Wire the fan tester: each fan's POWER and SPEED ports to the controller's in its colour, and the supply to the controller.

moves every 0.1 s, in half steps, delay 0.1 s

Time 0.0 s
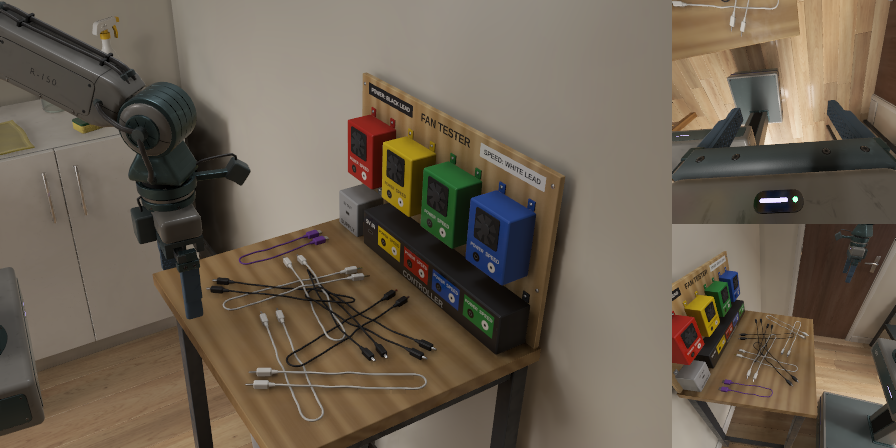C530 R452641451500600500543500410110e371556472

hold
B505500499
B517500497
B533500494
B546500490
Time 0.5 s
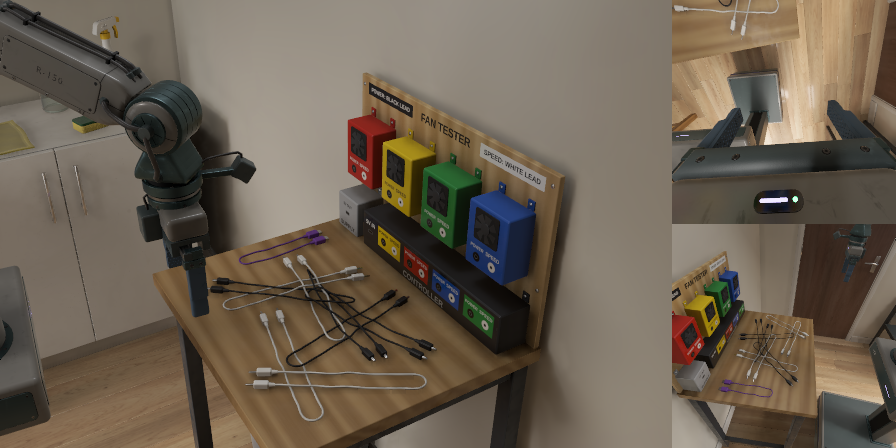C530 R456640452501600500543500410110e373556473

B552499489
B551499489
B544500492
B531500496
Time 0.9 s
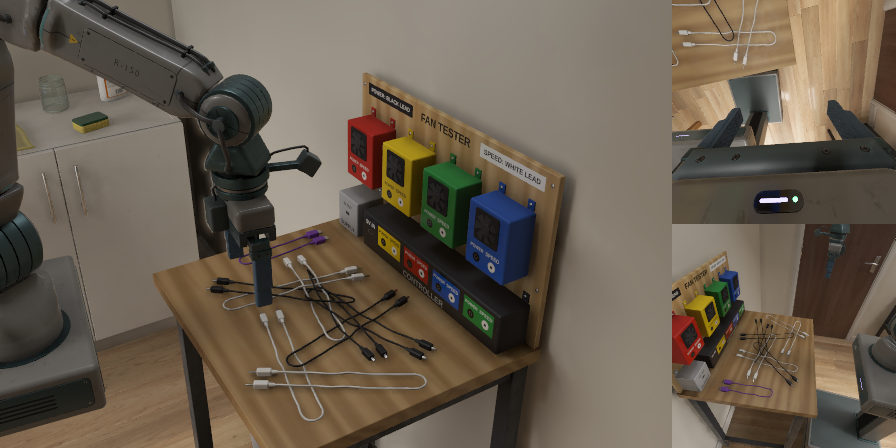C530 R478641459500600500540500408110e397556482

B514500497
hold
hold
hold
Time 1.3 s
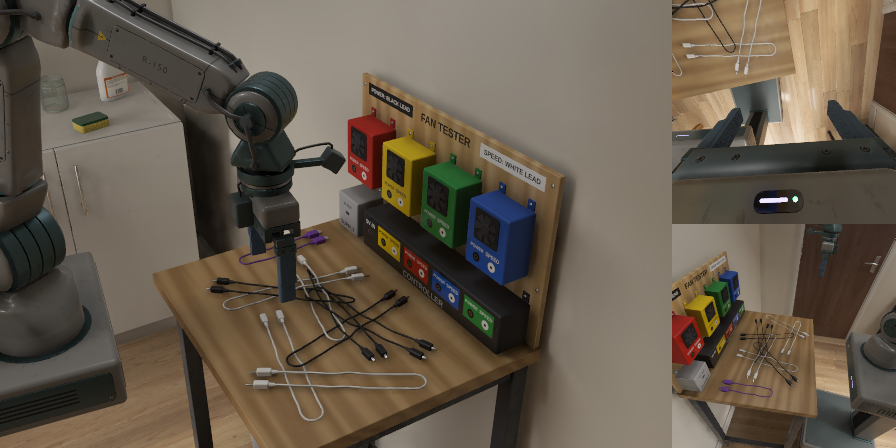C530 R480641459500600500539500408110e400556484

hold
hold
hold
R500502500
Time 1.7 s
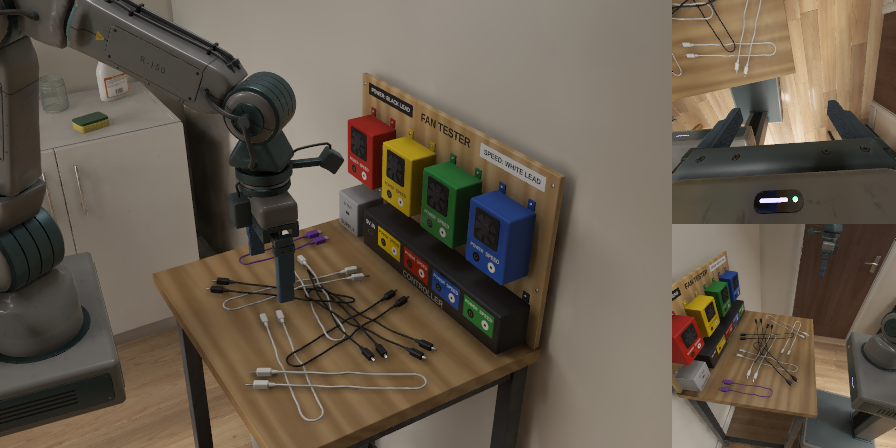C530 R480641459500600500539500408110e400556484

R500512500e500512500
R500524500e500526500
R500538500e500538500
R500548500e502542499
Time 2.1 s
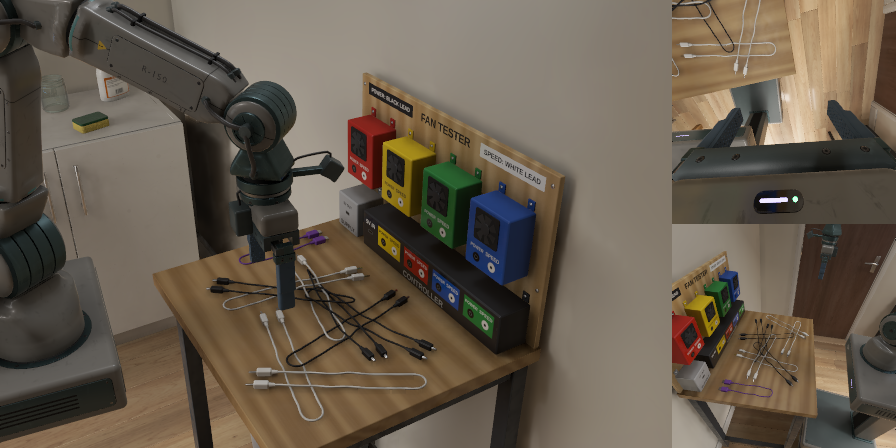C530 R481646459500600500539500408110e400561484

R500552500e502542499
R500546500e500540500
R500540500e500540500
R500538500e500540500
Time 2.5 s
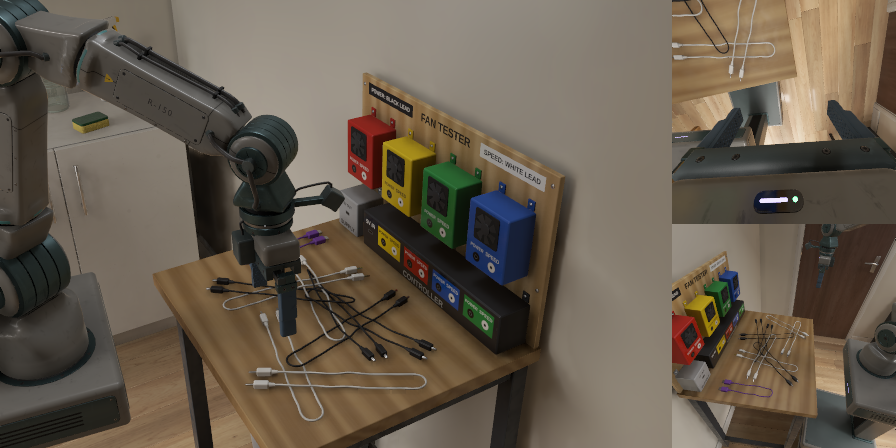C530 R481656459500600500539500408110e400570483

R500538500e500540500
R500540500e500540500
R500538500e500540500
R500538500e500540500
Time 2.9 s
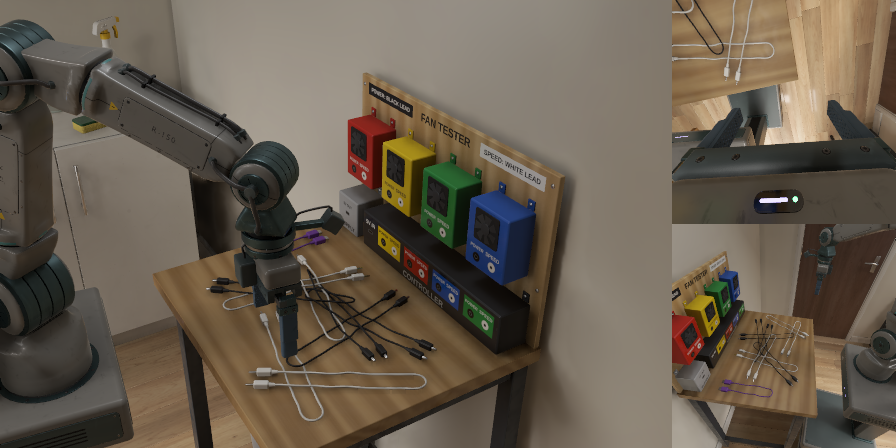C530 R481665459500600500539500408110e400579483

R500538500e500540500
R500532500e498540501
R500518500e495532503
hold
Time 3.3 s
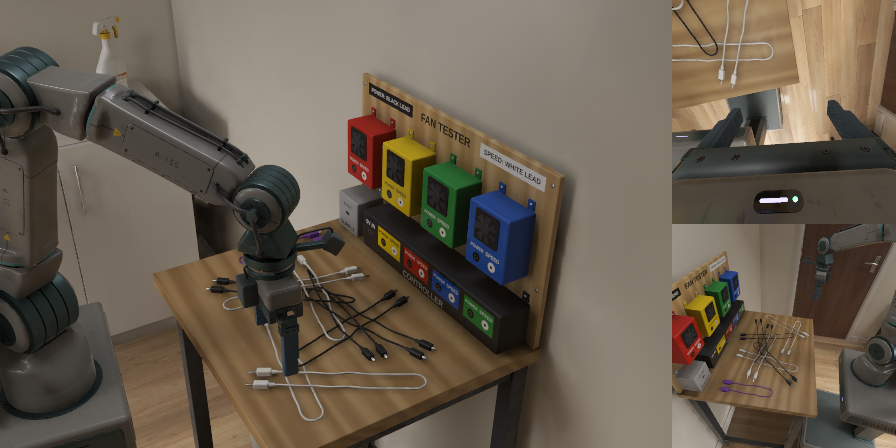C530 R481672459500600500539500408110e400587484

hold
hold
hold
R500502500
R497506512500492498460
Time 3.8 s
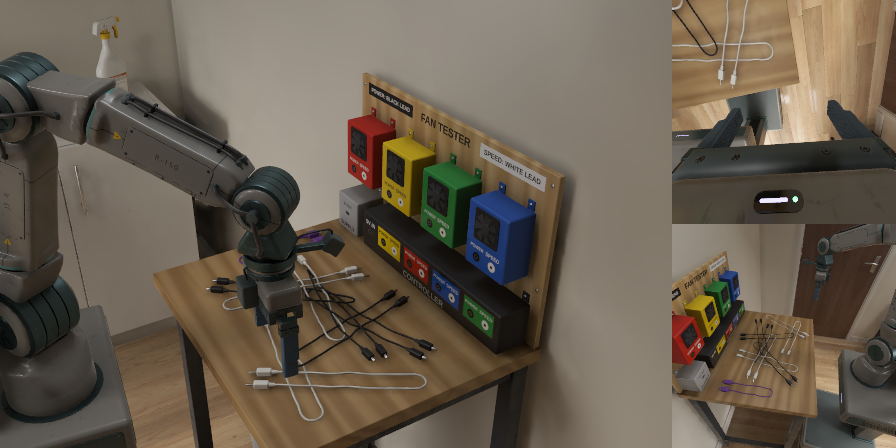C530 R481671459500600500539500408110e400587484

R494518535504478493460
R491528564507460487460
R488536585512444484460
R484542599516436483472
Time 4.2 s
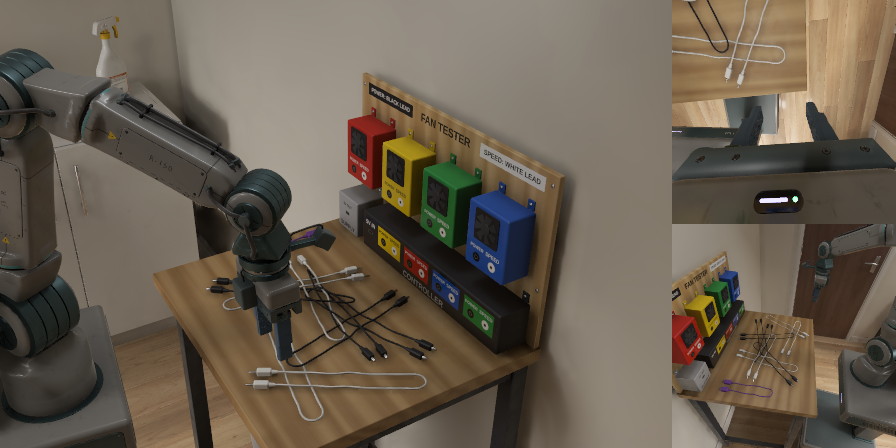C530 R479676469507600505558500419035e395586487

R483544605518432484500
R484544607520430486500
R485544605521430489500
R485544605523432491500
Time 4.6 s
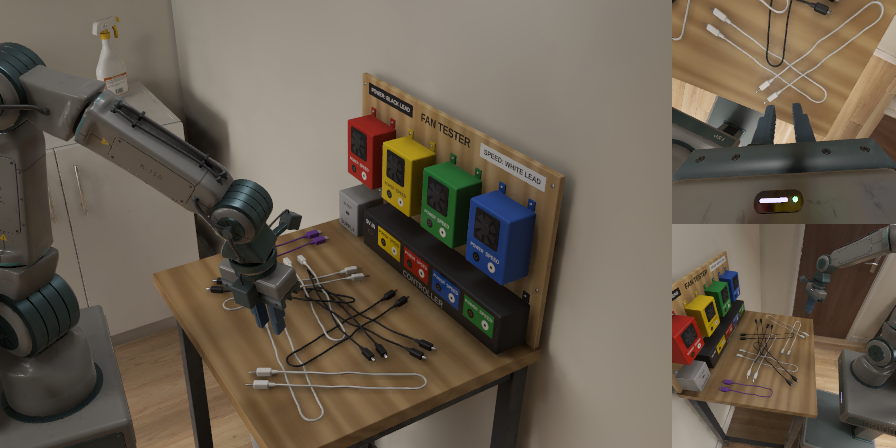C530 R476684489511597520588500452021e393586489

R485544605526432496500
R485544605525430498500
R486544602525432500500
R485544587520444501500
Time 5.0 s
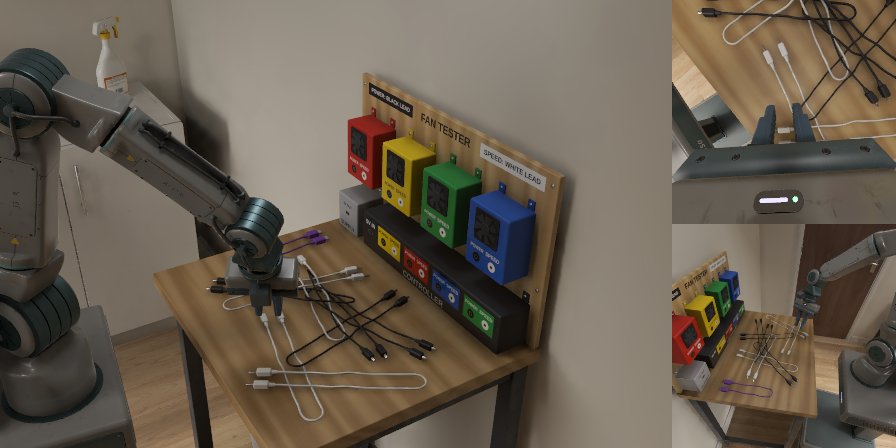C530 R472694512499592540600501503021e403588487

R489544561514466503500e565524477
R494534534508484502500
R497516512
R498504501500498500500
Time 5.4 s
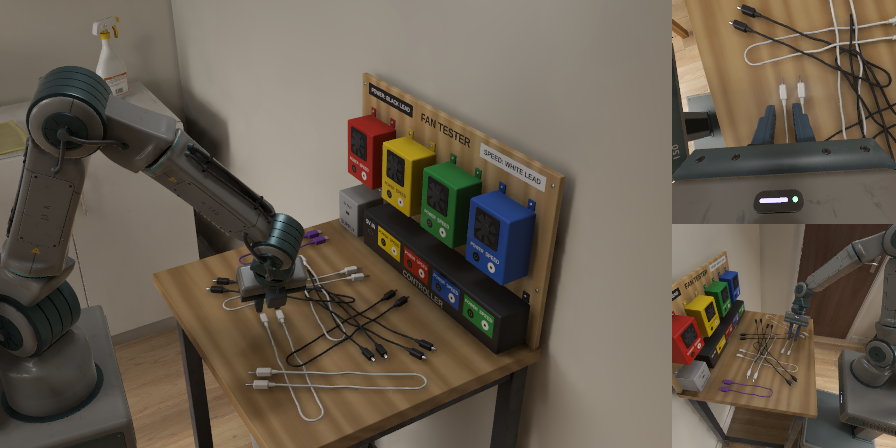C530 R470703526484587547595500531021e417592482

hold
hold
hold
hold
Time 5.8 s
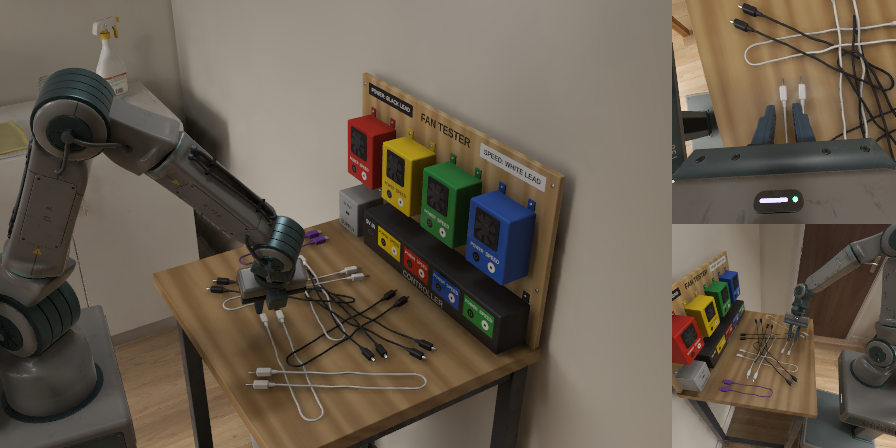C530 R470704527484587547595500532021e417593482

R500500498
hold
hold
hold
R496516509
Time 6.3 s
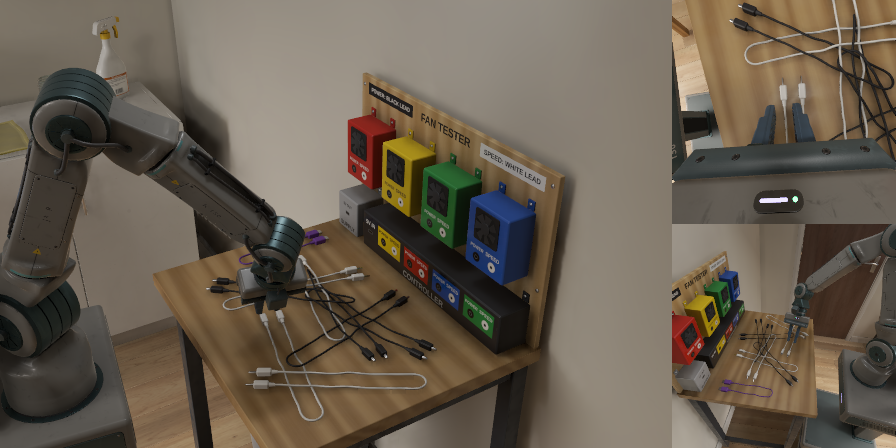C530 R470704526484587547595500532021e417593482

R491534519
R491542522500502500500
R491542522
R491538520
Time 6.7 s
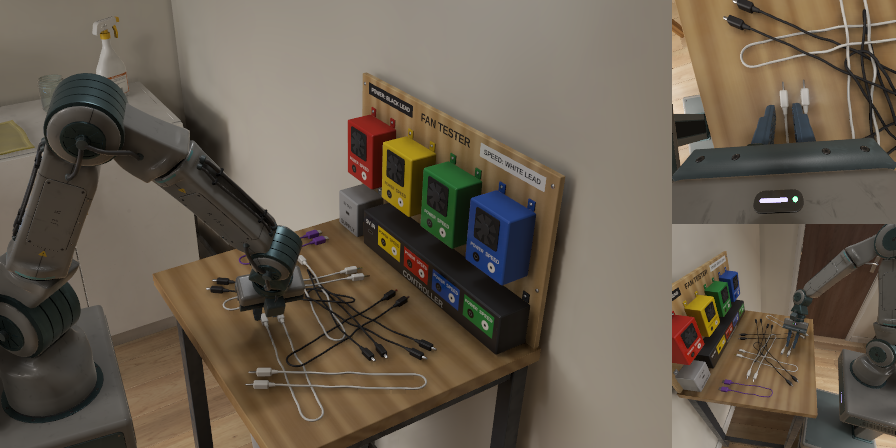C530 R468711530484587547595500531021e421594482

R494530515
R498516508
hold
hold
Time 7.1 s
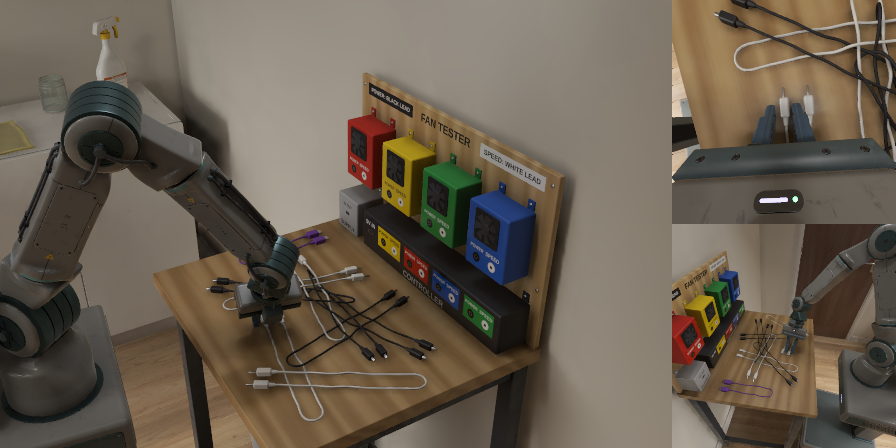C530 R467716533484587547595500531021e426597481

R500500500500500500479
hold
hold
hold
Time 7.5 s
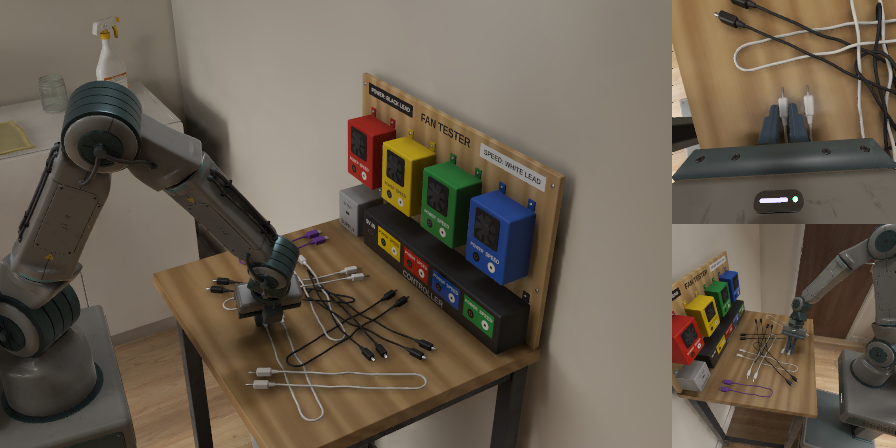C530 R467716533484587547595500531011e426597481

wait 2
R503472497
R510442492500502500500
R535428482500516500500
R566432473500530500500
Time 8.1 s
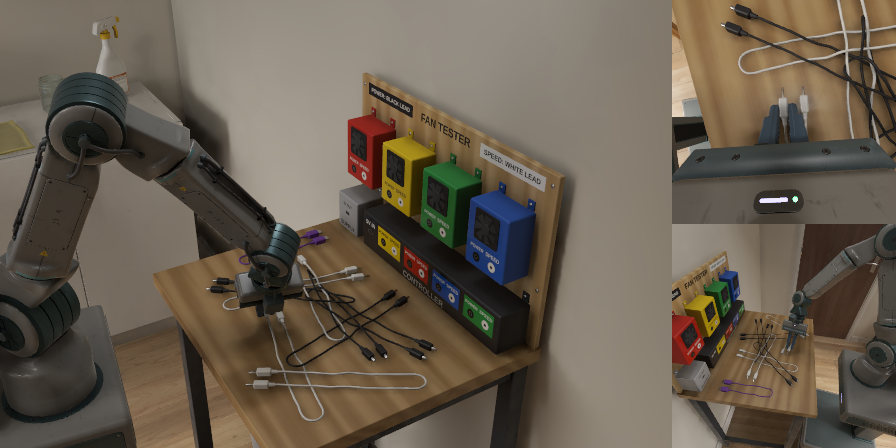C530 R469708532485587547596500529011e421594483

R594450467500544500500
R609472465500552500500
R616488464500554500500
R618496463500556498500
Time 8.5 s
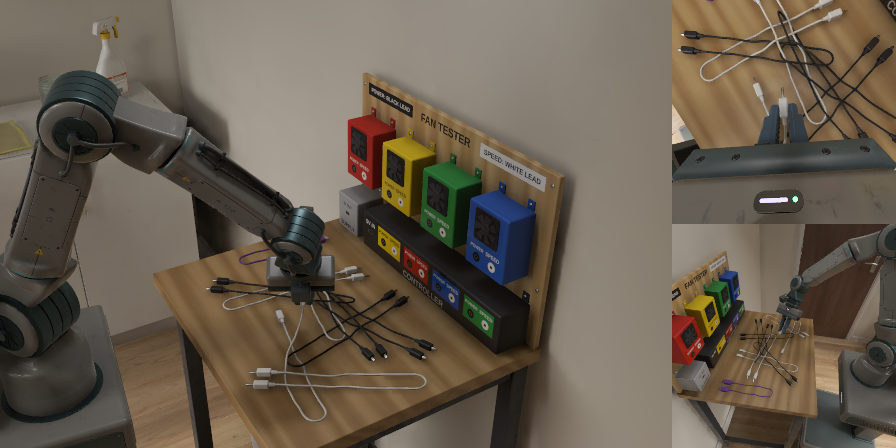C530 R493698523504587549600501491011e421595482

R618500464500556498500
R618502464500556498500
R618502464500556500500
R618502464498556500500
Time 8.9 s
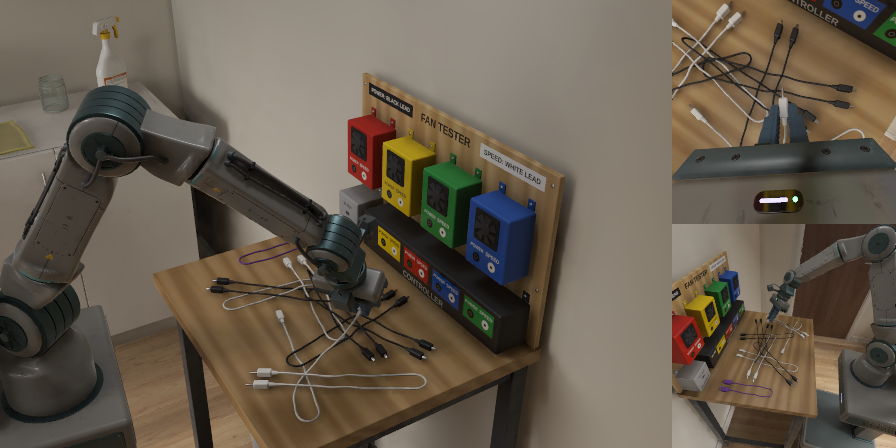C530 R519698515524587544587501451011e431600482

R618504464499556498500
R618510464499556498500
R612518471500550498500
R600528485500540498500
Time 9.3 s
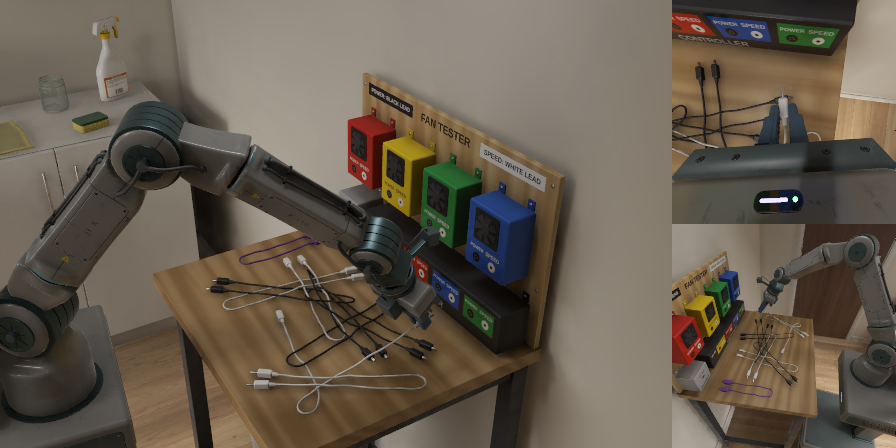C530 R541700509538587532564501423011e440606486

R575532497498526500500
R547532509498512500500
R522520509
R507508504
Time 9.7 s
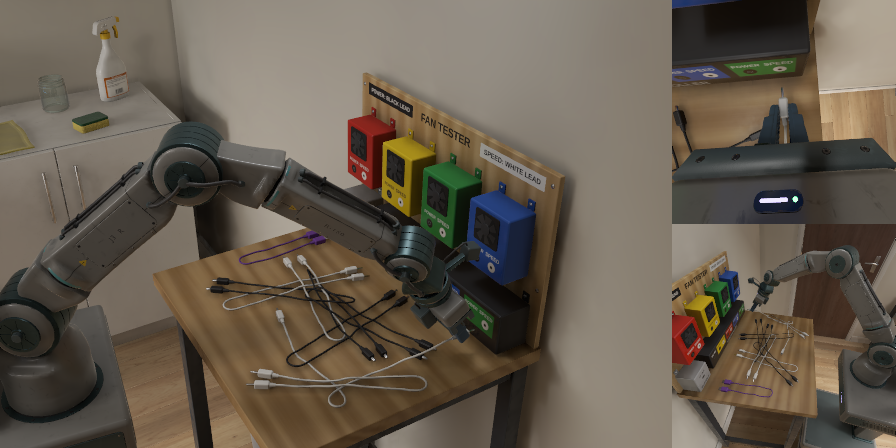C530 R555706509543587525551500414011e451615492

hold
hold
R512500509
R524498518500500498500
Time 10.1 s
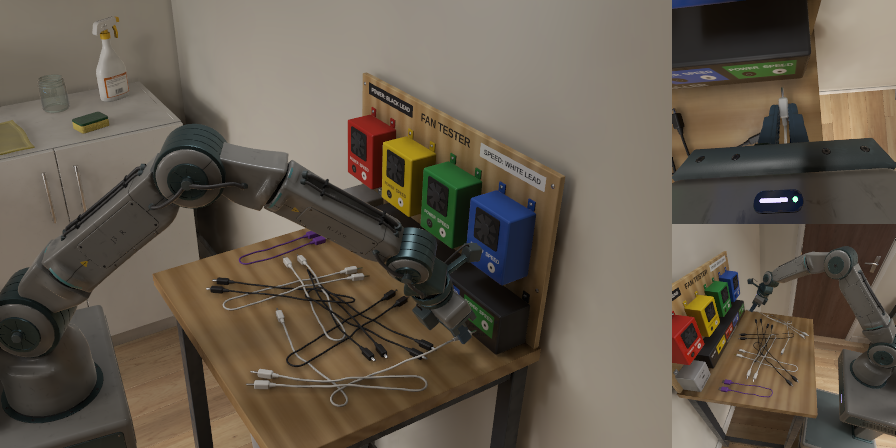C530 R557706510543587525551500414011e452617492

R524500518
R518498511
R515498506
R515500508
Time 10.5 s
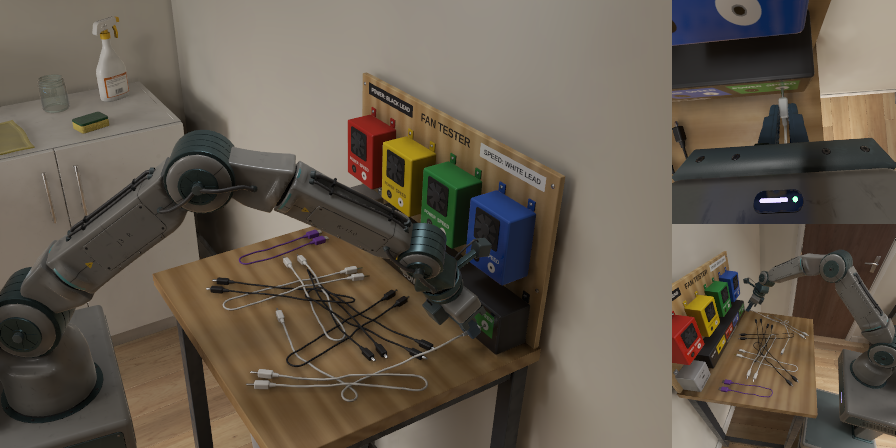C530 R561706513544586526551500414011e455620494

R511502507
hold
hold
R511502507
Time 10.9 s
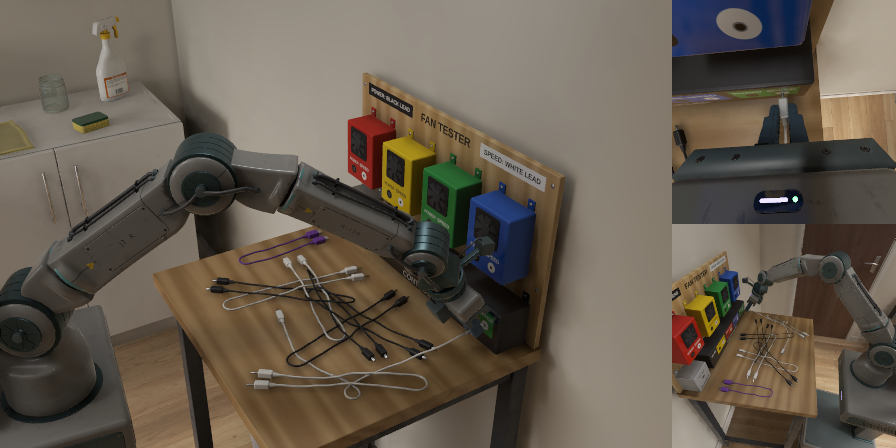C530 R561706513543586526551500414011e455621495

R516502510501502496500
R522502511
R524502512
R522502511
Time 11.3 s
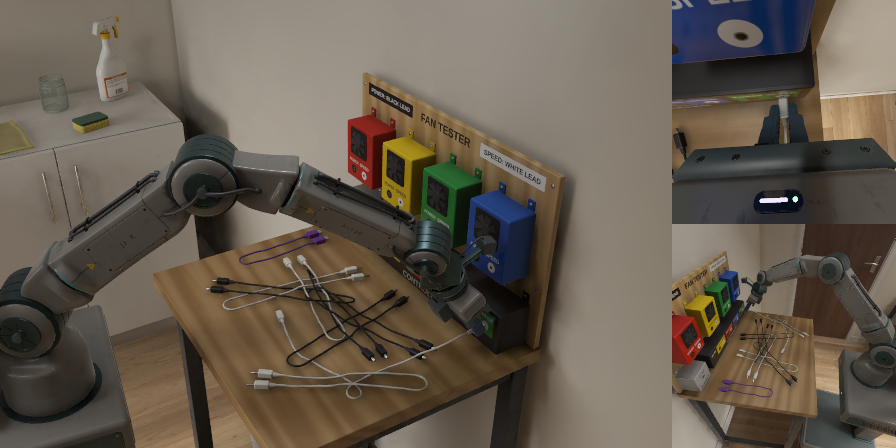C530 R563706514543587525550500414011e456622495

R519502509
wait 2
R508502502500500498500
R499502498
R497502497
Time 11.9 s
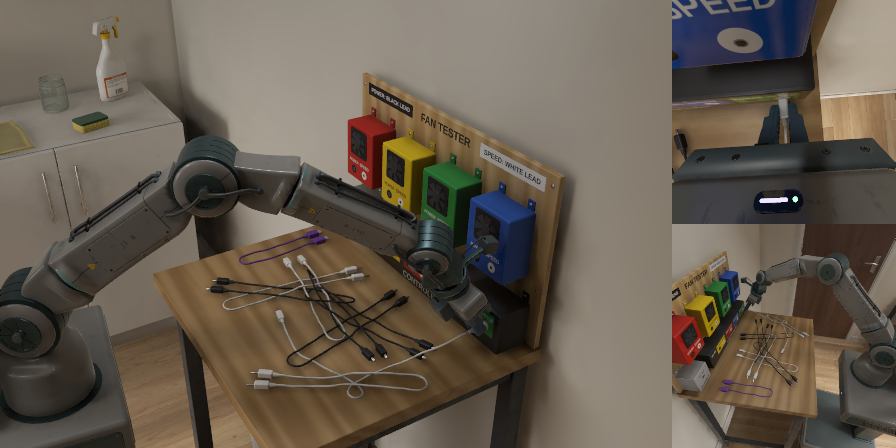C530 R563706514543587525550500414011e456622495

R496502499500500500500
R499502498
hold
R499502498500500502511
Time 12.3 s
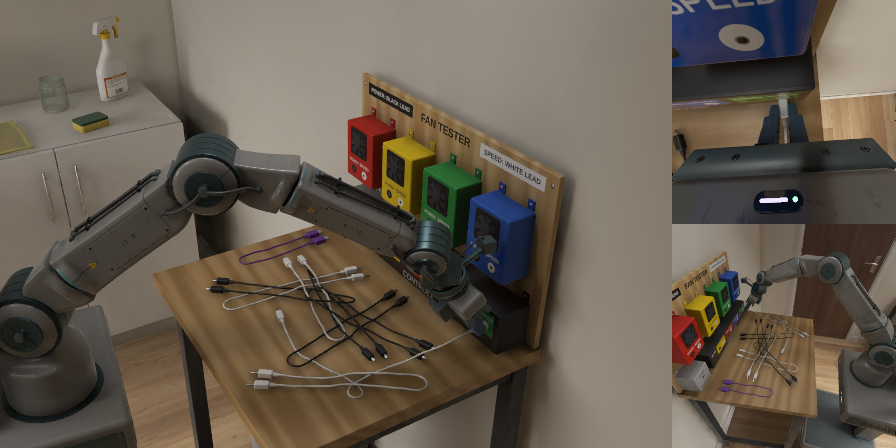C530 R563706514544586525550500414011e456621495

hold
R499498498
R489476495
R472456495500498500500
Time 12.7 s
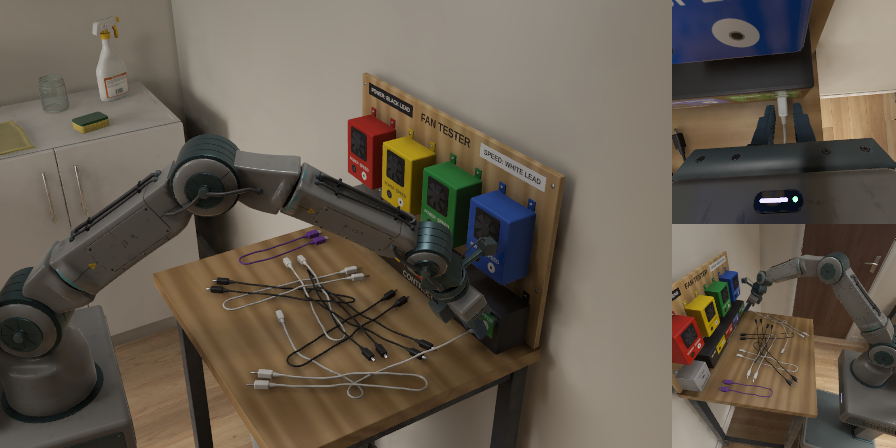C530 R562706513543587525550500414022e456622495

R447456516500494500500
R425470546500488500500
R417486573500484500500
R415498578500482502500
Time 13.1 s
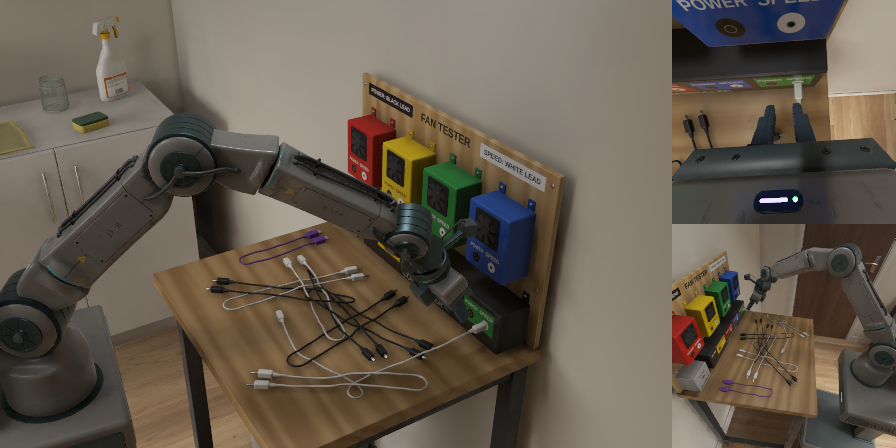C530 R552698517542586527554500416022e447612495

R415504580500482502500
R415504580500482502500
R417506579500484502500
R425510574500484500500
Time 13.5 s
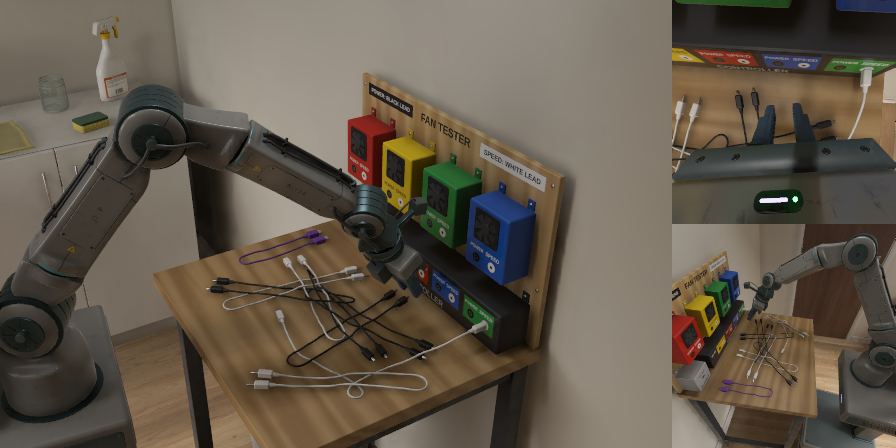C530 R531698537537587533566500425022e435602500

R450520554500488500500
R476528533
R492522517500498502500
R497508503
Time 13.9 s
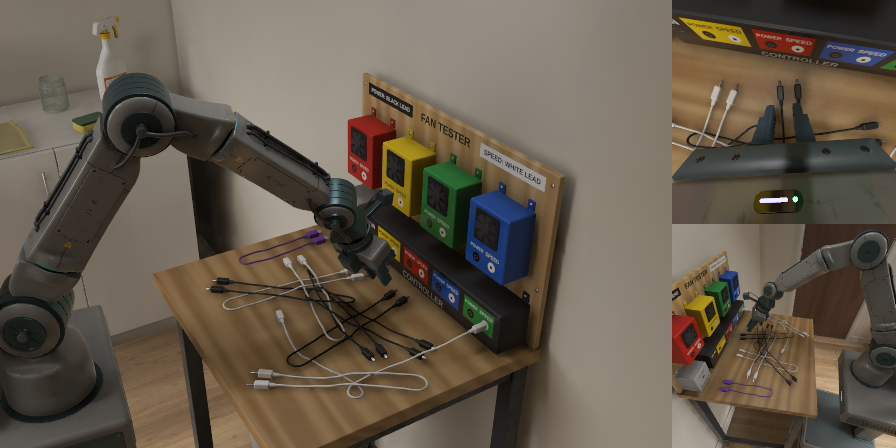C530 R522702547535587535571499429022e433601501

R500498498
hold
hold
hold
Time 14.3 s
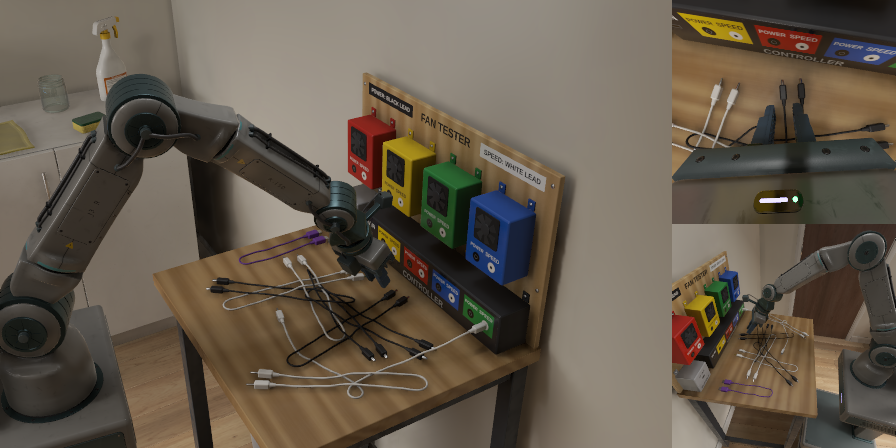C530 R521703547535587535571500430022e434601502

R506518508502500500497
R512536517
R518546521
R518544519
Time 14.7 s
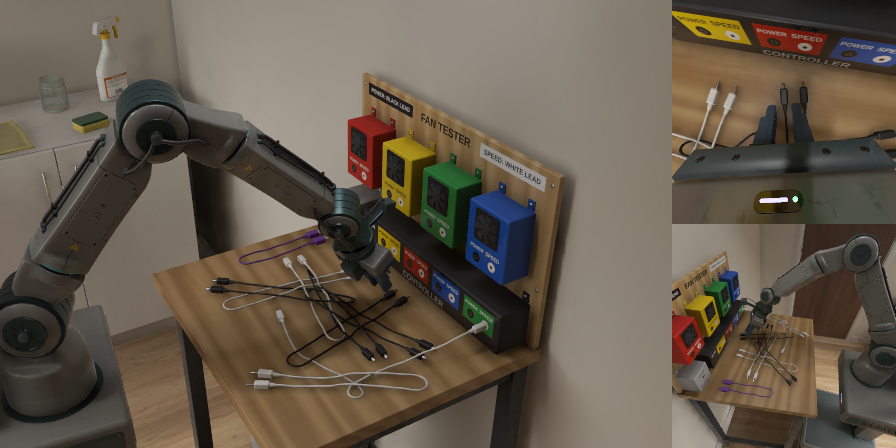C530 R524710550534587536571501430019e439605503

R517538516
R511532513
R507516506
R502504500
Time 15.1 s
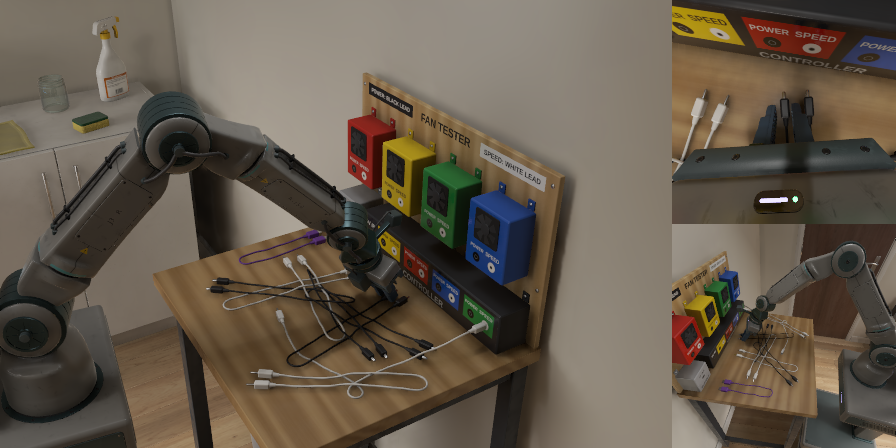C530 R526716553534587536571501430019e443609505

hold
R500500500500500498481
hold
hold
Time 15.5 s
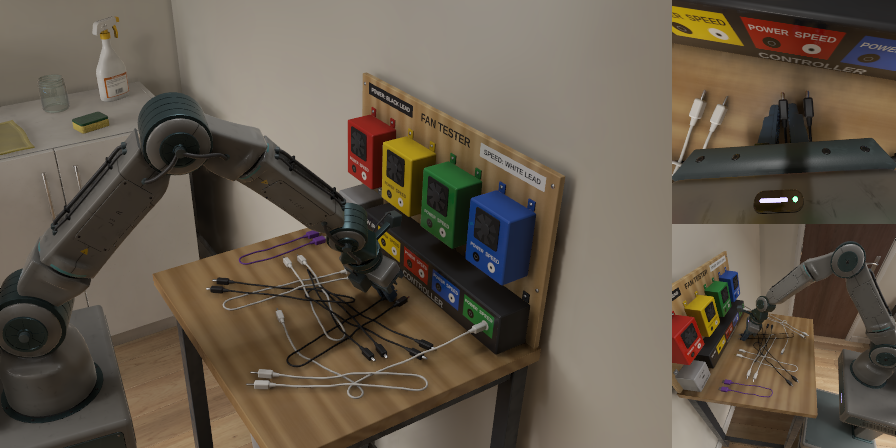C530 R526716553535586536571500430011e444609504

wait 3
R497476497
R492448500500502500500e466474514
R481428520500508502500e446464534
R470426546498514501500
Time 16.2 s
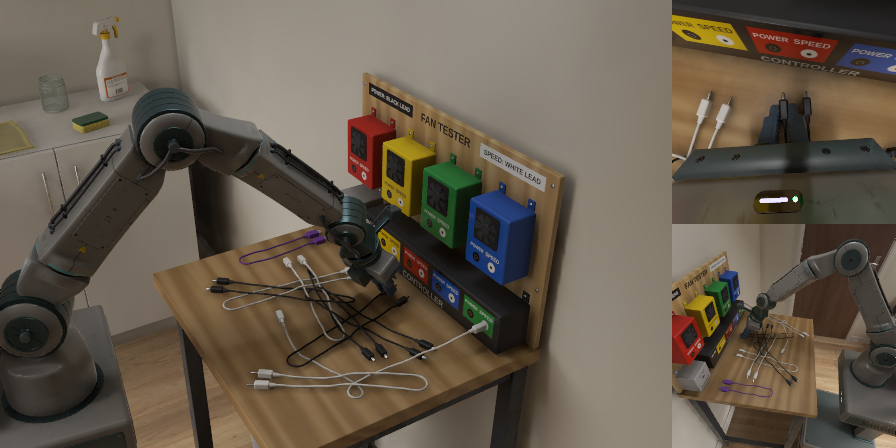C530 R525709553536586535570500429011e437605507

R460448573498522500500
R454474590498526500500
R463504596500526502500
R477524587500522502500
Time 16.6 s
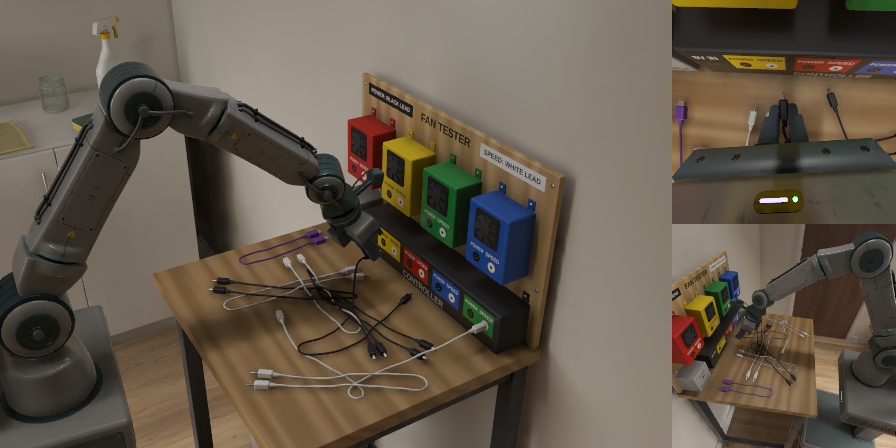C530 R517700567540587529560500420011e427601519

R500534562500514500500
R516532535
R516518512
R506506501
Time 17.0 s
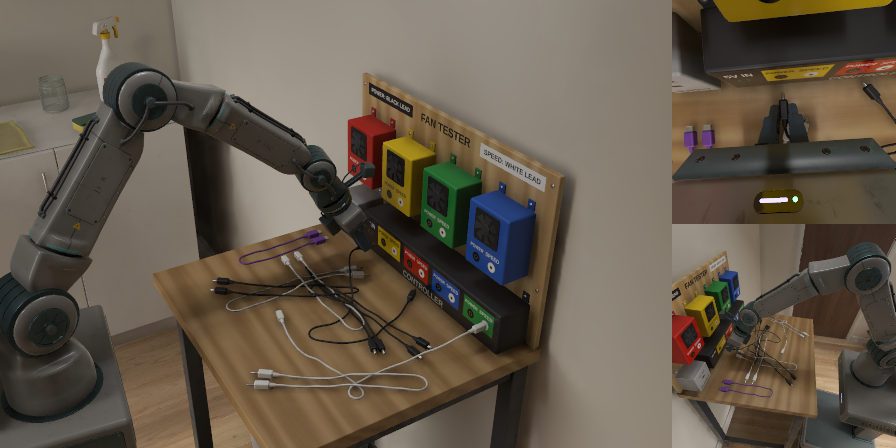C530 R517706581542587524550500414011e427607533

hold
hold
R506500508
R514500512500500498500
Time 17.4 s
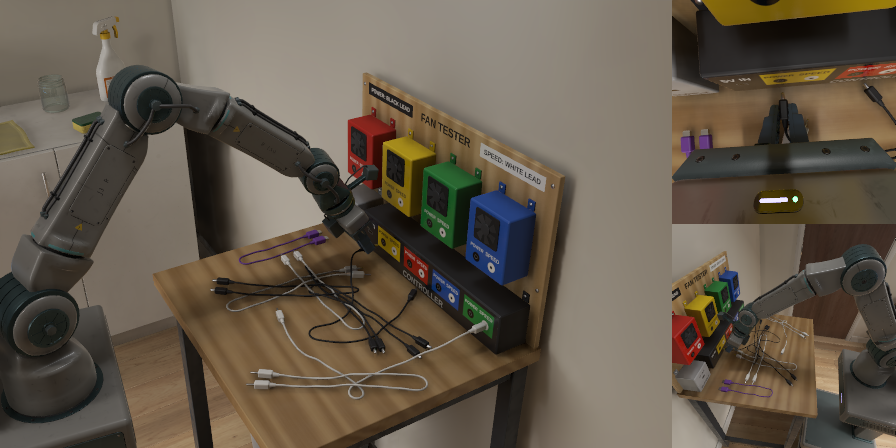C530 R517706581542587525550500414011e427607533

R516500512
R515500508
R515500508
R515500508
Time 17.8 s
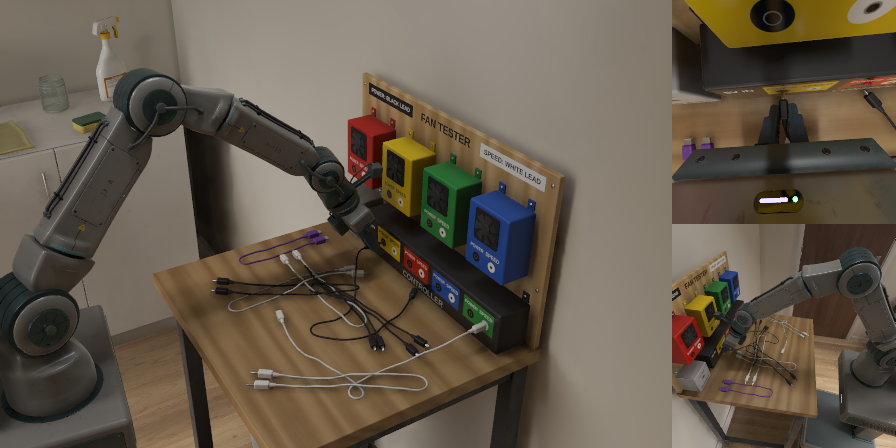C530 R520706583543587525551500414011e429609535

R513498507
hold
hold
R511502507503500497500
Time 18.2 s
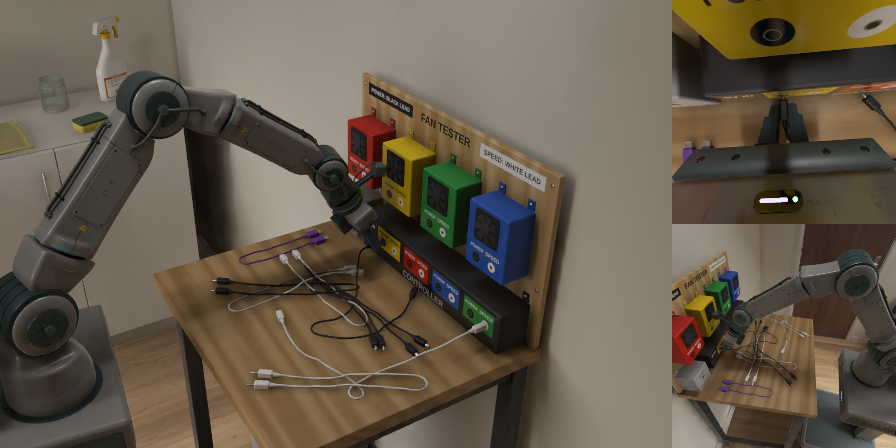C530 R521706584542587524551500414011e429610535

R516502510
R520502511
R521502513
R516502510
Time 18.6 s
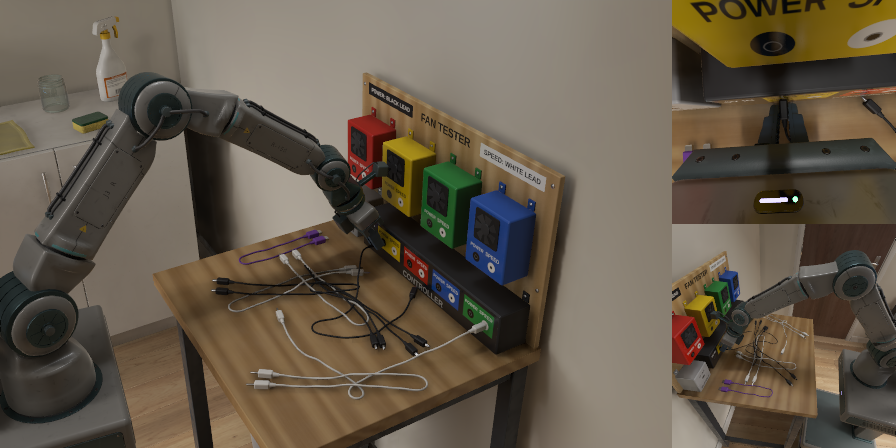C530 R522706584542587525551500414011e430611536

hold
hold
R507502504
R498502500500500498500
R496502499
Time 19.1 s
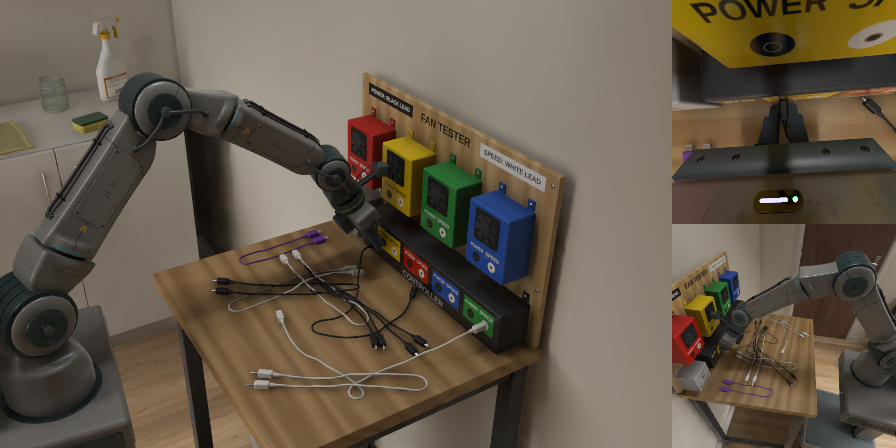C530 R522706584542587525551500414011e430611535

R497500497
R496500499
hold
R496500499500500502511
R498500500
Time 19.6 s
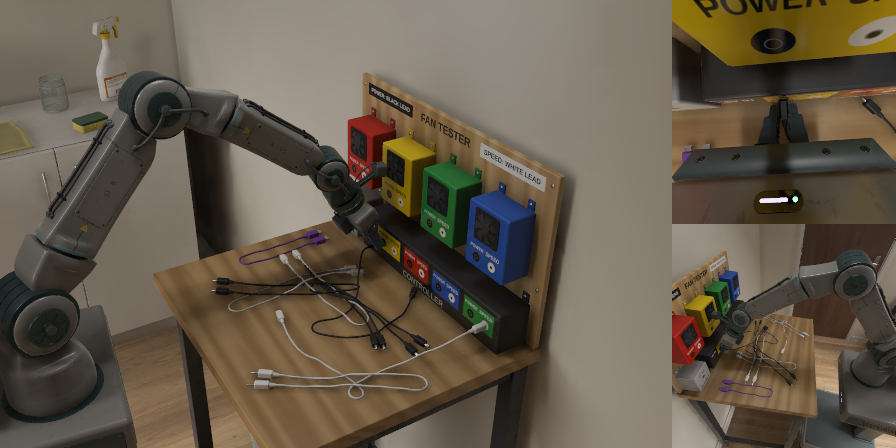C530 R522706584543587525551500414011e430610535

R499496498
R489478493
R475460486500494500500
R452456476500472500500
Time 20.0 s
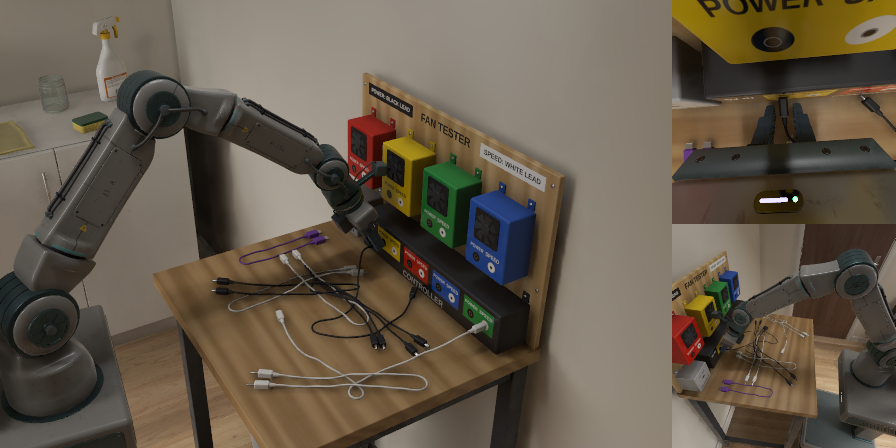C530 R520703583542587525551500414022e427607533

R436468468500448502500
R434482468500436502500
R433494472500430500500
R434500476500428500500
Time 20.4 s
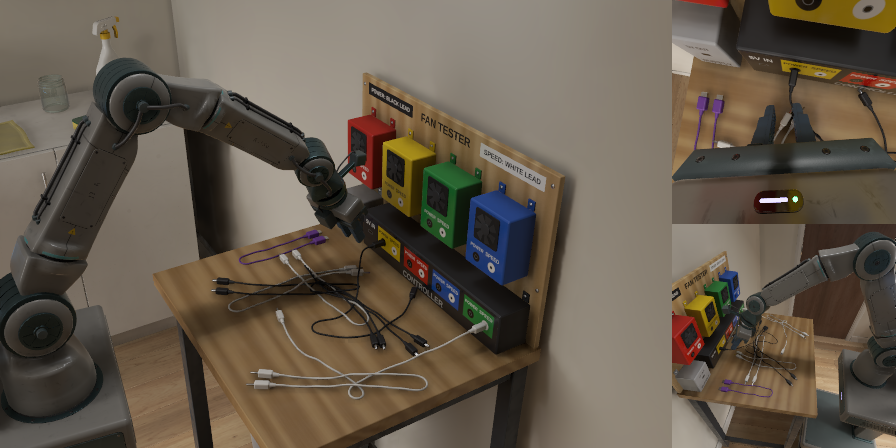C530 R507698577530587539580500439022e426599513

R434500476500428502500
R434502476500428502500
R434502474501428502500e507498463
R435502472501430502500e507500471
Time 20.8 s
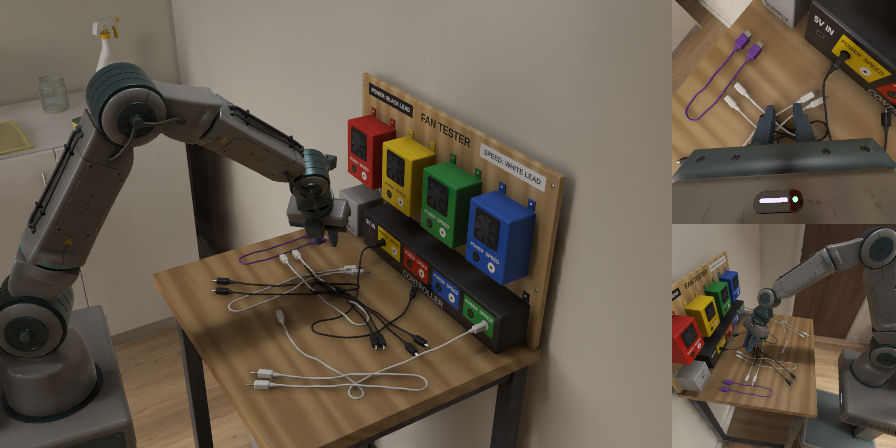C530 R493698572506588548599499489022e428598501

R434502474500430500500
R434502474500428500500
R434500474500428502500
R434502474500430502500
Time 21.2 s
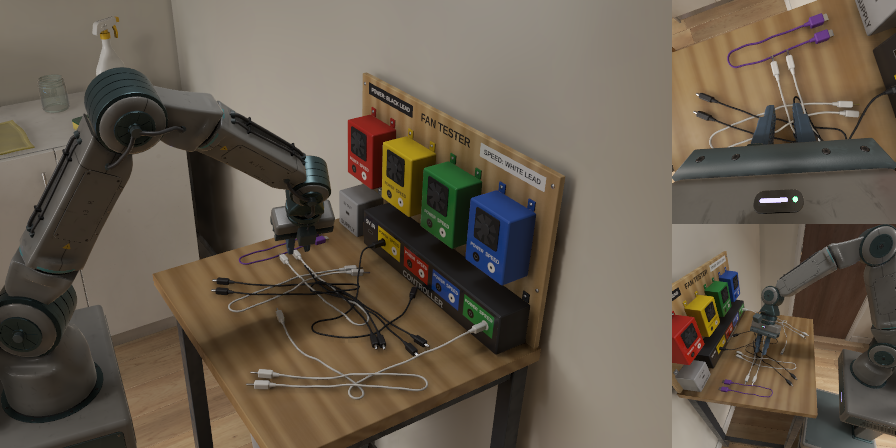C530 R480698566484588546594499535022e429598498

R437502472500430500500
R437502472500430500500
R436504474498432500500
R436506476498434500500
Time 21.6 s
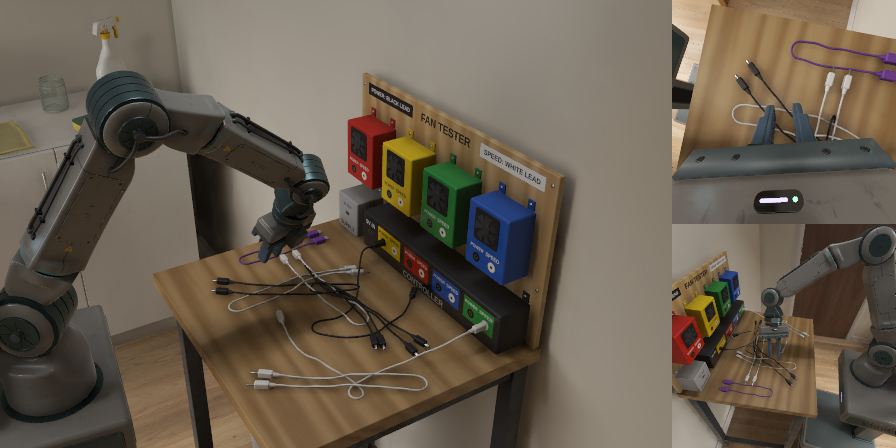C530 R466698560463588531563500578022e430599496

R440510477500438500500
R455518483500454500500
R467526490500472500500
R484518496500488500500
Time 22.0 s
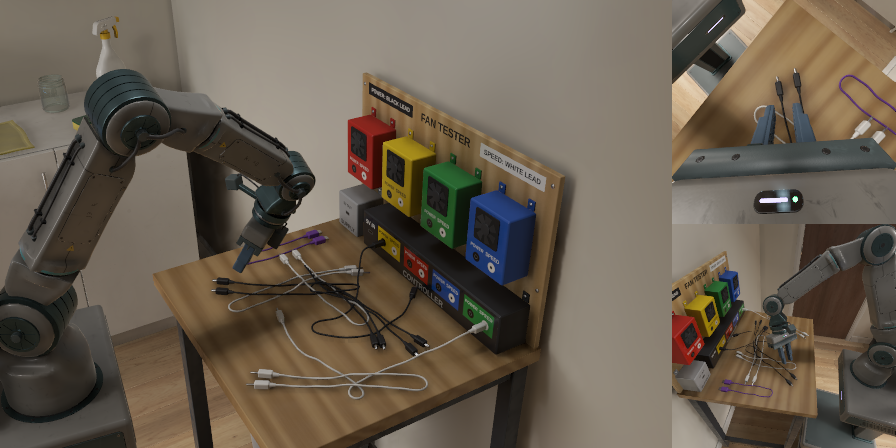C530 R453702555454588511522500598022e430599498

R494506499
hold
hold
hold
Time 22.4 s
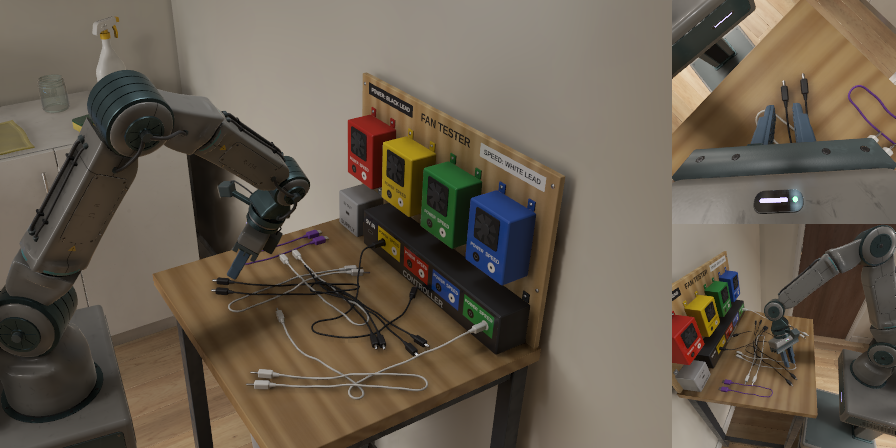C530 R451703555453588509519500598022e431599498

hold
R502500500
R501500502
hold
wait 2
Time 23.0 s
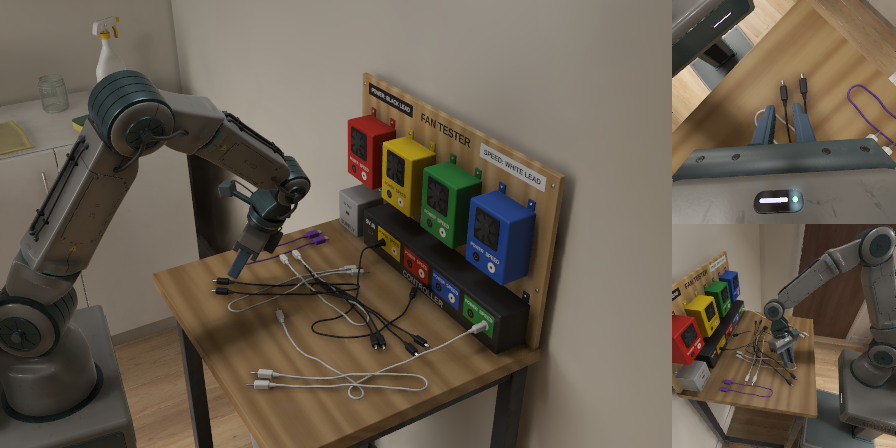C530 R452703555453588509519500598022e431599498

R491518502500498502500
R481536504499498504500
R476546505
R476544505
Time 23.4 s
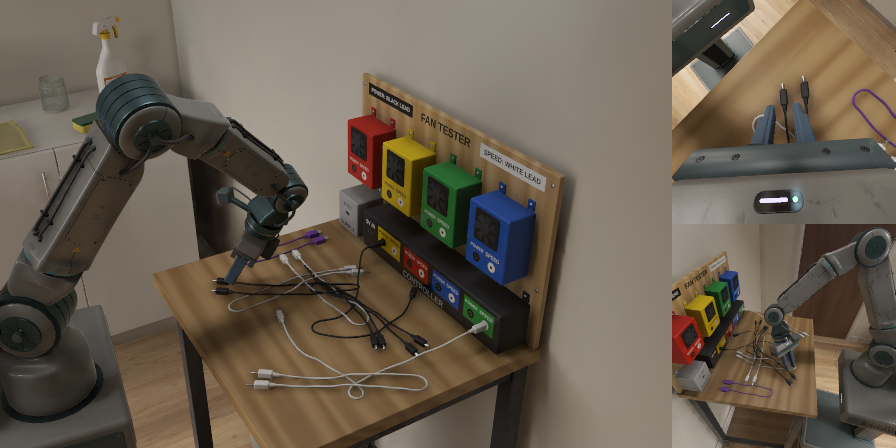C530 R449708556452587509518500598022e433601499

R478538505502498500500
R483530504
R489518502500500500500
R496506499
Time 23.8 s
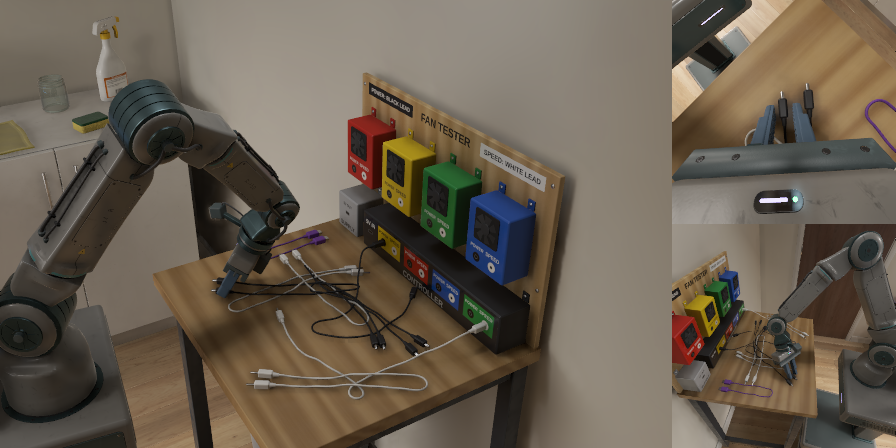C530 R444716557451587508517500599022e437603500

hold
R500500500500500500478
hold
hold
hold
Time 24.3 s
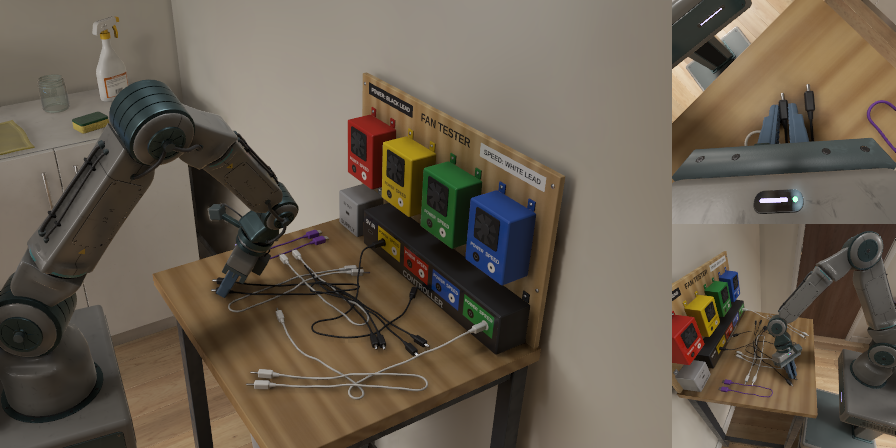C530 R444716557451587508517500599011e437603500

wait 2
R504472499500502500500
R515444497500506500500
R537428499500524500500
R563430503500548500500
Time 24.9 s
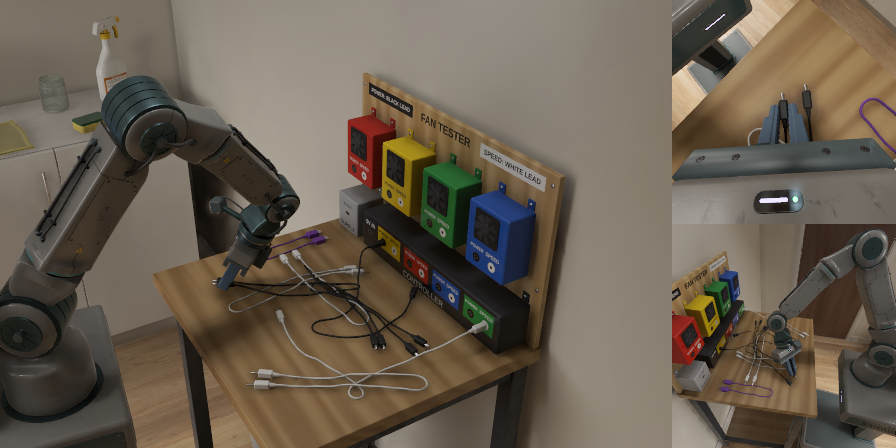C530 R446710557452587510519500598011e434601499

R580448503500564500500
R586470502500570500500
R587488505500572500500
R587494505500574500500
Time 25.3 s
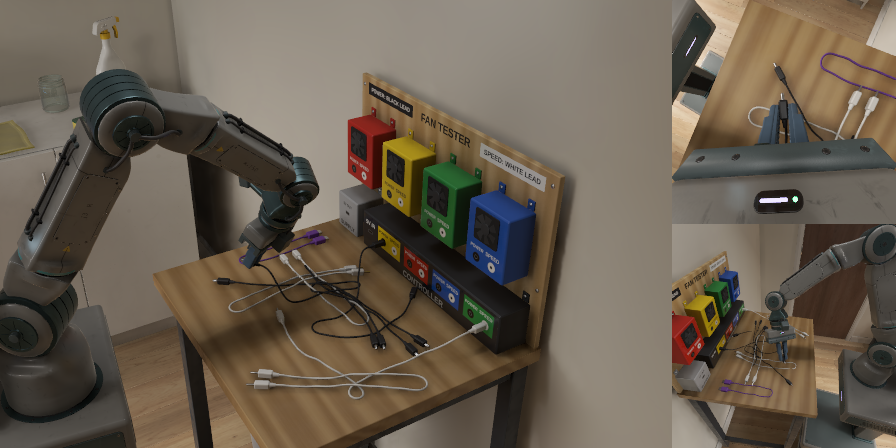C530 R462699557460587529559500581011e429598495

R587498506500574500500
R587498505500574500500
R587500505500572498500
R585500504500572498500
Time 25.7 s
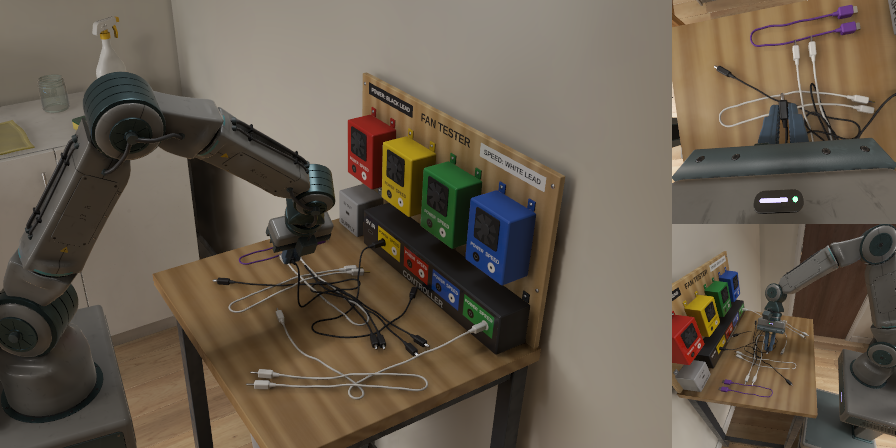C530 R481698558481587546593501537011e430598494

R587500506500574498500
R587500505500574498500
R587500505500574500500
R587500505500574500500
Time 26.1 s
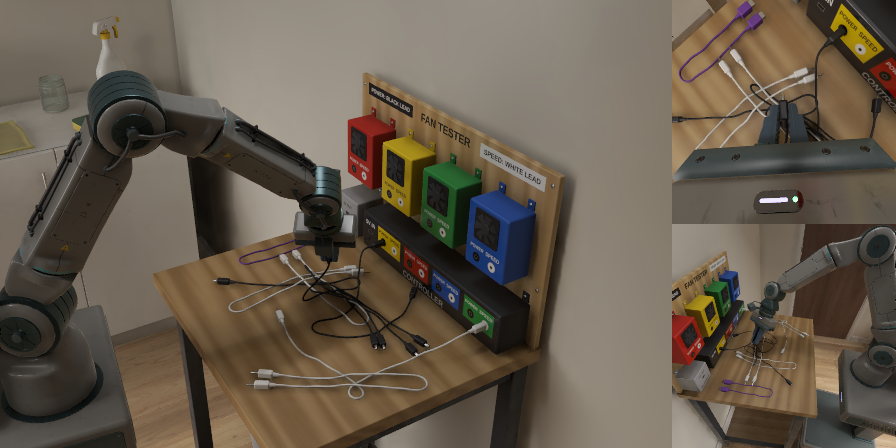C530 R502698560512587548597500476011e430599499

R587500506498574500500
R585502506498572500500
R583510506499568498500
R575522506499562498500
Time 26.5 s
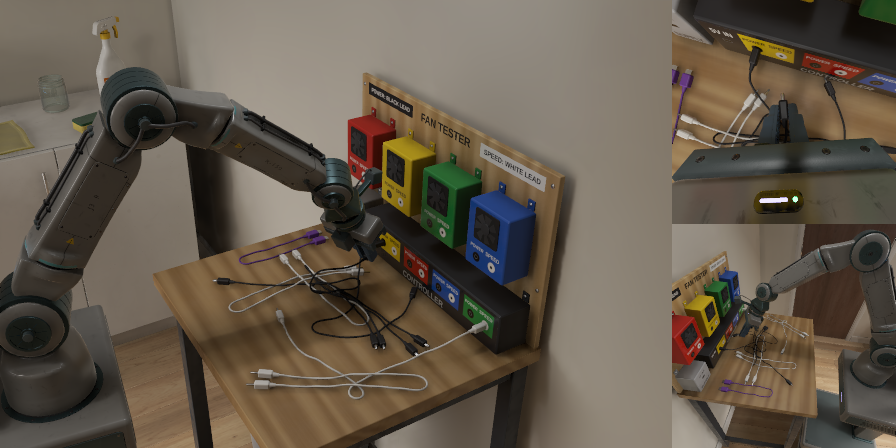C530 R521698561535587535570501429011e432602513

R550536506500540500500
R523544506500516500500
R508532500
R500512500
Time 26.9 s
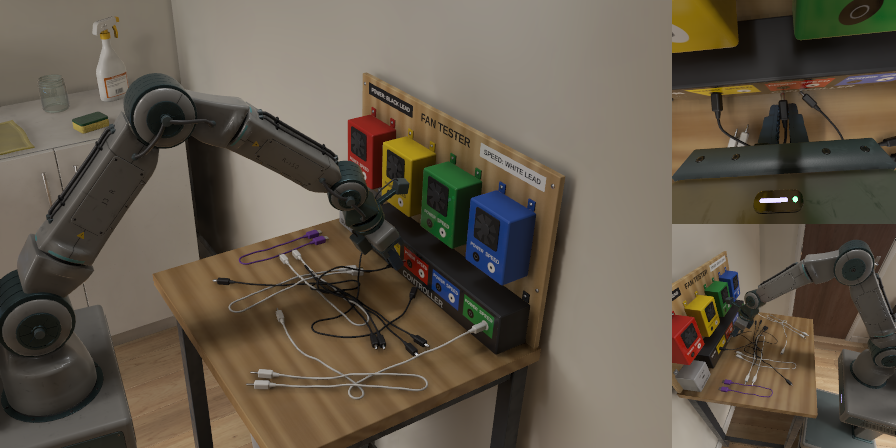C530 R531705562542587525550501414011e436607521

R498502500498500500500
hold
hold
hold
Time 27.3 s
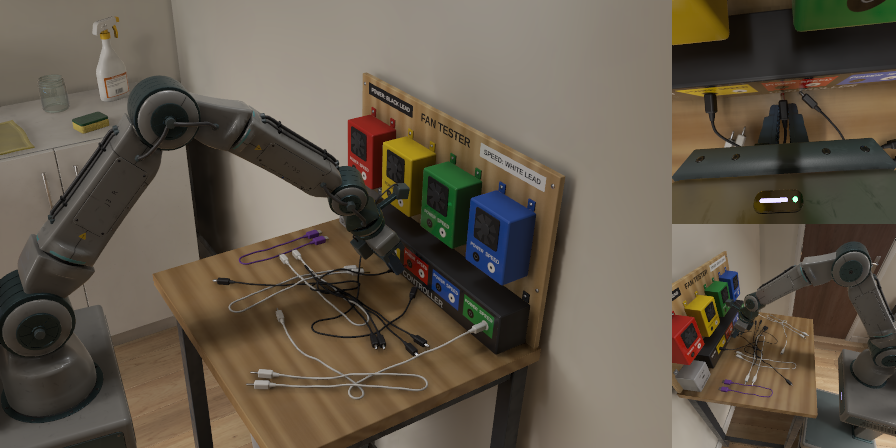C530 R531707562543587525550500414011e436608522

R504498501502500499500
R507498504503500497500
R511500507
R512500509
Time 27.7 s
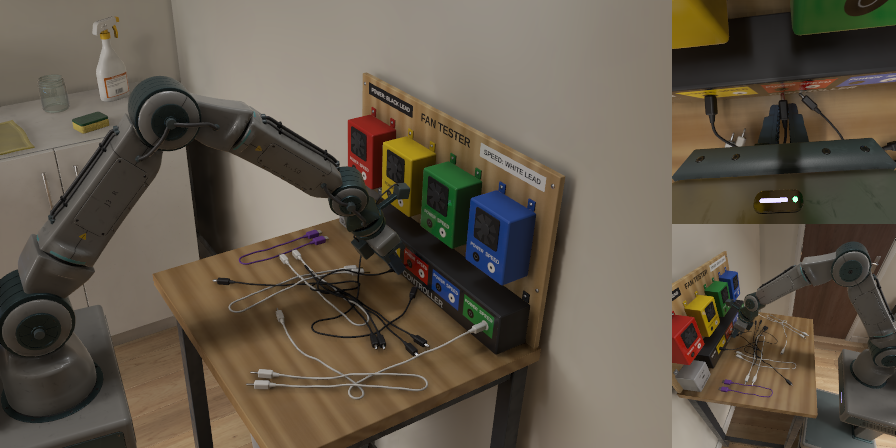C530 R532706562544586526550500414011e437609521

R515500508
R517498508
R515500508
hold
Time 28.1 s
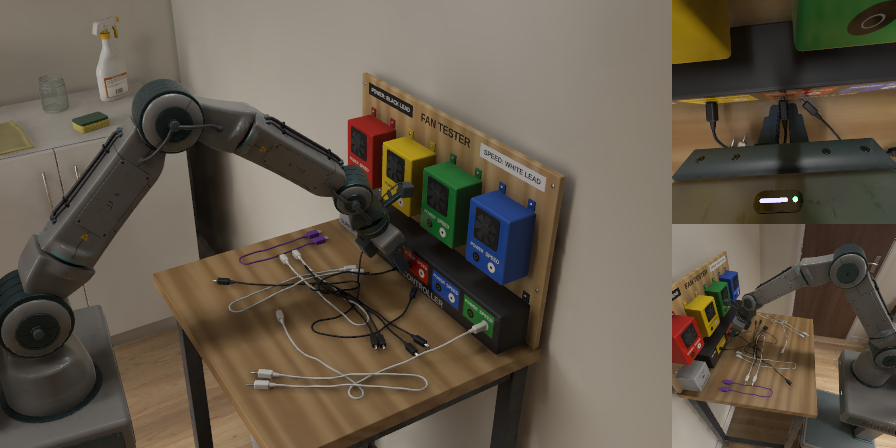C530 R533706563543587525550500414011e438610522

hold
R515502508
R517502508501500494500
R520502511
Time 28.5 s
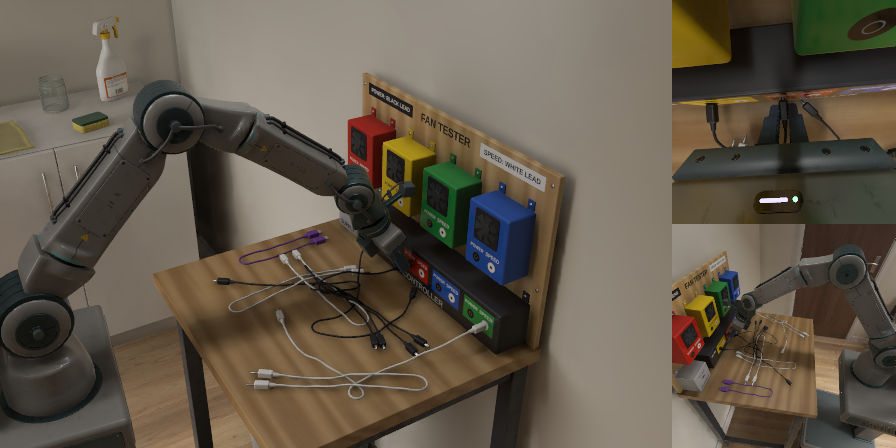C530 R534706564543587525550500414011e438610522

R518500511
R520500511
hold
hold
R509500504503500497500
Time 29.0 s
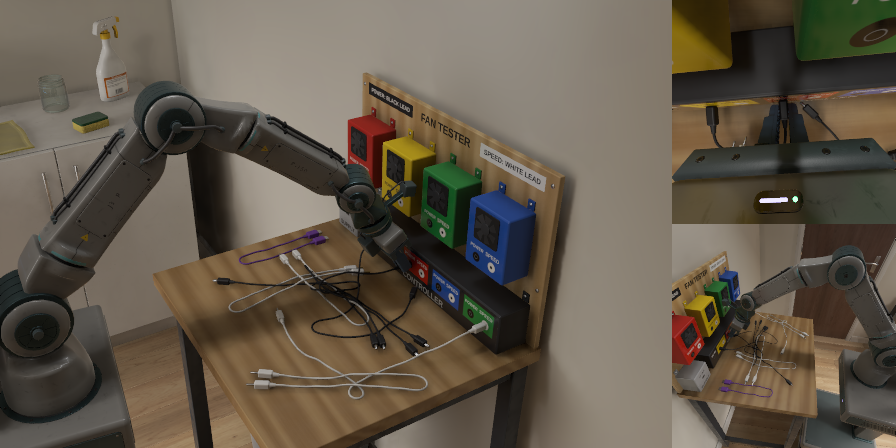C530 R534706564543587525550500414011e439611523

R500500498500500498500
R499500498
hold
hold
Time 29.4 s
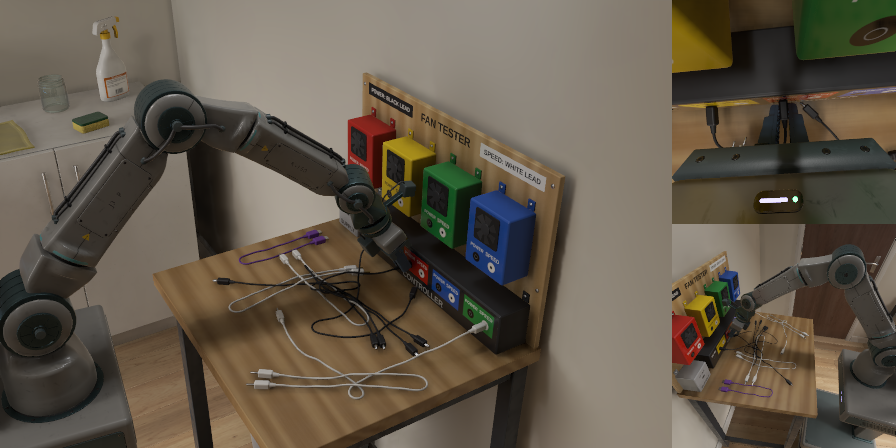C530 R534706564544586525550500414011e438610523

R500500498
hold
R499500496
hold
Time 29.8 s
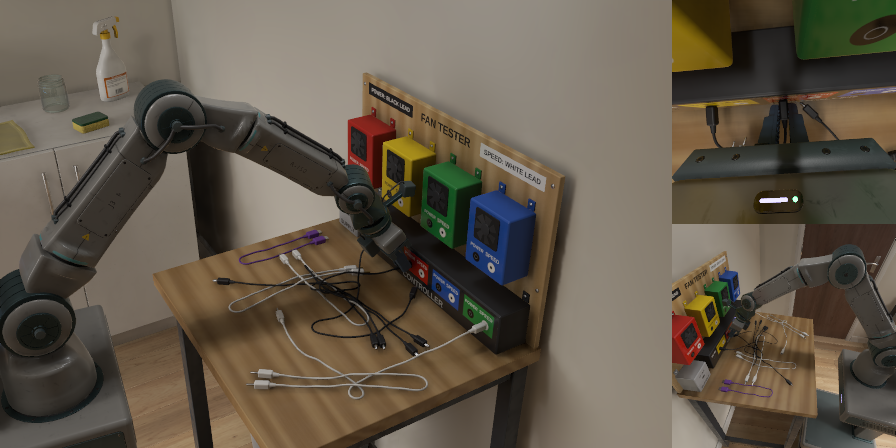C530 R534706564544586525550500414011e438610522

hold
R499500496500500502511
R497498495
R490478491500502500500e481486504
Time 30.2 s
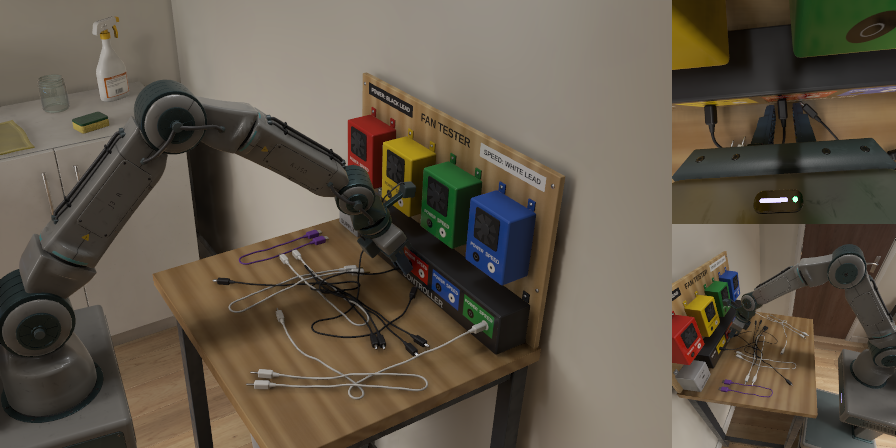C530 R534706563543586525550500414022e438610522

R479458483500508500500
R478456464500528500500
R485470443500552500500
R497486436500566500500
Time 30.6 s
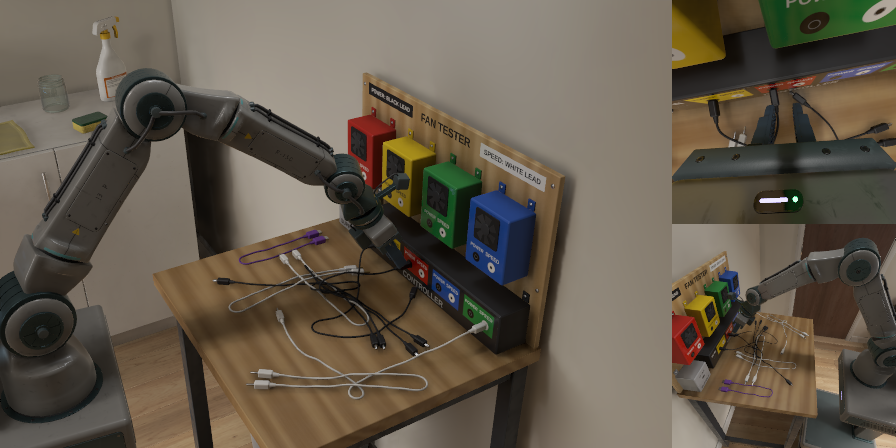C530 R530699555548586516531500405022e429604526

R504496433498570500500
R506502432498570501500
R506502433498572500500
R506502433498572500500
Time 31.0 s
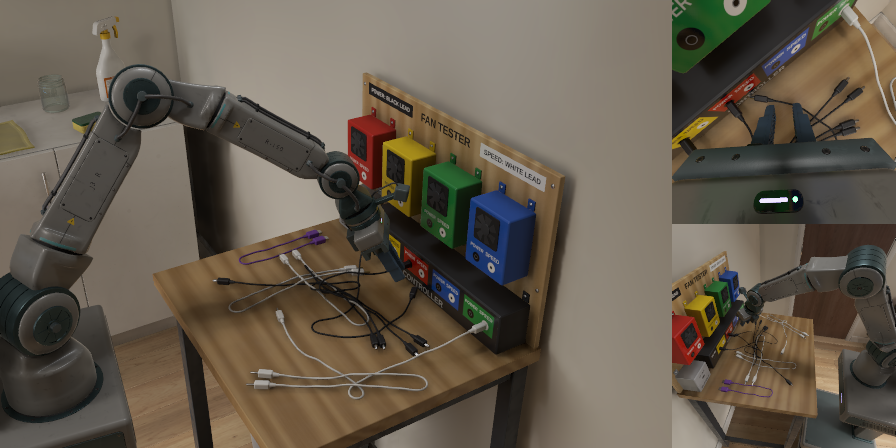C530 R531698542549587493486500401022e424607536

R505504435500570500500
R505508435500568500500
R506512440498562500500
R507520454498546500500
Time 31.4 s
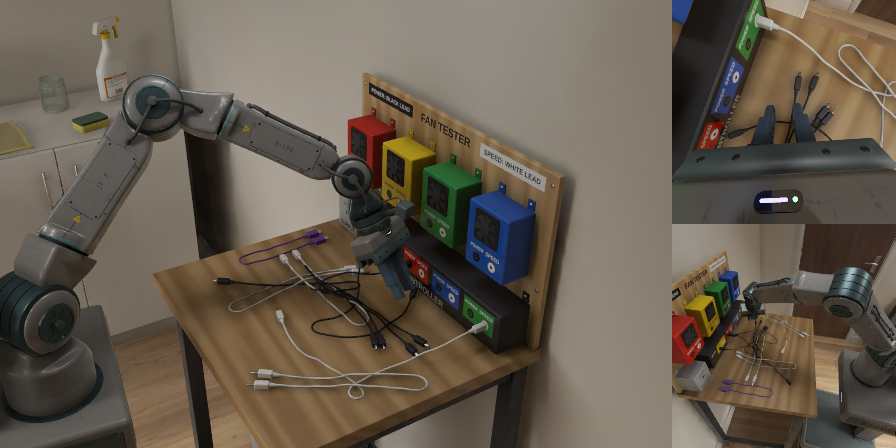C530 R532699528539587470439500421022e426617548

R507528469500528500500
R504520482500512500500
R501506494500504500500
hold
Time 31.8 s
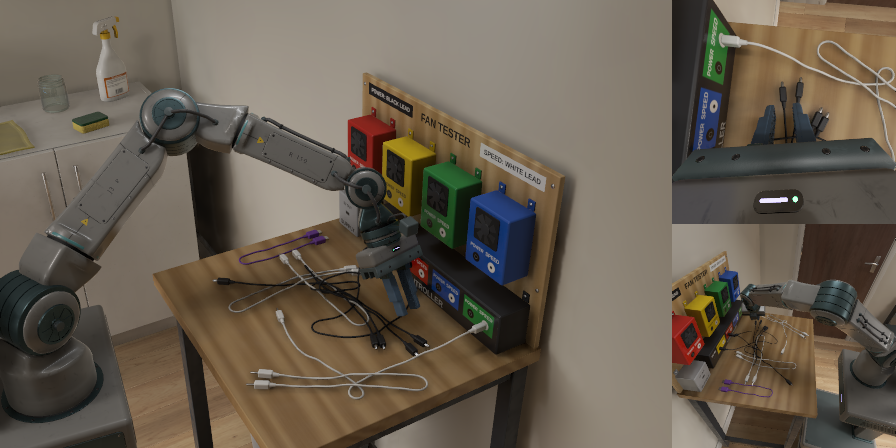C530 R533703523533587463425500434022e431625552

hold
R508518494500500500497
R516536485
R521544482498500500500
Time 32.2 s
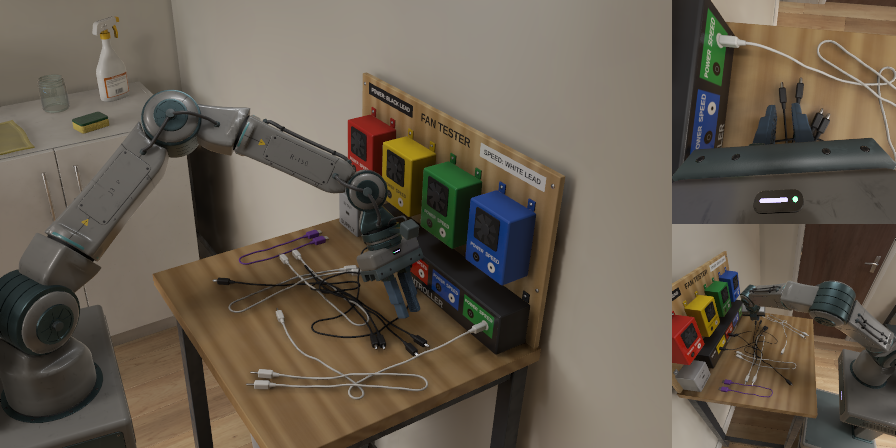C530 R535707521533587462425500434019e434627552

R519542480
R514538485
R512528486
R506516493
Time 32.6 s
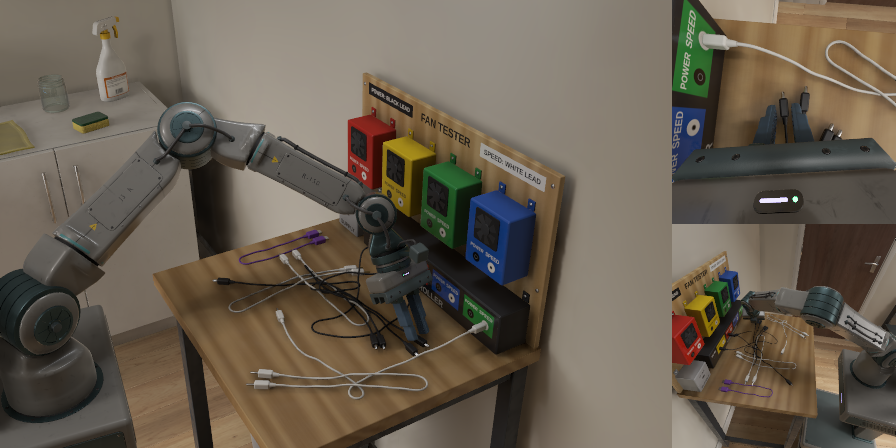C530 R538715518533586462425500434019e439631551

hold
hold
hold
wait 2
R500500500500500500481
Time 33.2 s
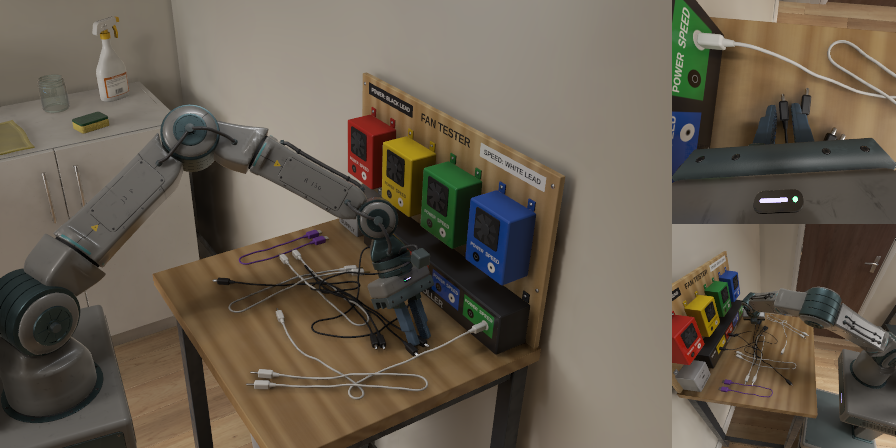C530 R539716518533586462425500434019e439632551

hold
hold
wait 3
R490478498
R483452494500498500500
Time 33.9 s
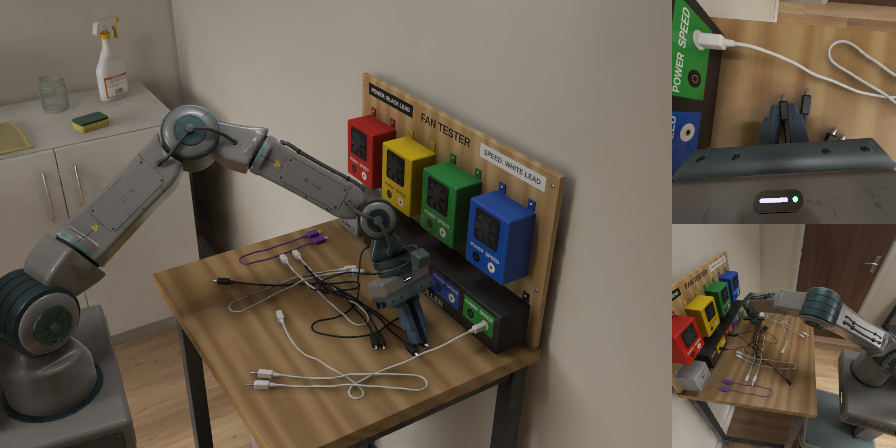C530 R539716518533586462425500434011e439632551

R490430500500484500500e471452485
R505426505500470500500e472444471
R519446507500452500500e485442451
R526472504502440500500
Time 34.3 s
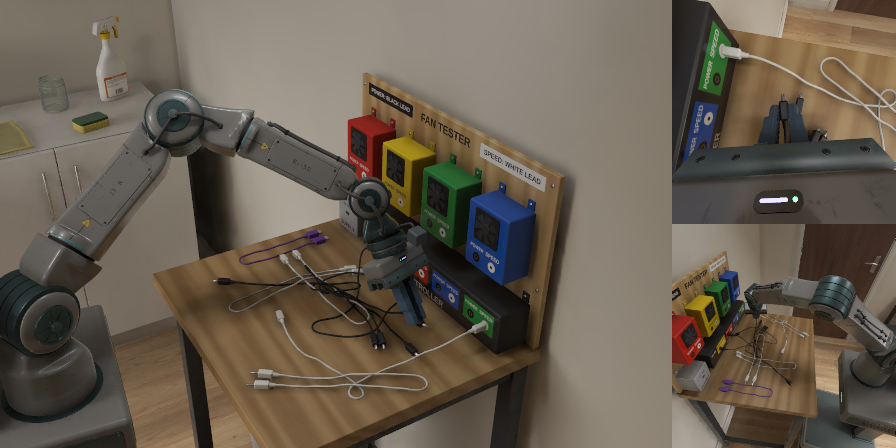C530 R538701518539586468437500423011e433619544

R531488501502434500500
R533492502502432500500
R532494504500432500500
R532494504500432500500
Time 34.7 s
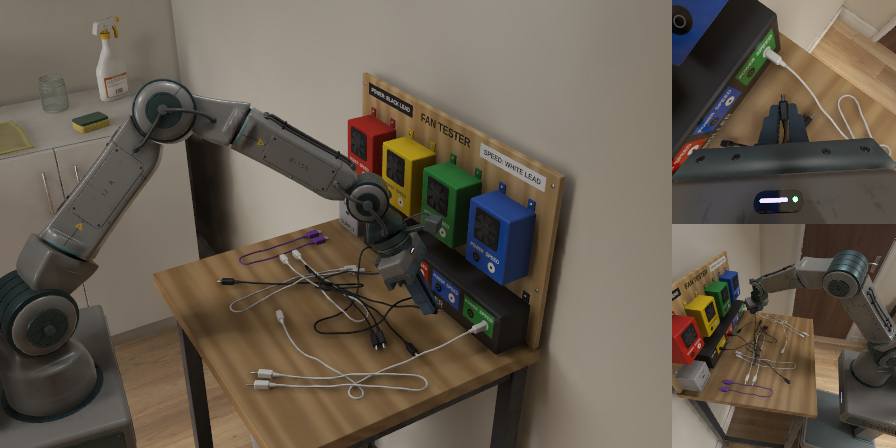C530 R543699518548587487475500403011e435611530

R532496504502432500500
R532500506502432500500
R532510506502436500500
R528524505502446500500
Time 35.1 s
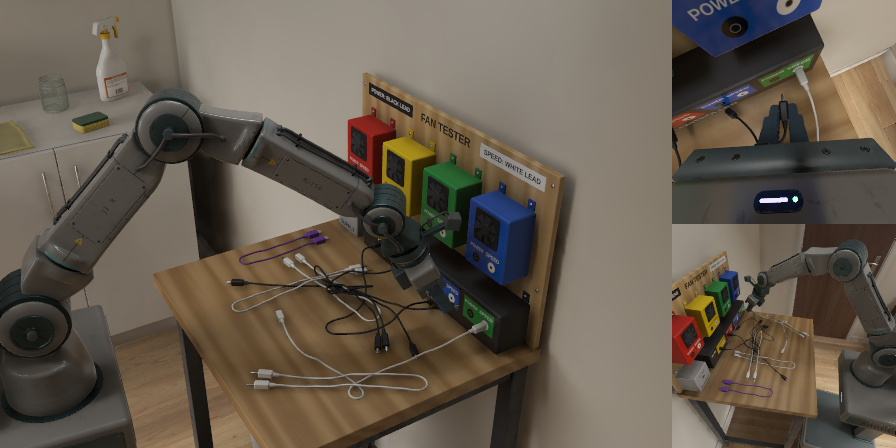C530 R551698520548587515531500405011e445611504

R520538503502466500500
R511542505500486500500
R505528503
hold
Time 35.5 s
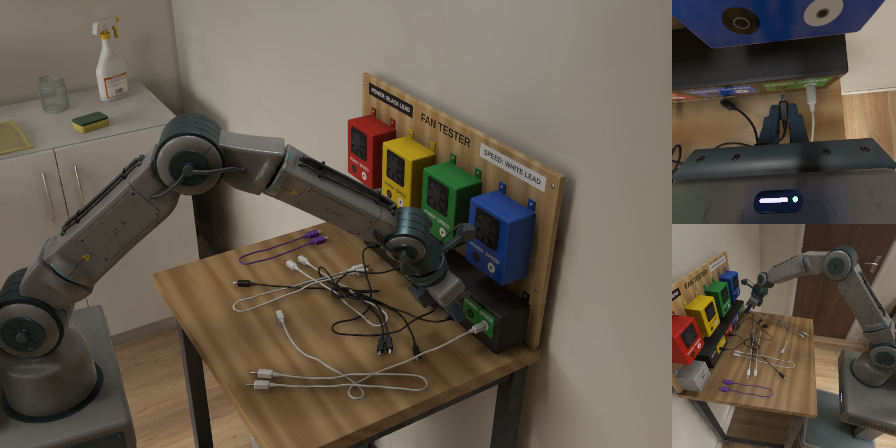C530 R555706521543587525550500413011e451616499

hold
R498500500
hold
hold
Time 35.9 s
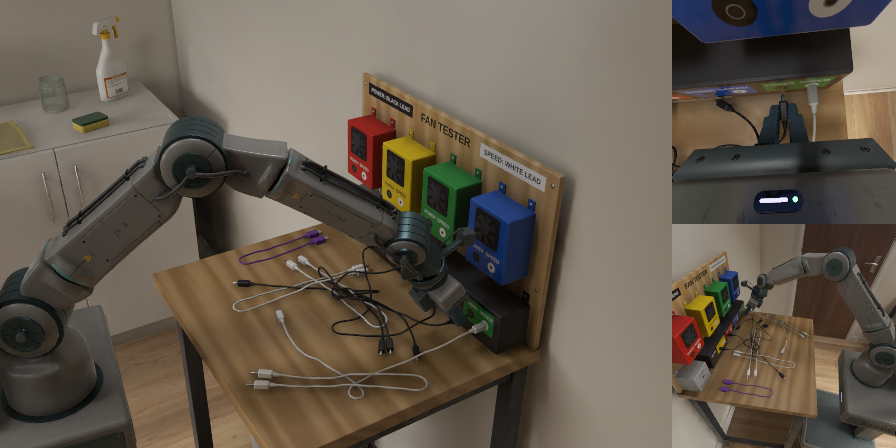C530 R555706521543587525550500413011e451616499

hold
R503502503502498499500
R509502506503498497500
R511502507
R513500507
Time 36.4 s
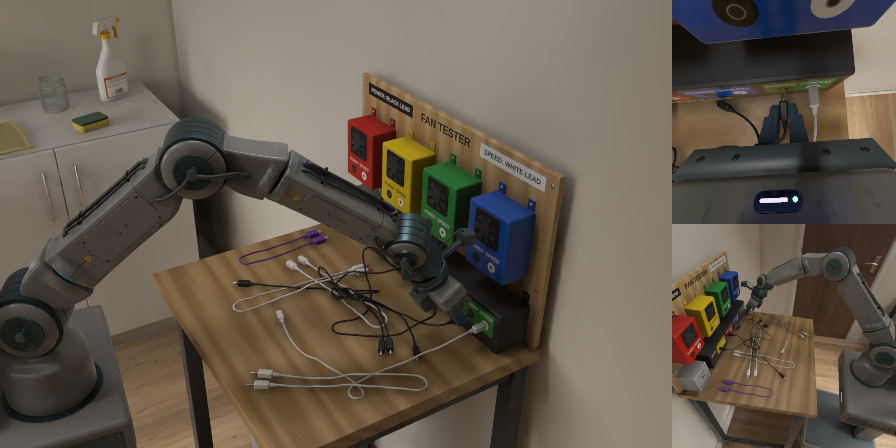C530 R556707521544586526551500414011e452617498

R515498508
R517498508
R517500508
hold
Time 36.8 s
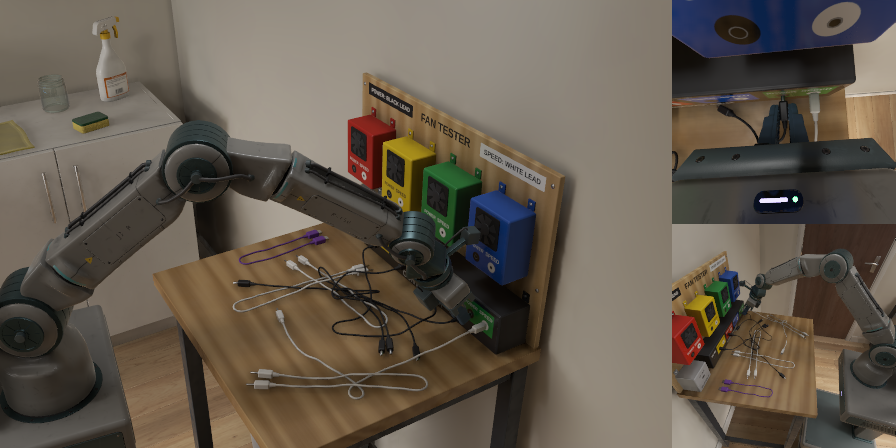C530 R557706522543586526551501414011e453618499

hold
R513502507
R517502508501502496500
R520502511
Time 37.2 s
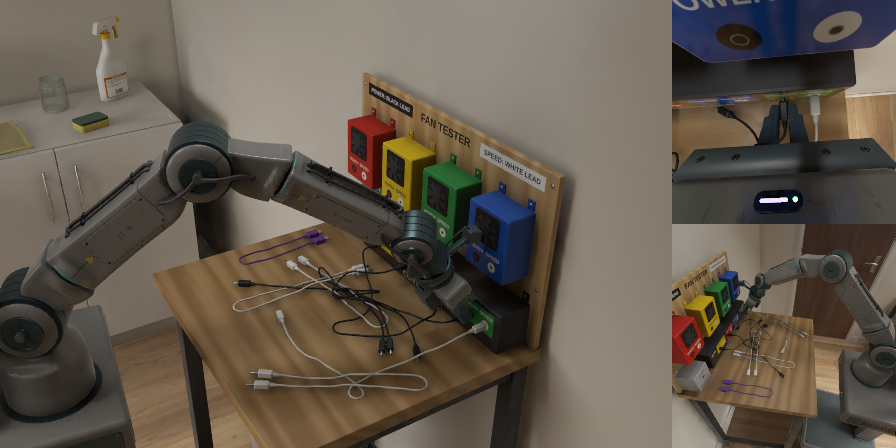C530 R558706522543586526551500414011e453619500

R524502512501500494500
R518502511
hold
hold
R507502504500500498500
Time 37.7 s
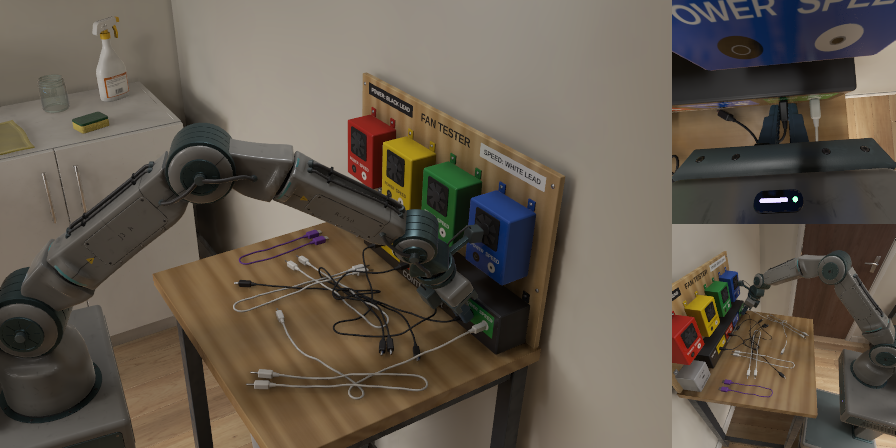C530 R559706523544586526551500414011e454619500

R499502498
R497502497
R496502499500500500500
R497502497
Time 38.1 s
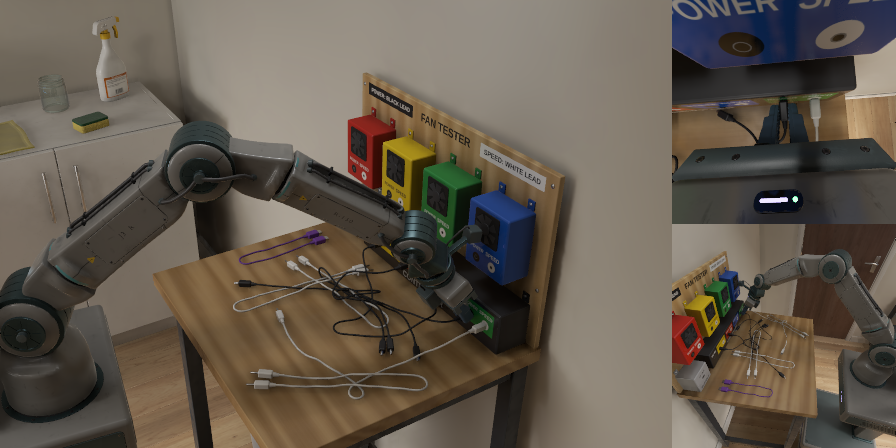C530 R559706523545586526550500414011e453618500

hold
R497502497500500502511
R499502498
R499496498
R489478495
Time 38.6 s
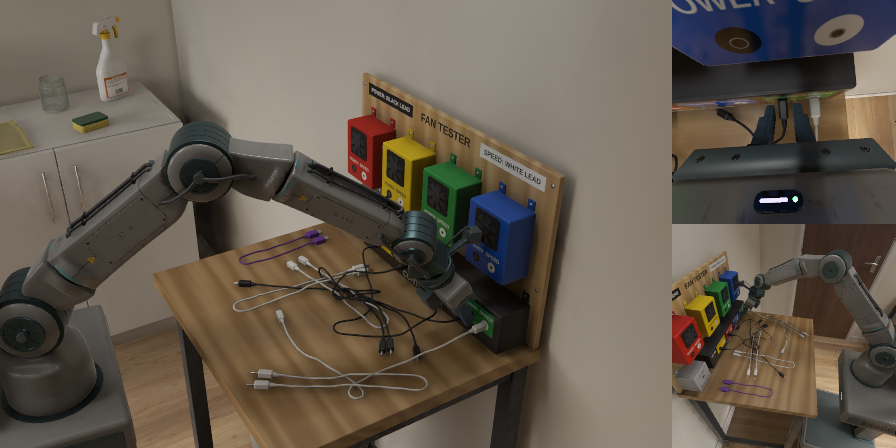C530 R558706523544586526550500414022e453618500

R475460494
R451456515500506500500
R432466541500514500500
R422482568500518500500
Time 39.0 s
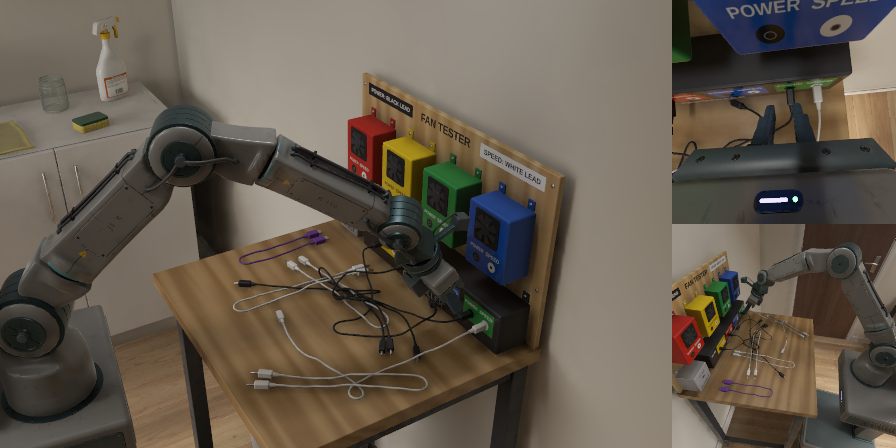C530 R551699524545586524547500412022e447612500

R420496577500520500500
R421502580500520502500
R423502580498520501500e434478579
R423502580498520500500e431484582
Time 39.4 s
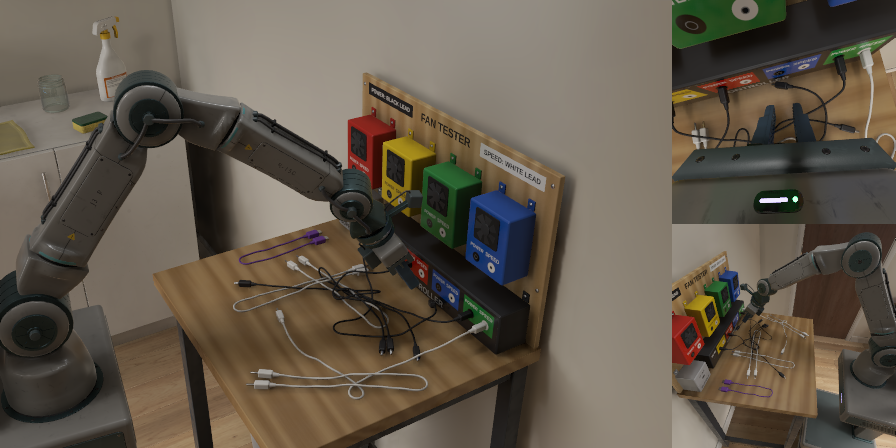C530 R533698541548586518534500406022e433603513

R421502582500520500500
R421500580500522502500
R421504580500522502500
R426508579500520500500
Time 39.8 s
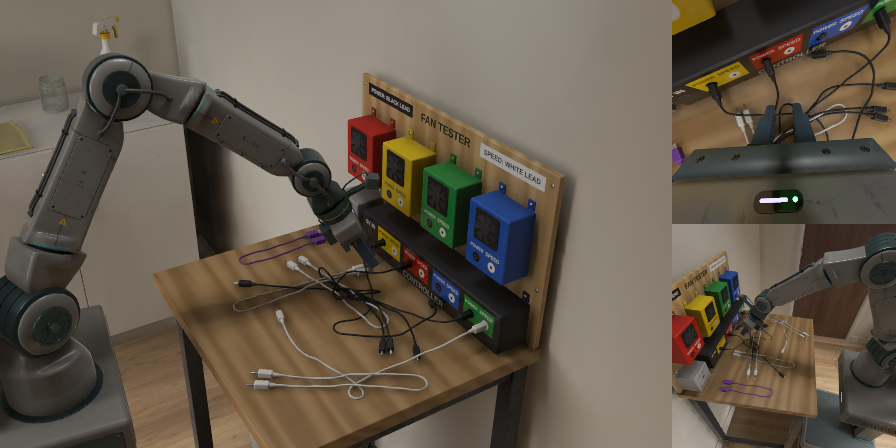C530 R514698560550586508517500401022e414600533

R431510572500518500500
R454520553500512500500
R480530530500506500500
R498522510500504502500
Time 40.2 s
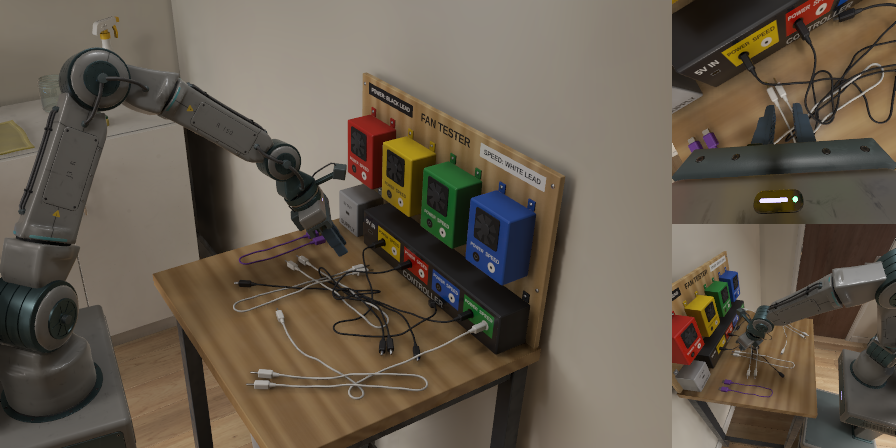C530 R504702571551586504508500400022e405603543

hold
R498500501500500500500
hold
hold
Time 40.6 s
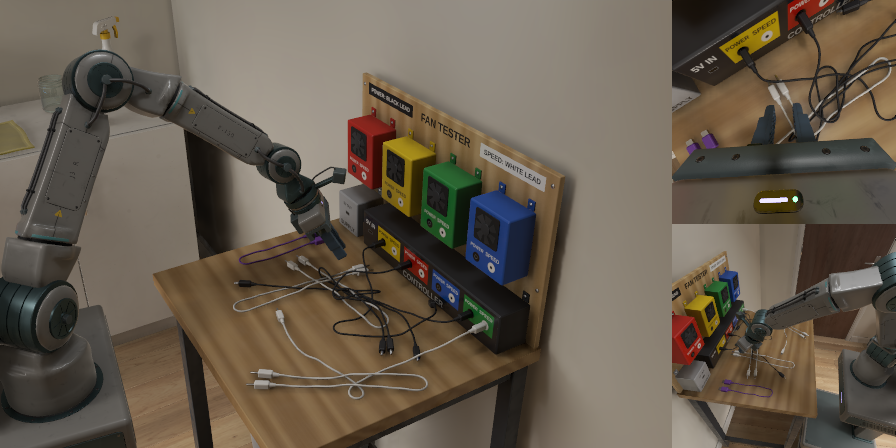C530 R504703572550586503506500400022e405604545

hold
hold
hold
R501500502
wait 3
R507506498500486500497
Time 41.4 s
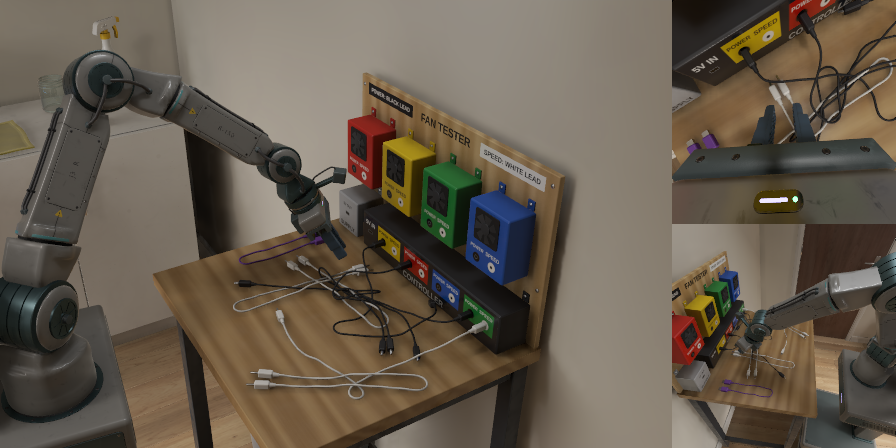C530 R504703572550586503506500400022e405604546

R517514498500470498497
R524518493501460496500
R526518494503456497500
R525520498502460499500
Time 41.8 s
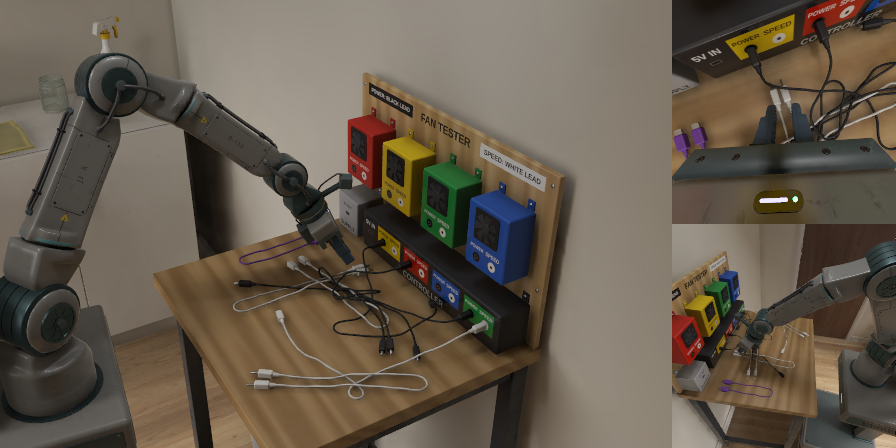C530 R507707572550585515529500404019e413603538

R523520499500468498500
R514512503500482498500
R503504503
hold
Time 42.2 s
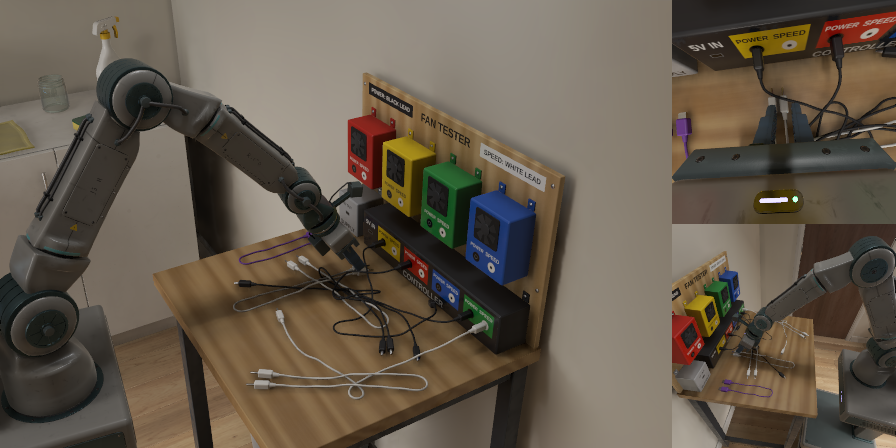C530 R512710571547585524546500411019e424603527

hold
R502502499500498500500
R504504499500496500500
R510514502
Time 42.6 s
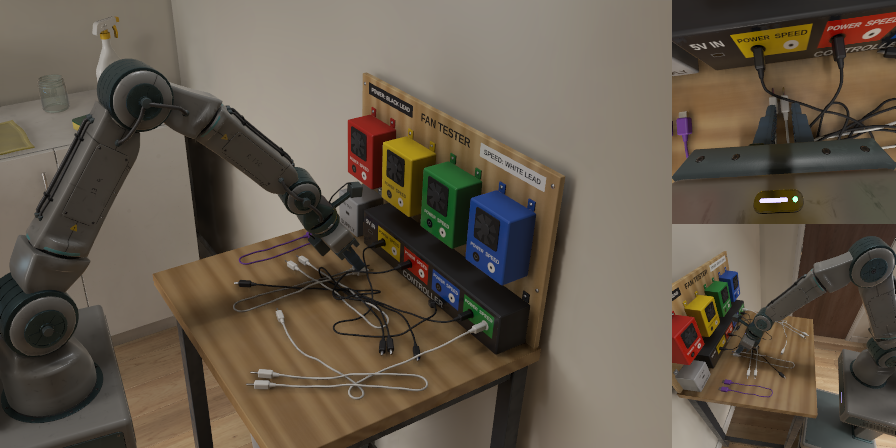C530 R512711572547585525548500412019e426603526

R513522507
R509516506
R502506500500500500540
R500504500500500500540
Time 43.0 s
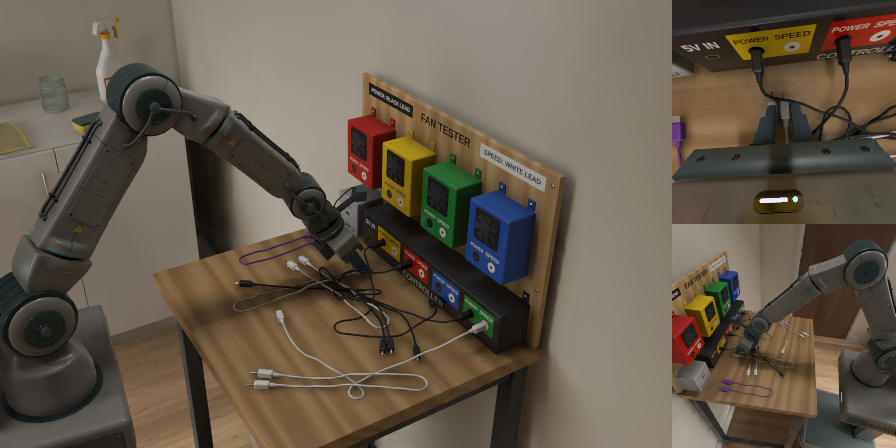C530 R514713573547584526548500412023e428605527

R500504500500500502539
hold
R500502498500500500500
R502496499
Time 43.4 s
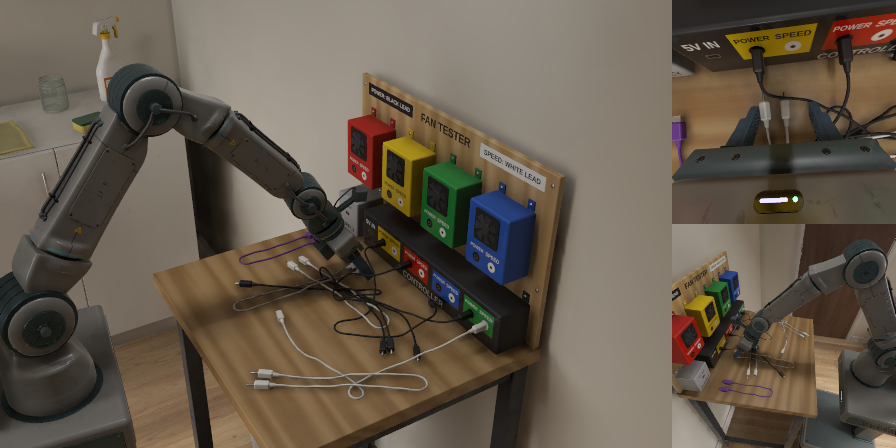C530 R513713573546585526548500412062e428605527

R500492498
R491492494
R484496490
R488500491
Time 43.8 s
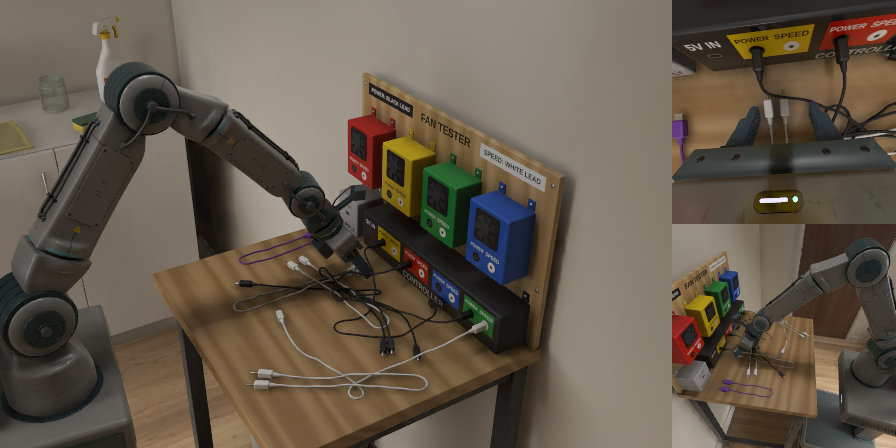C530 R512712572547585526548500412062e427604526

hold
hold
R498500501500500500460
R498500501500500500460
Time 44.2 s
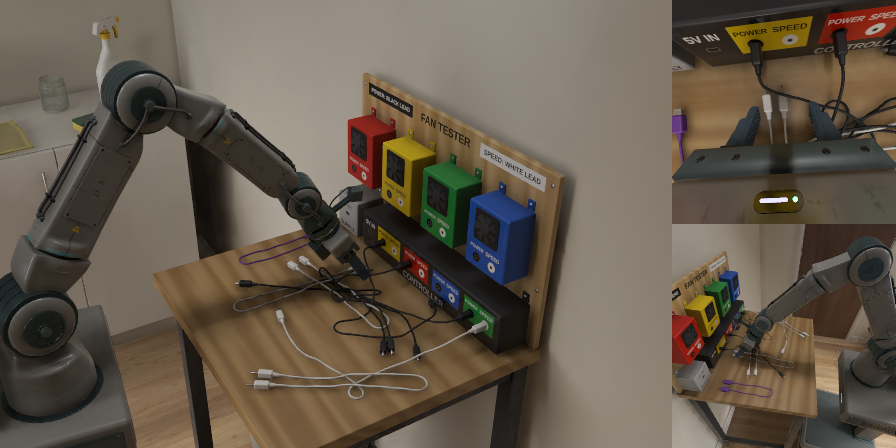C530 R511712571547585526548500412045e426603526

R500500500500500500472
hold
R502502500
R505510503
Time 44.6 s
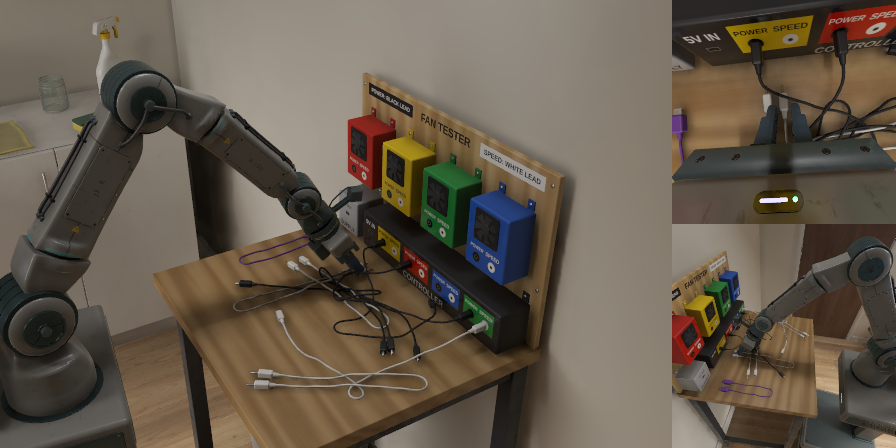C530 R511712571547585526548500412017e427603526

R509518506
R507514504
hold
R502506500
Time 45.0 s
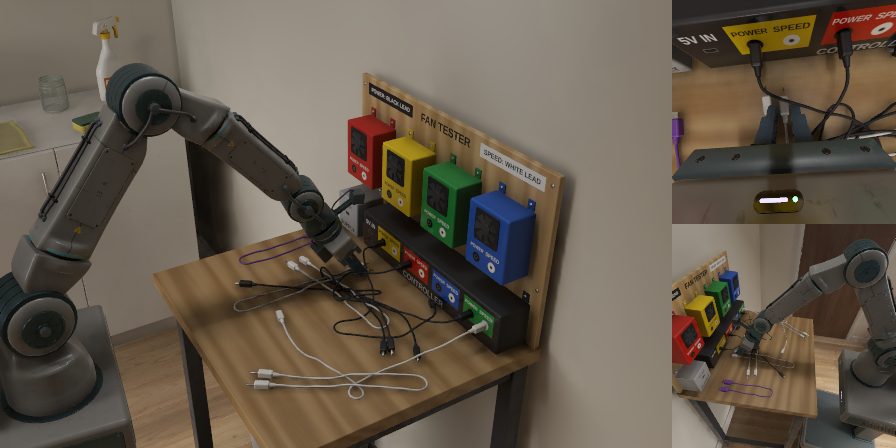C530 R512714572547585526548500412017e428605526

hold
hold
R498498500
R495492497500500500497
R495492497
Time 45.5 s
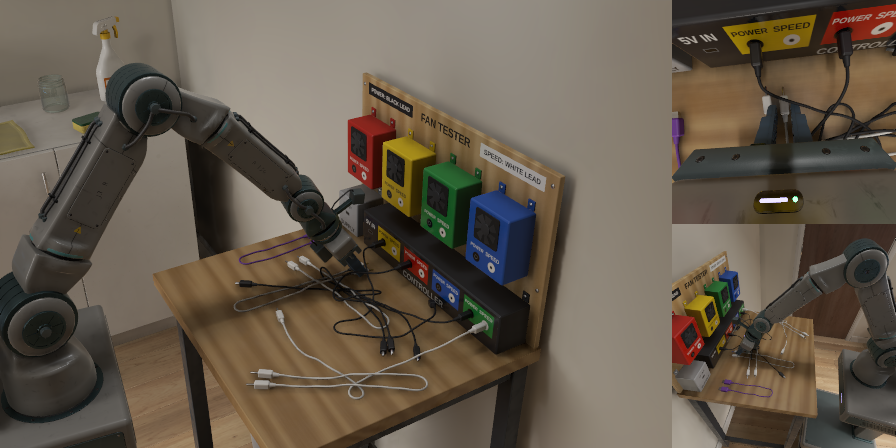C530 R512713572547585526548500413015e428604526

hold
hold
hold
R502502500
R504506501
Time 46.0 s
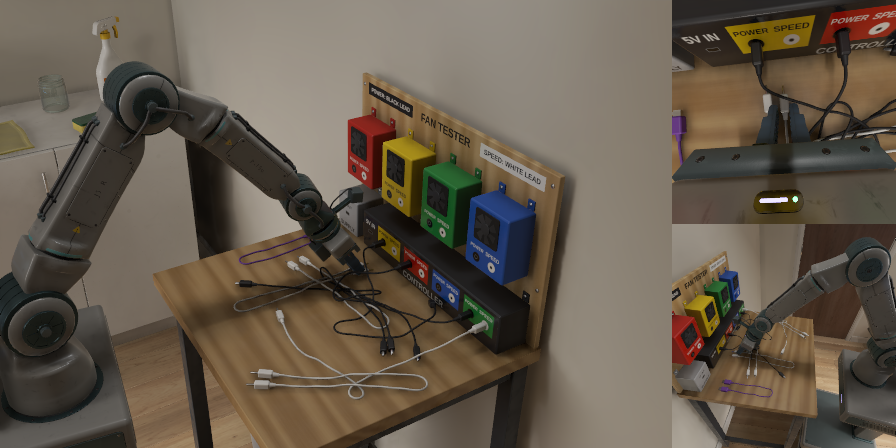C530 R512713572547585526548500413014e427604526

R506510501
R506508501
hold
R502506500
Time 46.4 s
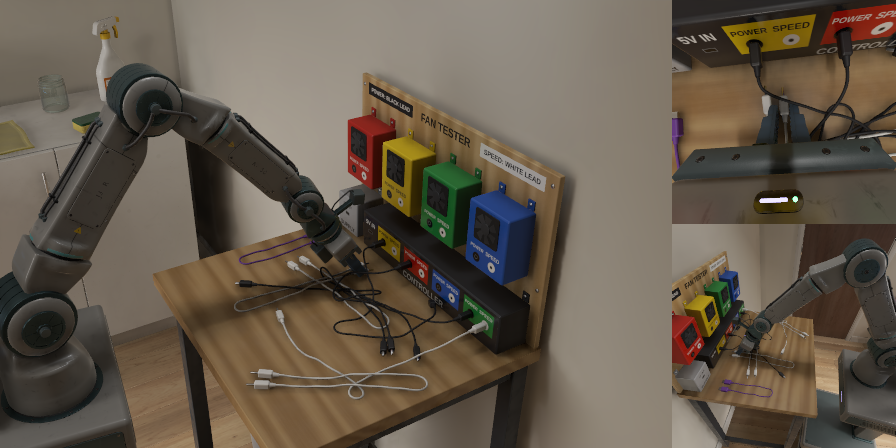C530 R512714572547584526548500413014e429605526

hold
hold
R502506500498500501486
hold
hold
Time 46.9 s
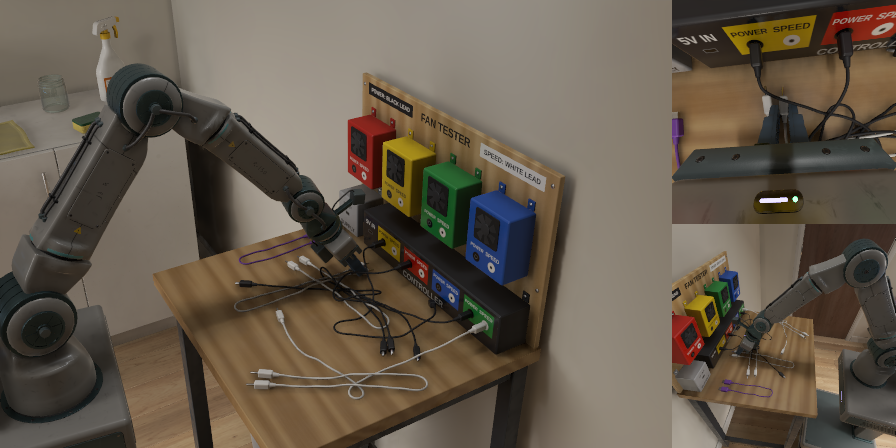C530 R513714572546585526549500413011e429605526

hold
hold
R502506499500502500500
hold
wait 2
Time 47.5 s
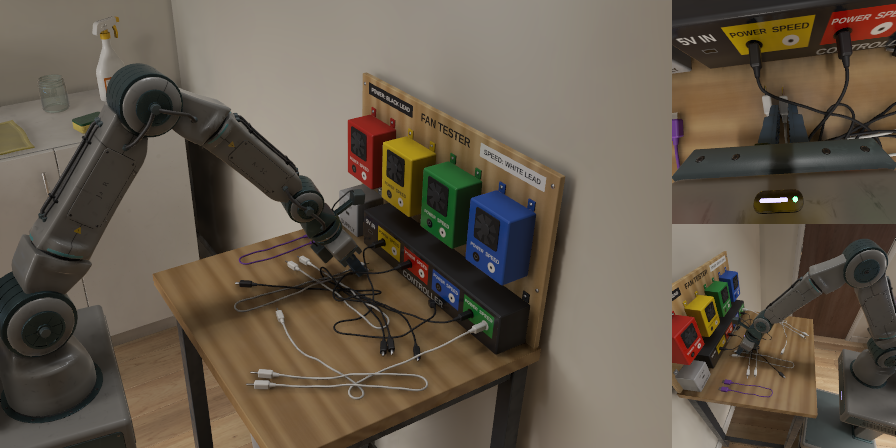C530 R513714572547584526548500412011e429605526

R476500488
R451492474
R440464467
R453440466
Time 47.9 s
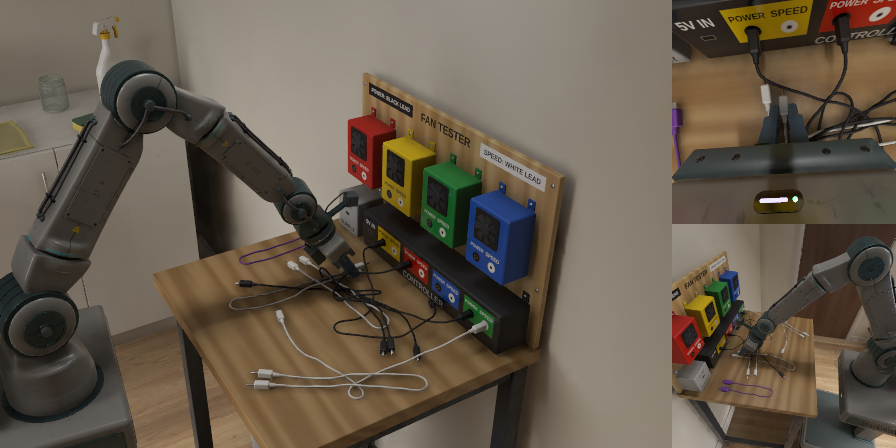C530 R508714569547585526548500412011e425602524

R498432465500498498500
R550436463503498495500
R590458458506498491500
R608480452507498489500
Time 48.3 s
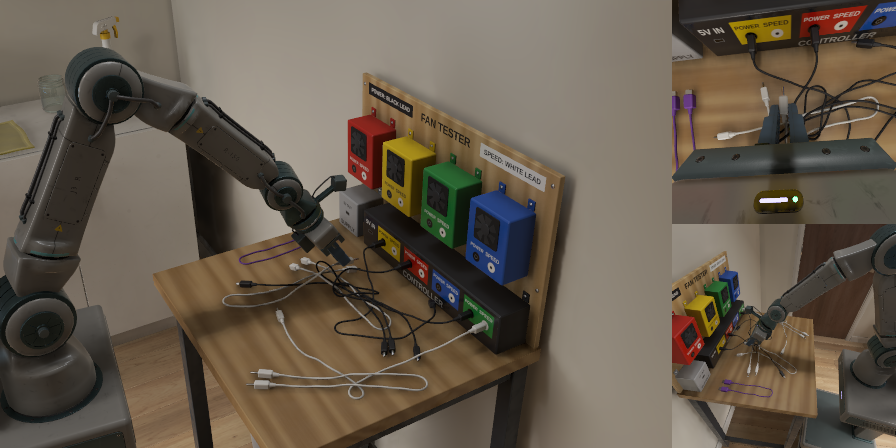C530 R509699560549583528549500413011e421596513

R612498455507498489500
R600512460507498489500
R563530478
R528542494501500496500
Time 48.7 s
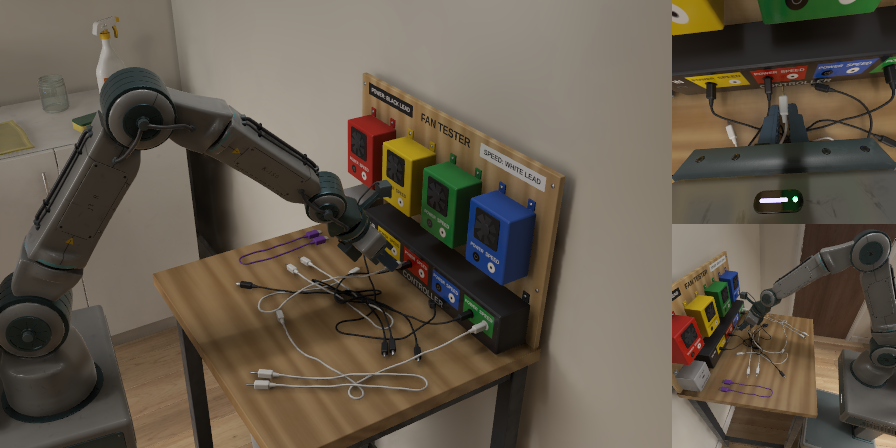C530 R530699552554578531550500413011e433601505

R507530504
R500512502
hold
hold
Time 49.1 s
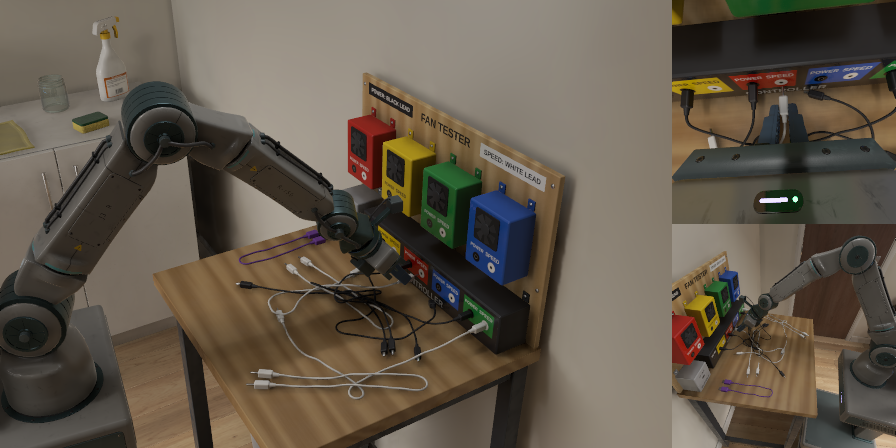C530 R533705551555577532550500413011e438605504

hold
hold
hold
hold
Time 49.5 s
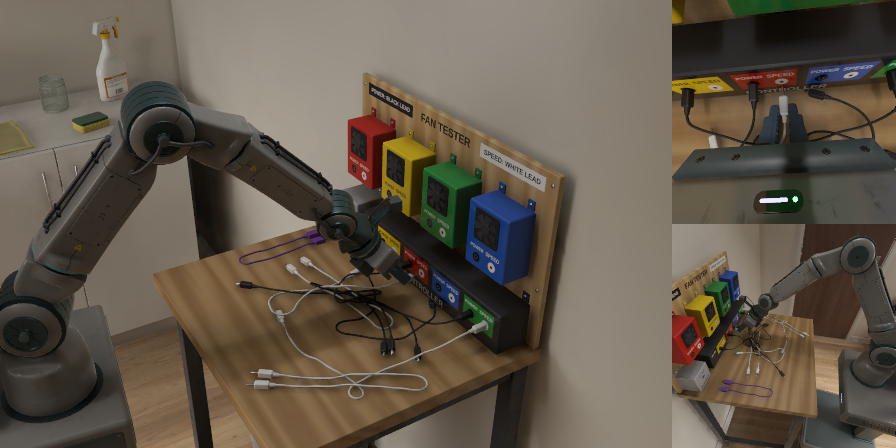C530 R533705551555577532550500413011e438605504

R504500501499500504500
R506500501496500507500
R509500506
R510500509
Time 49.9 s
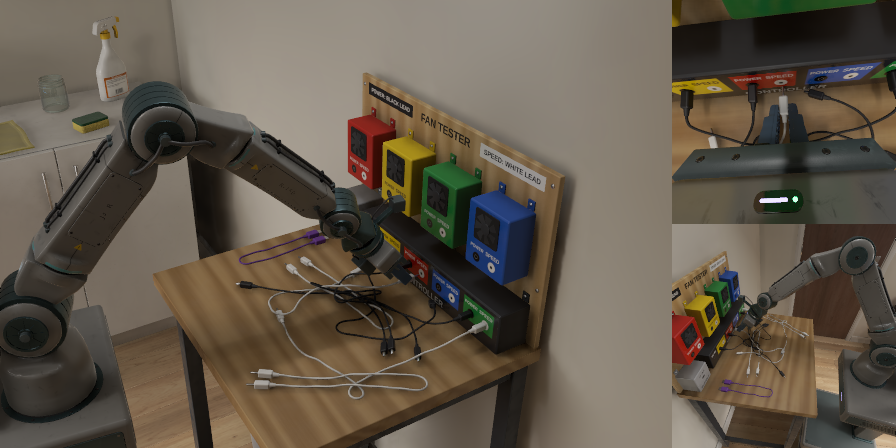C530 R534705552553579531550500413011e439606506

R515500508
R515500508
R509500504
R506500501
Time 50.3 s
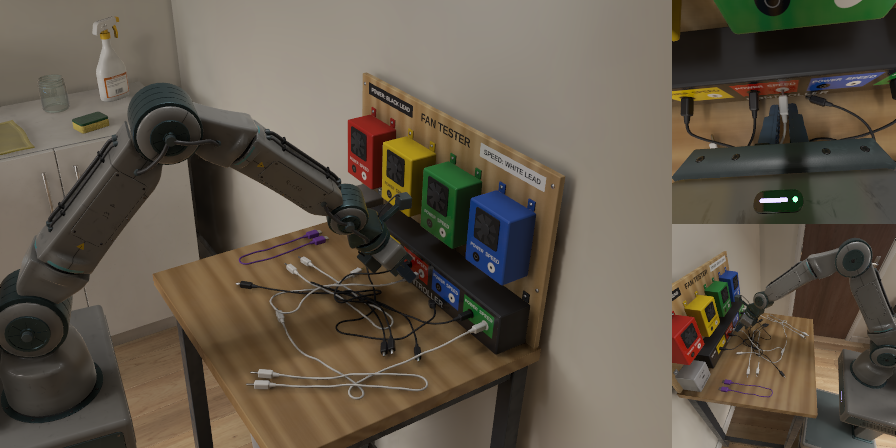C530 R536705553552580530550500413011e440607508

R504500499
hold
hold
R512500503500500498500
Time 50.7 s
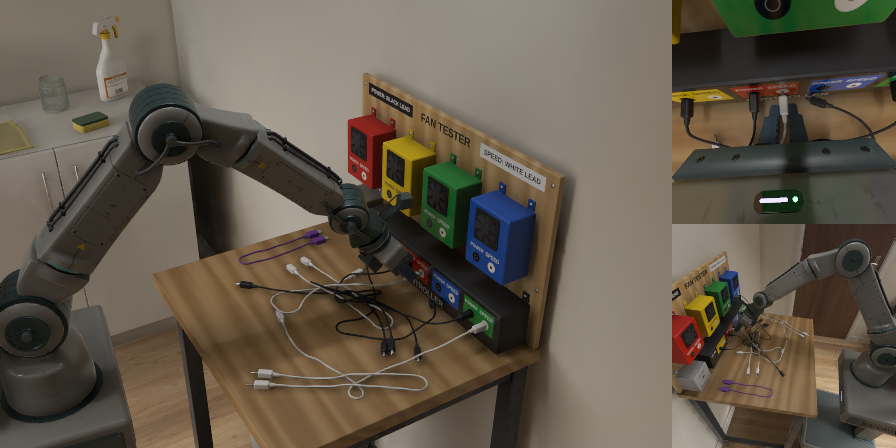C530 R536705553552580531550500414011e440607508

R519500509
R522500509
R524502512501502496500
hold
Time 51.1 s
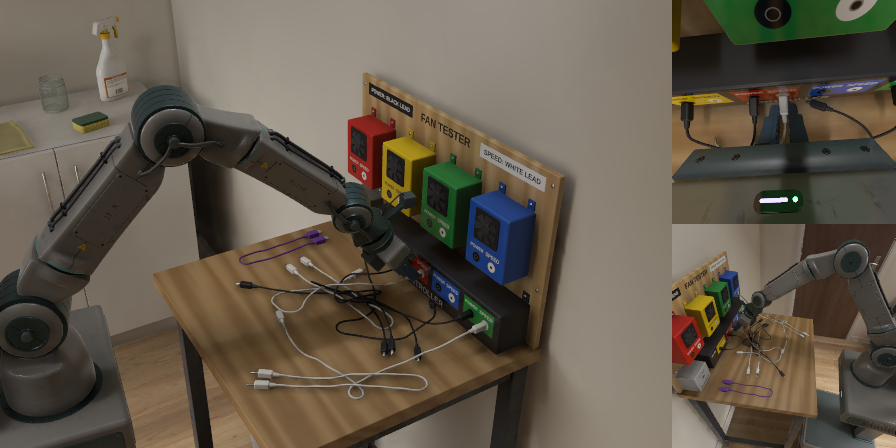C530 R538705554551580531551500414011e441608508

R519502509
hold
R519502509
R517502508
R508502502501500496500
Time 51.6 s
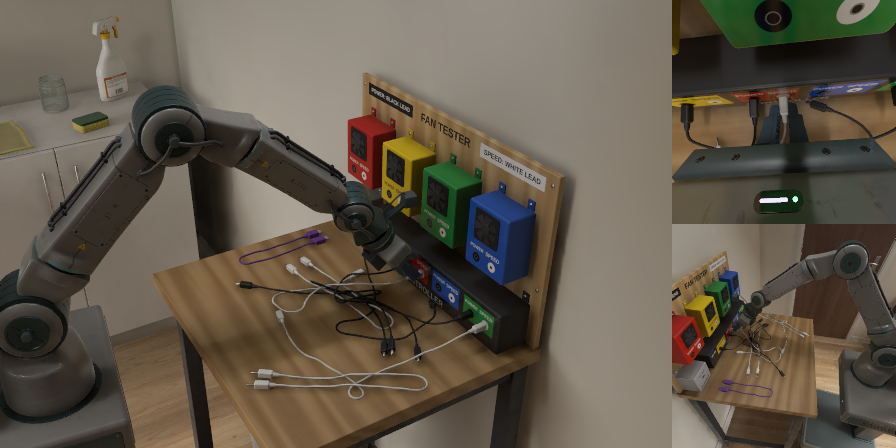C530 R538705554551580530550500413011e441608509

R500502498
R499502498500500498500
R499500498
hold
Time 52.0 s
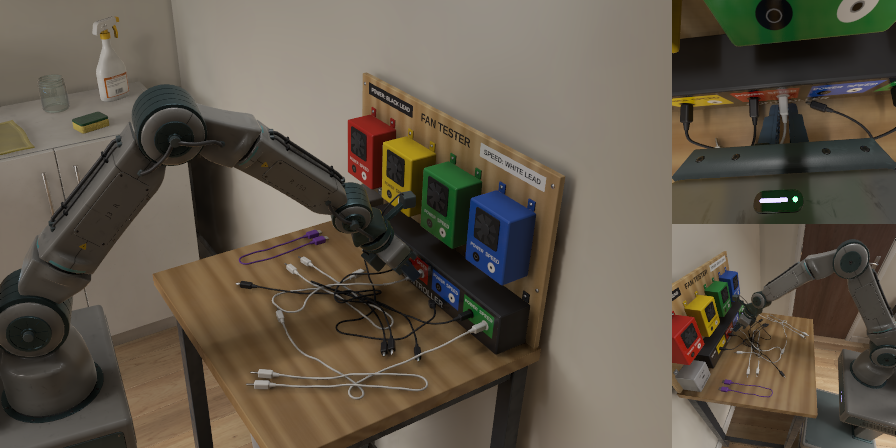C530 R538705554552580530550500414011e441608509

R499500498
R499500498500500500511
R500500498
R499496498
R483478494
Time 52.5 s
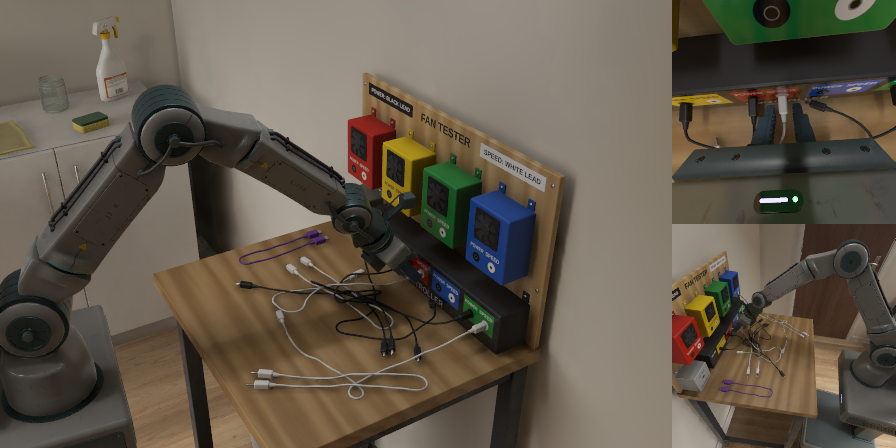C530 R538705554552580530550500414022e441608508

R461458491500498502500
R428460509496488507500
R401478536491480512500
R391496552488476514500
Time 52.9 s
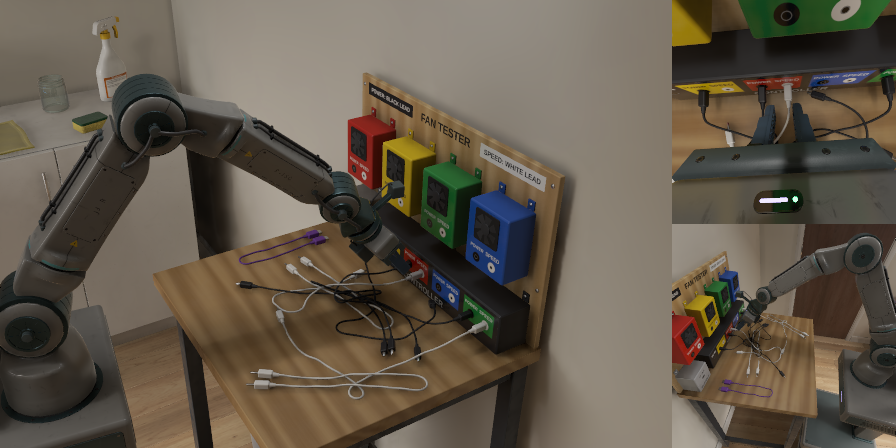C530 R529699554549581531553500415022e433602506

R396508555490476514500e459480525
R428524544493482511500e482494524
R460532531494490507500e502506519
R484524515e508508510
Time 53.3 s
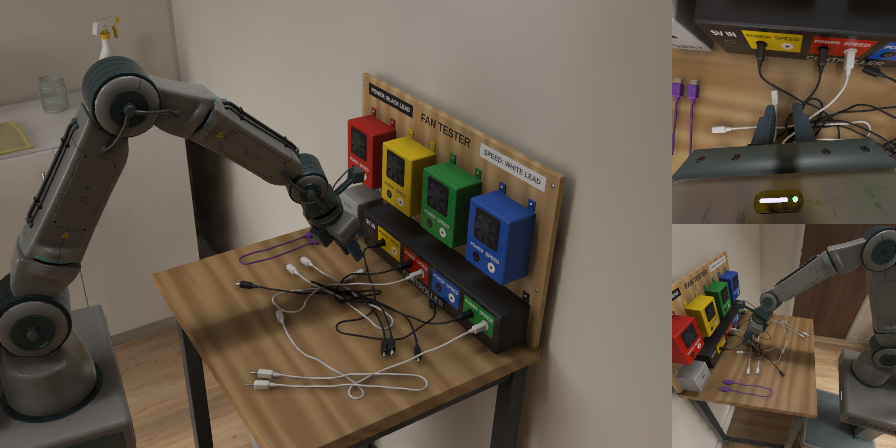C530 R508701565536588532567500426022e425598511

R497508505500498502500e503504503
R500500498
hold
R502502500
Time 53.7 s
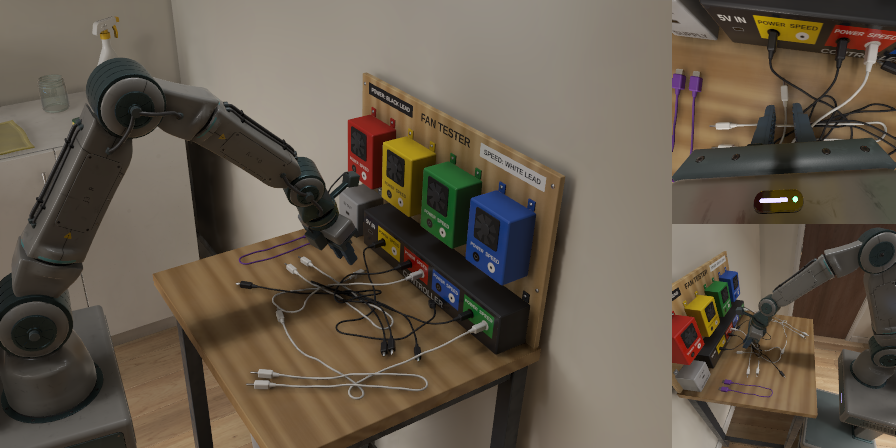C530 R506703566534588532568500427022e426598512

R506516508500502500500
R514534512
R517544514500502500500
R517544514500502498500
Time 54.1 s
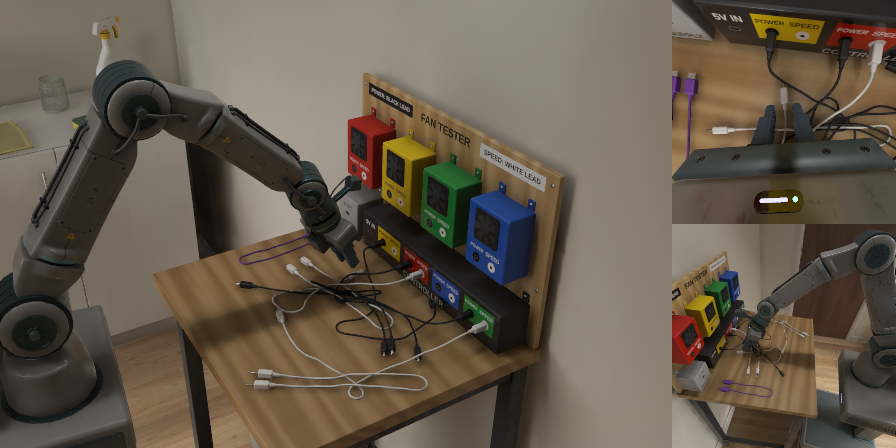C530 R508707568535588531567500426022e428600514

R515538514
R512530511
R507516506
hold
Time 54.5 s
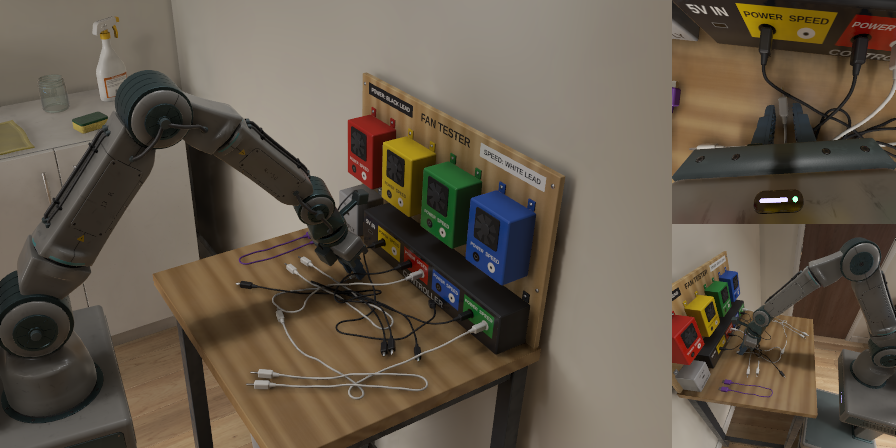C530 R511716571535588531567500425022e435606517

hold
R500500500500500500478
hold
hold
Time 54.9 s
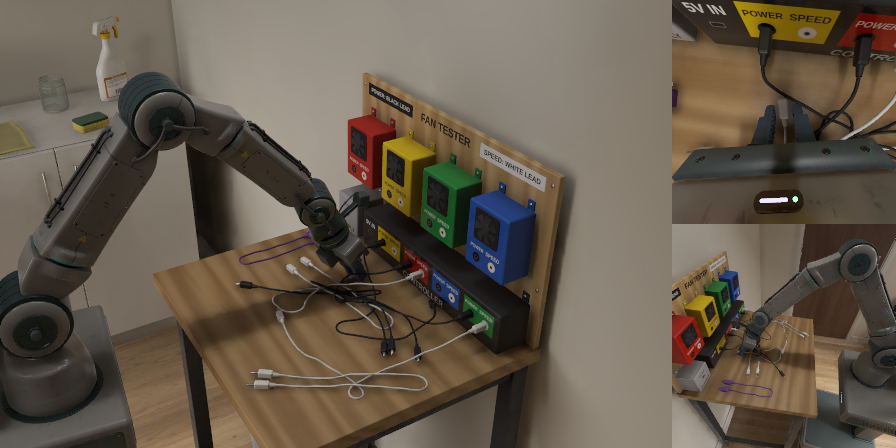C530 R512716571536588531567500425011e435606517

hold
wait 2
R481496483
R460488468
R453462464
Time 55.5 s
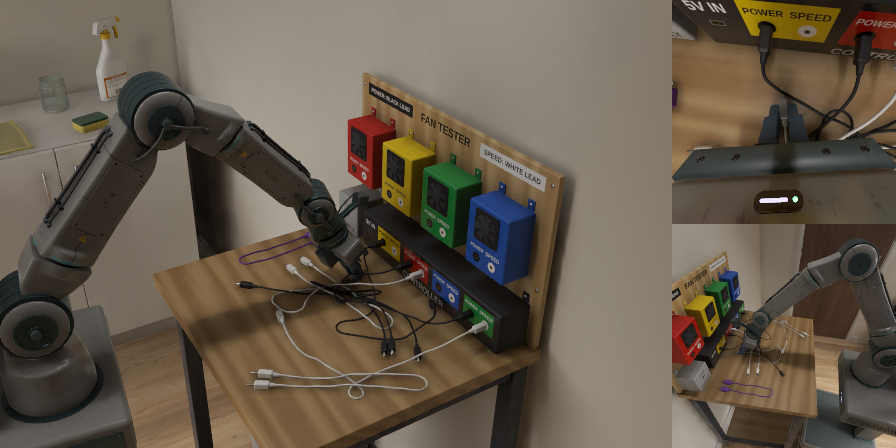C530 R509715568536588531567500425011e432603515

R457438473
R470416503500504500500
R486404534502508500500
R496410567500512500500
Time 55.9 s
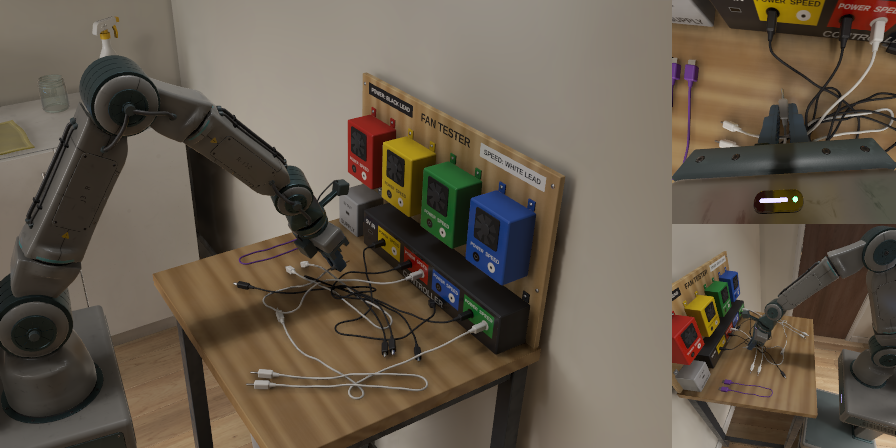C530 R501701566537588531565500424011e419595512

R502422587500514498500
R503430597500514498500
R504432596502514499500
R509440593503514497500
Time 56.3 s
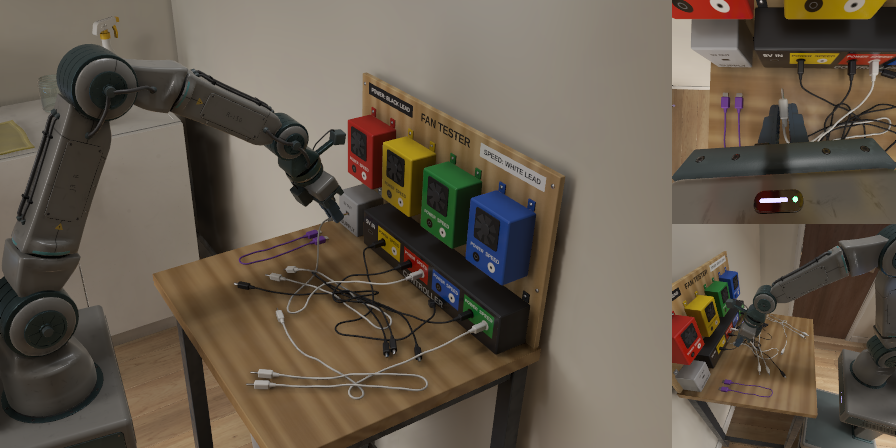C530 R501685582539587528558500419011e414595520

R514456588501514496500
R523488565
R528514538
R521516513502502500500
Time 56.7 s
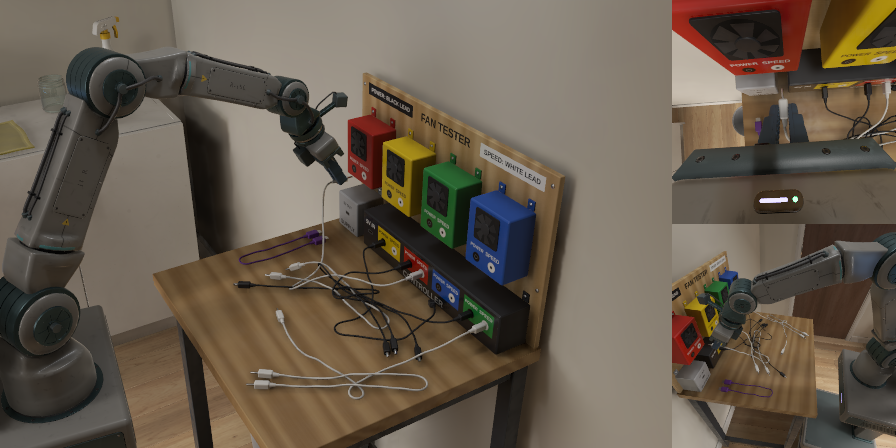C530 R504676600543587525551499414011e414600531

hold
R500498500
hold
R500500500
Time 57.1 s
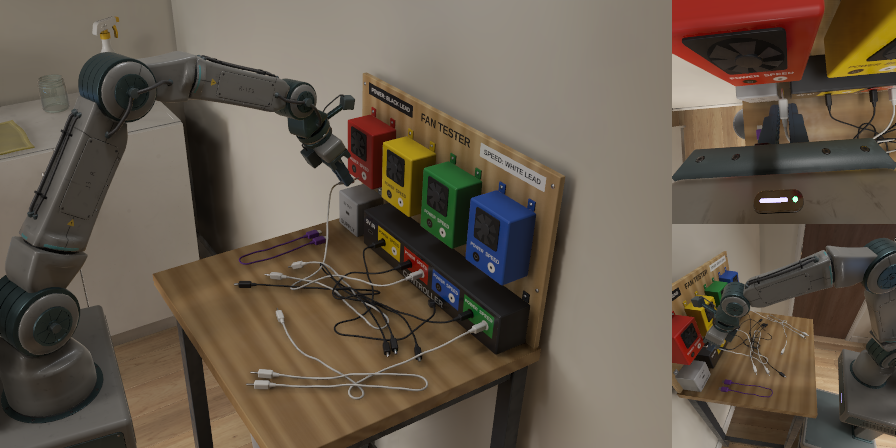C530 R507678602543586525550500413011e417602533

hold
R501500502
R508500508
R512500509500498498500
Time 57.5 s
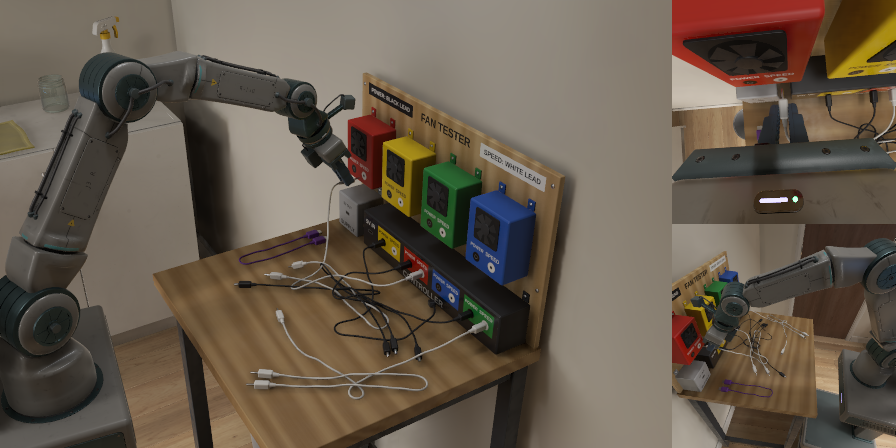C530 R507678603543587525550500413011e417602534

R514500510
R513500507
R515500508
R515500508
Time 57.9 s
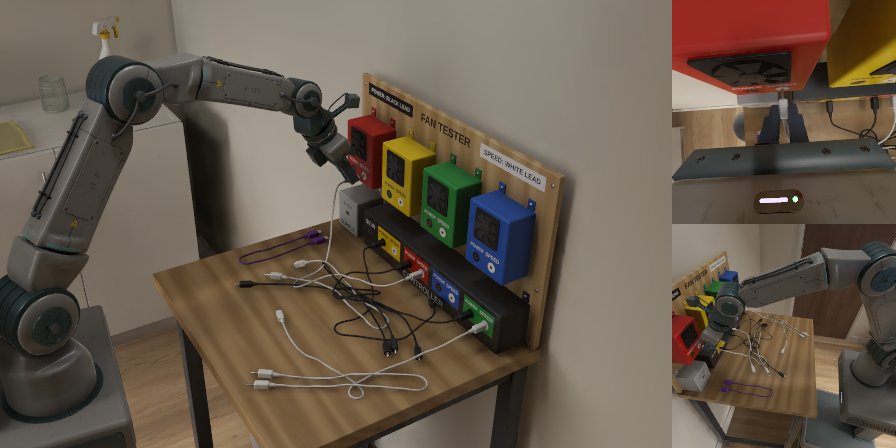C530 R510678605544586526551500414011e419604535

hold
hold
hold
R509500506
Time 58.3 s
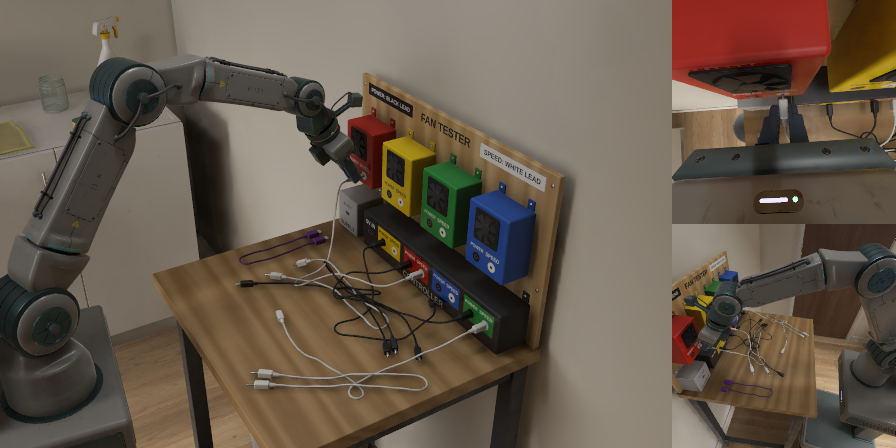C530 R511678605544586526551500414011e420605536

R516500510502500499500
R520500511
R521500513
hold
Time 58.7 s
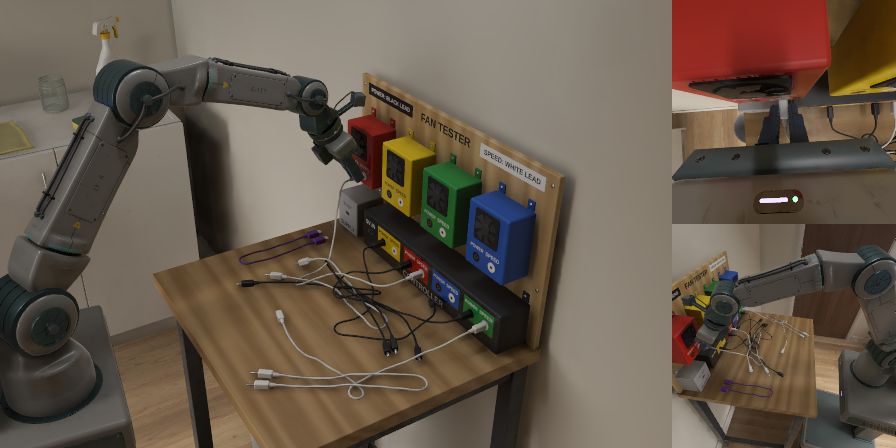C530 R512678606543587525551500414011e422606537

hold
hold
R508502502501500496500
R499502498500500498500
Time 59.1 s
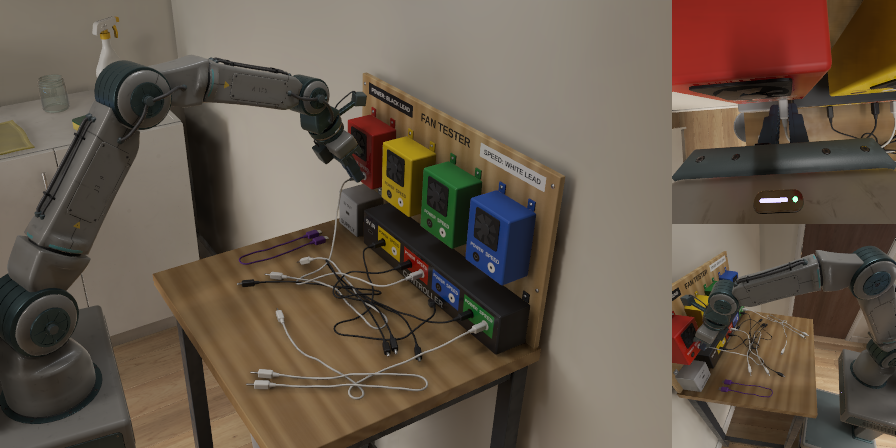C530 R512678606543587525550500414011e422606537

R497502497
hold
hold
hold
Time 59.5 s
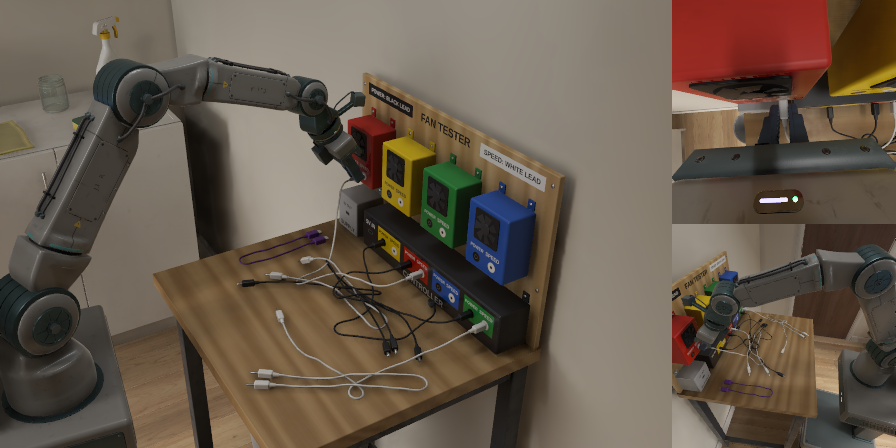C530 R512678606544586526550500414011e421605536

R498500500500500502511
R497496497500500502510
R488476491500498500500
R478456482500490500492
R468458472498466501500
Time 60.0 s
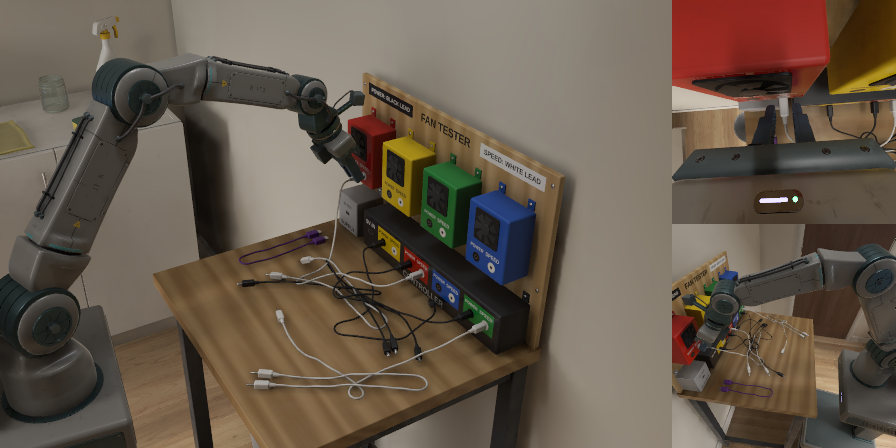C530 R511677605543586526551500414021e420604535

R467476465497442503495
R473494465497430503500
R478504464497426503500
R479508466497426503500
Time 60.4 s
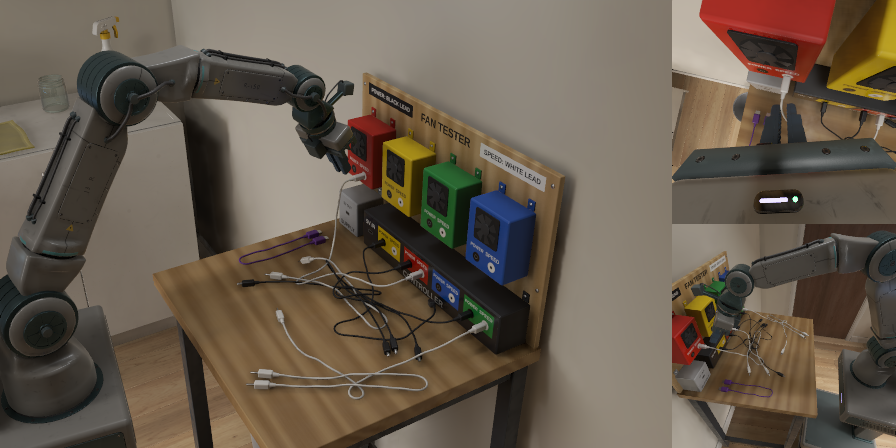C530 R504671598530588538579499438007e420599522

R477508468495426503500
R476510470495426503500
R478512470496426501503
R481514469496426499503
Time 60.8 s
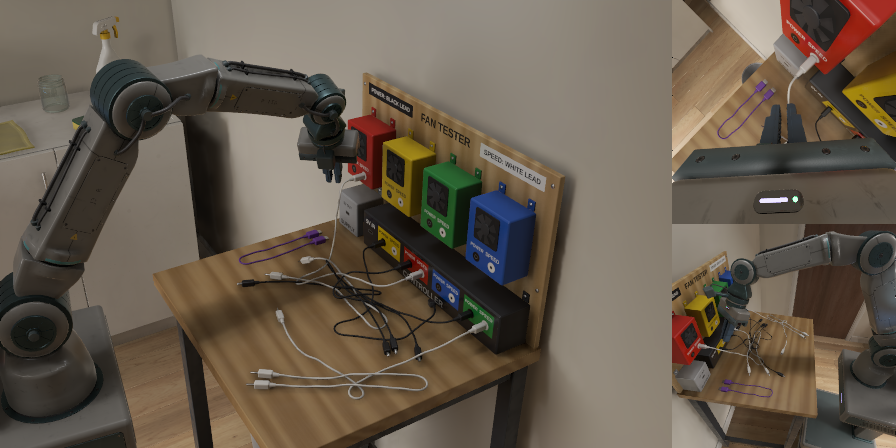C530 R499673590502589545600500496007e430601512

R479518466496426499496
R477526466496426499500
R479534468496426499500
R480546471496430499500
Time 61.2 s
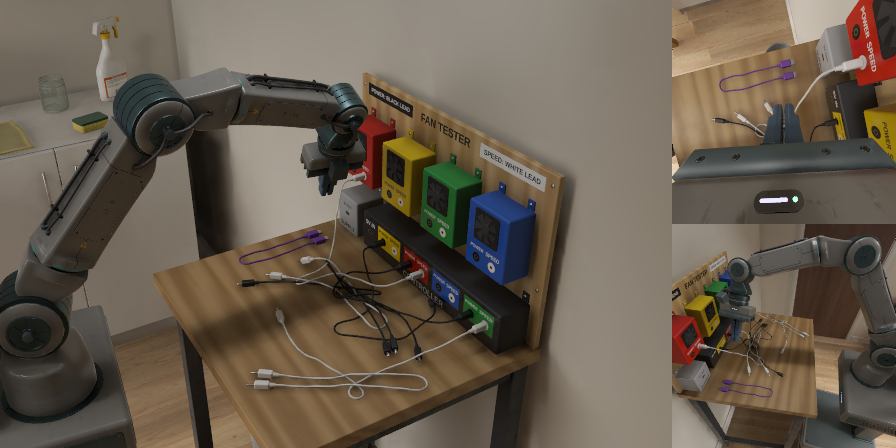C530 R494678583480591537587500549002e439606509

R481560475497436497500
R484572482499456498500
R488578491498476500500
R495570497498490500500
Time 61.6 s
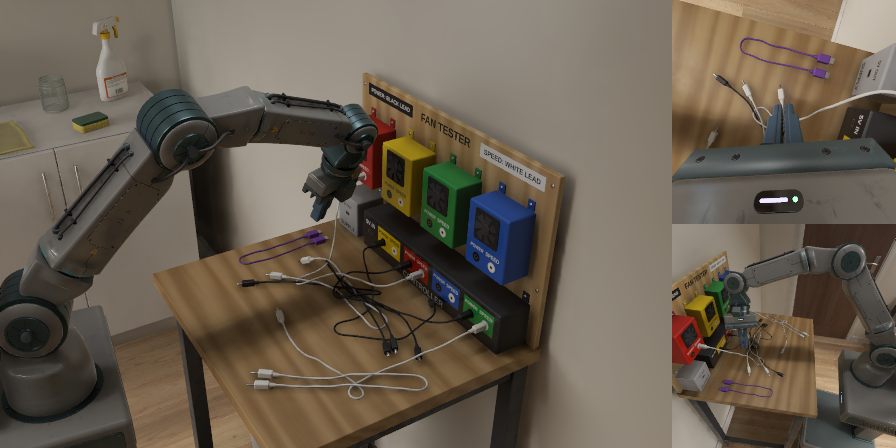C530 R490691578469592524561500580002e445612510

R498556500e512512511
R498530500
R498510501
hold
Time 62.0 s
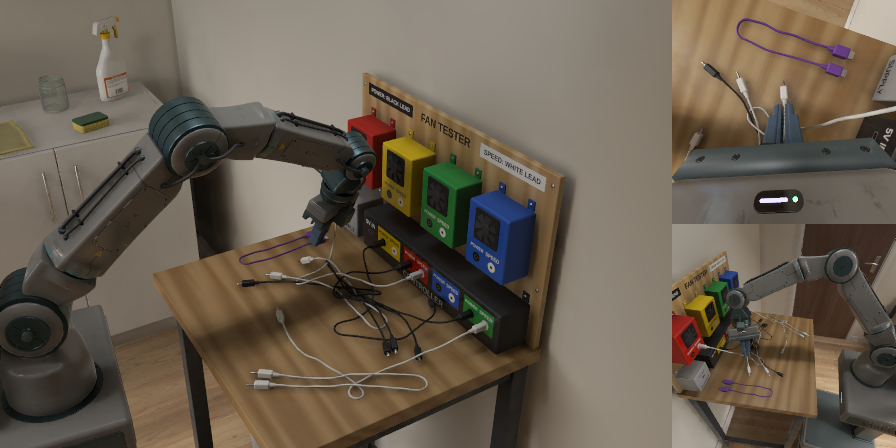C530 R490701578468592523558500581002e447614512

hold
R500500500500500500519
hold
hold
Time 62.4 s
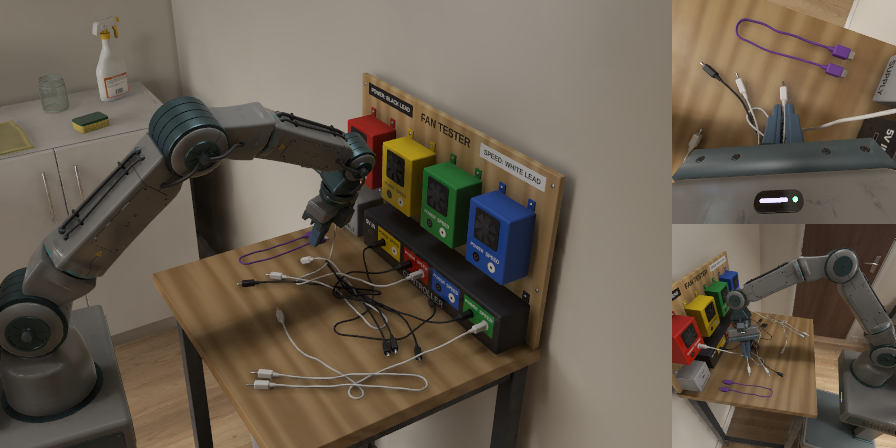C530 R490701578468592523558500581017e447614512

hold
R500502500
R495516503
R488534507
R485544511500498500500
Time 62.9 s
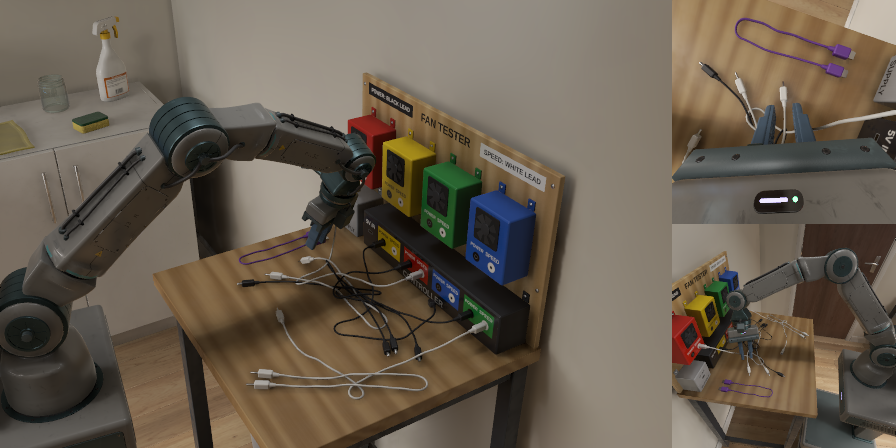C530 R489704579468592523558500581021e448615512

R485544511
R486538509
R488530505
R493518504
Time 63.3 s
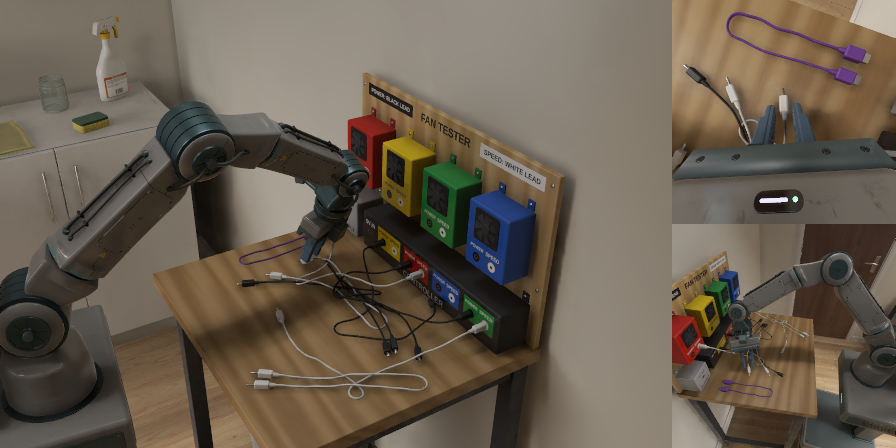C530 R486713581468592522558500582021e449617514

hold
R500500500
R500498498500500500497
hold
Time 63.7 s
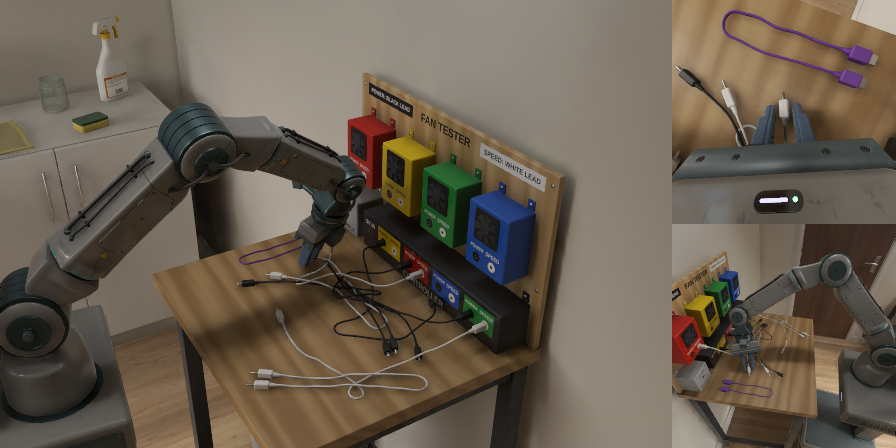C530 R485714581468592522558500582021e449617514

R500500500500500500497
hold
R500500500500500500497
hold
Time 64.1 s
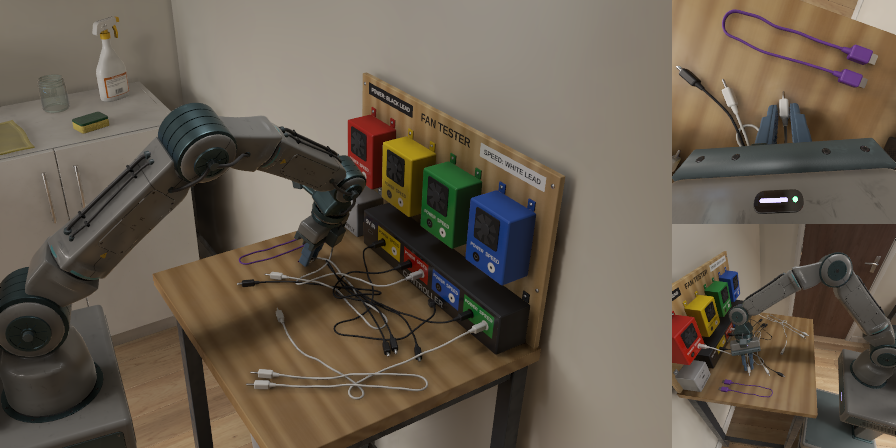C530 R485714581468592522558500582015e449617514

R500500500500500500497
hold
R500502500
R502510499
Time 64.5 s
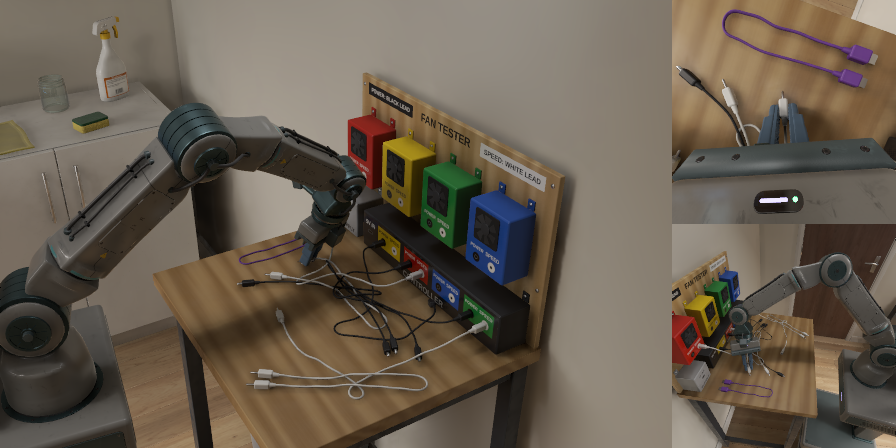C530 R485714581468592522558500582011e449617514

R505518495
R505518495
hold
R500506500499500498496
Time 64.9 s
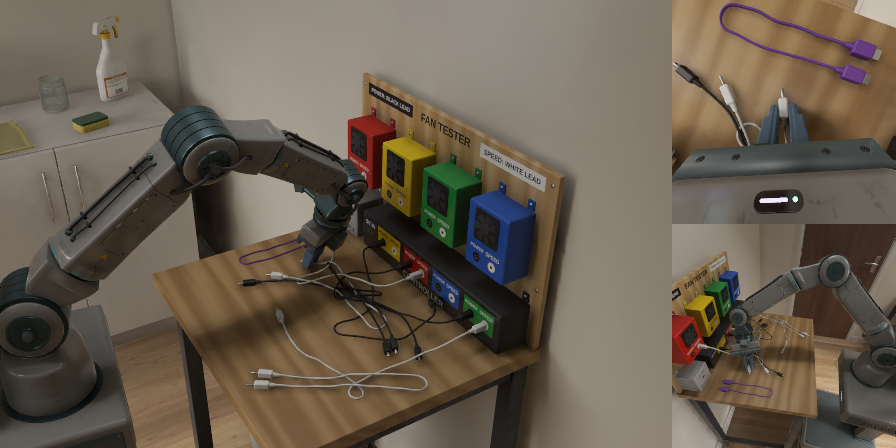C530 R486716581468592523558500582012e451618514

R500506500498500500508
R500504500500500500500
hold
R500504500
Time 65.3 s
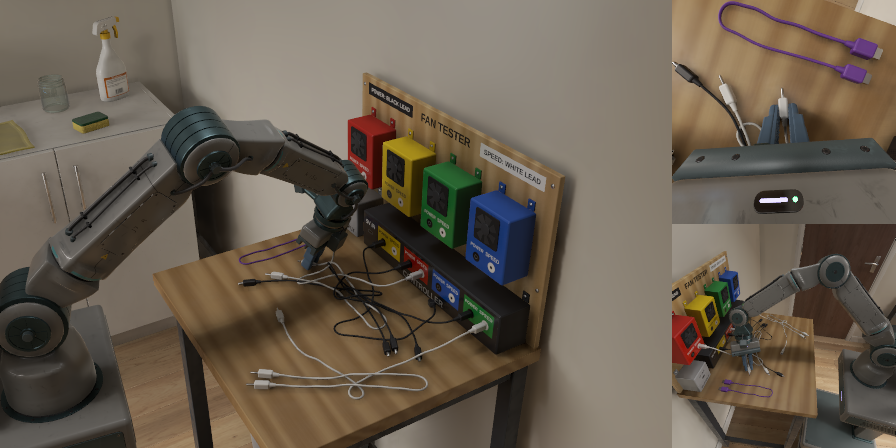C530 R486716581468592523558500582011e451619514

hold
hold
R500504500500500500490
hold
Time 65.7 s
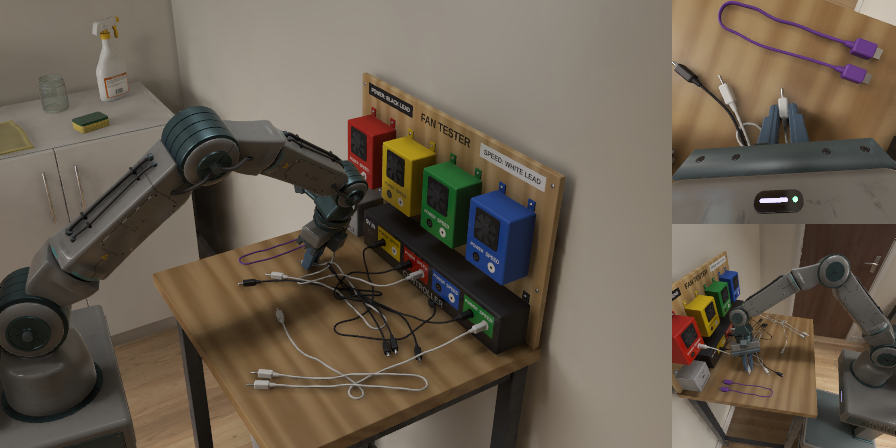C530 R486716581468592523558500582011e451619514

hold
hold
hold
R502474499
R499444494
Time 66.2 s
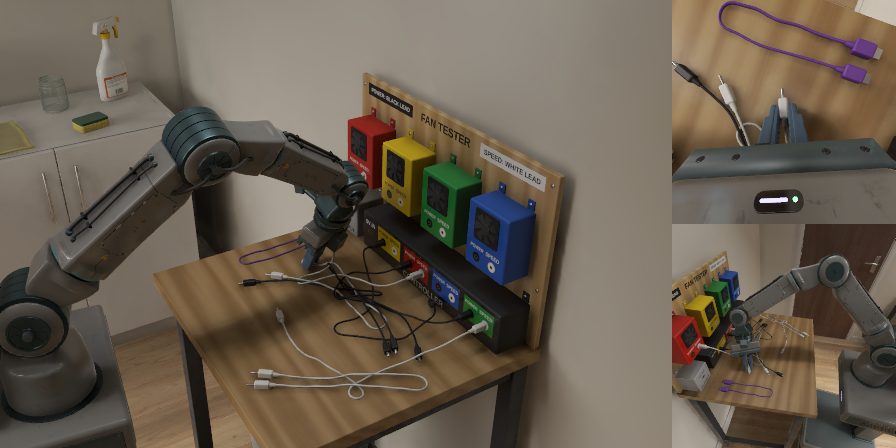C530 R486716581468592523558500582011e451619514

R475426477499502498500
R450428461500508500500
R450444453501530502500
R467468451503554505500
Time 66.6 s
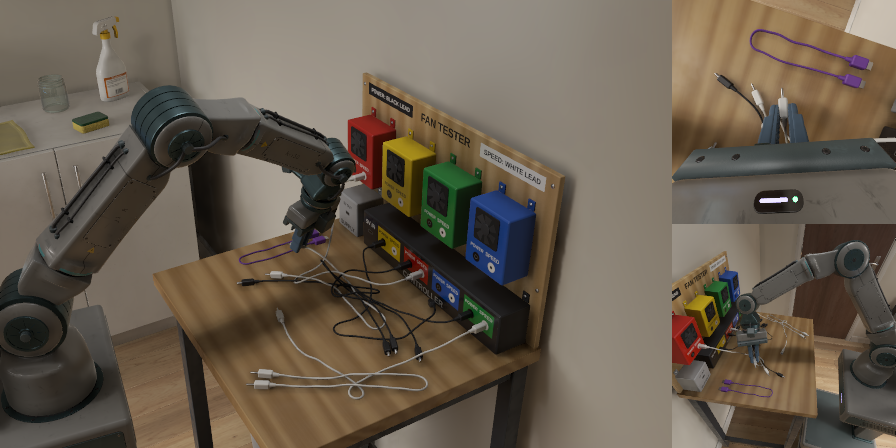C530 R480701575470592525562499578011e442609509

R487484458505568505500
R502490466505572505500
R509496471505572503500
R512498474506574501500
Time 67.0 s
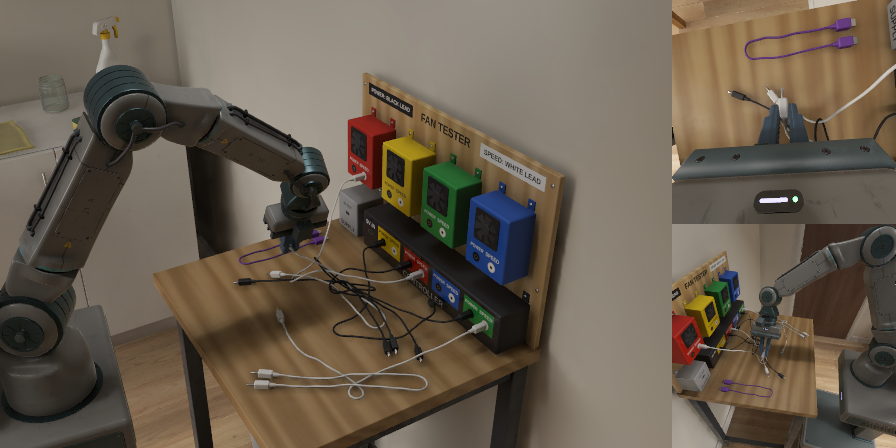C530 R478698566486590542595500531011e426596499

R513500472506574501500
R511502472506572499500
R511504472506572499500
R511504472507574498500
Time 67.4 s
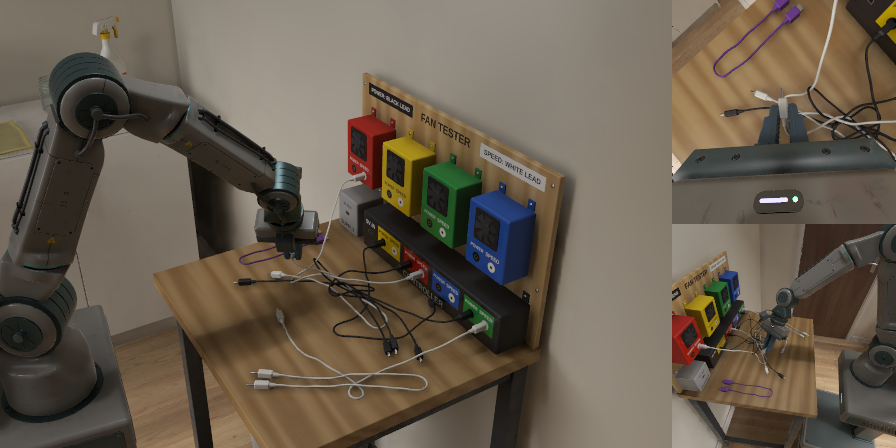C530 R481698559511587547597500476011e415591498

R513504472505574497500
R513504472505570497500
R513506480503560497500
R516510485503550497500
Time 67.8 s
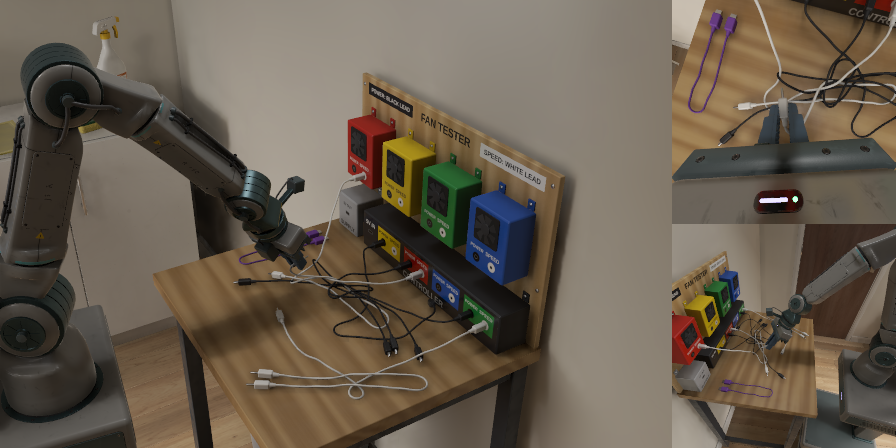C530 R484699554536585538572500431011e407589500

R521512491503546497500
R546520507500536498500
R576530535500522498500
R598532552500512500500
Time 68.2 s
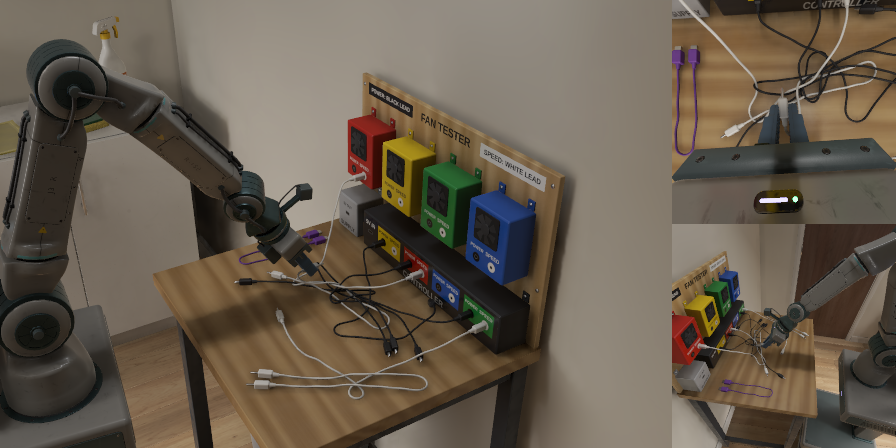C530 R491702555546584529553500415011e408590507

R602522555
R590512553
R579508546
R565504538
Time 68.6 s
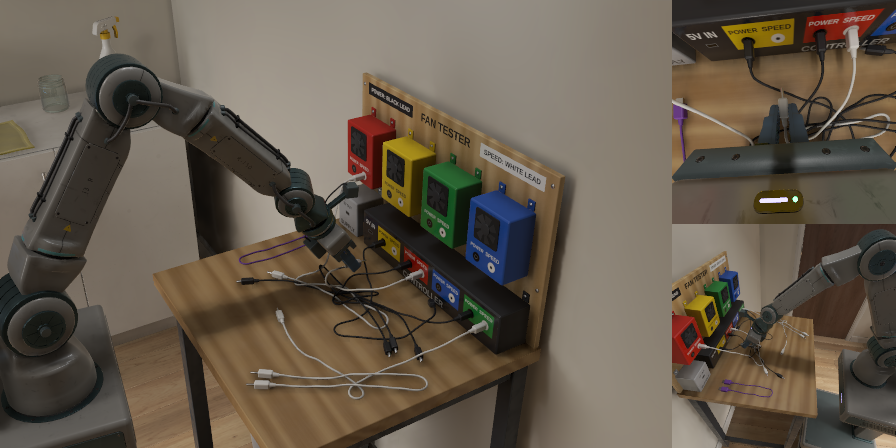C530 R514707568547584527550500414011e425601523

R553500529
R533498518
hold
R500500502500500498500
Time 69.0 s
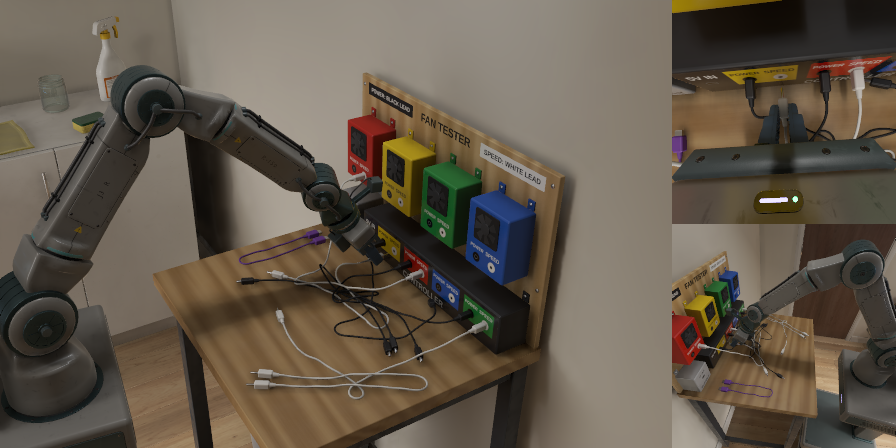C530 R521707572547584527550500414011e429605527

R500500500
hold
R502500500
R509500506
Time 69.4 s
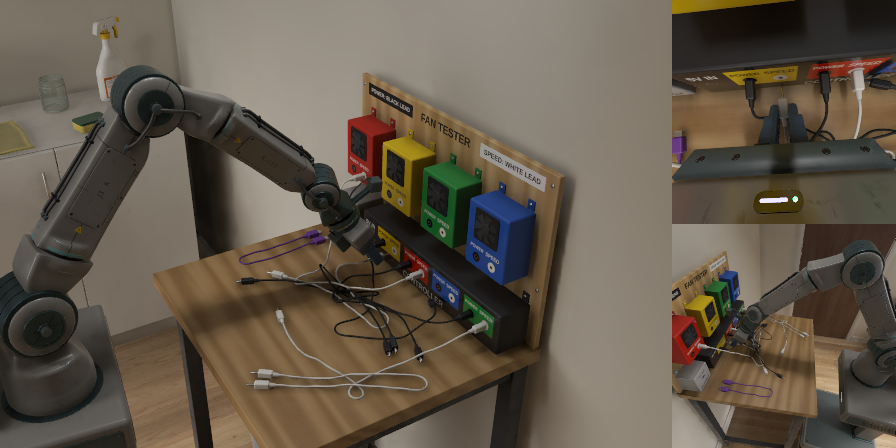C530 R521707572547584527550500414011e429605527

R514500510
R516500510
R515498508502500499500
R515498508
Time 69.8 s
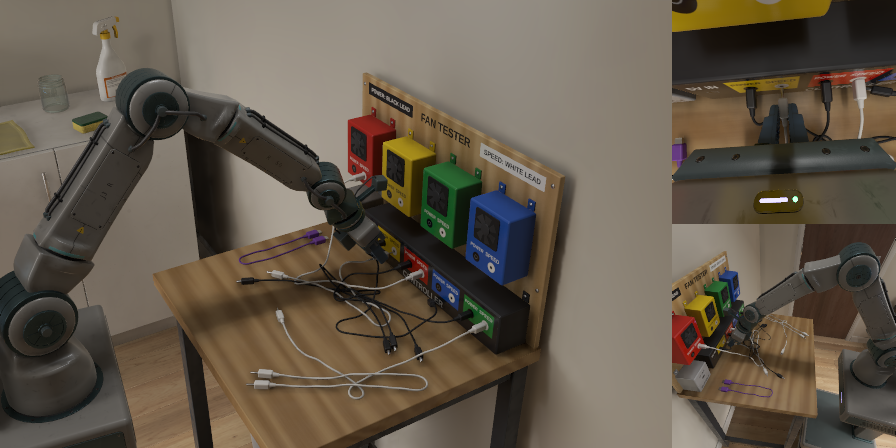C530 R524707574547584528550500414011e431607528

R515500508
R511500507
hold
hold
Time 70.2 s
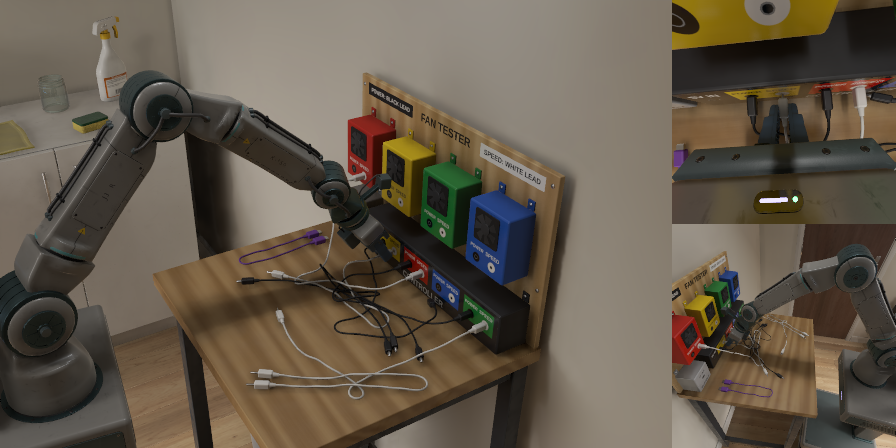C530 R526707575547584528550500414011e432608529

R511502505500500498500
R517502508
R520502511
R522502511
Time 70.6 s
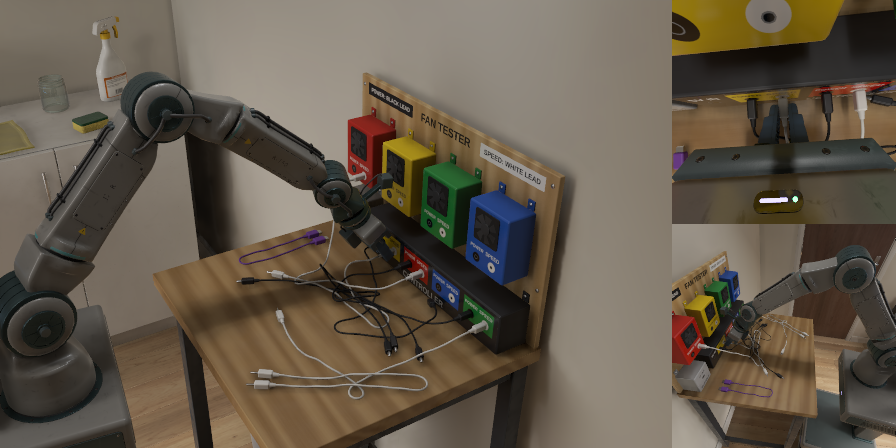C530 R527707575547583528550500414011e433609529

R518502511501500496500
hold
hold
R507502504500500498500
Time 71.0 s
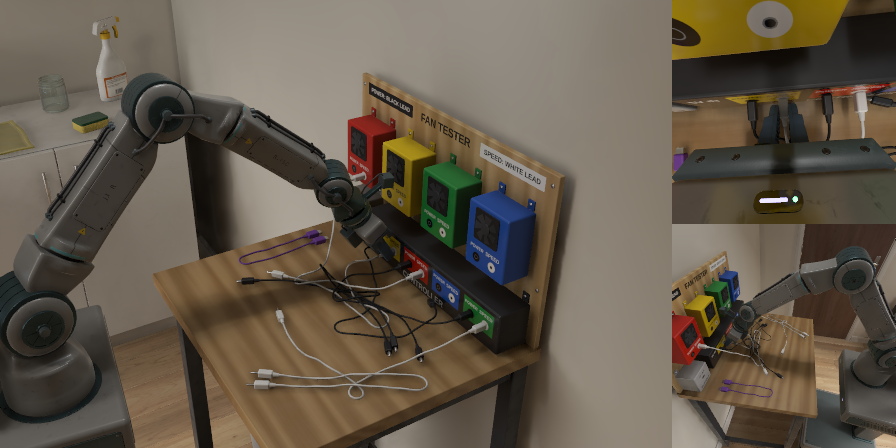C530 R527707575547584527550500414011e433609530

R499502498500500500500
R497502497
hold
hold
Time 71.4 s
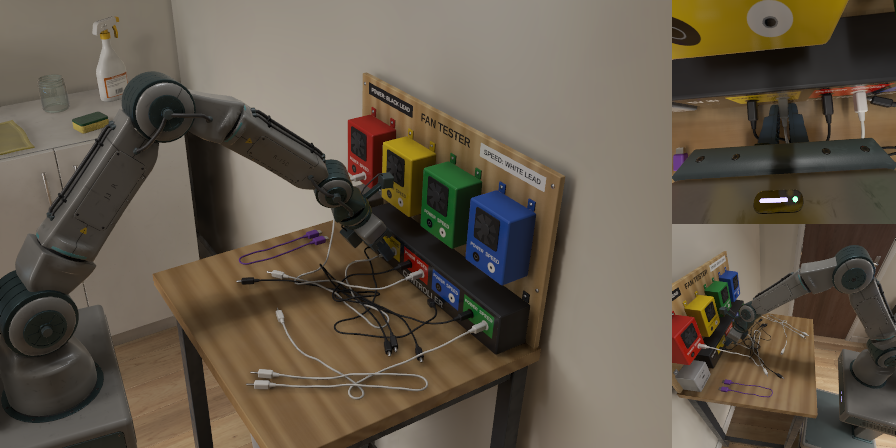C530 R527707575548583528550500414011e432609530

R499500498500500502511
R499496496
R490476489500500500500
R479450483500500500494
R485422470
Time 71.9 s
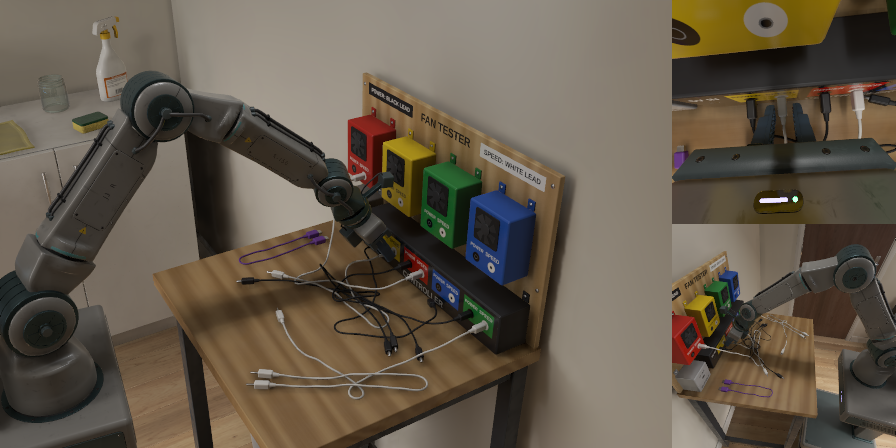C530 R525704574547584528550500413022e429605527

R500404457500500502489
R517398445
R529400439498500501500
R540416427
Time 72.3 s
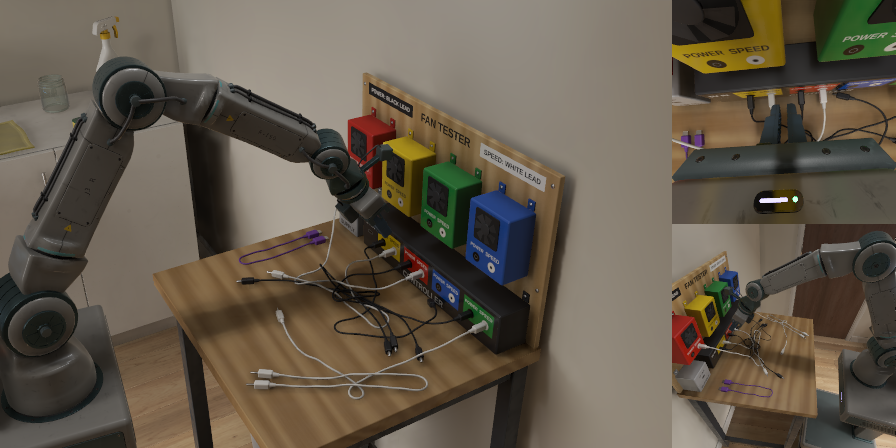C530 R526683564547584527550500413008e423599519

R544440418497500503500
R548490411
R548538413499498504503
R543576424500498502503
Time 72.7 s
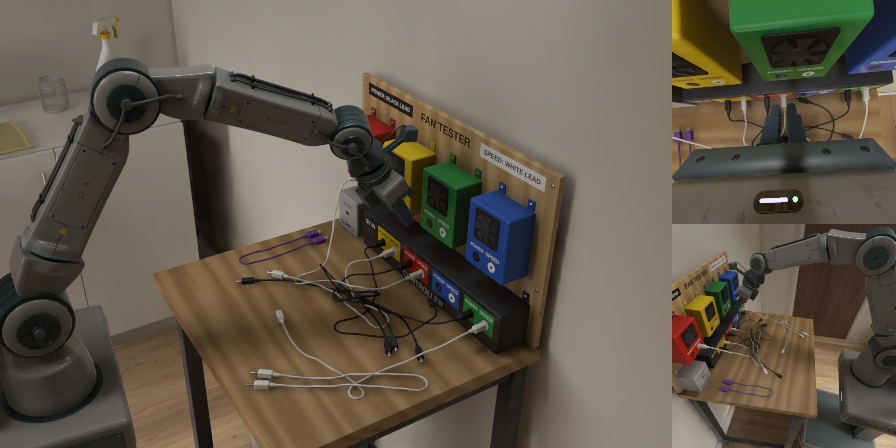C530 R536675546545586526550500414008e429600512

R536594437500500502497
R529600449
R526596461
R520580476
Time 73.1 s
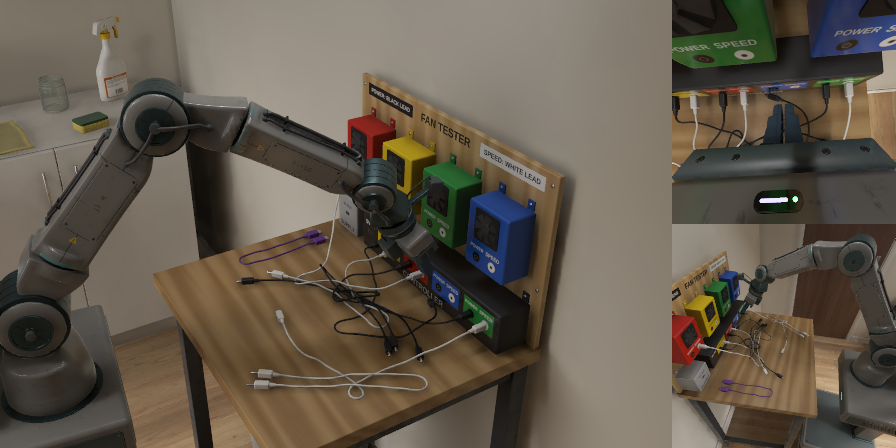C530 R544695533543586526551500414002e441608507

R514558491
R506530501
hold
hold
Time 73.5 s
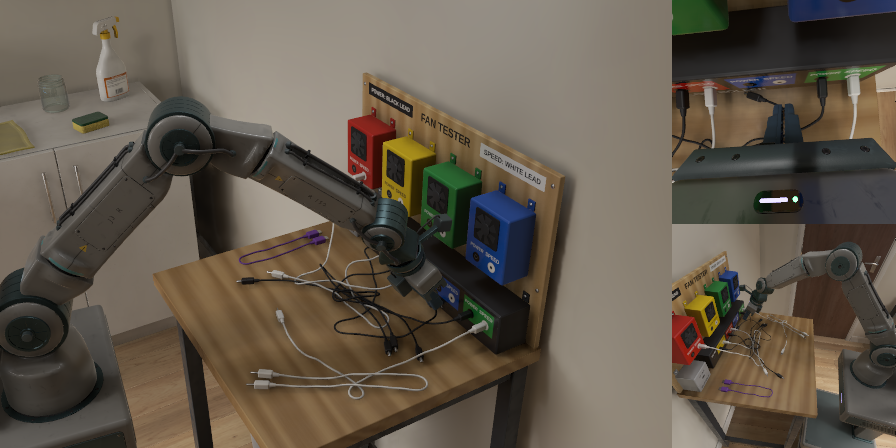C530 R547706531543586526551500414002e445611506

hold
R516516510
R530532520
R528544519
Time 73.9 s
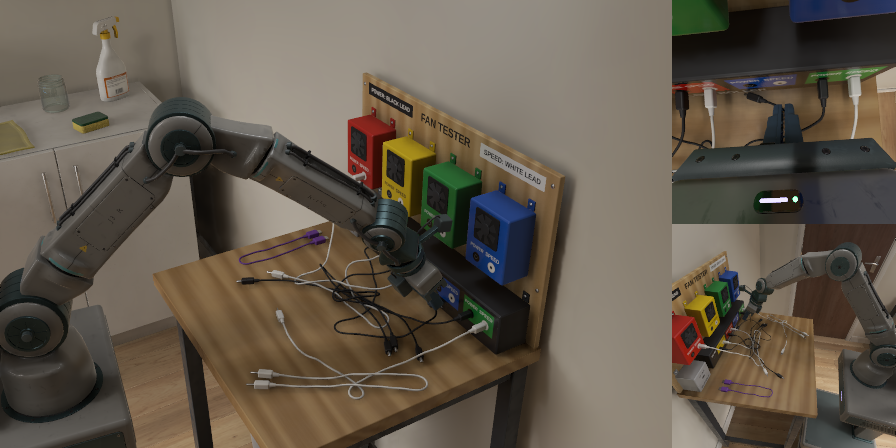C530 R547707532544586526551500414002e447612507

R514540512498500501500
R489530502494500509500
R468520496489500520500
R447512491482500531500
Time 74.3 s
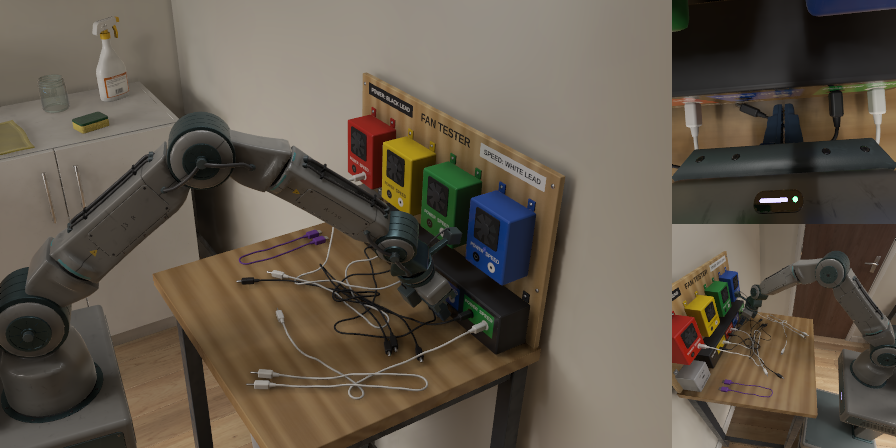C530 R550715534541588524551500414002e451618510

R435502488479500536500e486502548
R441480490480500532500
R455458491486498523506
R479448495497484505500
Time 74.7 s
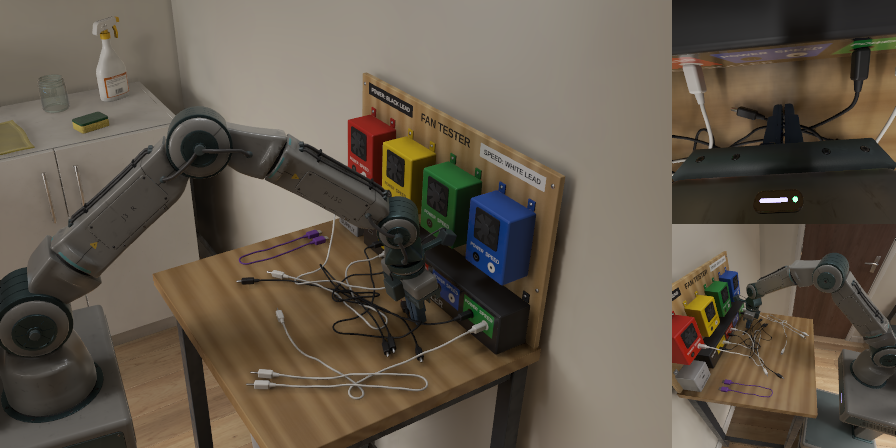C530 R538715533519598511551500414002e449618519

R496452501509466488507
R505466505517456481500
R506480508519454480505
R508488508521454480500
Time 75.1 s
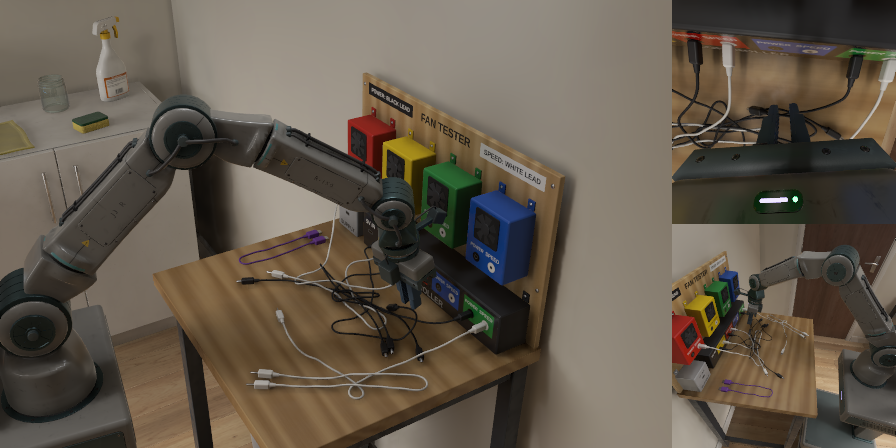C530 R536705532520596519568500427013e445612512

R506488508523454483503
R504488507521460489500
R502490507516468492500
R501494504510482494500
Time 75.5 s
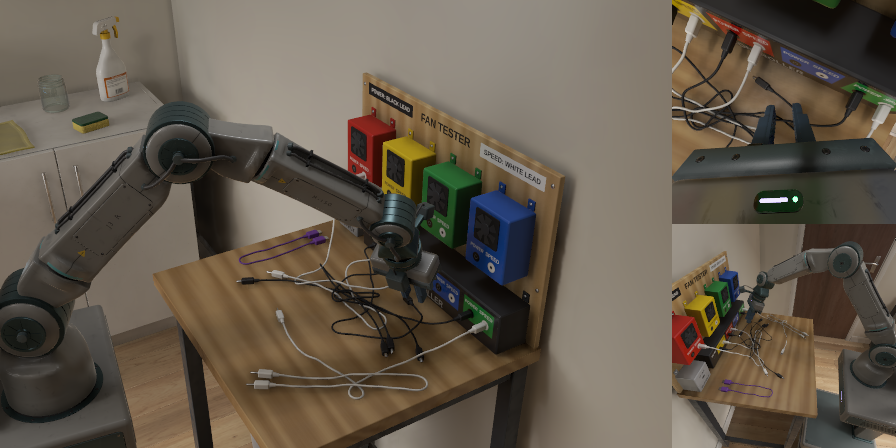C530 R537703534521589540588500453021e447611499

hold
hold
R500500500500500500508
R500500500
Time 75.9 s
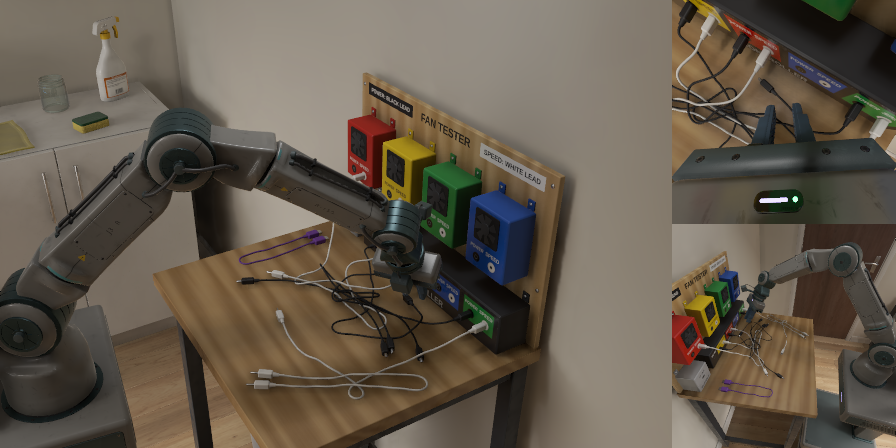C530 R537702535520587546592500460021e447612496

hold
hold
R500502502500498500500
R496516518502484500500
R494530535502470500500
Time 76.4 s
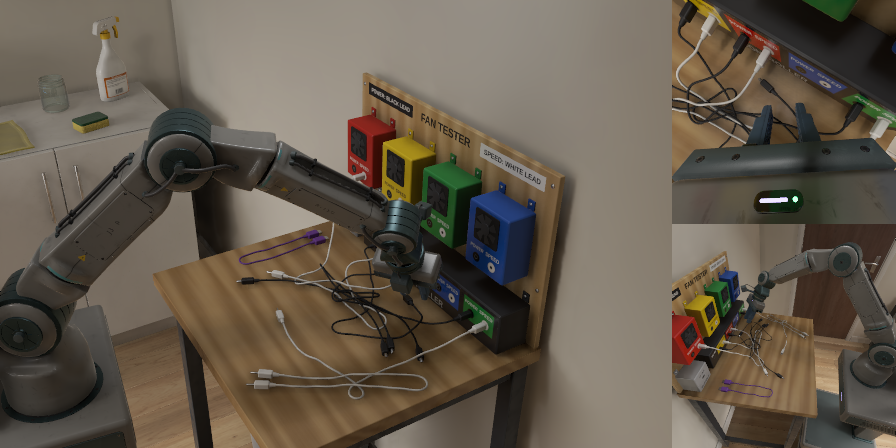C530 R537702535520587546592500461029e448612496

R493542546502464500500
R492544550502466499500
R495542538502478499500
R500536527
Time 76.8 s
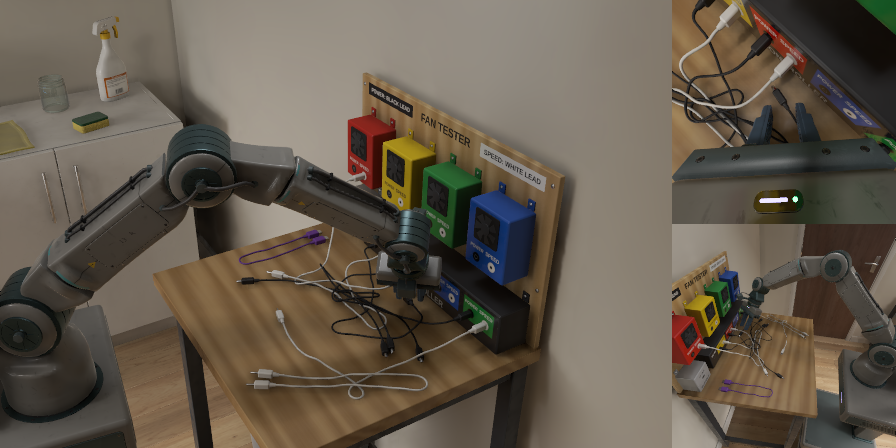C530 R536710544508586550599500484029e454620497

R501520513
R501506504
R500500498
R500500498500500500471
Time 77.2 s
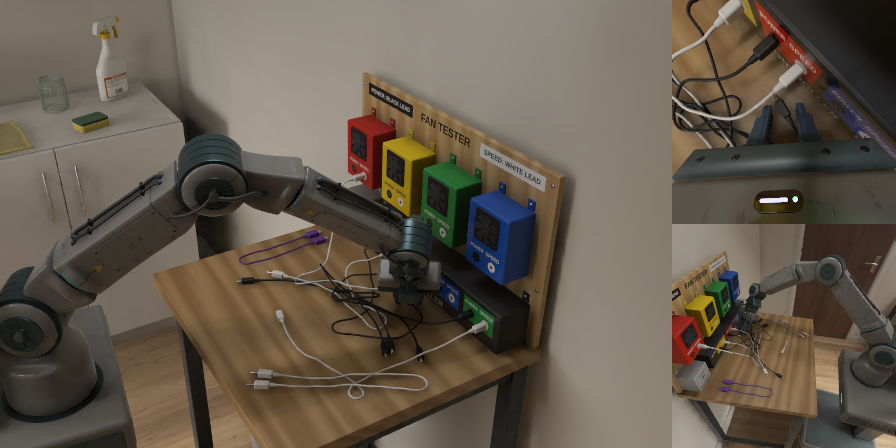C530 R536715548507586551599500488029e457623498

hold
hold
R500500502
hold
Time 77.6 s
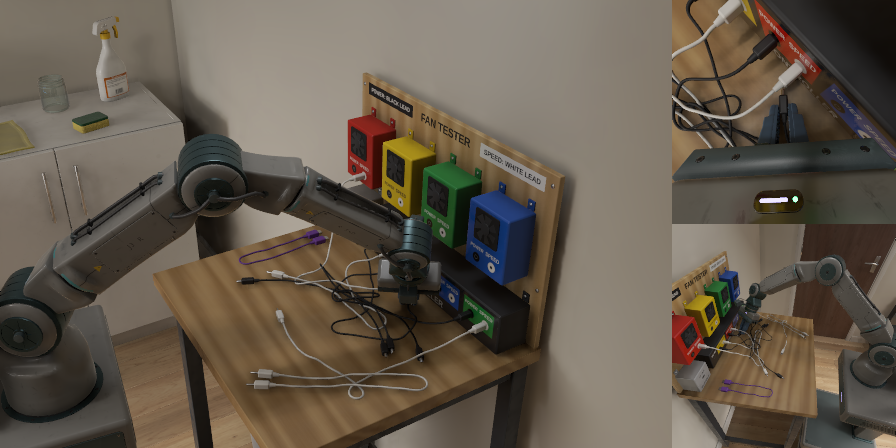C530 R536715547507586551599500488011e457623498

hold
hold
R477496486
R453492472
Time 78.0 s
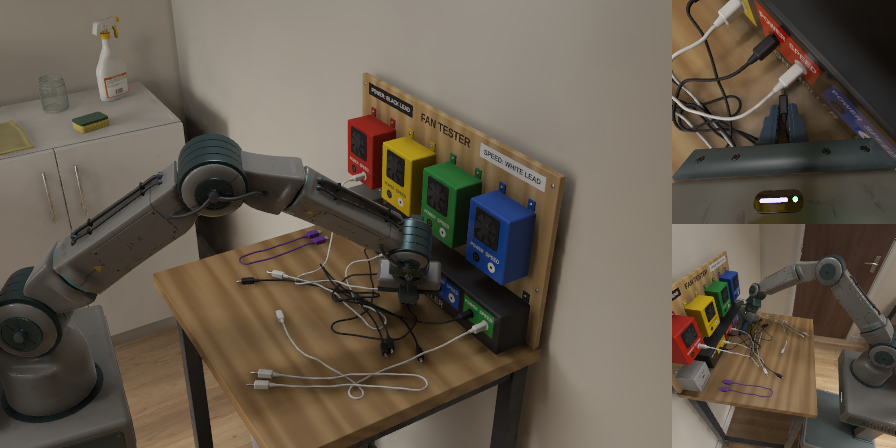C530 R535715547507586551599500488011e457623498

R435484462e458450480
R433476461
R454442470
R478404482
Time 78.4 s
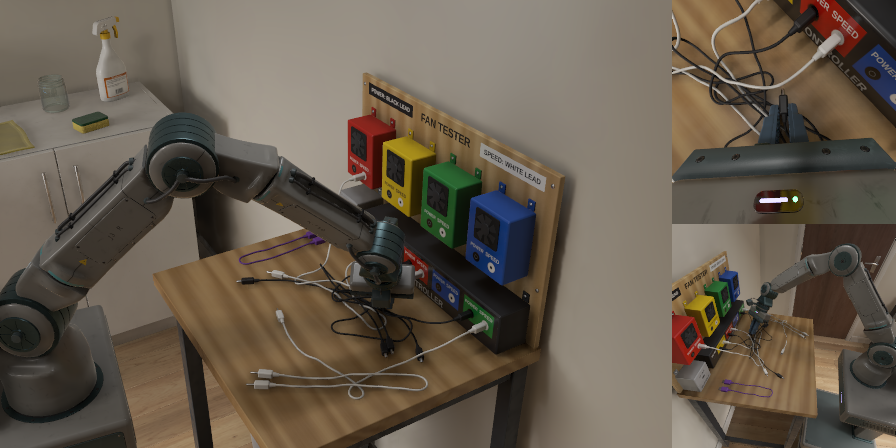C530 R521708539507585551599499487011e445610492

R492386490500500502500
R498384500500504502500
R496392526502518500500
R491406555504536499500
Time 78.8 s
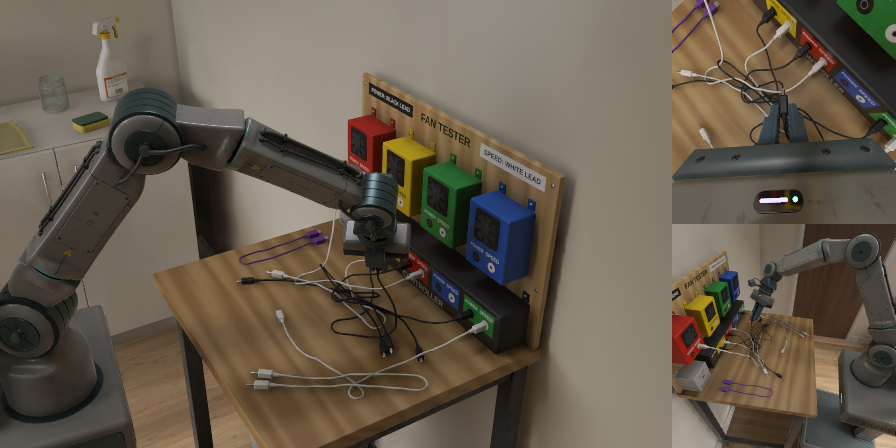C530 R521687538508586551599500484011e437603493

R484430583507552498500
R482454599507562496500
R483476603507564496500
R484490599507564496500
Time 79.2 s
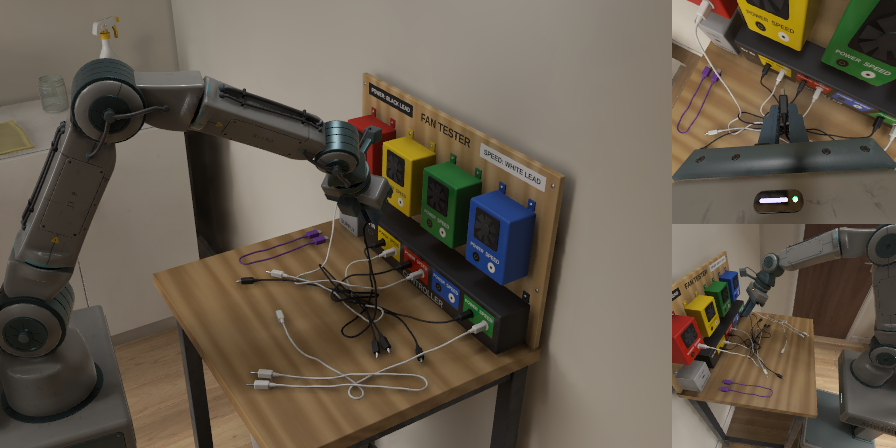C530 R517673557530583547585500447011e423595500

R491504590505558495500
R498514586503552495500
R507522574503542495500
R518528552503524497500
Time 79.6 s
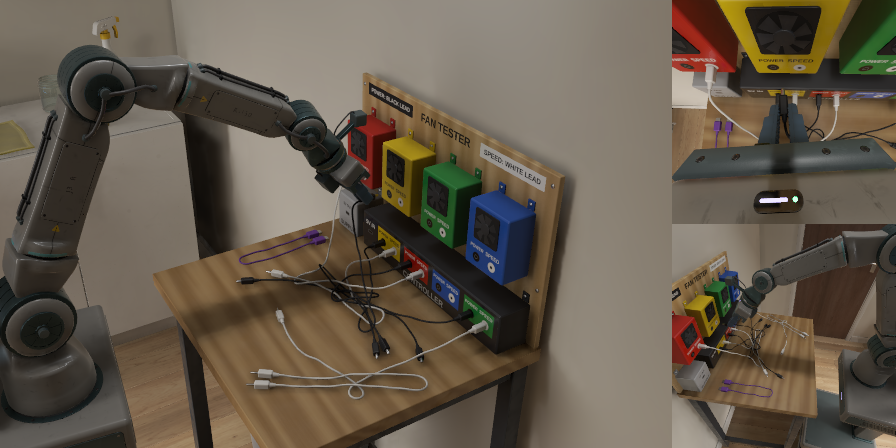C530 R515675576550580534556500417011e415594515

R521524526
R513514507
hold
hold
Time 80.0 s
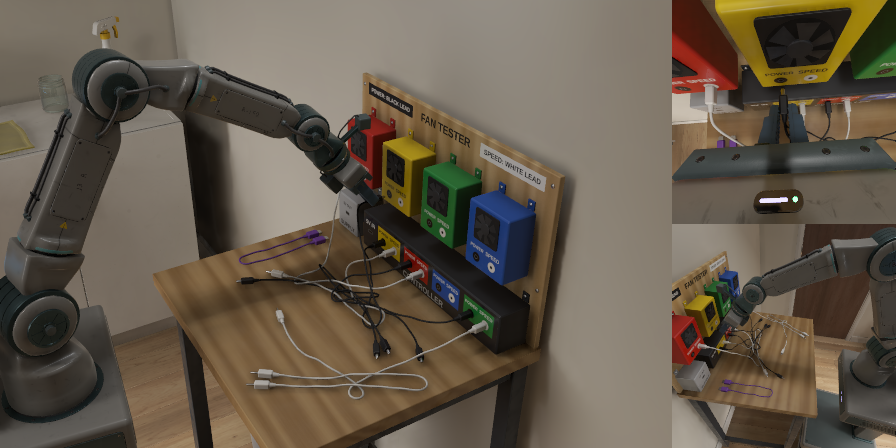C530 R519678581553579531551500414011e417597523

hold
R509500506
R518500512500500498500
R518502511
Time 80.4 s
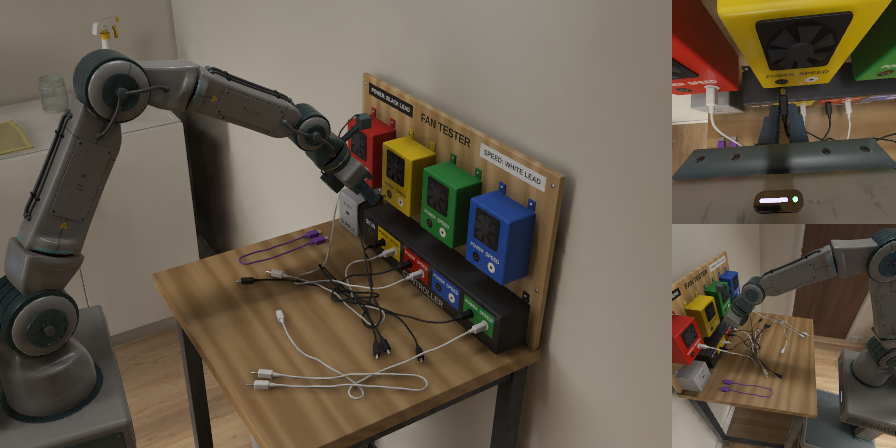C530 R520679583553579531551500414011e419598524

R515500508
R515498508
R520500511
hold
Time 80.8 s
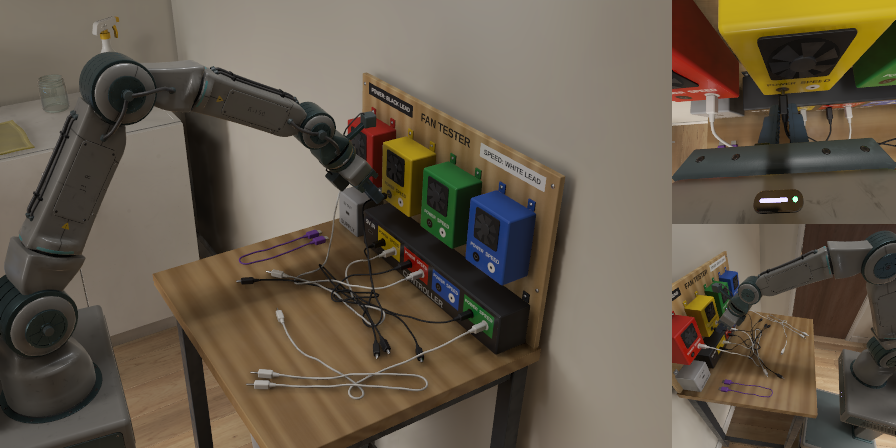C530 R522678584553579531551500414011e420599525

hold
hold
hold
R513502507502500499500
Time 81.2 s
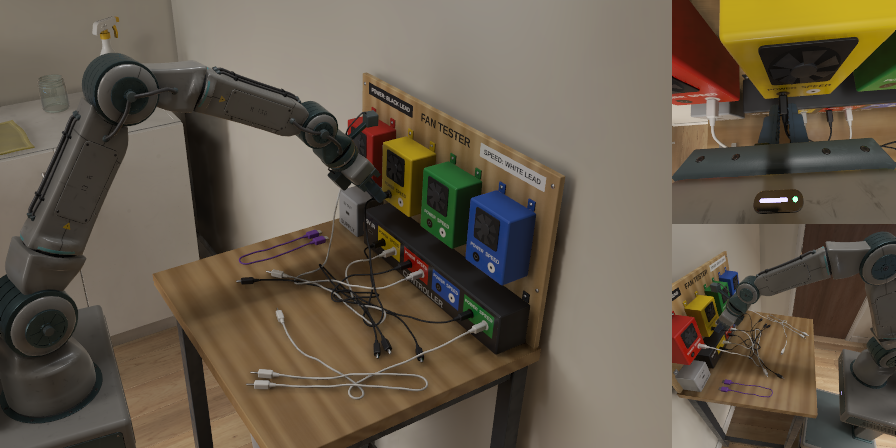C530 R523678584553579531551500414011e420600526

R514502510503500497500
R518502511
R520502511
hold
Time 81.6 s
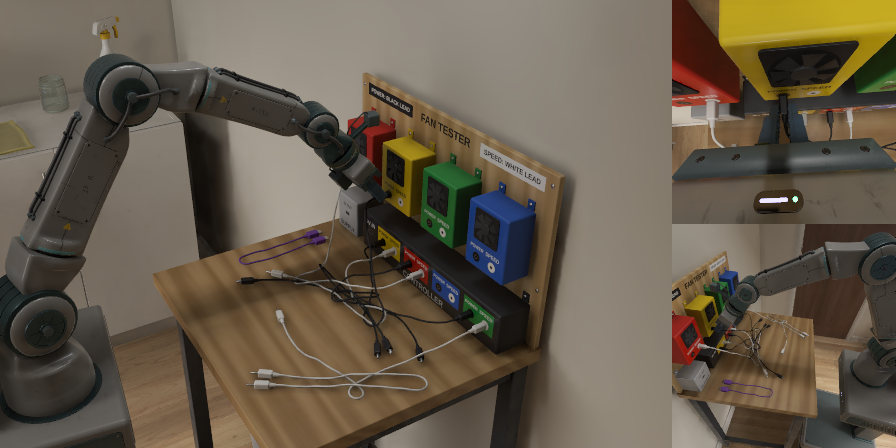C530 R523678584553579531551500414011e421601526

hold
hold
R509502506503500497500
R498502500500500498500
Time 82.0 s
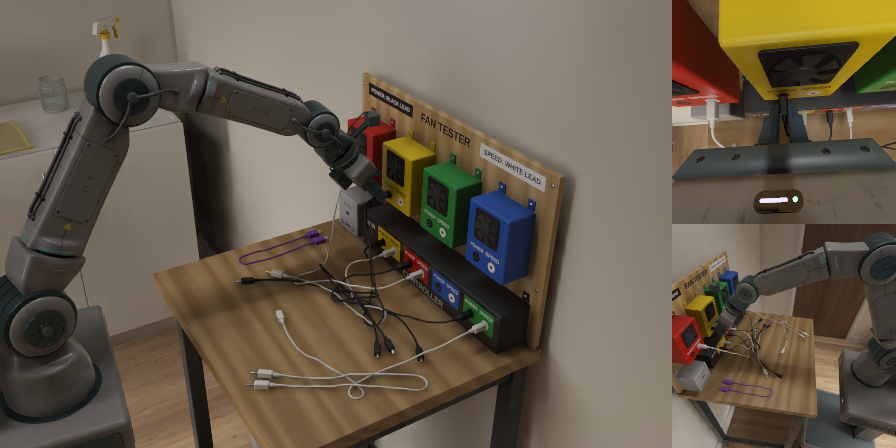C530 R523678584553579531551500414011e421601526

R496502499
hold
hold
R500502500500500502511
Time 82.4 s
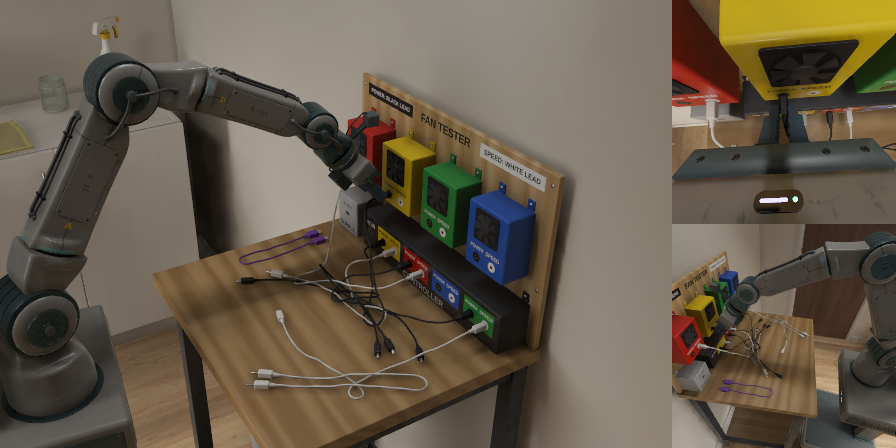C530 R523678584554578531551500414011e420600526

R499498498500502502510
R486478488
R473458475500508500489
R474460446499532504500
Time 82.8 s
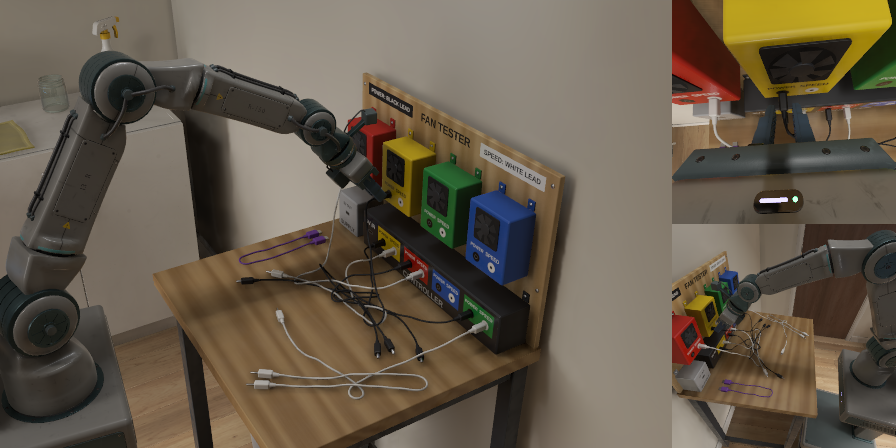C530 R521675583554579530550500413009e419599525

R486478423498556508500
R498492413498570508500
R505500411498574508500
R507506411498576508500
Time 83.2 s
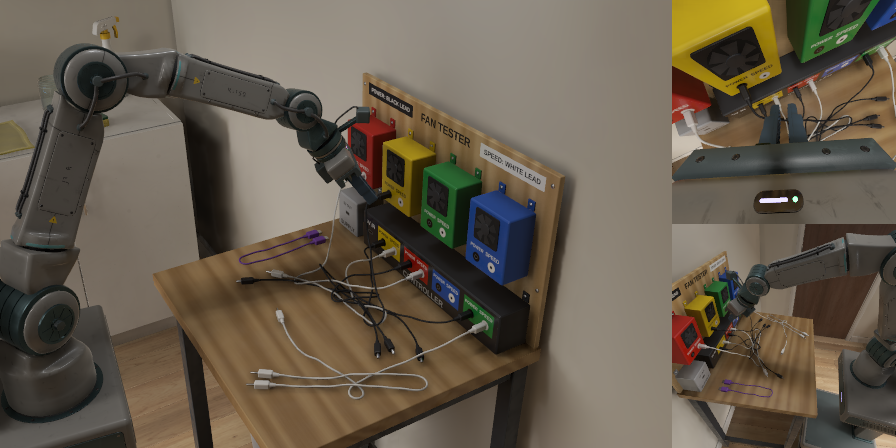C530 R518671566557582507510501401009e409596527

R507510411498576508503
R506516413501576506503
R506524413502576507496
R506534413502574507500
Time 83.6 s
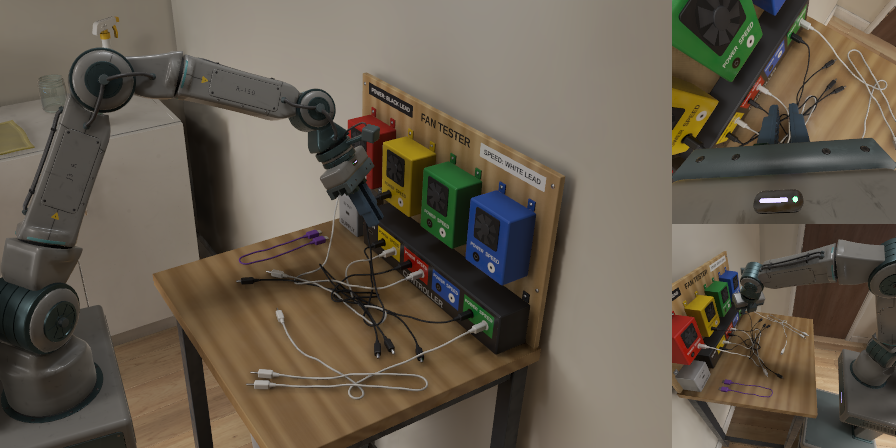C530 R520674547548585477455501411012e410600536

R506544413504574507500
R506556417505572505500
R505568421505566503500
R504578439503550503500
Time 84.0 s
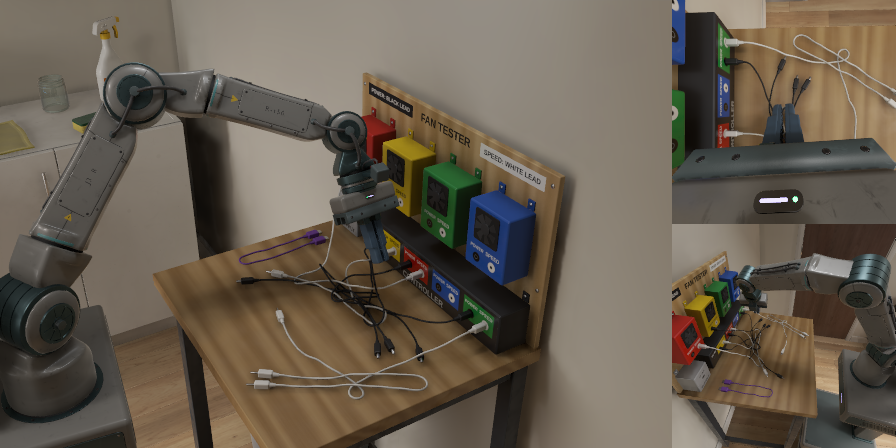C530 R521684529525588459415500448003e420610543

R504580458502532500500
R503572478502516500500
R500558490
R499532496
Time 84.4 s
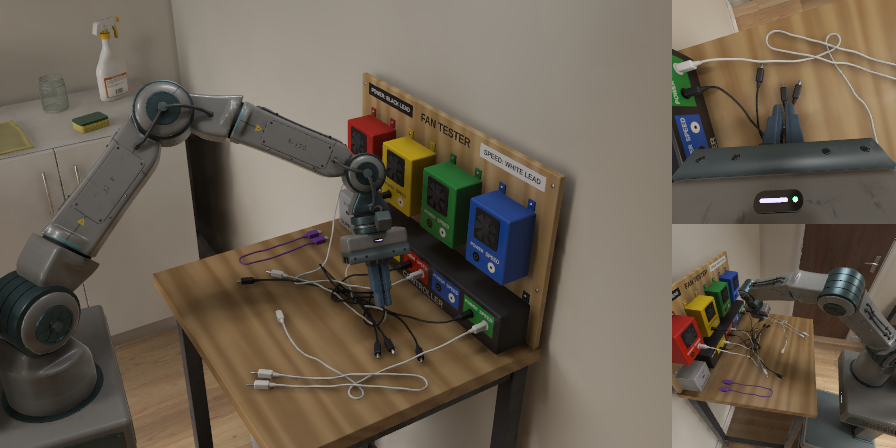C530 R522702521515589457405500467003e431620547

R500510500
hold
hold
R500498500500500500515
hold
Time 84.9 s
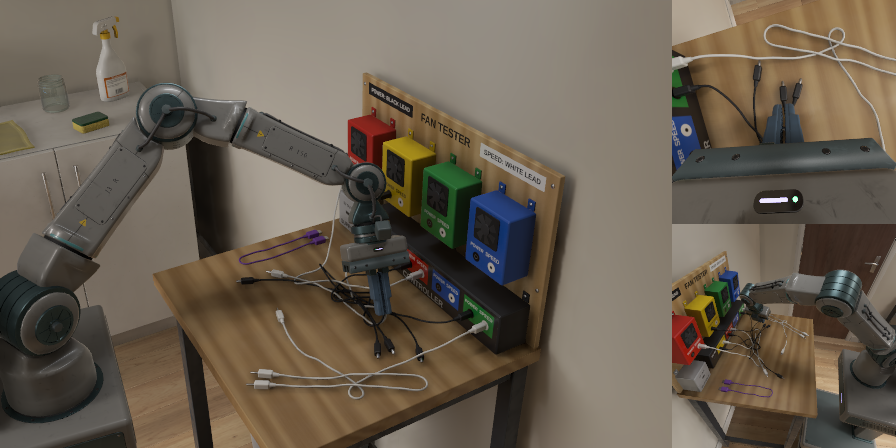C530 R522703521515589457406500467003e431620547

hold
hold
R500504498
R506516483502500500500
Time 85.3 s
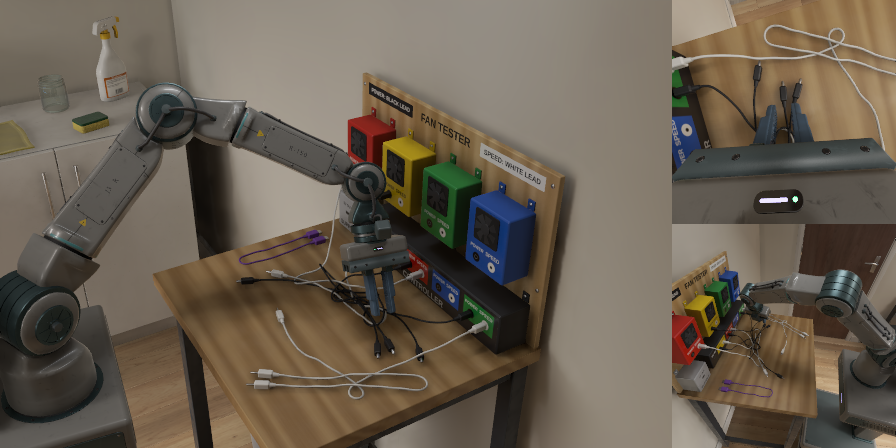C530 R522703521515589457406500467018e431620547

R514532468504500501500
R516542459504500501500
R516544461504498501500
R511540472
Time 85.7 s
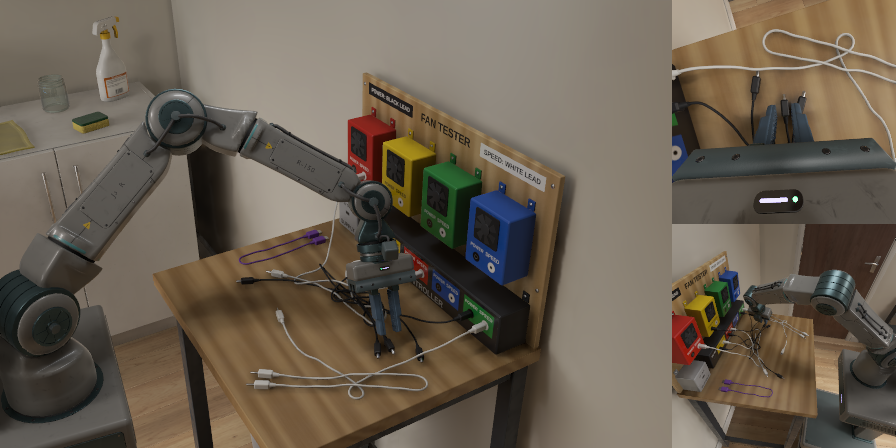C530 R525712513515590459406500467018e437623544

R507534481502500500500
R502522492
R499522498
R494522509
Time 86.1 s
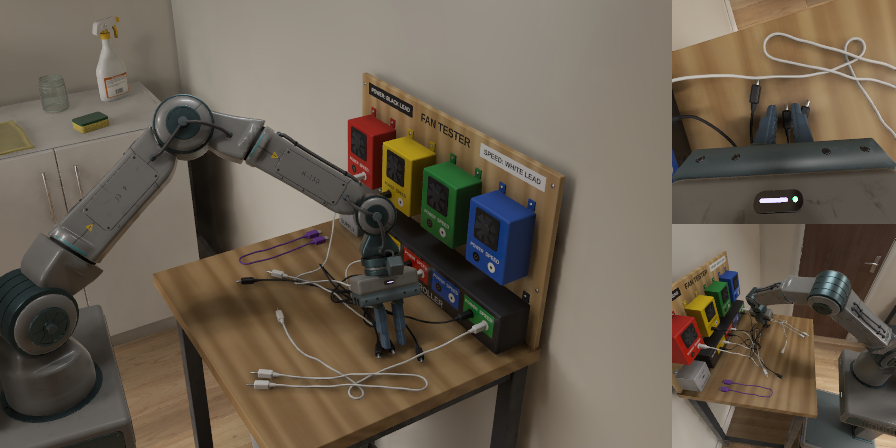C530 R526716511514590460406500467018e439624543

R492506523
R491500522
R497500512500500500482
R499500504
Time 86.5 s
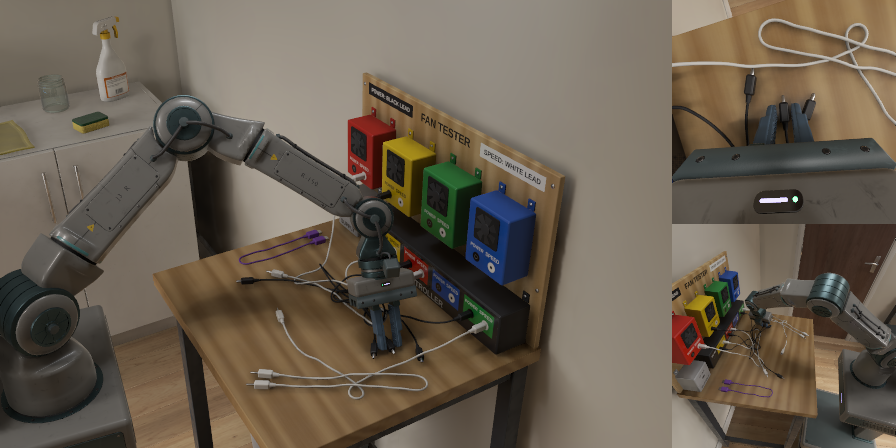C530 R525716514514590460406500467013e438625545

hold
hold
hold
hold
R499472504500498500500
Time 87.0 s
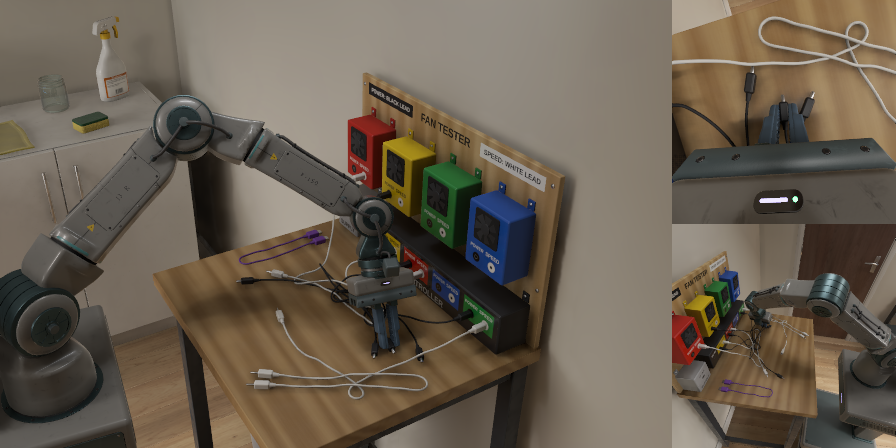C530 R525716514514590460406500467011e438625545

R500440508500494500500
R505410515500480500500
R513394524498462500500
R520394529496444499500
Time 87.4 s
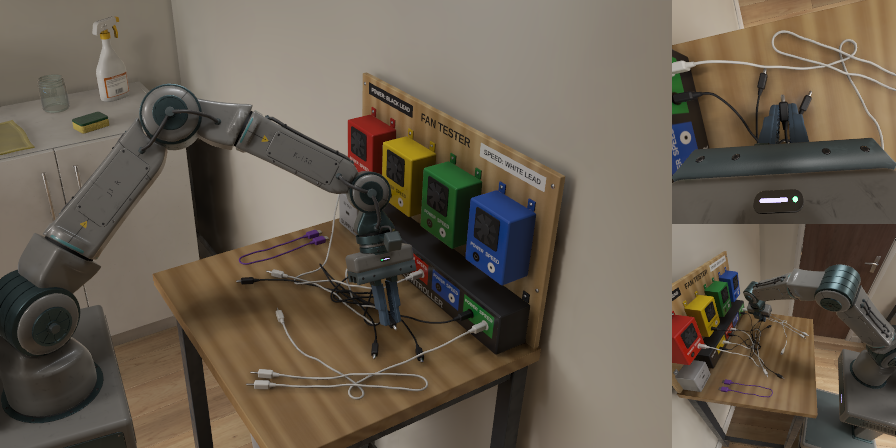C530 R526699518521590462412500452011e432615541

R523406532497432497500
R527420533499428498500
R527432533499428498500
R527448535499428496500
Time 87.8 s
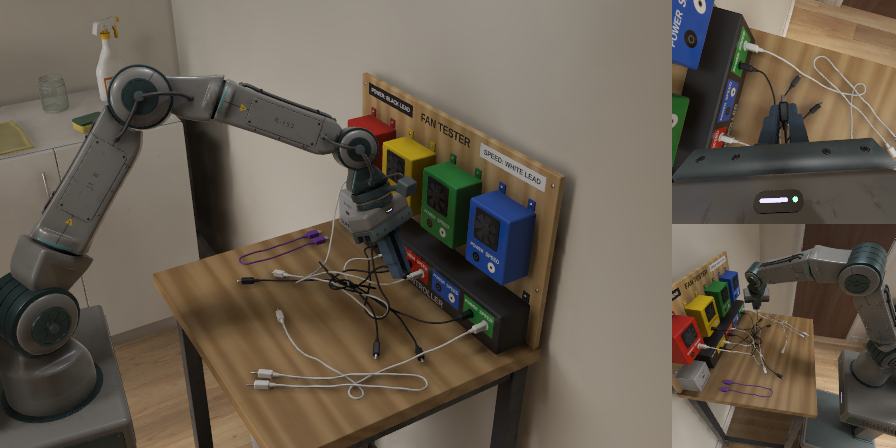C530 R531682524537589474442500418011e426606533

R526466537499426496500
R526494537499426496500
R527524535501426496500
R526560537500426498500
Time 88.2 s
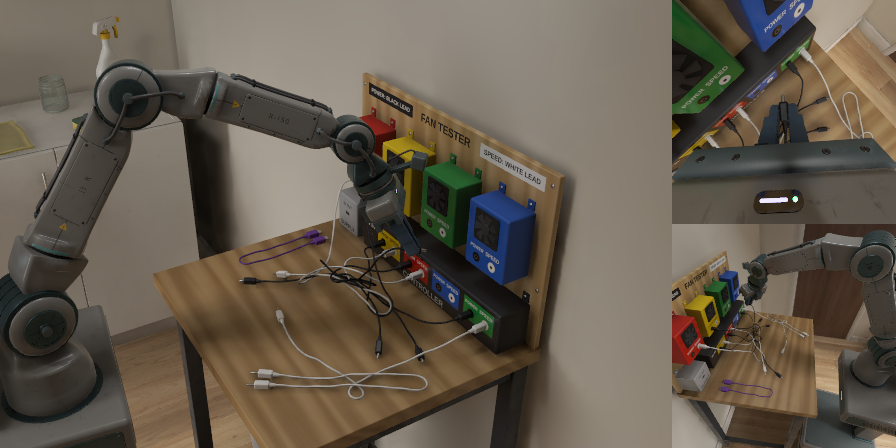C530 R536678532548588497494500400011e425601522

R527588535500428498500
R523602532503438497500
R518598527503450497500
R512582517502470499500
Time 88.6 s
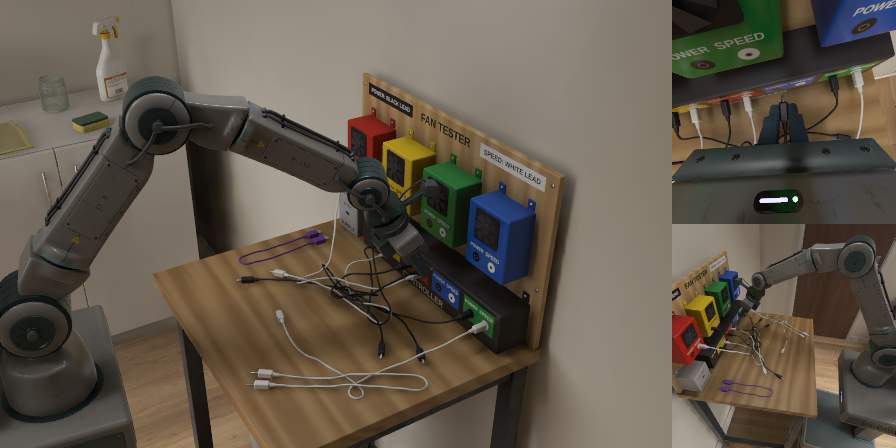C530 R542698540545586523546500411011e440607508

R508562508502488500500
R503534503
hold
hold
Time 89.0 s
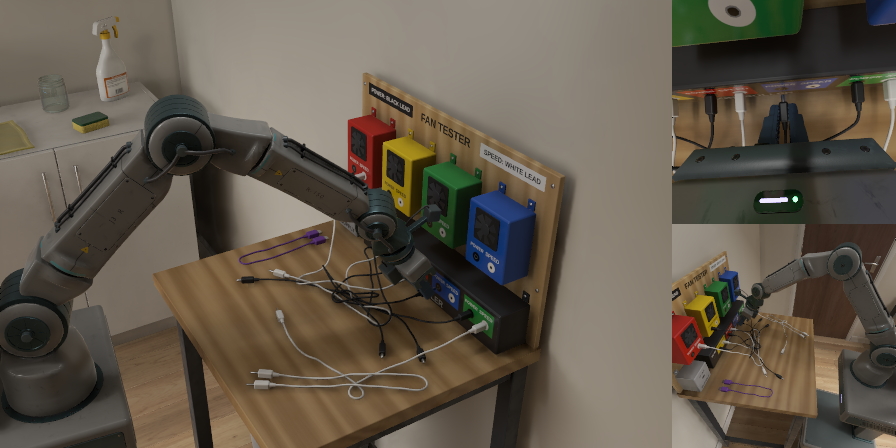C530 R543707541544586526550500414011e445611506

hold
R501500502
R505500503
R509500504
R511500507500500498500
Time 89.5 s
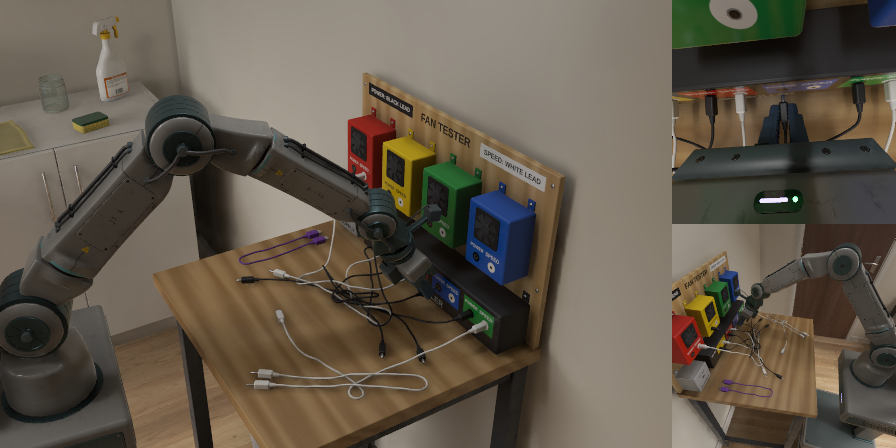C530 R544707542544586526550500414011e445611507

R513500507
R513500507
R511500507
R509500504
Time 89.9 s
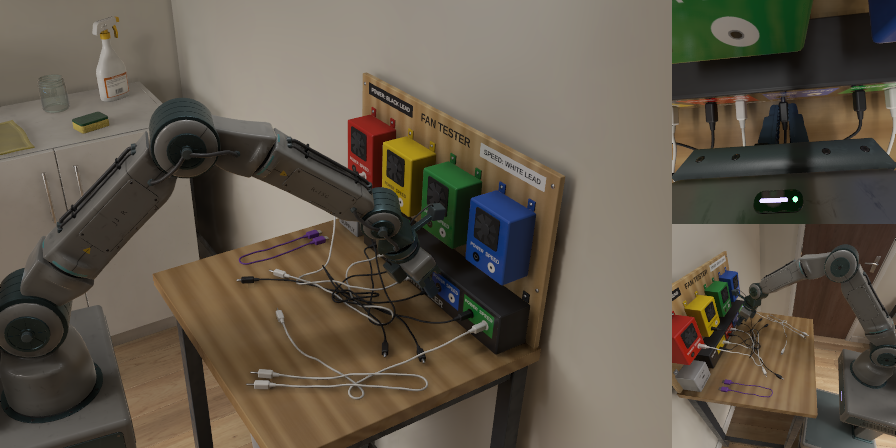C530 R546707543544586526551500414011e446613508

hold
hold
R513500505
R517500508
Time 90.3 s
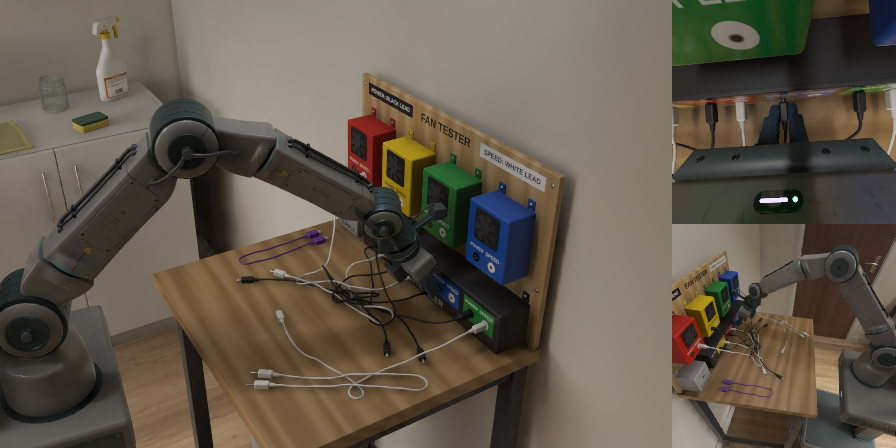C530 R546707543543586526551500414011e446613508

R520502511501500496500
R524502512
R518500511
hold
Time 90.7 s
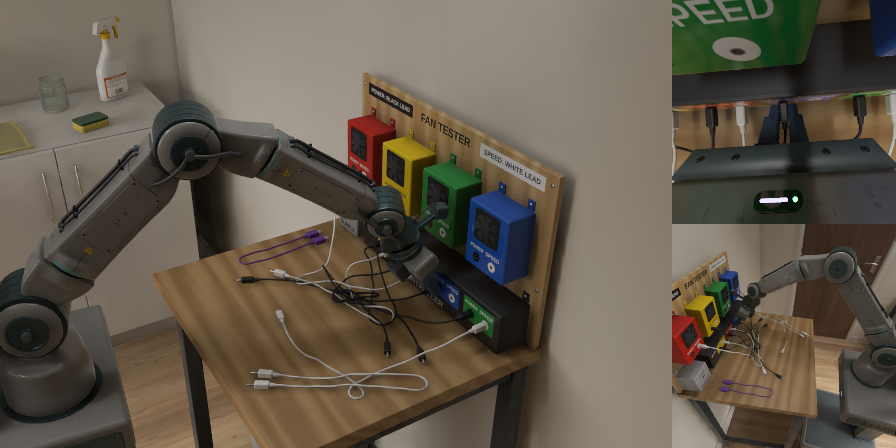C530 R547707544543586526551500414011e447614509

hold
R507502504
R499502498500500498500
R497500497
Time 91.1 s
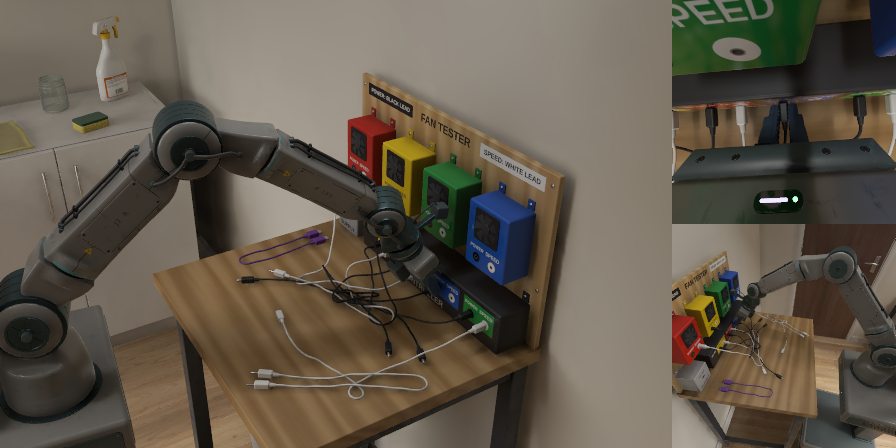C530 R547707544544586526551500414011e447613508

hold
R499500498
hold
R499500498500500502511
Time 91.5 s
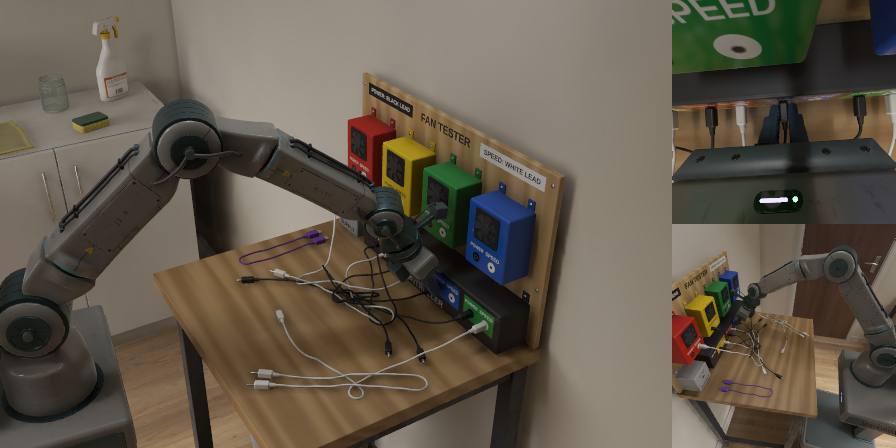C530 R547707544544586526551500414011e447613508

hold
R499496498
R491478494500502500500
R481454485500506500494
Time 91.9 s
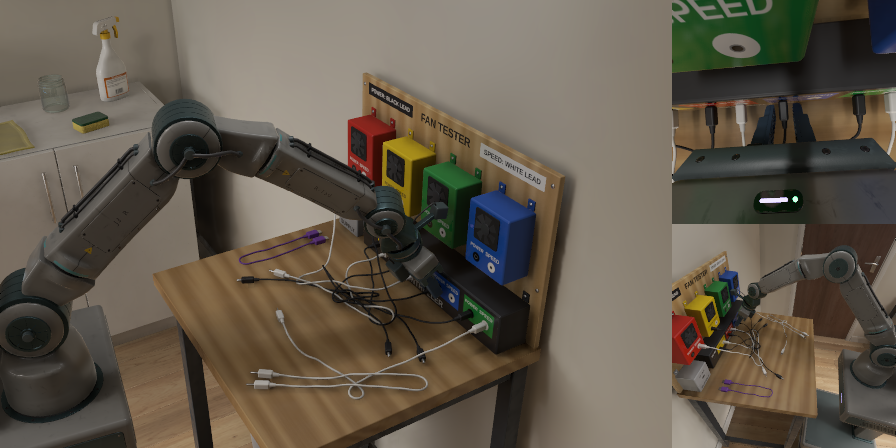C530 R546705543544586525550500413022e446612508

R475426477500522500500
R476408472500540500493
R481406469500556500500
R487414468500566500500e441478566
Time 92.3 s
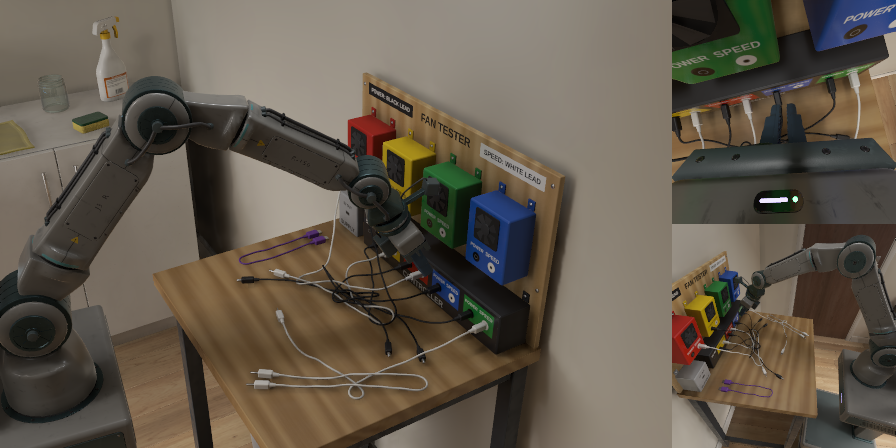C530 R541689538548586516531500405007e436605511

R491436467498570500500
R491460467498572500500
R492490465498572500500
R490512465498570500503
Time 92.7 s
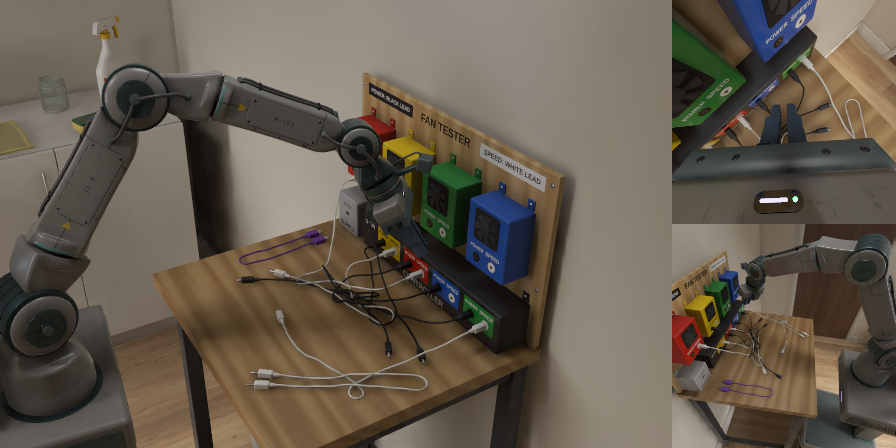C530 R539677530550586490479500402007e426603524

R490530467498570500503
R490540467500570500496
R491548467500570500500
R492554465498570500500
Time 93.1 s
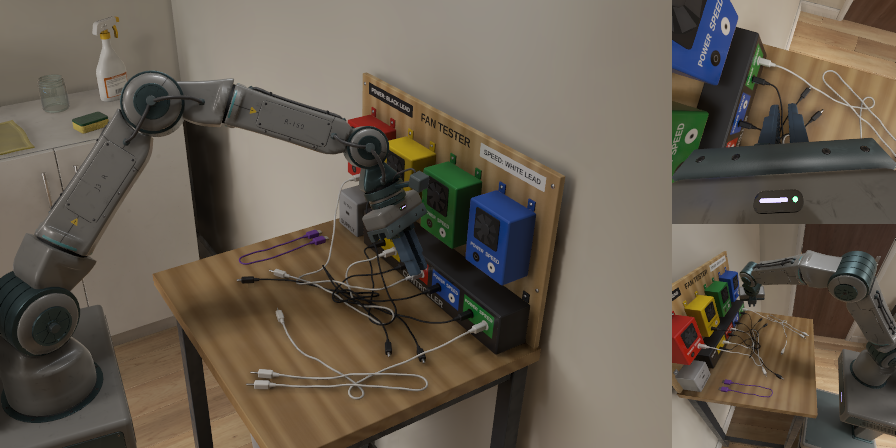C530 R537684523537586466433500426010e429611538

R492564465498564500500
R493570470500556500500
R495564476500536500500
R499552485500516500500
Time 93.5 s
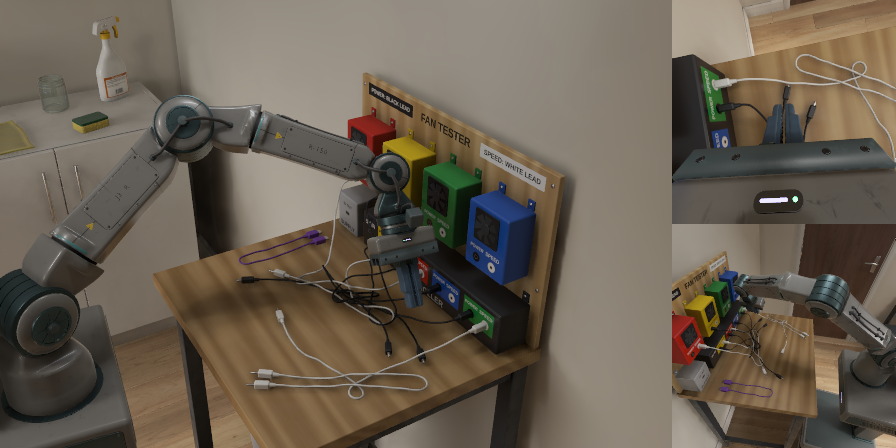C530 R535700516518586452407500464003e440627546

R499528494
hold
hold
hold
R500500500500500500520
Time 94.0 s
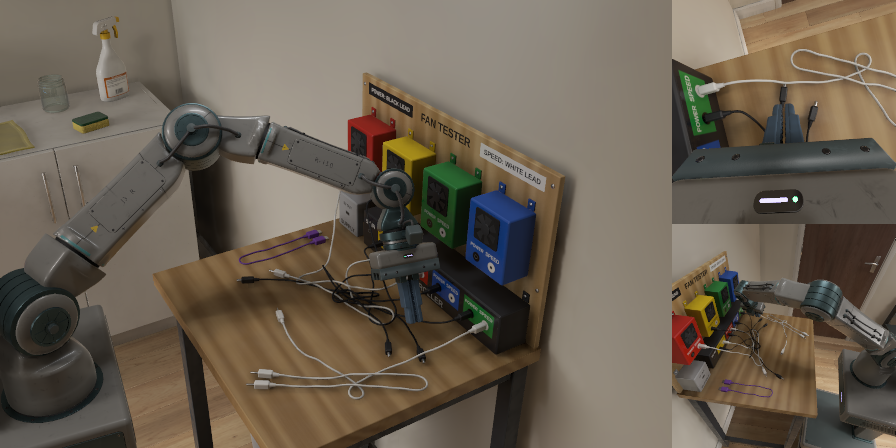C530 R535703515517586452406500466003e441629546

hold
hold
hold
R500502498
R504518491
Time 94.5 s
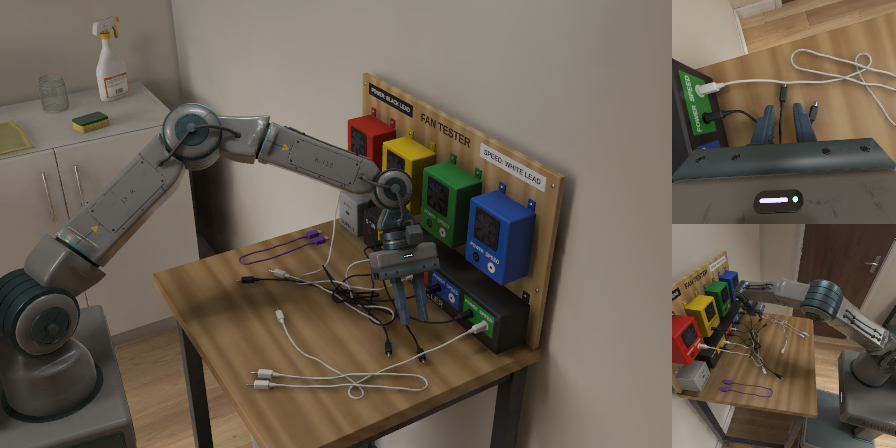C530 R535704515517586452406500466023e441629546

R507536481
R508544475
R510544476
R509538480
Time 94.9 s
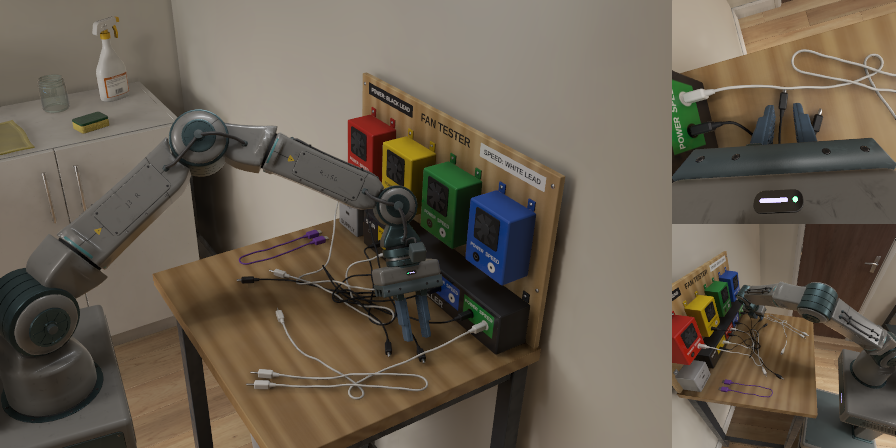C530 R537711511517586452406500466023e444632546

R506530483
R502516490
hold
hold
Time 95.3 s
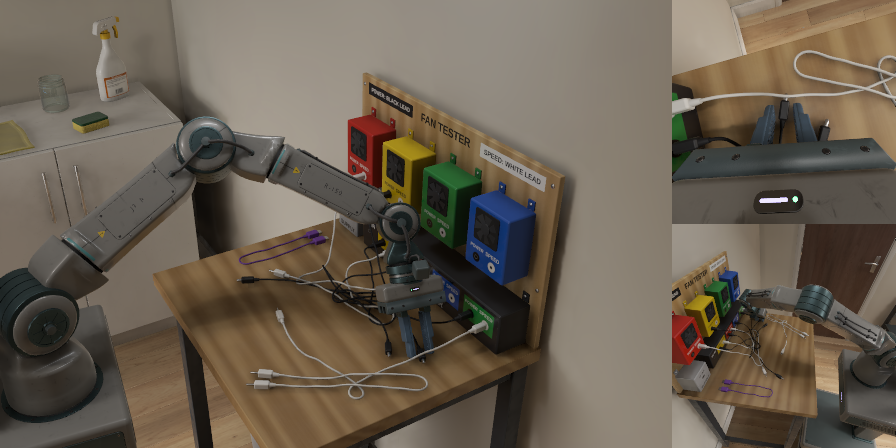C530 R538716508517586452406500466023e446635545

R500502500500500500477
hold
R500502498
hold
hold
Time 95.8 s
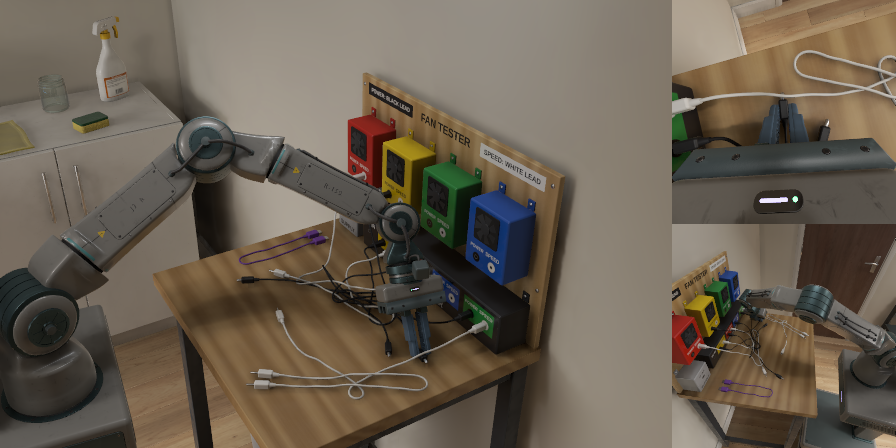C530 R538716508517586452406500466011e446635545

hold
R498474500
R497444505500498500500
R495414519500484500500
R494400535500468500500
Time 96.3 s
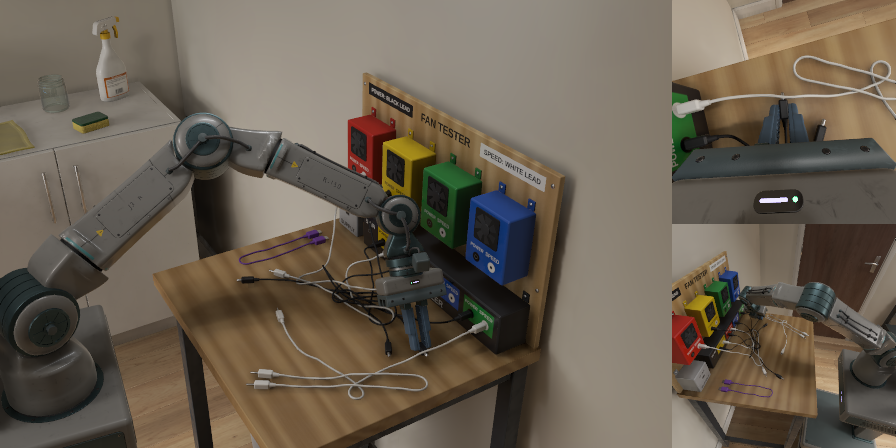C530 R538710508518586452406500466011e445632544

R491400547500450500500
R491412553502436500500
R493424556501430502500
R493432556500430500500
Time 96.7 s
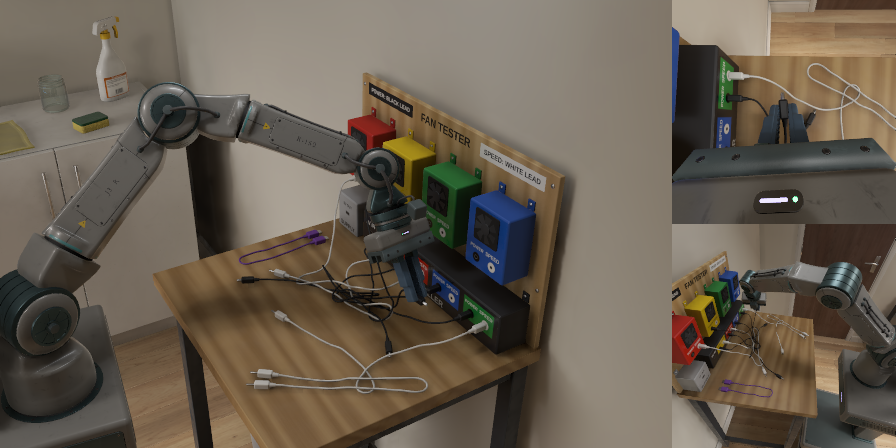C530 R536690518533586462424500435011e432615540

R493442556500430500500
R490450557502428500500
R493462556501428502500
R493470556500430500500
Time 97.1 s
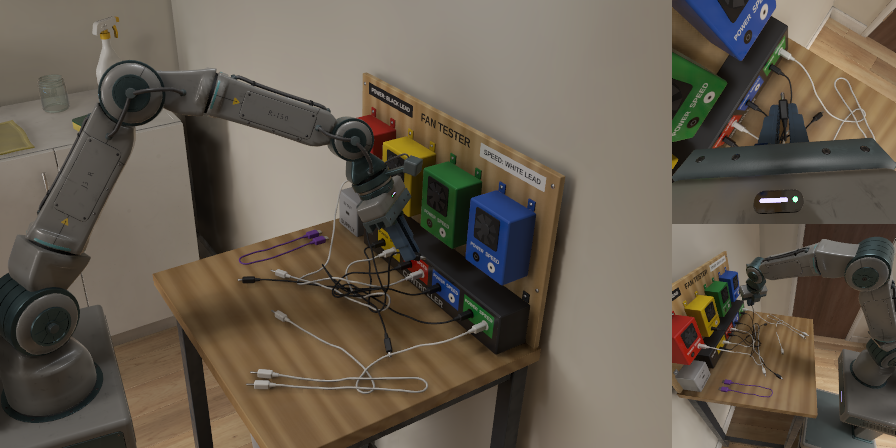C530 R534677530548586484468500405011e423602528

R493482556500430500500
R493492556501428502500
R499506557501432502500
R507516555500440500500
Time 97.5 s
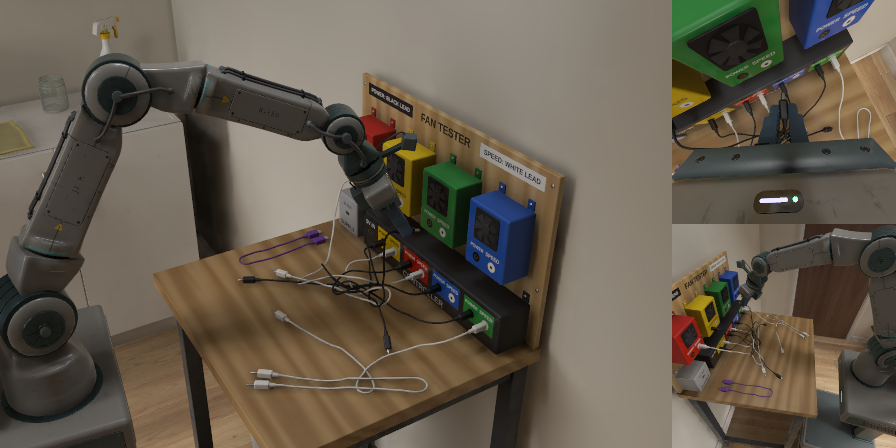C530 R532673543549587510521500402011e422597517

R518528545500460500500
R524530528502480500500
R517522516
hold
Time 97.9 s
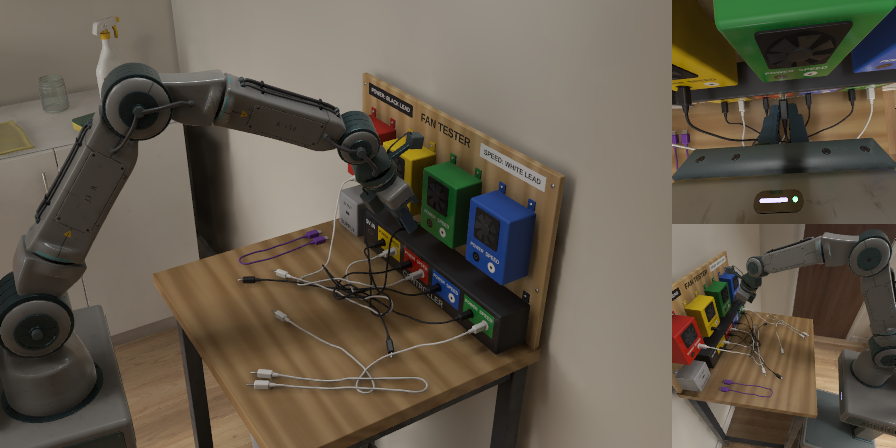C530 R536678552543587525550500413011e430601514

hold
hold
hold
R509500504500500498500
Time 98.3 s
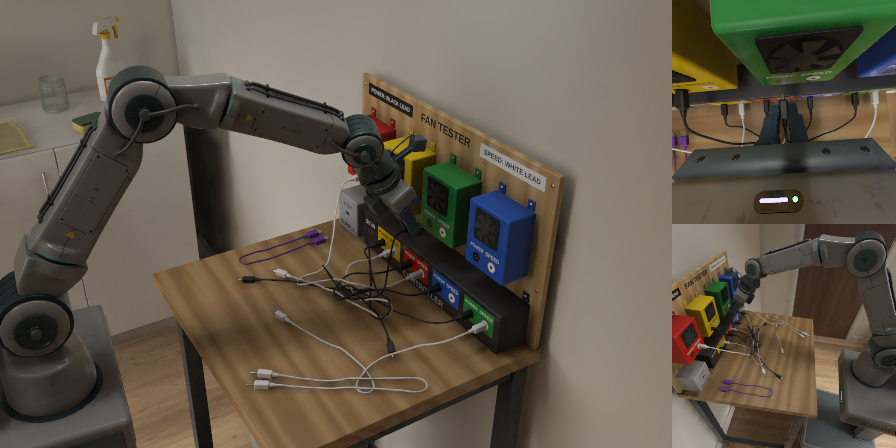C530 R536678553543587525550500414011e431602514

R517500508
R519500509
R515500508
R513498507
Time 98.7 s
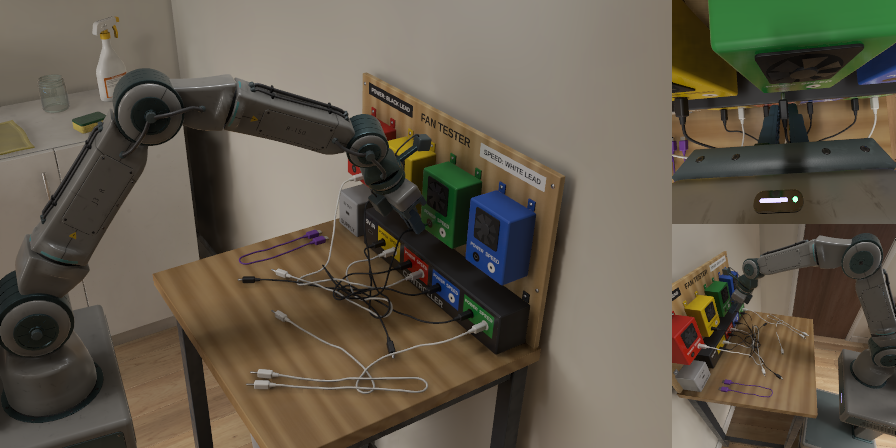C530 R540679554544586526550500414011e433604515

R513498507
R513500507500500498500
hold
hold
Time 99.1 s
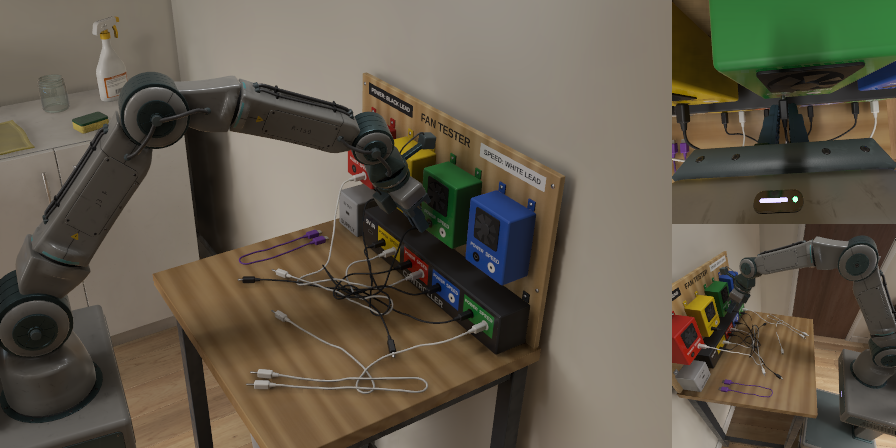C530 R541678555543587525550500414011e434605516

R513500507501500496500
R517500508e504506509
R520500511e506508510
R522500511e508510508
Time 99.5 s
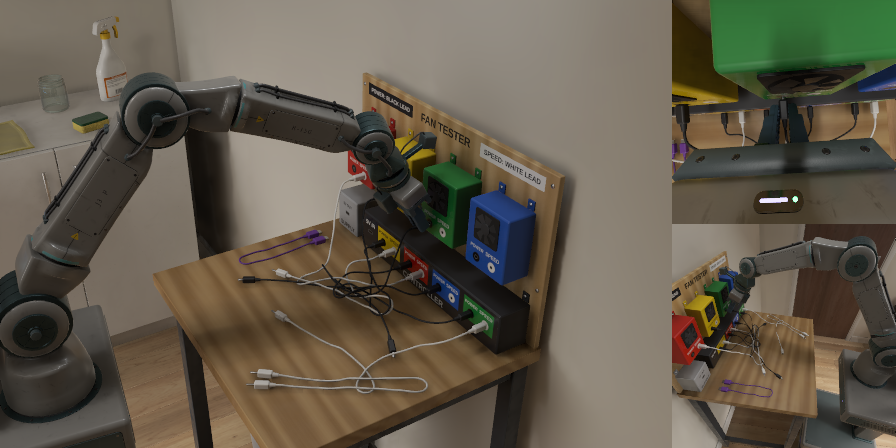C530 R541678555543587525551500414011e435605517

R520500511503500495500
R517500508
hold
hold
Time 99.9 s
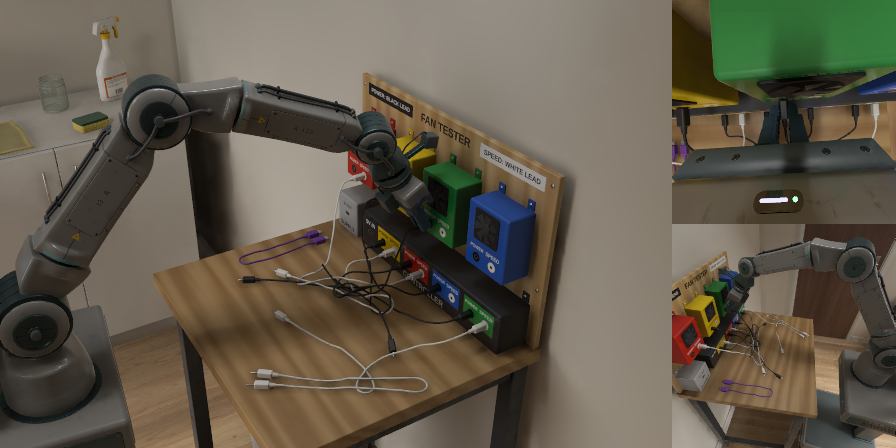C530 R542678556543587525551500414011e435606517

R508500502501500496500
R499500498500500498500
R497500497
hold
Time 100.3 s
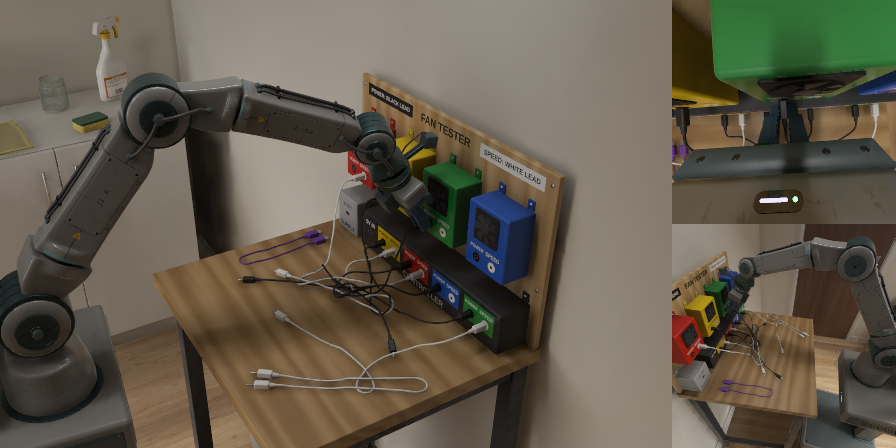C530 R542678556544586526551500414011e434605517

R499500498
hold
R499500498500502502511
hold
R499496498500500500500
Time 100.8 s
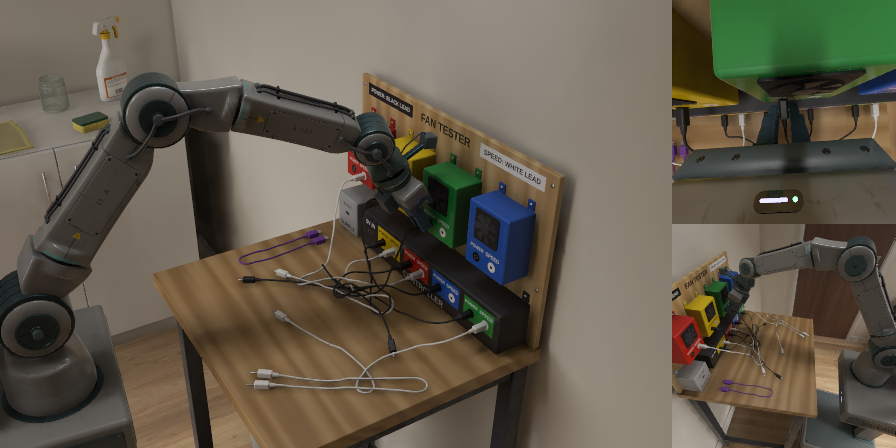C530 R542678556543586526550500414022e434605517

R490478491500498500500
R476458482500492500500
R455460465500472500500
R440476449500448500500
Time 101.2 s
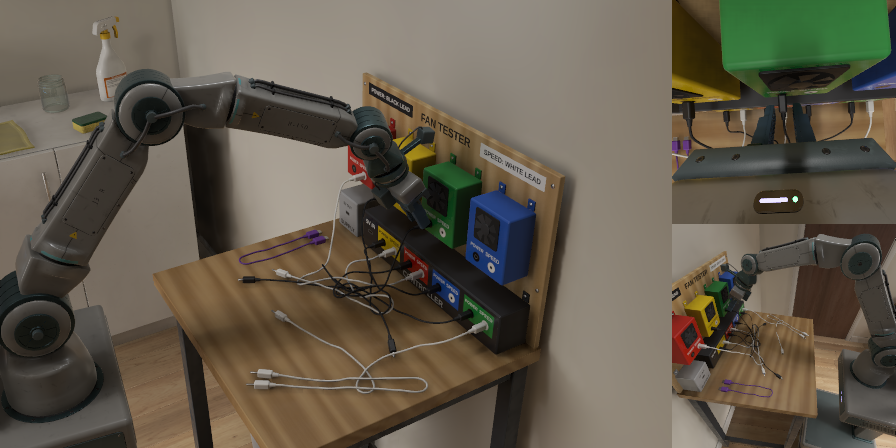C530 R539674554543586527552500415022e432602515

R438498440500434500500
R440514440500430500500
R441526445500428502500
R442530443500426502500
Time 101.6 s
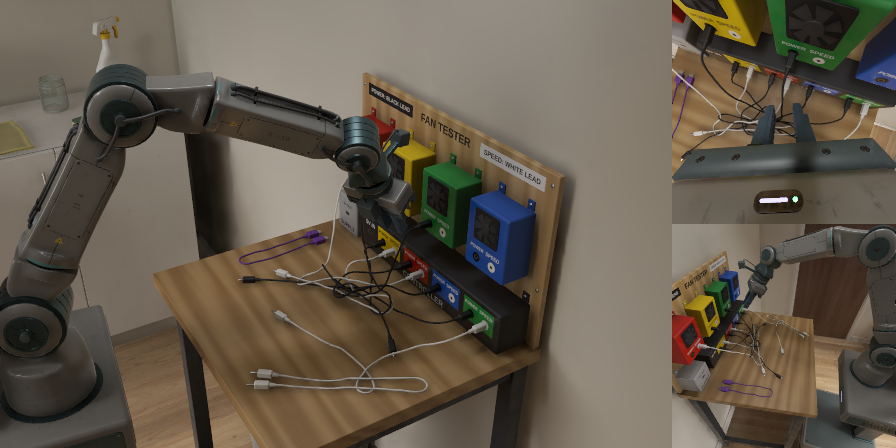C530 R526672542528586542584499445022e427597500

R442534441502428500500
R442536441502428500500
R442536441500428502500
R442534443500428502500
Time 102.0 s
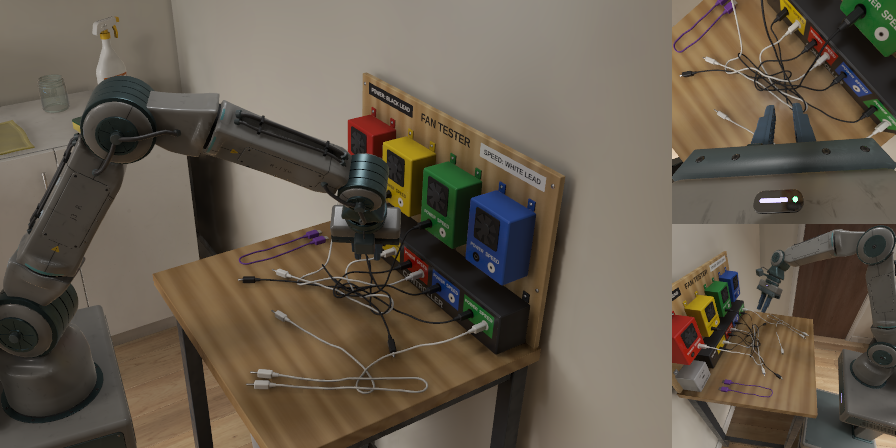C530 R512680527499586550600500504022e431599488

R442534443500428500500
R442534441500428500500
R442534441500428500500
R442534441500428500500e512508493
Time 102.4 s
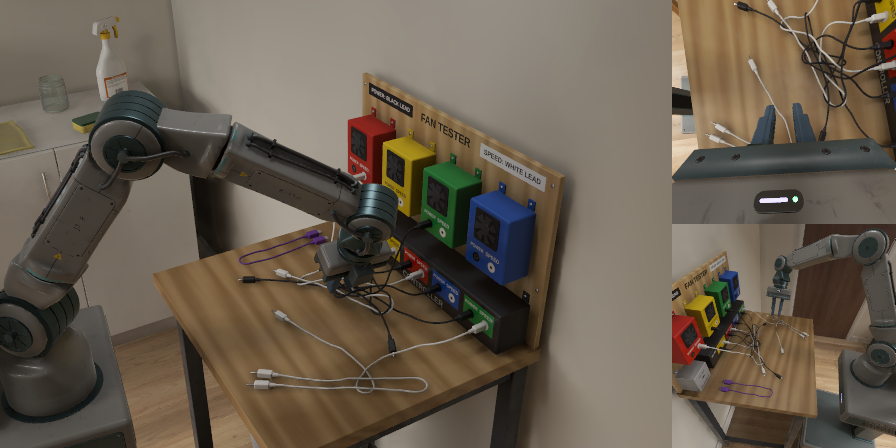C530 R499688515473586542584500555022e435602483

R442534443500430500500
R444534443498430500500
R444534443498432500500
R446534450500436500500
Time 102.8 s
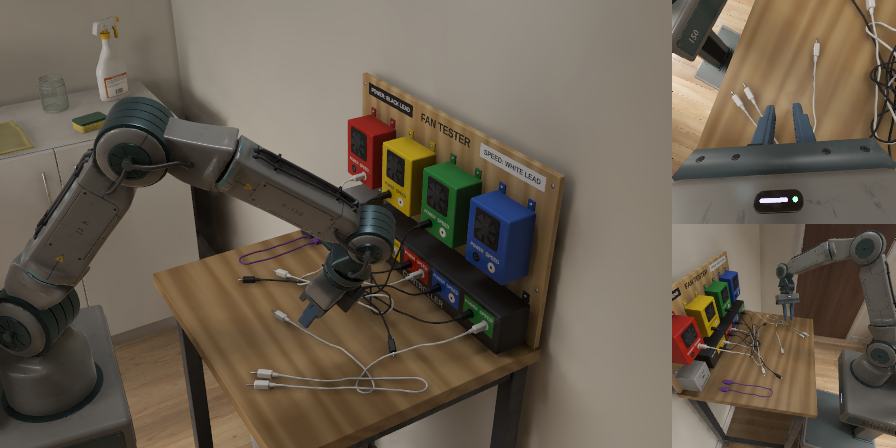C530 R487696502455587522544500590022e436603482

R457536463500452500500
R472536479500472500500
R485522492
R496508499498496500500
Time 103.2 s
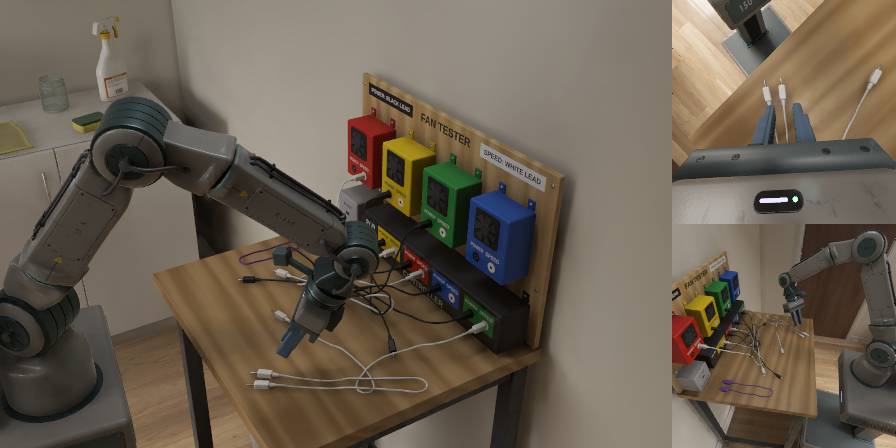C530 R479703495451587508515499599022e435603481

hold
R500500500500500500500
R498502500500502500497
R491516502
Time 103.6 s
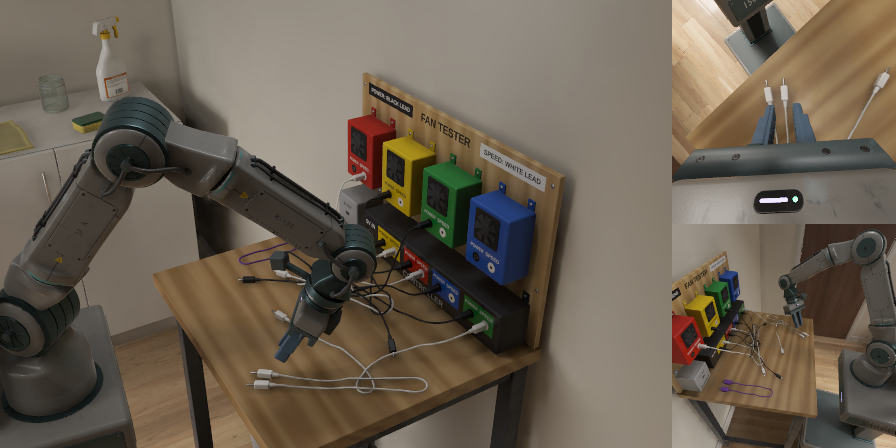C530 R479703495451587507514500599022e435603482

R482532506
R478542507
R478542505
R481538504
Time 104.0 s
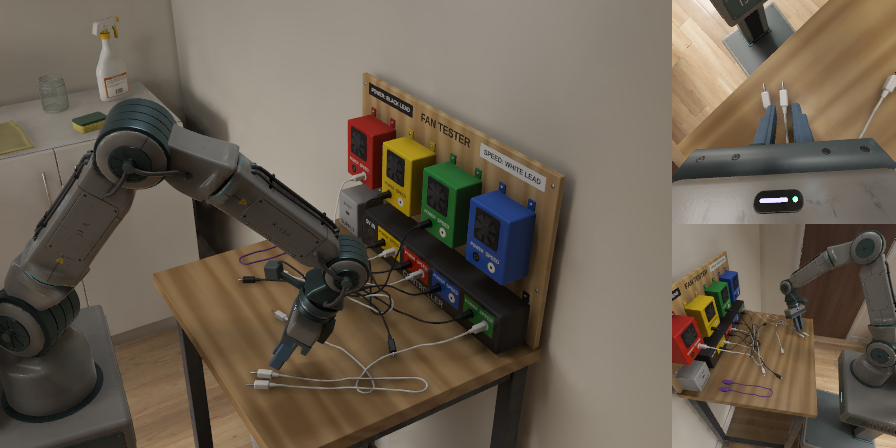C530 R475711496451587507515500599019e437604482

R483530504
R489516502
hold
R500500500
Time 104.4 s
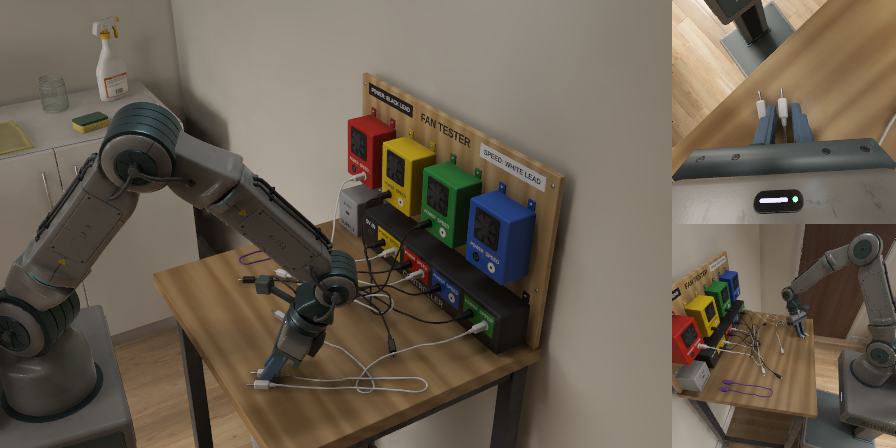C530 R472716496451587507515500599019e438604481

hold
R500500500500500500481
hold
hold
hold
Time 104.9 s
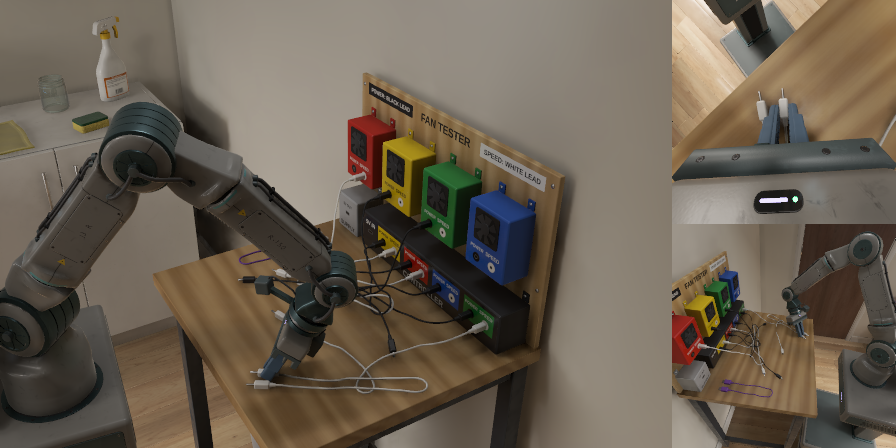C530 R472716496451587507515500599011e438604481

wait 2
R523490497
R547474495500502500500
R549442500500510500500
R541416508500524500500
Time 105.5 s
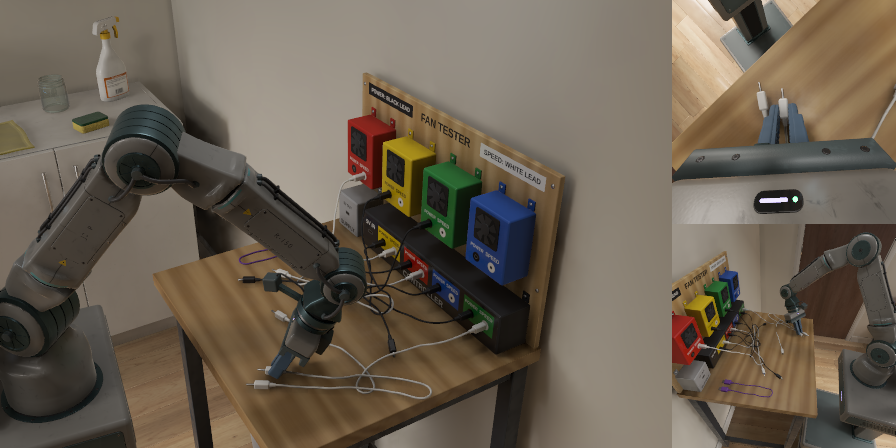C530 R477713496451587508516500599011e439605481

R548424522500544500500
R562450531500564500500
R570466535502572500500
R567468537502574500500
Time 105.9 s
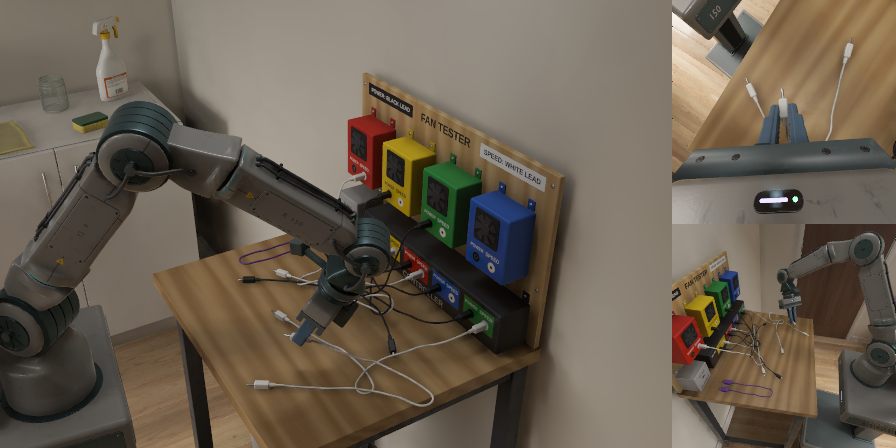C530 R490697501457587525552500586011e438605481

R567470537500574500500
R569470537500574500500
R567466537500572500500
R567462537500572498500
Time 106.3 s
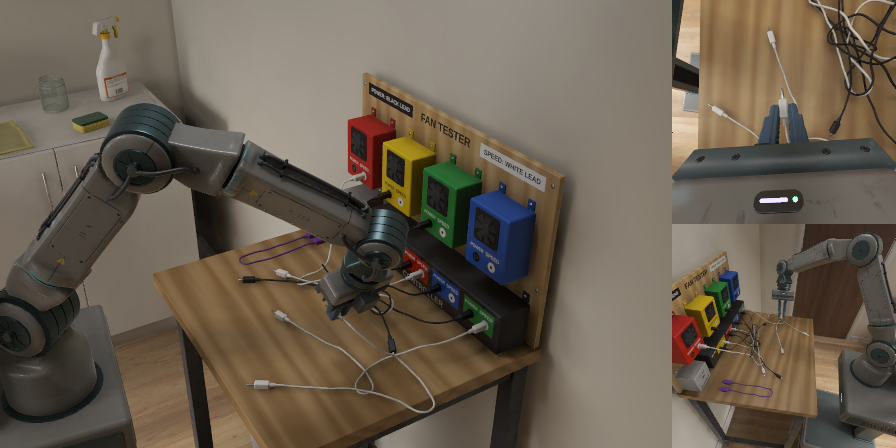C530 R503692508474587543586500551011e438605482

R567462537500574498500
R569460537500574500500
R569460537500574500500
R567464539500574500500
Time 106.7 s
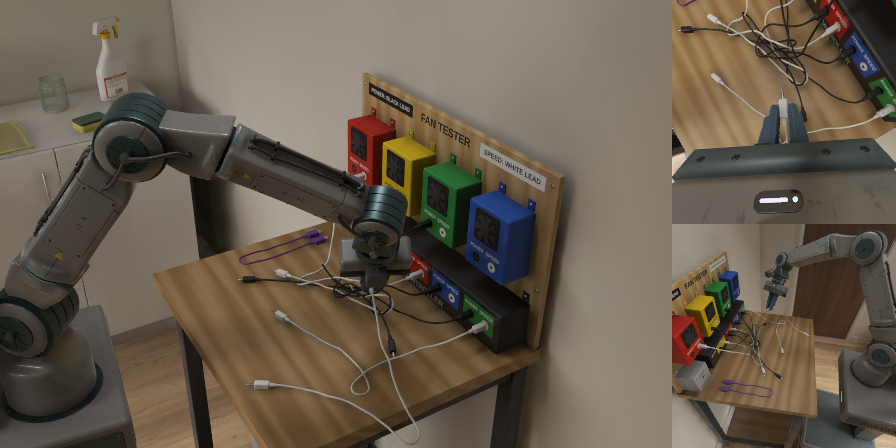C530 R518683516501587550600500498011e435602486

R567484539500574500500
R567512537498572500500
R568552535498570500500
R562580533500568500500e530526563
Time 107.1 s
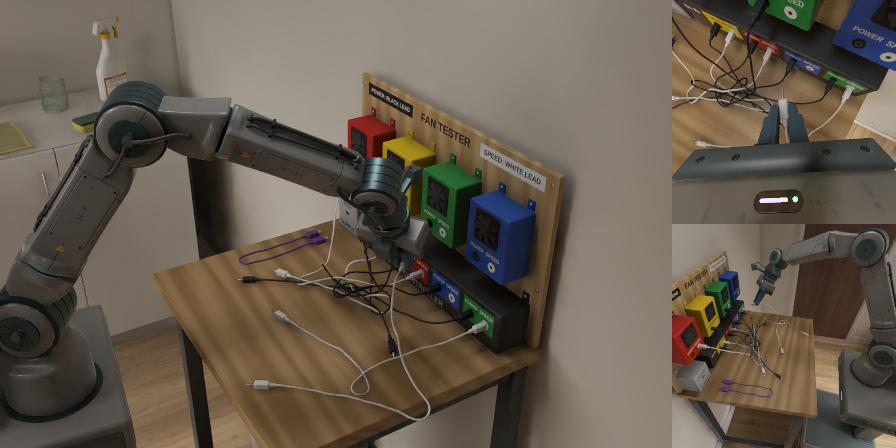C530 R535681525529587540581500441011e435602497

R553594529500558498500
R542594522499544498500
R526580512498526500500
R513562507
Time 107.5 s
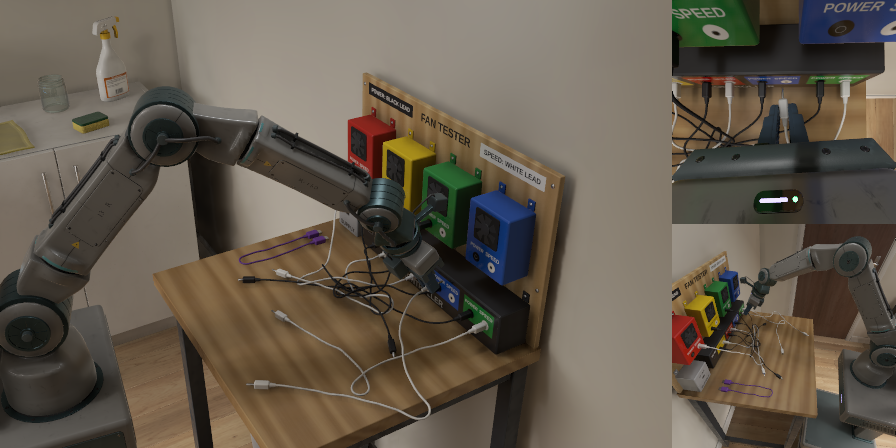C530 R545698531542586527554500416011e441608506

R504532501500502500500
R501510496
hold
hold
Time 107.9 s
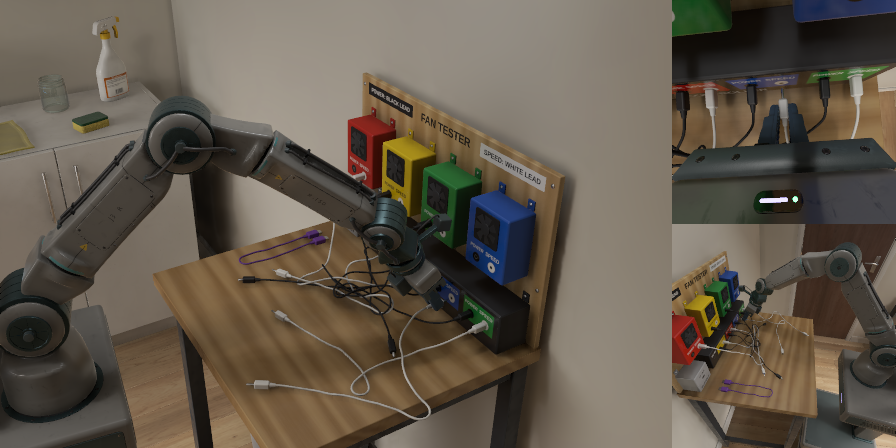C530 R546706532544586525550500413011e445611508

R499502504
hold
R501500502
R503498503500500498500
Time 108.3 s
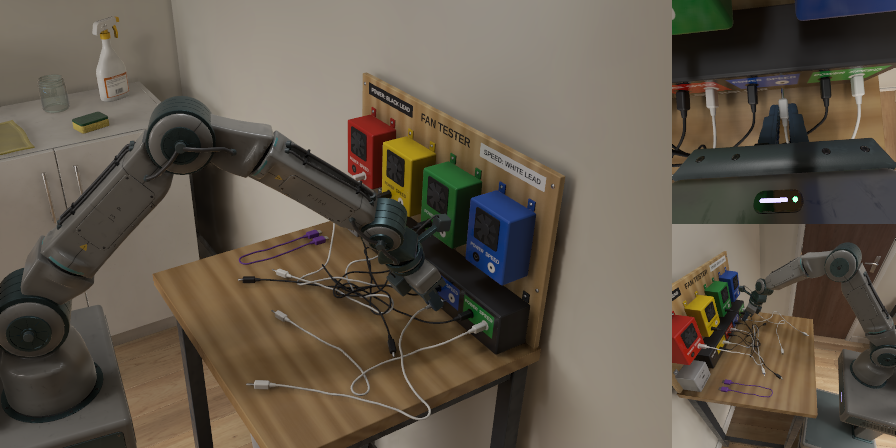C530 R546706532543587525550500414011e445612508

R507500504
R511500507
R515500508
R515500508
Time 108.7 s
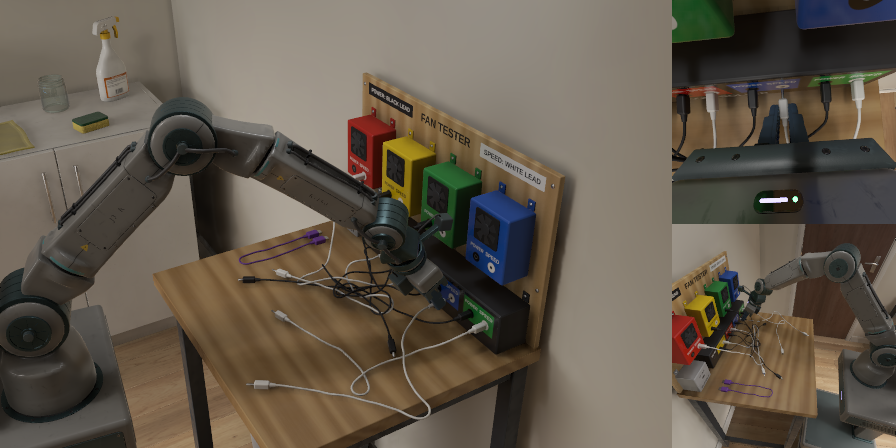C530 R548706533544586525550500414011e446613509

R512500509
hold
hold
R511500507502500499500
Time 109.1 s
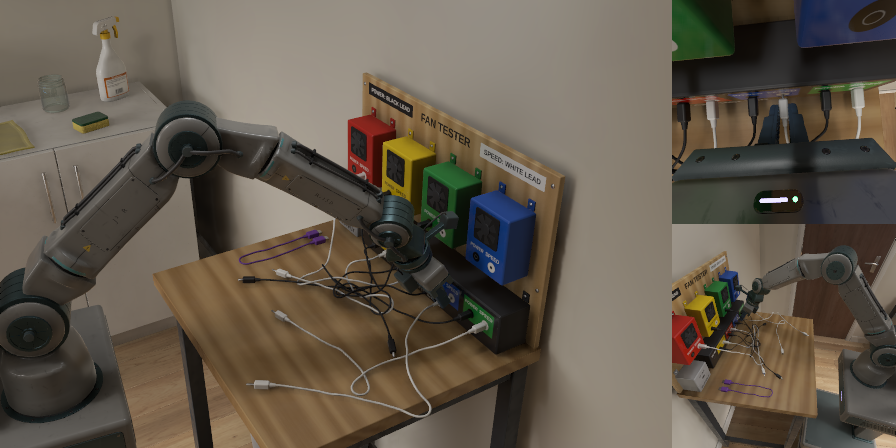C530 R550706534544586525550500413011e447614510

R516502510503500497500
R520502513
R521500513
hold
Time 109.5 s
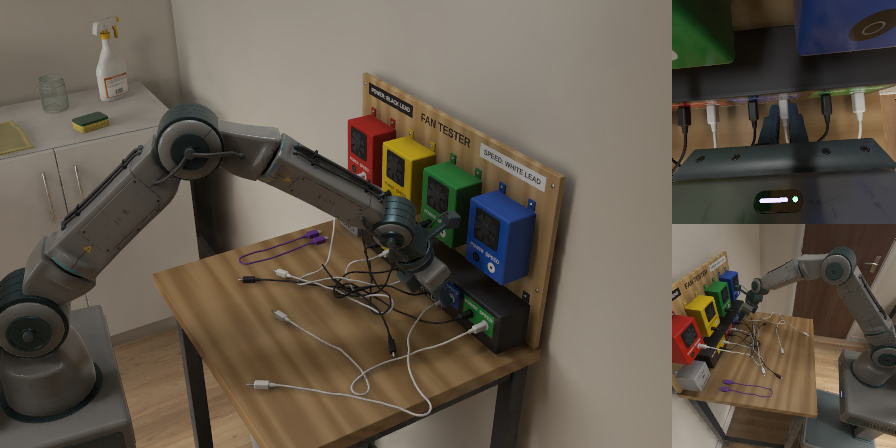C530 R551706535544586526550500413011e449615510

hold
R507502506501500496500
R498502500
R496502499500500498500
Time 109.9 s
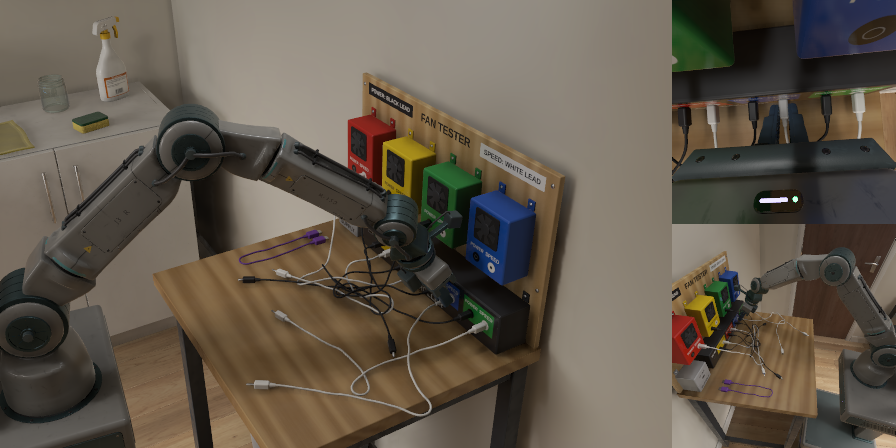C530 R551706535543587525550500413011e448615510

hold
hold
R498500500500498502511
R498498500
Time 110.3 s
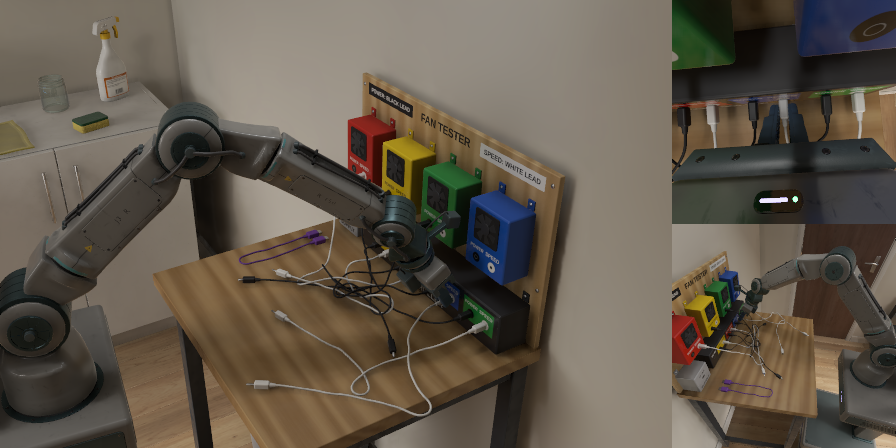C530 R551706535544586525550500413011e448614510

R489478493500500500500
R479452487500506500494
R469426482500524500500
R465410483500542500494
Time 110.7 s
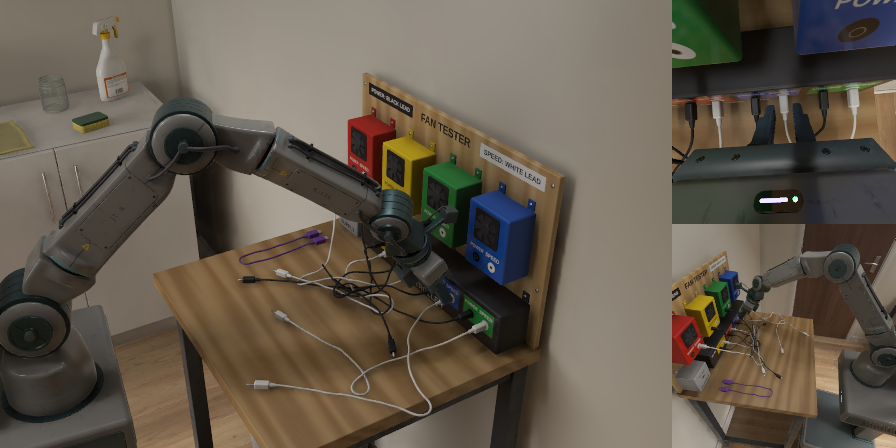C530 R549701533544586525549500413015e444611509

R466406486500556500500
R470412487500566500500
R474428490498570500500
R474444490498572500497
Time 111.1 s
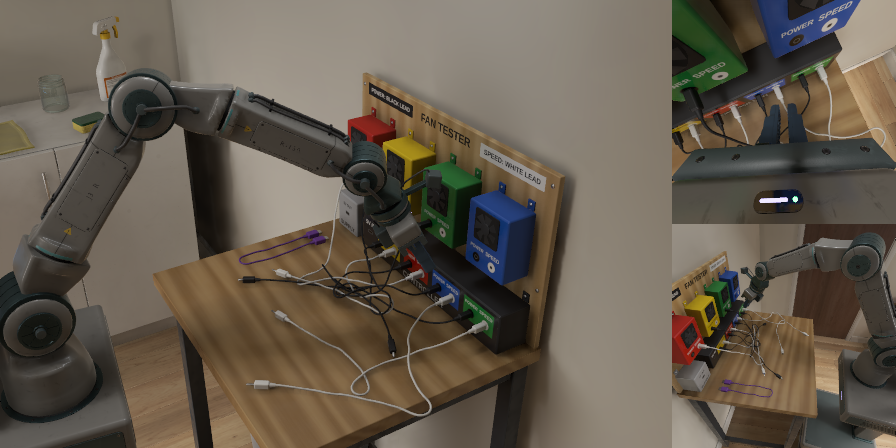C530 R541680529551586503506501400009e426602523

R474464488498572500500e471520577
R474482488498570500500e483532578
R474500490498570500500
R474510490498570500500
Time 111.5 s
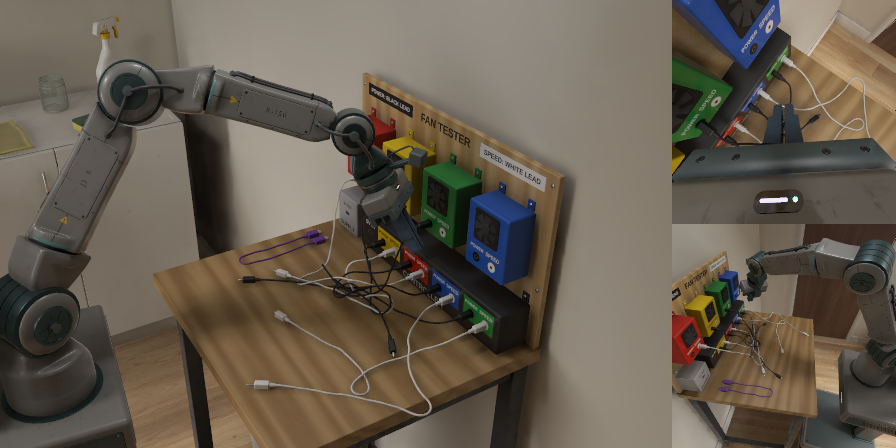C530 R536673527547586480460500408002e422606535

R474518490500570500500
R474524490500570500500
R474530488498570500500
R474538488498568500500
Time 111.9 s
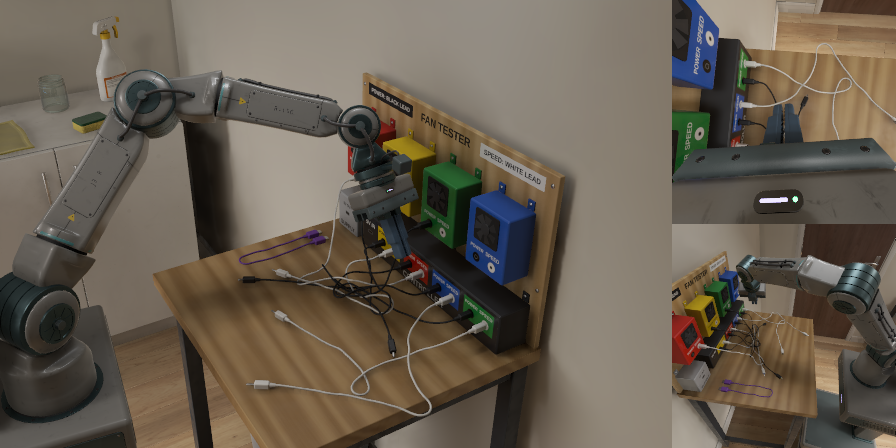C530 R530677525530586459419500441002e425616548

R476554488500558500500
R482568488500546500500
R490576491500528500500
R495574495500512500500
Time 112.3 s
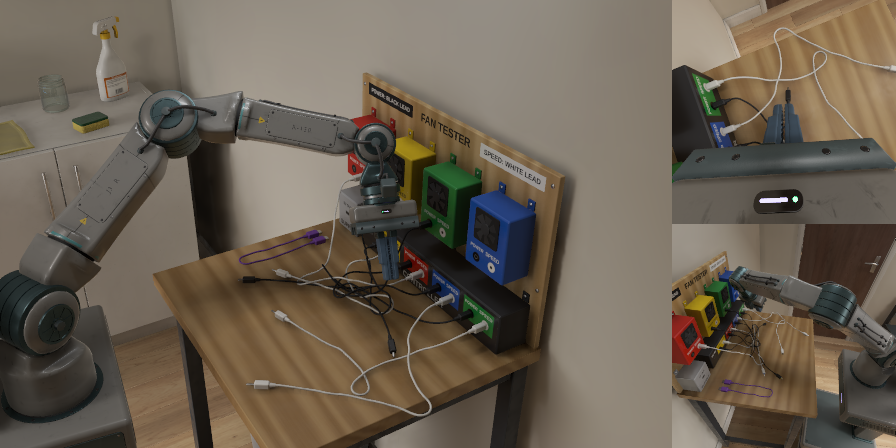C530 R525688522510586450402500481002e432627554

R498564493
R501550496
R500530498
hold
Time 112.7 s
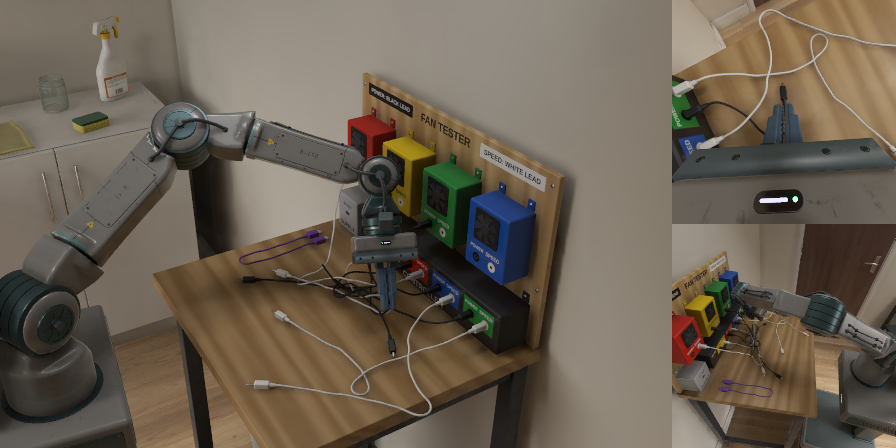C530 R524703521507586449401500486002e435634556

hold
hold
R502500500500500500519
hold
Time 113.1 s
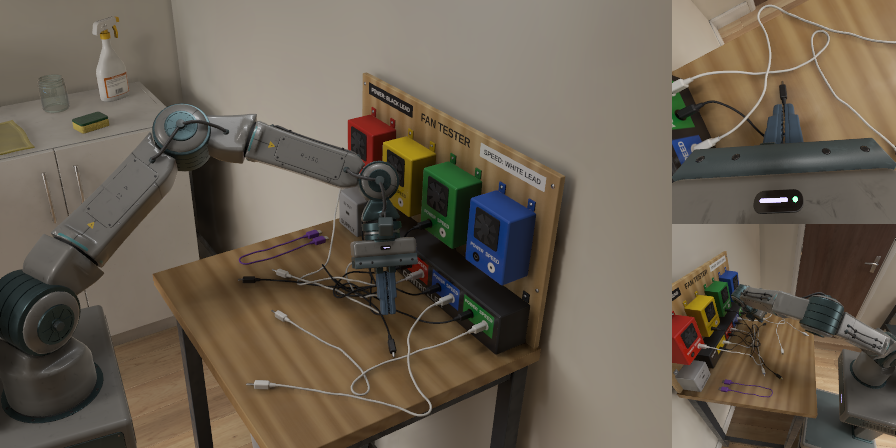C530 R524703521508586449401500486002e434634556

R500500500
hold
R500500498502500500500
R501514486510498502500
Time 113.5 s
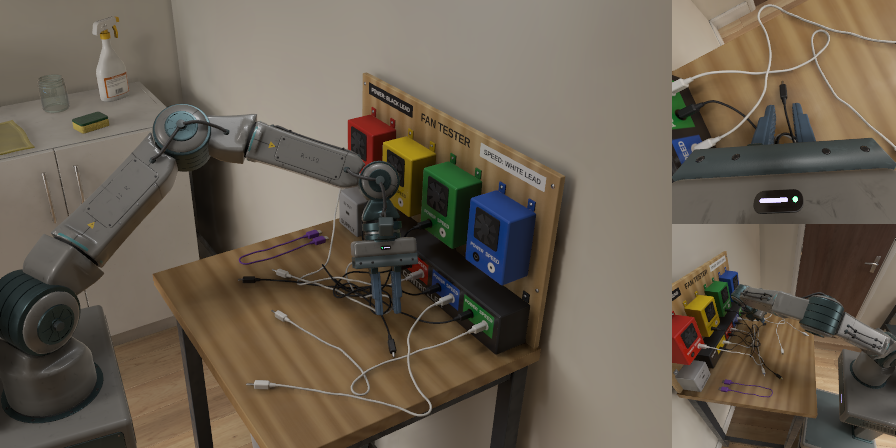C530 R524703521507586449401500486021e435634556

R503528472518496502500
R505538464518496502500
R506542468514496503500e521500480
R503540478508498502500
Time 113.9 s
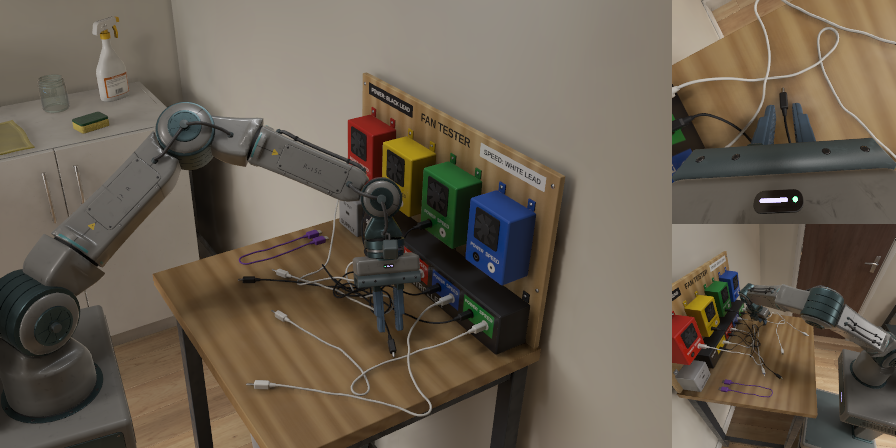C530 R525711514507591460401500483021e439631551

R501532486
R500518492
hold
hold
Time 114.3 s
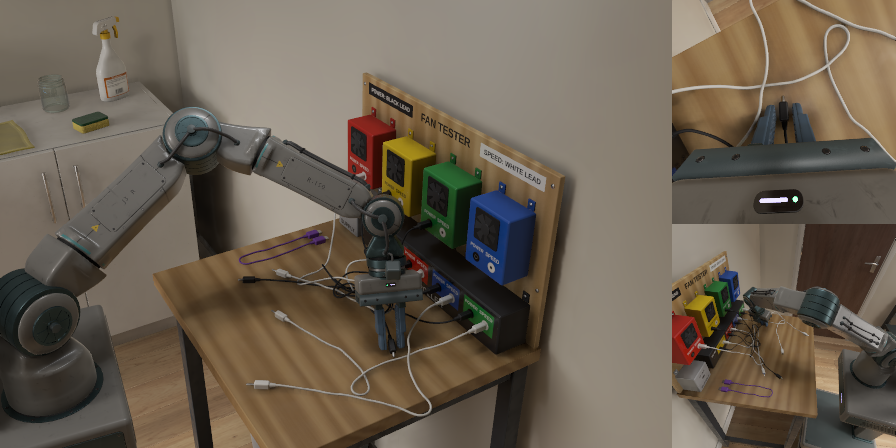C530 R526716512507592461401500483021e440633550

R500500502500500500479
hold
R500500500
hold
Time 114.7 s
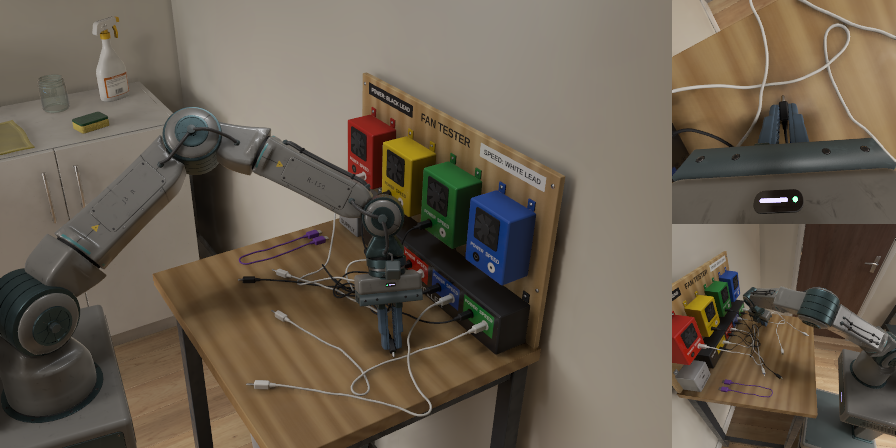C530 R526716513507592461401500483011e440633550

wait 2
R500470502
R499436504
R499404504
R501388504500496500500
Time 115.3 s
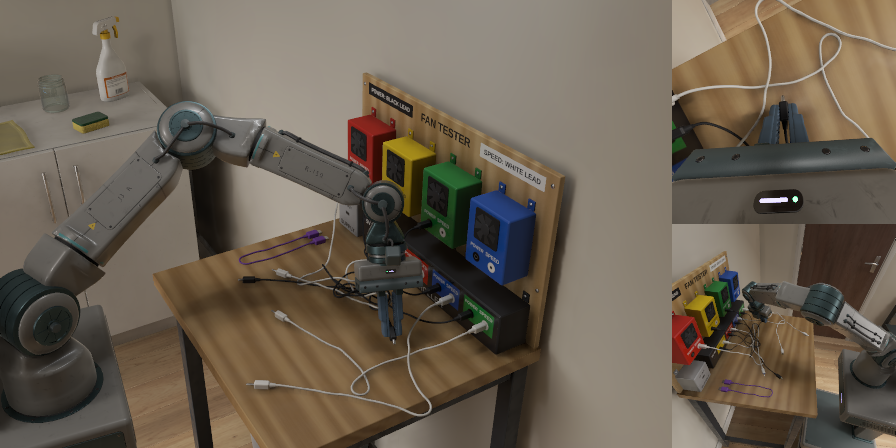C530 R525703513507592461401500483011e437627549

R511390507496474499500
R521402507490450498500
R529426509489436495500
R531448507487428493500
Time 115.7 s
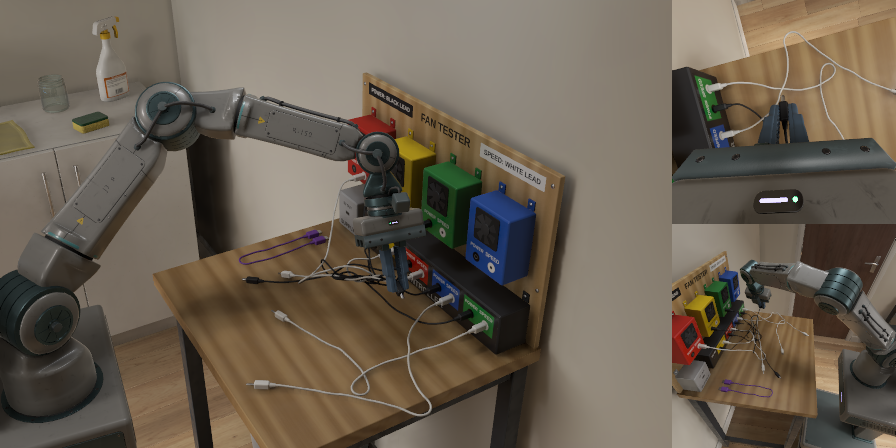C530 R529682515521590461412500453011e430617544

R532462506488426491500
R533468508490426489500
R533472508493426488500
R531478507495426488500
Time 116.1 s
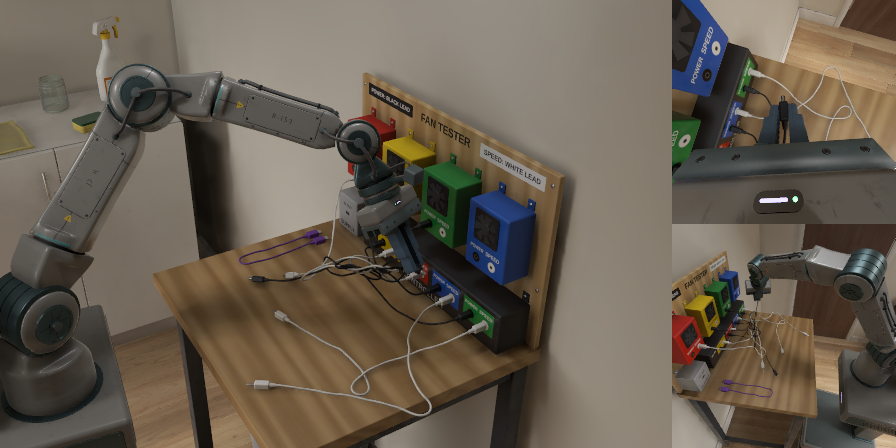C530 R536675517547584473451500413011e423606535

R531484507497426487500
R533488508499426487500
R531494507499432487500
R527498507501438488500
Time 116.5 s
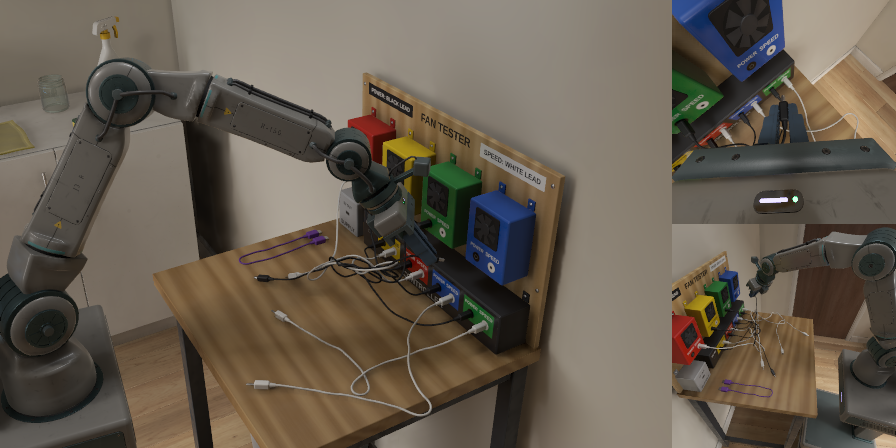C530 R543673519561579498497500400011e423599521

R528504511503440488500e529498412
R532510512505440489500e542512418
R537520515506448491500
R539528518505466495500
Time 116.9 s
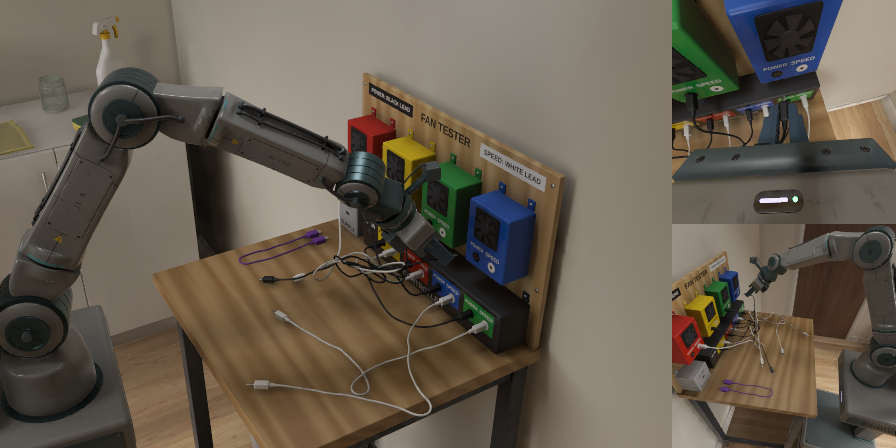C530 R550675522562573529543499410011e432600499

R533528516503482497500
R518518511
hold
hold
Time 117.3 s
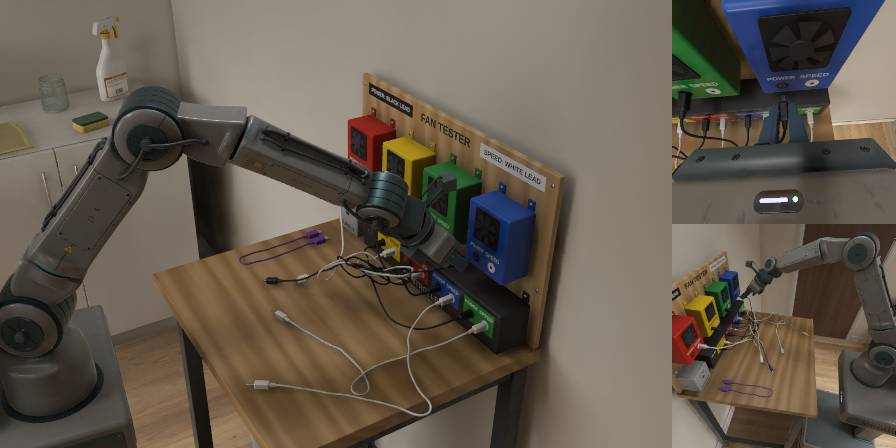C530 R555679524560572535550499414011e438604496

hold
R502500500
R509500504
R516500510
R516502510
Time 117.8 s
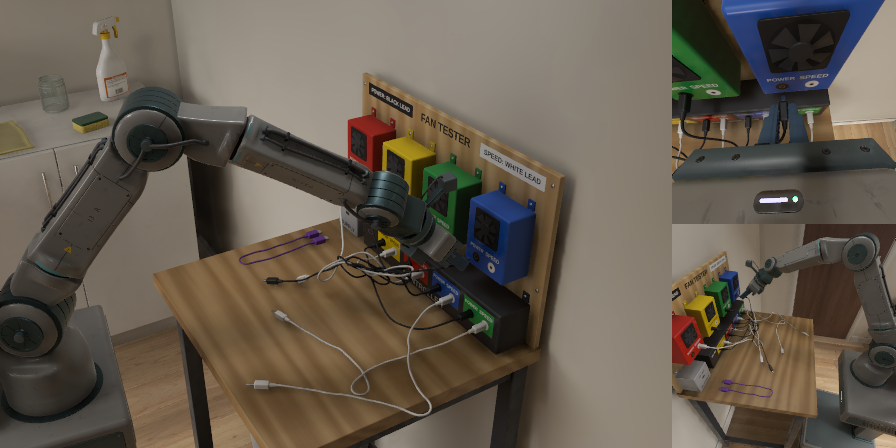C530 R556679525560572535550500414011e439605497

R515500506500500498500
R515498506
R515498508
hold
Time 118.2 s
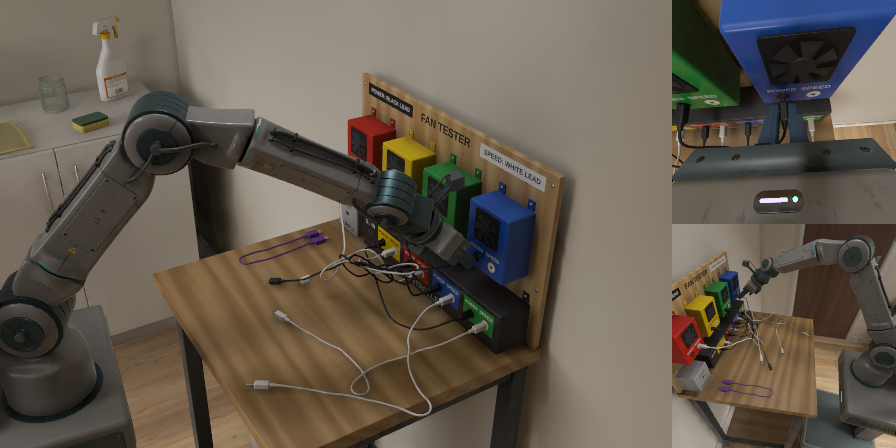C530 R558679526560572535550500414011e441607498

R509500504
hold
hold
R517500508
R524500512503500497500
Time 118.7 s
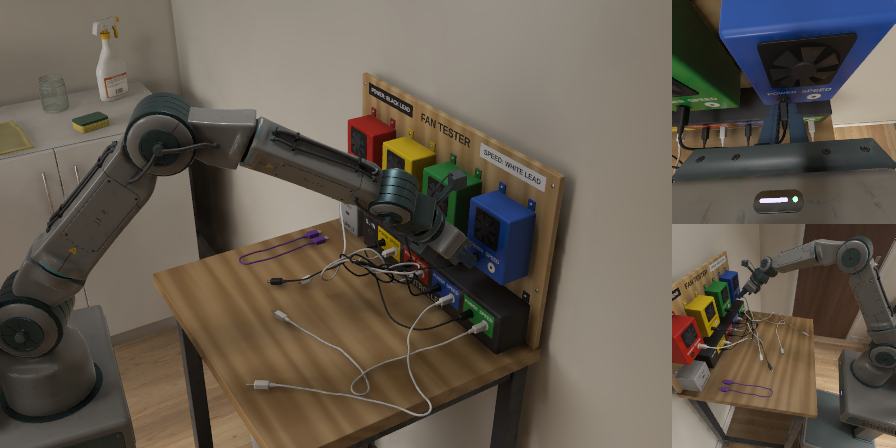C530 R559679526560572535550500414011e441607498

R520500511
hold
hold
R507500504500500498500
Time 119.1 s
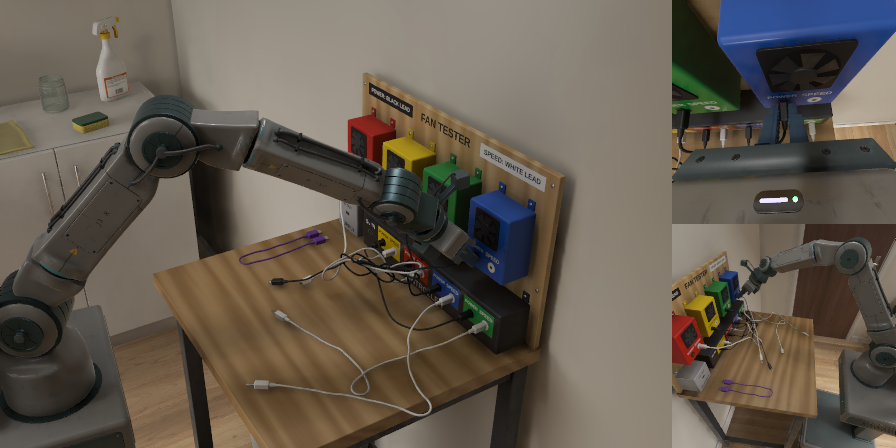C530 R560679527560572535551501414011e443608498

R500500498
R499500498
hold
R498500500
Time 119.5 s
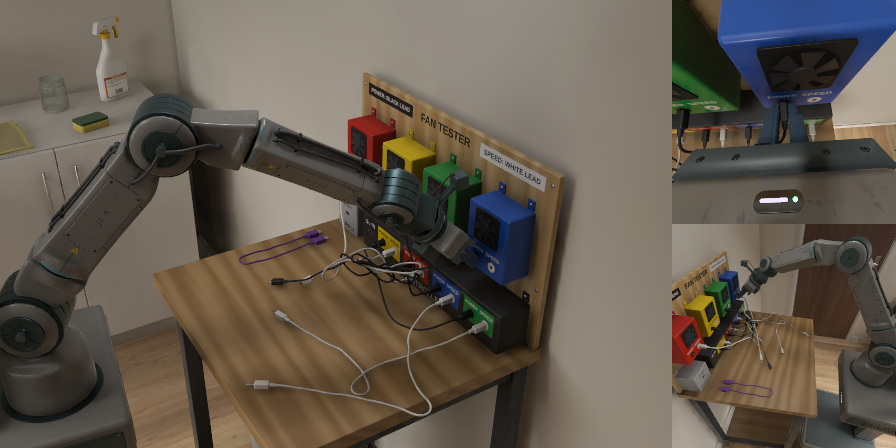C530 R560679527560572536551500414011e442607498

R499500498
R499500498500500502511
R500500498
R499498498
R481480491
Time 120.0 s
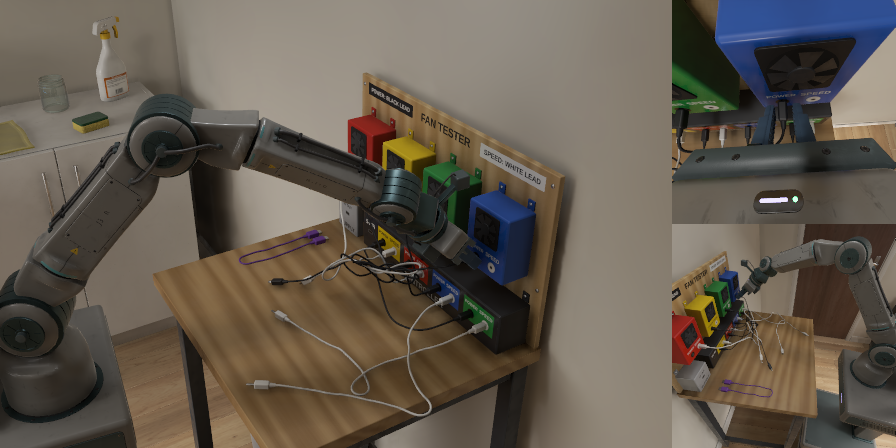C530 R560679526560572535551500414022e442607498

R461464480498494500500
R438466469498470501500
R425482461497444503500
R422498459497430505500
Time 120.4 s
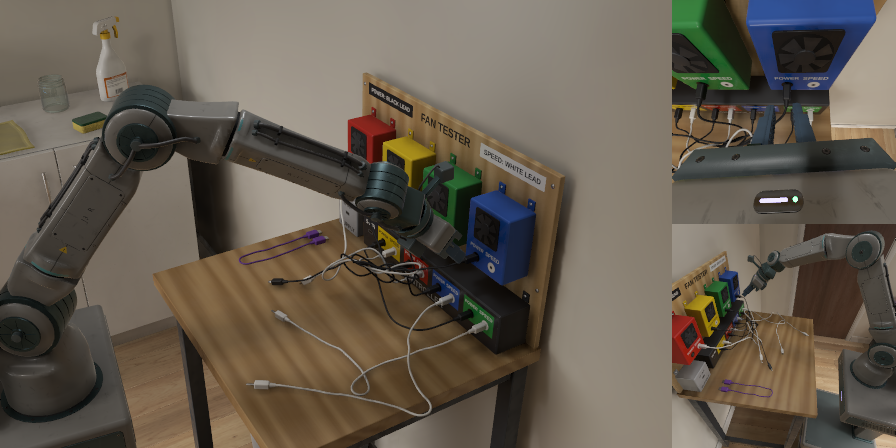C530 R550673522553573543563500422022e436602493

R422510465495426505500
R425522470495424505500
R425528468495424505500
R424534465493424502500
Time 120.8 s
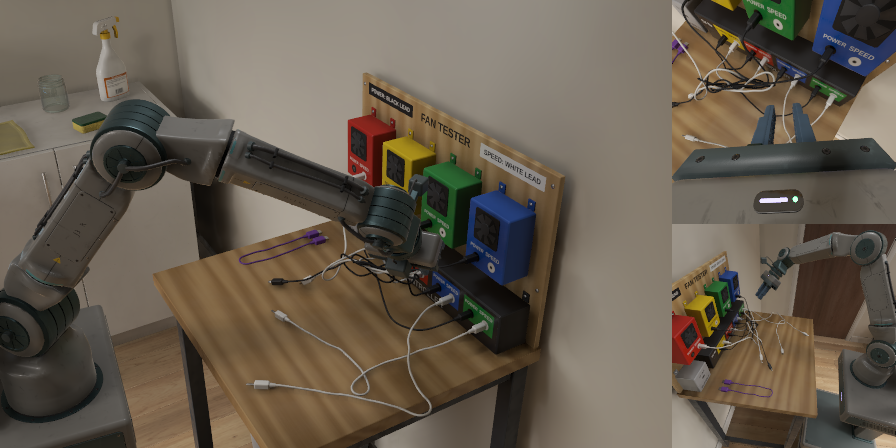C530 R533676514522576561594500466022e436603481

R424536465494424501500
R426534466494424501500
R426534464494426501500
R424534465494426501500e515514497
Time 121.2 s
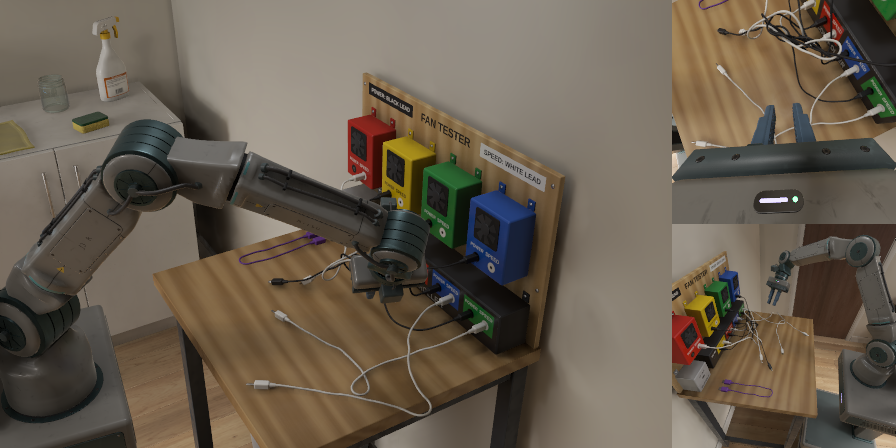C530 R515684505484580558596499528022e441609474

R424534465492424498500
R424534465493424496500
R424534465495426497500
R426532466495426497500
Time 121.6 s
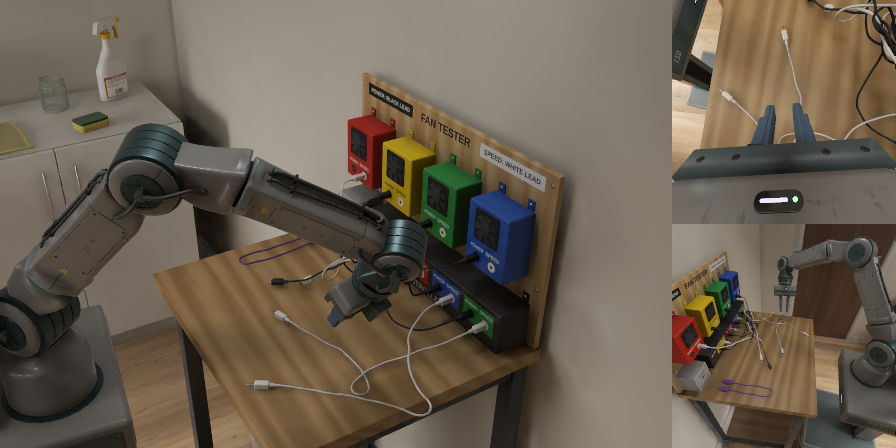C530 R501690499461583540571499570022e442609474

R428532466495426495500
R428532466497428495500
R431532469497434495500
R445536479499450496500
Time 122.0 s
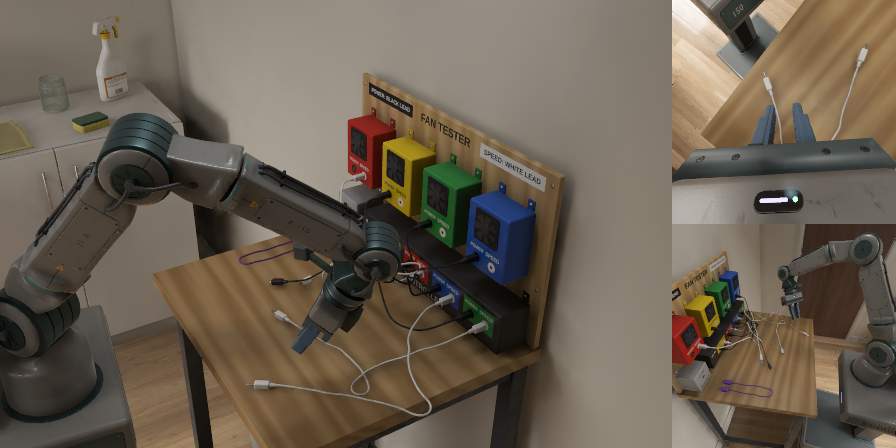C530 R483698490449586510519500598022e437605476

R462536487499470498500
R481524491500486500500
R496508499500496500500
hold
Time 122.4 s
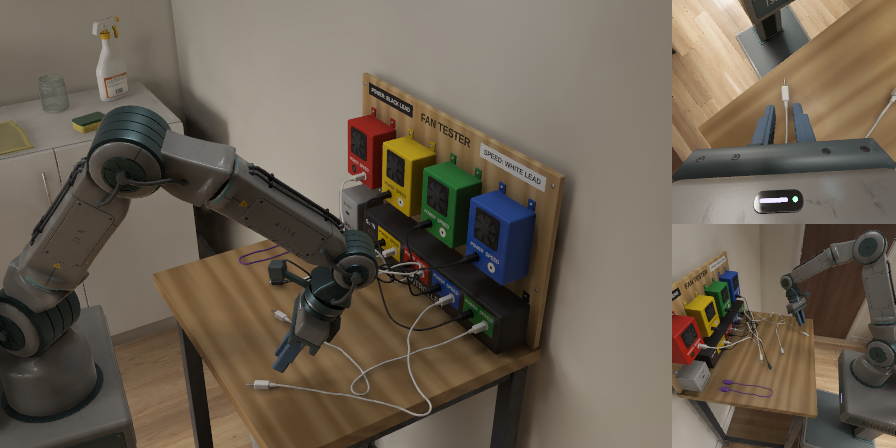C530 R478703489449586502505500600022e435604476

hold
R491518502
R481536504500502498500e503504488
R475544502e503508478
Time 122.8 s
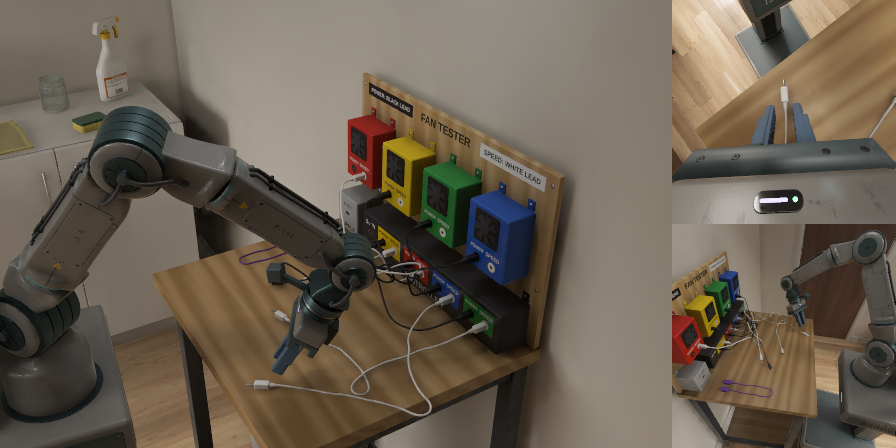C530 R477706489449586502505500600022e436604476

R475542500e504510476
R479536501e506510483
R483530502
R489518502
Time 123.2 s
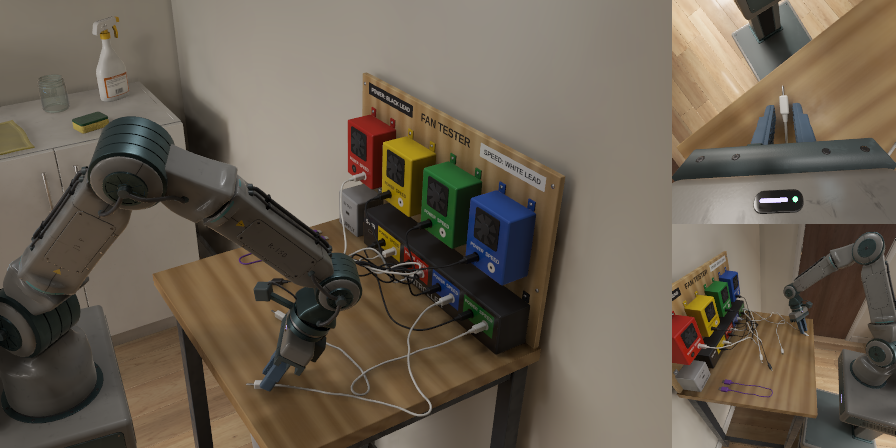C530 R472715489450587503505500600022e436606472

hold
hold
R500498500500500500478
hold
hold
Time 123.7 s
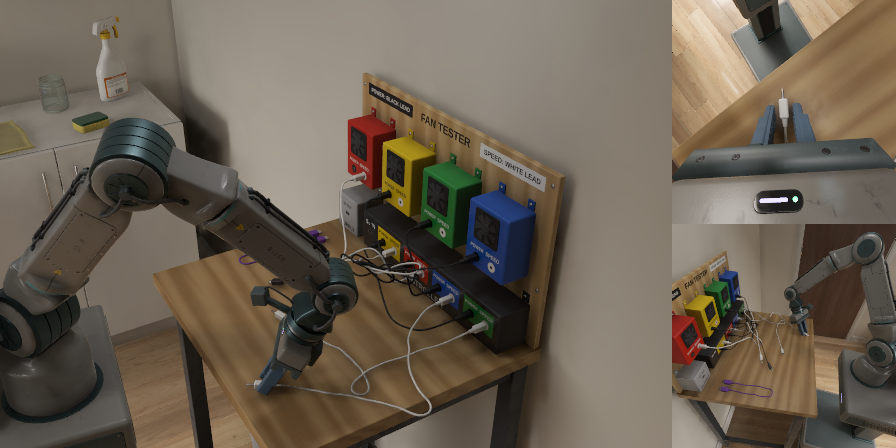C530 R471716489450587503506500600011e437606472

hold
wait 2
R504474499
R510446500500504500500
R528426505500520500500
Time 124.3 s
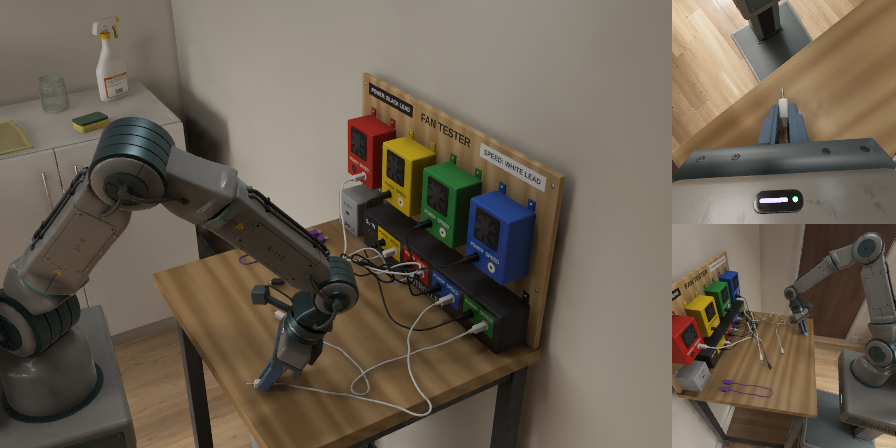C530 R471714489450587503506500600011e436605472

R549420510500538500500
R566438516500554502500
R573460520500566502500
R577472521500570500500
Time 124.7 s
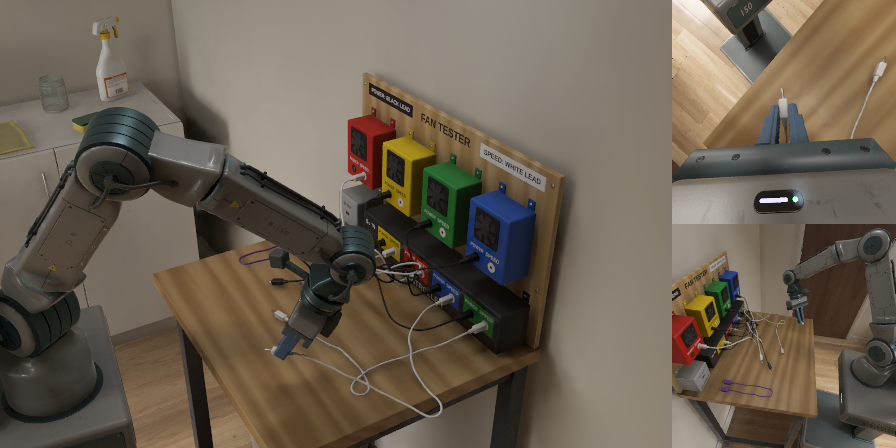C530 R481699492453587515531500595011e433603472

R577474521500570500500
R575472520500570500500
R577474521500570500500
R577474521500570498500
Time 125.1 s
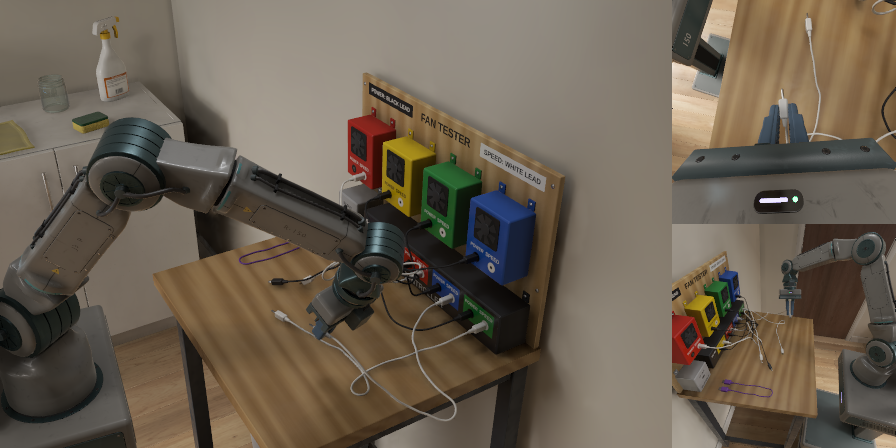C530 R500692497469586539579501561011e437606472

R577474521500572498500
R575472522500572498500
R575472520500570500500
R575474520500570500500
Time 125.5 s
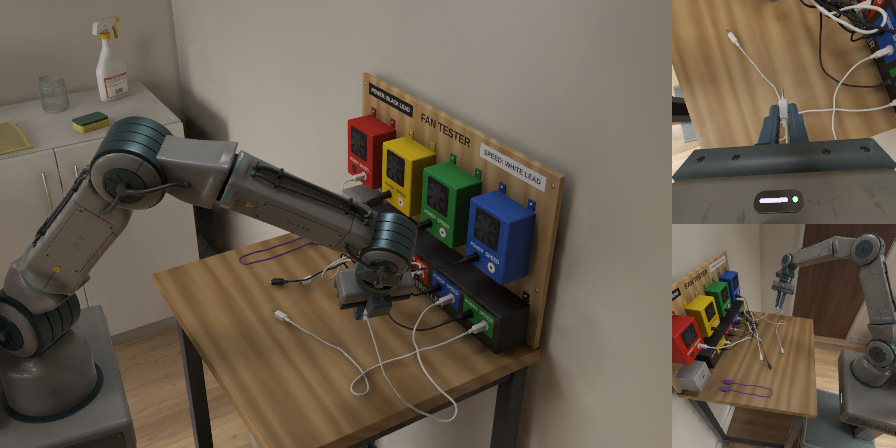C530 R516686501494586550599500512011e437605474

R577474521500572498500
R577472521500570498500
R577472521500570500500
R577474521500570500500
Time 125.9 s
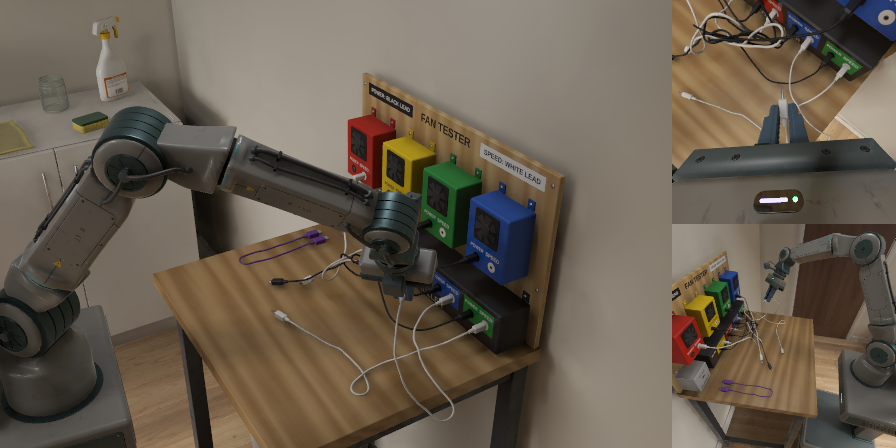C530 R531680505517586548594500466011e437604479

R575474522498570500500
R576482525498566500500
R576494526500558500500
R562512523500536498500
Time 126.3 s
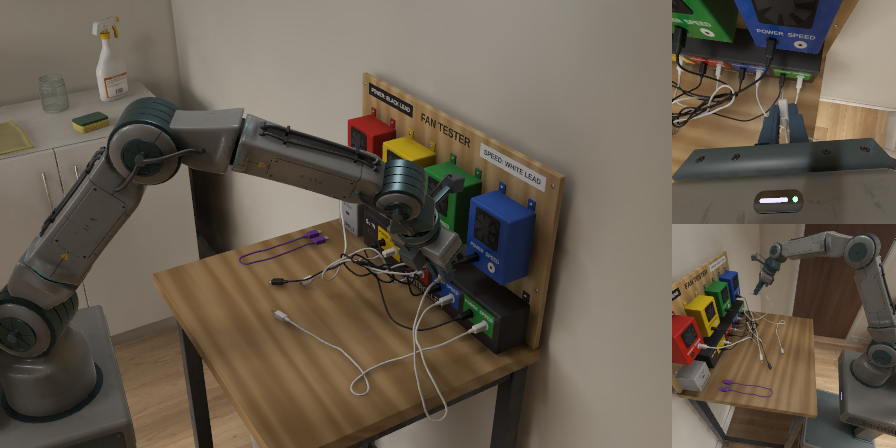C530 R550675511540586531561500421011e442607492

R543522519499516498500
R522516509
R508506502500502500500
hold
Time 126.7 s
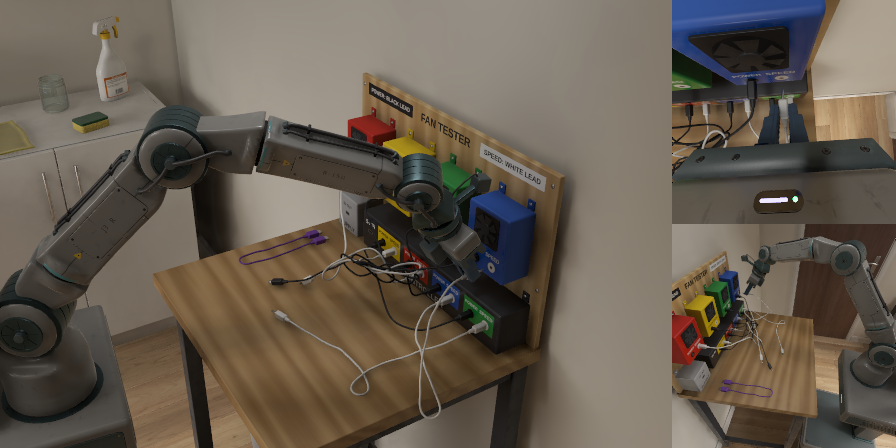C530 R558678514544586526551500414011e446611495

hold
hold
R506498508
R514498512
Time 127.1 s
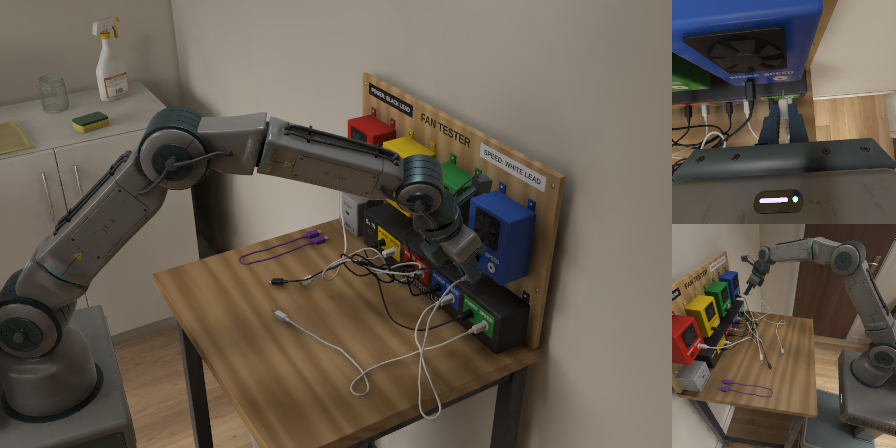C530 R558678514544586525550500413011e446611495

R516500512
R515500508
R515500508
R515500508
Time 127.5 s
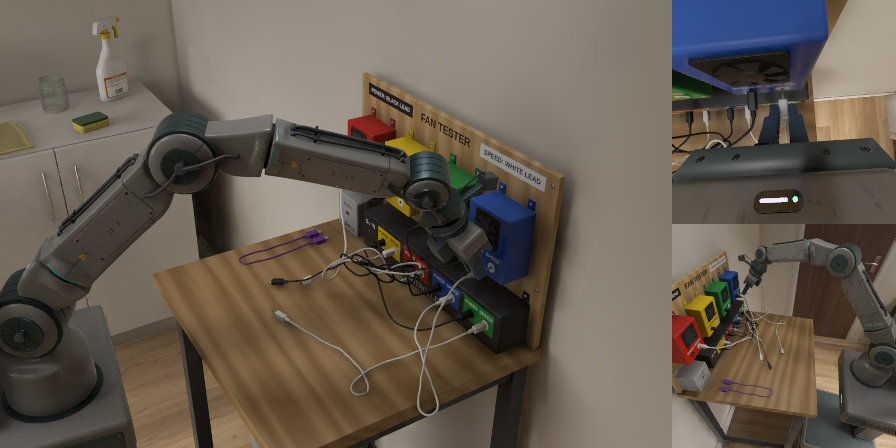C530 R561678516544586525550500414011e449614497

R509500506500500498500
hold
hold
R511500507
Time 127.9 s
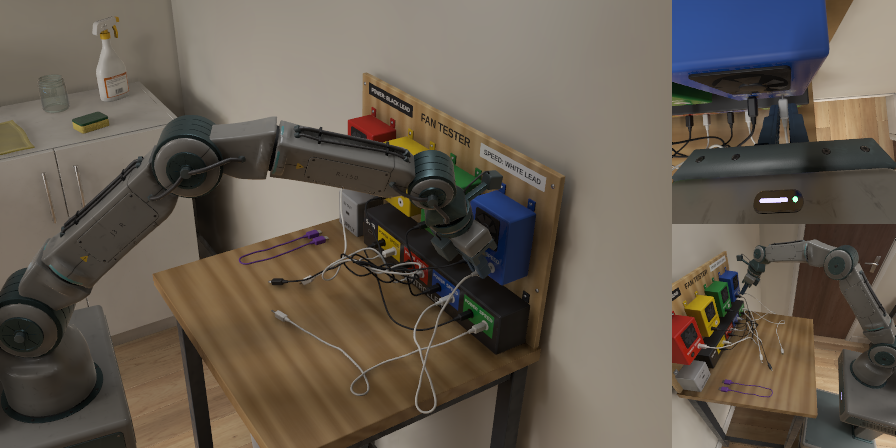C530 R563678517544586525550500414011e450615497

R516500510503500497500
R522500511
R520500511
R518500511501500496500
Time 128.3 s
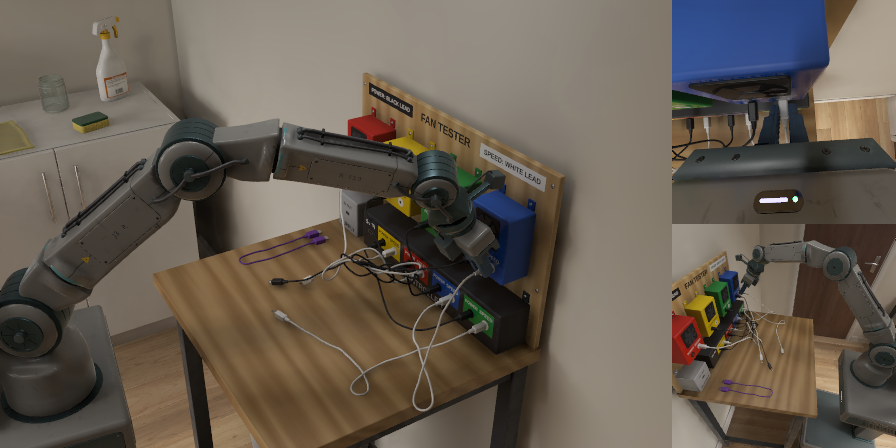C530 R564678518544586526550501414011e452617497

hold
hold
R508500502501500496500
R499500498500500498500
R497500497
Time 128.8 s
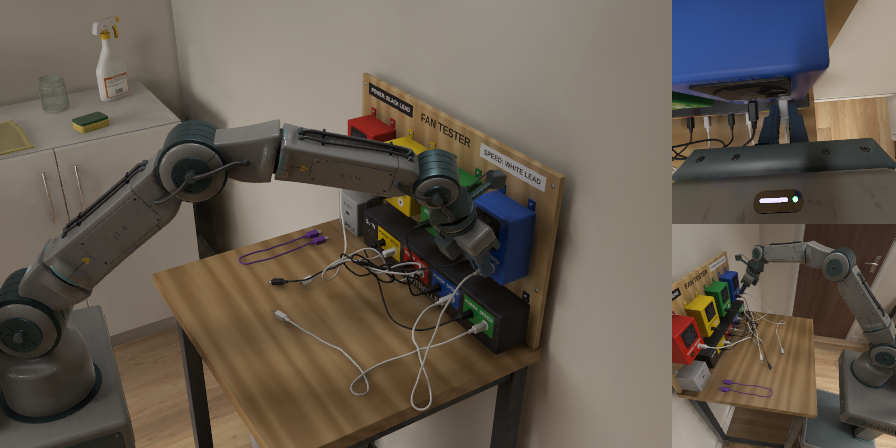C530 R564678518543586526551500414011e451616497

hold
hold
R500500498500500500511
R499496498
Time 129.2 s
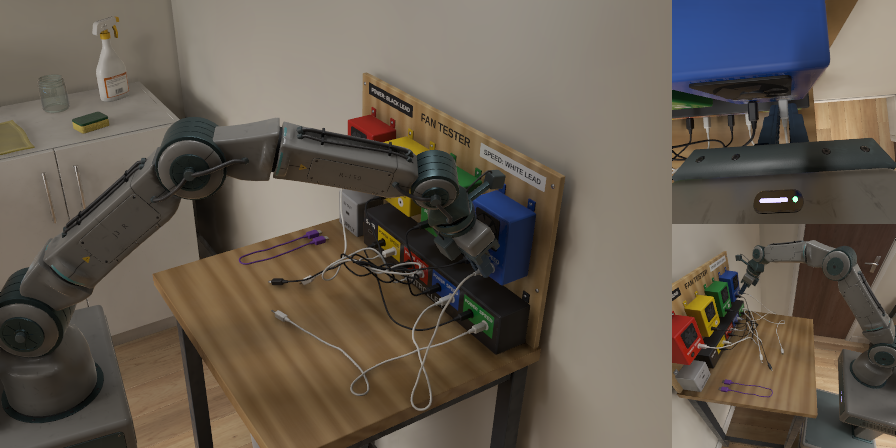C530 R564678518544586526550500414012e451616497

R487478493
R470460489500494502500
R439462496500474502500
R414480506500452500500
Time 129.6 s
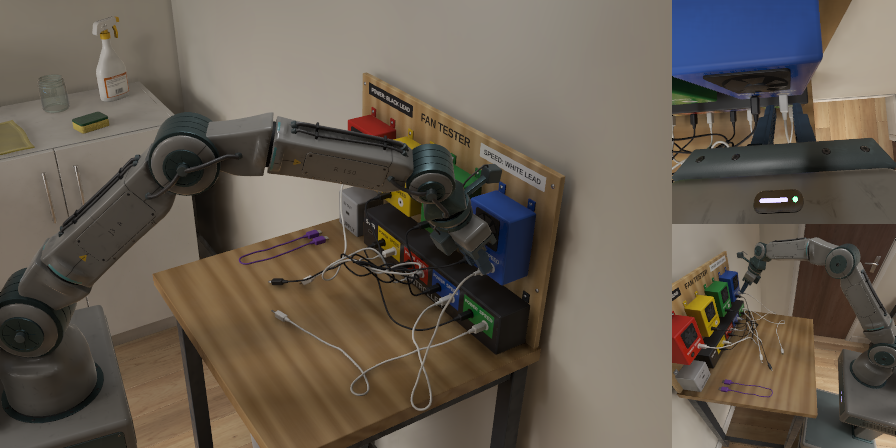C530 R559673516542586527554500416022e446610494

R400502513500438500500
R397522518500430500500
R398538523500428502500
R396544522500428502500
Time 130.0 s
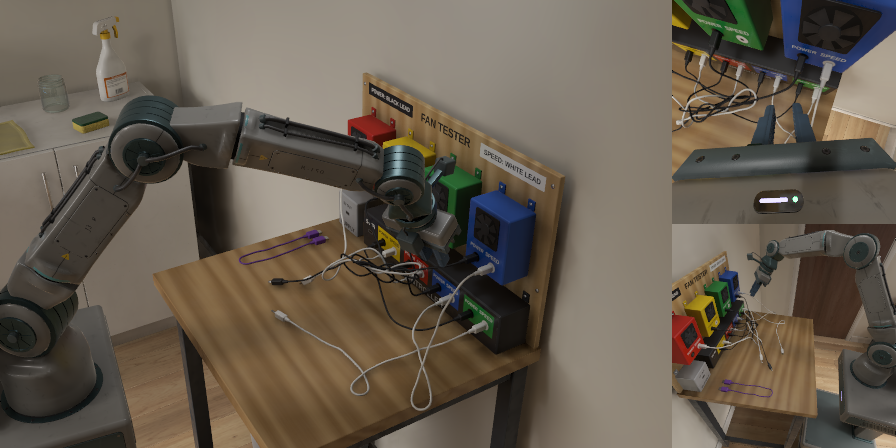C530 R538675519526586543586500449022e437603486

R396546522500428502500
R396546522500428500500
R396546520500428500500
R396544520500428502500
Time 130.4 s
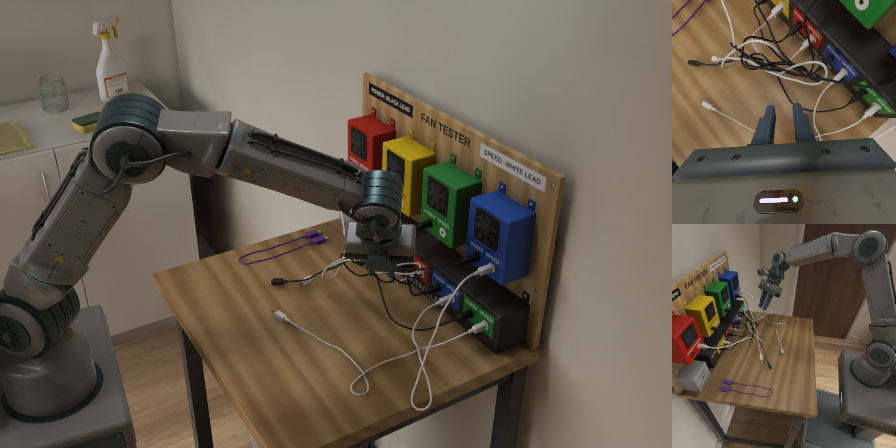C530 R518683523504587550600499494022e434602483

R398544521500428502500
R398546521498430501500e498498510
R401544519498434500500e498496516
R409544519500438500500
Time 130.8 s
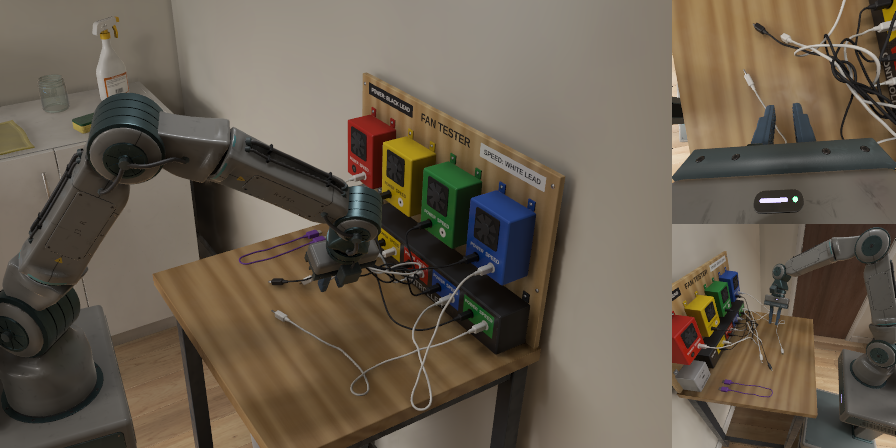C530 R493694528475587542586500551022e433601483

R435542515500456500500
R463538510500478500500
R484522506500492500500
R498508501
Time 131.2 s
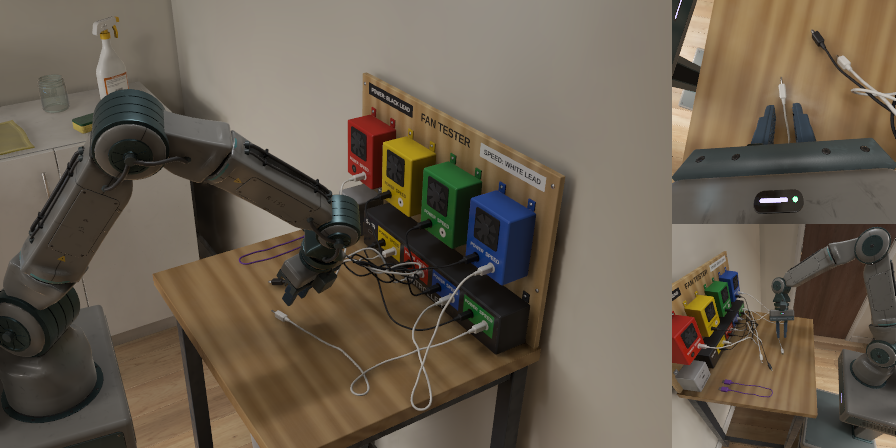C530 R480703531465587534569500573022e434601485

hold
R500500498
R498502500
R492518506500500502500
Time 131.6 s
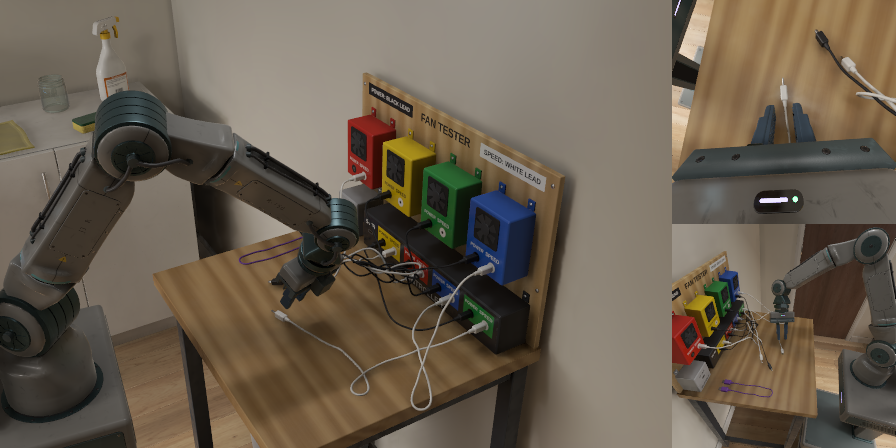C530 R480703531465587534568500573022e434602484

R487534513
R484544517
R484542517502500500500
R484538515
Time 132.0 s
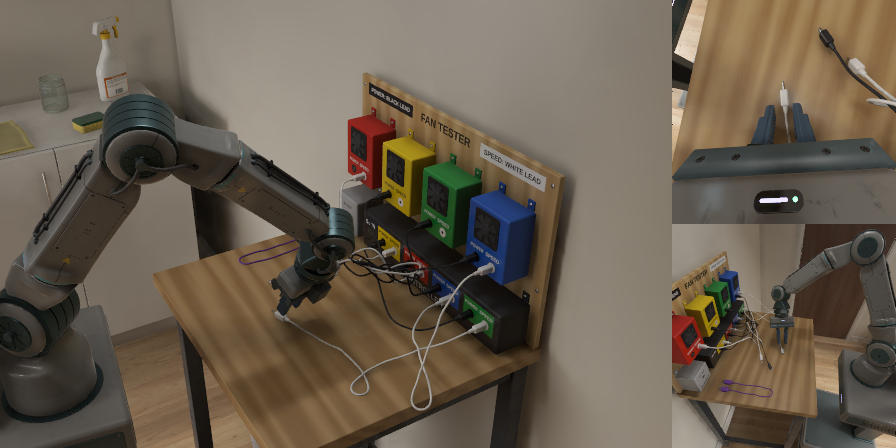C530 R478710533464587534568500573022e437603485

R489530512
R492516506
hold
R500500500
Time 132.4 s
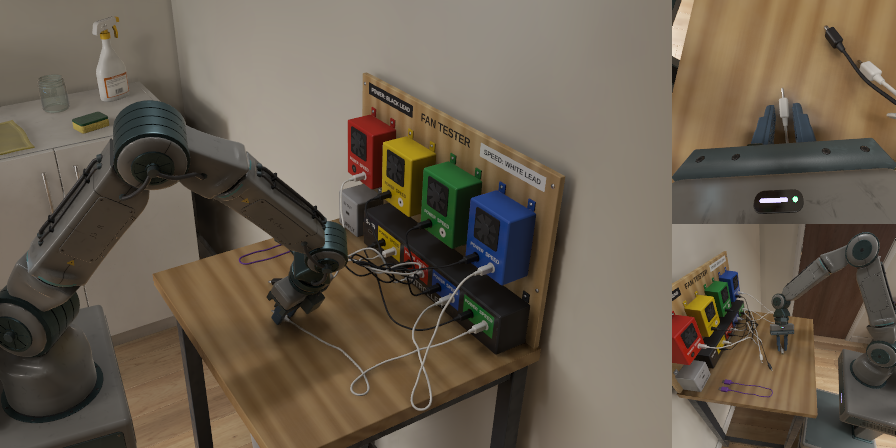C530 R475716536463586534568500573022e440605485

R502500500500500500478
hold
hold
hold
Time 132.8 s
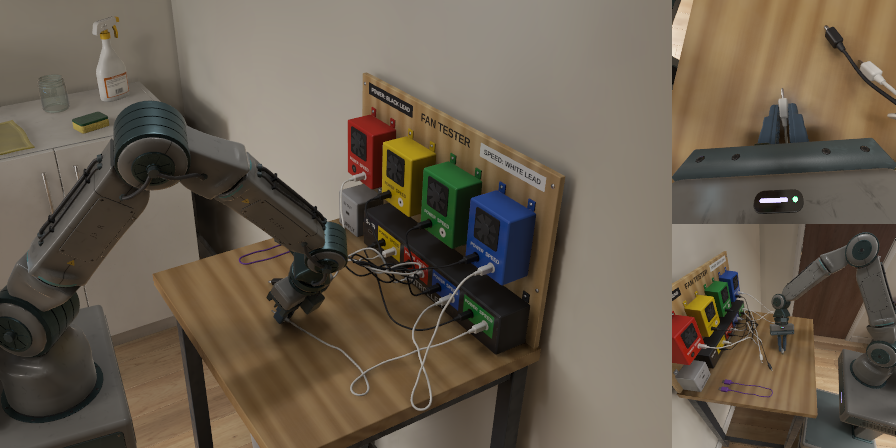C530 R475716536463586534568500573011e440606485

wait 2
R502472499
R509440496500504500500
R528418496500520500500
R549412500500540500500
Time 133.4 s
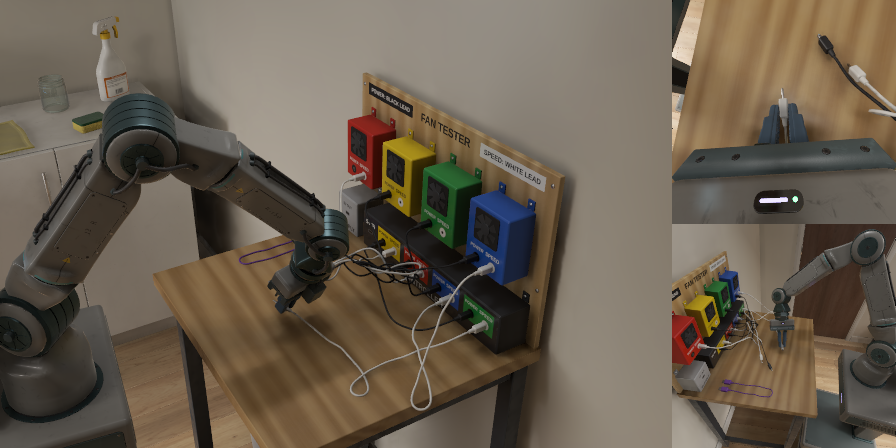C530 R478705535466587536573500568011e434601485

R567426502500558500500
R577444506500570500500
R582454509502574500500
R582456509502574500500
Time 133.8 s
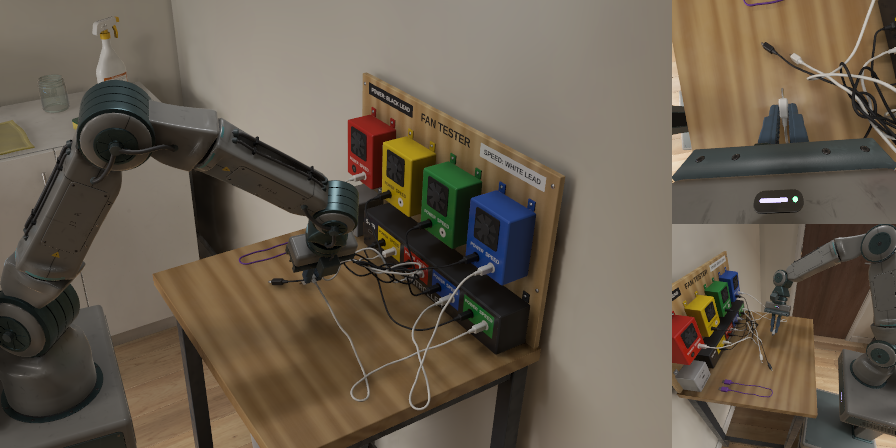C530 R492693536484587547595500532011e429598486

R581454507500574500500
R581454507500574500500
R581456507500574498500
R583456507499574498500
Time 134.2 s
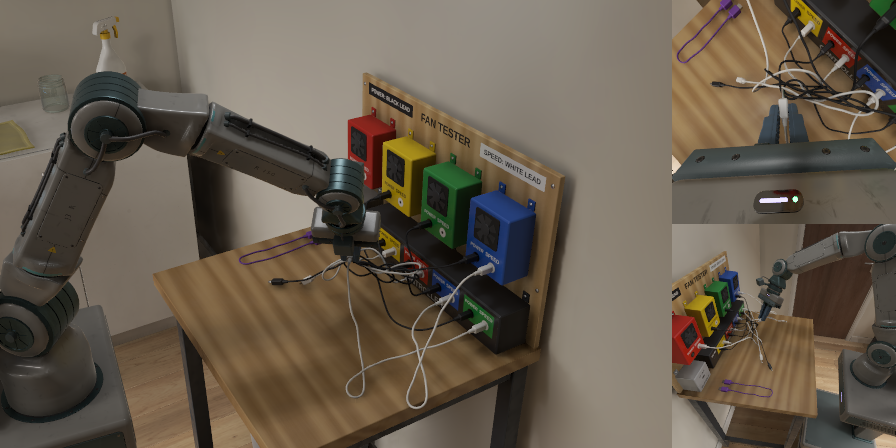C530 R510683538511586549597501477011e426596489

R581462507498574500500
R580470509500574500500
R582484511500570500500
R581498515500562498500
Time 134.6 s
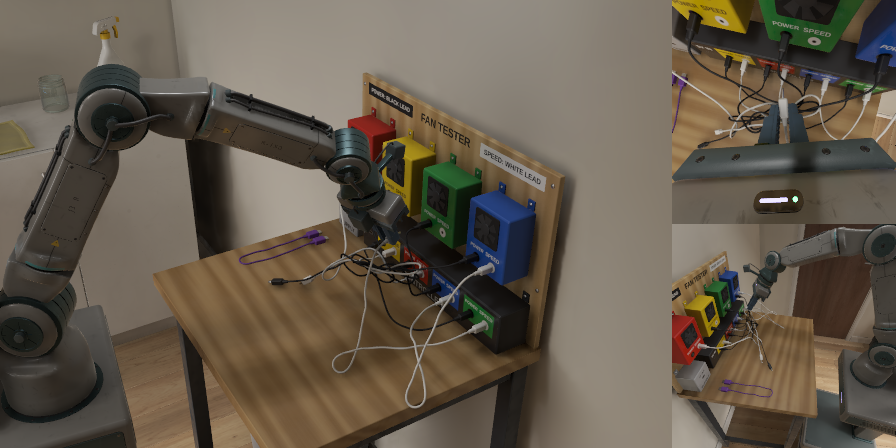C530 R530675540537586534566500425011e427597499

R568514518500540498500
R547526518500520500500
R525520508
hold
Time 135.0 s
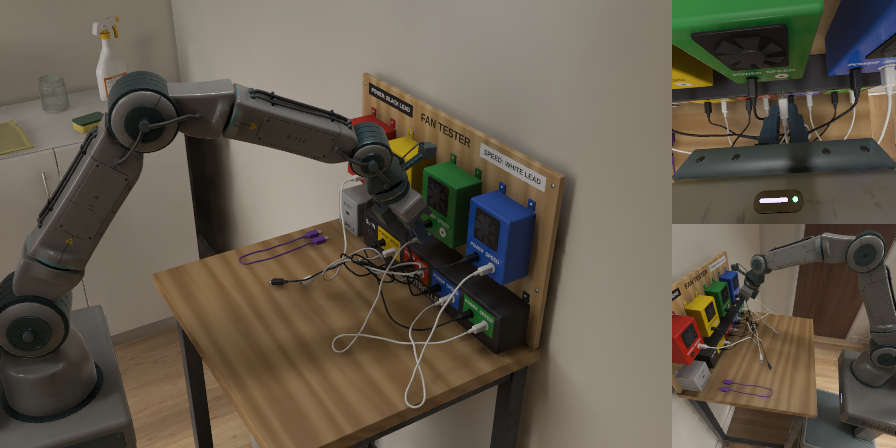C530 R541678543543586526550501414011e433601506

hold
hold
R507502506
R514500510500500498500
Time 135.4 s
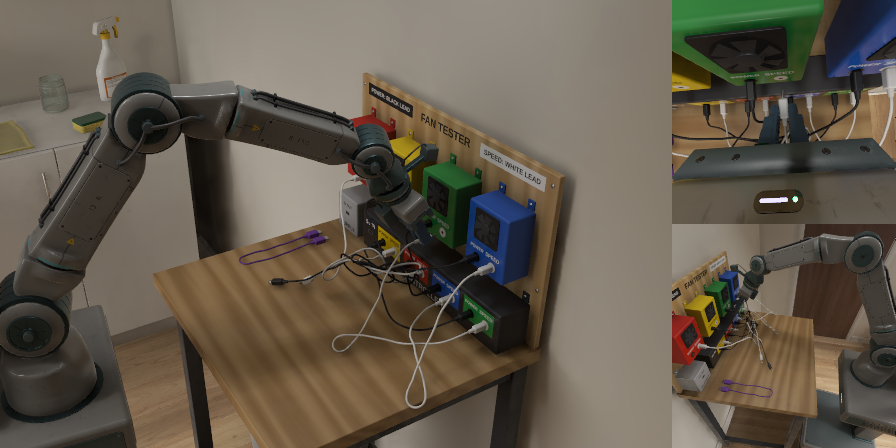C530 R541678544544586526550500414011e434602506

R516500510
R515498508
R513498507
R513502507
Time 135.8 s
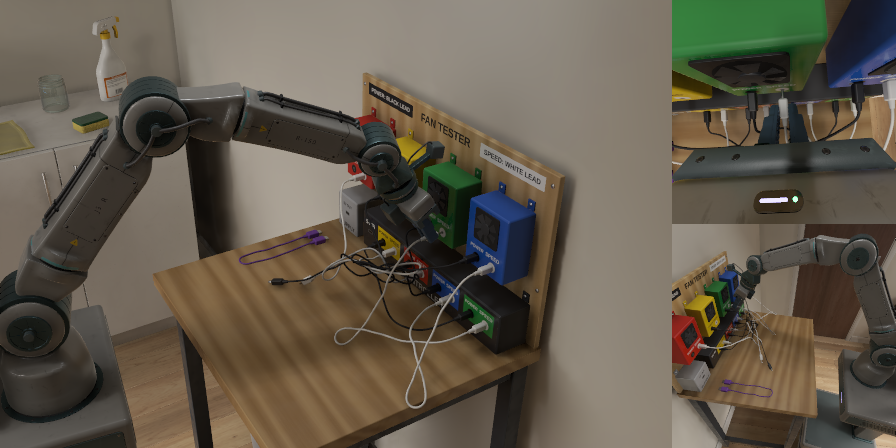C530 R544678546544586526550500414011e436604507

R511500507
hold
hold
R511502505
R519502509501500496500
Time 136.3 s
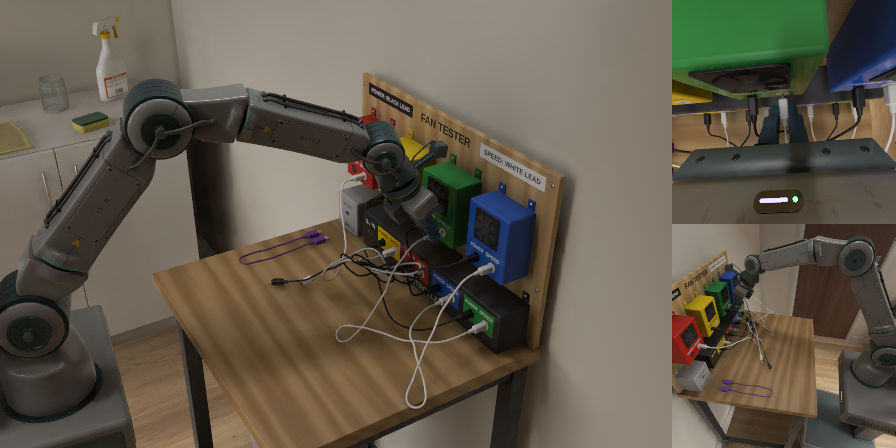C530 R545678546544586526550500414011e438605508

R522502511
R525502514
hold
hold
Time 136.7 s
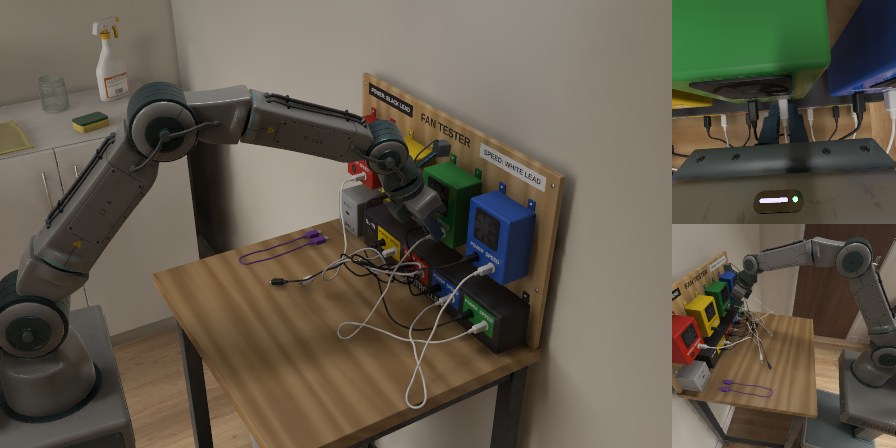C530 R546678547543586526551500414011e439607509

R507502504501500496500
R499502498500500498500
R497502497
hold
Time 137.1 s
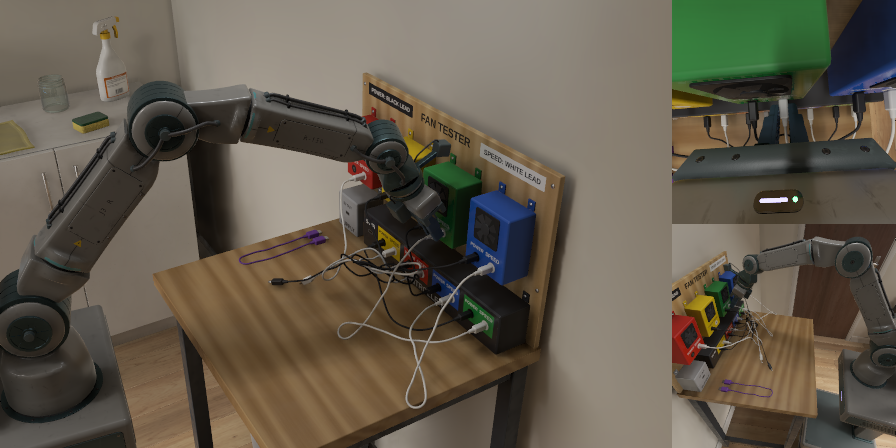C530 R546678547544586526550500414011e438606509

hold
R500500498500500502511
R499496498500500502510
R487476493500498500500
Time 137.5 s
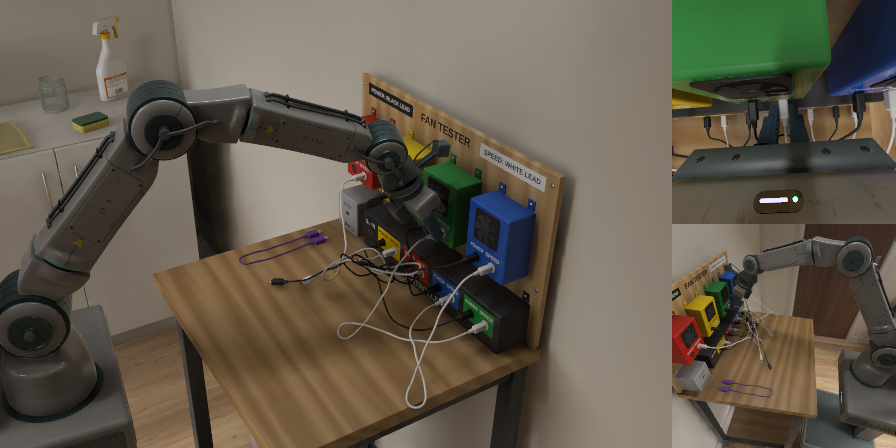C530 R546678547544586525550500414022e439606509

R470456489500490500492
R448458494500466502500
R433478504497440503496
R431498512497428503500
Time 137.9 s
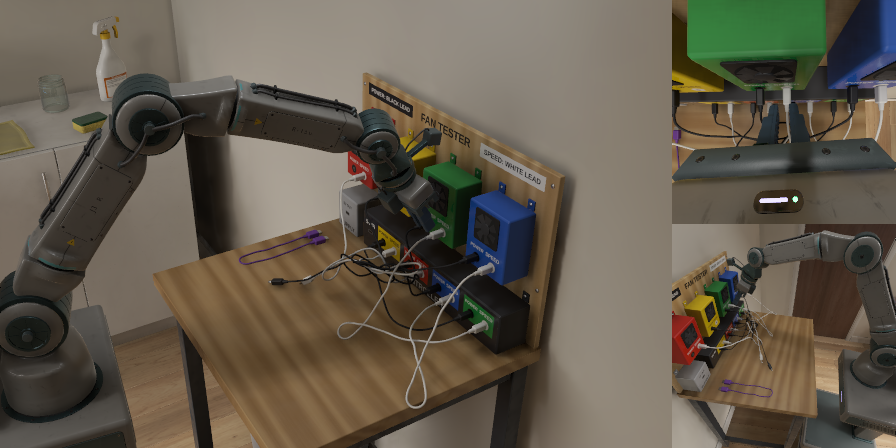C530 R538671545538587532565500424007e433601502

R434508519497424503500
R433516521497424503500
R436520520495424503500
R436524518495424503500
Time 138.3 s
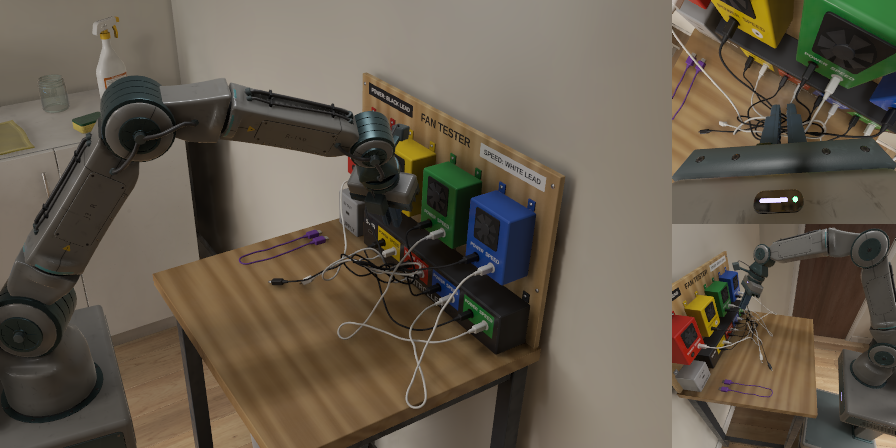C530 R525673549518588544593500463007e433601497

R436528518496424501503
R436534518496424499503
R434536517496426499496
R436540518496426499500
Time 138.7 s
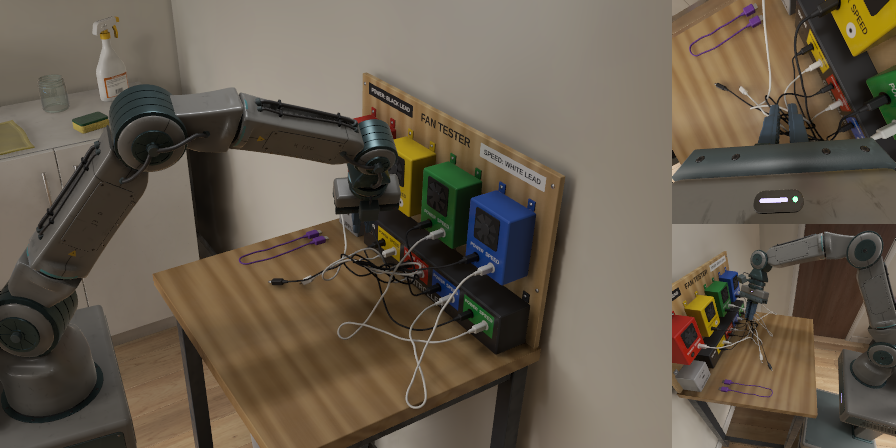C530 R511679552492590543598499520010e437603495

R436546518494426499500
R438554518494430499500e517516523
R444560517497438497500
R460560513499458498500
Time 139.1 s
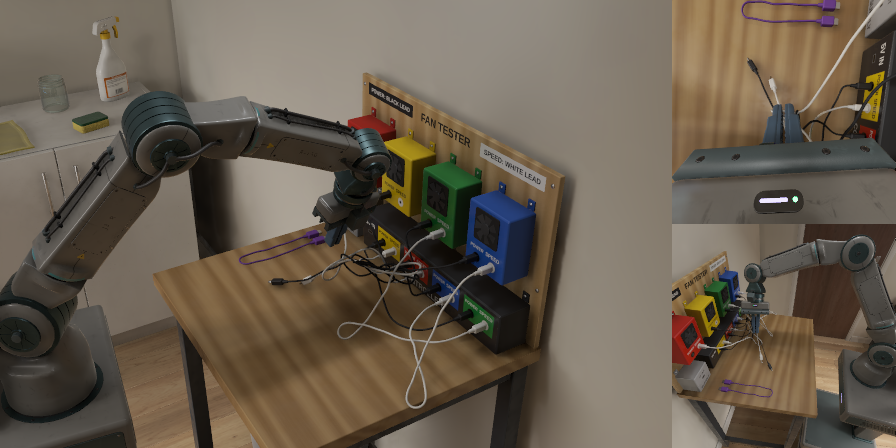C530 R496690557471592527569500572003e442607498

R478554507500478500500
R491532502
R500510500
R500500498
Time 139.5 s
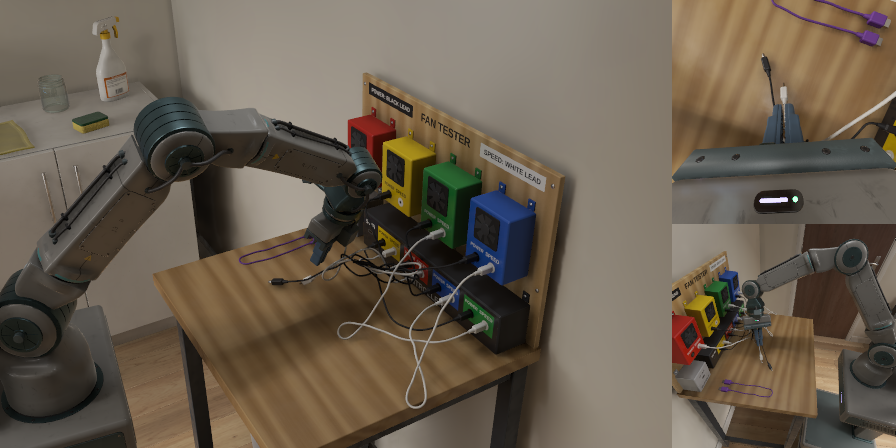C530 R491700558467592522557500582003e444609499

hold
R500502500
R492518506
R486536509500502500500
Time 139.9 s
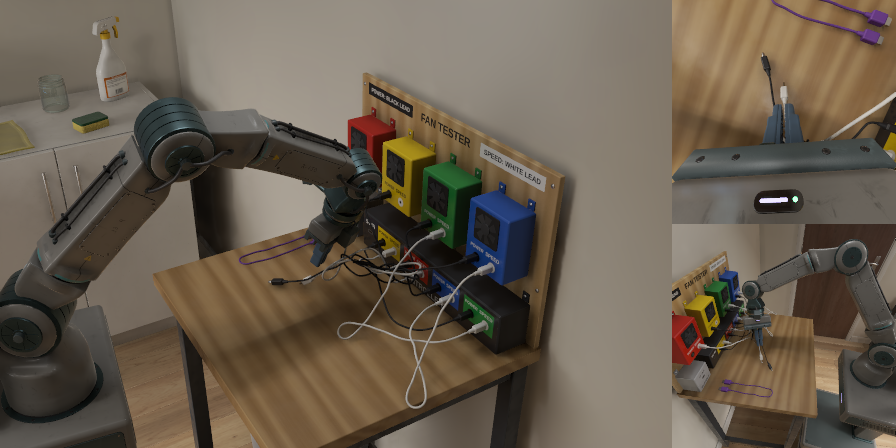C530 R491700558468592523557500582003e444610499

R485542511
R487536509500502500516
R492522506
hold
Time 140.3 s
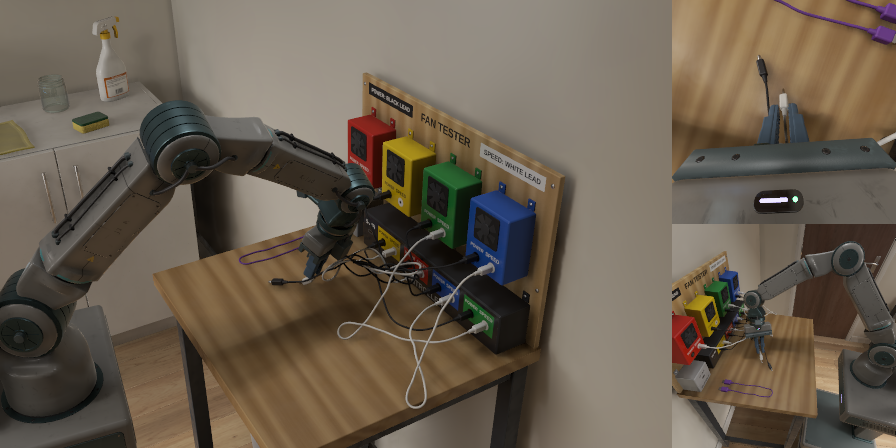C530 R488709560468592523558500581019e446611500

hold
R500502500
R495514503
R490526506
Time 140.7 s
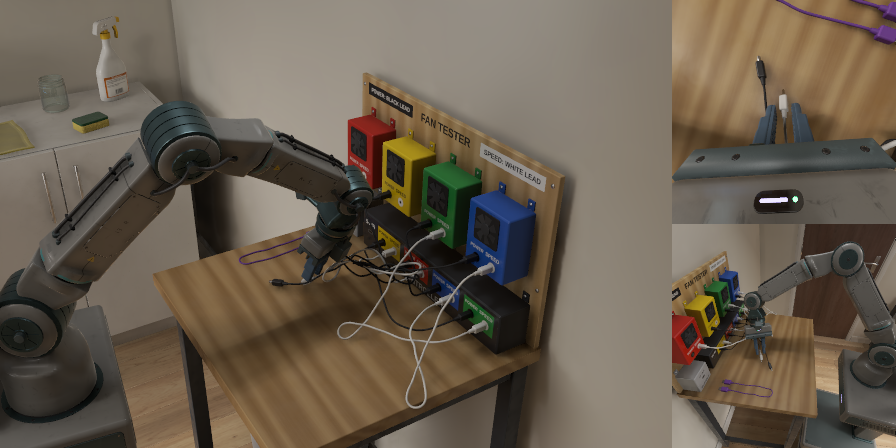C530 R488709560468592523558500581019e446611500

R492520506
hold
hold
hold
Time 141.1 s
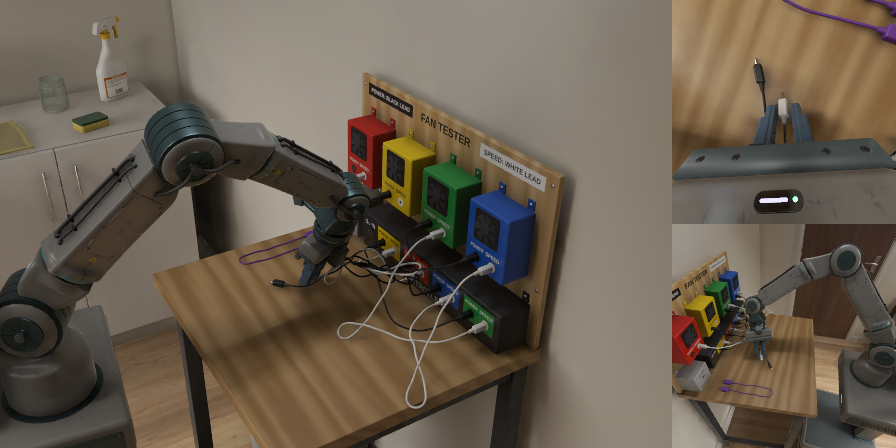C530 R487713561468592523558500581019e447612501

R500500500500500500497
hold
R500500500500500500497
hold
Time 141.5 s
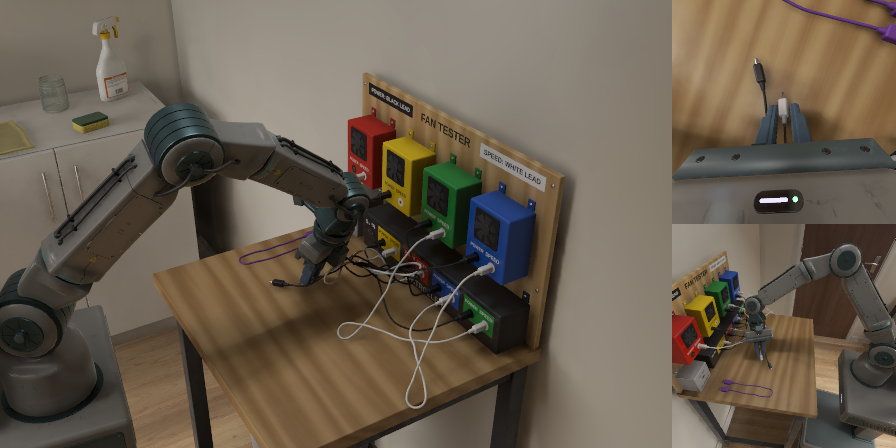C530 R487713561468592523558500581013e447612501

R500500500500500500497
hold
R500500498
R503508497
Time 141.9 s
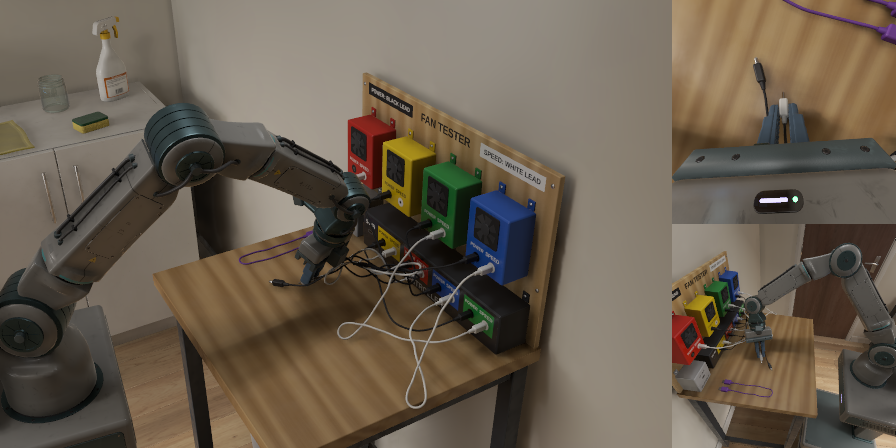C530 R487713561468592523558500581011e447612501

R505516495
R505520495
R505520495
R503514497
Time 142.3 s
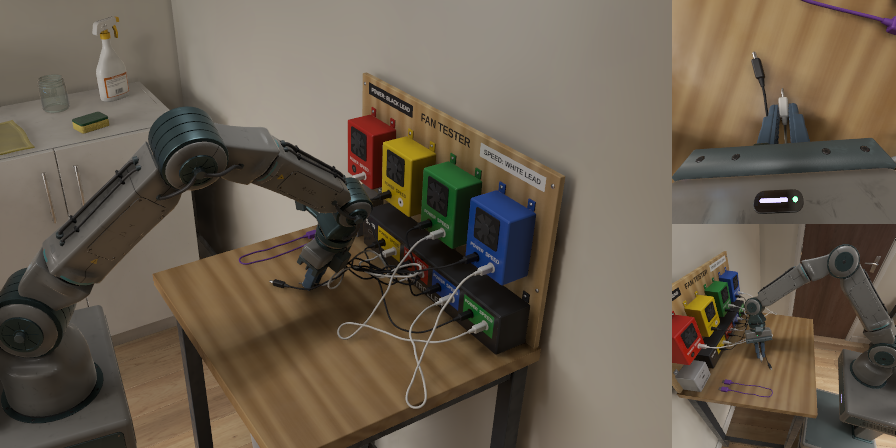C530 R488715561468592523558500581012e449614501

R502508500499500498500
hold
hold
R500502500500500500494
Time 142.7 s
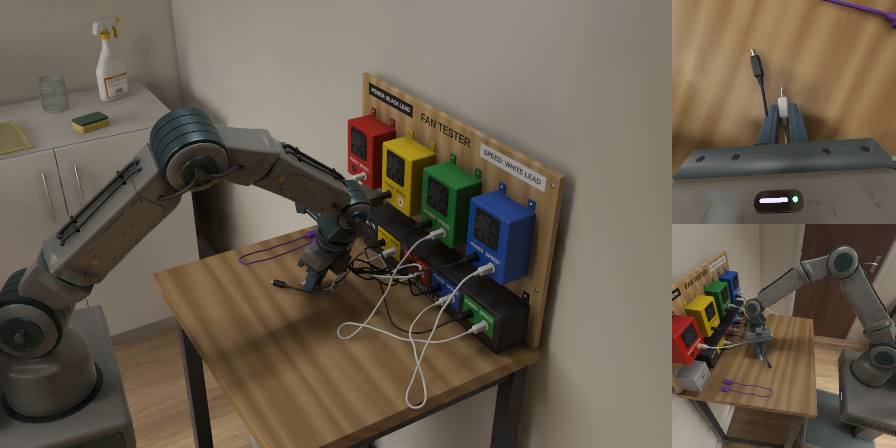C530 R488716560468592523558500581011e449614501

R500502500500500500494
R500502500500500500494
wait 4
R500474498
R502442499
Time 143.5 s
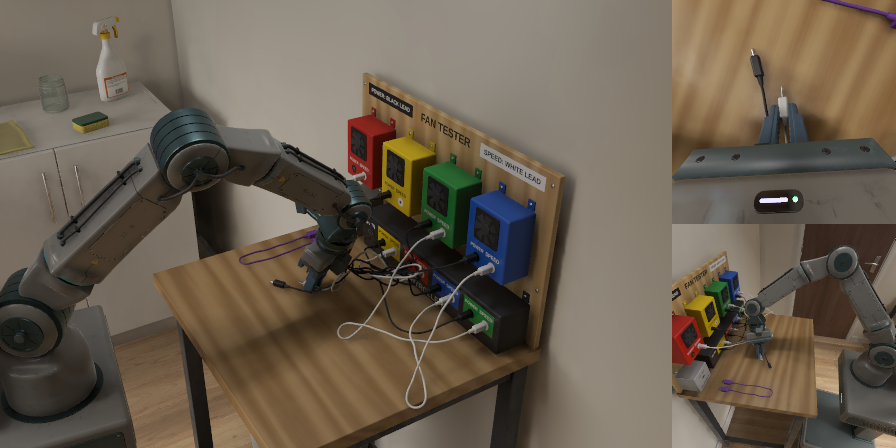C530 R488716560468592523558500581011e448613501

R507410498500506500500
R515394499501516502500
R524402504503540505500
R533420508505562505500
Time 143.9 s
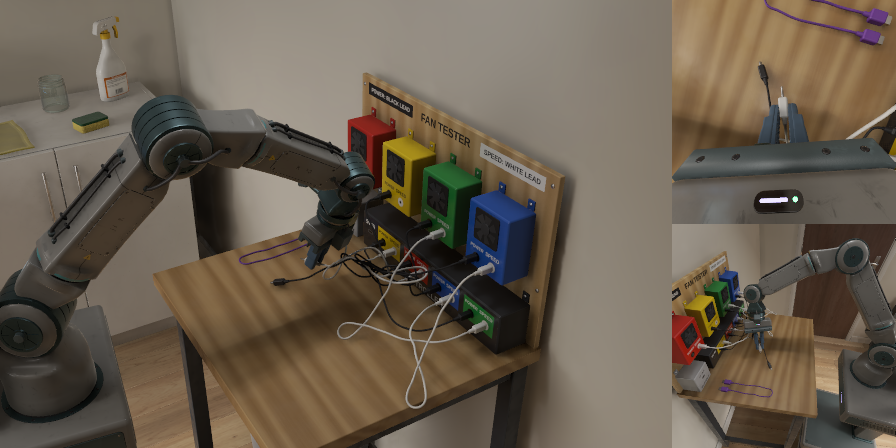C530 R490699560469592525563500578011e443608499

R538438511507570504500
R538450513509572504500
R538458513509572504500
R538460513510572502500
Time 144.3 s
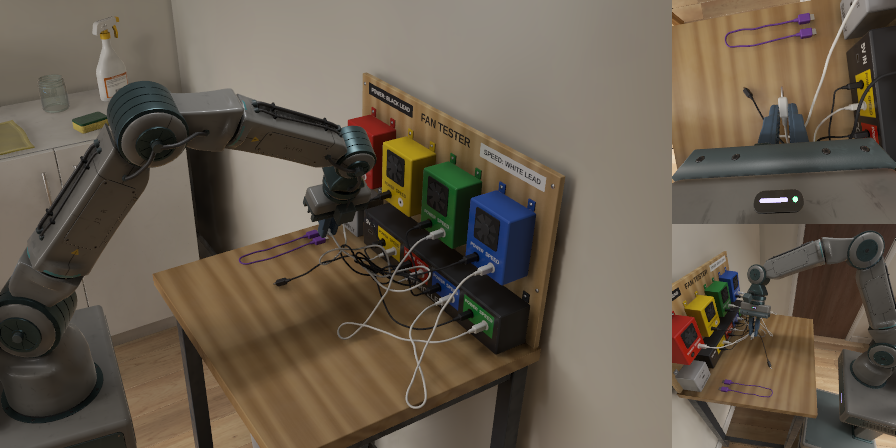C530 R497685562483589542592500538011e435602497

R536464513508572500500
R536468513509574498500
R537474515509574498500
R538480513507572496500
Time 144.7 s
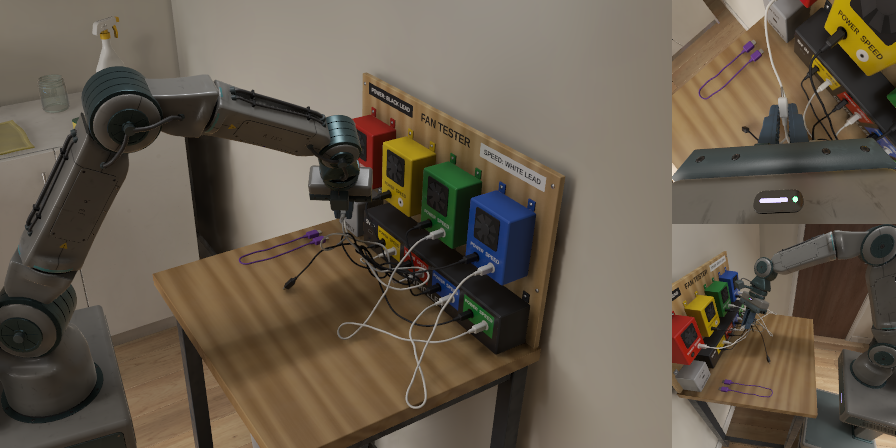C530 R506677565508586551599500484011e427597498

R538486513507572496500
R536494513507572496500
R539504516505570495500
R545514519504562493500
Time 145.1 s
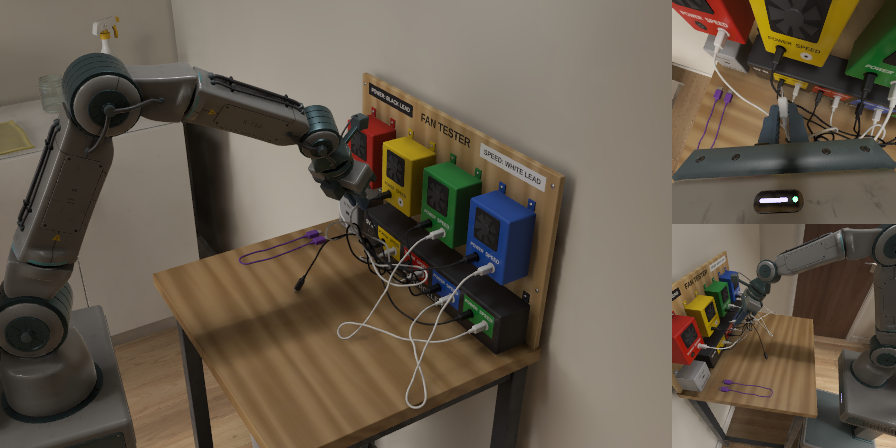C530 R514673568537582543576500435011e419594505

R544524521503540495500
R537530519500520498500
R522520509500508498500
hold
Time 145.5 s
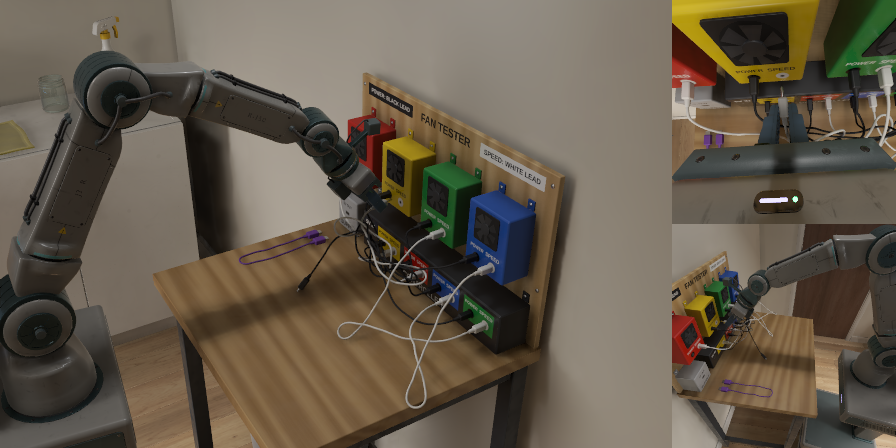C530 R523678572551580531551500414011e421597516

R500500500
hold
hold
hold
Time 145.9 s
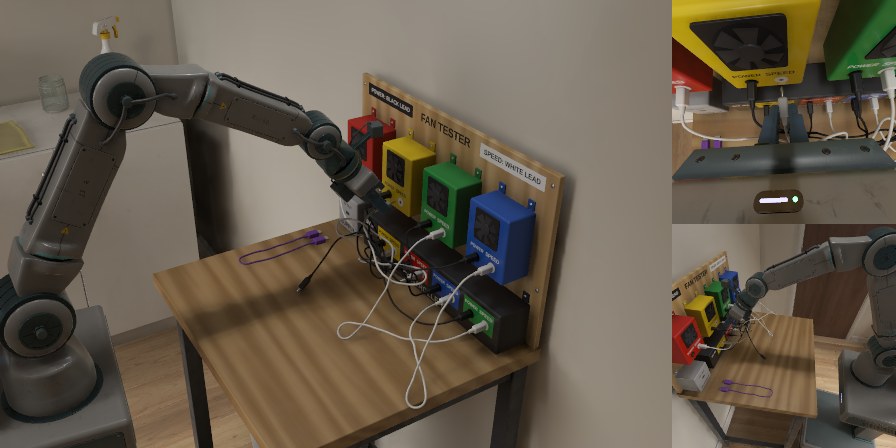C530 R524679573552580531551500414011e422598517

hold
R500500500500500502500
R498500500496500509500
R499500498490500514500
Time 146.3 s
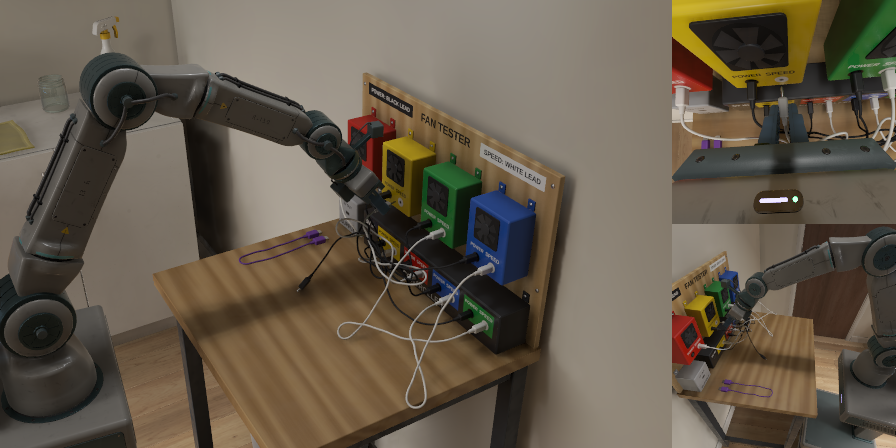C530 R524679573551581530551500414011e422598517

R500500498490500516500
R500498500490500516500
hold
hold
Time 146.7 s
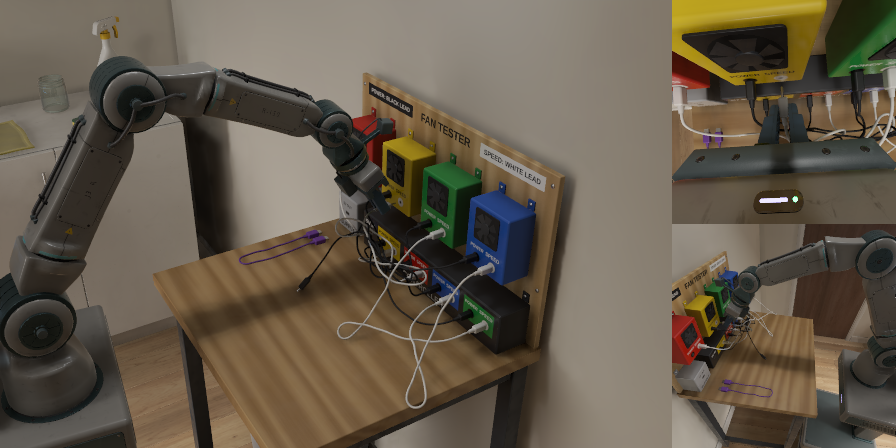C530 R524679573541588524551500414011e425600519

R498500500
hold
hold
hold
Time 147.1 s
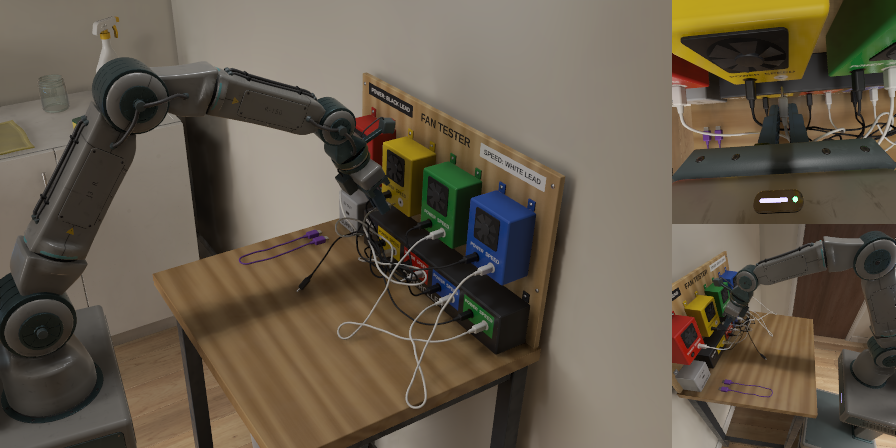C530 R523679573541588524551500414011e425600520

R507500504
R513500507
R514502510
R515500508
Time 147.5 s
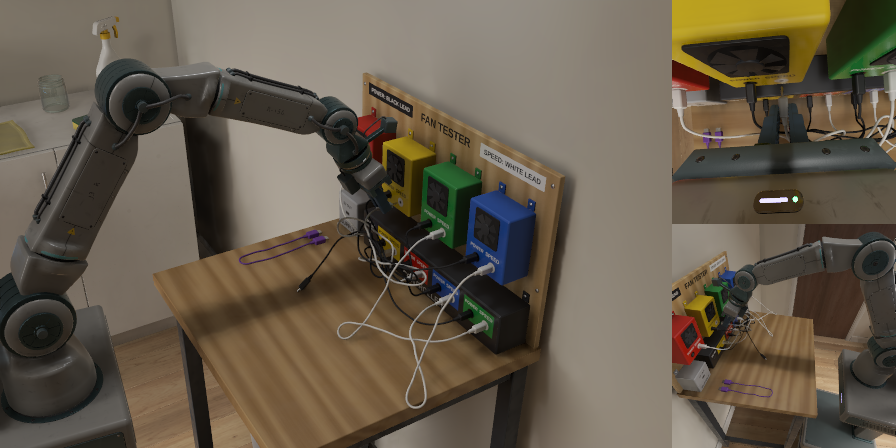C530 R525679574541588524551500414011e426601520

R515500508
R515500508
hold
R507500504
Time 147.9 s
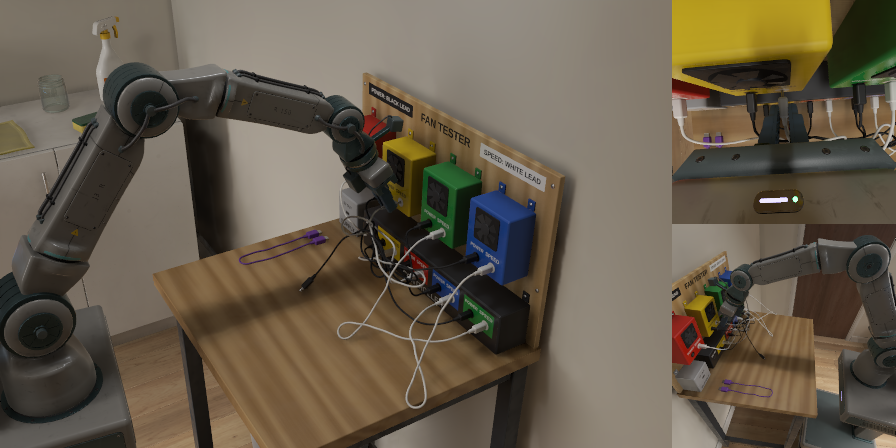C530 R527679575541588524551500414011e429603522

hold
hold
R511500507
R518500511502500499500
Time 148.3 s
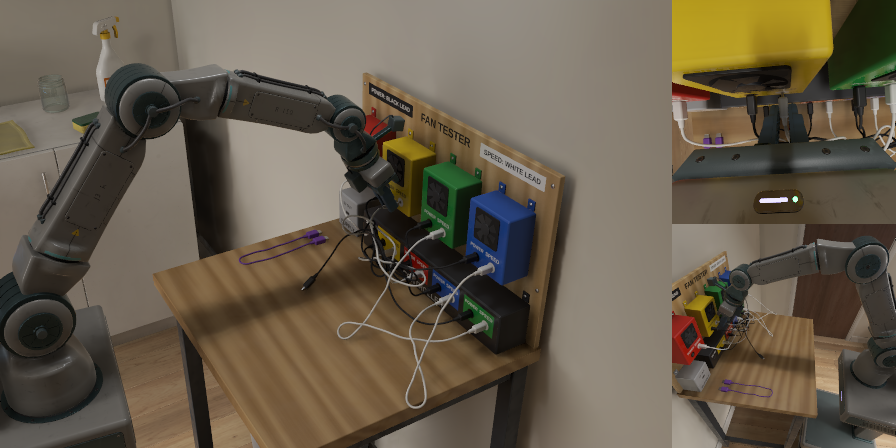C530 R528679575541588524551500414011e429604522

R521502513503500497500
R525502514
hold
hold
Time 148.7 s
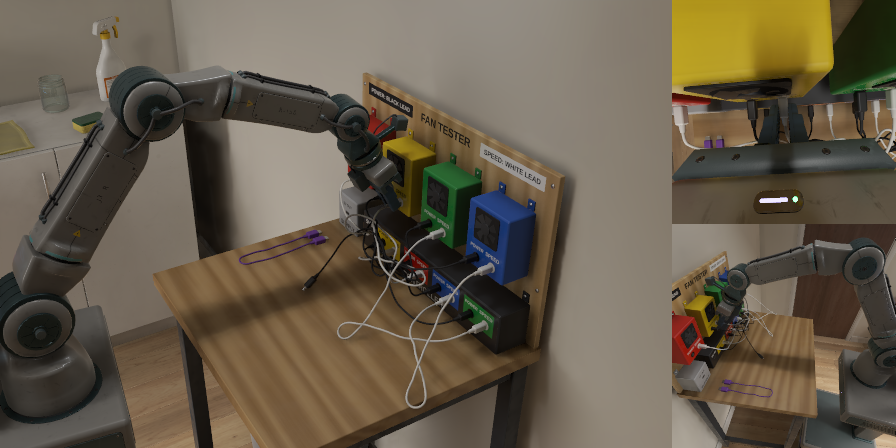C530 R529679576540588524551500414011e431605523

hold
R509500504501500496500
R500500498500500498500
R497500497
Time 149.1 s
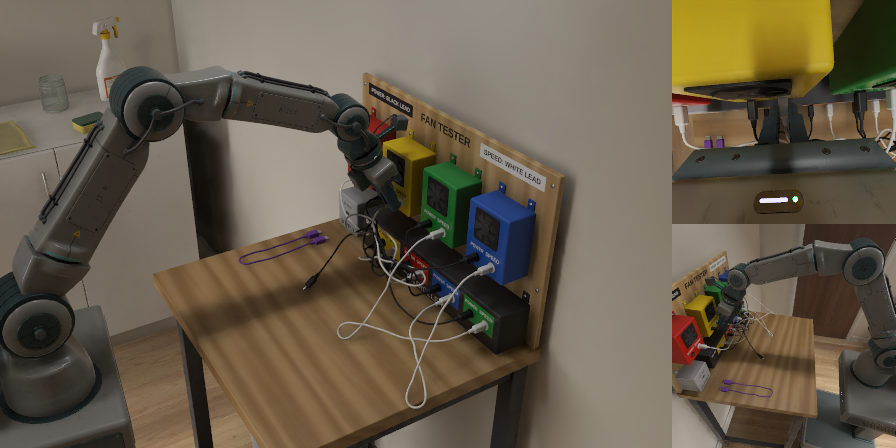C530 R529679576540588524551500414011e430604522

hold
R499500498
hold
R499500498500500502511
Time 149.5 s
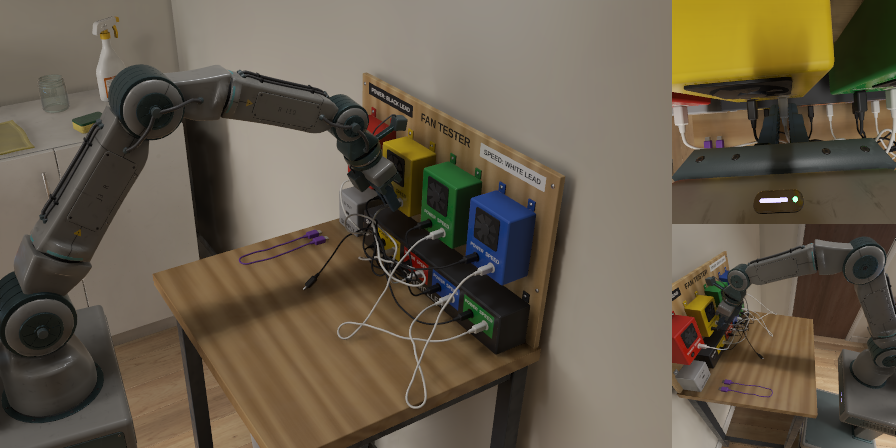C530 R529679576541588524551500414011e430604522

R500500498
R500496498500500500500
R487476493500498500500
R473454485498492501491
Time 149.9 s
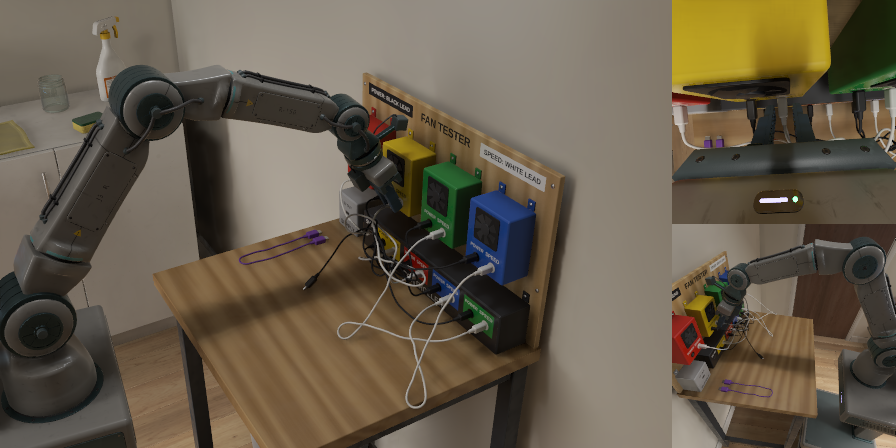C530 R529678576540588524551500414022e430604522

R461456482495466505500
R457478483491442510496
R459496484488430514500
R460504488487426513500
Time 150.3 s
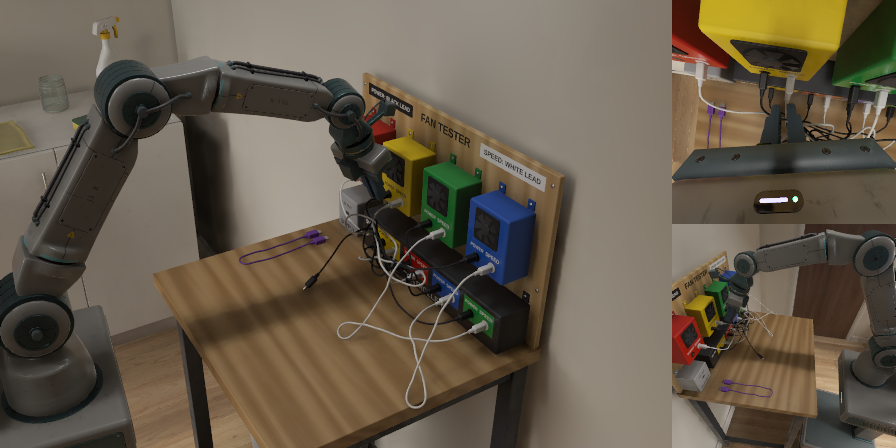C530 R520671572528591530574499433007e427600515

R462510489486426509500
R462512487484426506500
R462512487483426504500
R462514489483426502503e513510507
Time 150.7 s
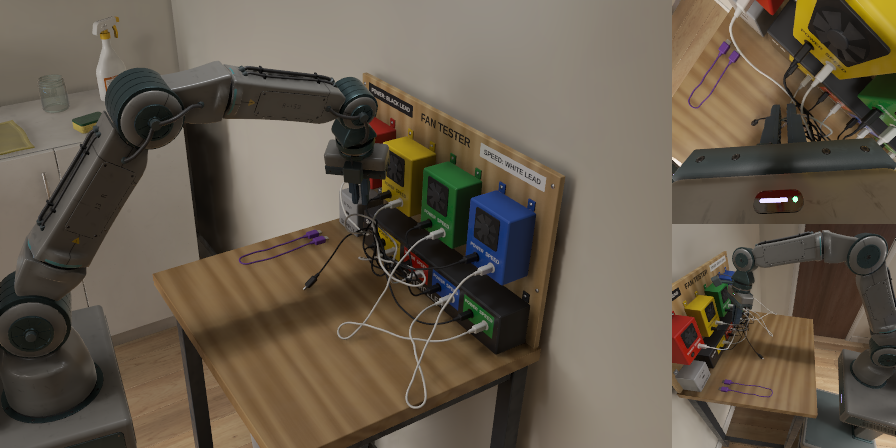C530 R511673569504596526599499489007e433603511

R462520489484428500503
R462522489482428498496
R462526487482426496500
R464530487483426492500
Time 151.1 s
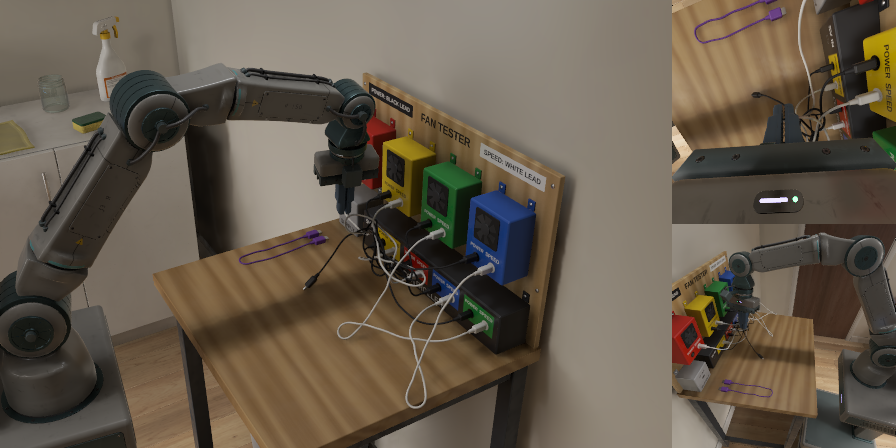C530 R504677567495599514593500537002e434603512

R462534487486428490500
R462534489488428489500
R464536487489428487500
R464536487491428486500
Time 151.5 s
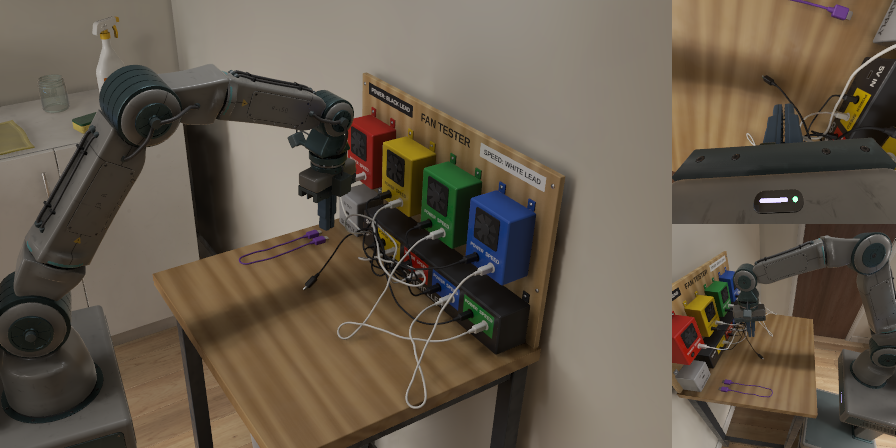C530 R495685564498600502560500580002e431601511

R464540489494430484500
R468542488495436485500
R475544492497452489500
R485542494499470494500
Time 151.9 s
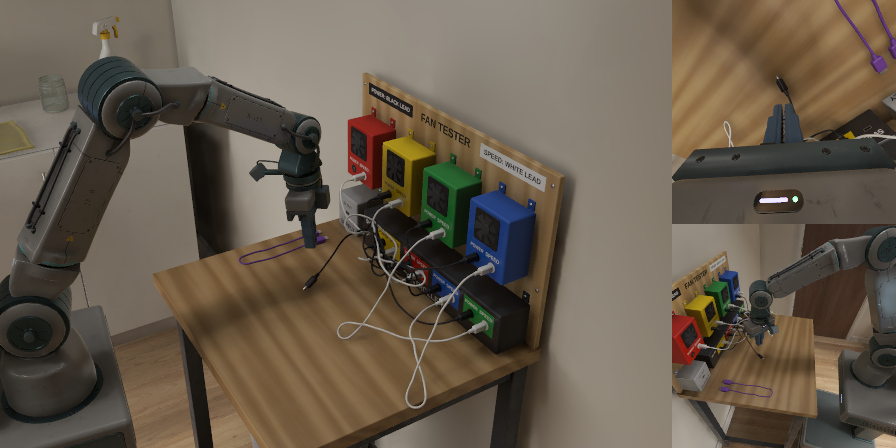C530 R488694561510600499514500599002e425597509

R495528497500486498500
R499510498500496500500
R500500500
hold
R500500500500500500522
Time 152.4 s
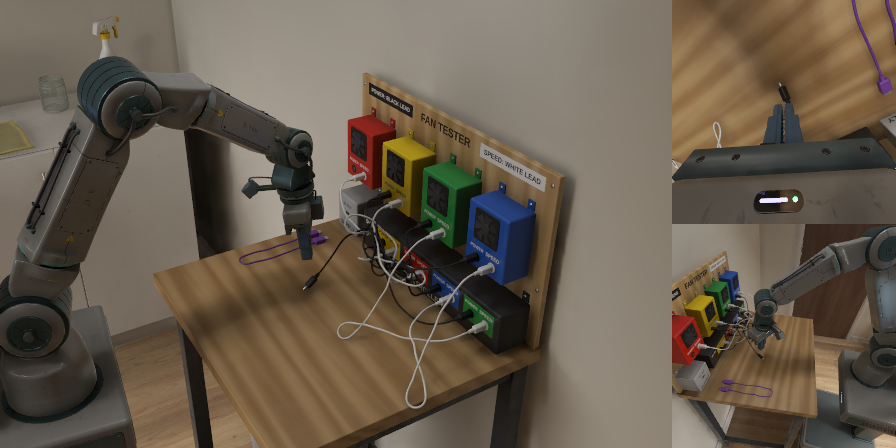C530 R487699561512599500504500600002e425597508

R500500500
hold
hold
R500500500500498500500
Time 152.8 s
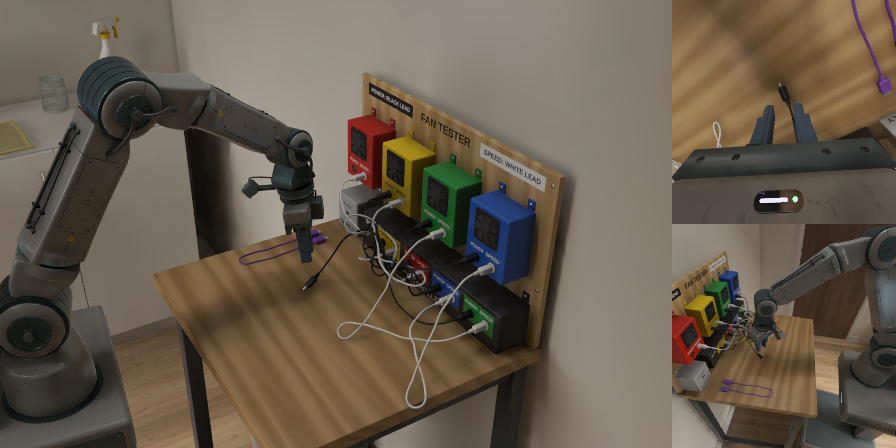C530 R487699561512599500504500600024e425597508

R502508500500486500500
R502520499500472500500
R502526499500462500500
R502530499500456500500
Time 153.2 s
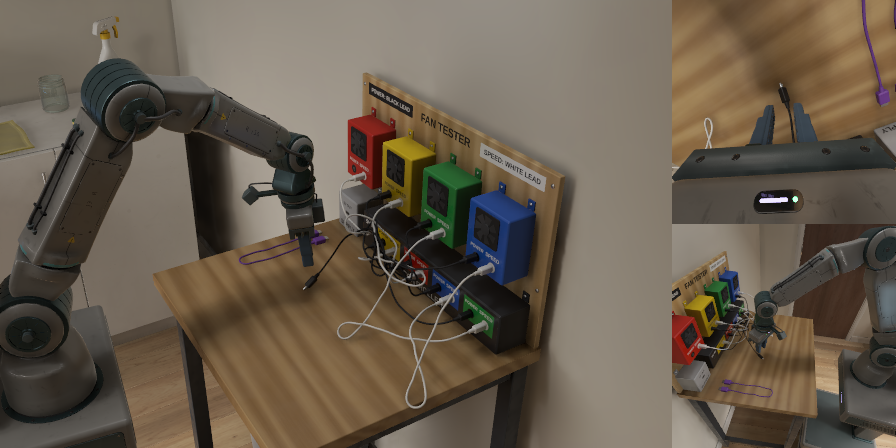C530 R487702561512599501489500599024e426598508

R504534501500460500500
R506540501500466500500
R504540501502480500500
R504536501500494500476
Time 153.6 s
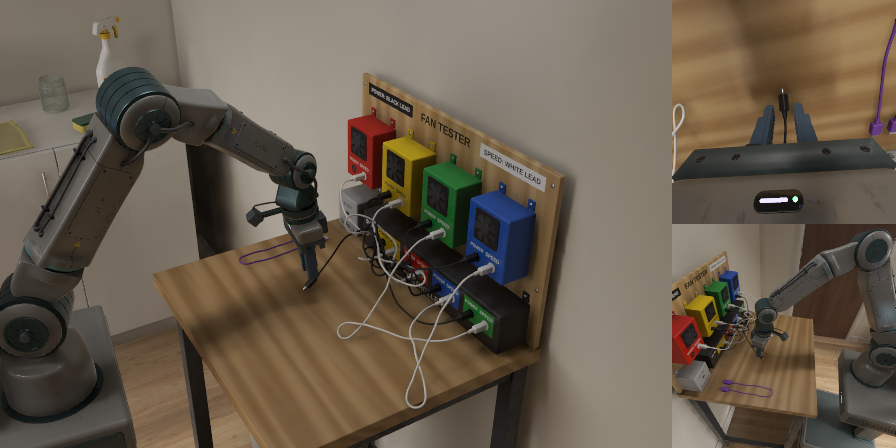C530 R488711561511599504461500592024e433601506

R502522500
hold
hold
hold
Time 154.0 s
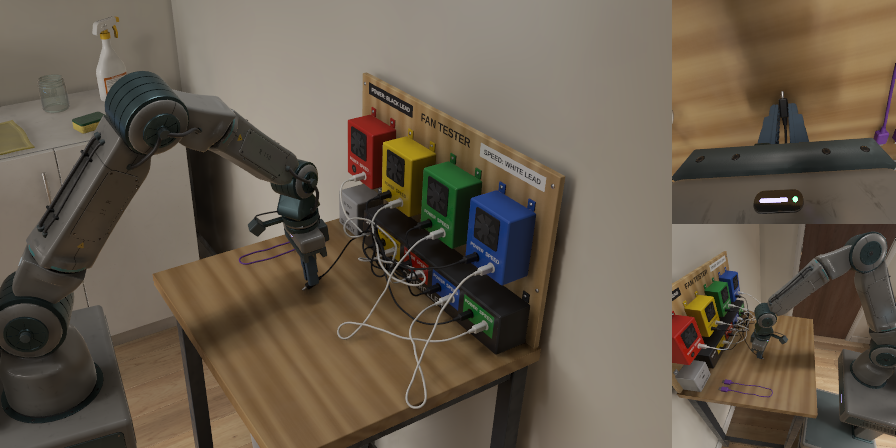C530 R488713561511599504461500592011e434602507

hold
R500474500
R500444500500502500500
R499414504500512502500
R500402510499524504500
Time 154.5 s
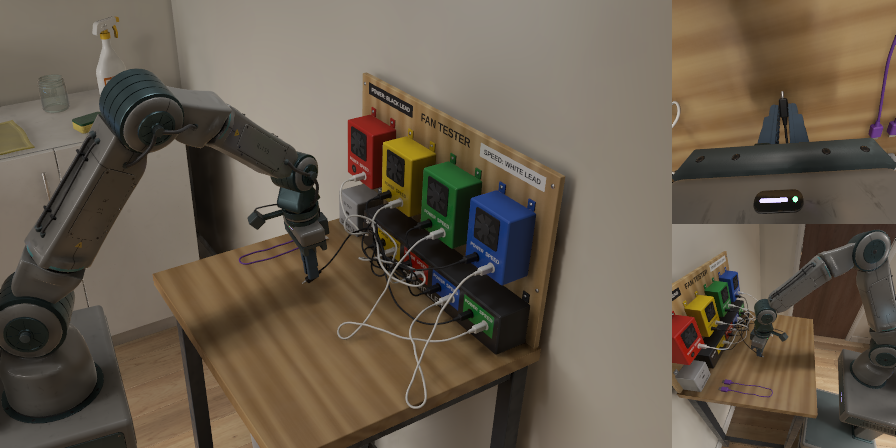C530 R488707561511599504462500592011e431600506

R503416523498544508500
R506442534500560510500
R509462539499568512500
R507470539499570512500
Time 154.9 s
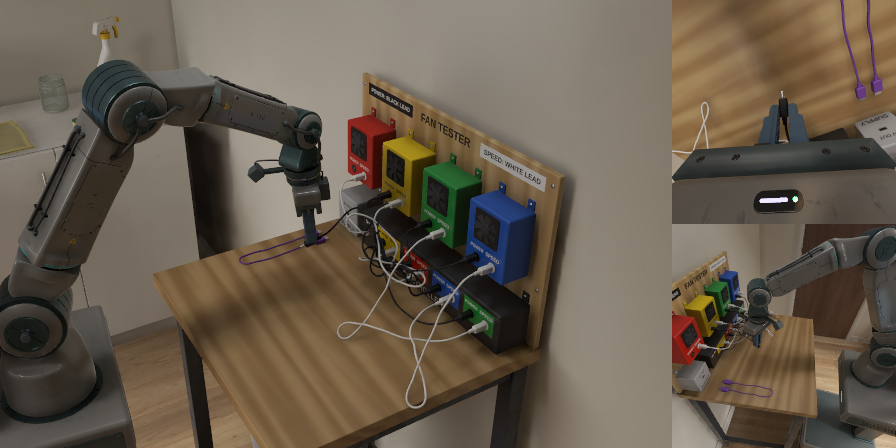C530 R489689567506600501498500600011e428599510

R507472539502570511500
R507474539504570509500
R508476537506570510500
R508478537508570510500
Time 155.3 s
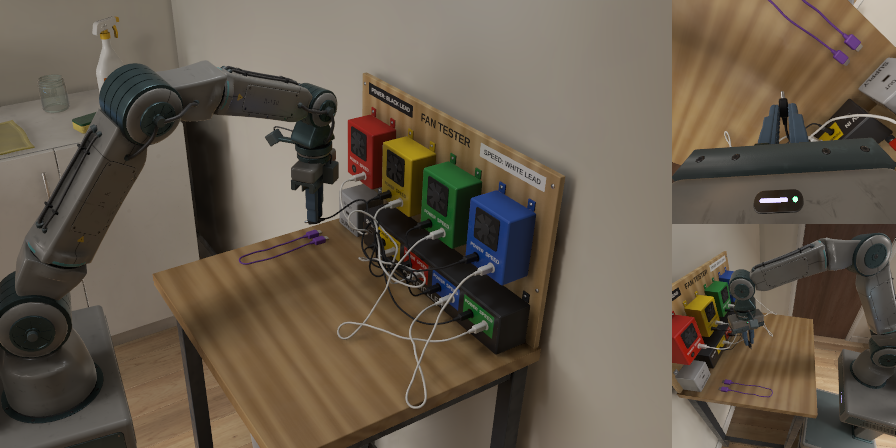C530 R491684574498600501544500590011e431602515

R510478537508570508500
R507478539509570506500
R507478539511570507500
R508478537511570505500
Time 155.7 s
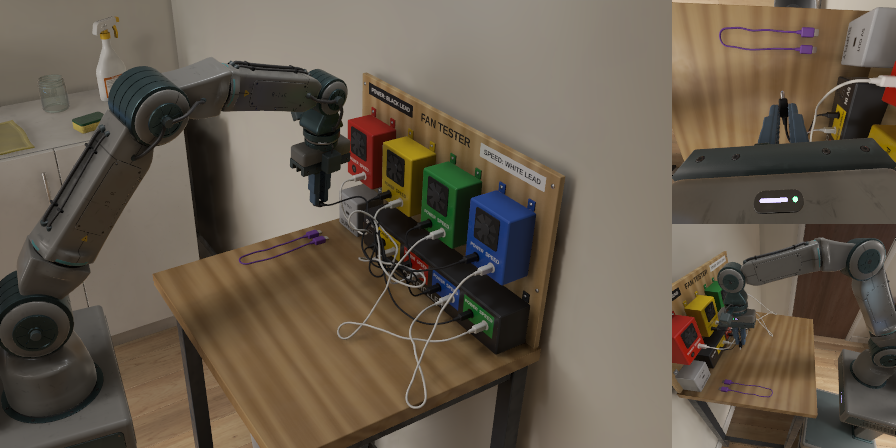C530 R492679583494599509583500556011e432604519

R508480537512568503500
R508482537512568501500
R507486539512570501500
R507488539511570498500
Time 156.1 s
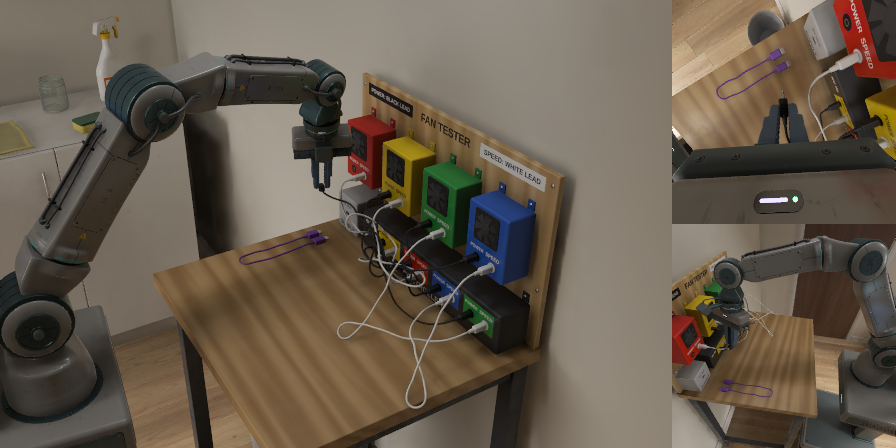C530 R494674591499598520600500507011e430603521

R507490539511570497500
R508492537511570497500
R508496537512570495500
R509500539510570492500
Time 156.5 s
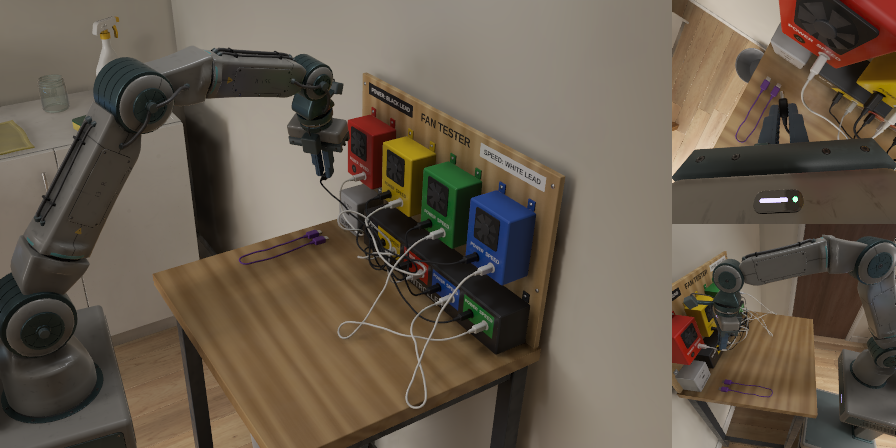C530 R496672600515596525586500449011e423602527

R511506542508566492500
R519514540506558493500
R527524533503538495500
R529528525503520497500
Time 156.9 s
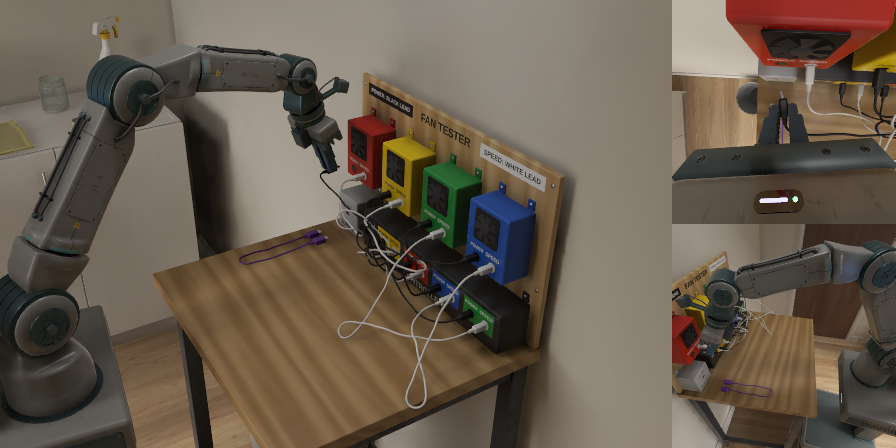C530 R499674609530593520555500417011e421605536

R517520514
hold
R500498500
hold
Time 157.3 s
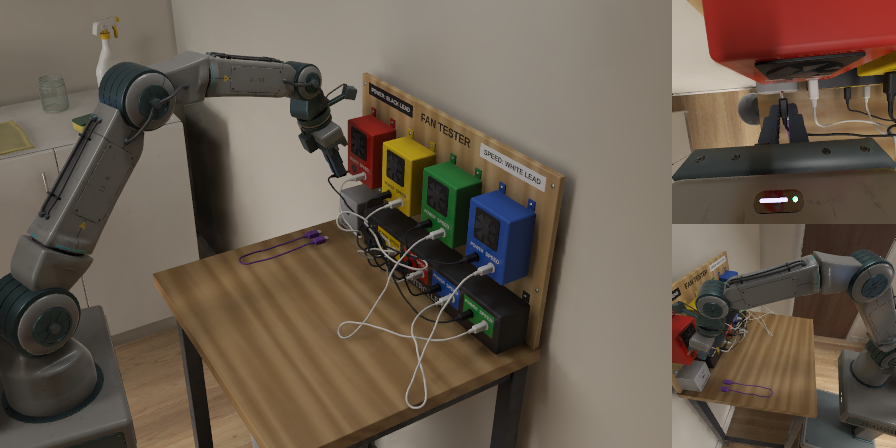C530 R502678611532593519551500414011e422608539

R502500500
R509502506
R516502510
R516502510
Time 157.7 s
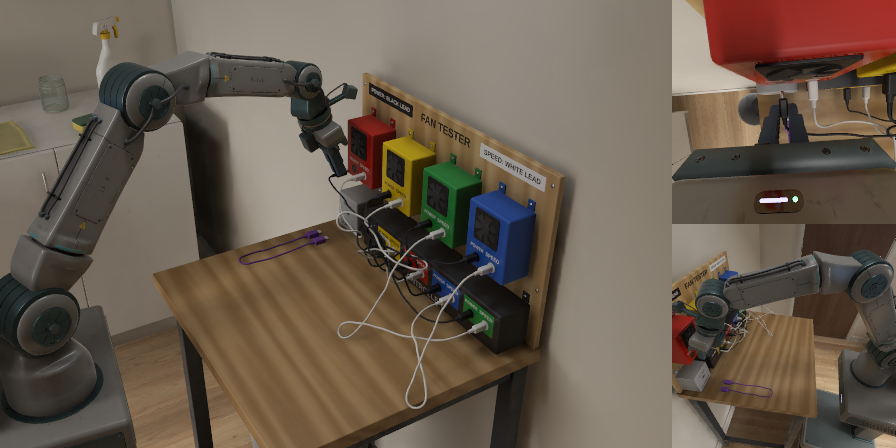C530 R504678612532593519551500414011e424609540

R514500510
R514500510
R520500513
R522500511
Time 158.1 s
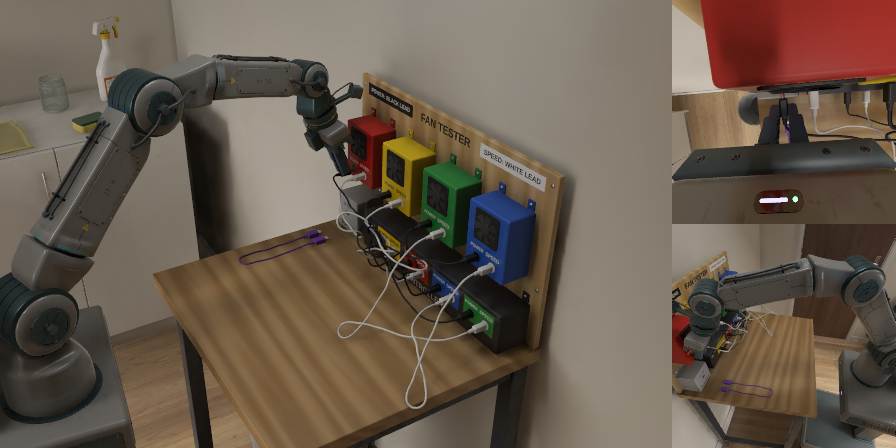C530 R505678613531594518551500414011e426612542

hold
hold
hold
R499506498
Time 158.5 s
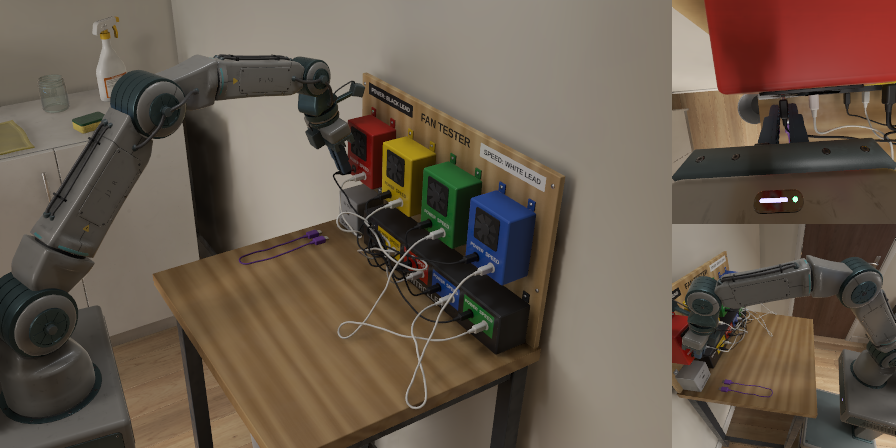C530 R505677613530594518551500414011e426612542

R482506488
R479506487
hold
R498500501
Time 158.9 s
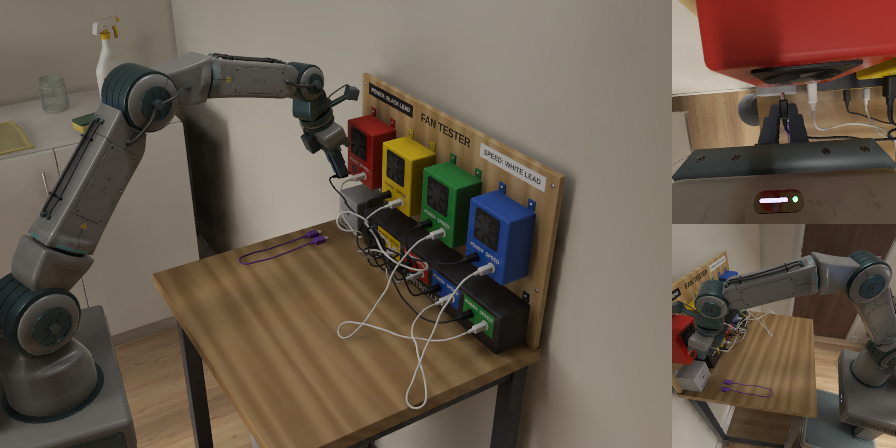C530 R503678611533592519551500414011e423608539

hold
hold
hold
R500500502
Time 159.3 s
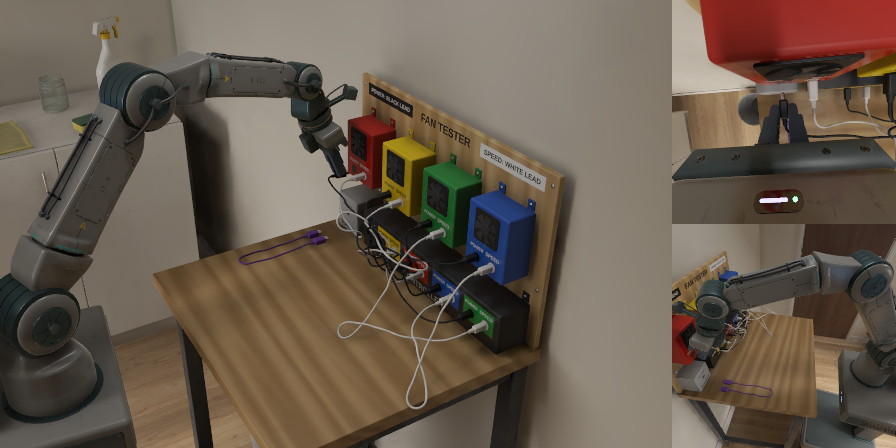C530 R503678611532593519551500414011e422608539

hold
hold
hold
R505494503503500495500
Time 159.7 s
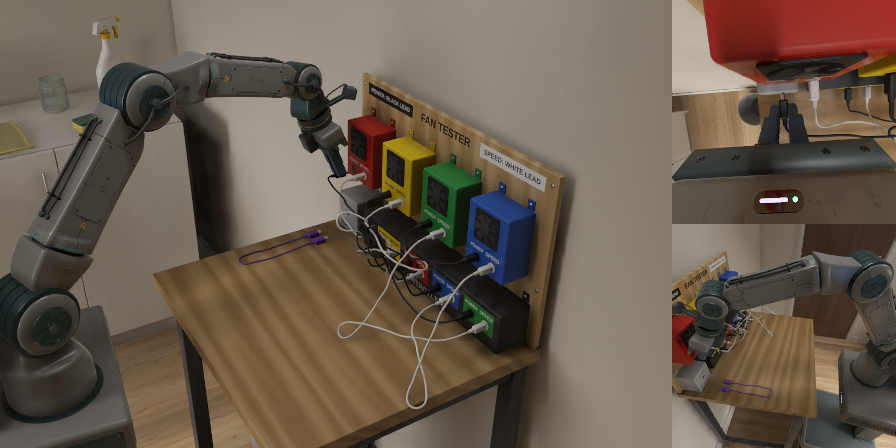C530 R502678612532593519551500414011e422608539

R511490507506500491500
R513494507504500493500
R513498507
R514500510
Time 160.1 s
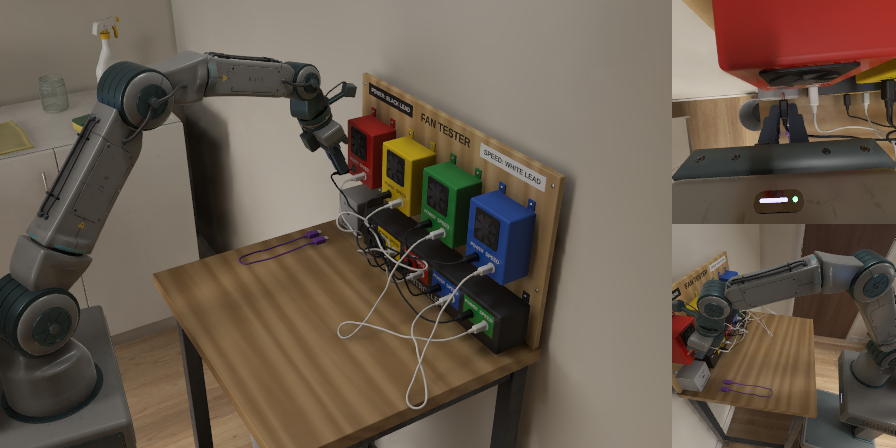C530 R504677613536591522551500414011e422608539

R512500509
R509500506
hold
R507500504
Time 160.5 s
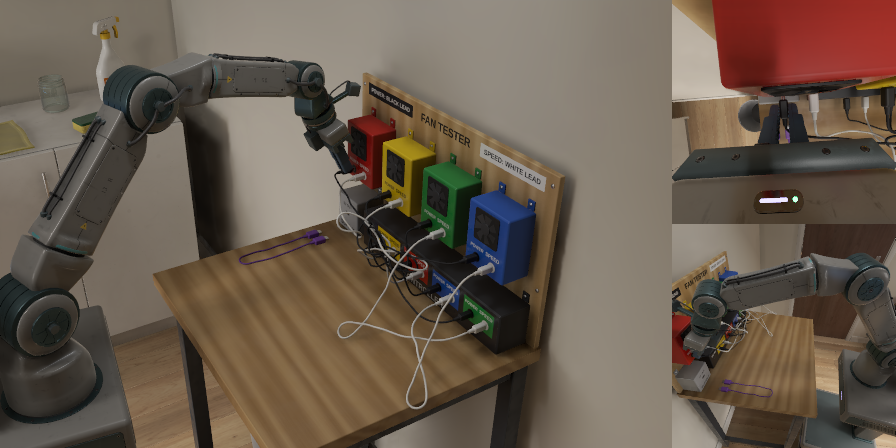C530 R506677614536591521551500414011e424610540

hold
R509500504
R511500507503502497500
R515500508
R518500511503500495500
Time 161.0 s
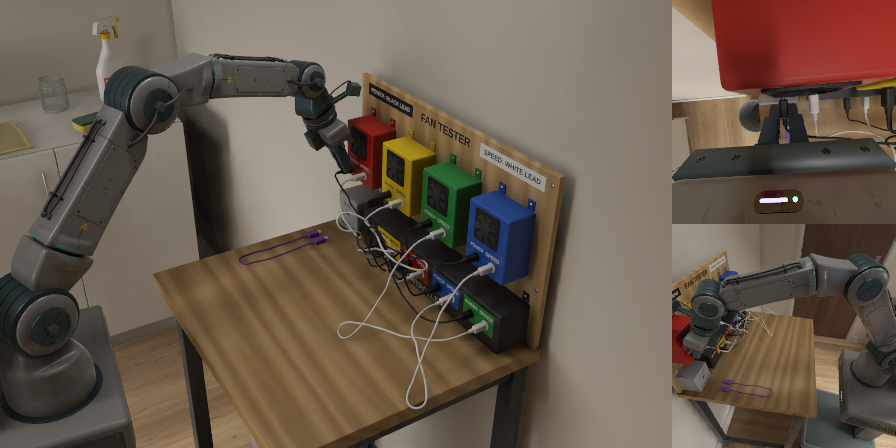C530 R506677614536591521550500414011e424610541

R522500511
R518500511
hold
hold
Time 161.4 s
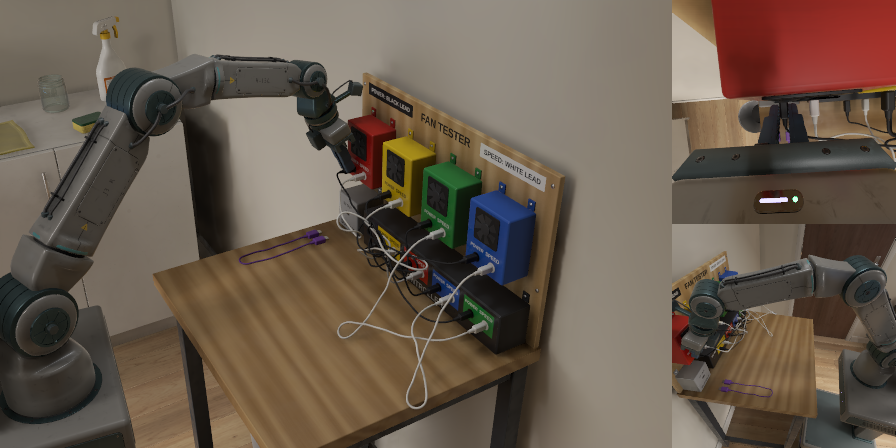C530 R507677615536591521550500414011e425611541

R507500504503500497500
R499500498502500499500
R497500497
hold
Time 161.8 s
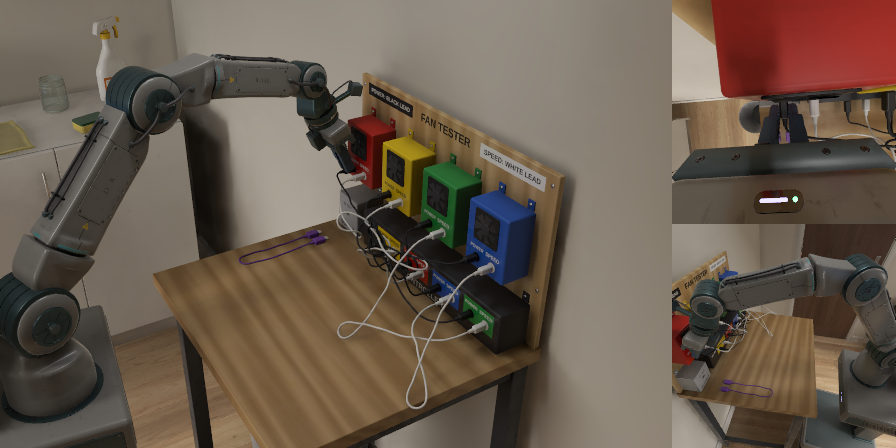C530 R507677614536591522551500414011e424610541

R496500499
hold
R499500498500500502511
hold
R499496498
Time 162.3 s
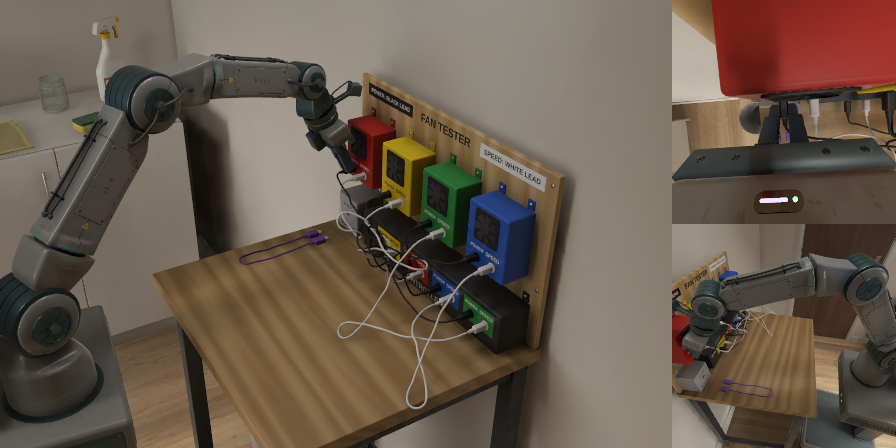C530 R507677614536591522551500414019e424610540

R489474495
R471456485500500498486
R443470464504500491500
R419500450508500483496
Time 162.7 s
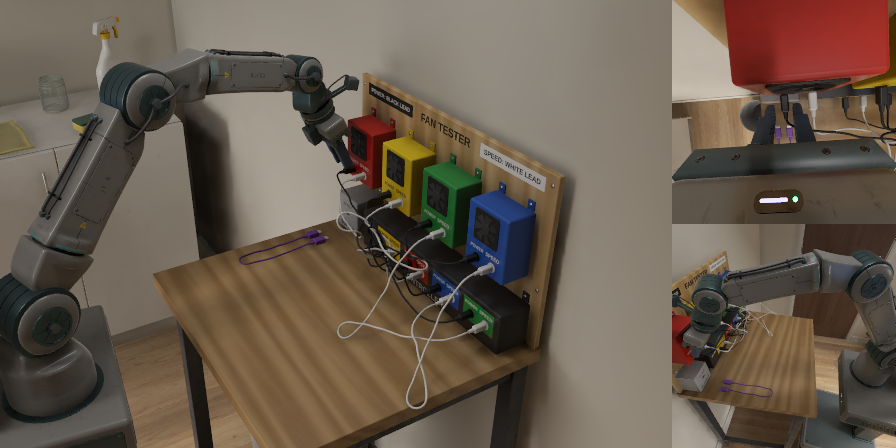C530 R503671612538590522551500414005e417603535

R410532446511502482500
R418558447510502484500
R443578464505500489500
R470586480501500494500
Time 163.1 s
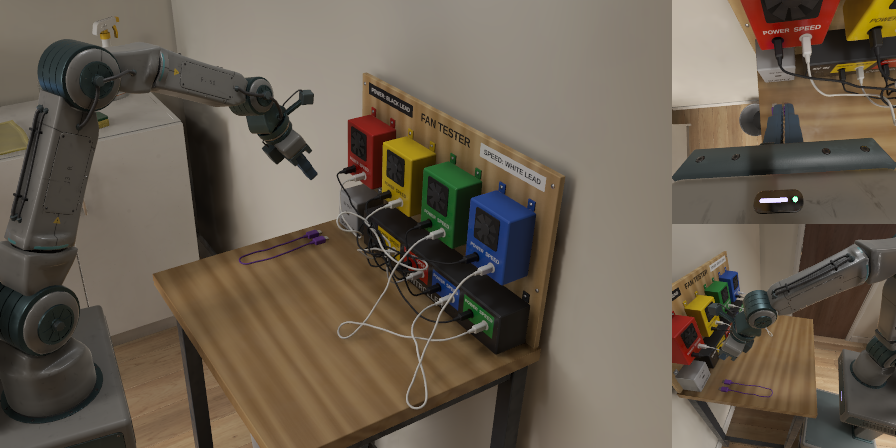C530 R486678602548583528550501413002e404594526

R491588494500500498500
R502582499
R504570499
R502558500
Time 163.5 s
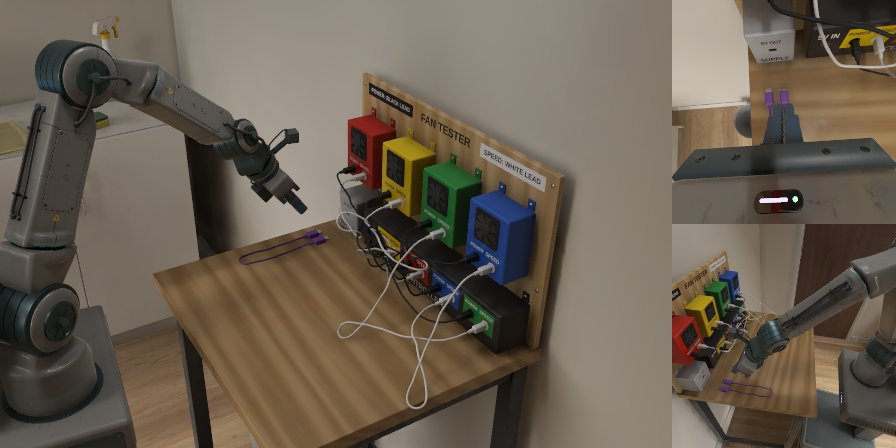C530 R483696599550581529550500414002e403596532

R501534502
hold
R498500500
hold
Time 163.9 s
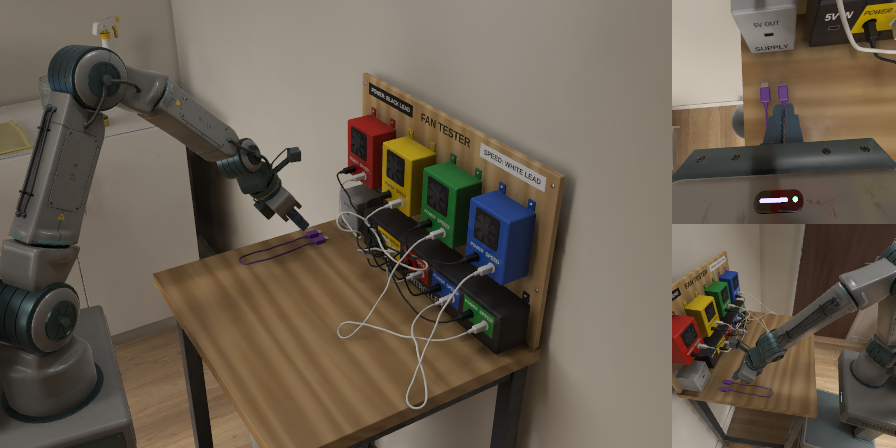C530 R483704600550581529550500414002e404599537

R500500500500500500521
hold
hold
hold
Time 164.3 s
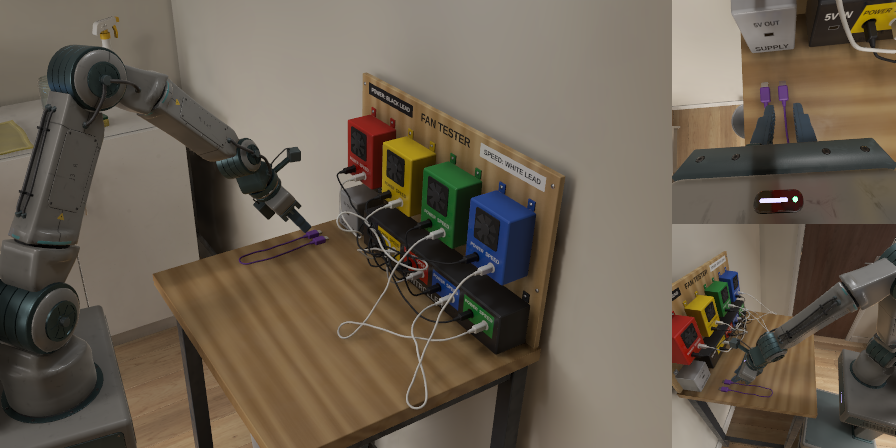C530 R483704600550581529550500414023e404599537

R500502500
R509514504
R518528511
R523538514500500498500
R523538514
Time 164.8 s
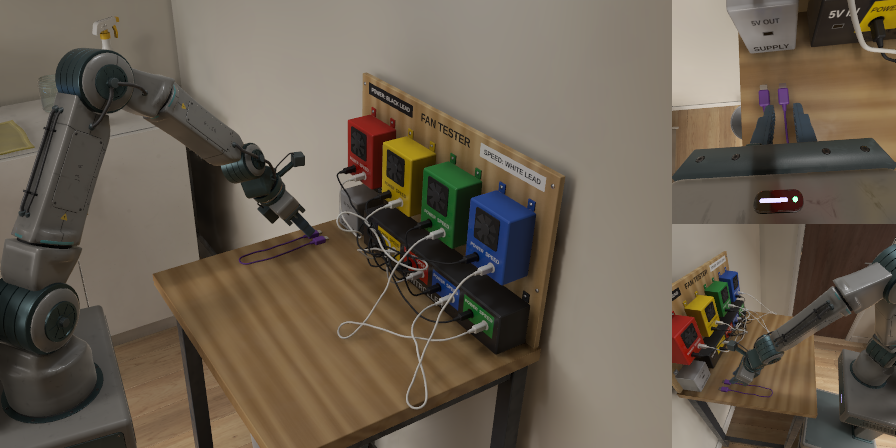C530 R486708601550581529550500414023e406601540

R521534513
R518528511
R509516504
R504504501
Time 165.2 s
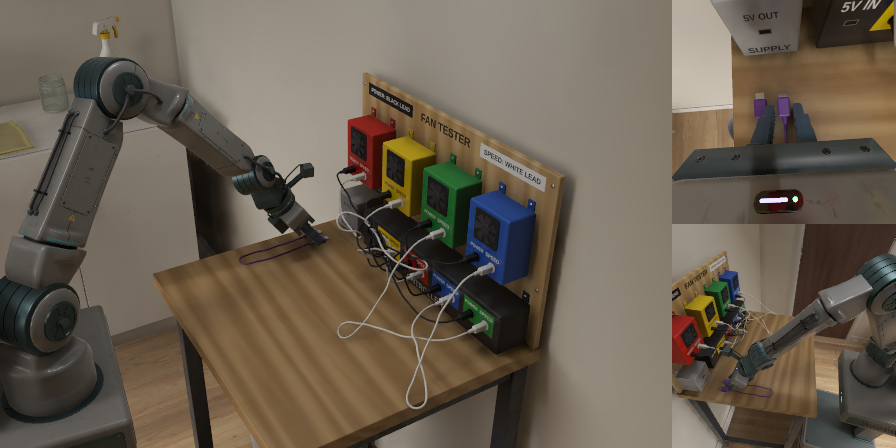C530 R490715604551581529550500414023e410607546

hold
R500500500
R500500500500500500477
hold
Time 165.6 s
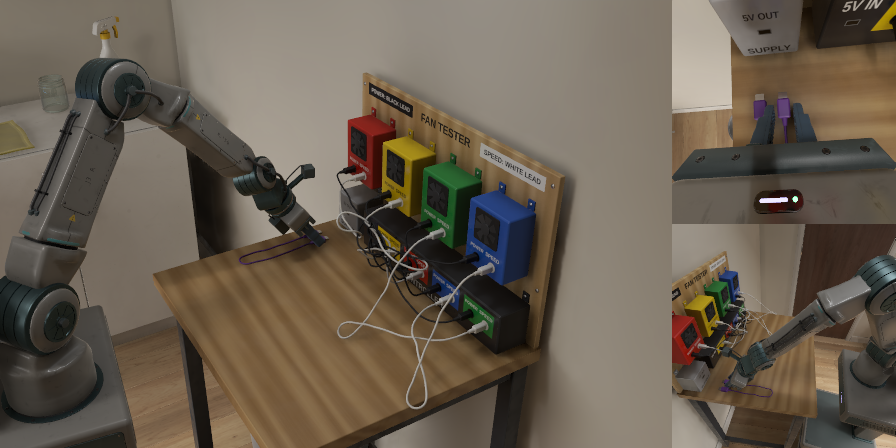C530 R490715604551581529550500414023e411607546

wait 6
R500500498
hold
hold
hold
R498476491
R501454478
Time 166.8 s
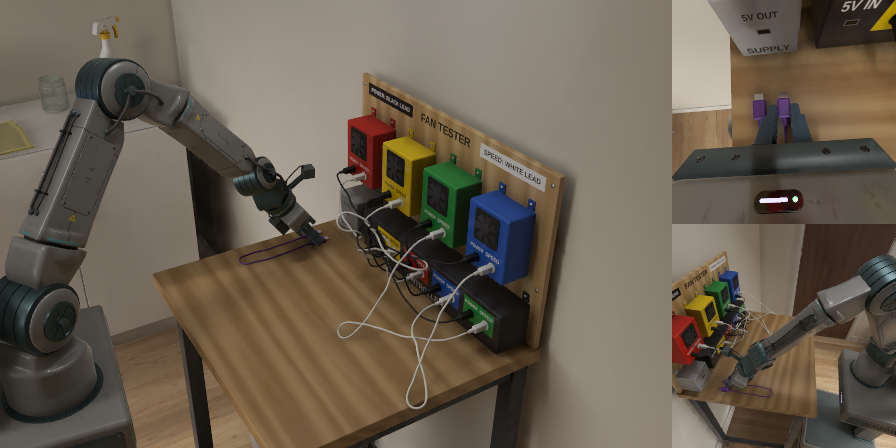C530 R490715604551581529550500414016e411607546

R526454453
R553468435
R572482441
R572490464
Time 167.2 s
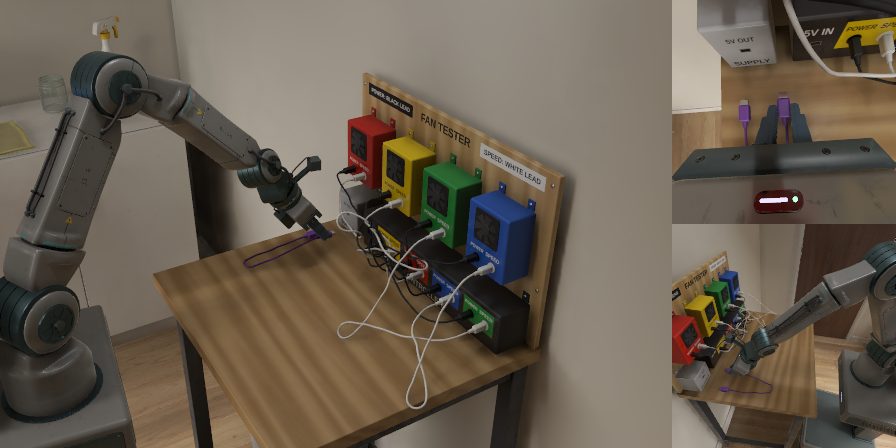C530 R496707595551581529550500413016e414602536

R563496493
R547500509
R524500510
R507500506
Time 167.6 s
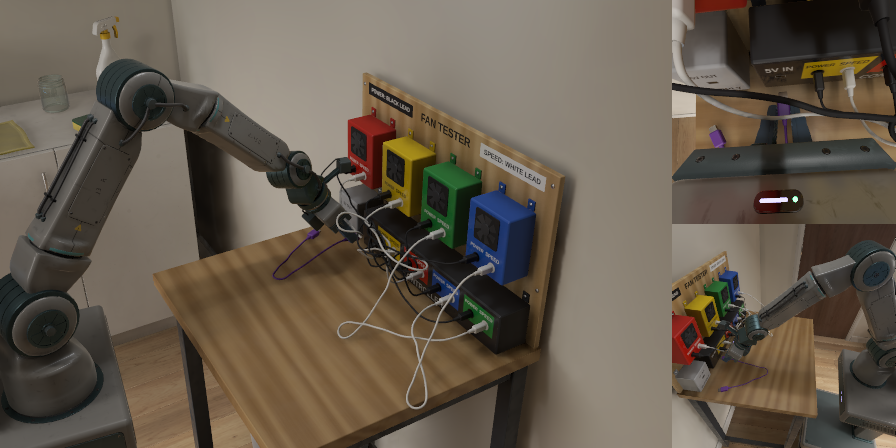C530 R509705591551581529550500413016e425605531

hold
R500500500
R502500500
R507500504
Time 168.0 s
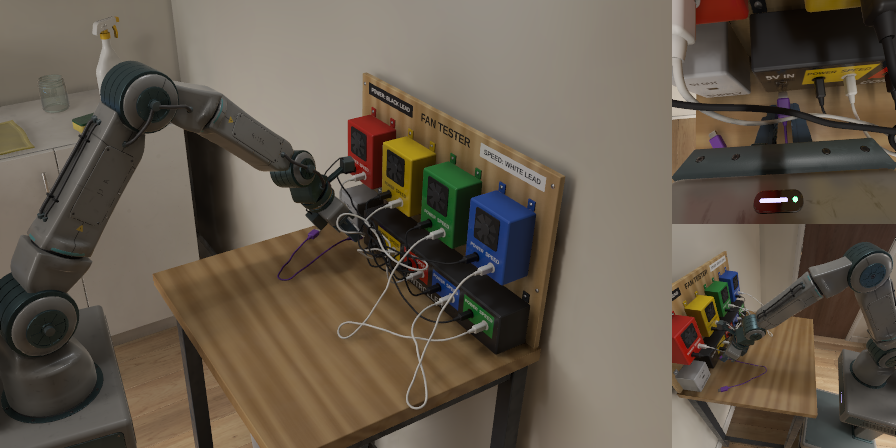C530 R510706592551581529550500414016e425605531

R515500508
R517500508
R515500508
R514498510
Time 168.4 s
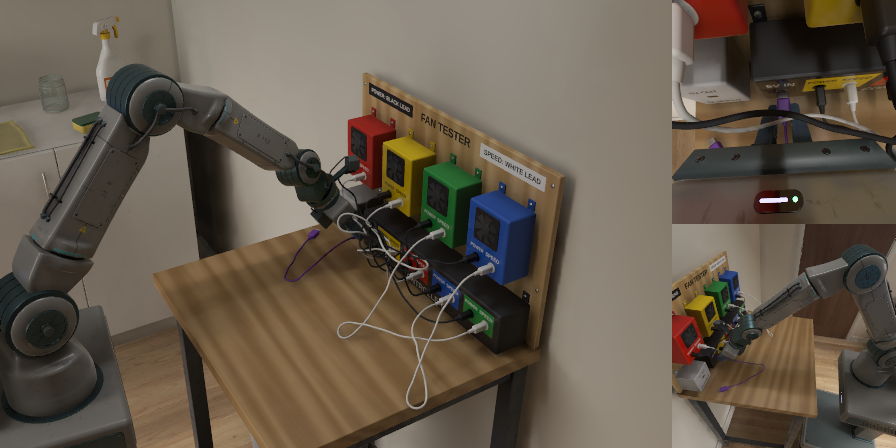C530 R513706593551581529550500413016e427607532

R515500508
R513500505
hold
R512500503502500499500
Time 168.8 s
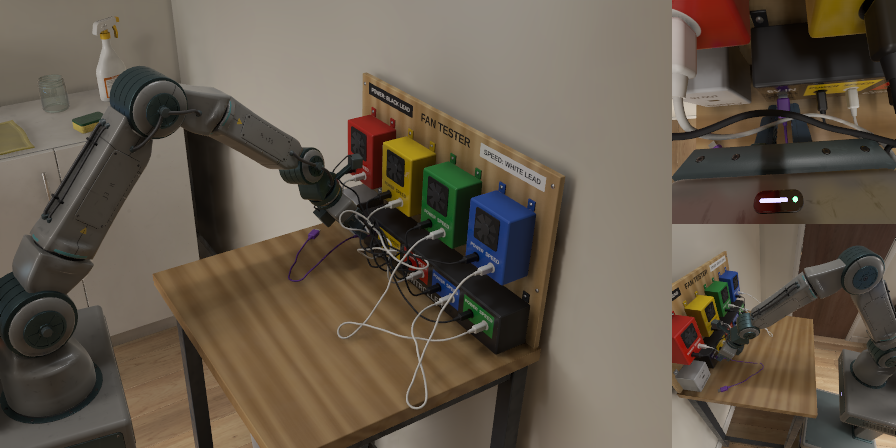C530 R514705594550582529550500414016e429608532

hold
hold
R515500506
R517500506503500497500
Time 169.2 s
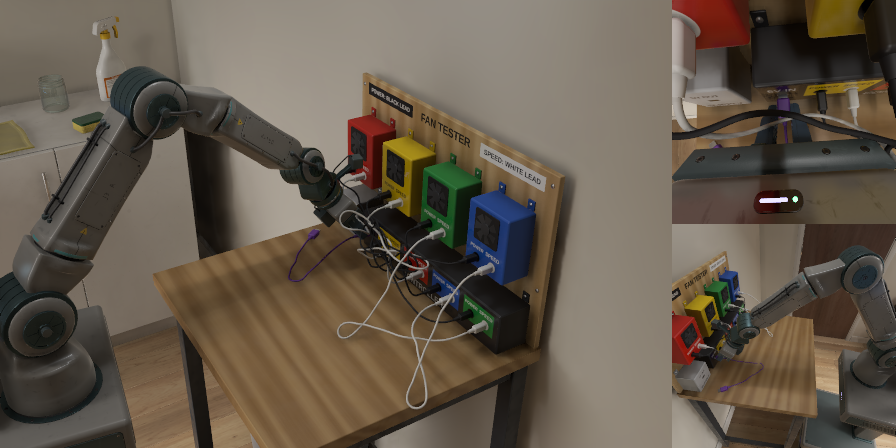C530 R514705594550582529551500414016e429608531

R520500509
R524500512
R522500509
hold
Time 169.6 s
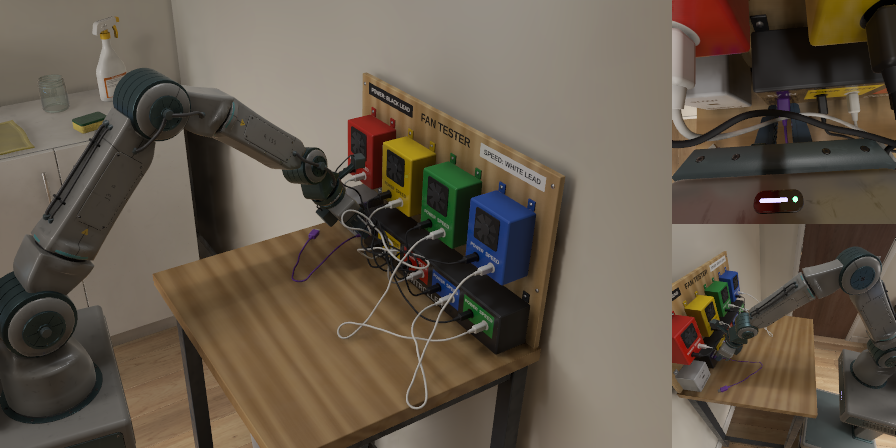C530 R515705595550582530551500414016e430608531

hold
R508500502
R501500496500500498500
R499500496
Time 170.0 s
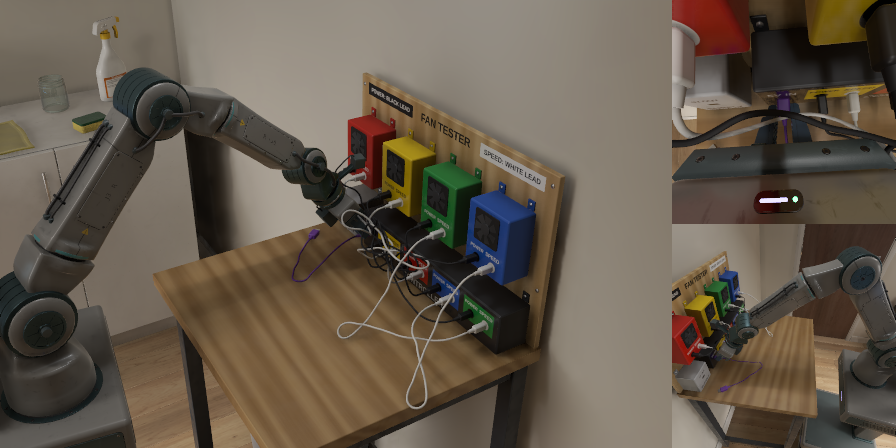C530 R515705595550581530551500414016e430608531

R499500496
R499500498
hold
R499500498500502502510
R500500498500502502509
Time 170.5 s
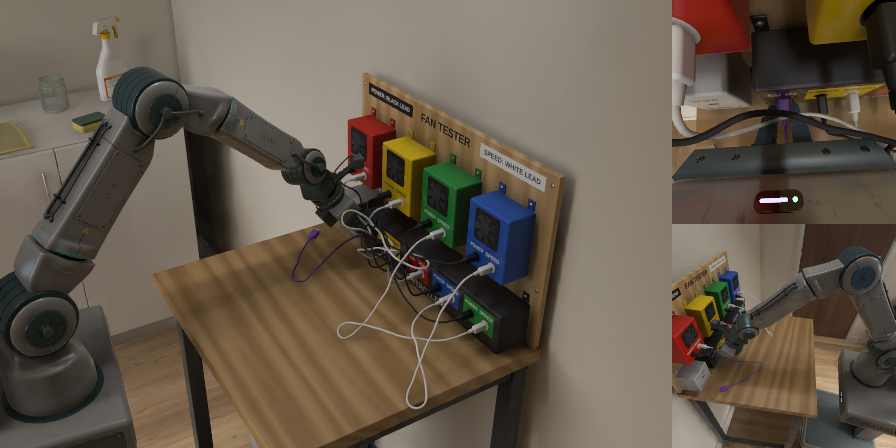C530 R515706595551581530551500414016e429608532

R499496498
R483476492500498500500
R464458489500490502500
R432462502499466504500
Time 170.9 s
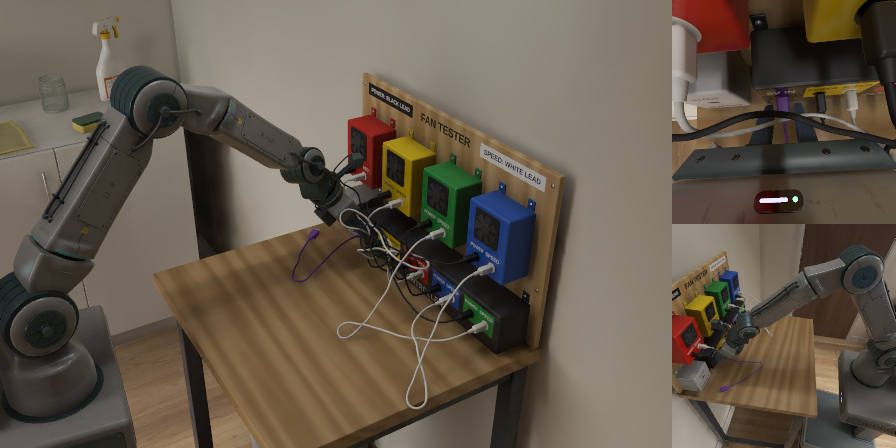C530 R514704594550581530551500414025e428606530

R407482521497442503500
R397498533495430503500
R402506538497430503500
R430520535497446503500
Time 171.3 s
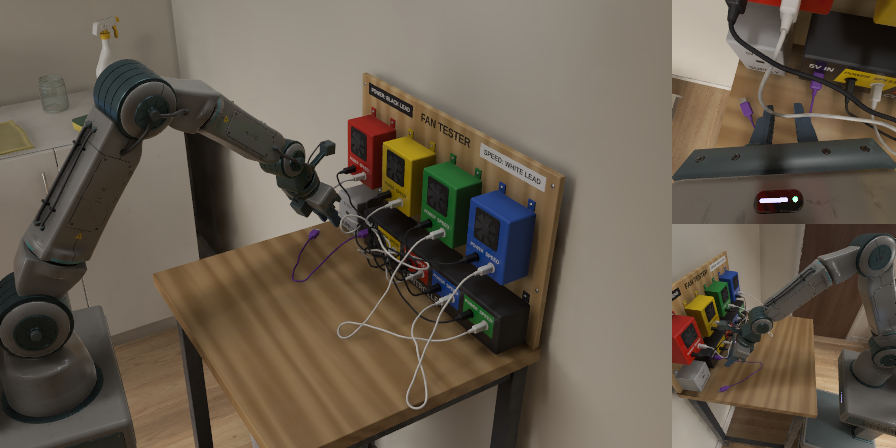C530 R496699597535583544578499438025e428601515

R459528527500466502500
R479524518500482502500
hold
hold
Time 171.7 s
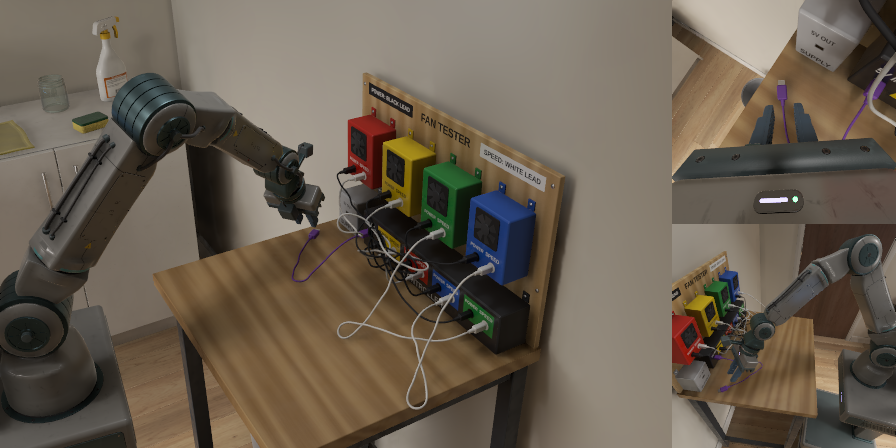C530 R485703603521584550593500462025e436605510

hold
R503518511504502499500
R508536518507504498500
R508544525507502498500
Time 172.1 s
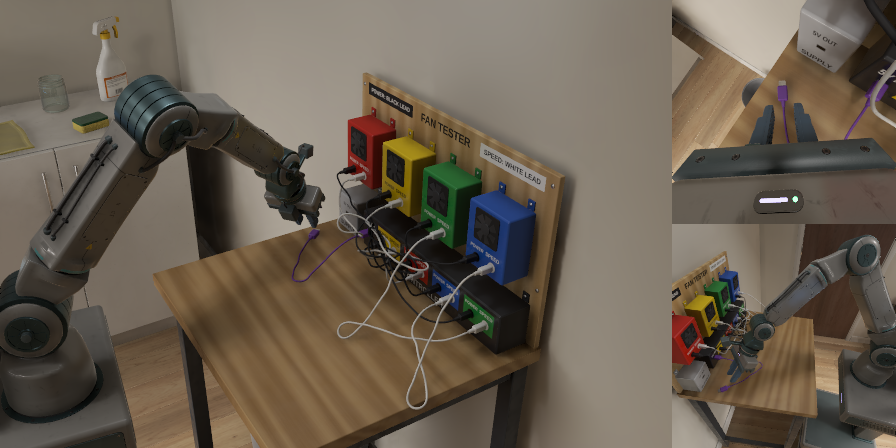C530 R485706604521583552592500462025e438607512

R508540525505502497500
R509536523
R507528520
R503514511
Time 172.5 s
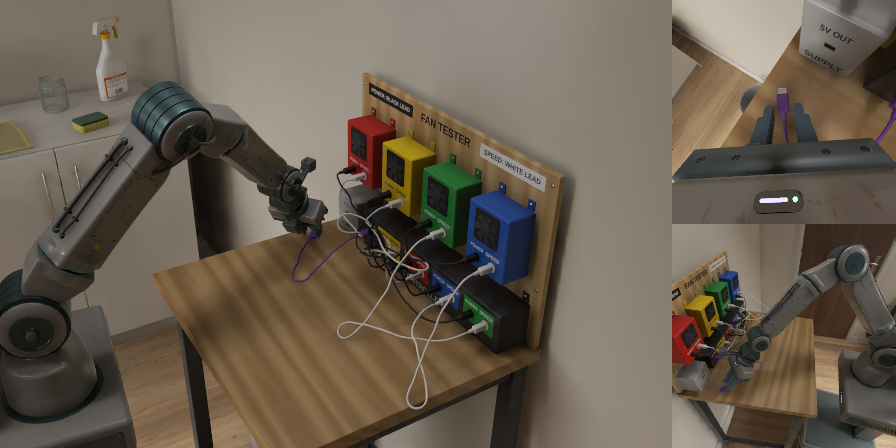C530 R487715610523581554592500461025e441611519

R501504502
hold
R500500500500500500475
hold
hold
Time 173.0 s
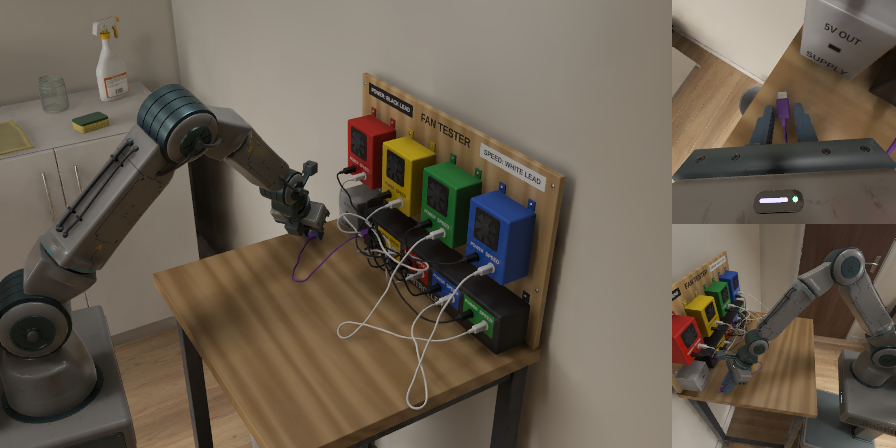C530 R488716610523581554592500460025e442612519

hold
hold
hold
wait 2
R499476494500506500500
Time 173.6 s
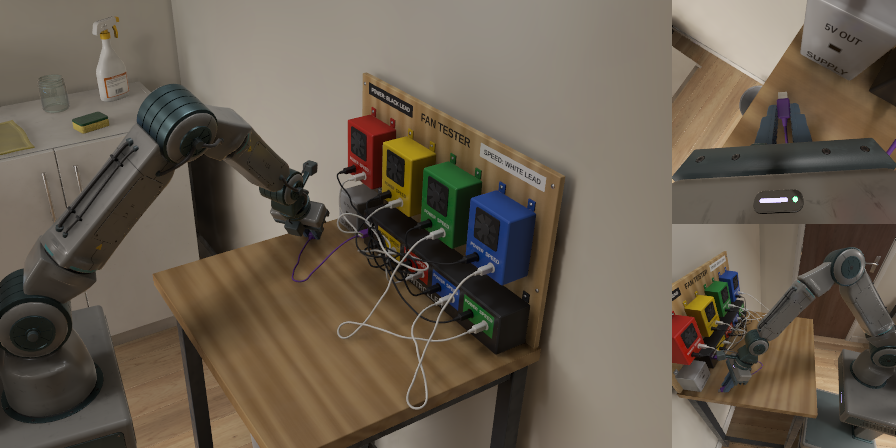C530 R488716610523581554592500461016e441612519

R503456488500516500500
R508462492500530500500
R515480499500540500500
R519488507498544500500
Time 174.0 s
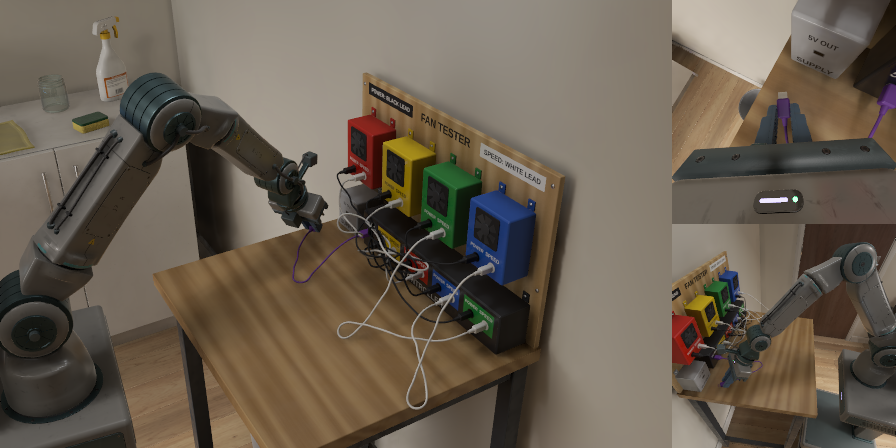C530 R489709609531581550584501446016e430605525

R521488505498544500500
R523490506500546498500
R523492506500544498500
R528492513500532498500
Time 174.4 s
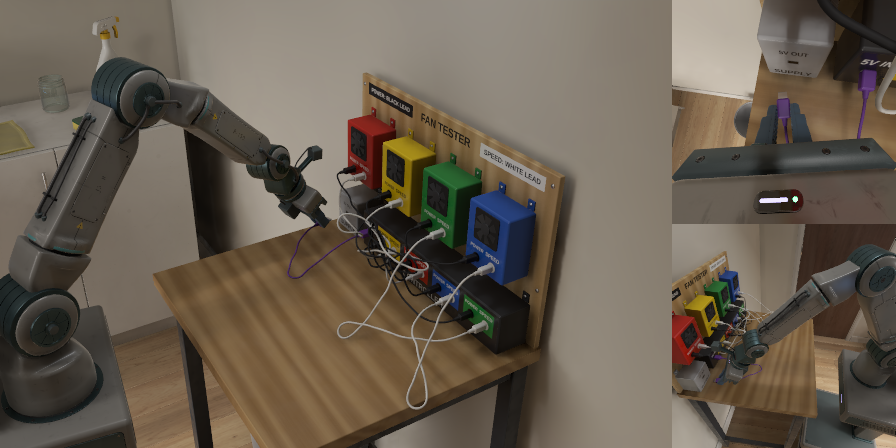C530 R494707610546581537562501422016e416606541

R531494516500522500500
R525498508500512500500
hold
hold
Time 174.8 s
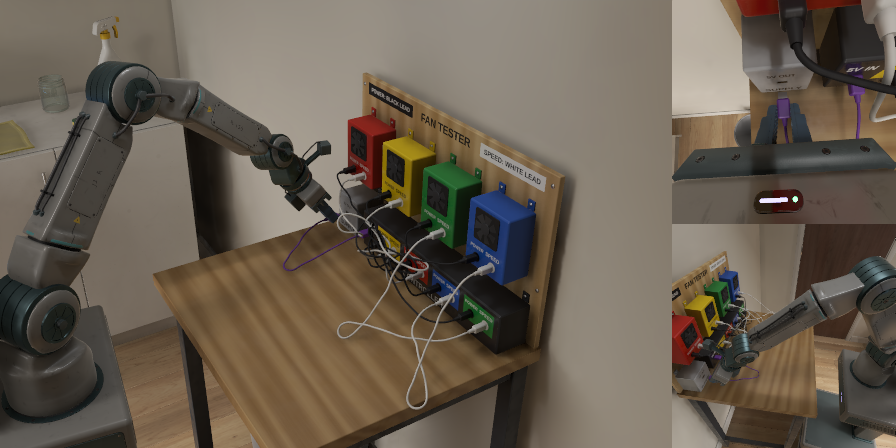C530 R499706612551581530550500414016e415609546

hold
R498502501
hold
R503500503
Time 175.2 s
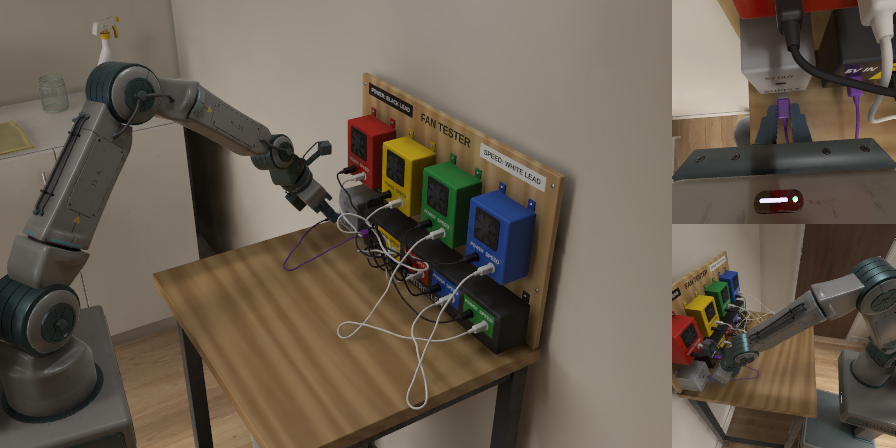C530 R499706612551581530550500414016e414609547

R513500507
R516500510
R516500510500500498500
R515500508
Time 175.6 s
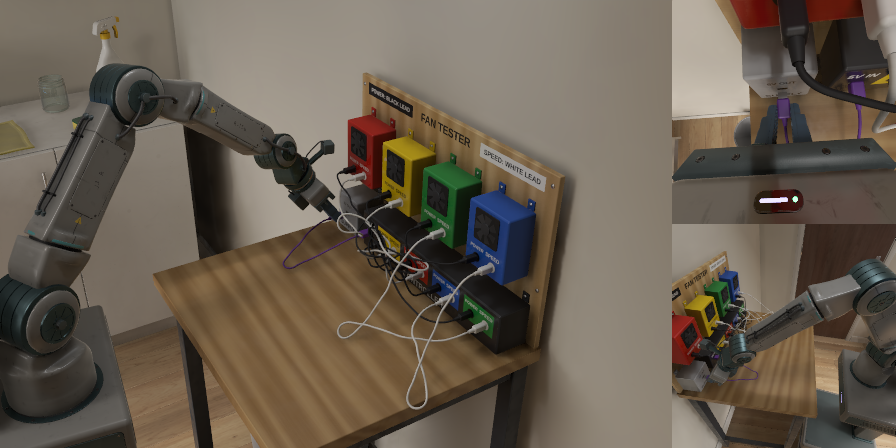C530 R501706614551581530550500414016e416611548

R515500508
R515500508
hold
R513500507
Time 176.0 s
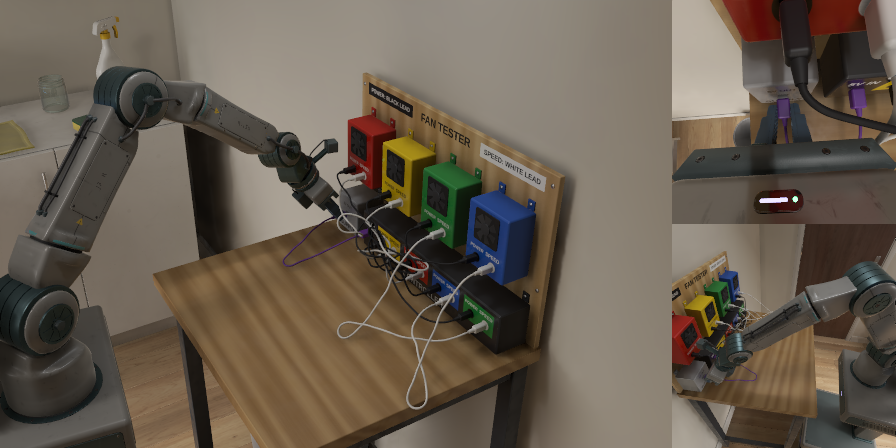C530 R502706615551581529550500414016e417612548

hold
hold
R515502508
R517502508503500497500
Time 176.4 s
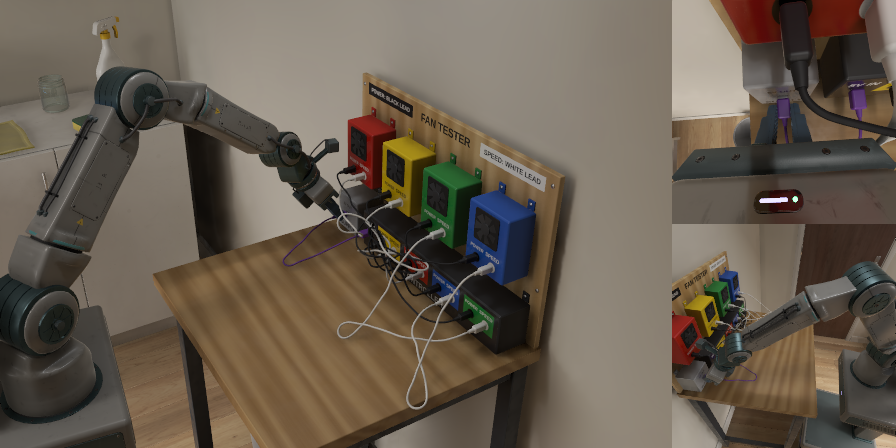C530 R502706615550581529550500414016e418612548

R522502511
R526502512
R522502511
hold
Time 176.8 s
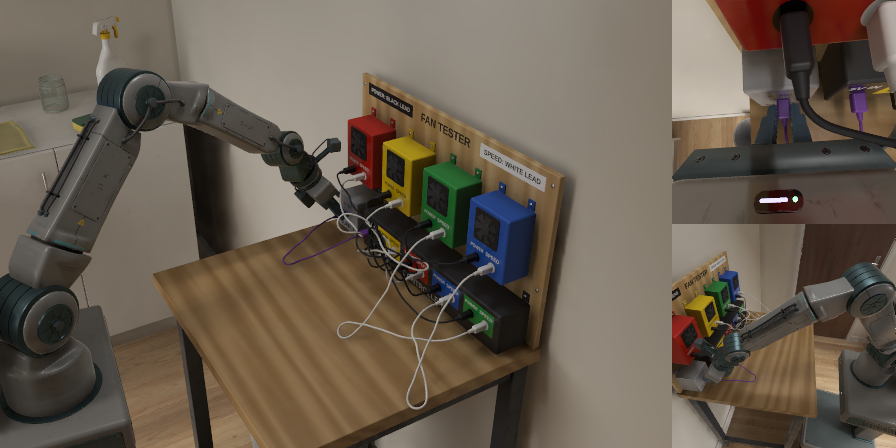C530 R503706615550581529550500414016e419613548

hold
R510502502
R500502498503500497500
R499500498500500498500
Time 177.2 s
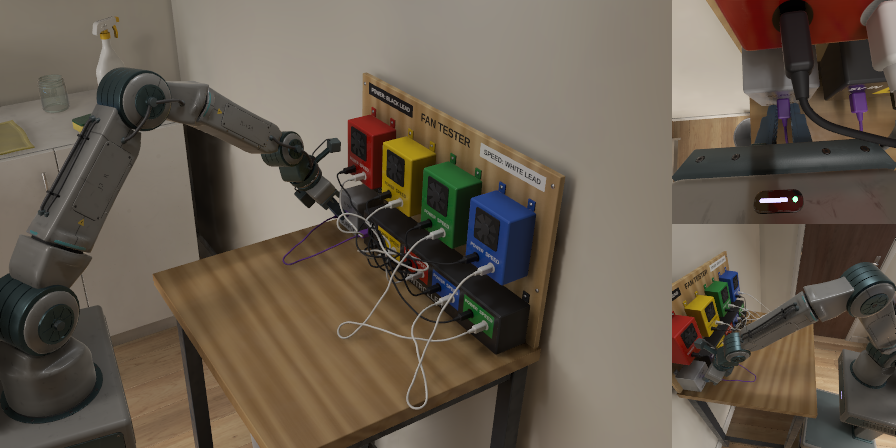C530 R503706615551581530550500414016e418612548

hold
R499500498
R499500498500500500500
R499500498500500500510
R500500498500500500509
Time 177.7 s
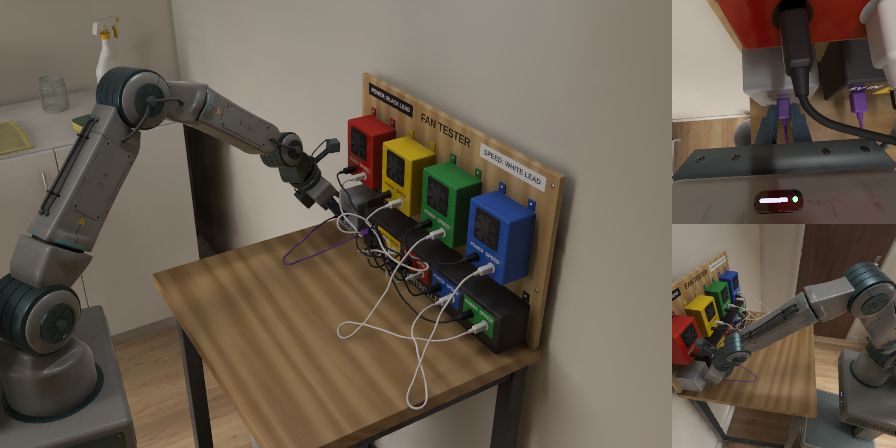C530 R503706615551581530550500414026e418612548

R499496498
R487480493
R471462483
R442458468
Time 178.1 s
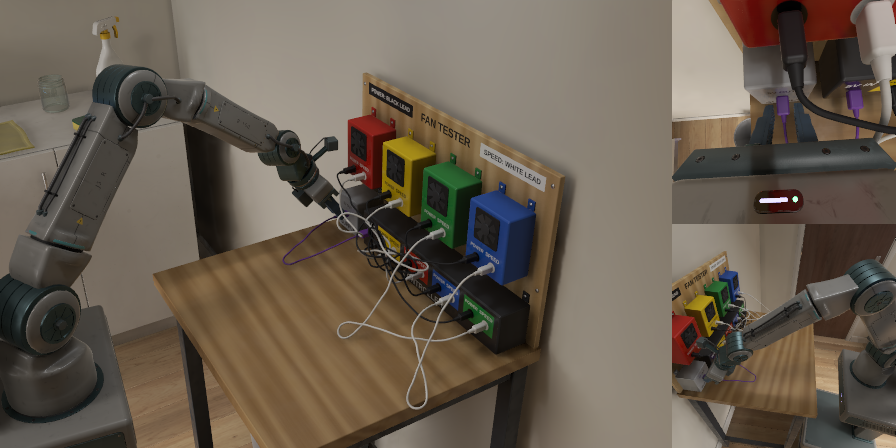C530 R501703614551581530550500414025e417611547

R423464453
R423464434498500501500
R440460418497500503505
R467450408497500505500
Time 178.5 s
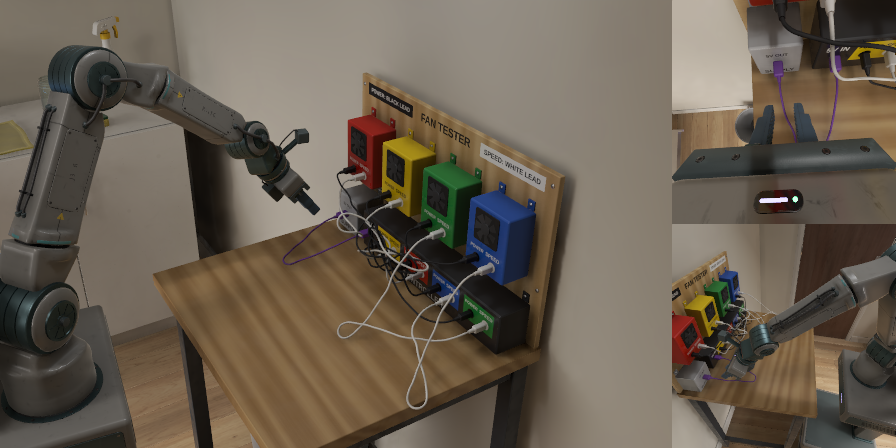C530 R485694600550581530551500414030e402597533

R488438405497500505503
R501432403497500505500
R504430404497500505503
R504430406497500505500
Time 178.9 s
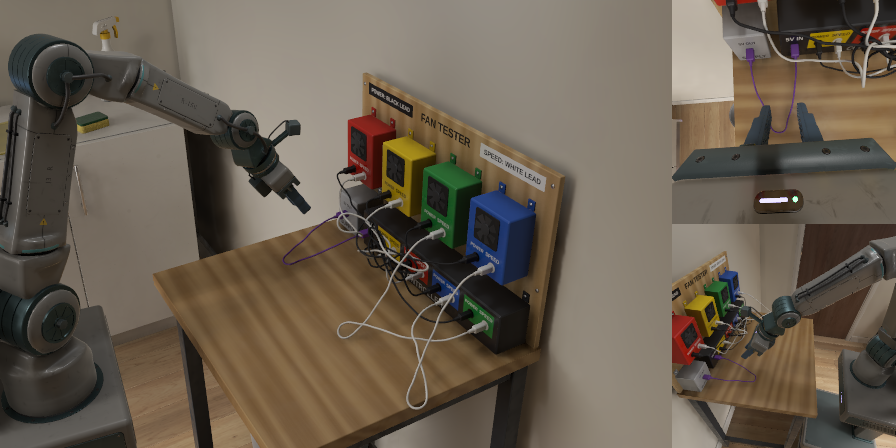C530 R484681582548583528551500414036e398590518

R504430408497500505503
R503432410497500505500
R504436417497500505500
R504450433
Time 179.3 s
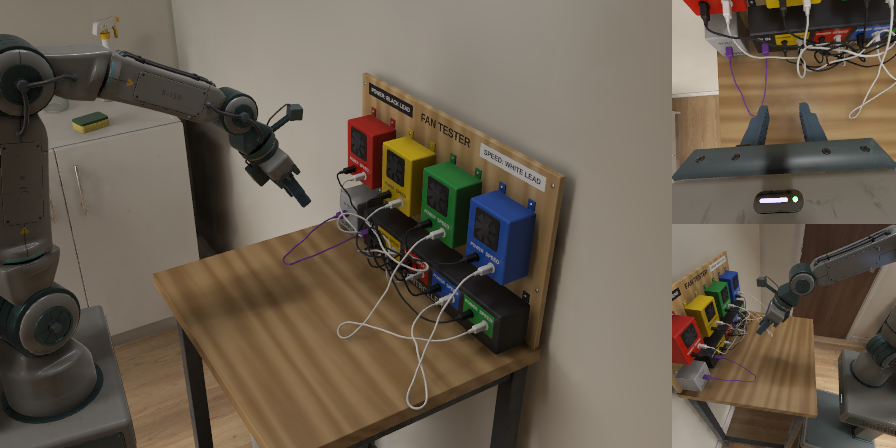C530 R484666562545585527551500414039e391586501

R503466453497502503500
R501482478
hold
R500500498500500500500
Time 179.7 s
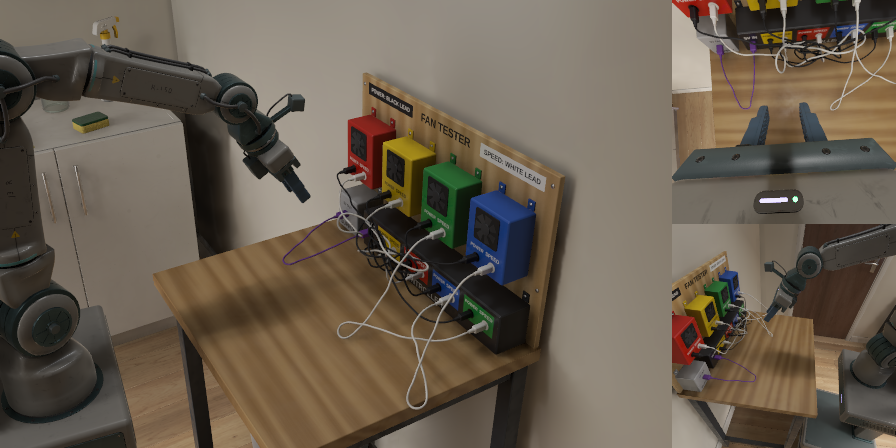C530 R485660553543587525550500414039e387585495

R500500500
hold
hold
hold
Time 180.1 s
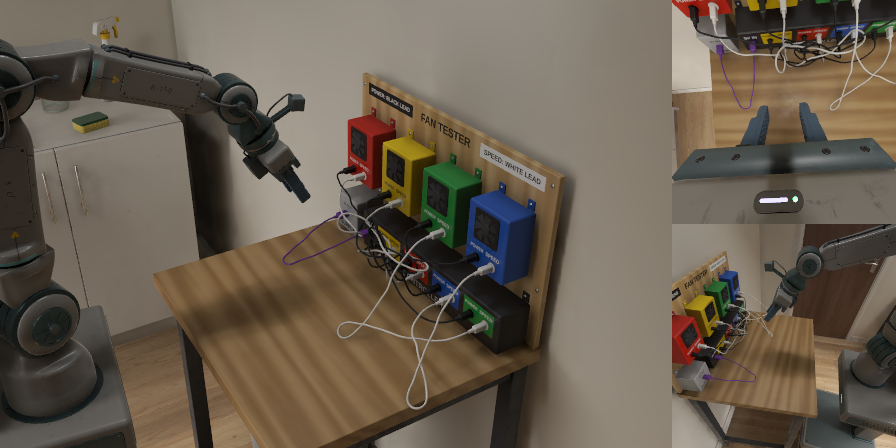C530 R485660553543587525551500414039e387585495

hold
hold
hold
hold
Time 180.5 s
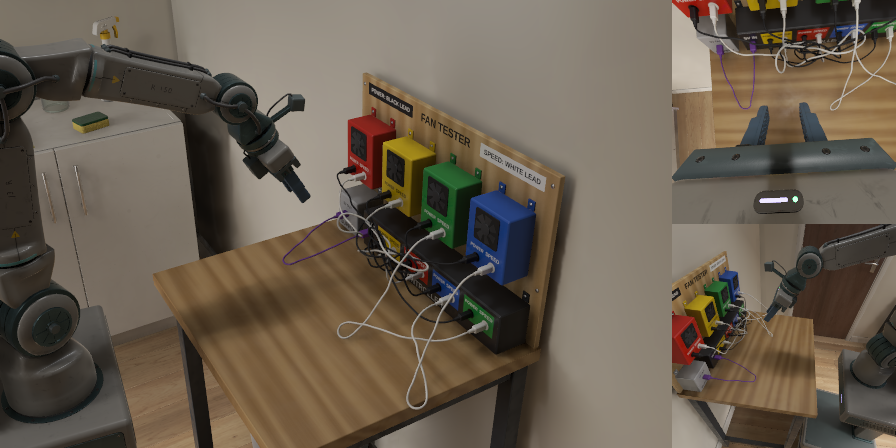C530 R485660553543587525551500414039e387585495

done
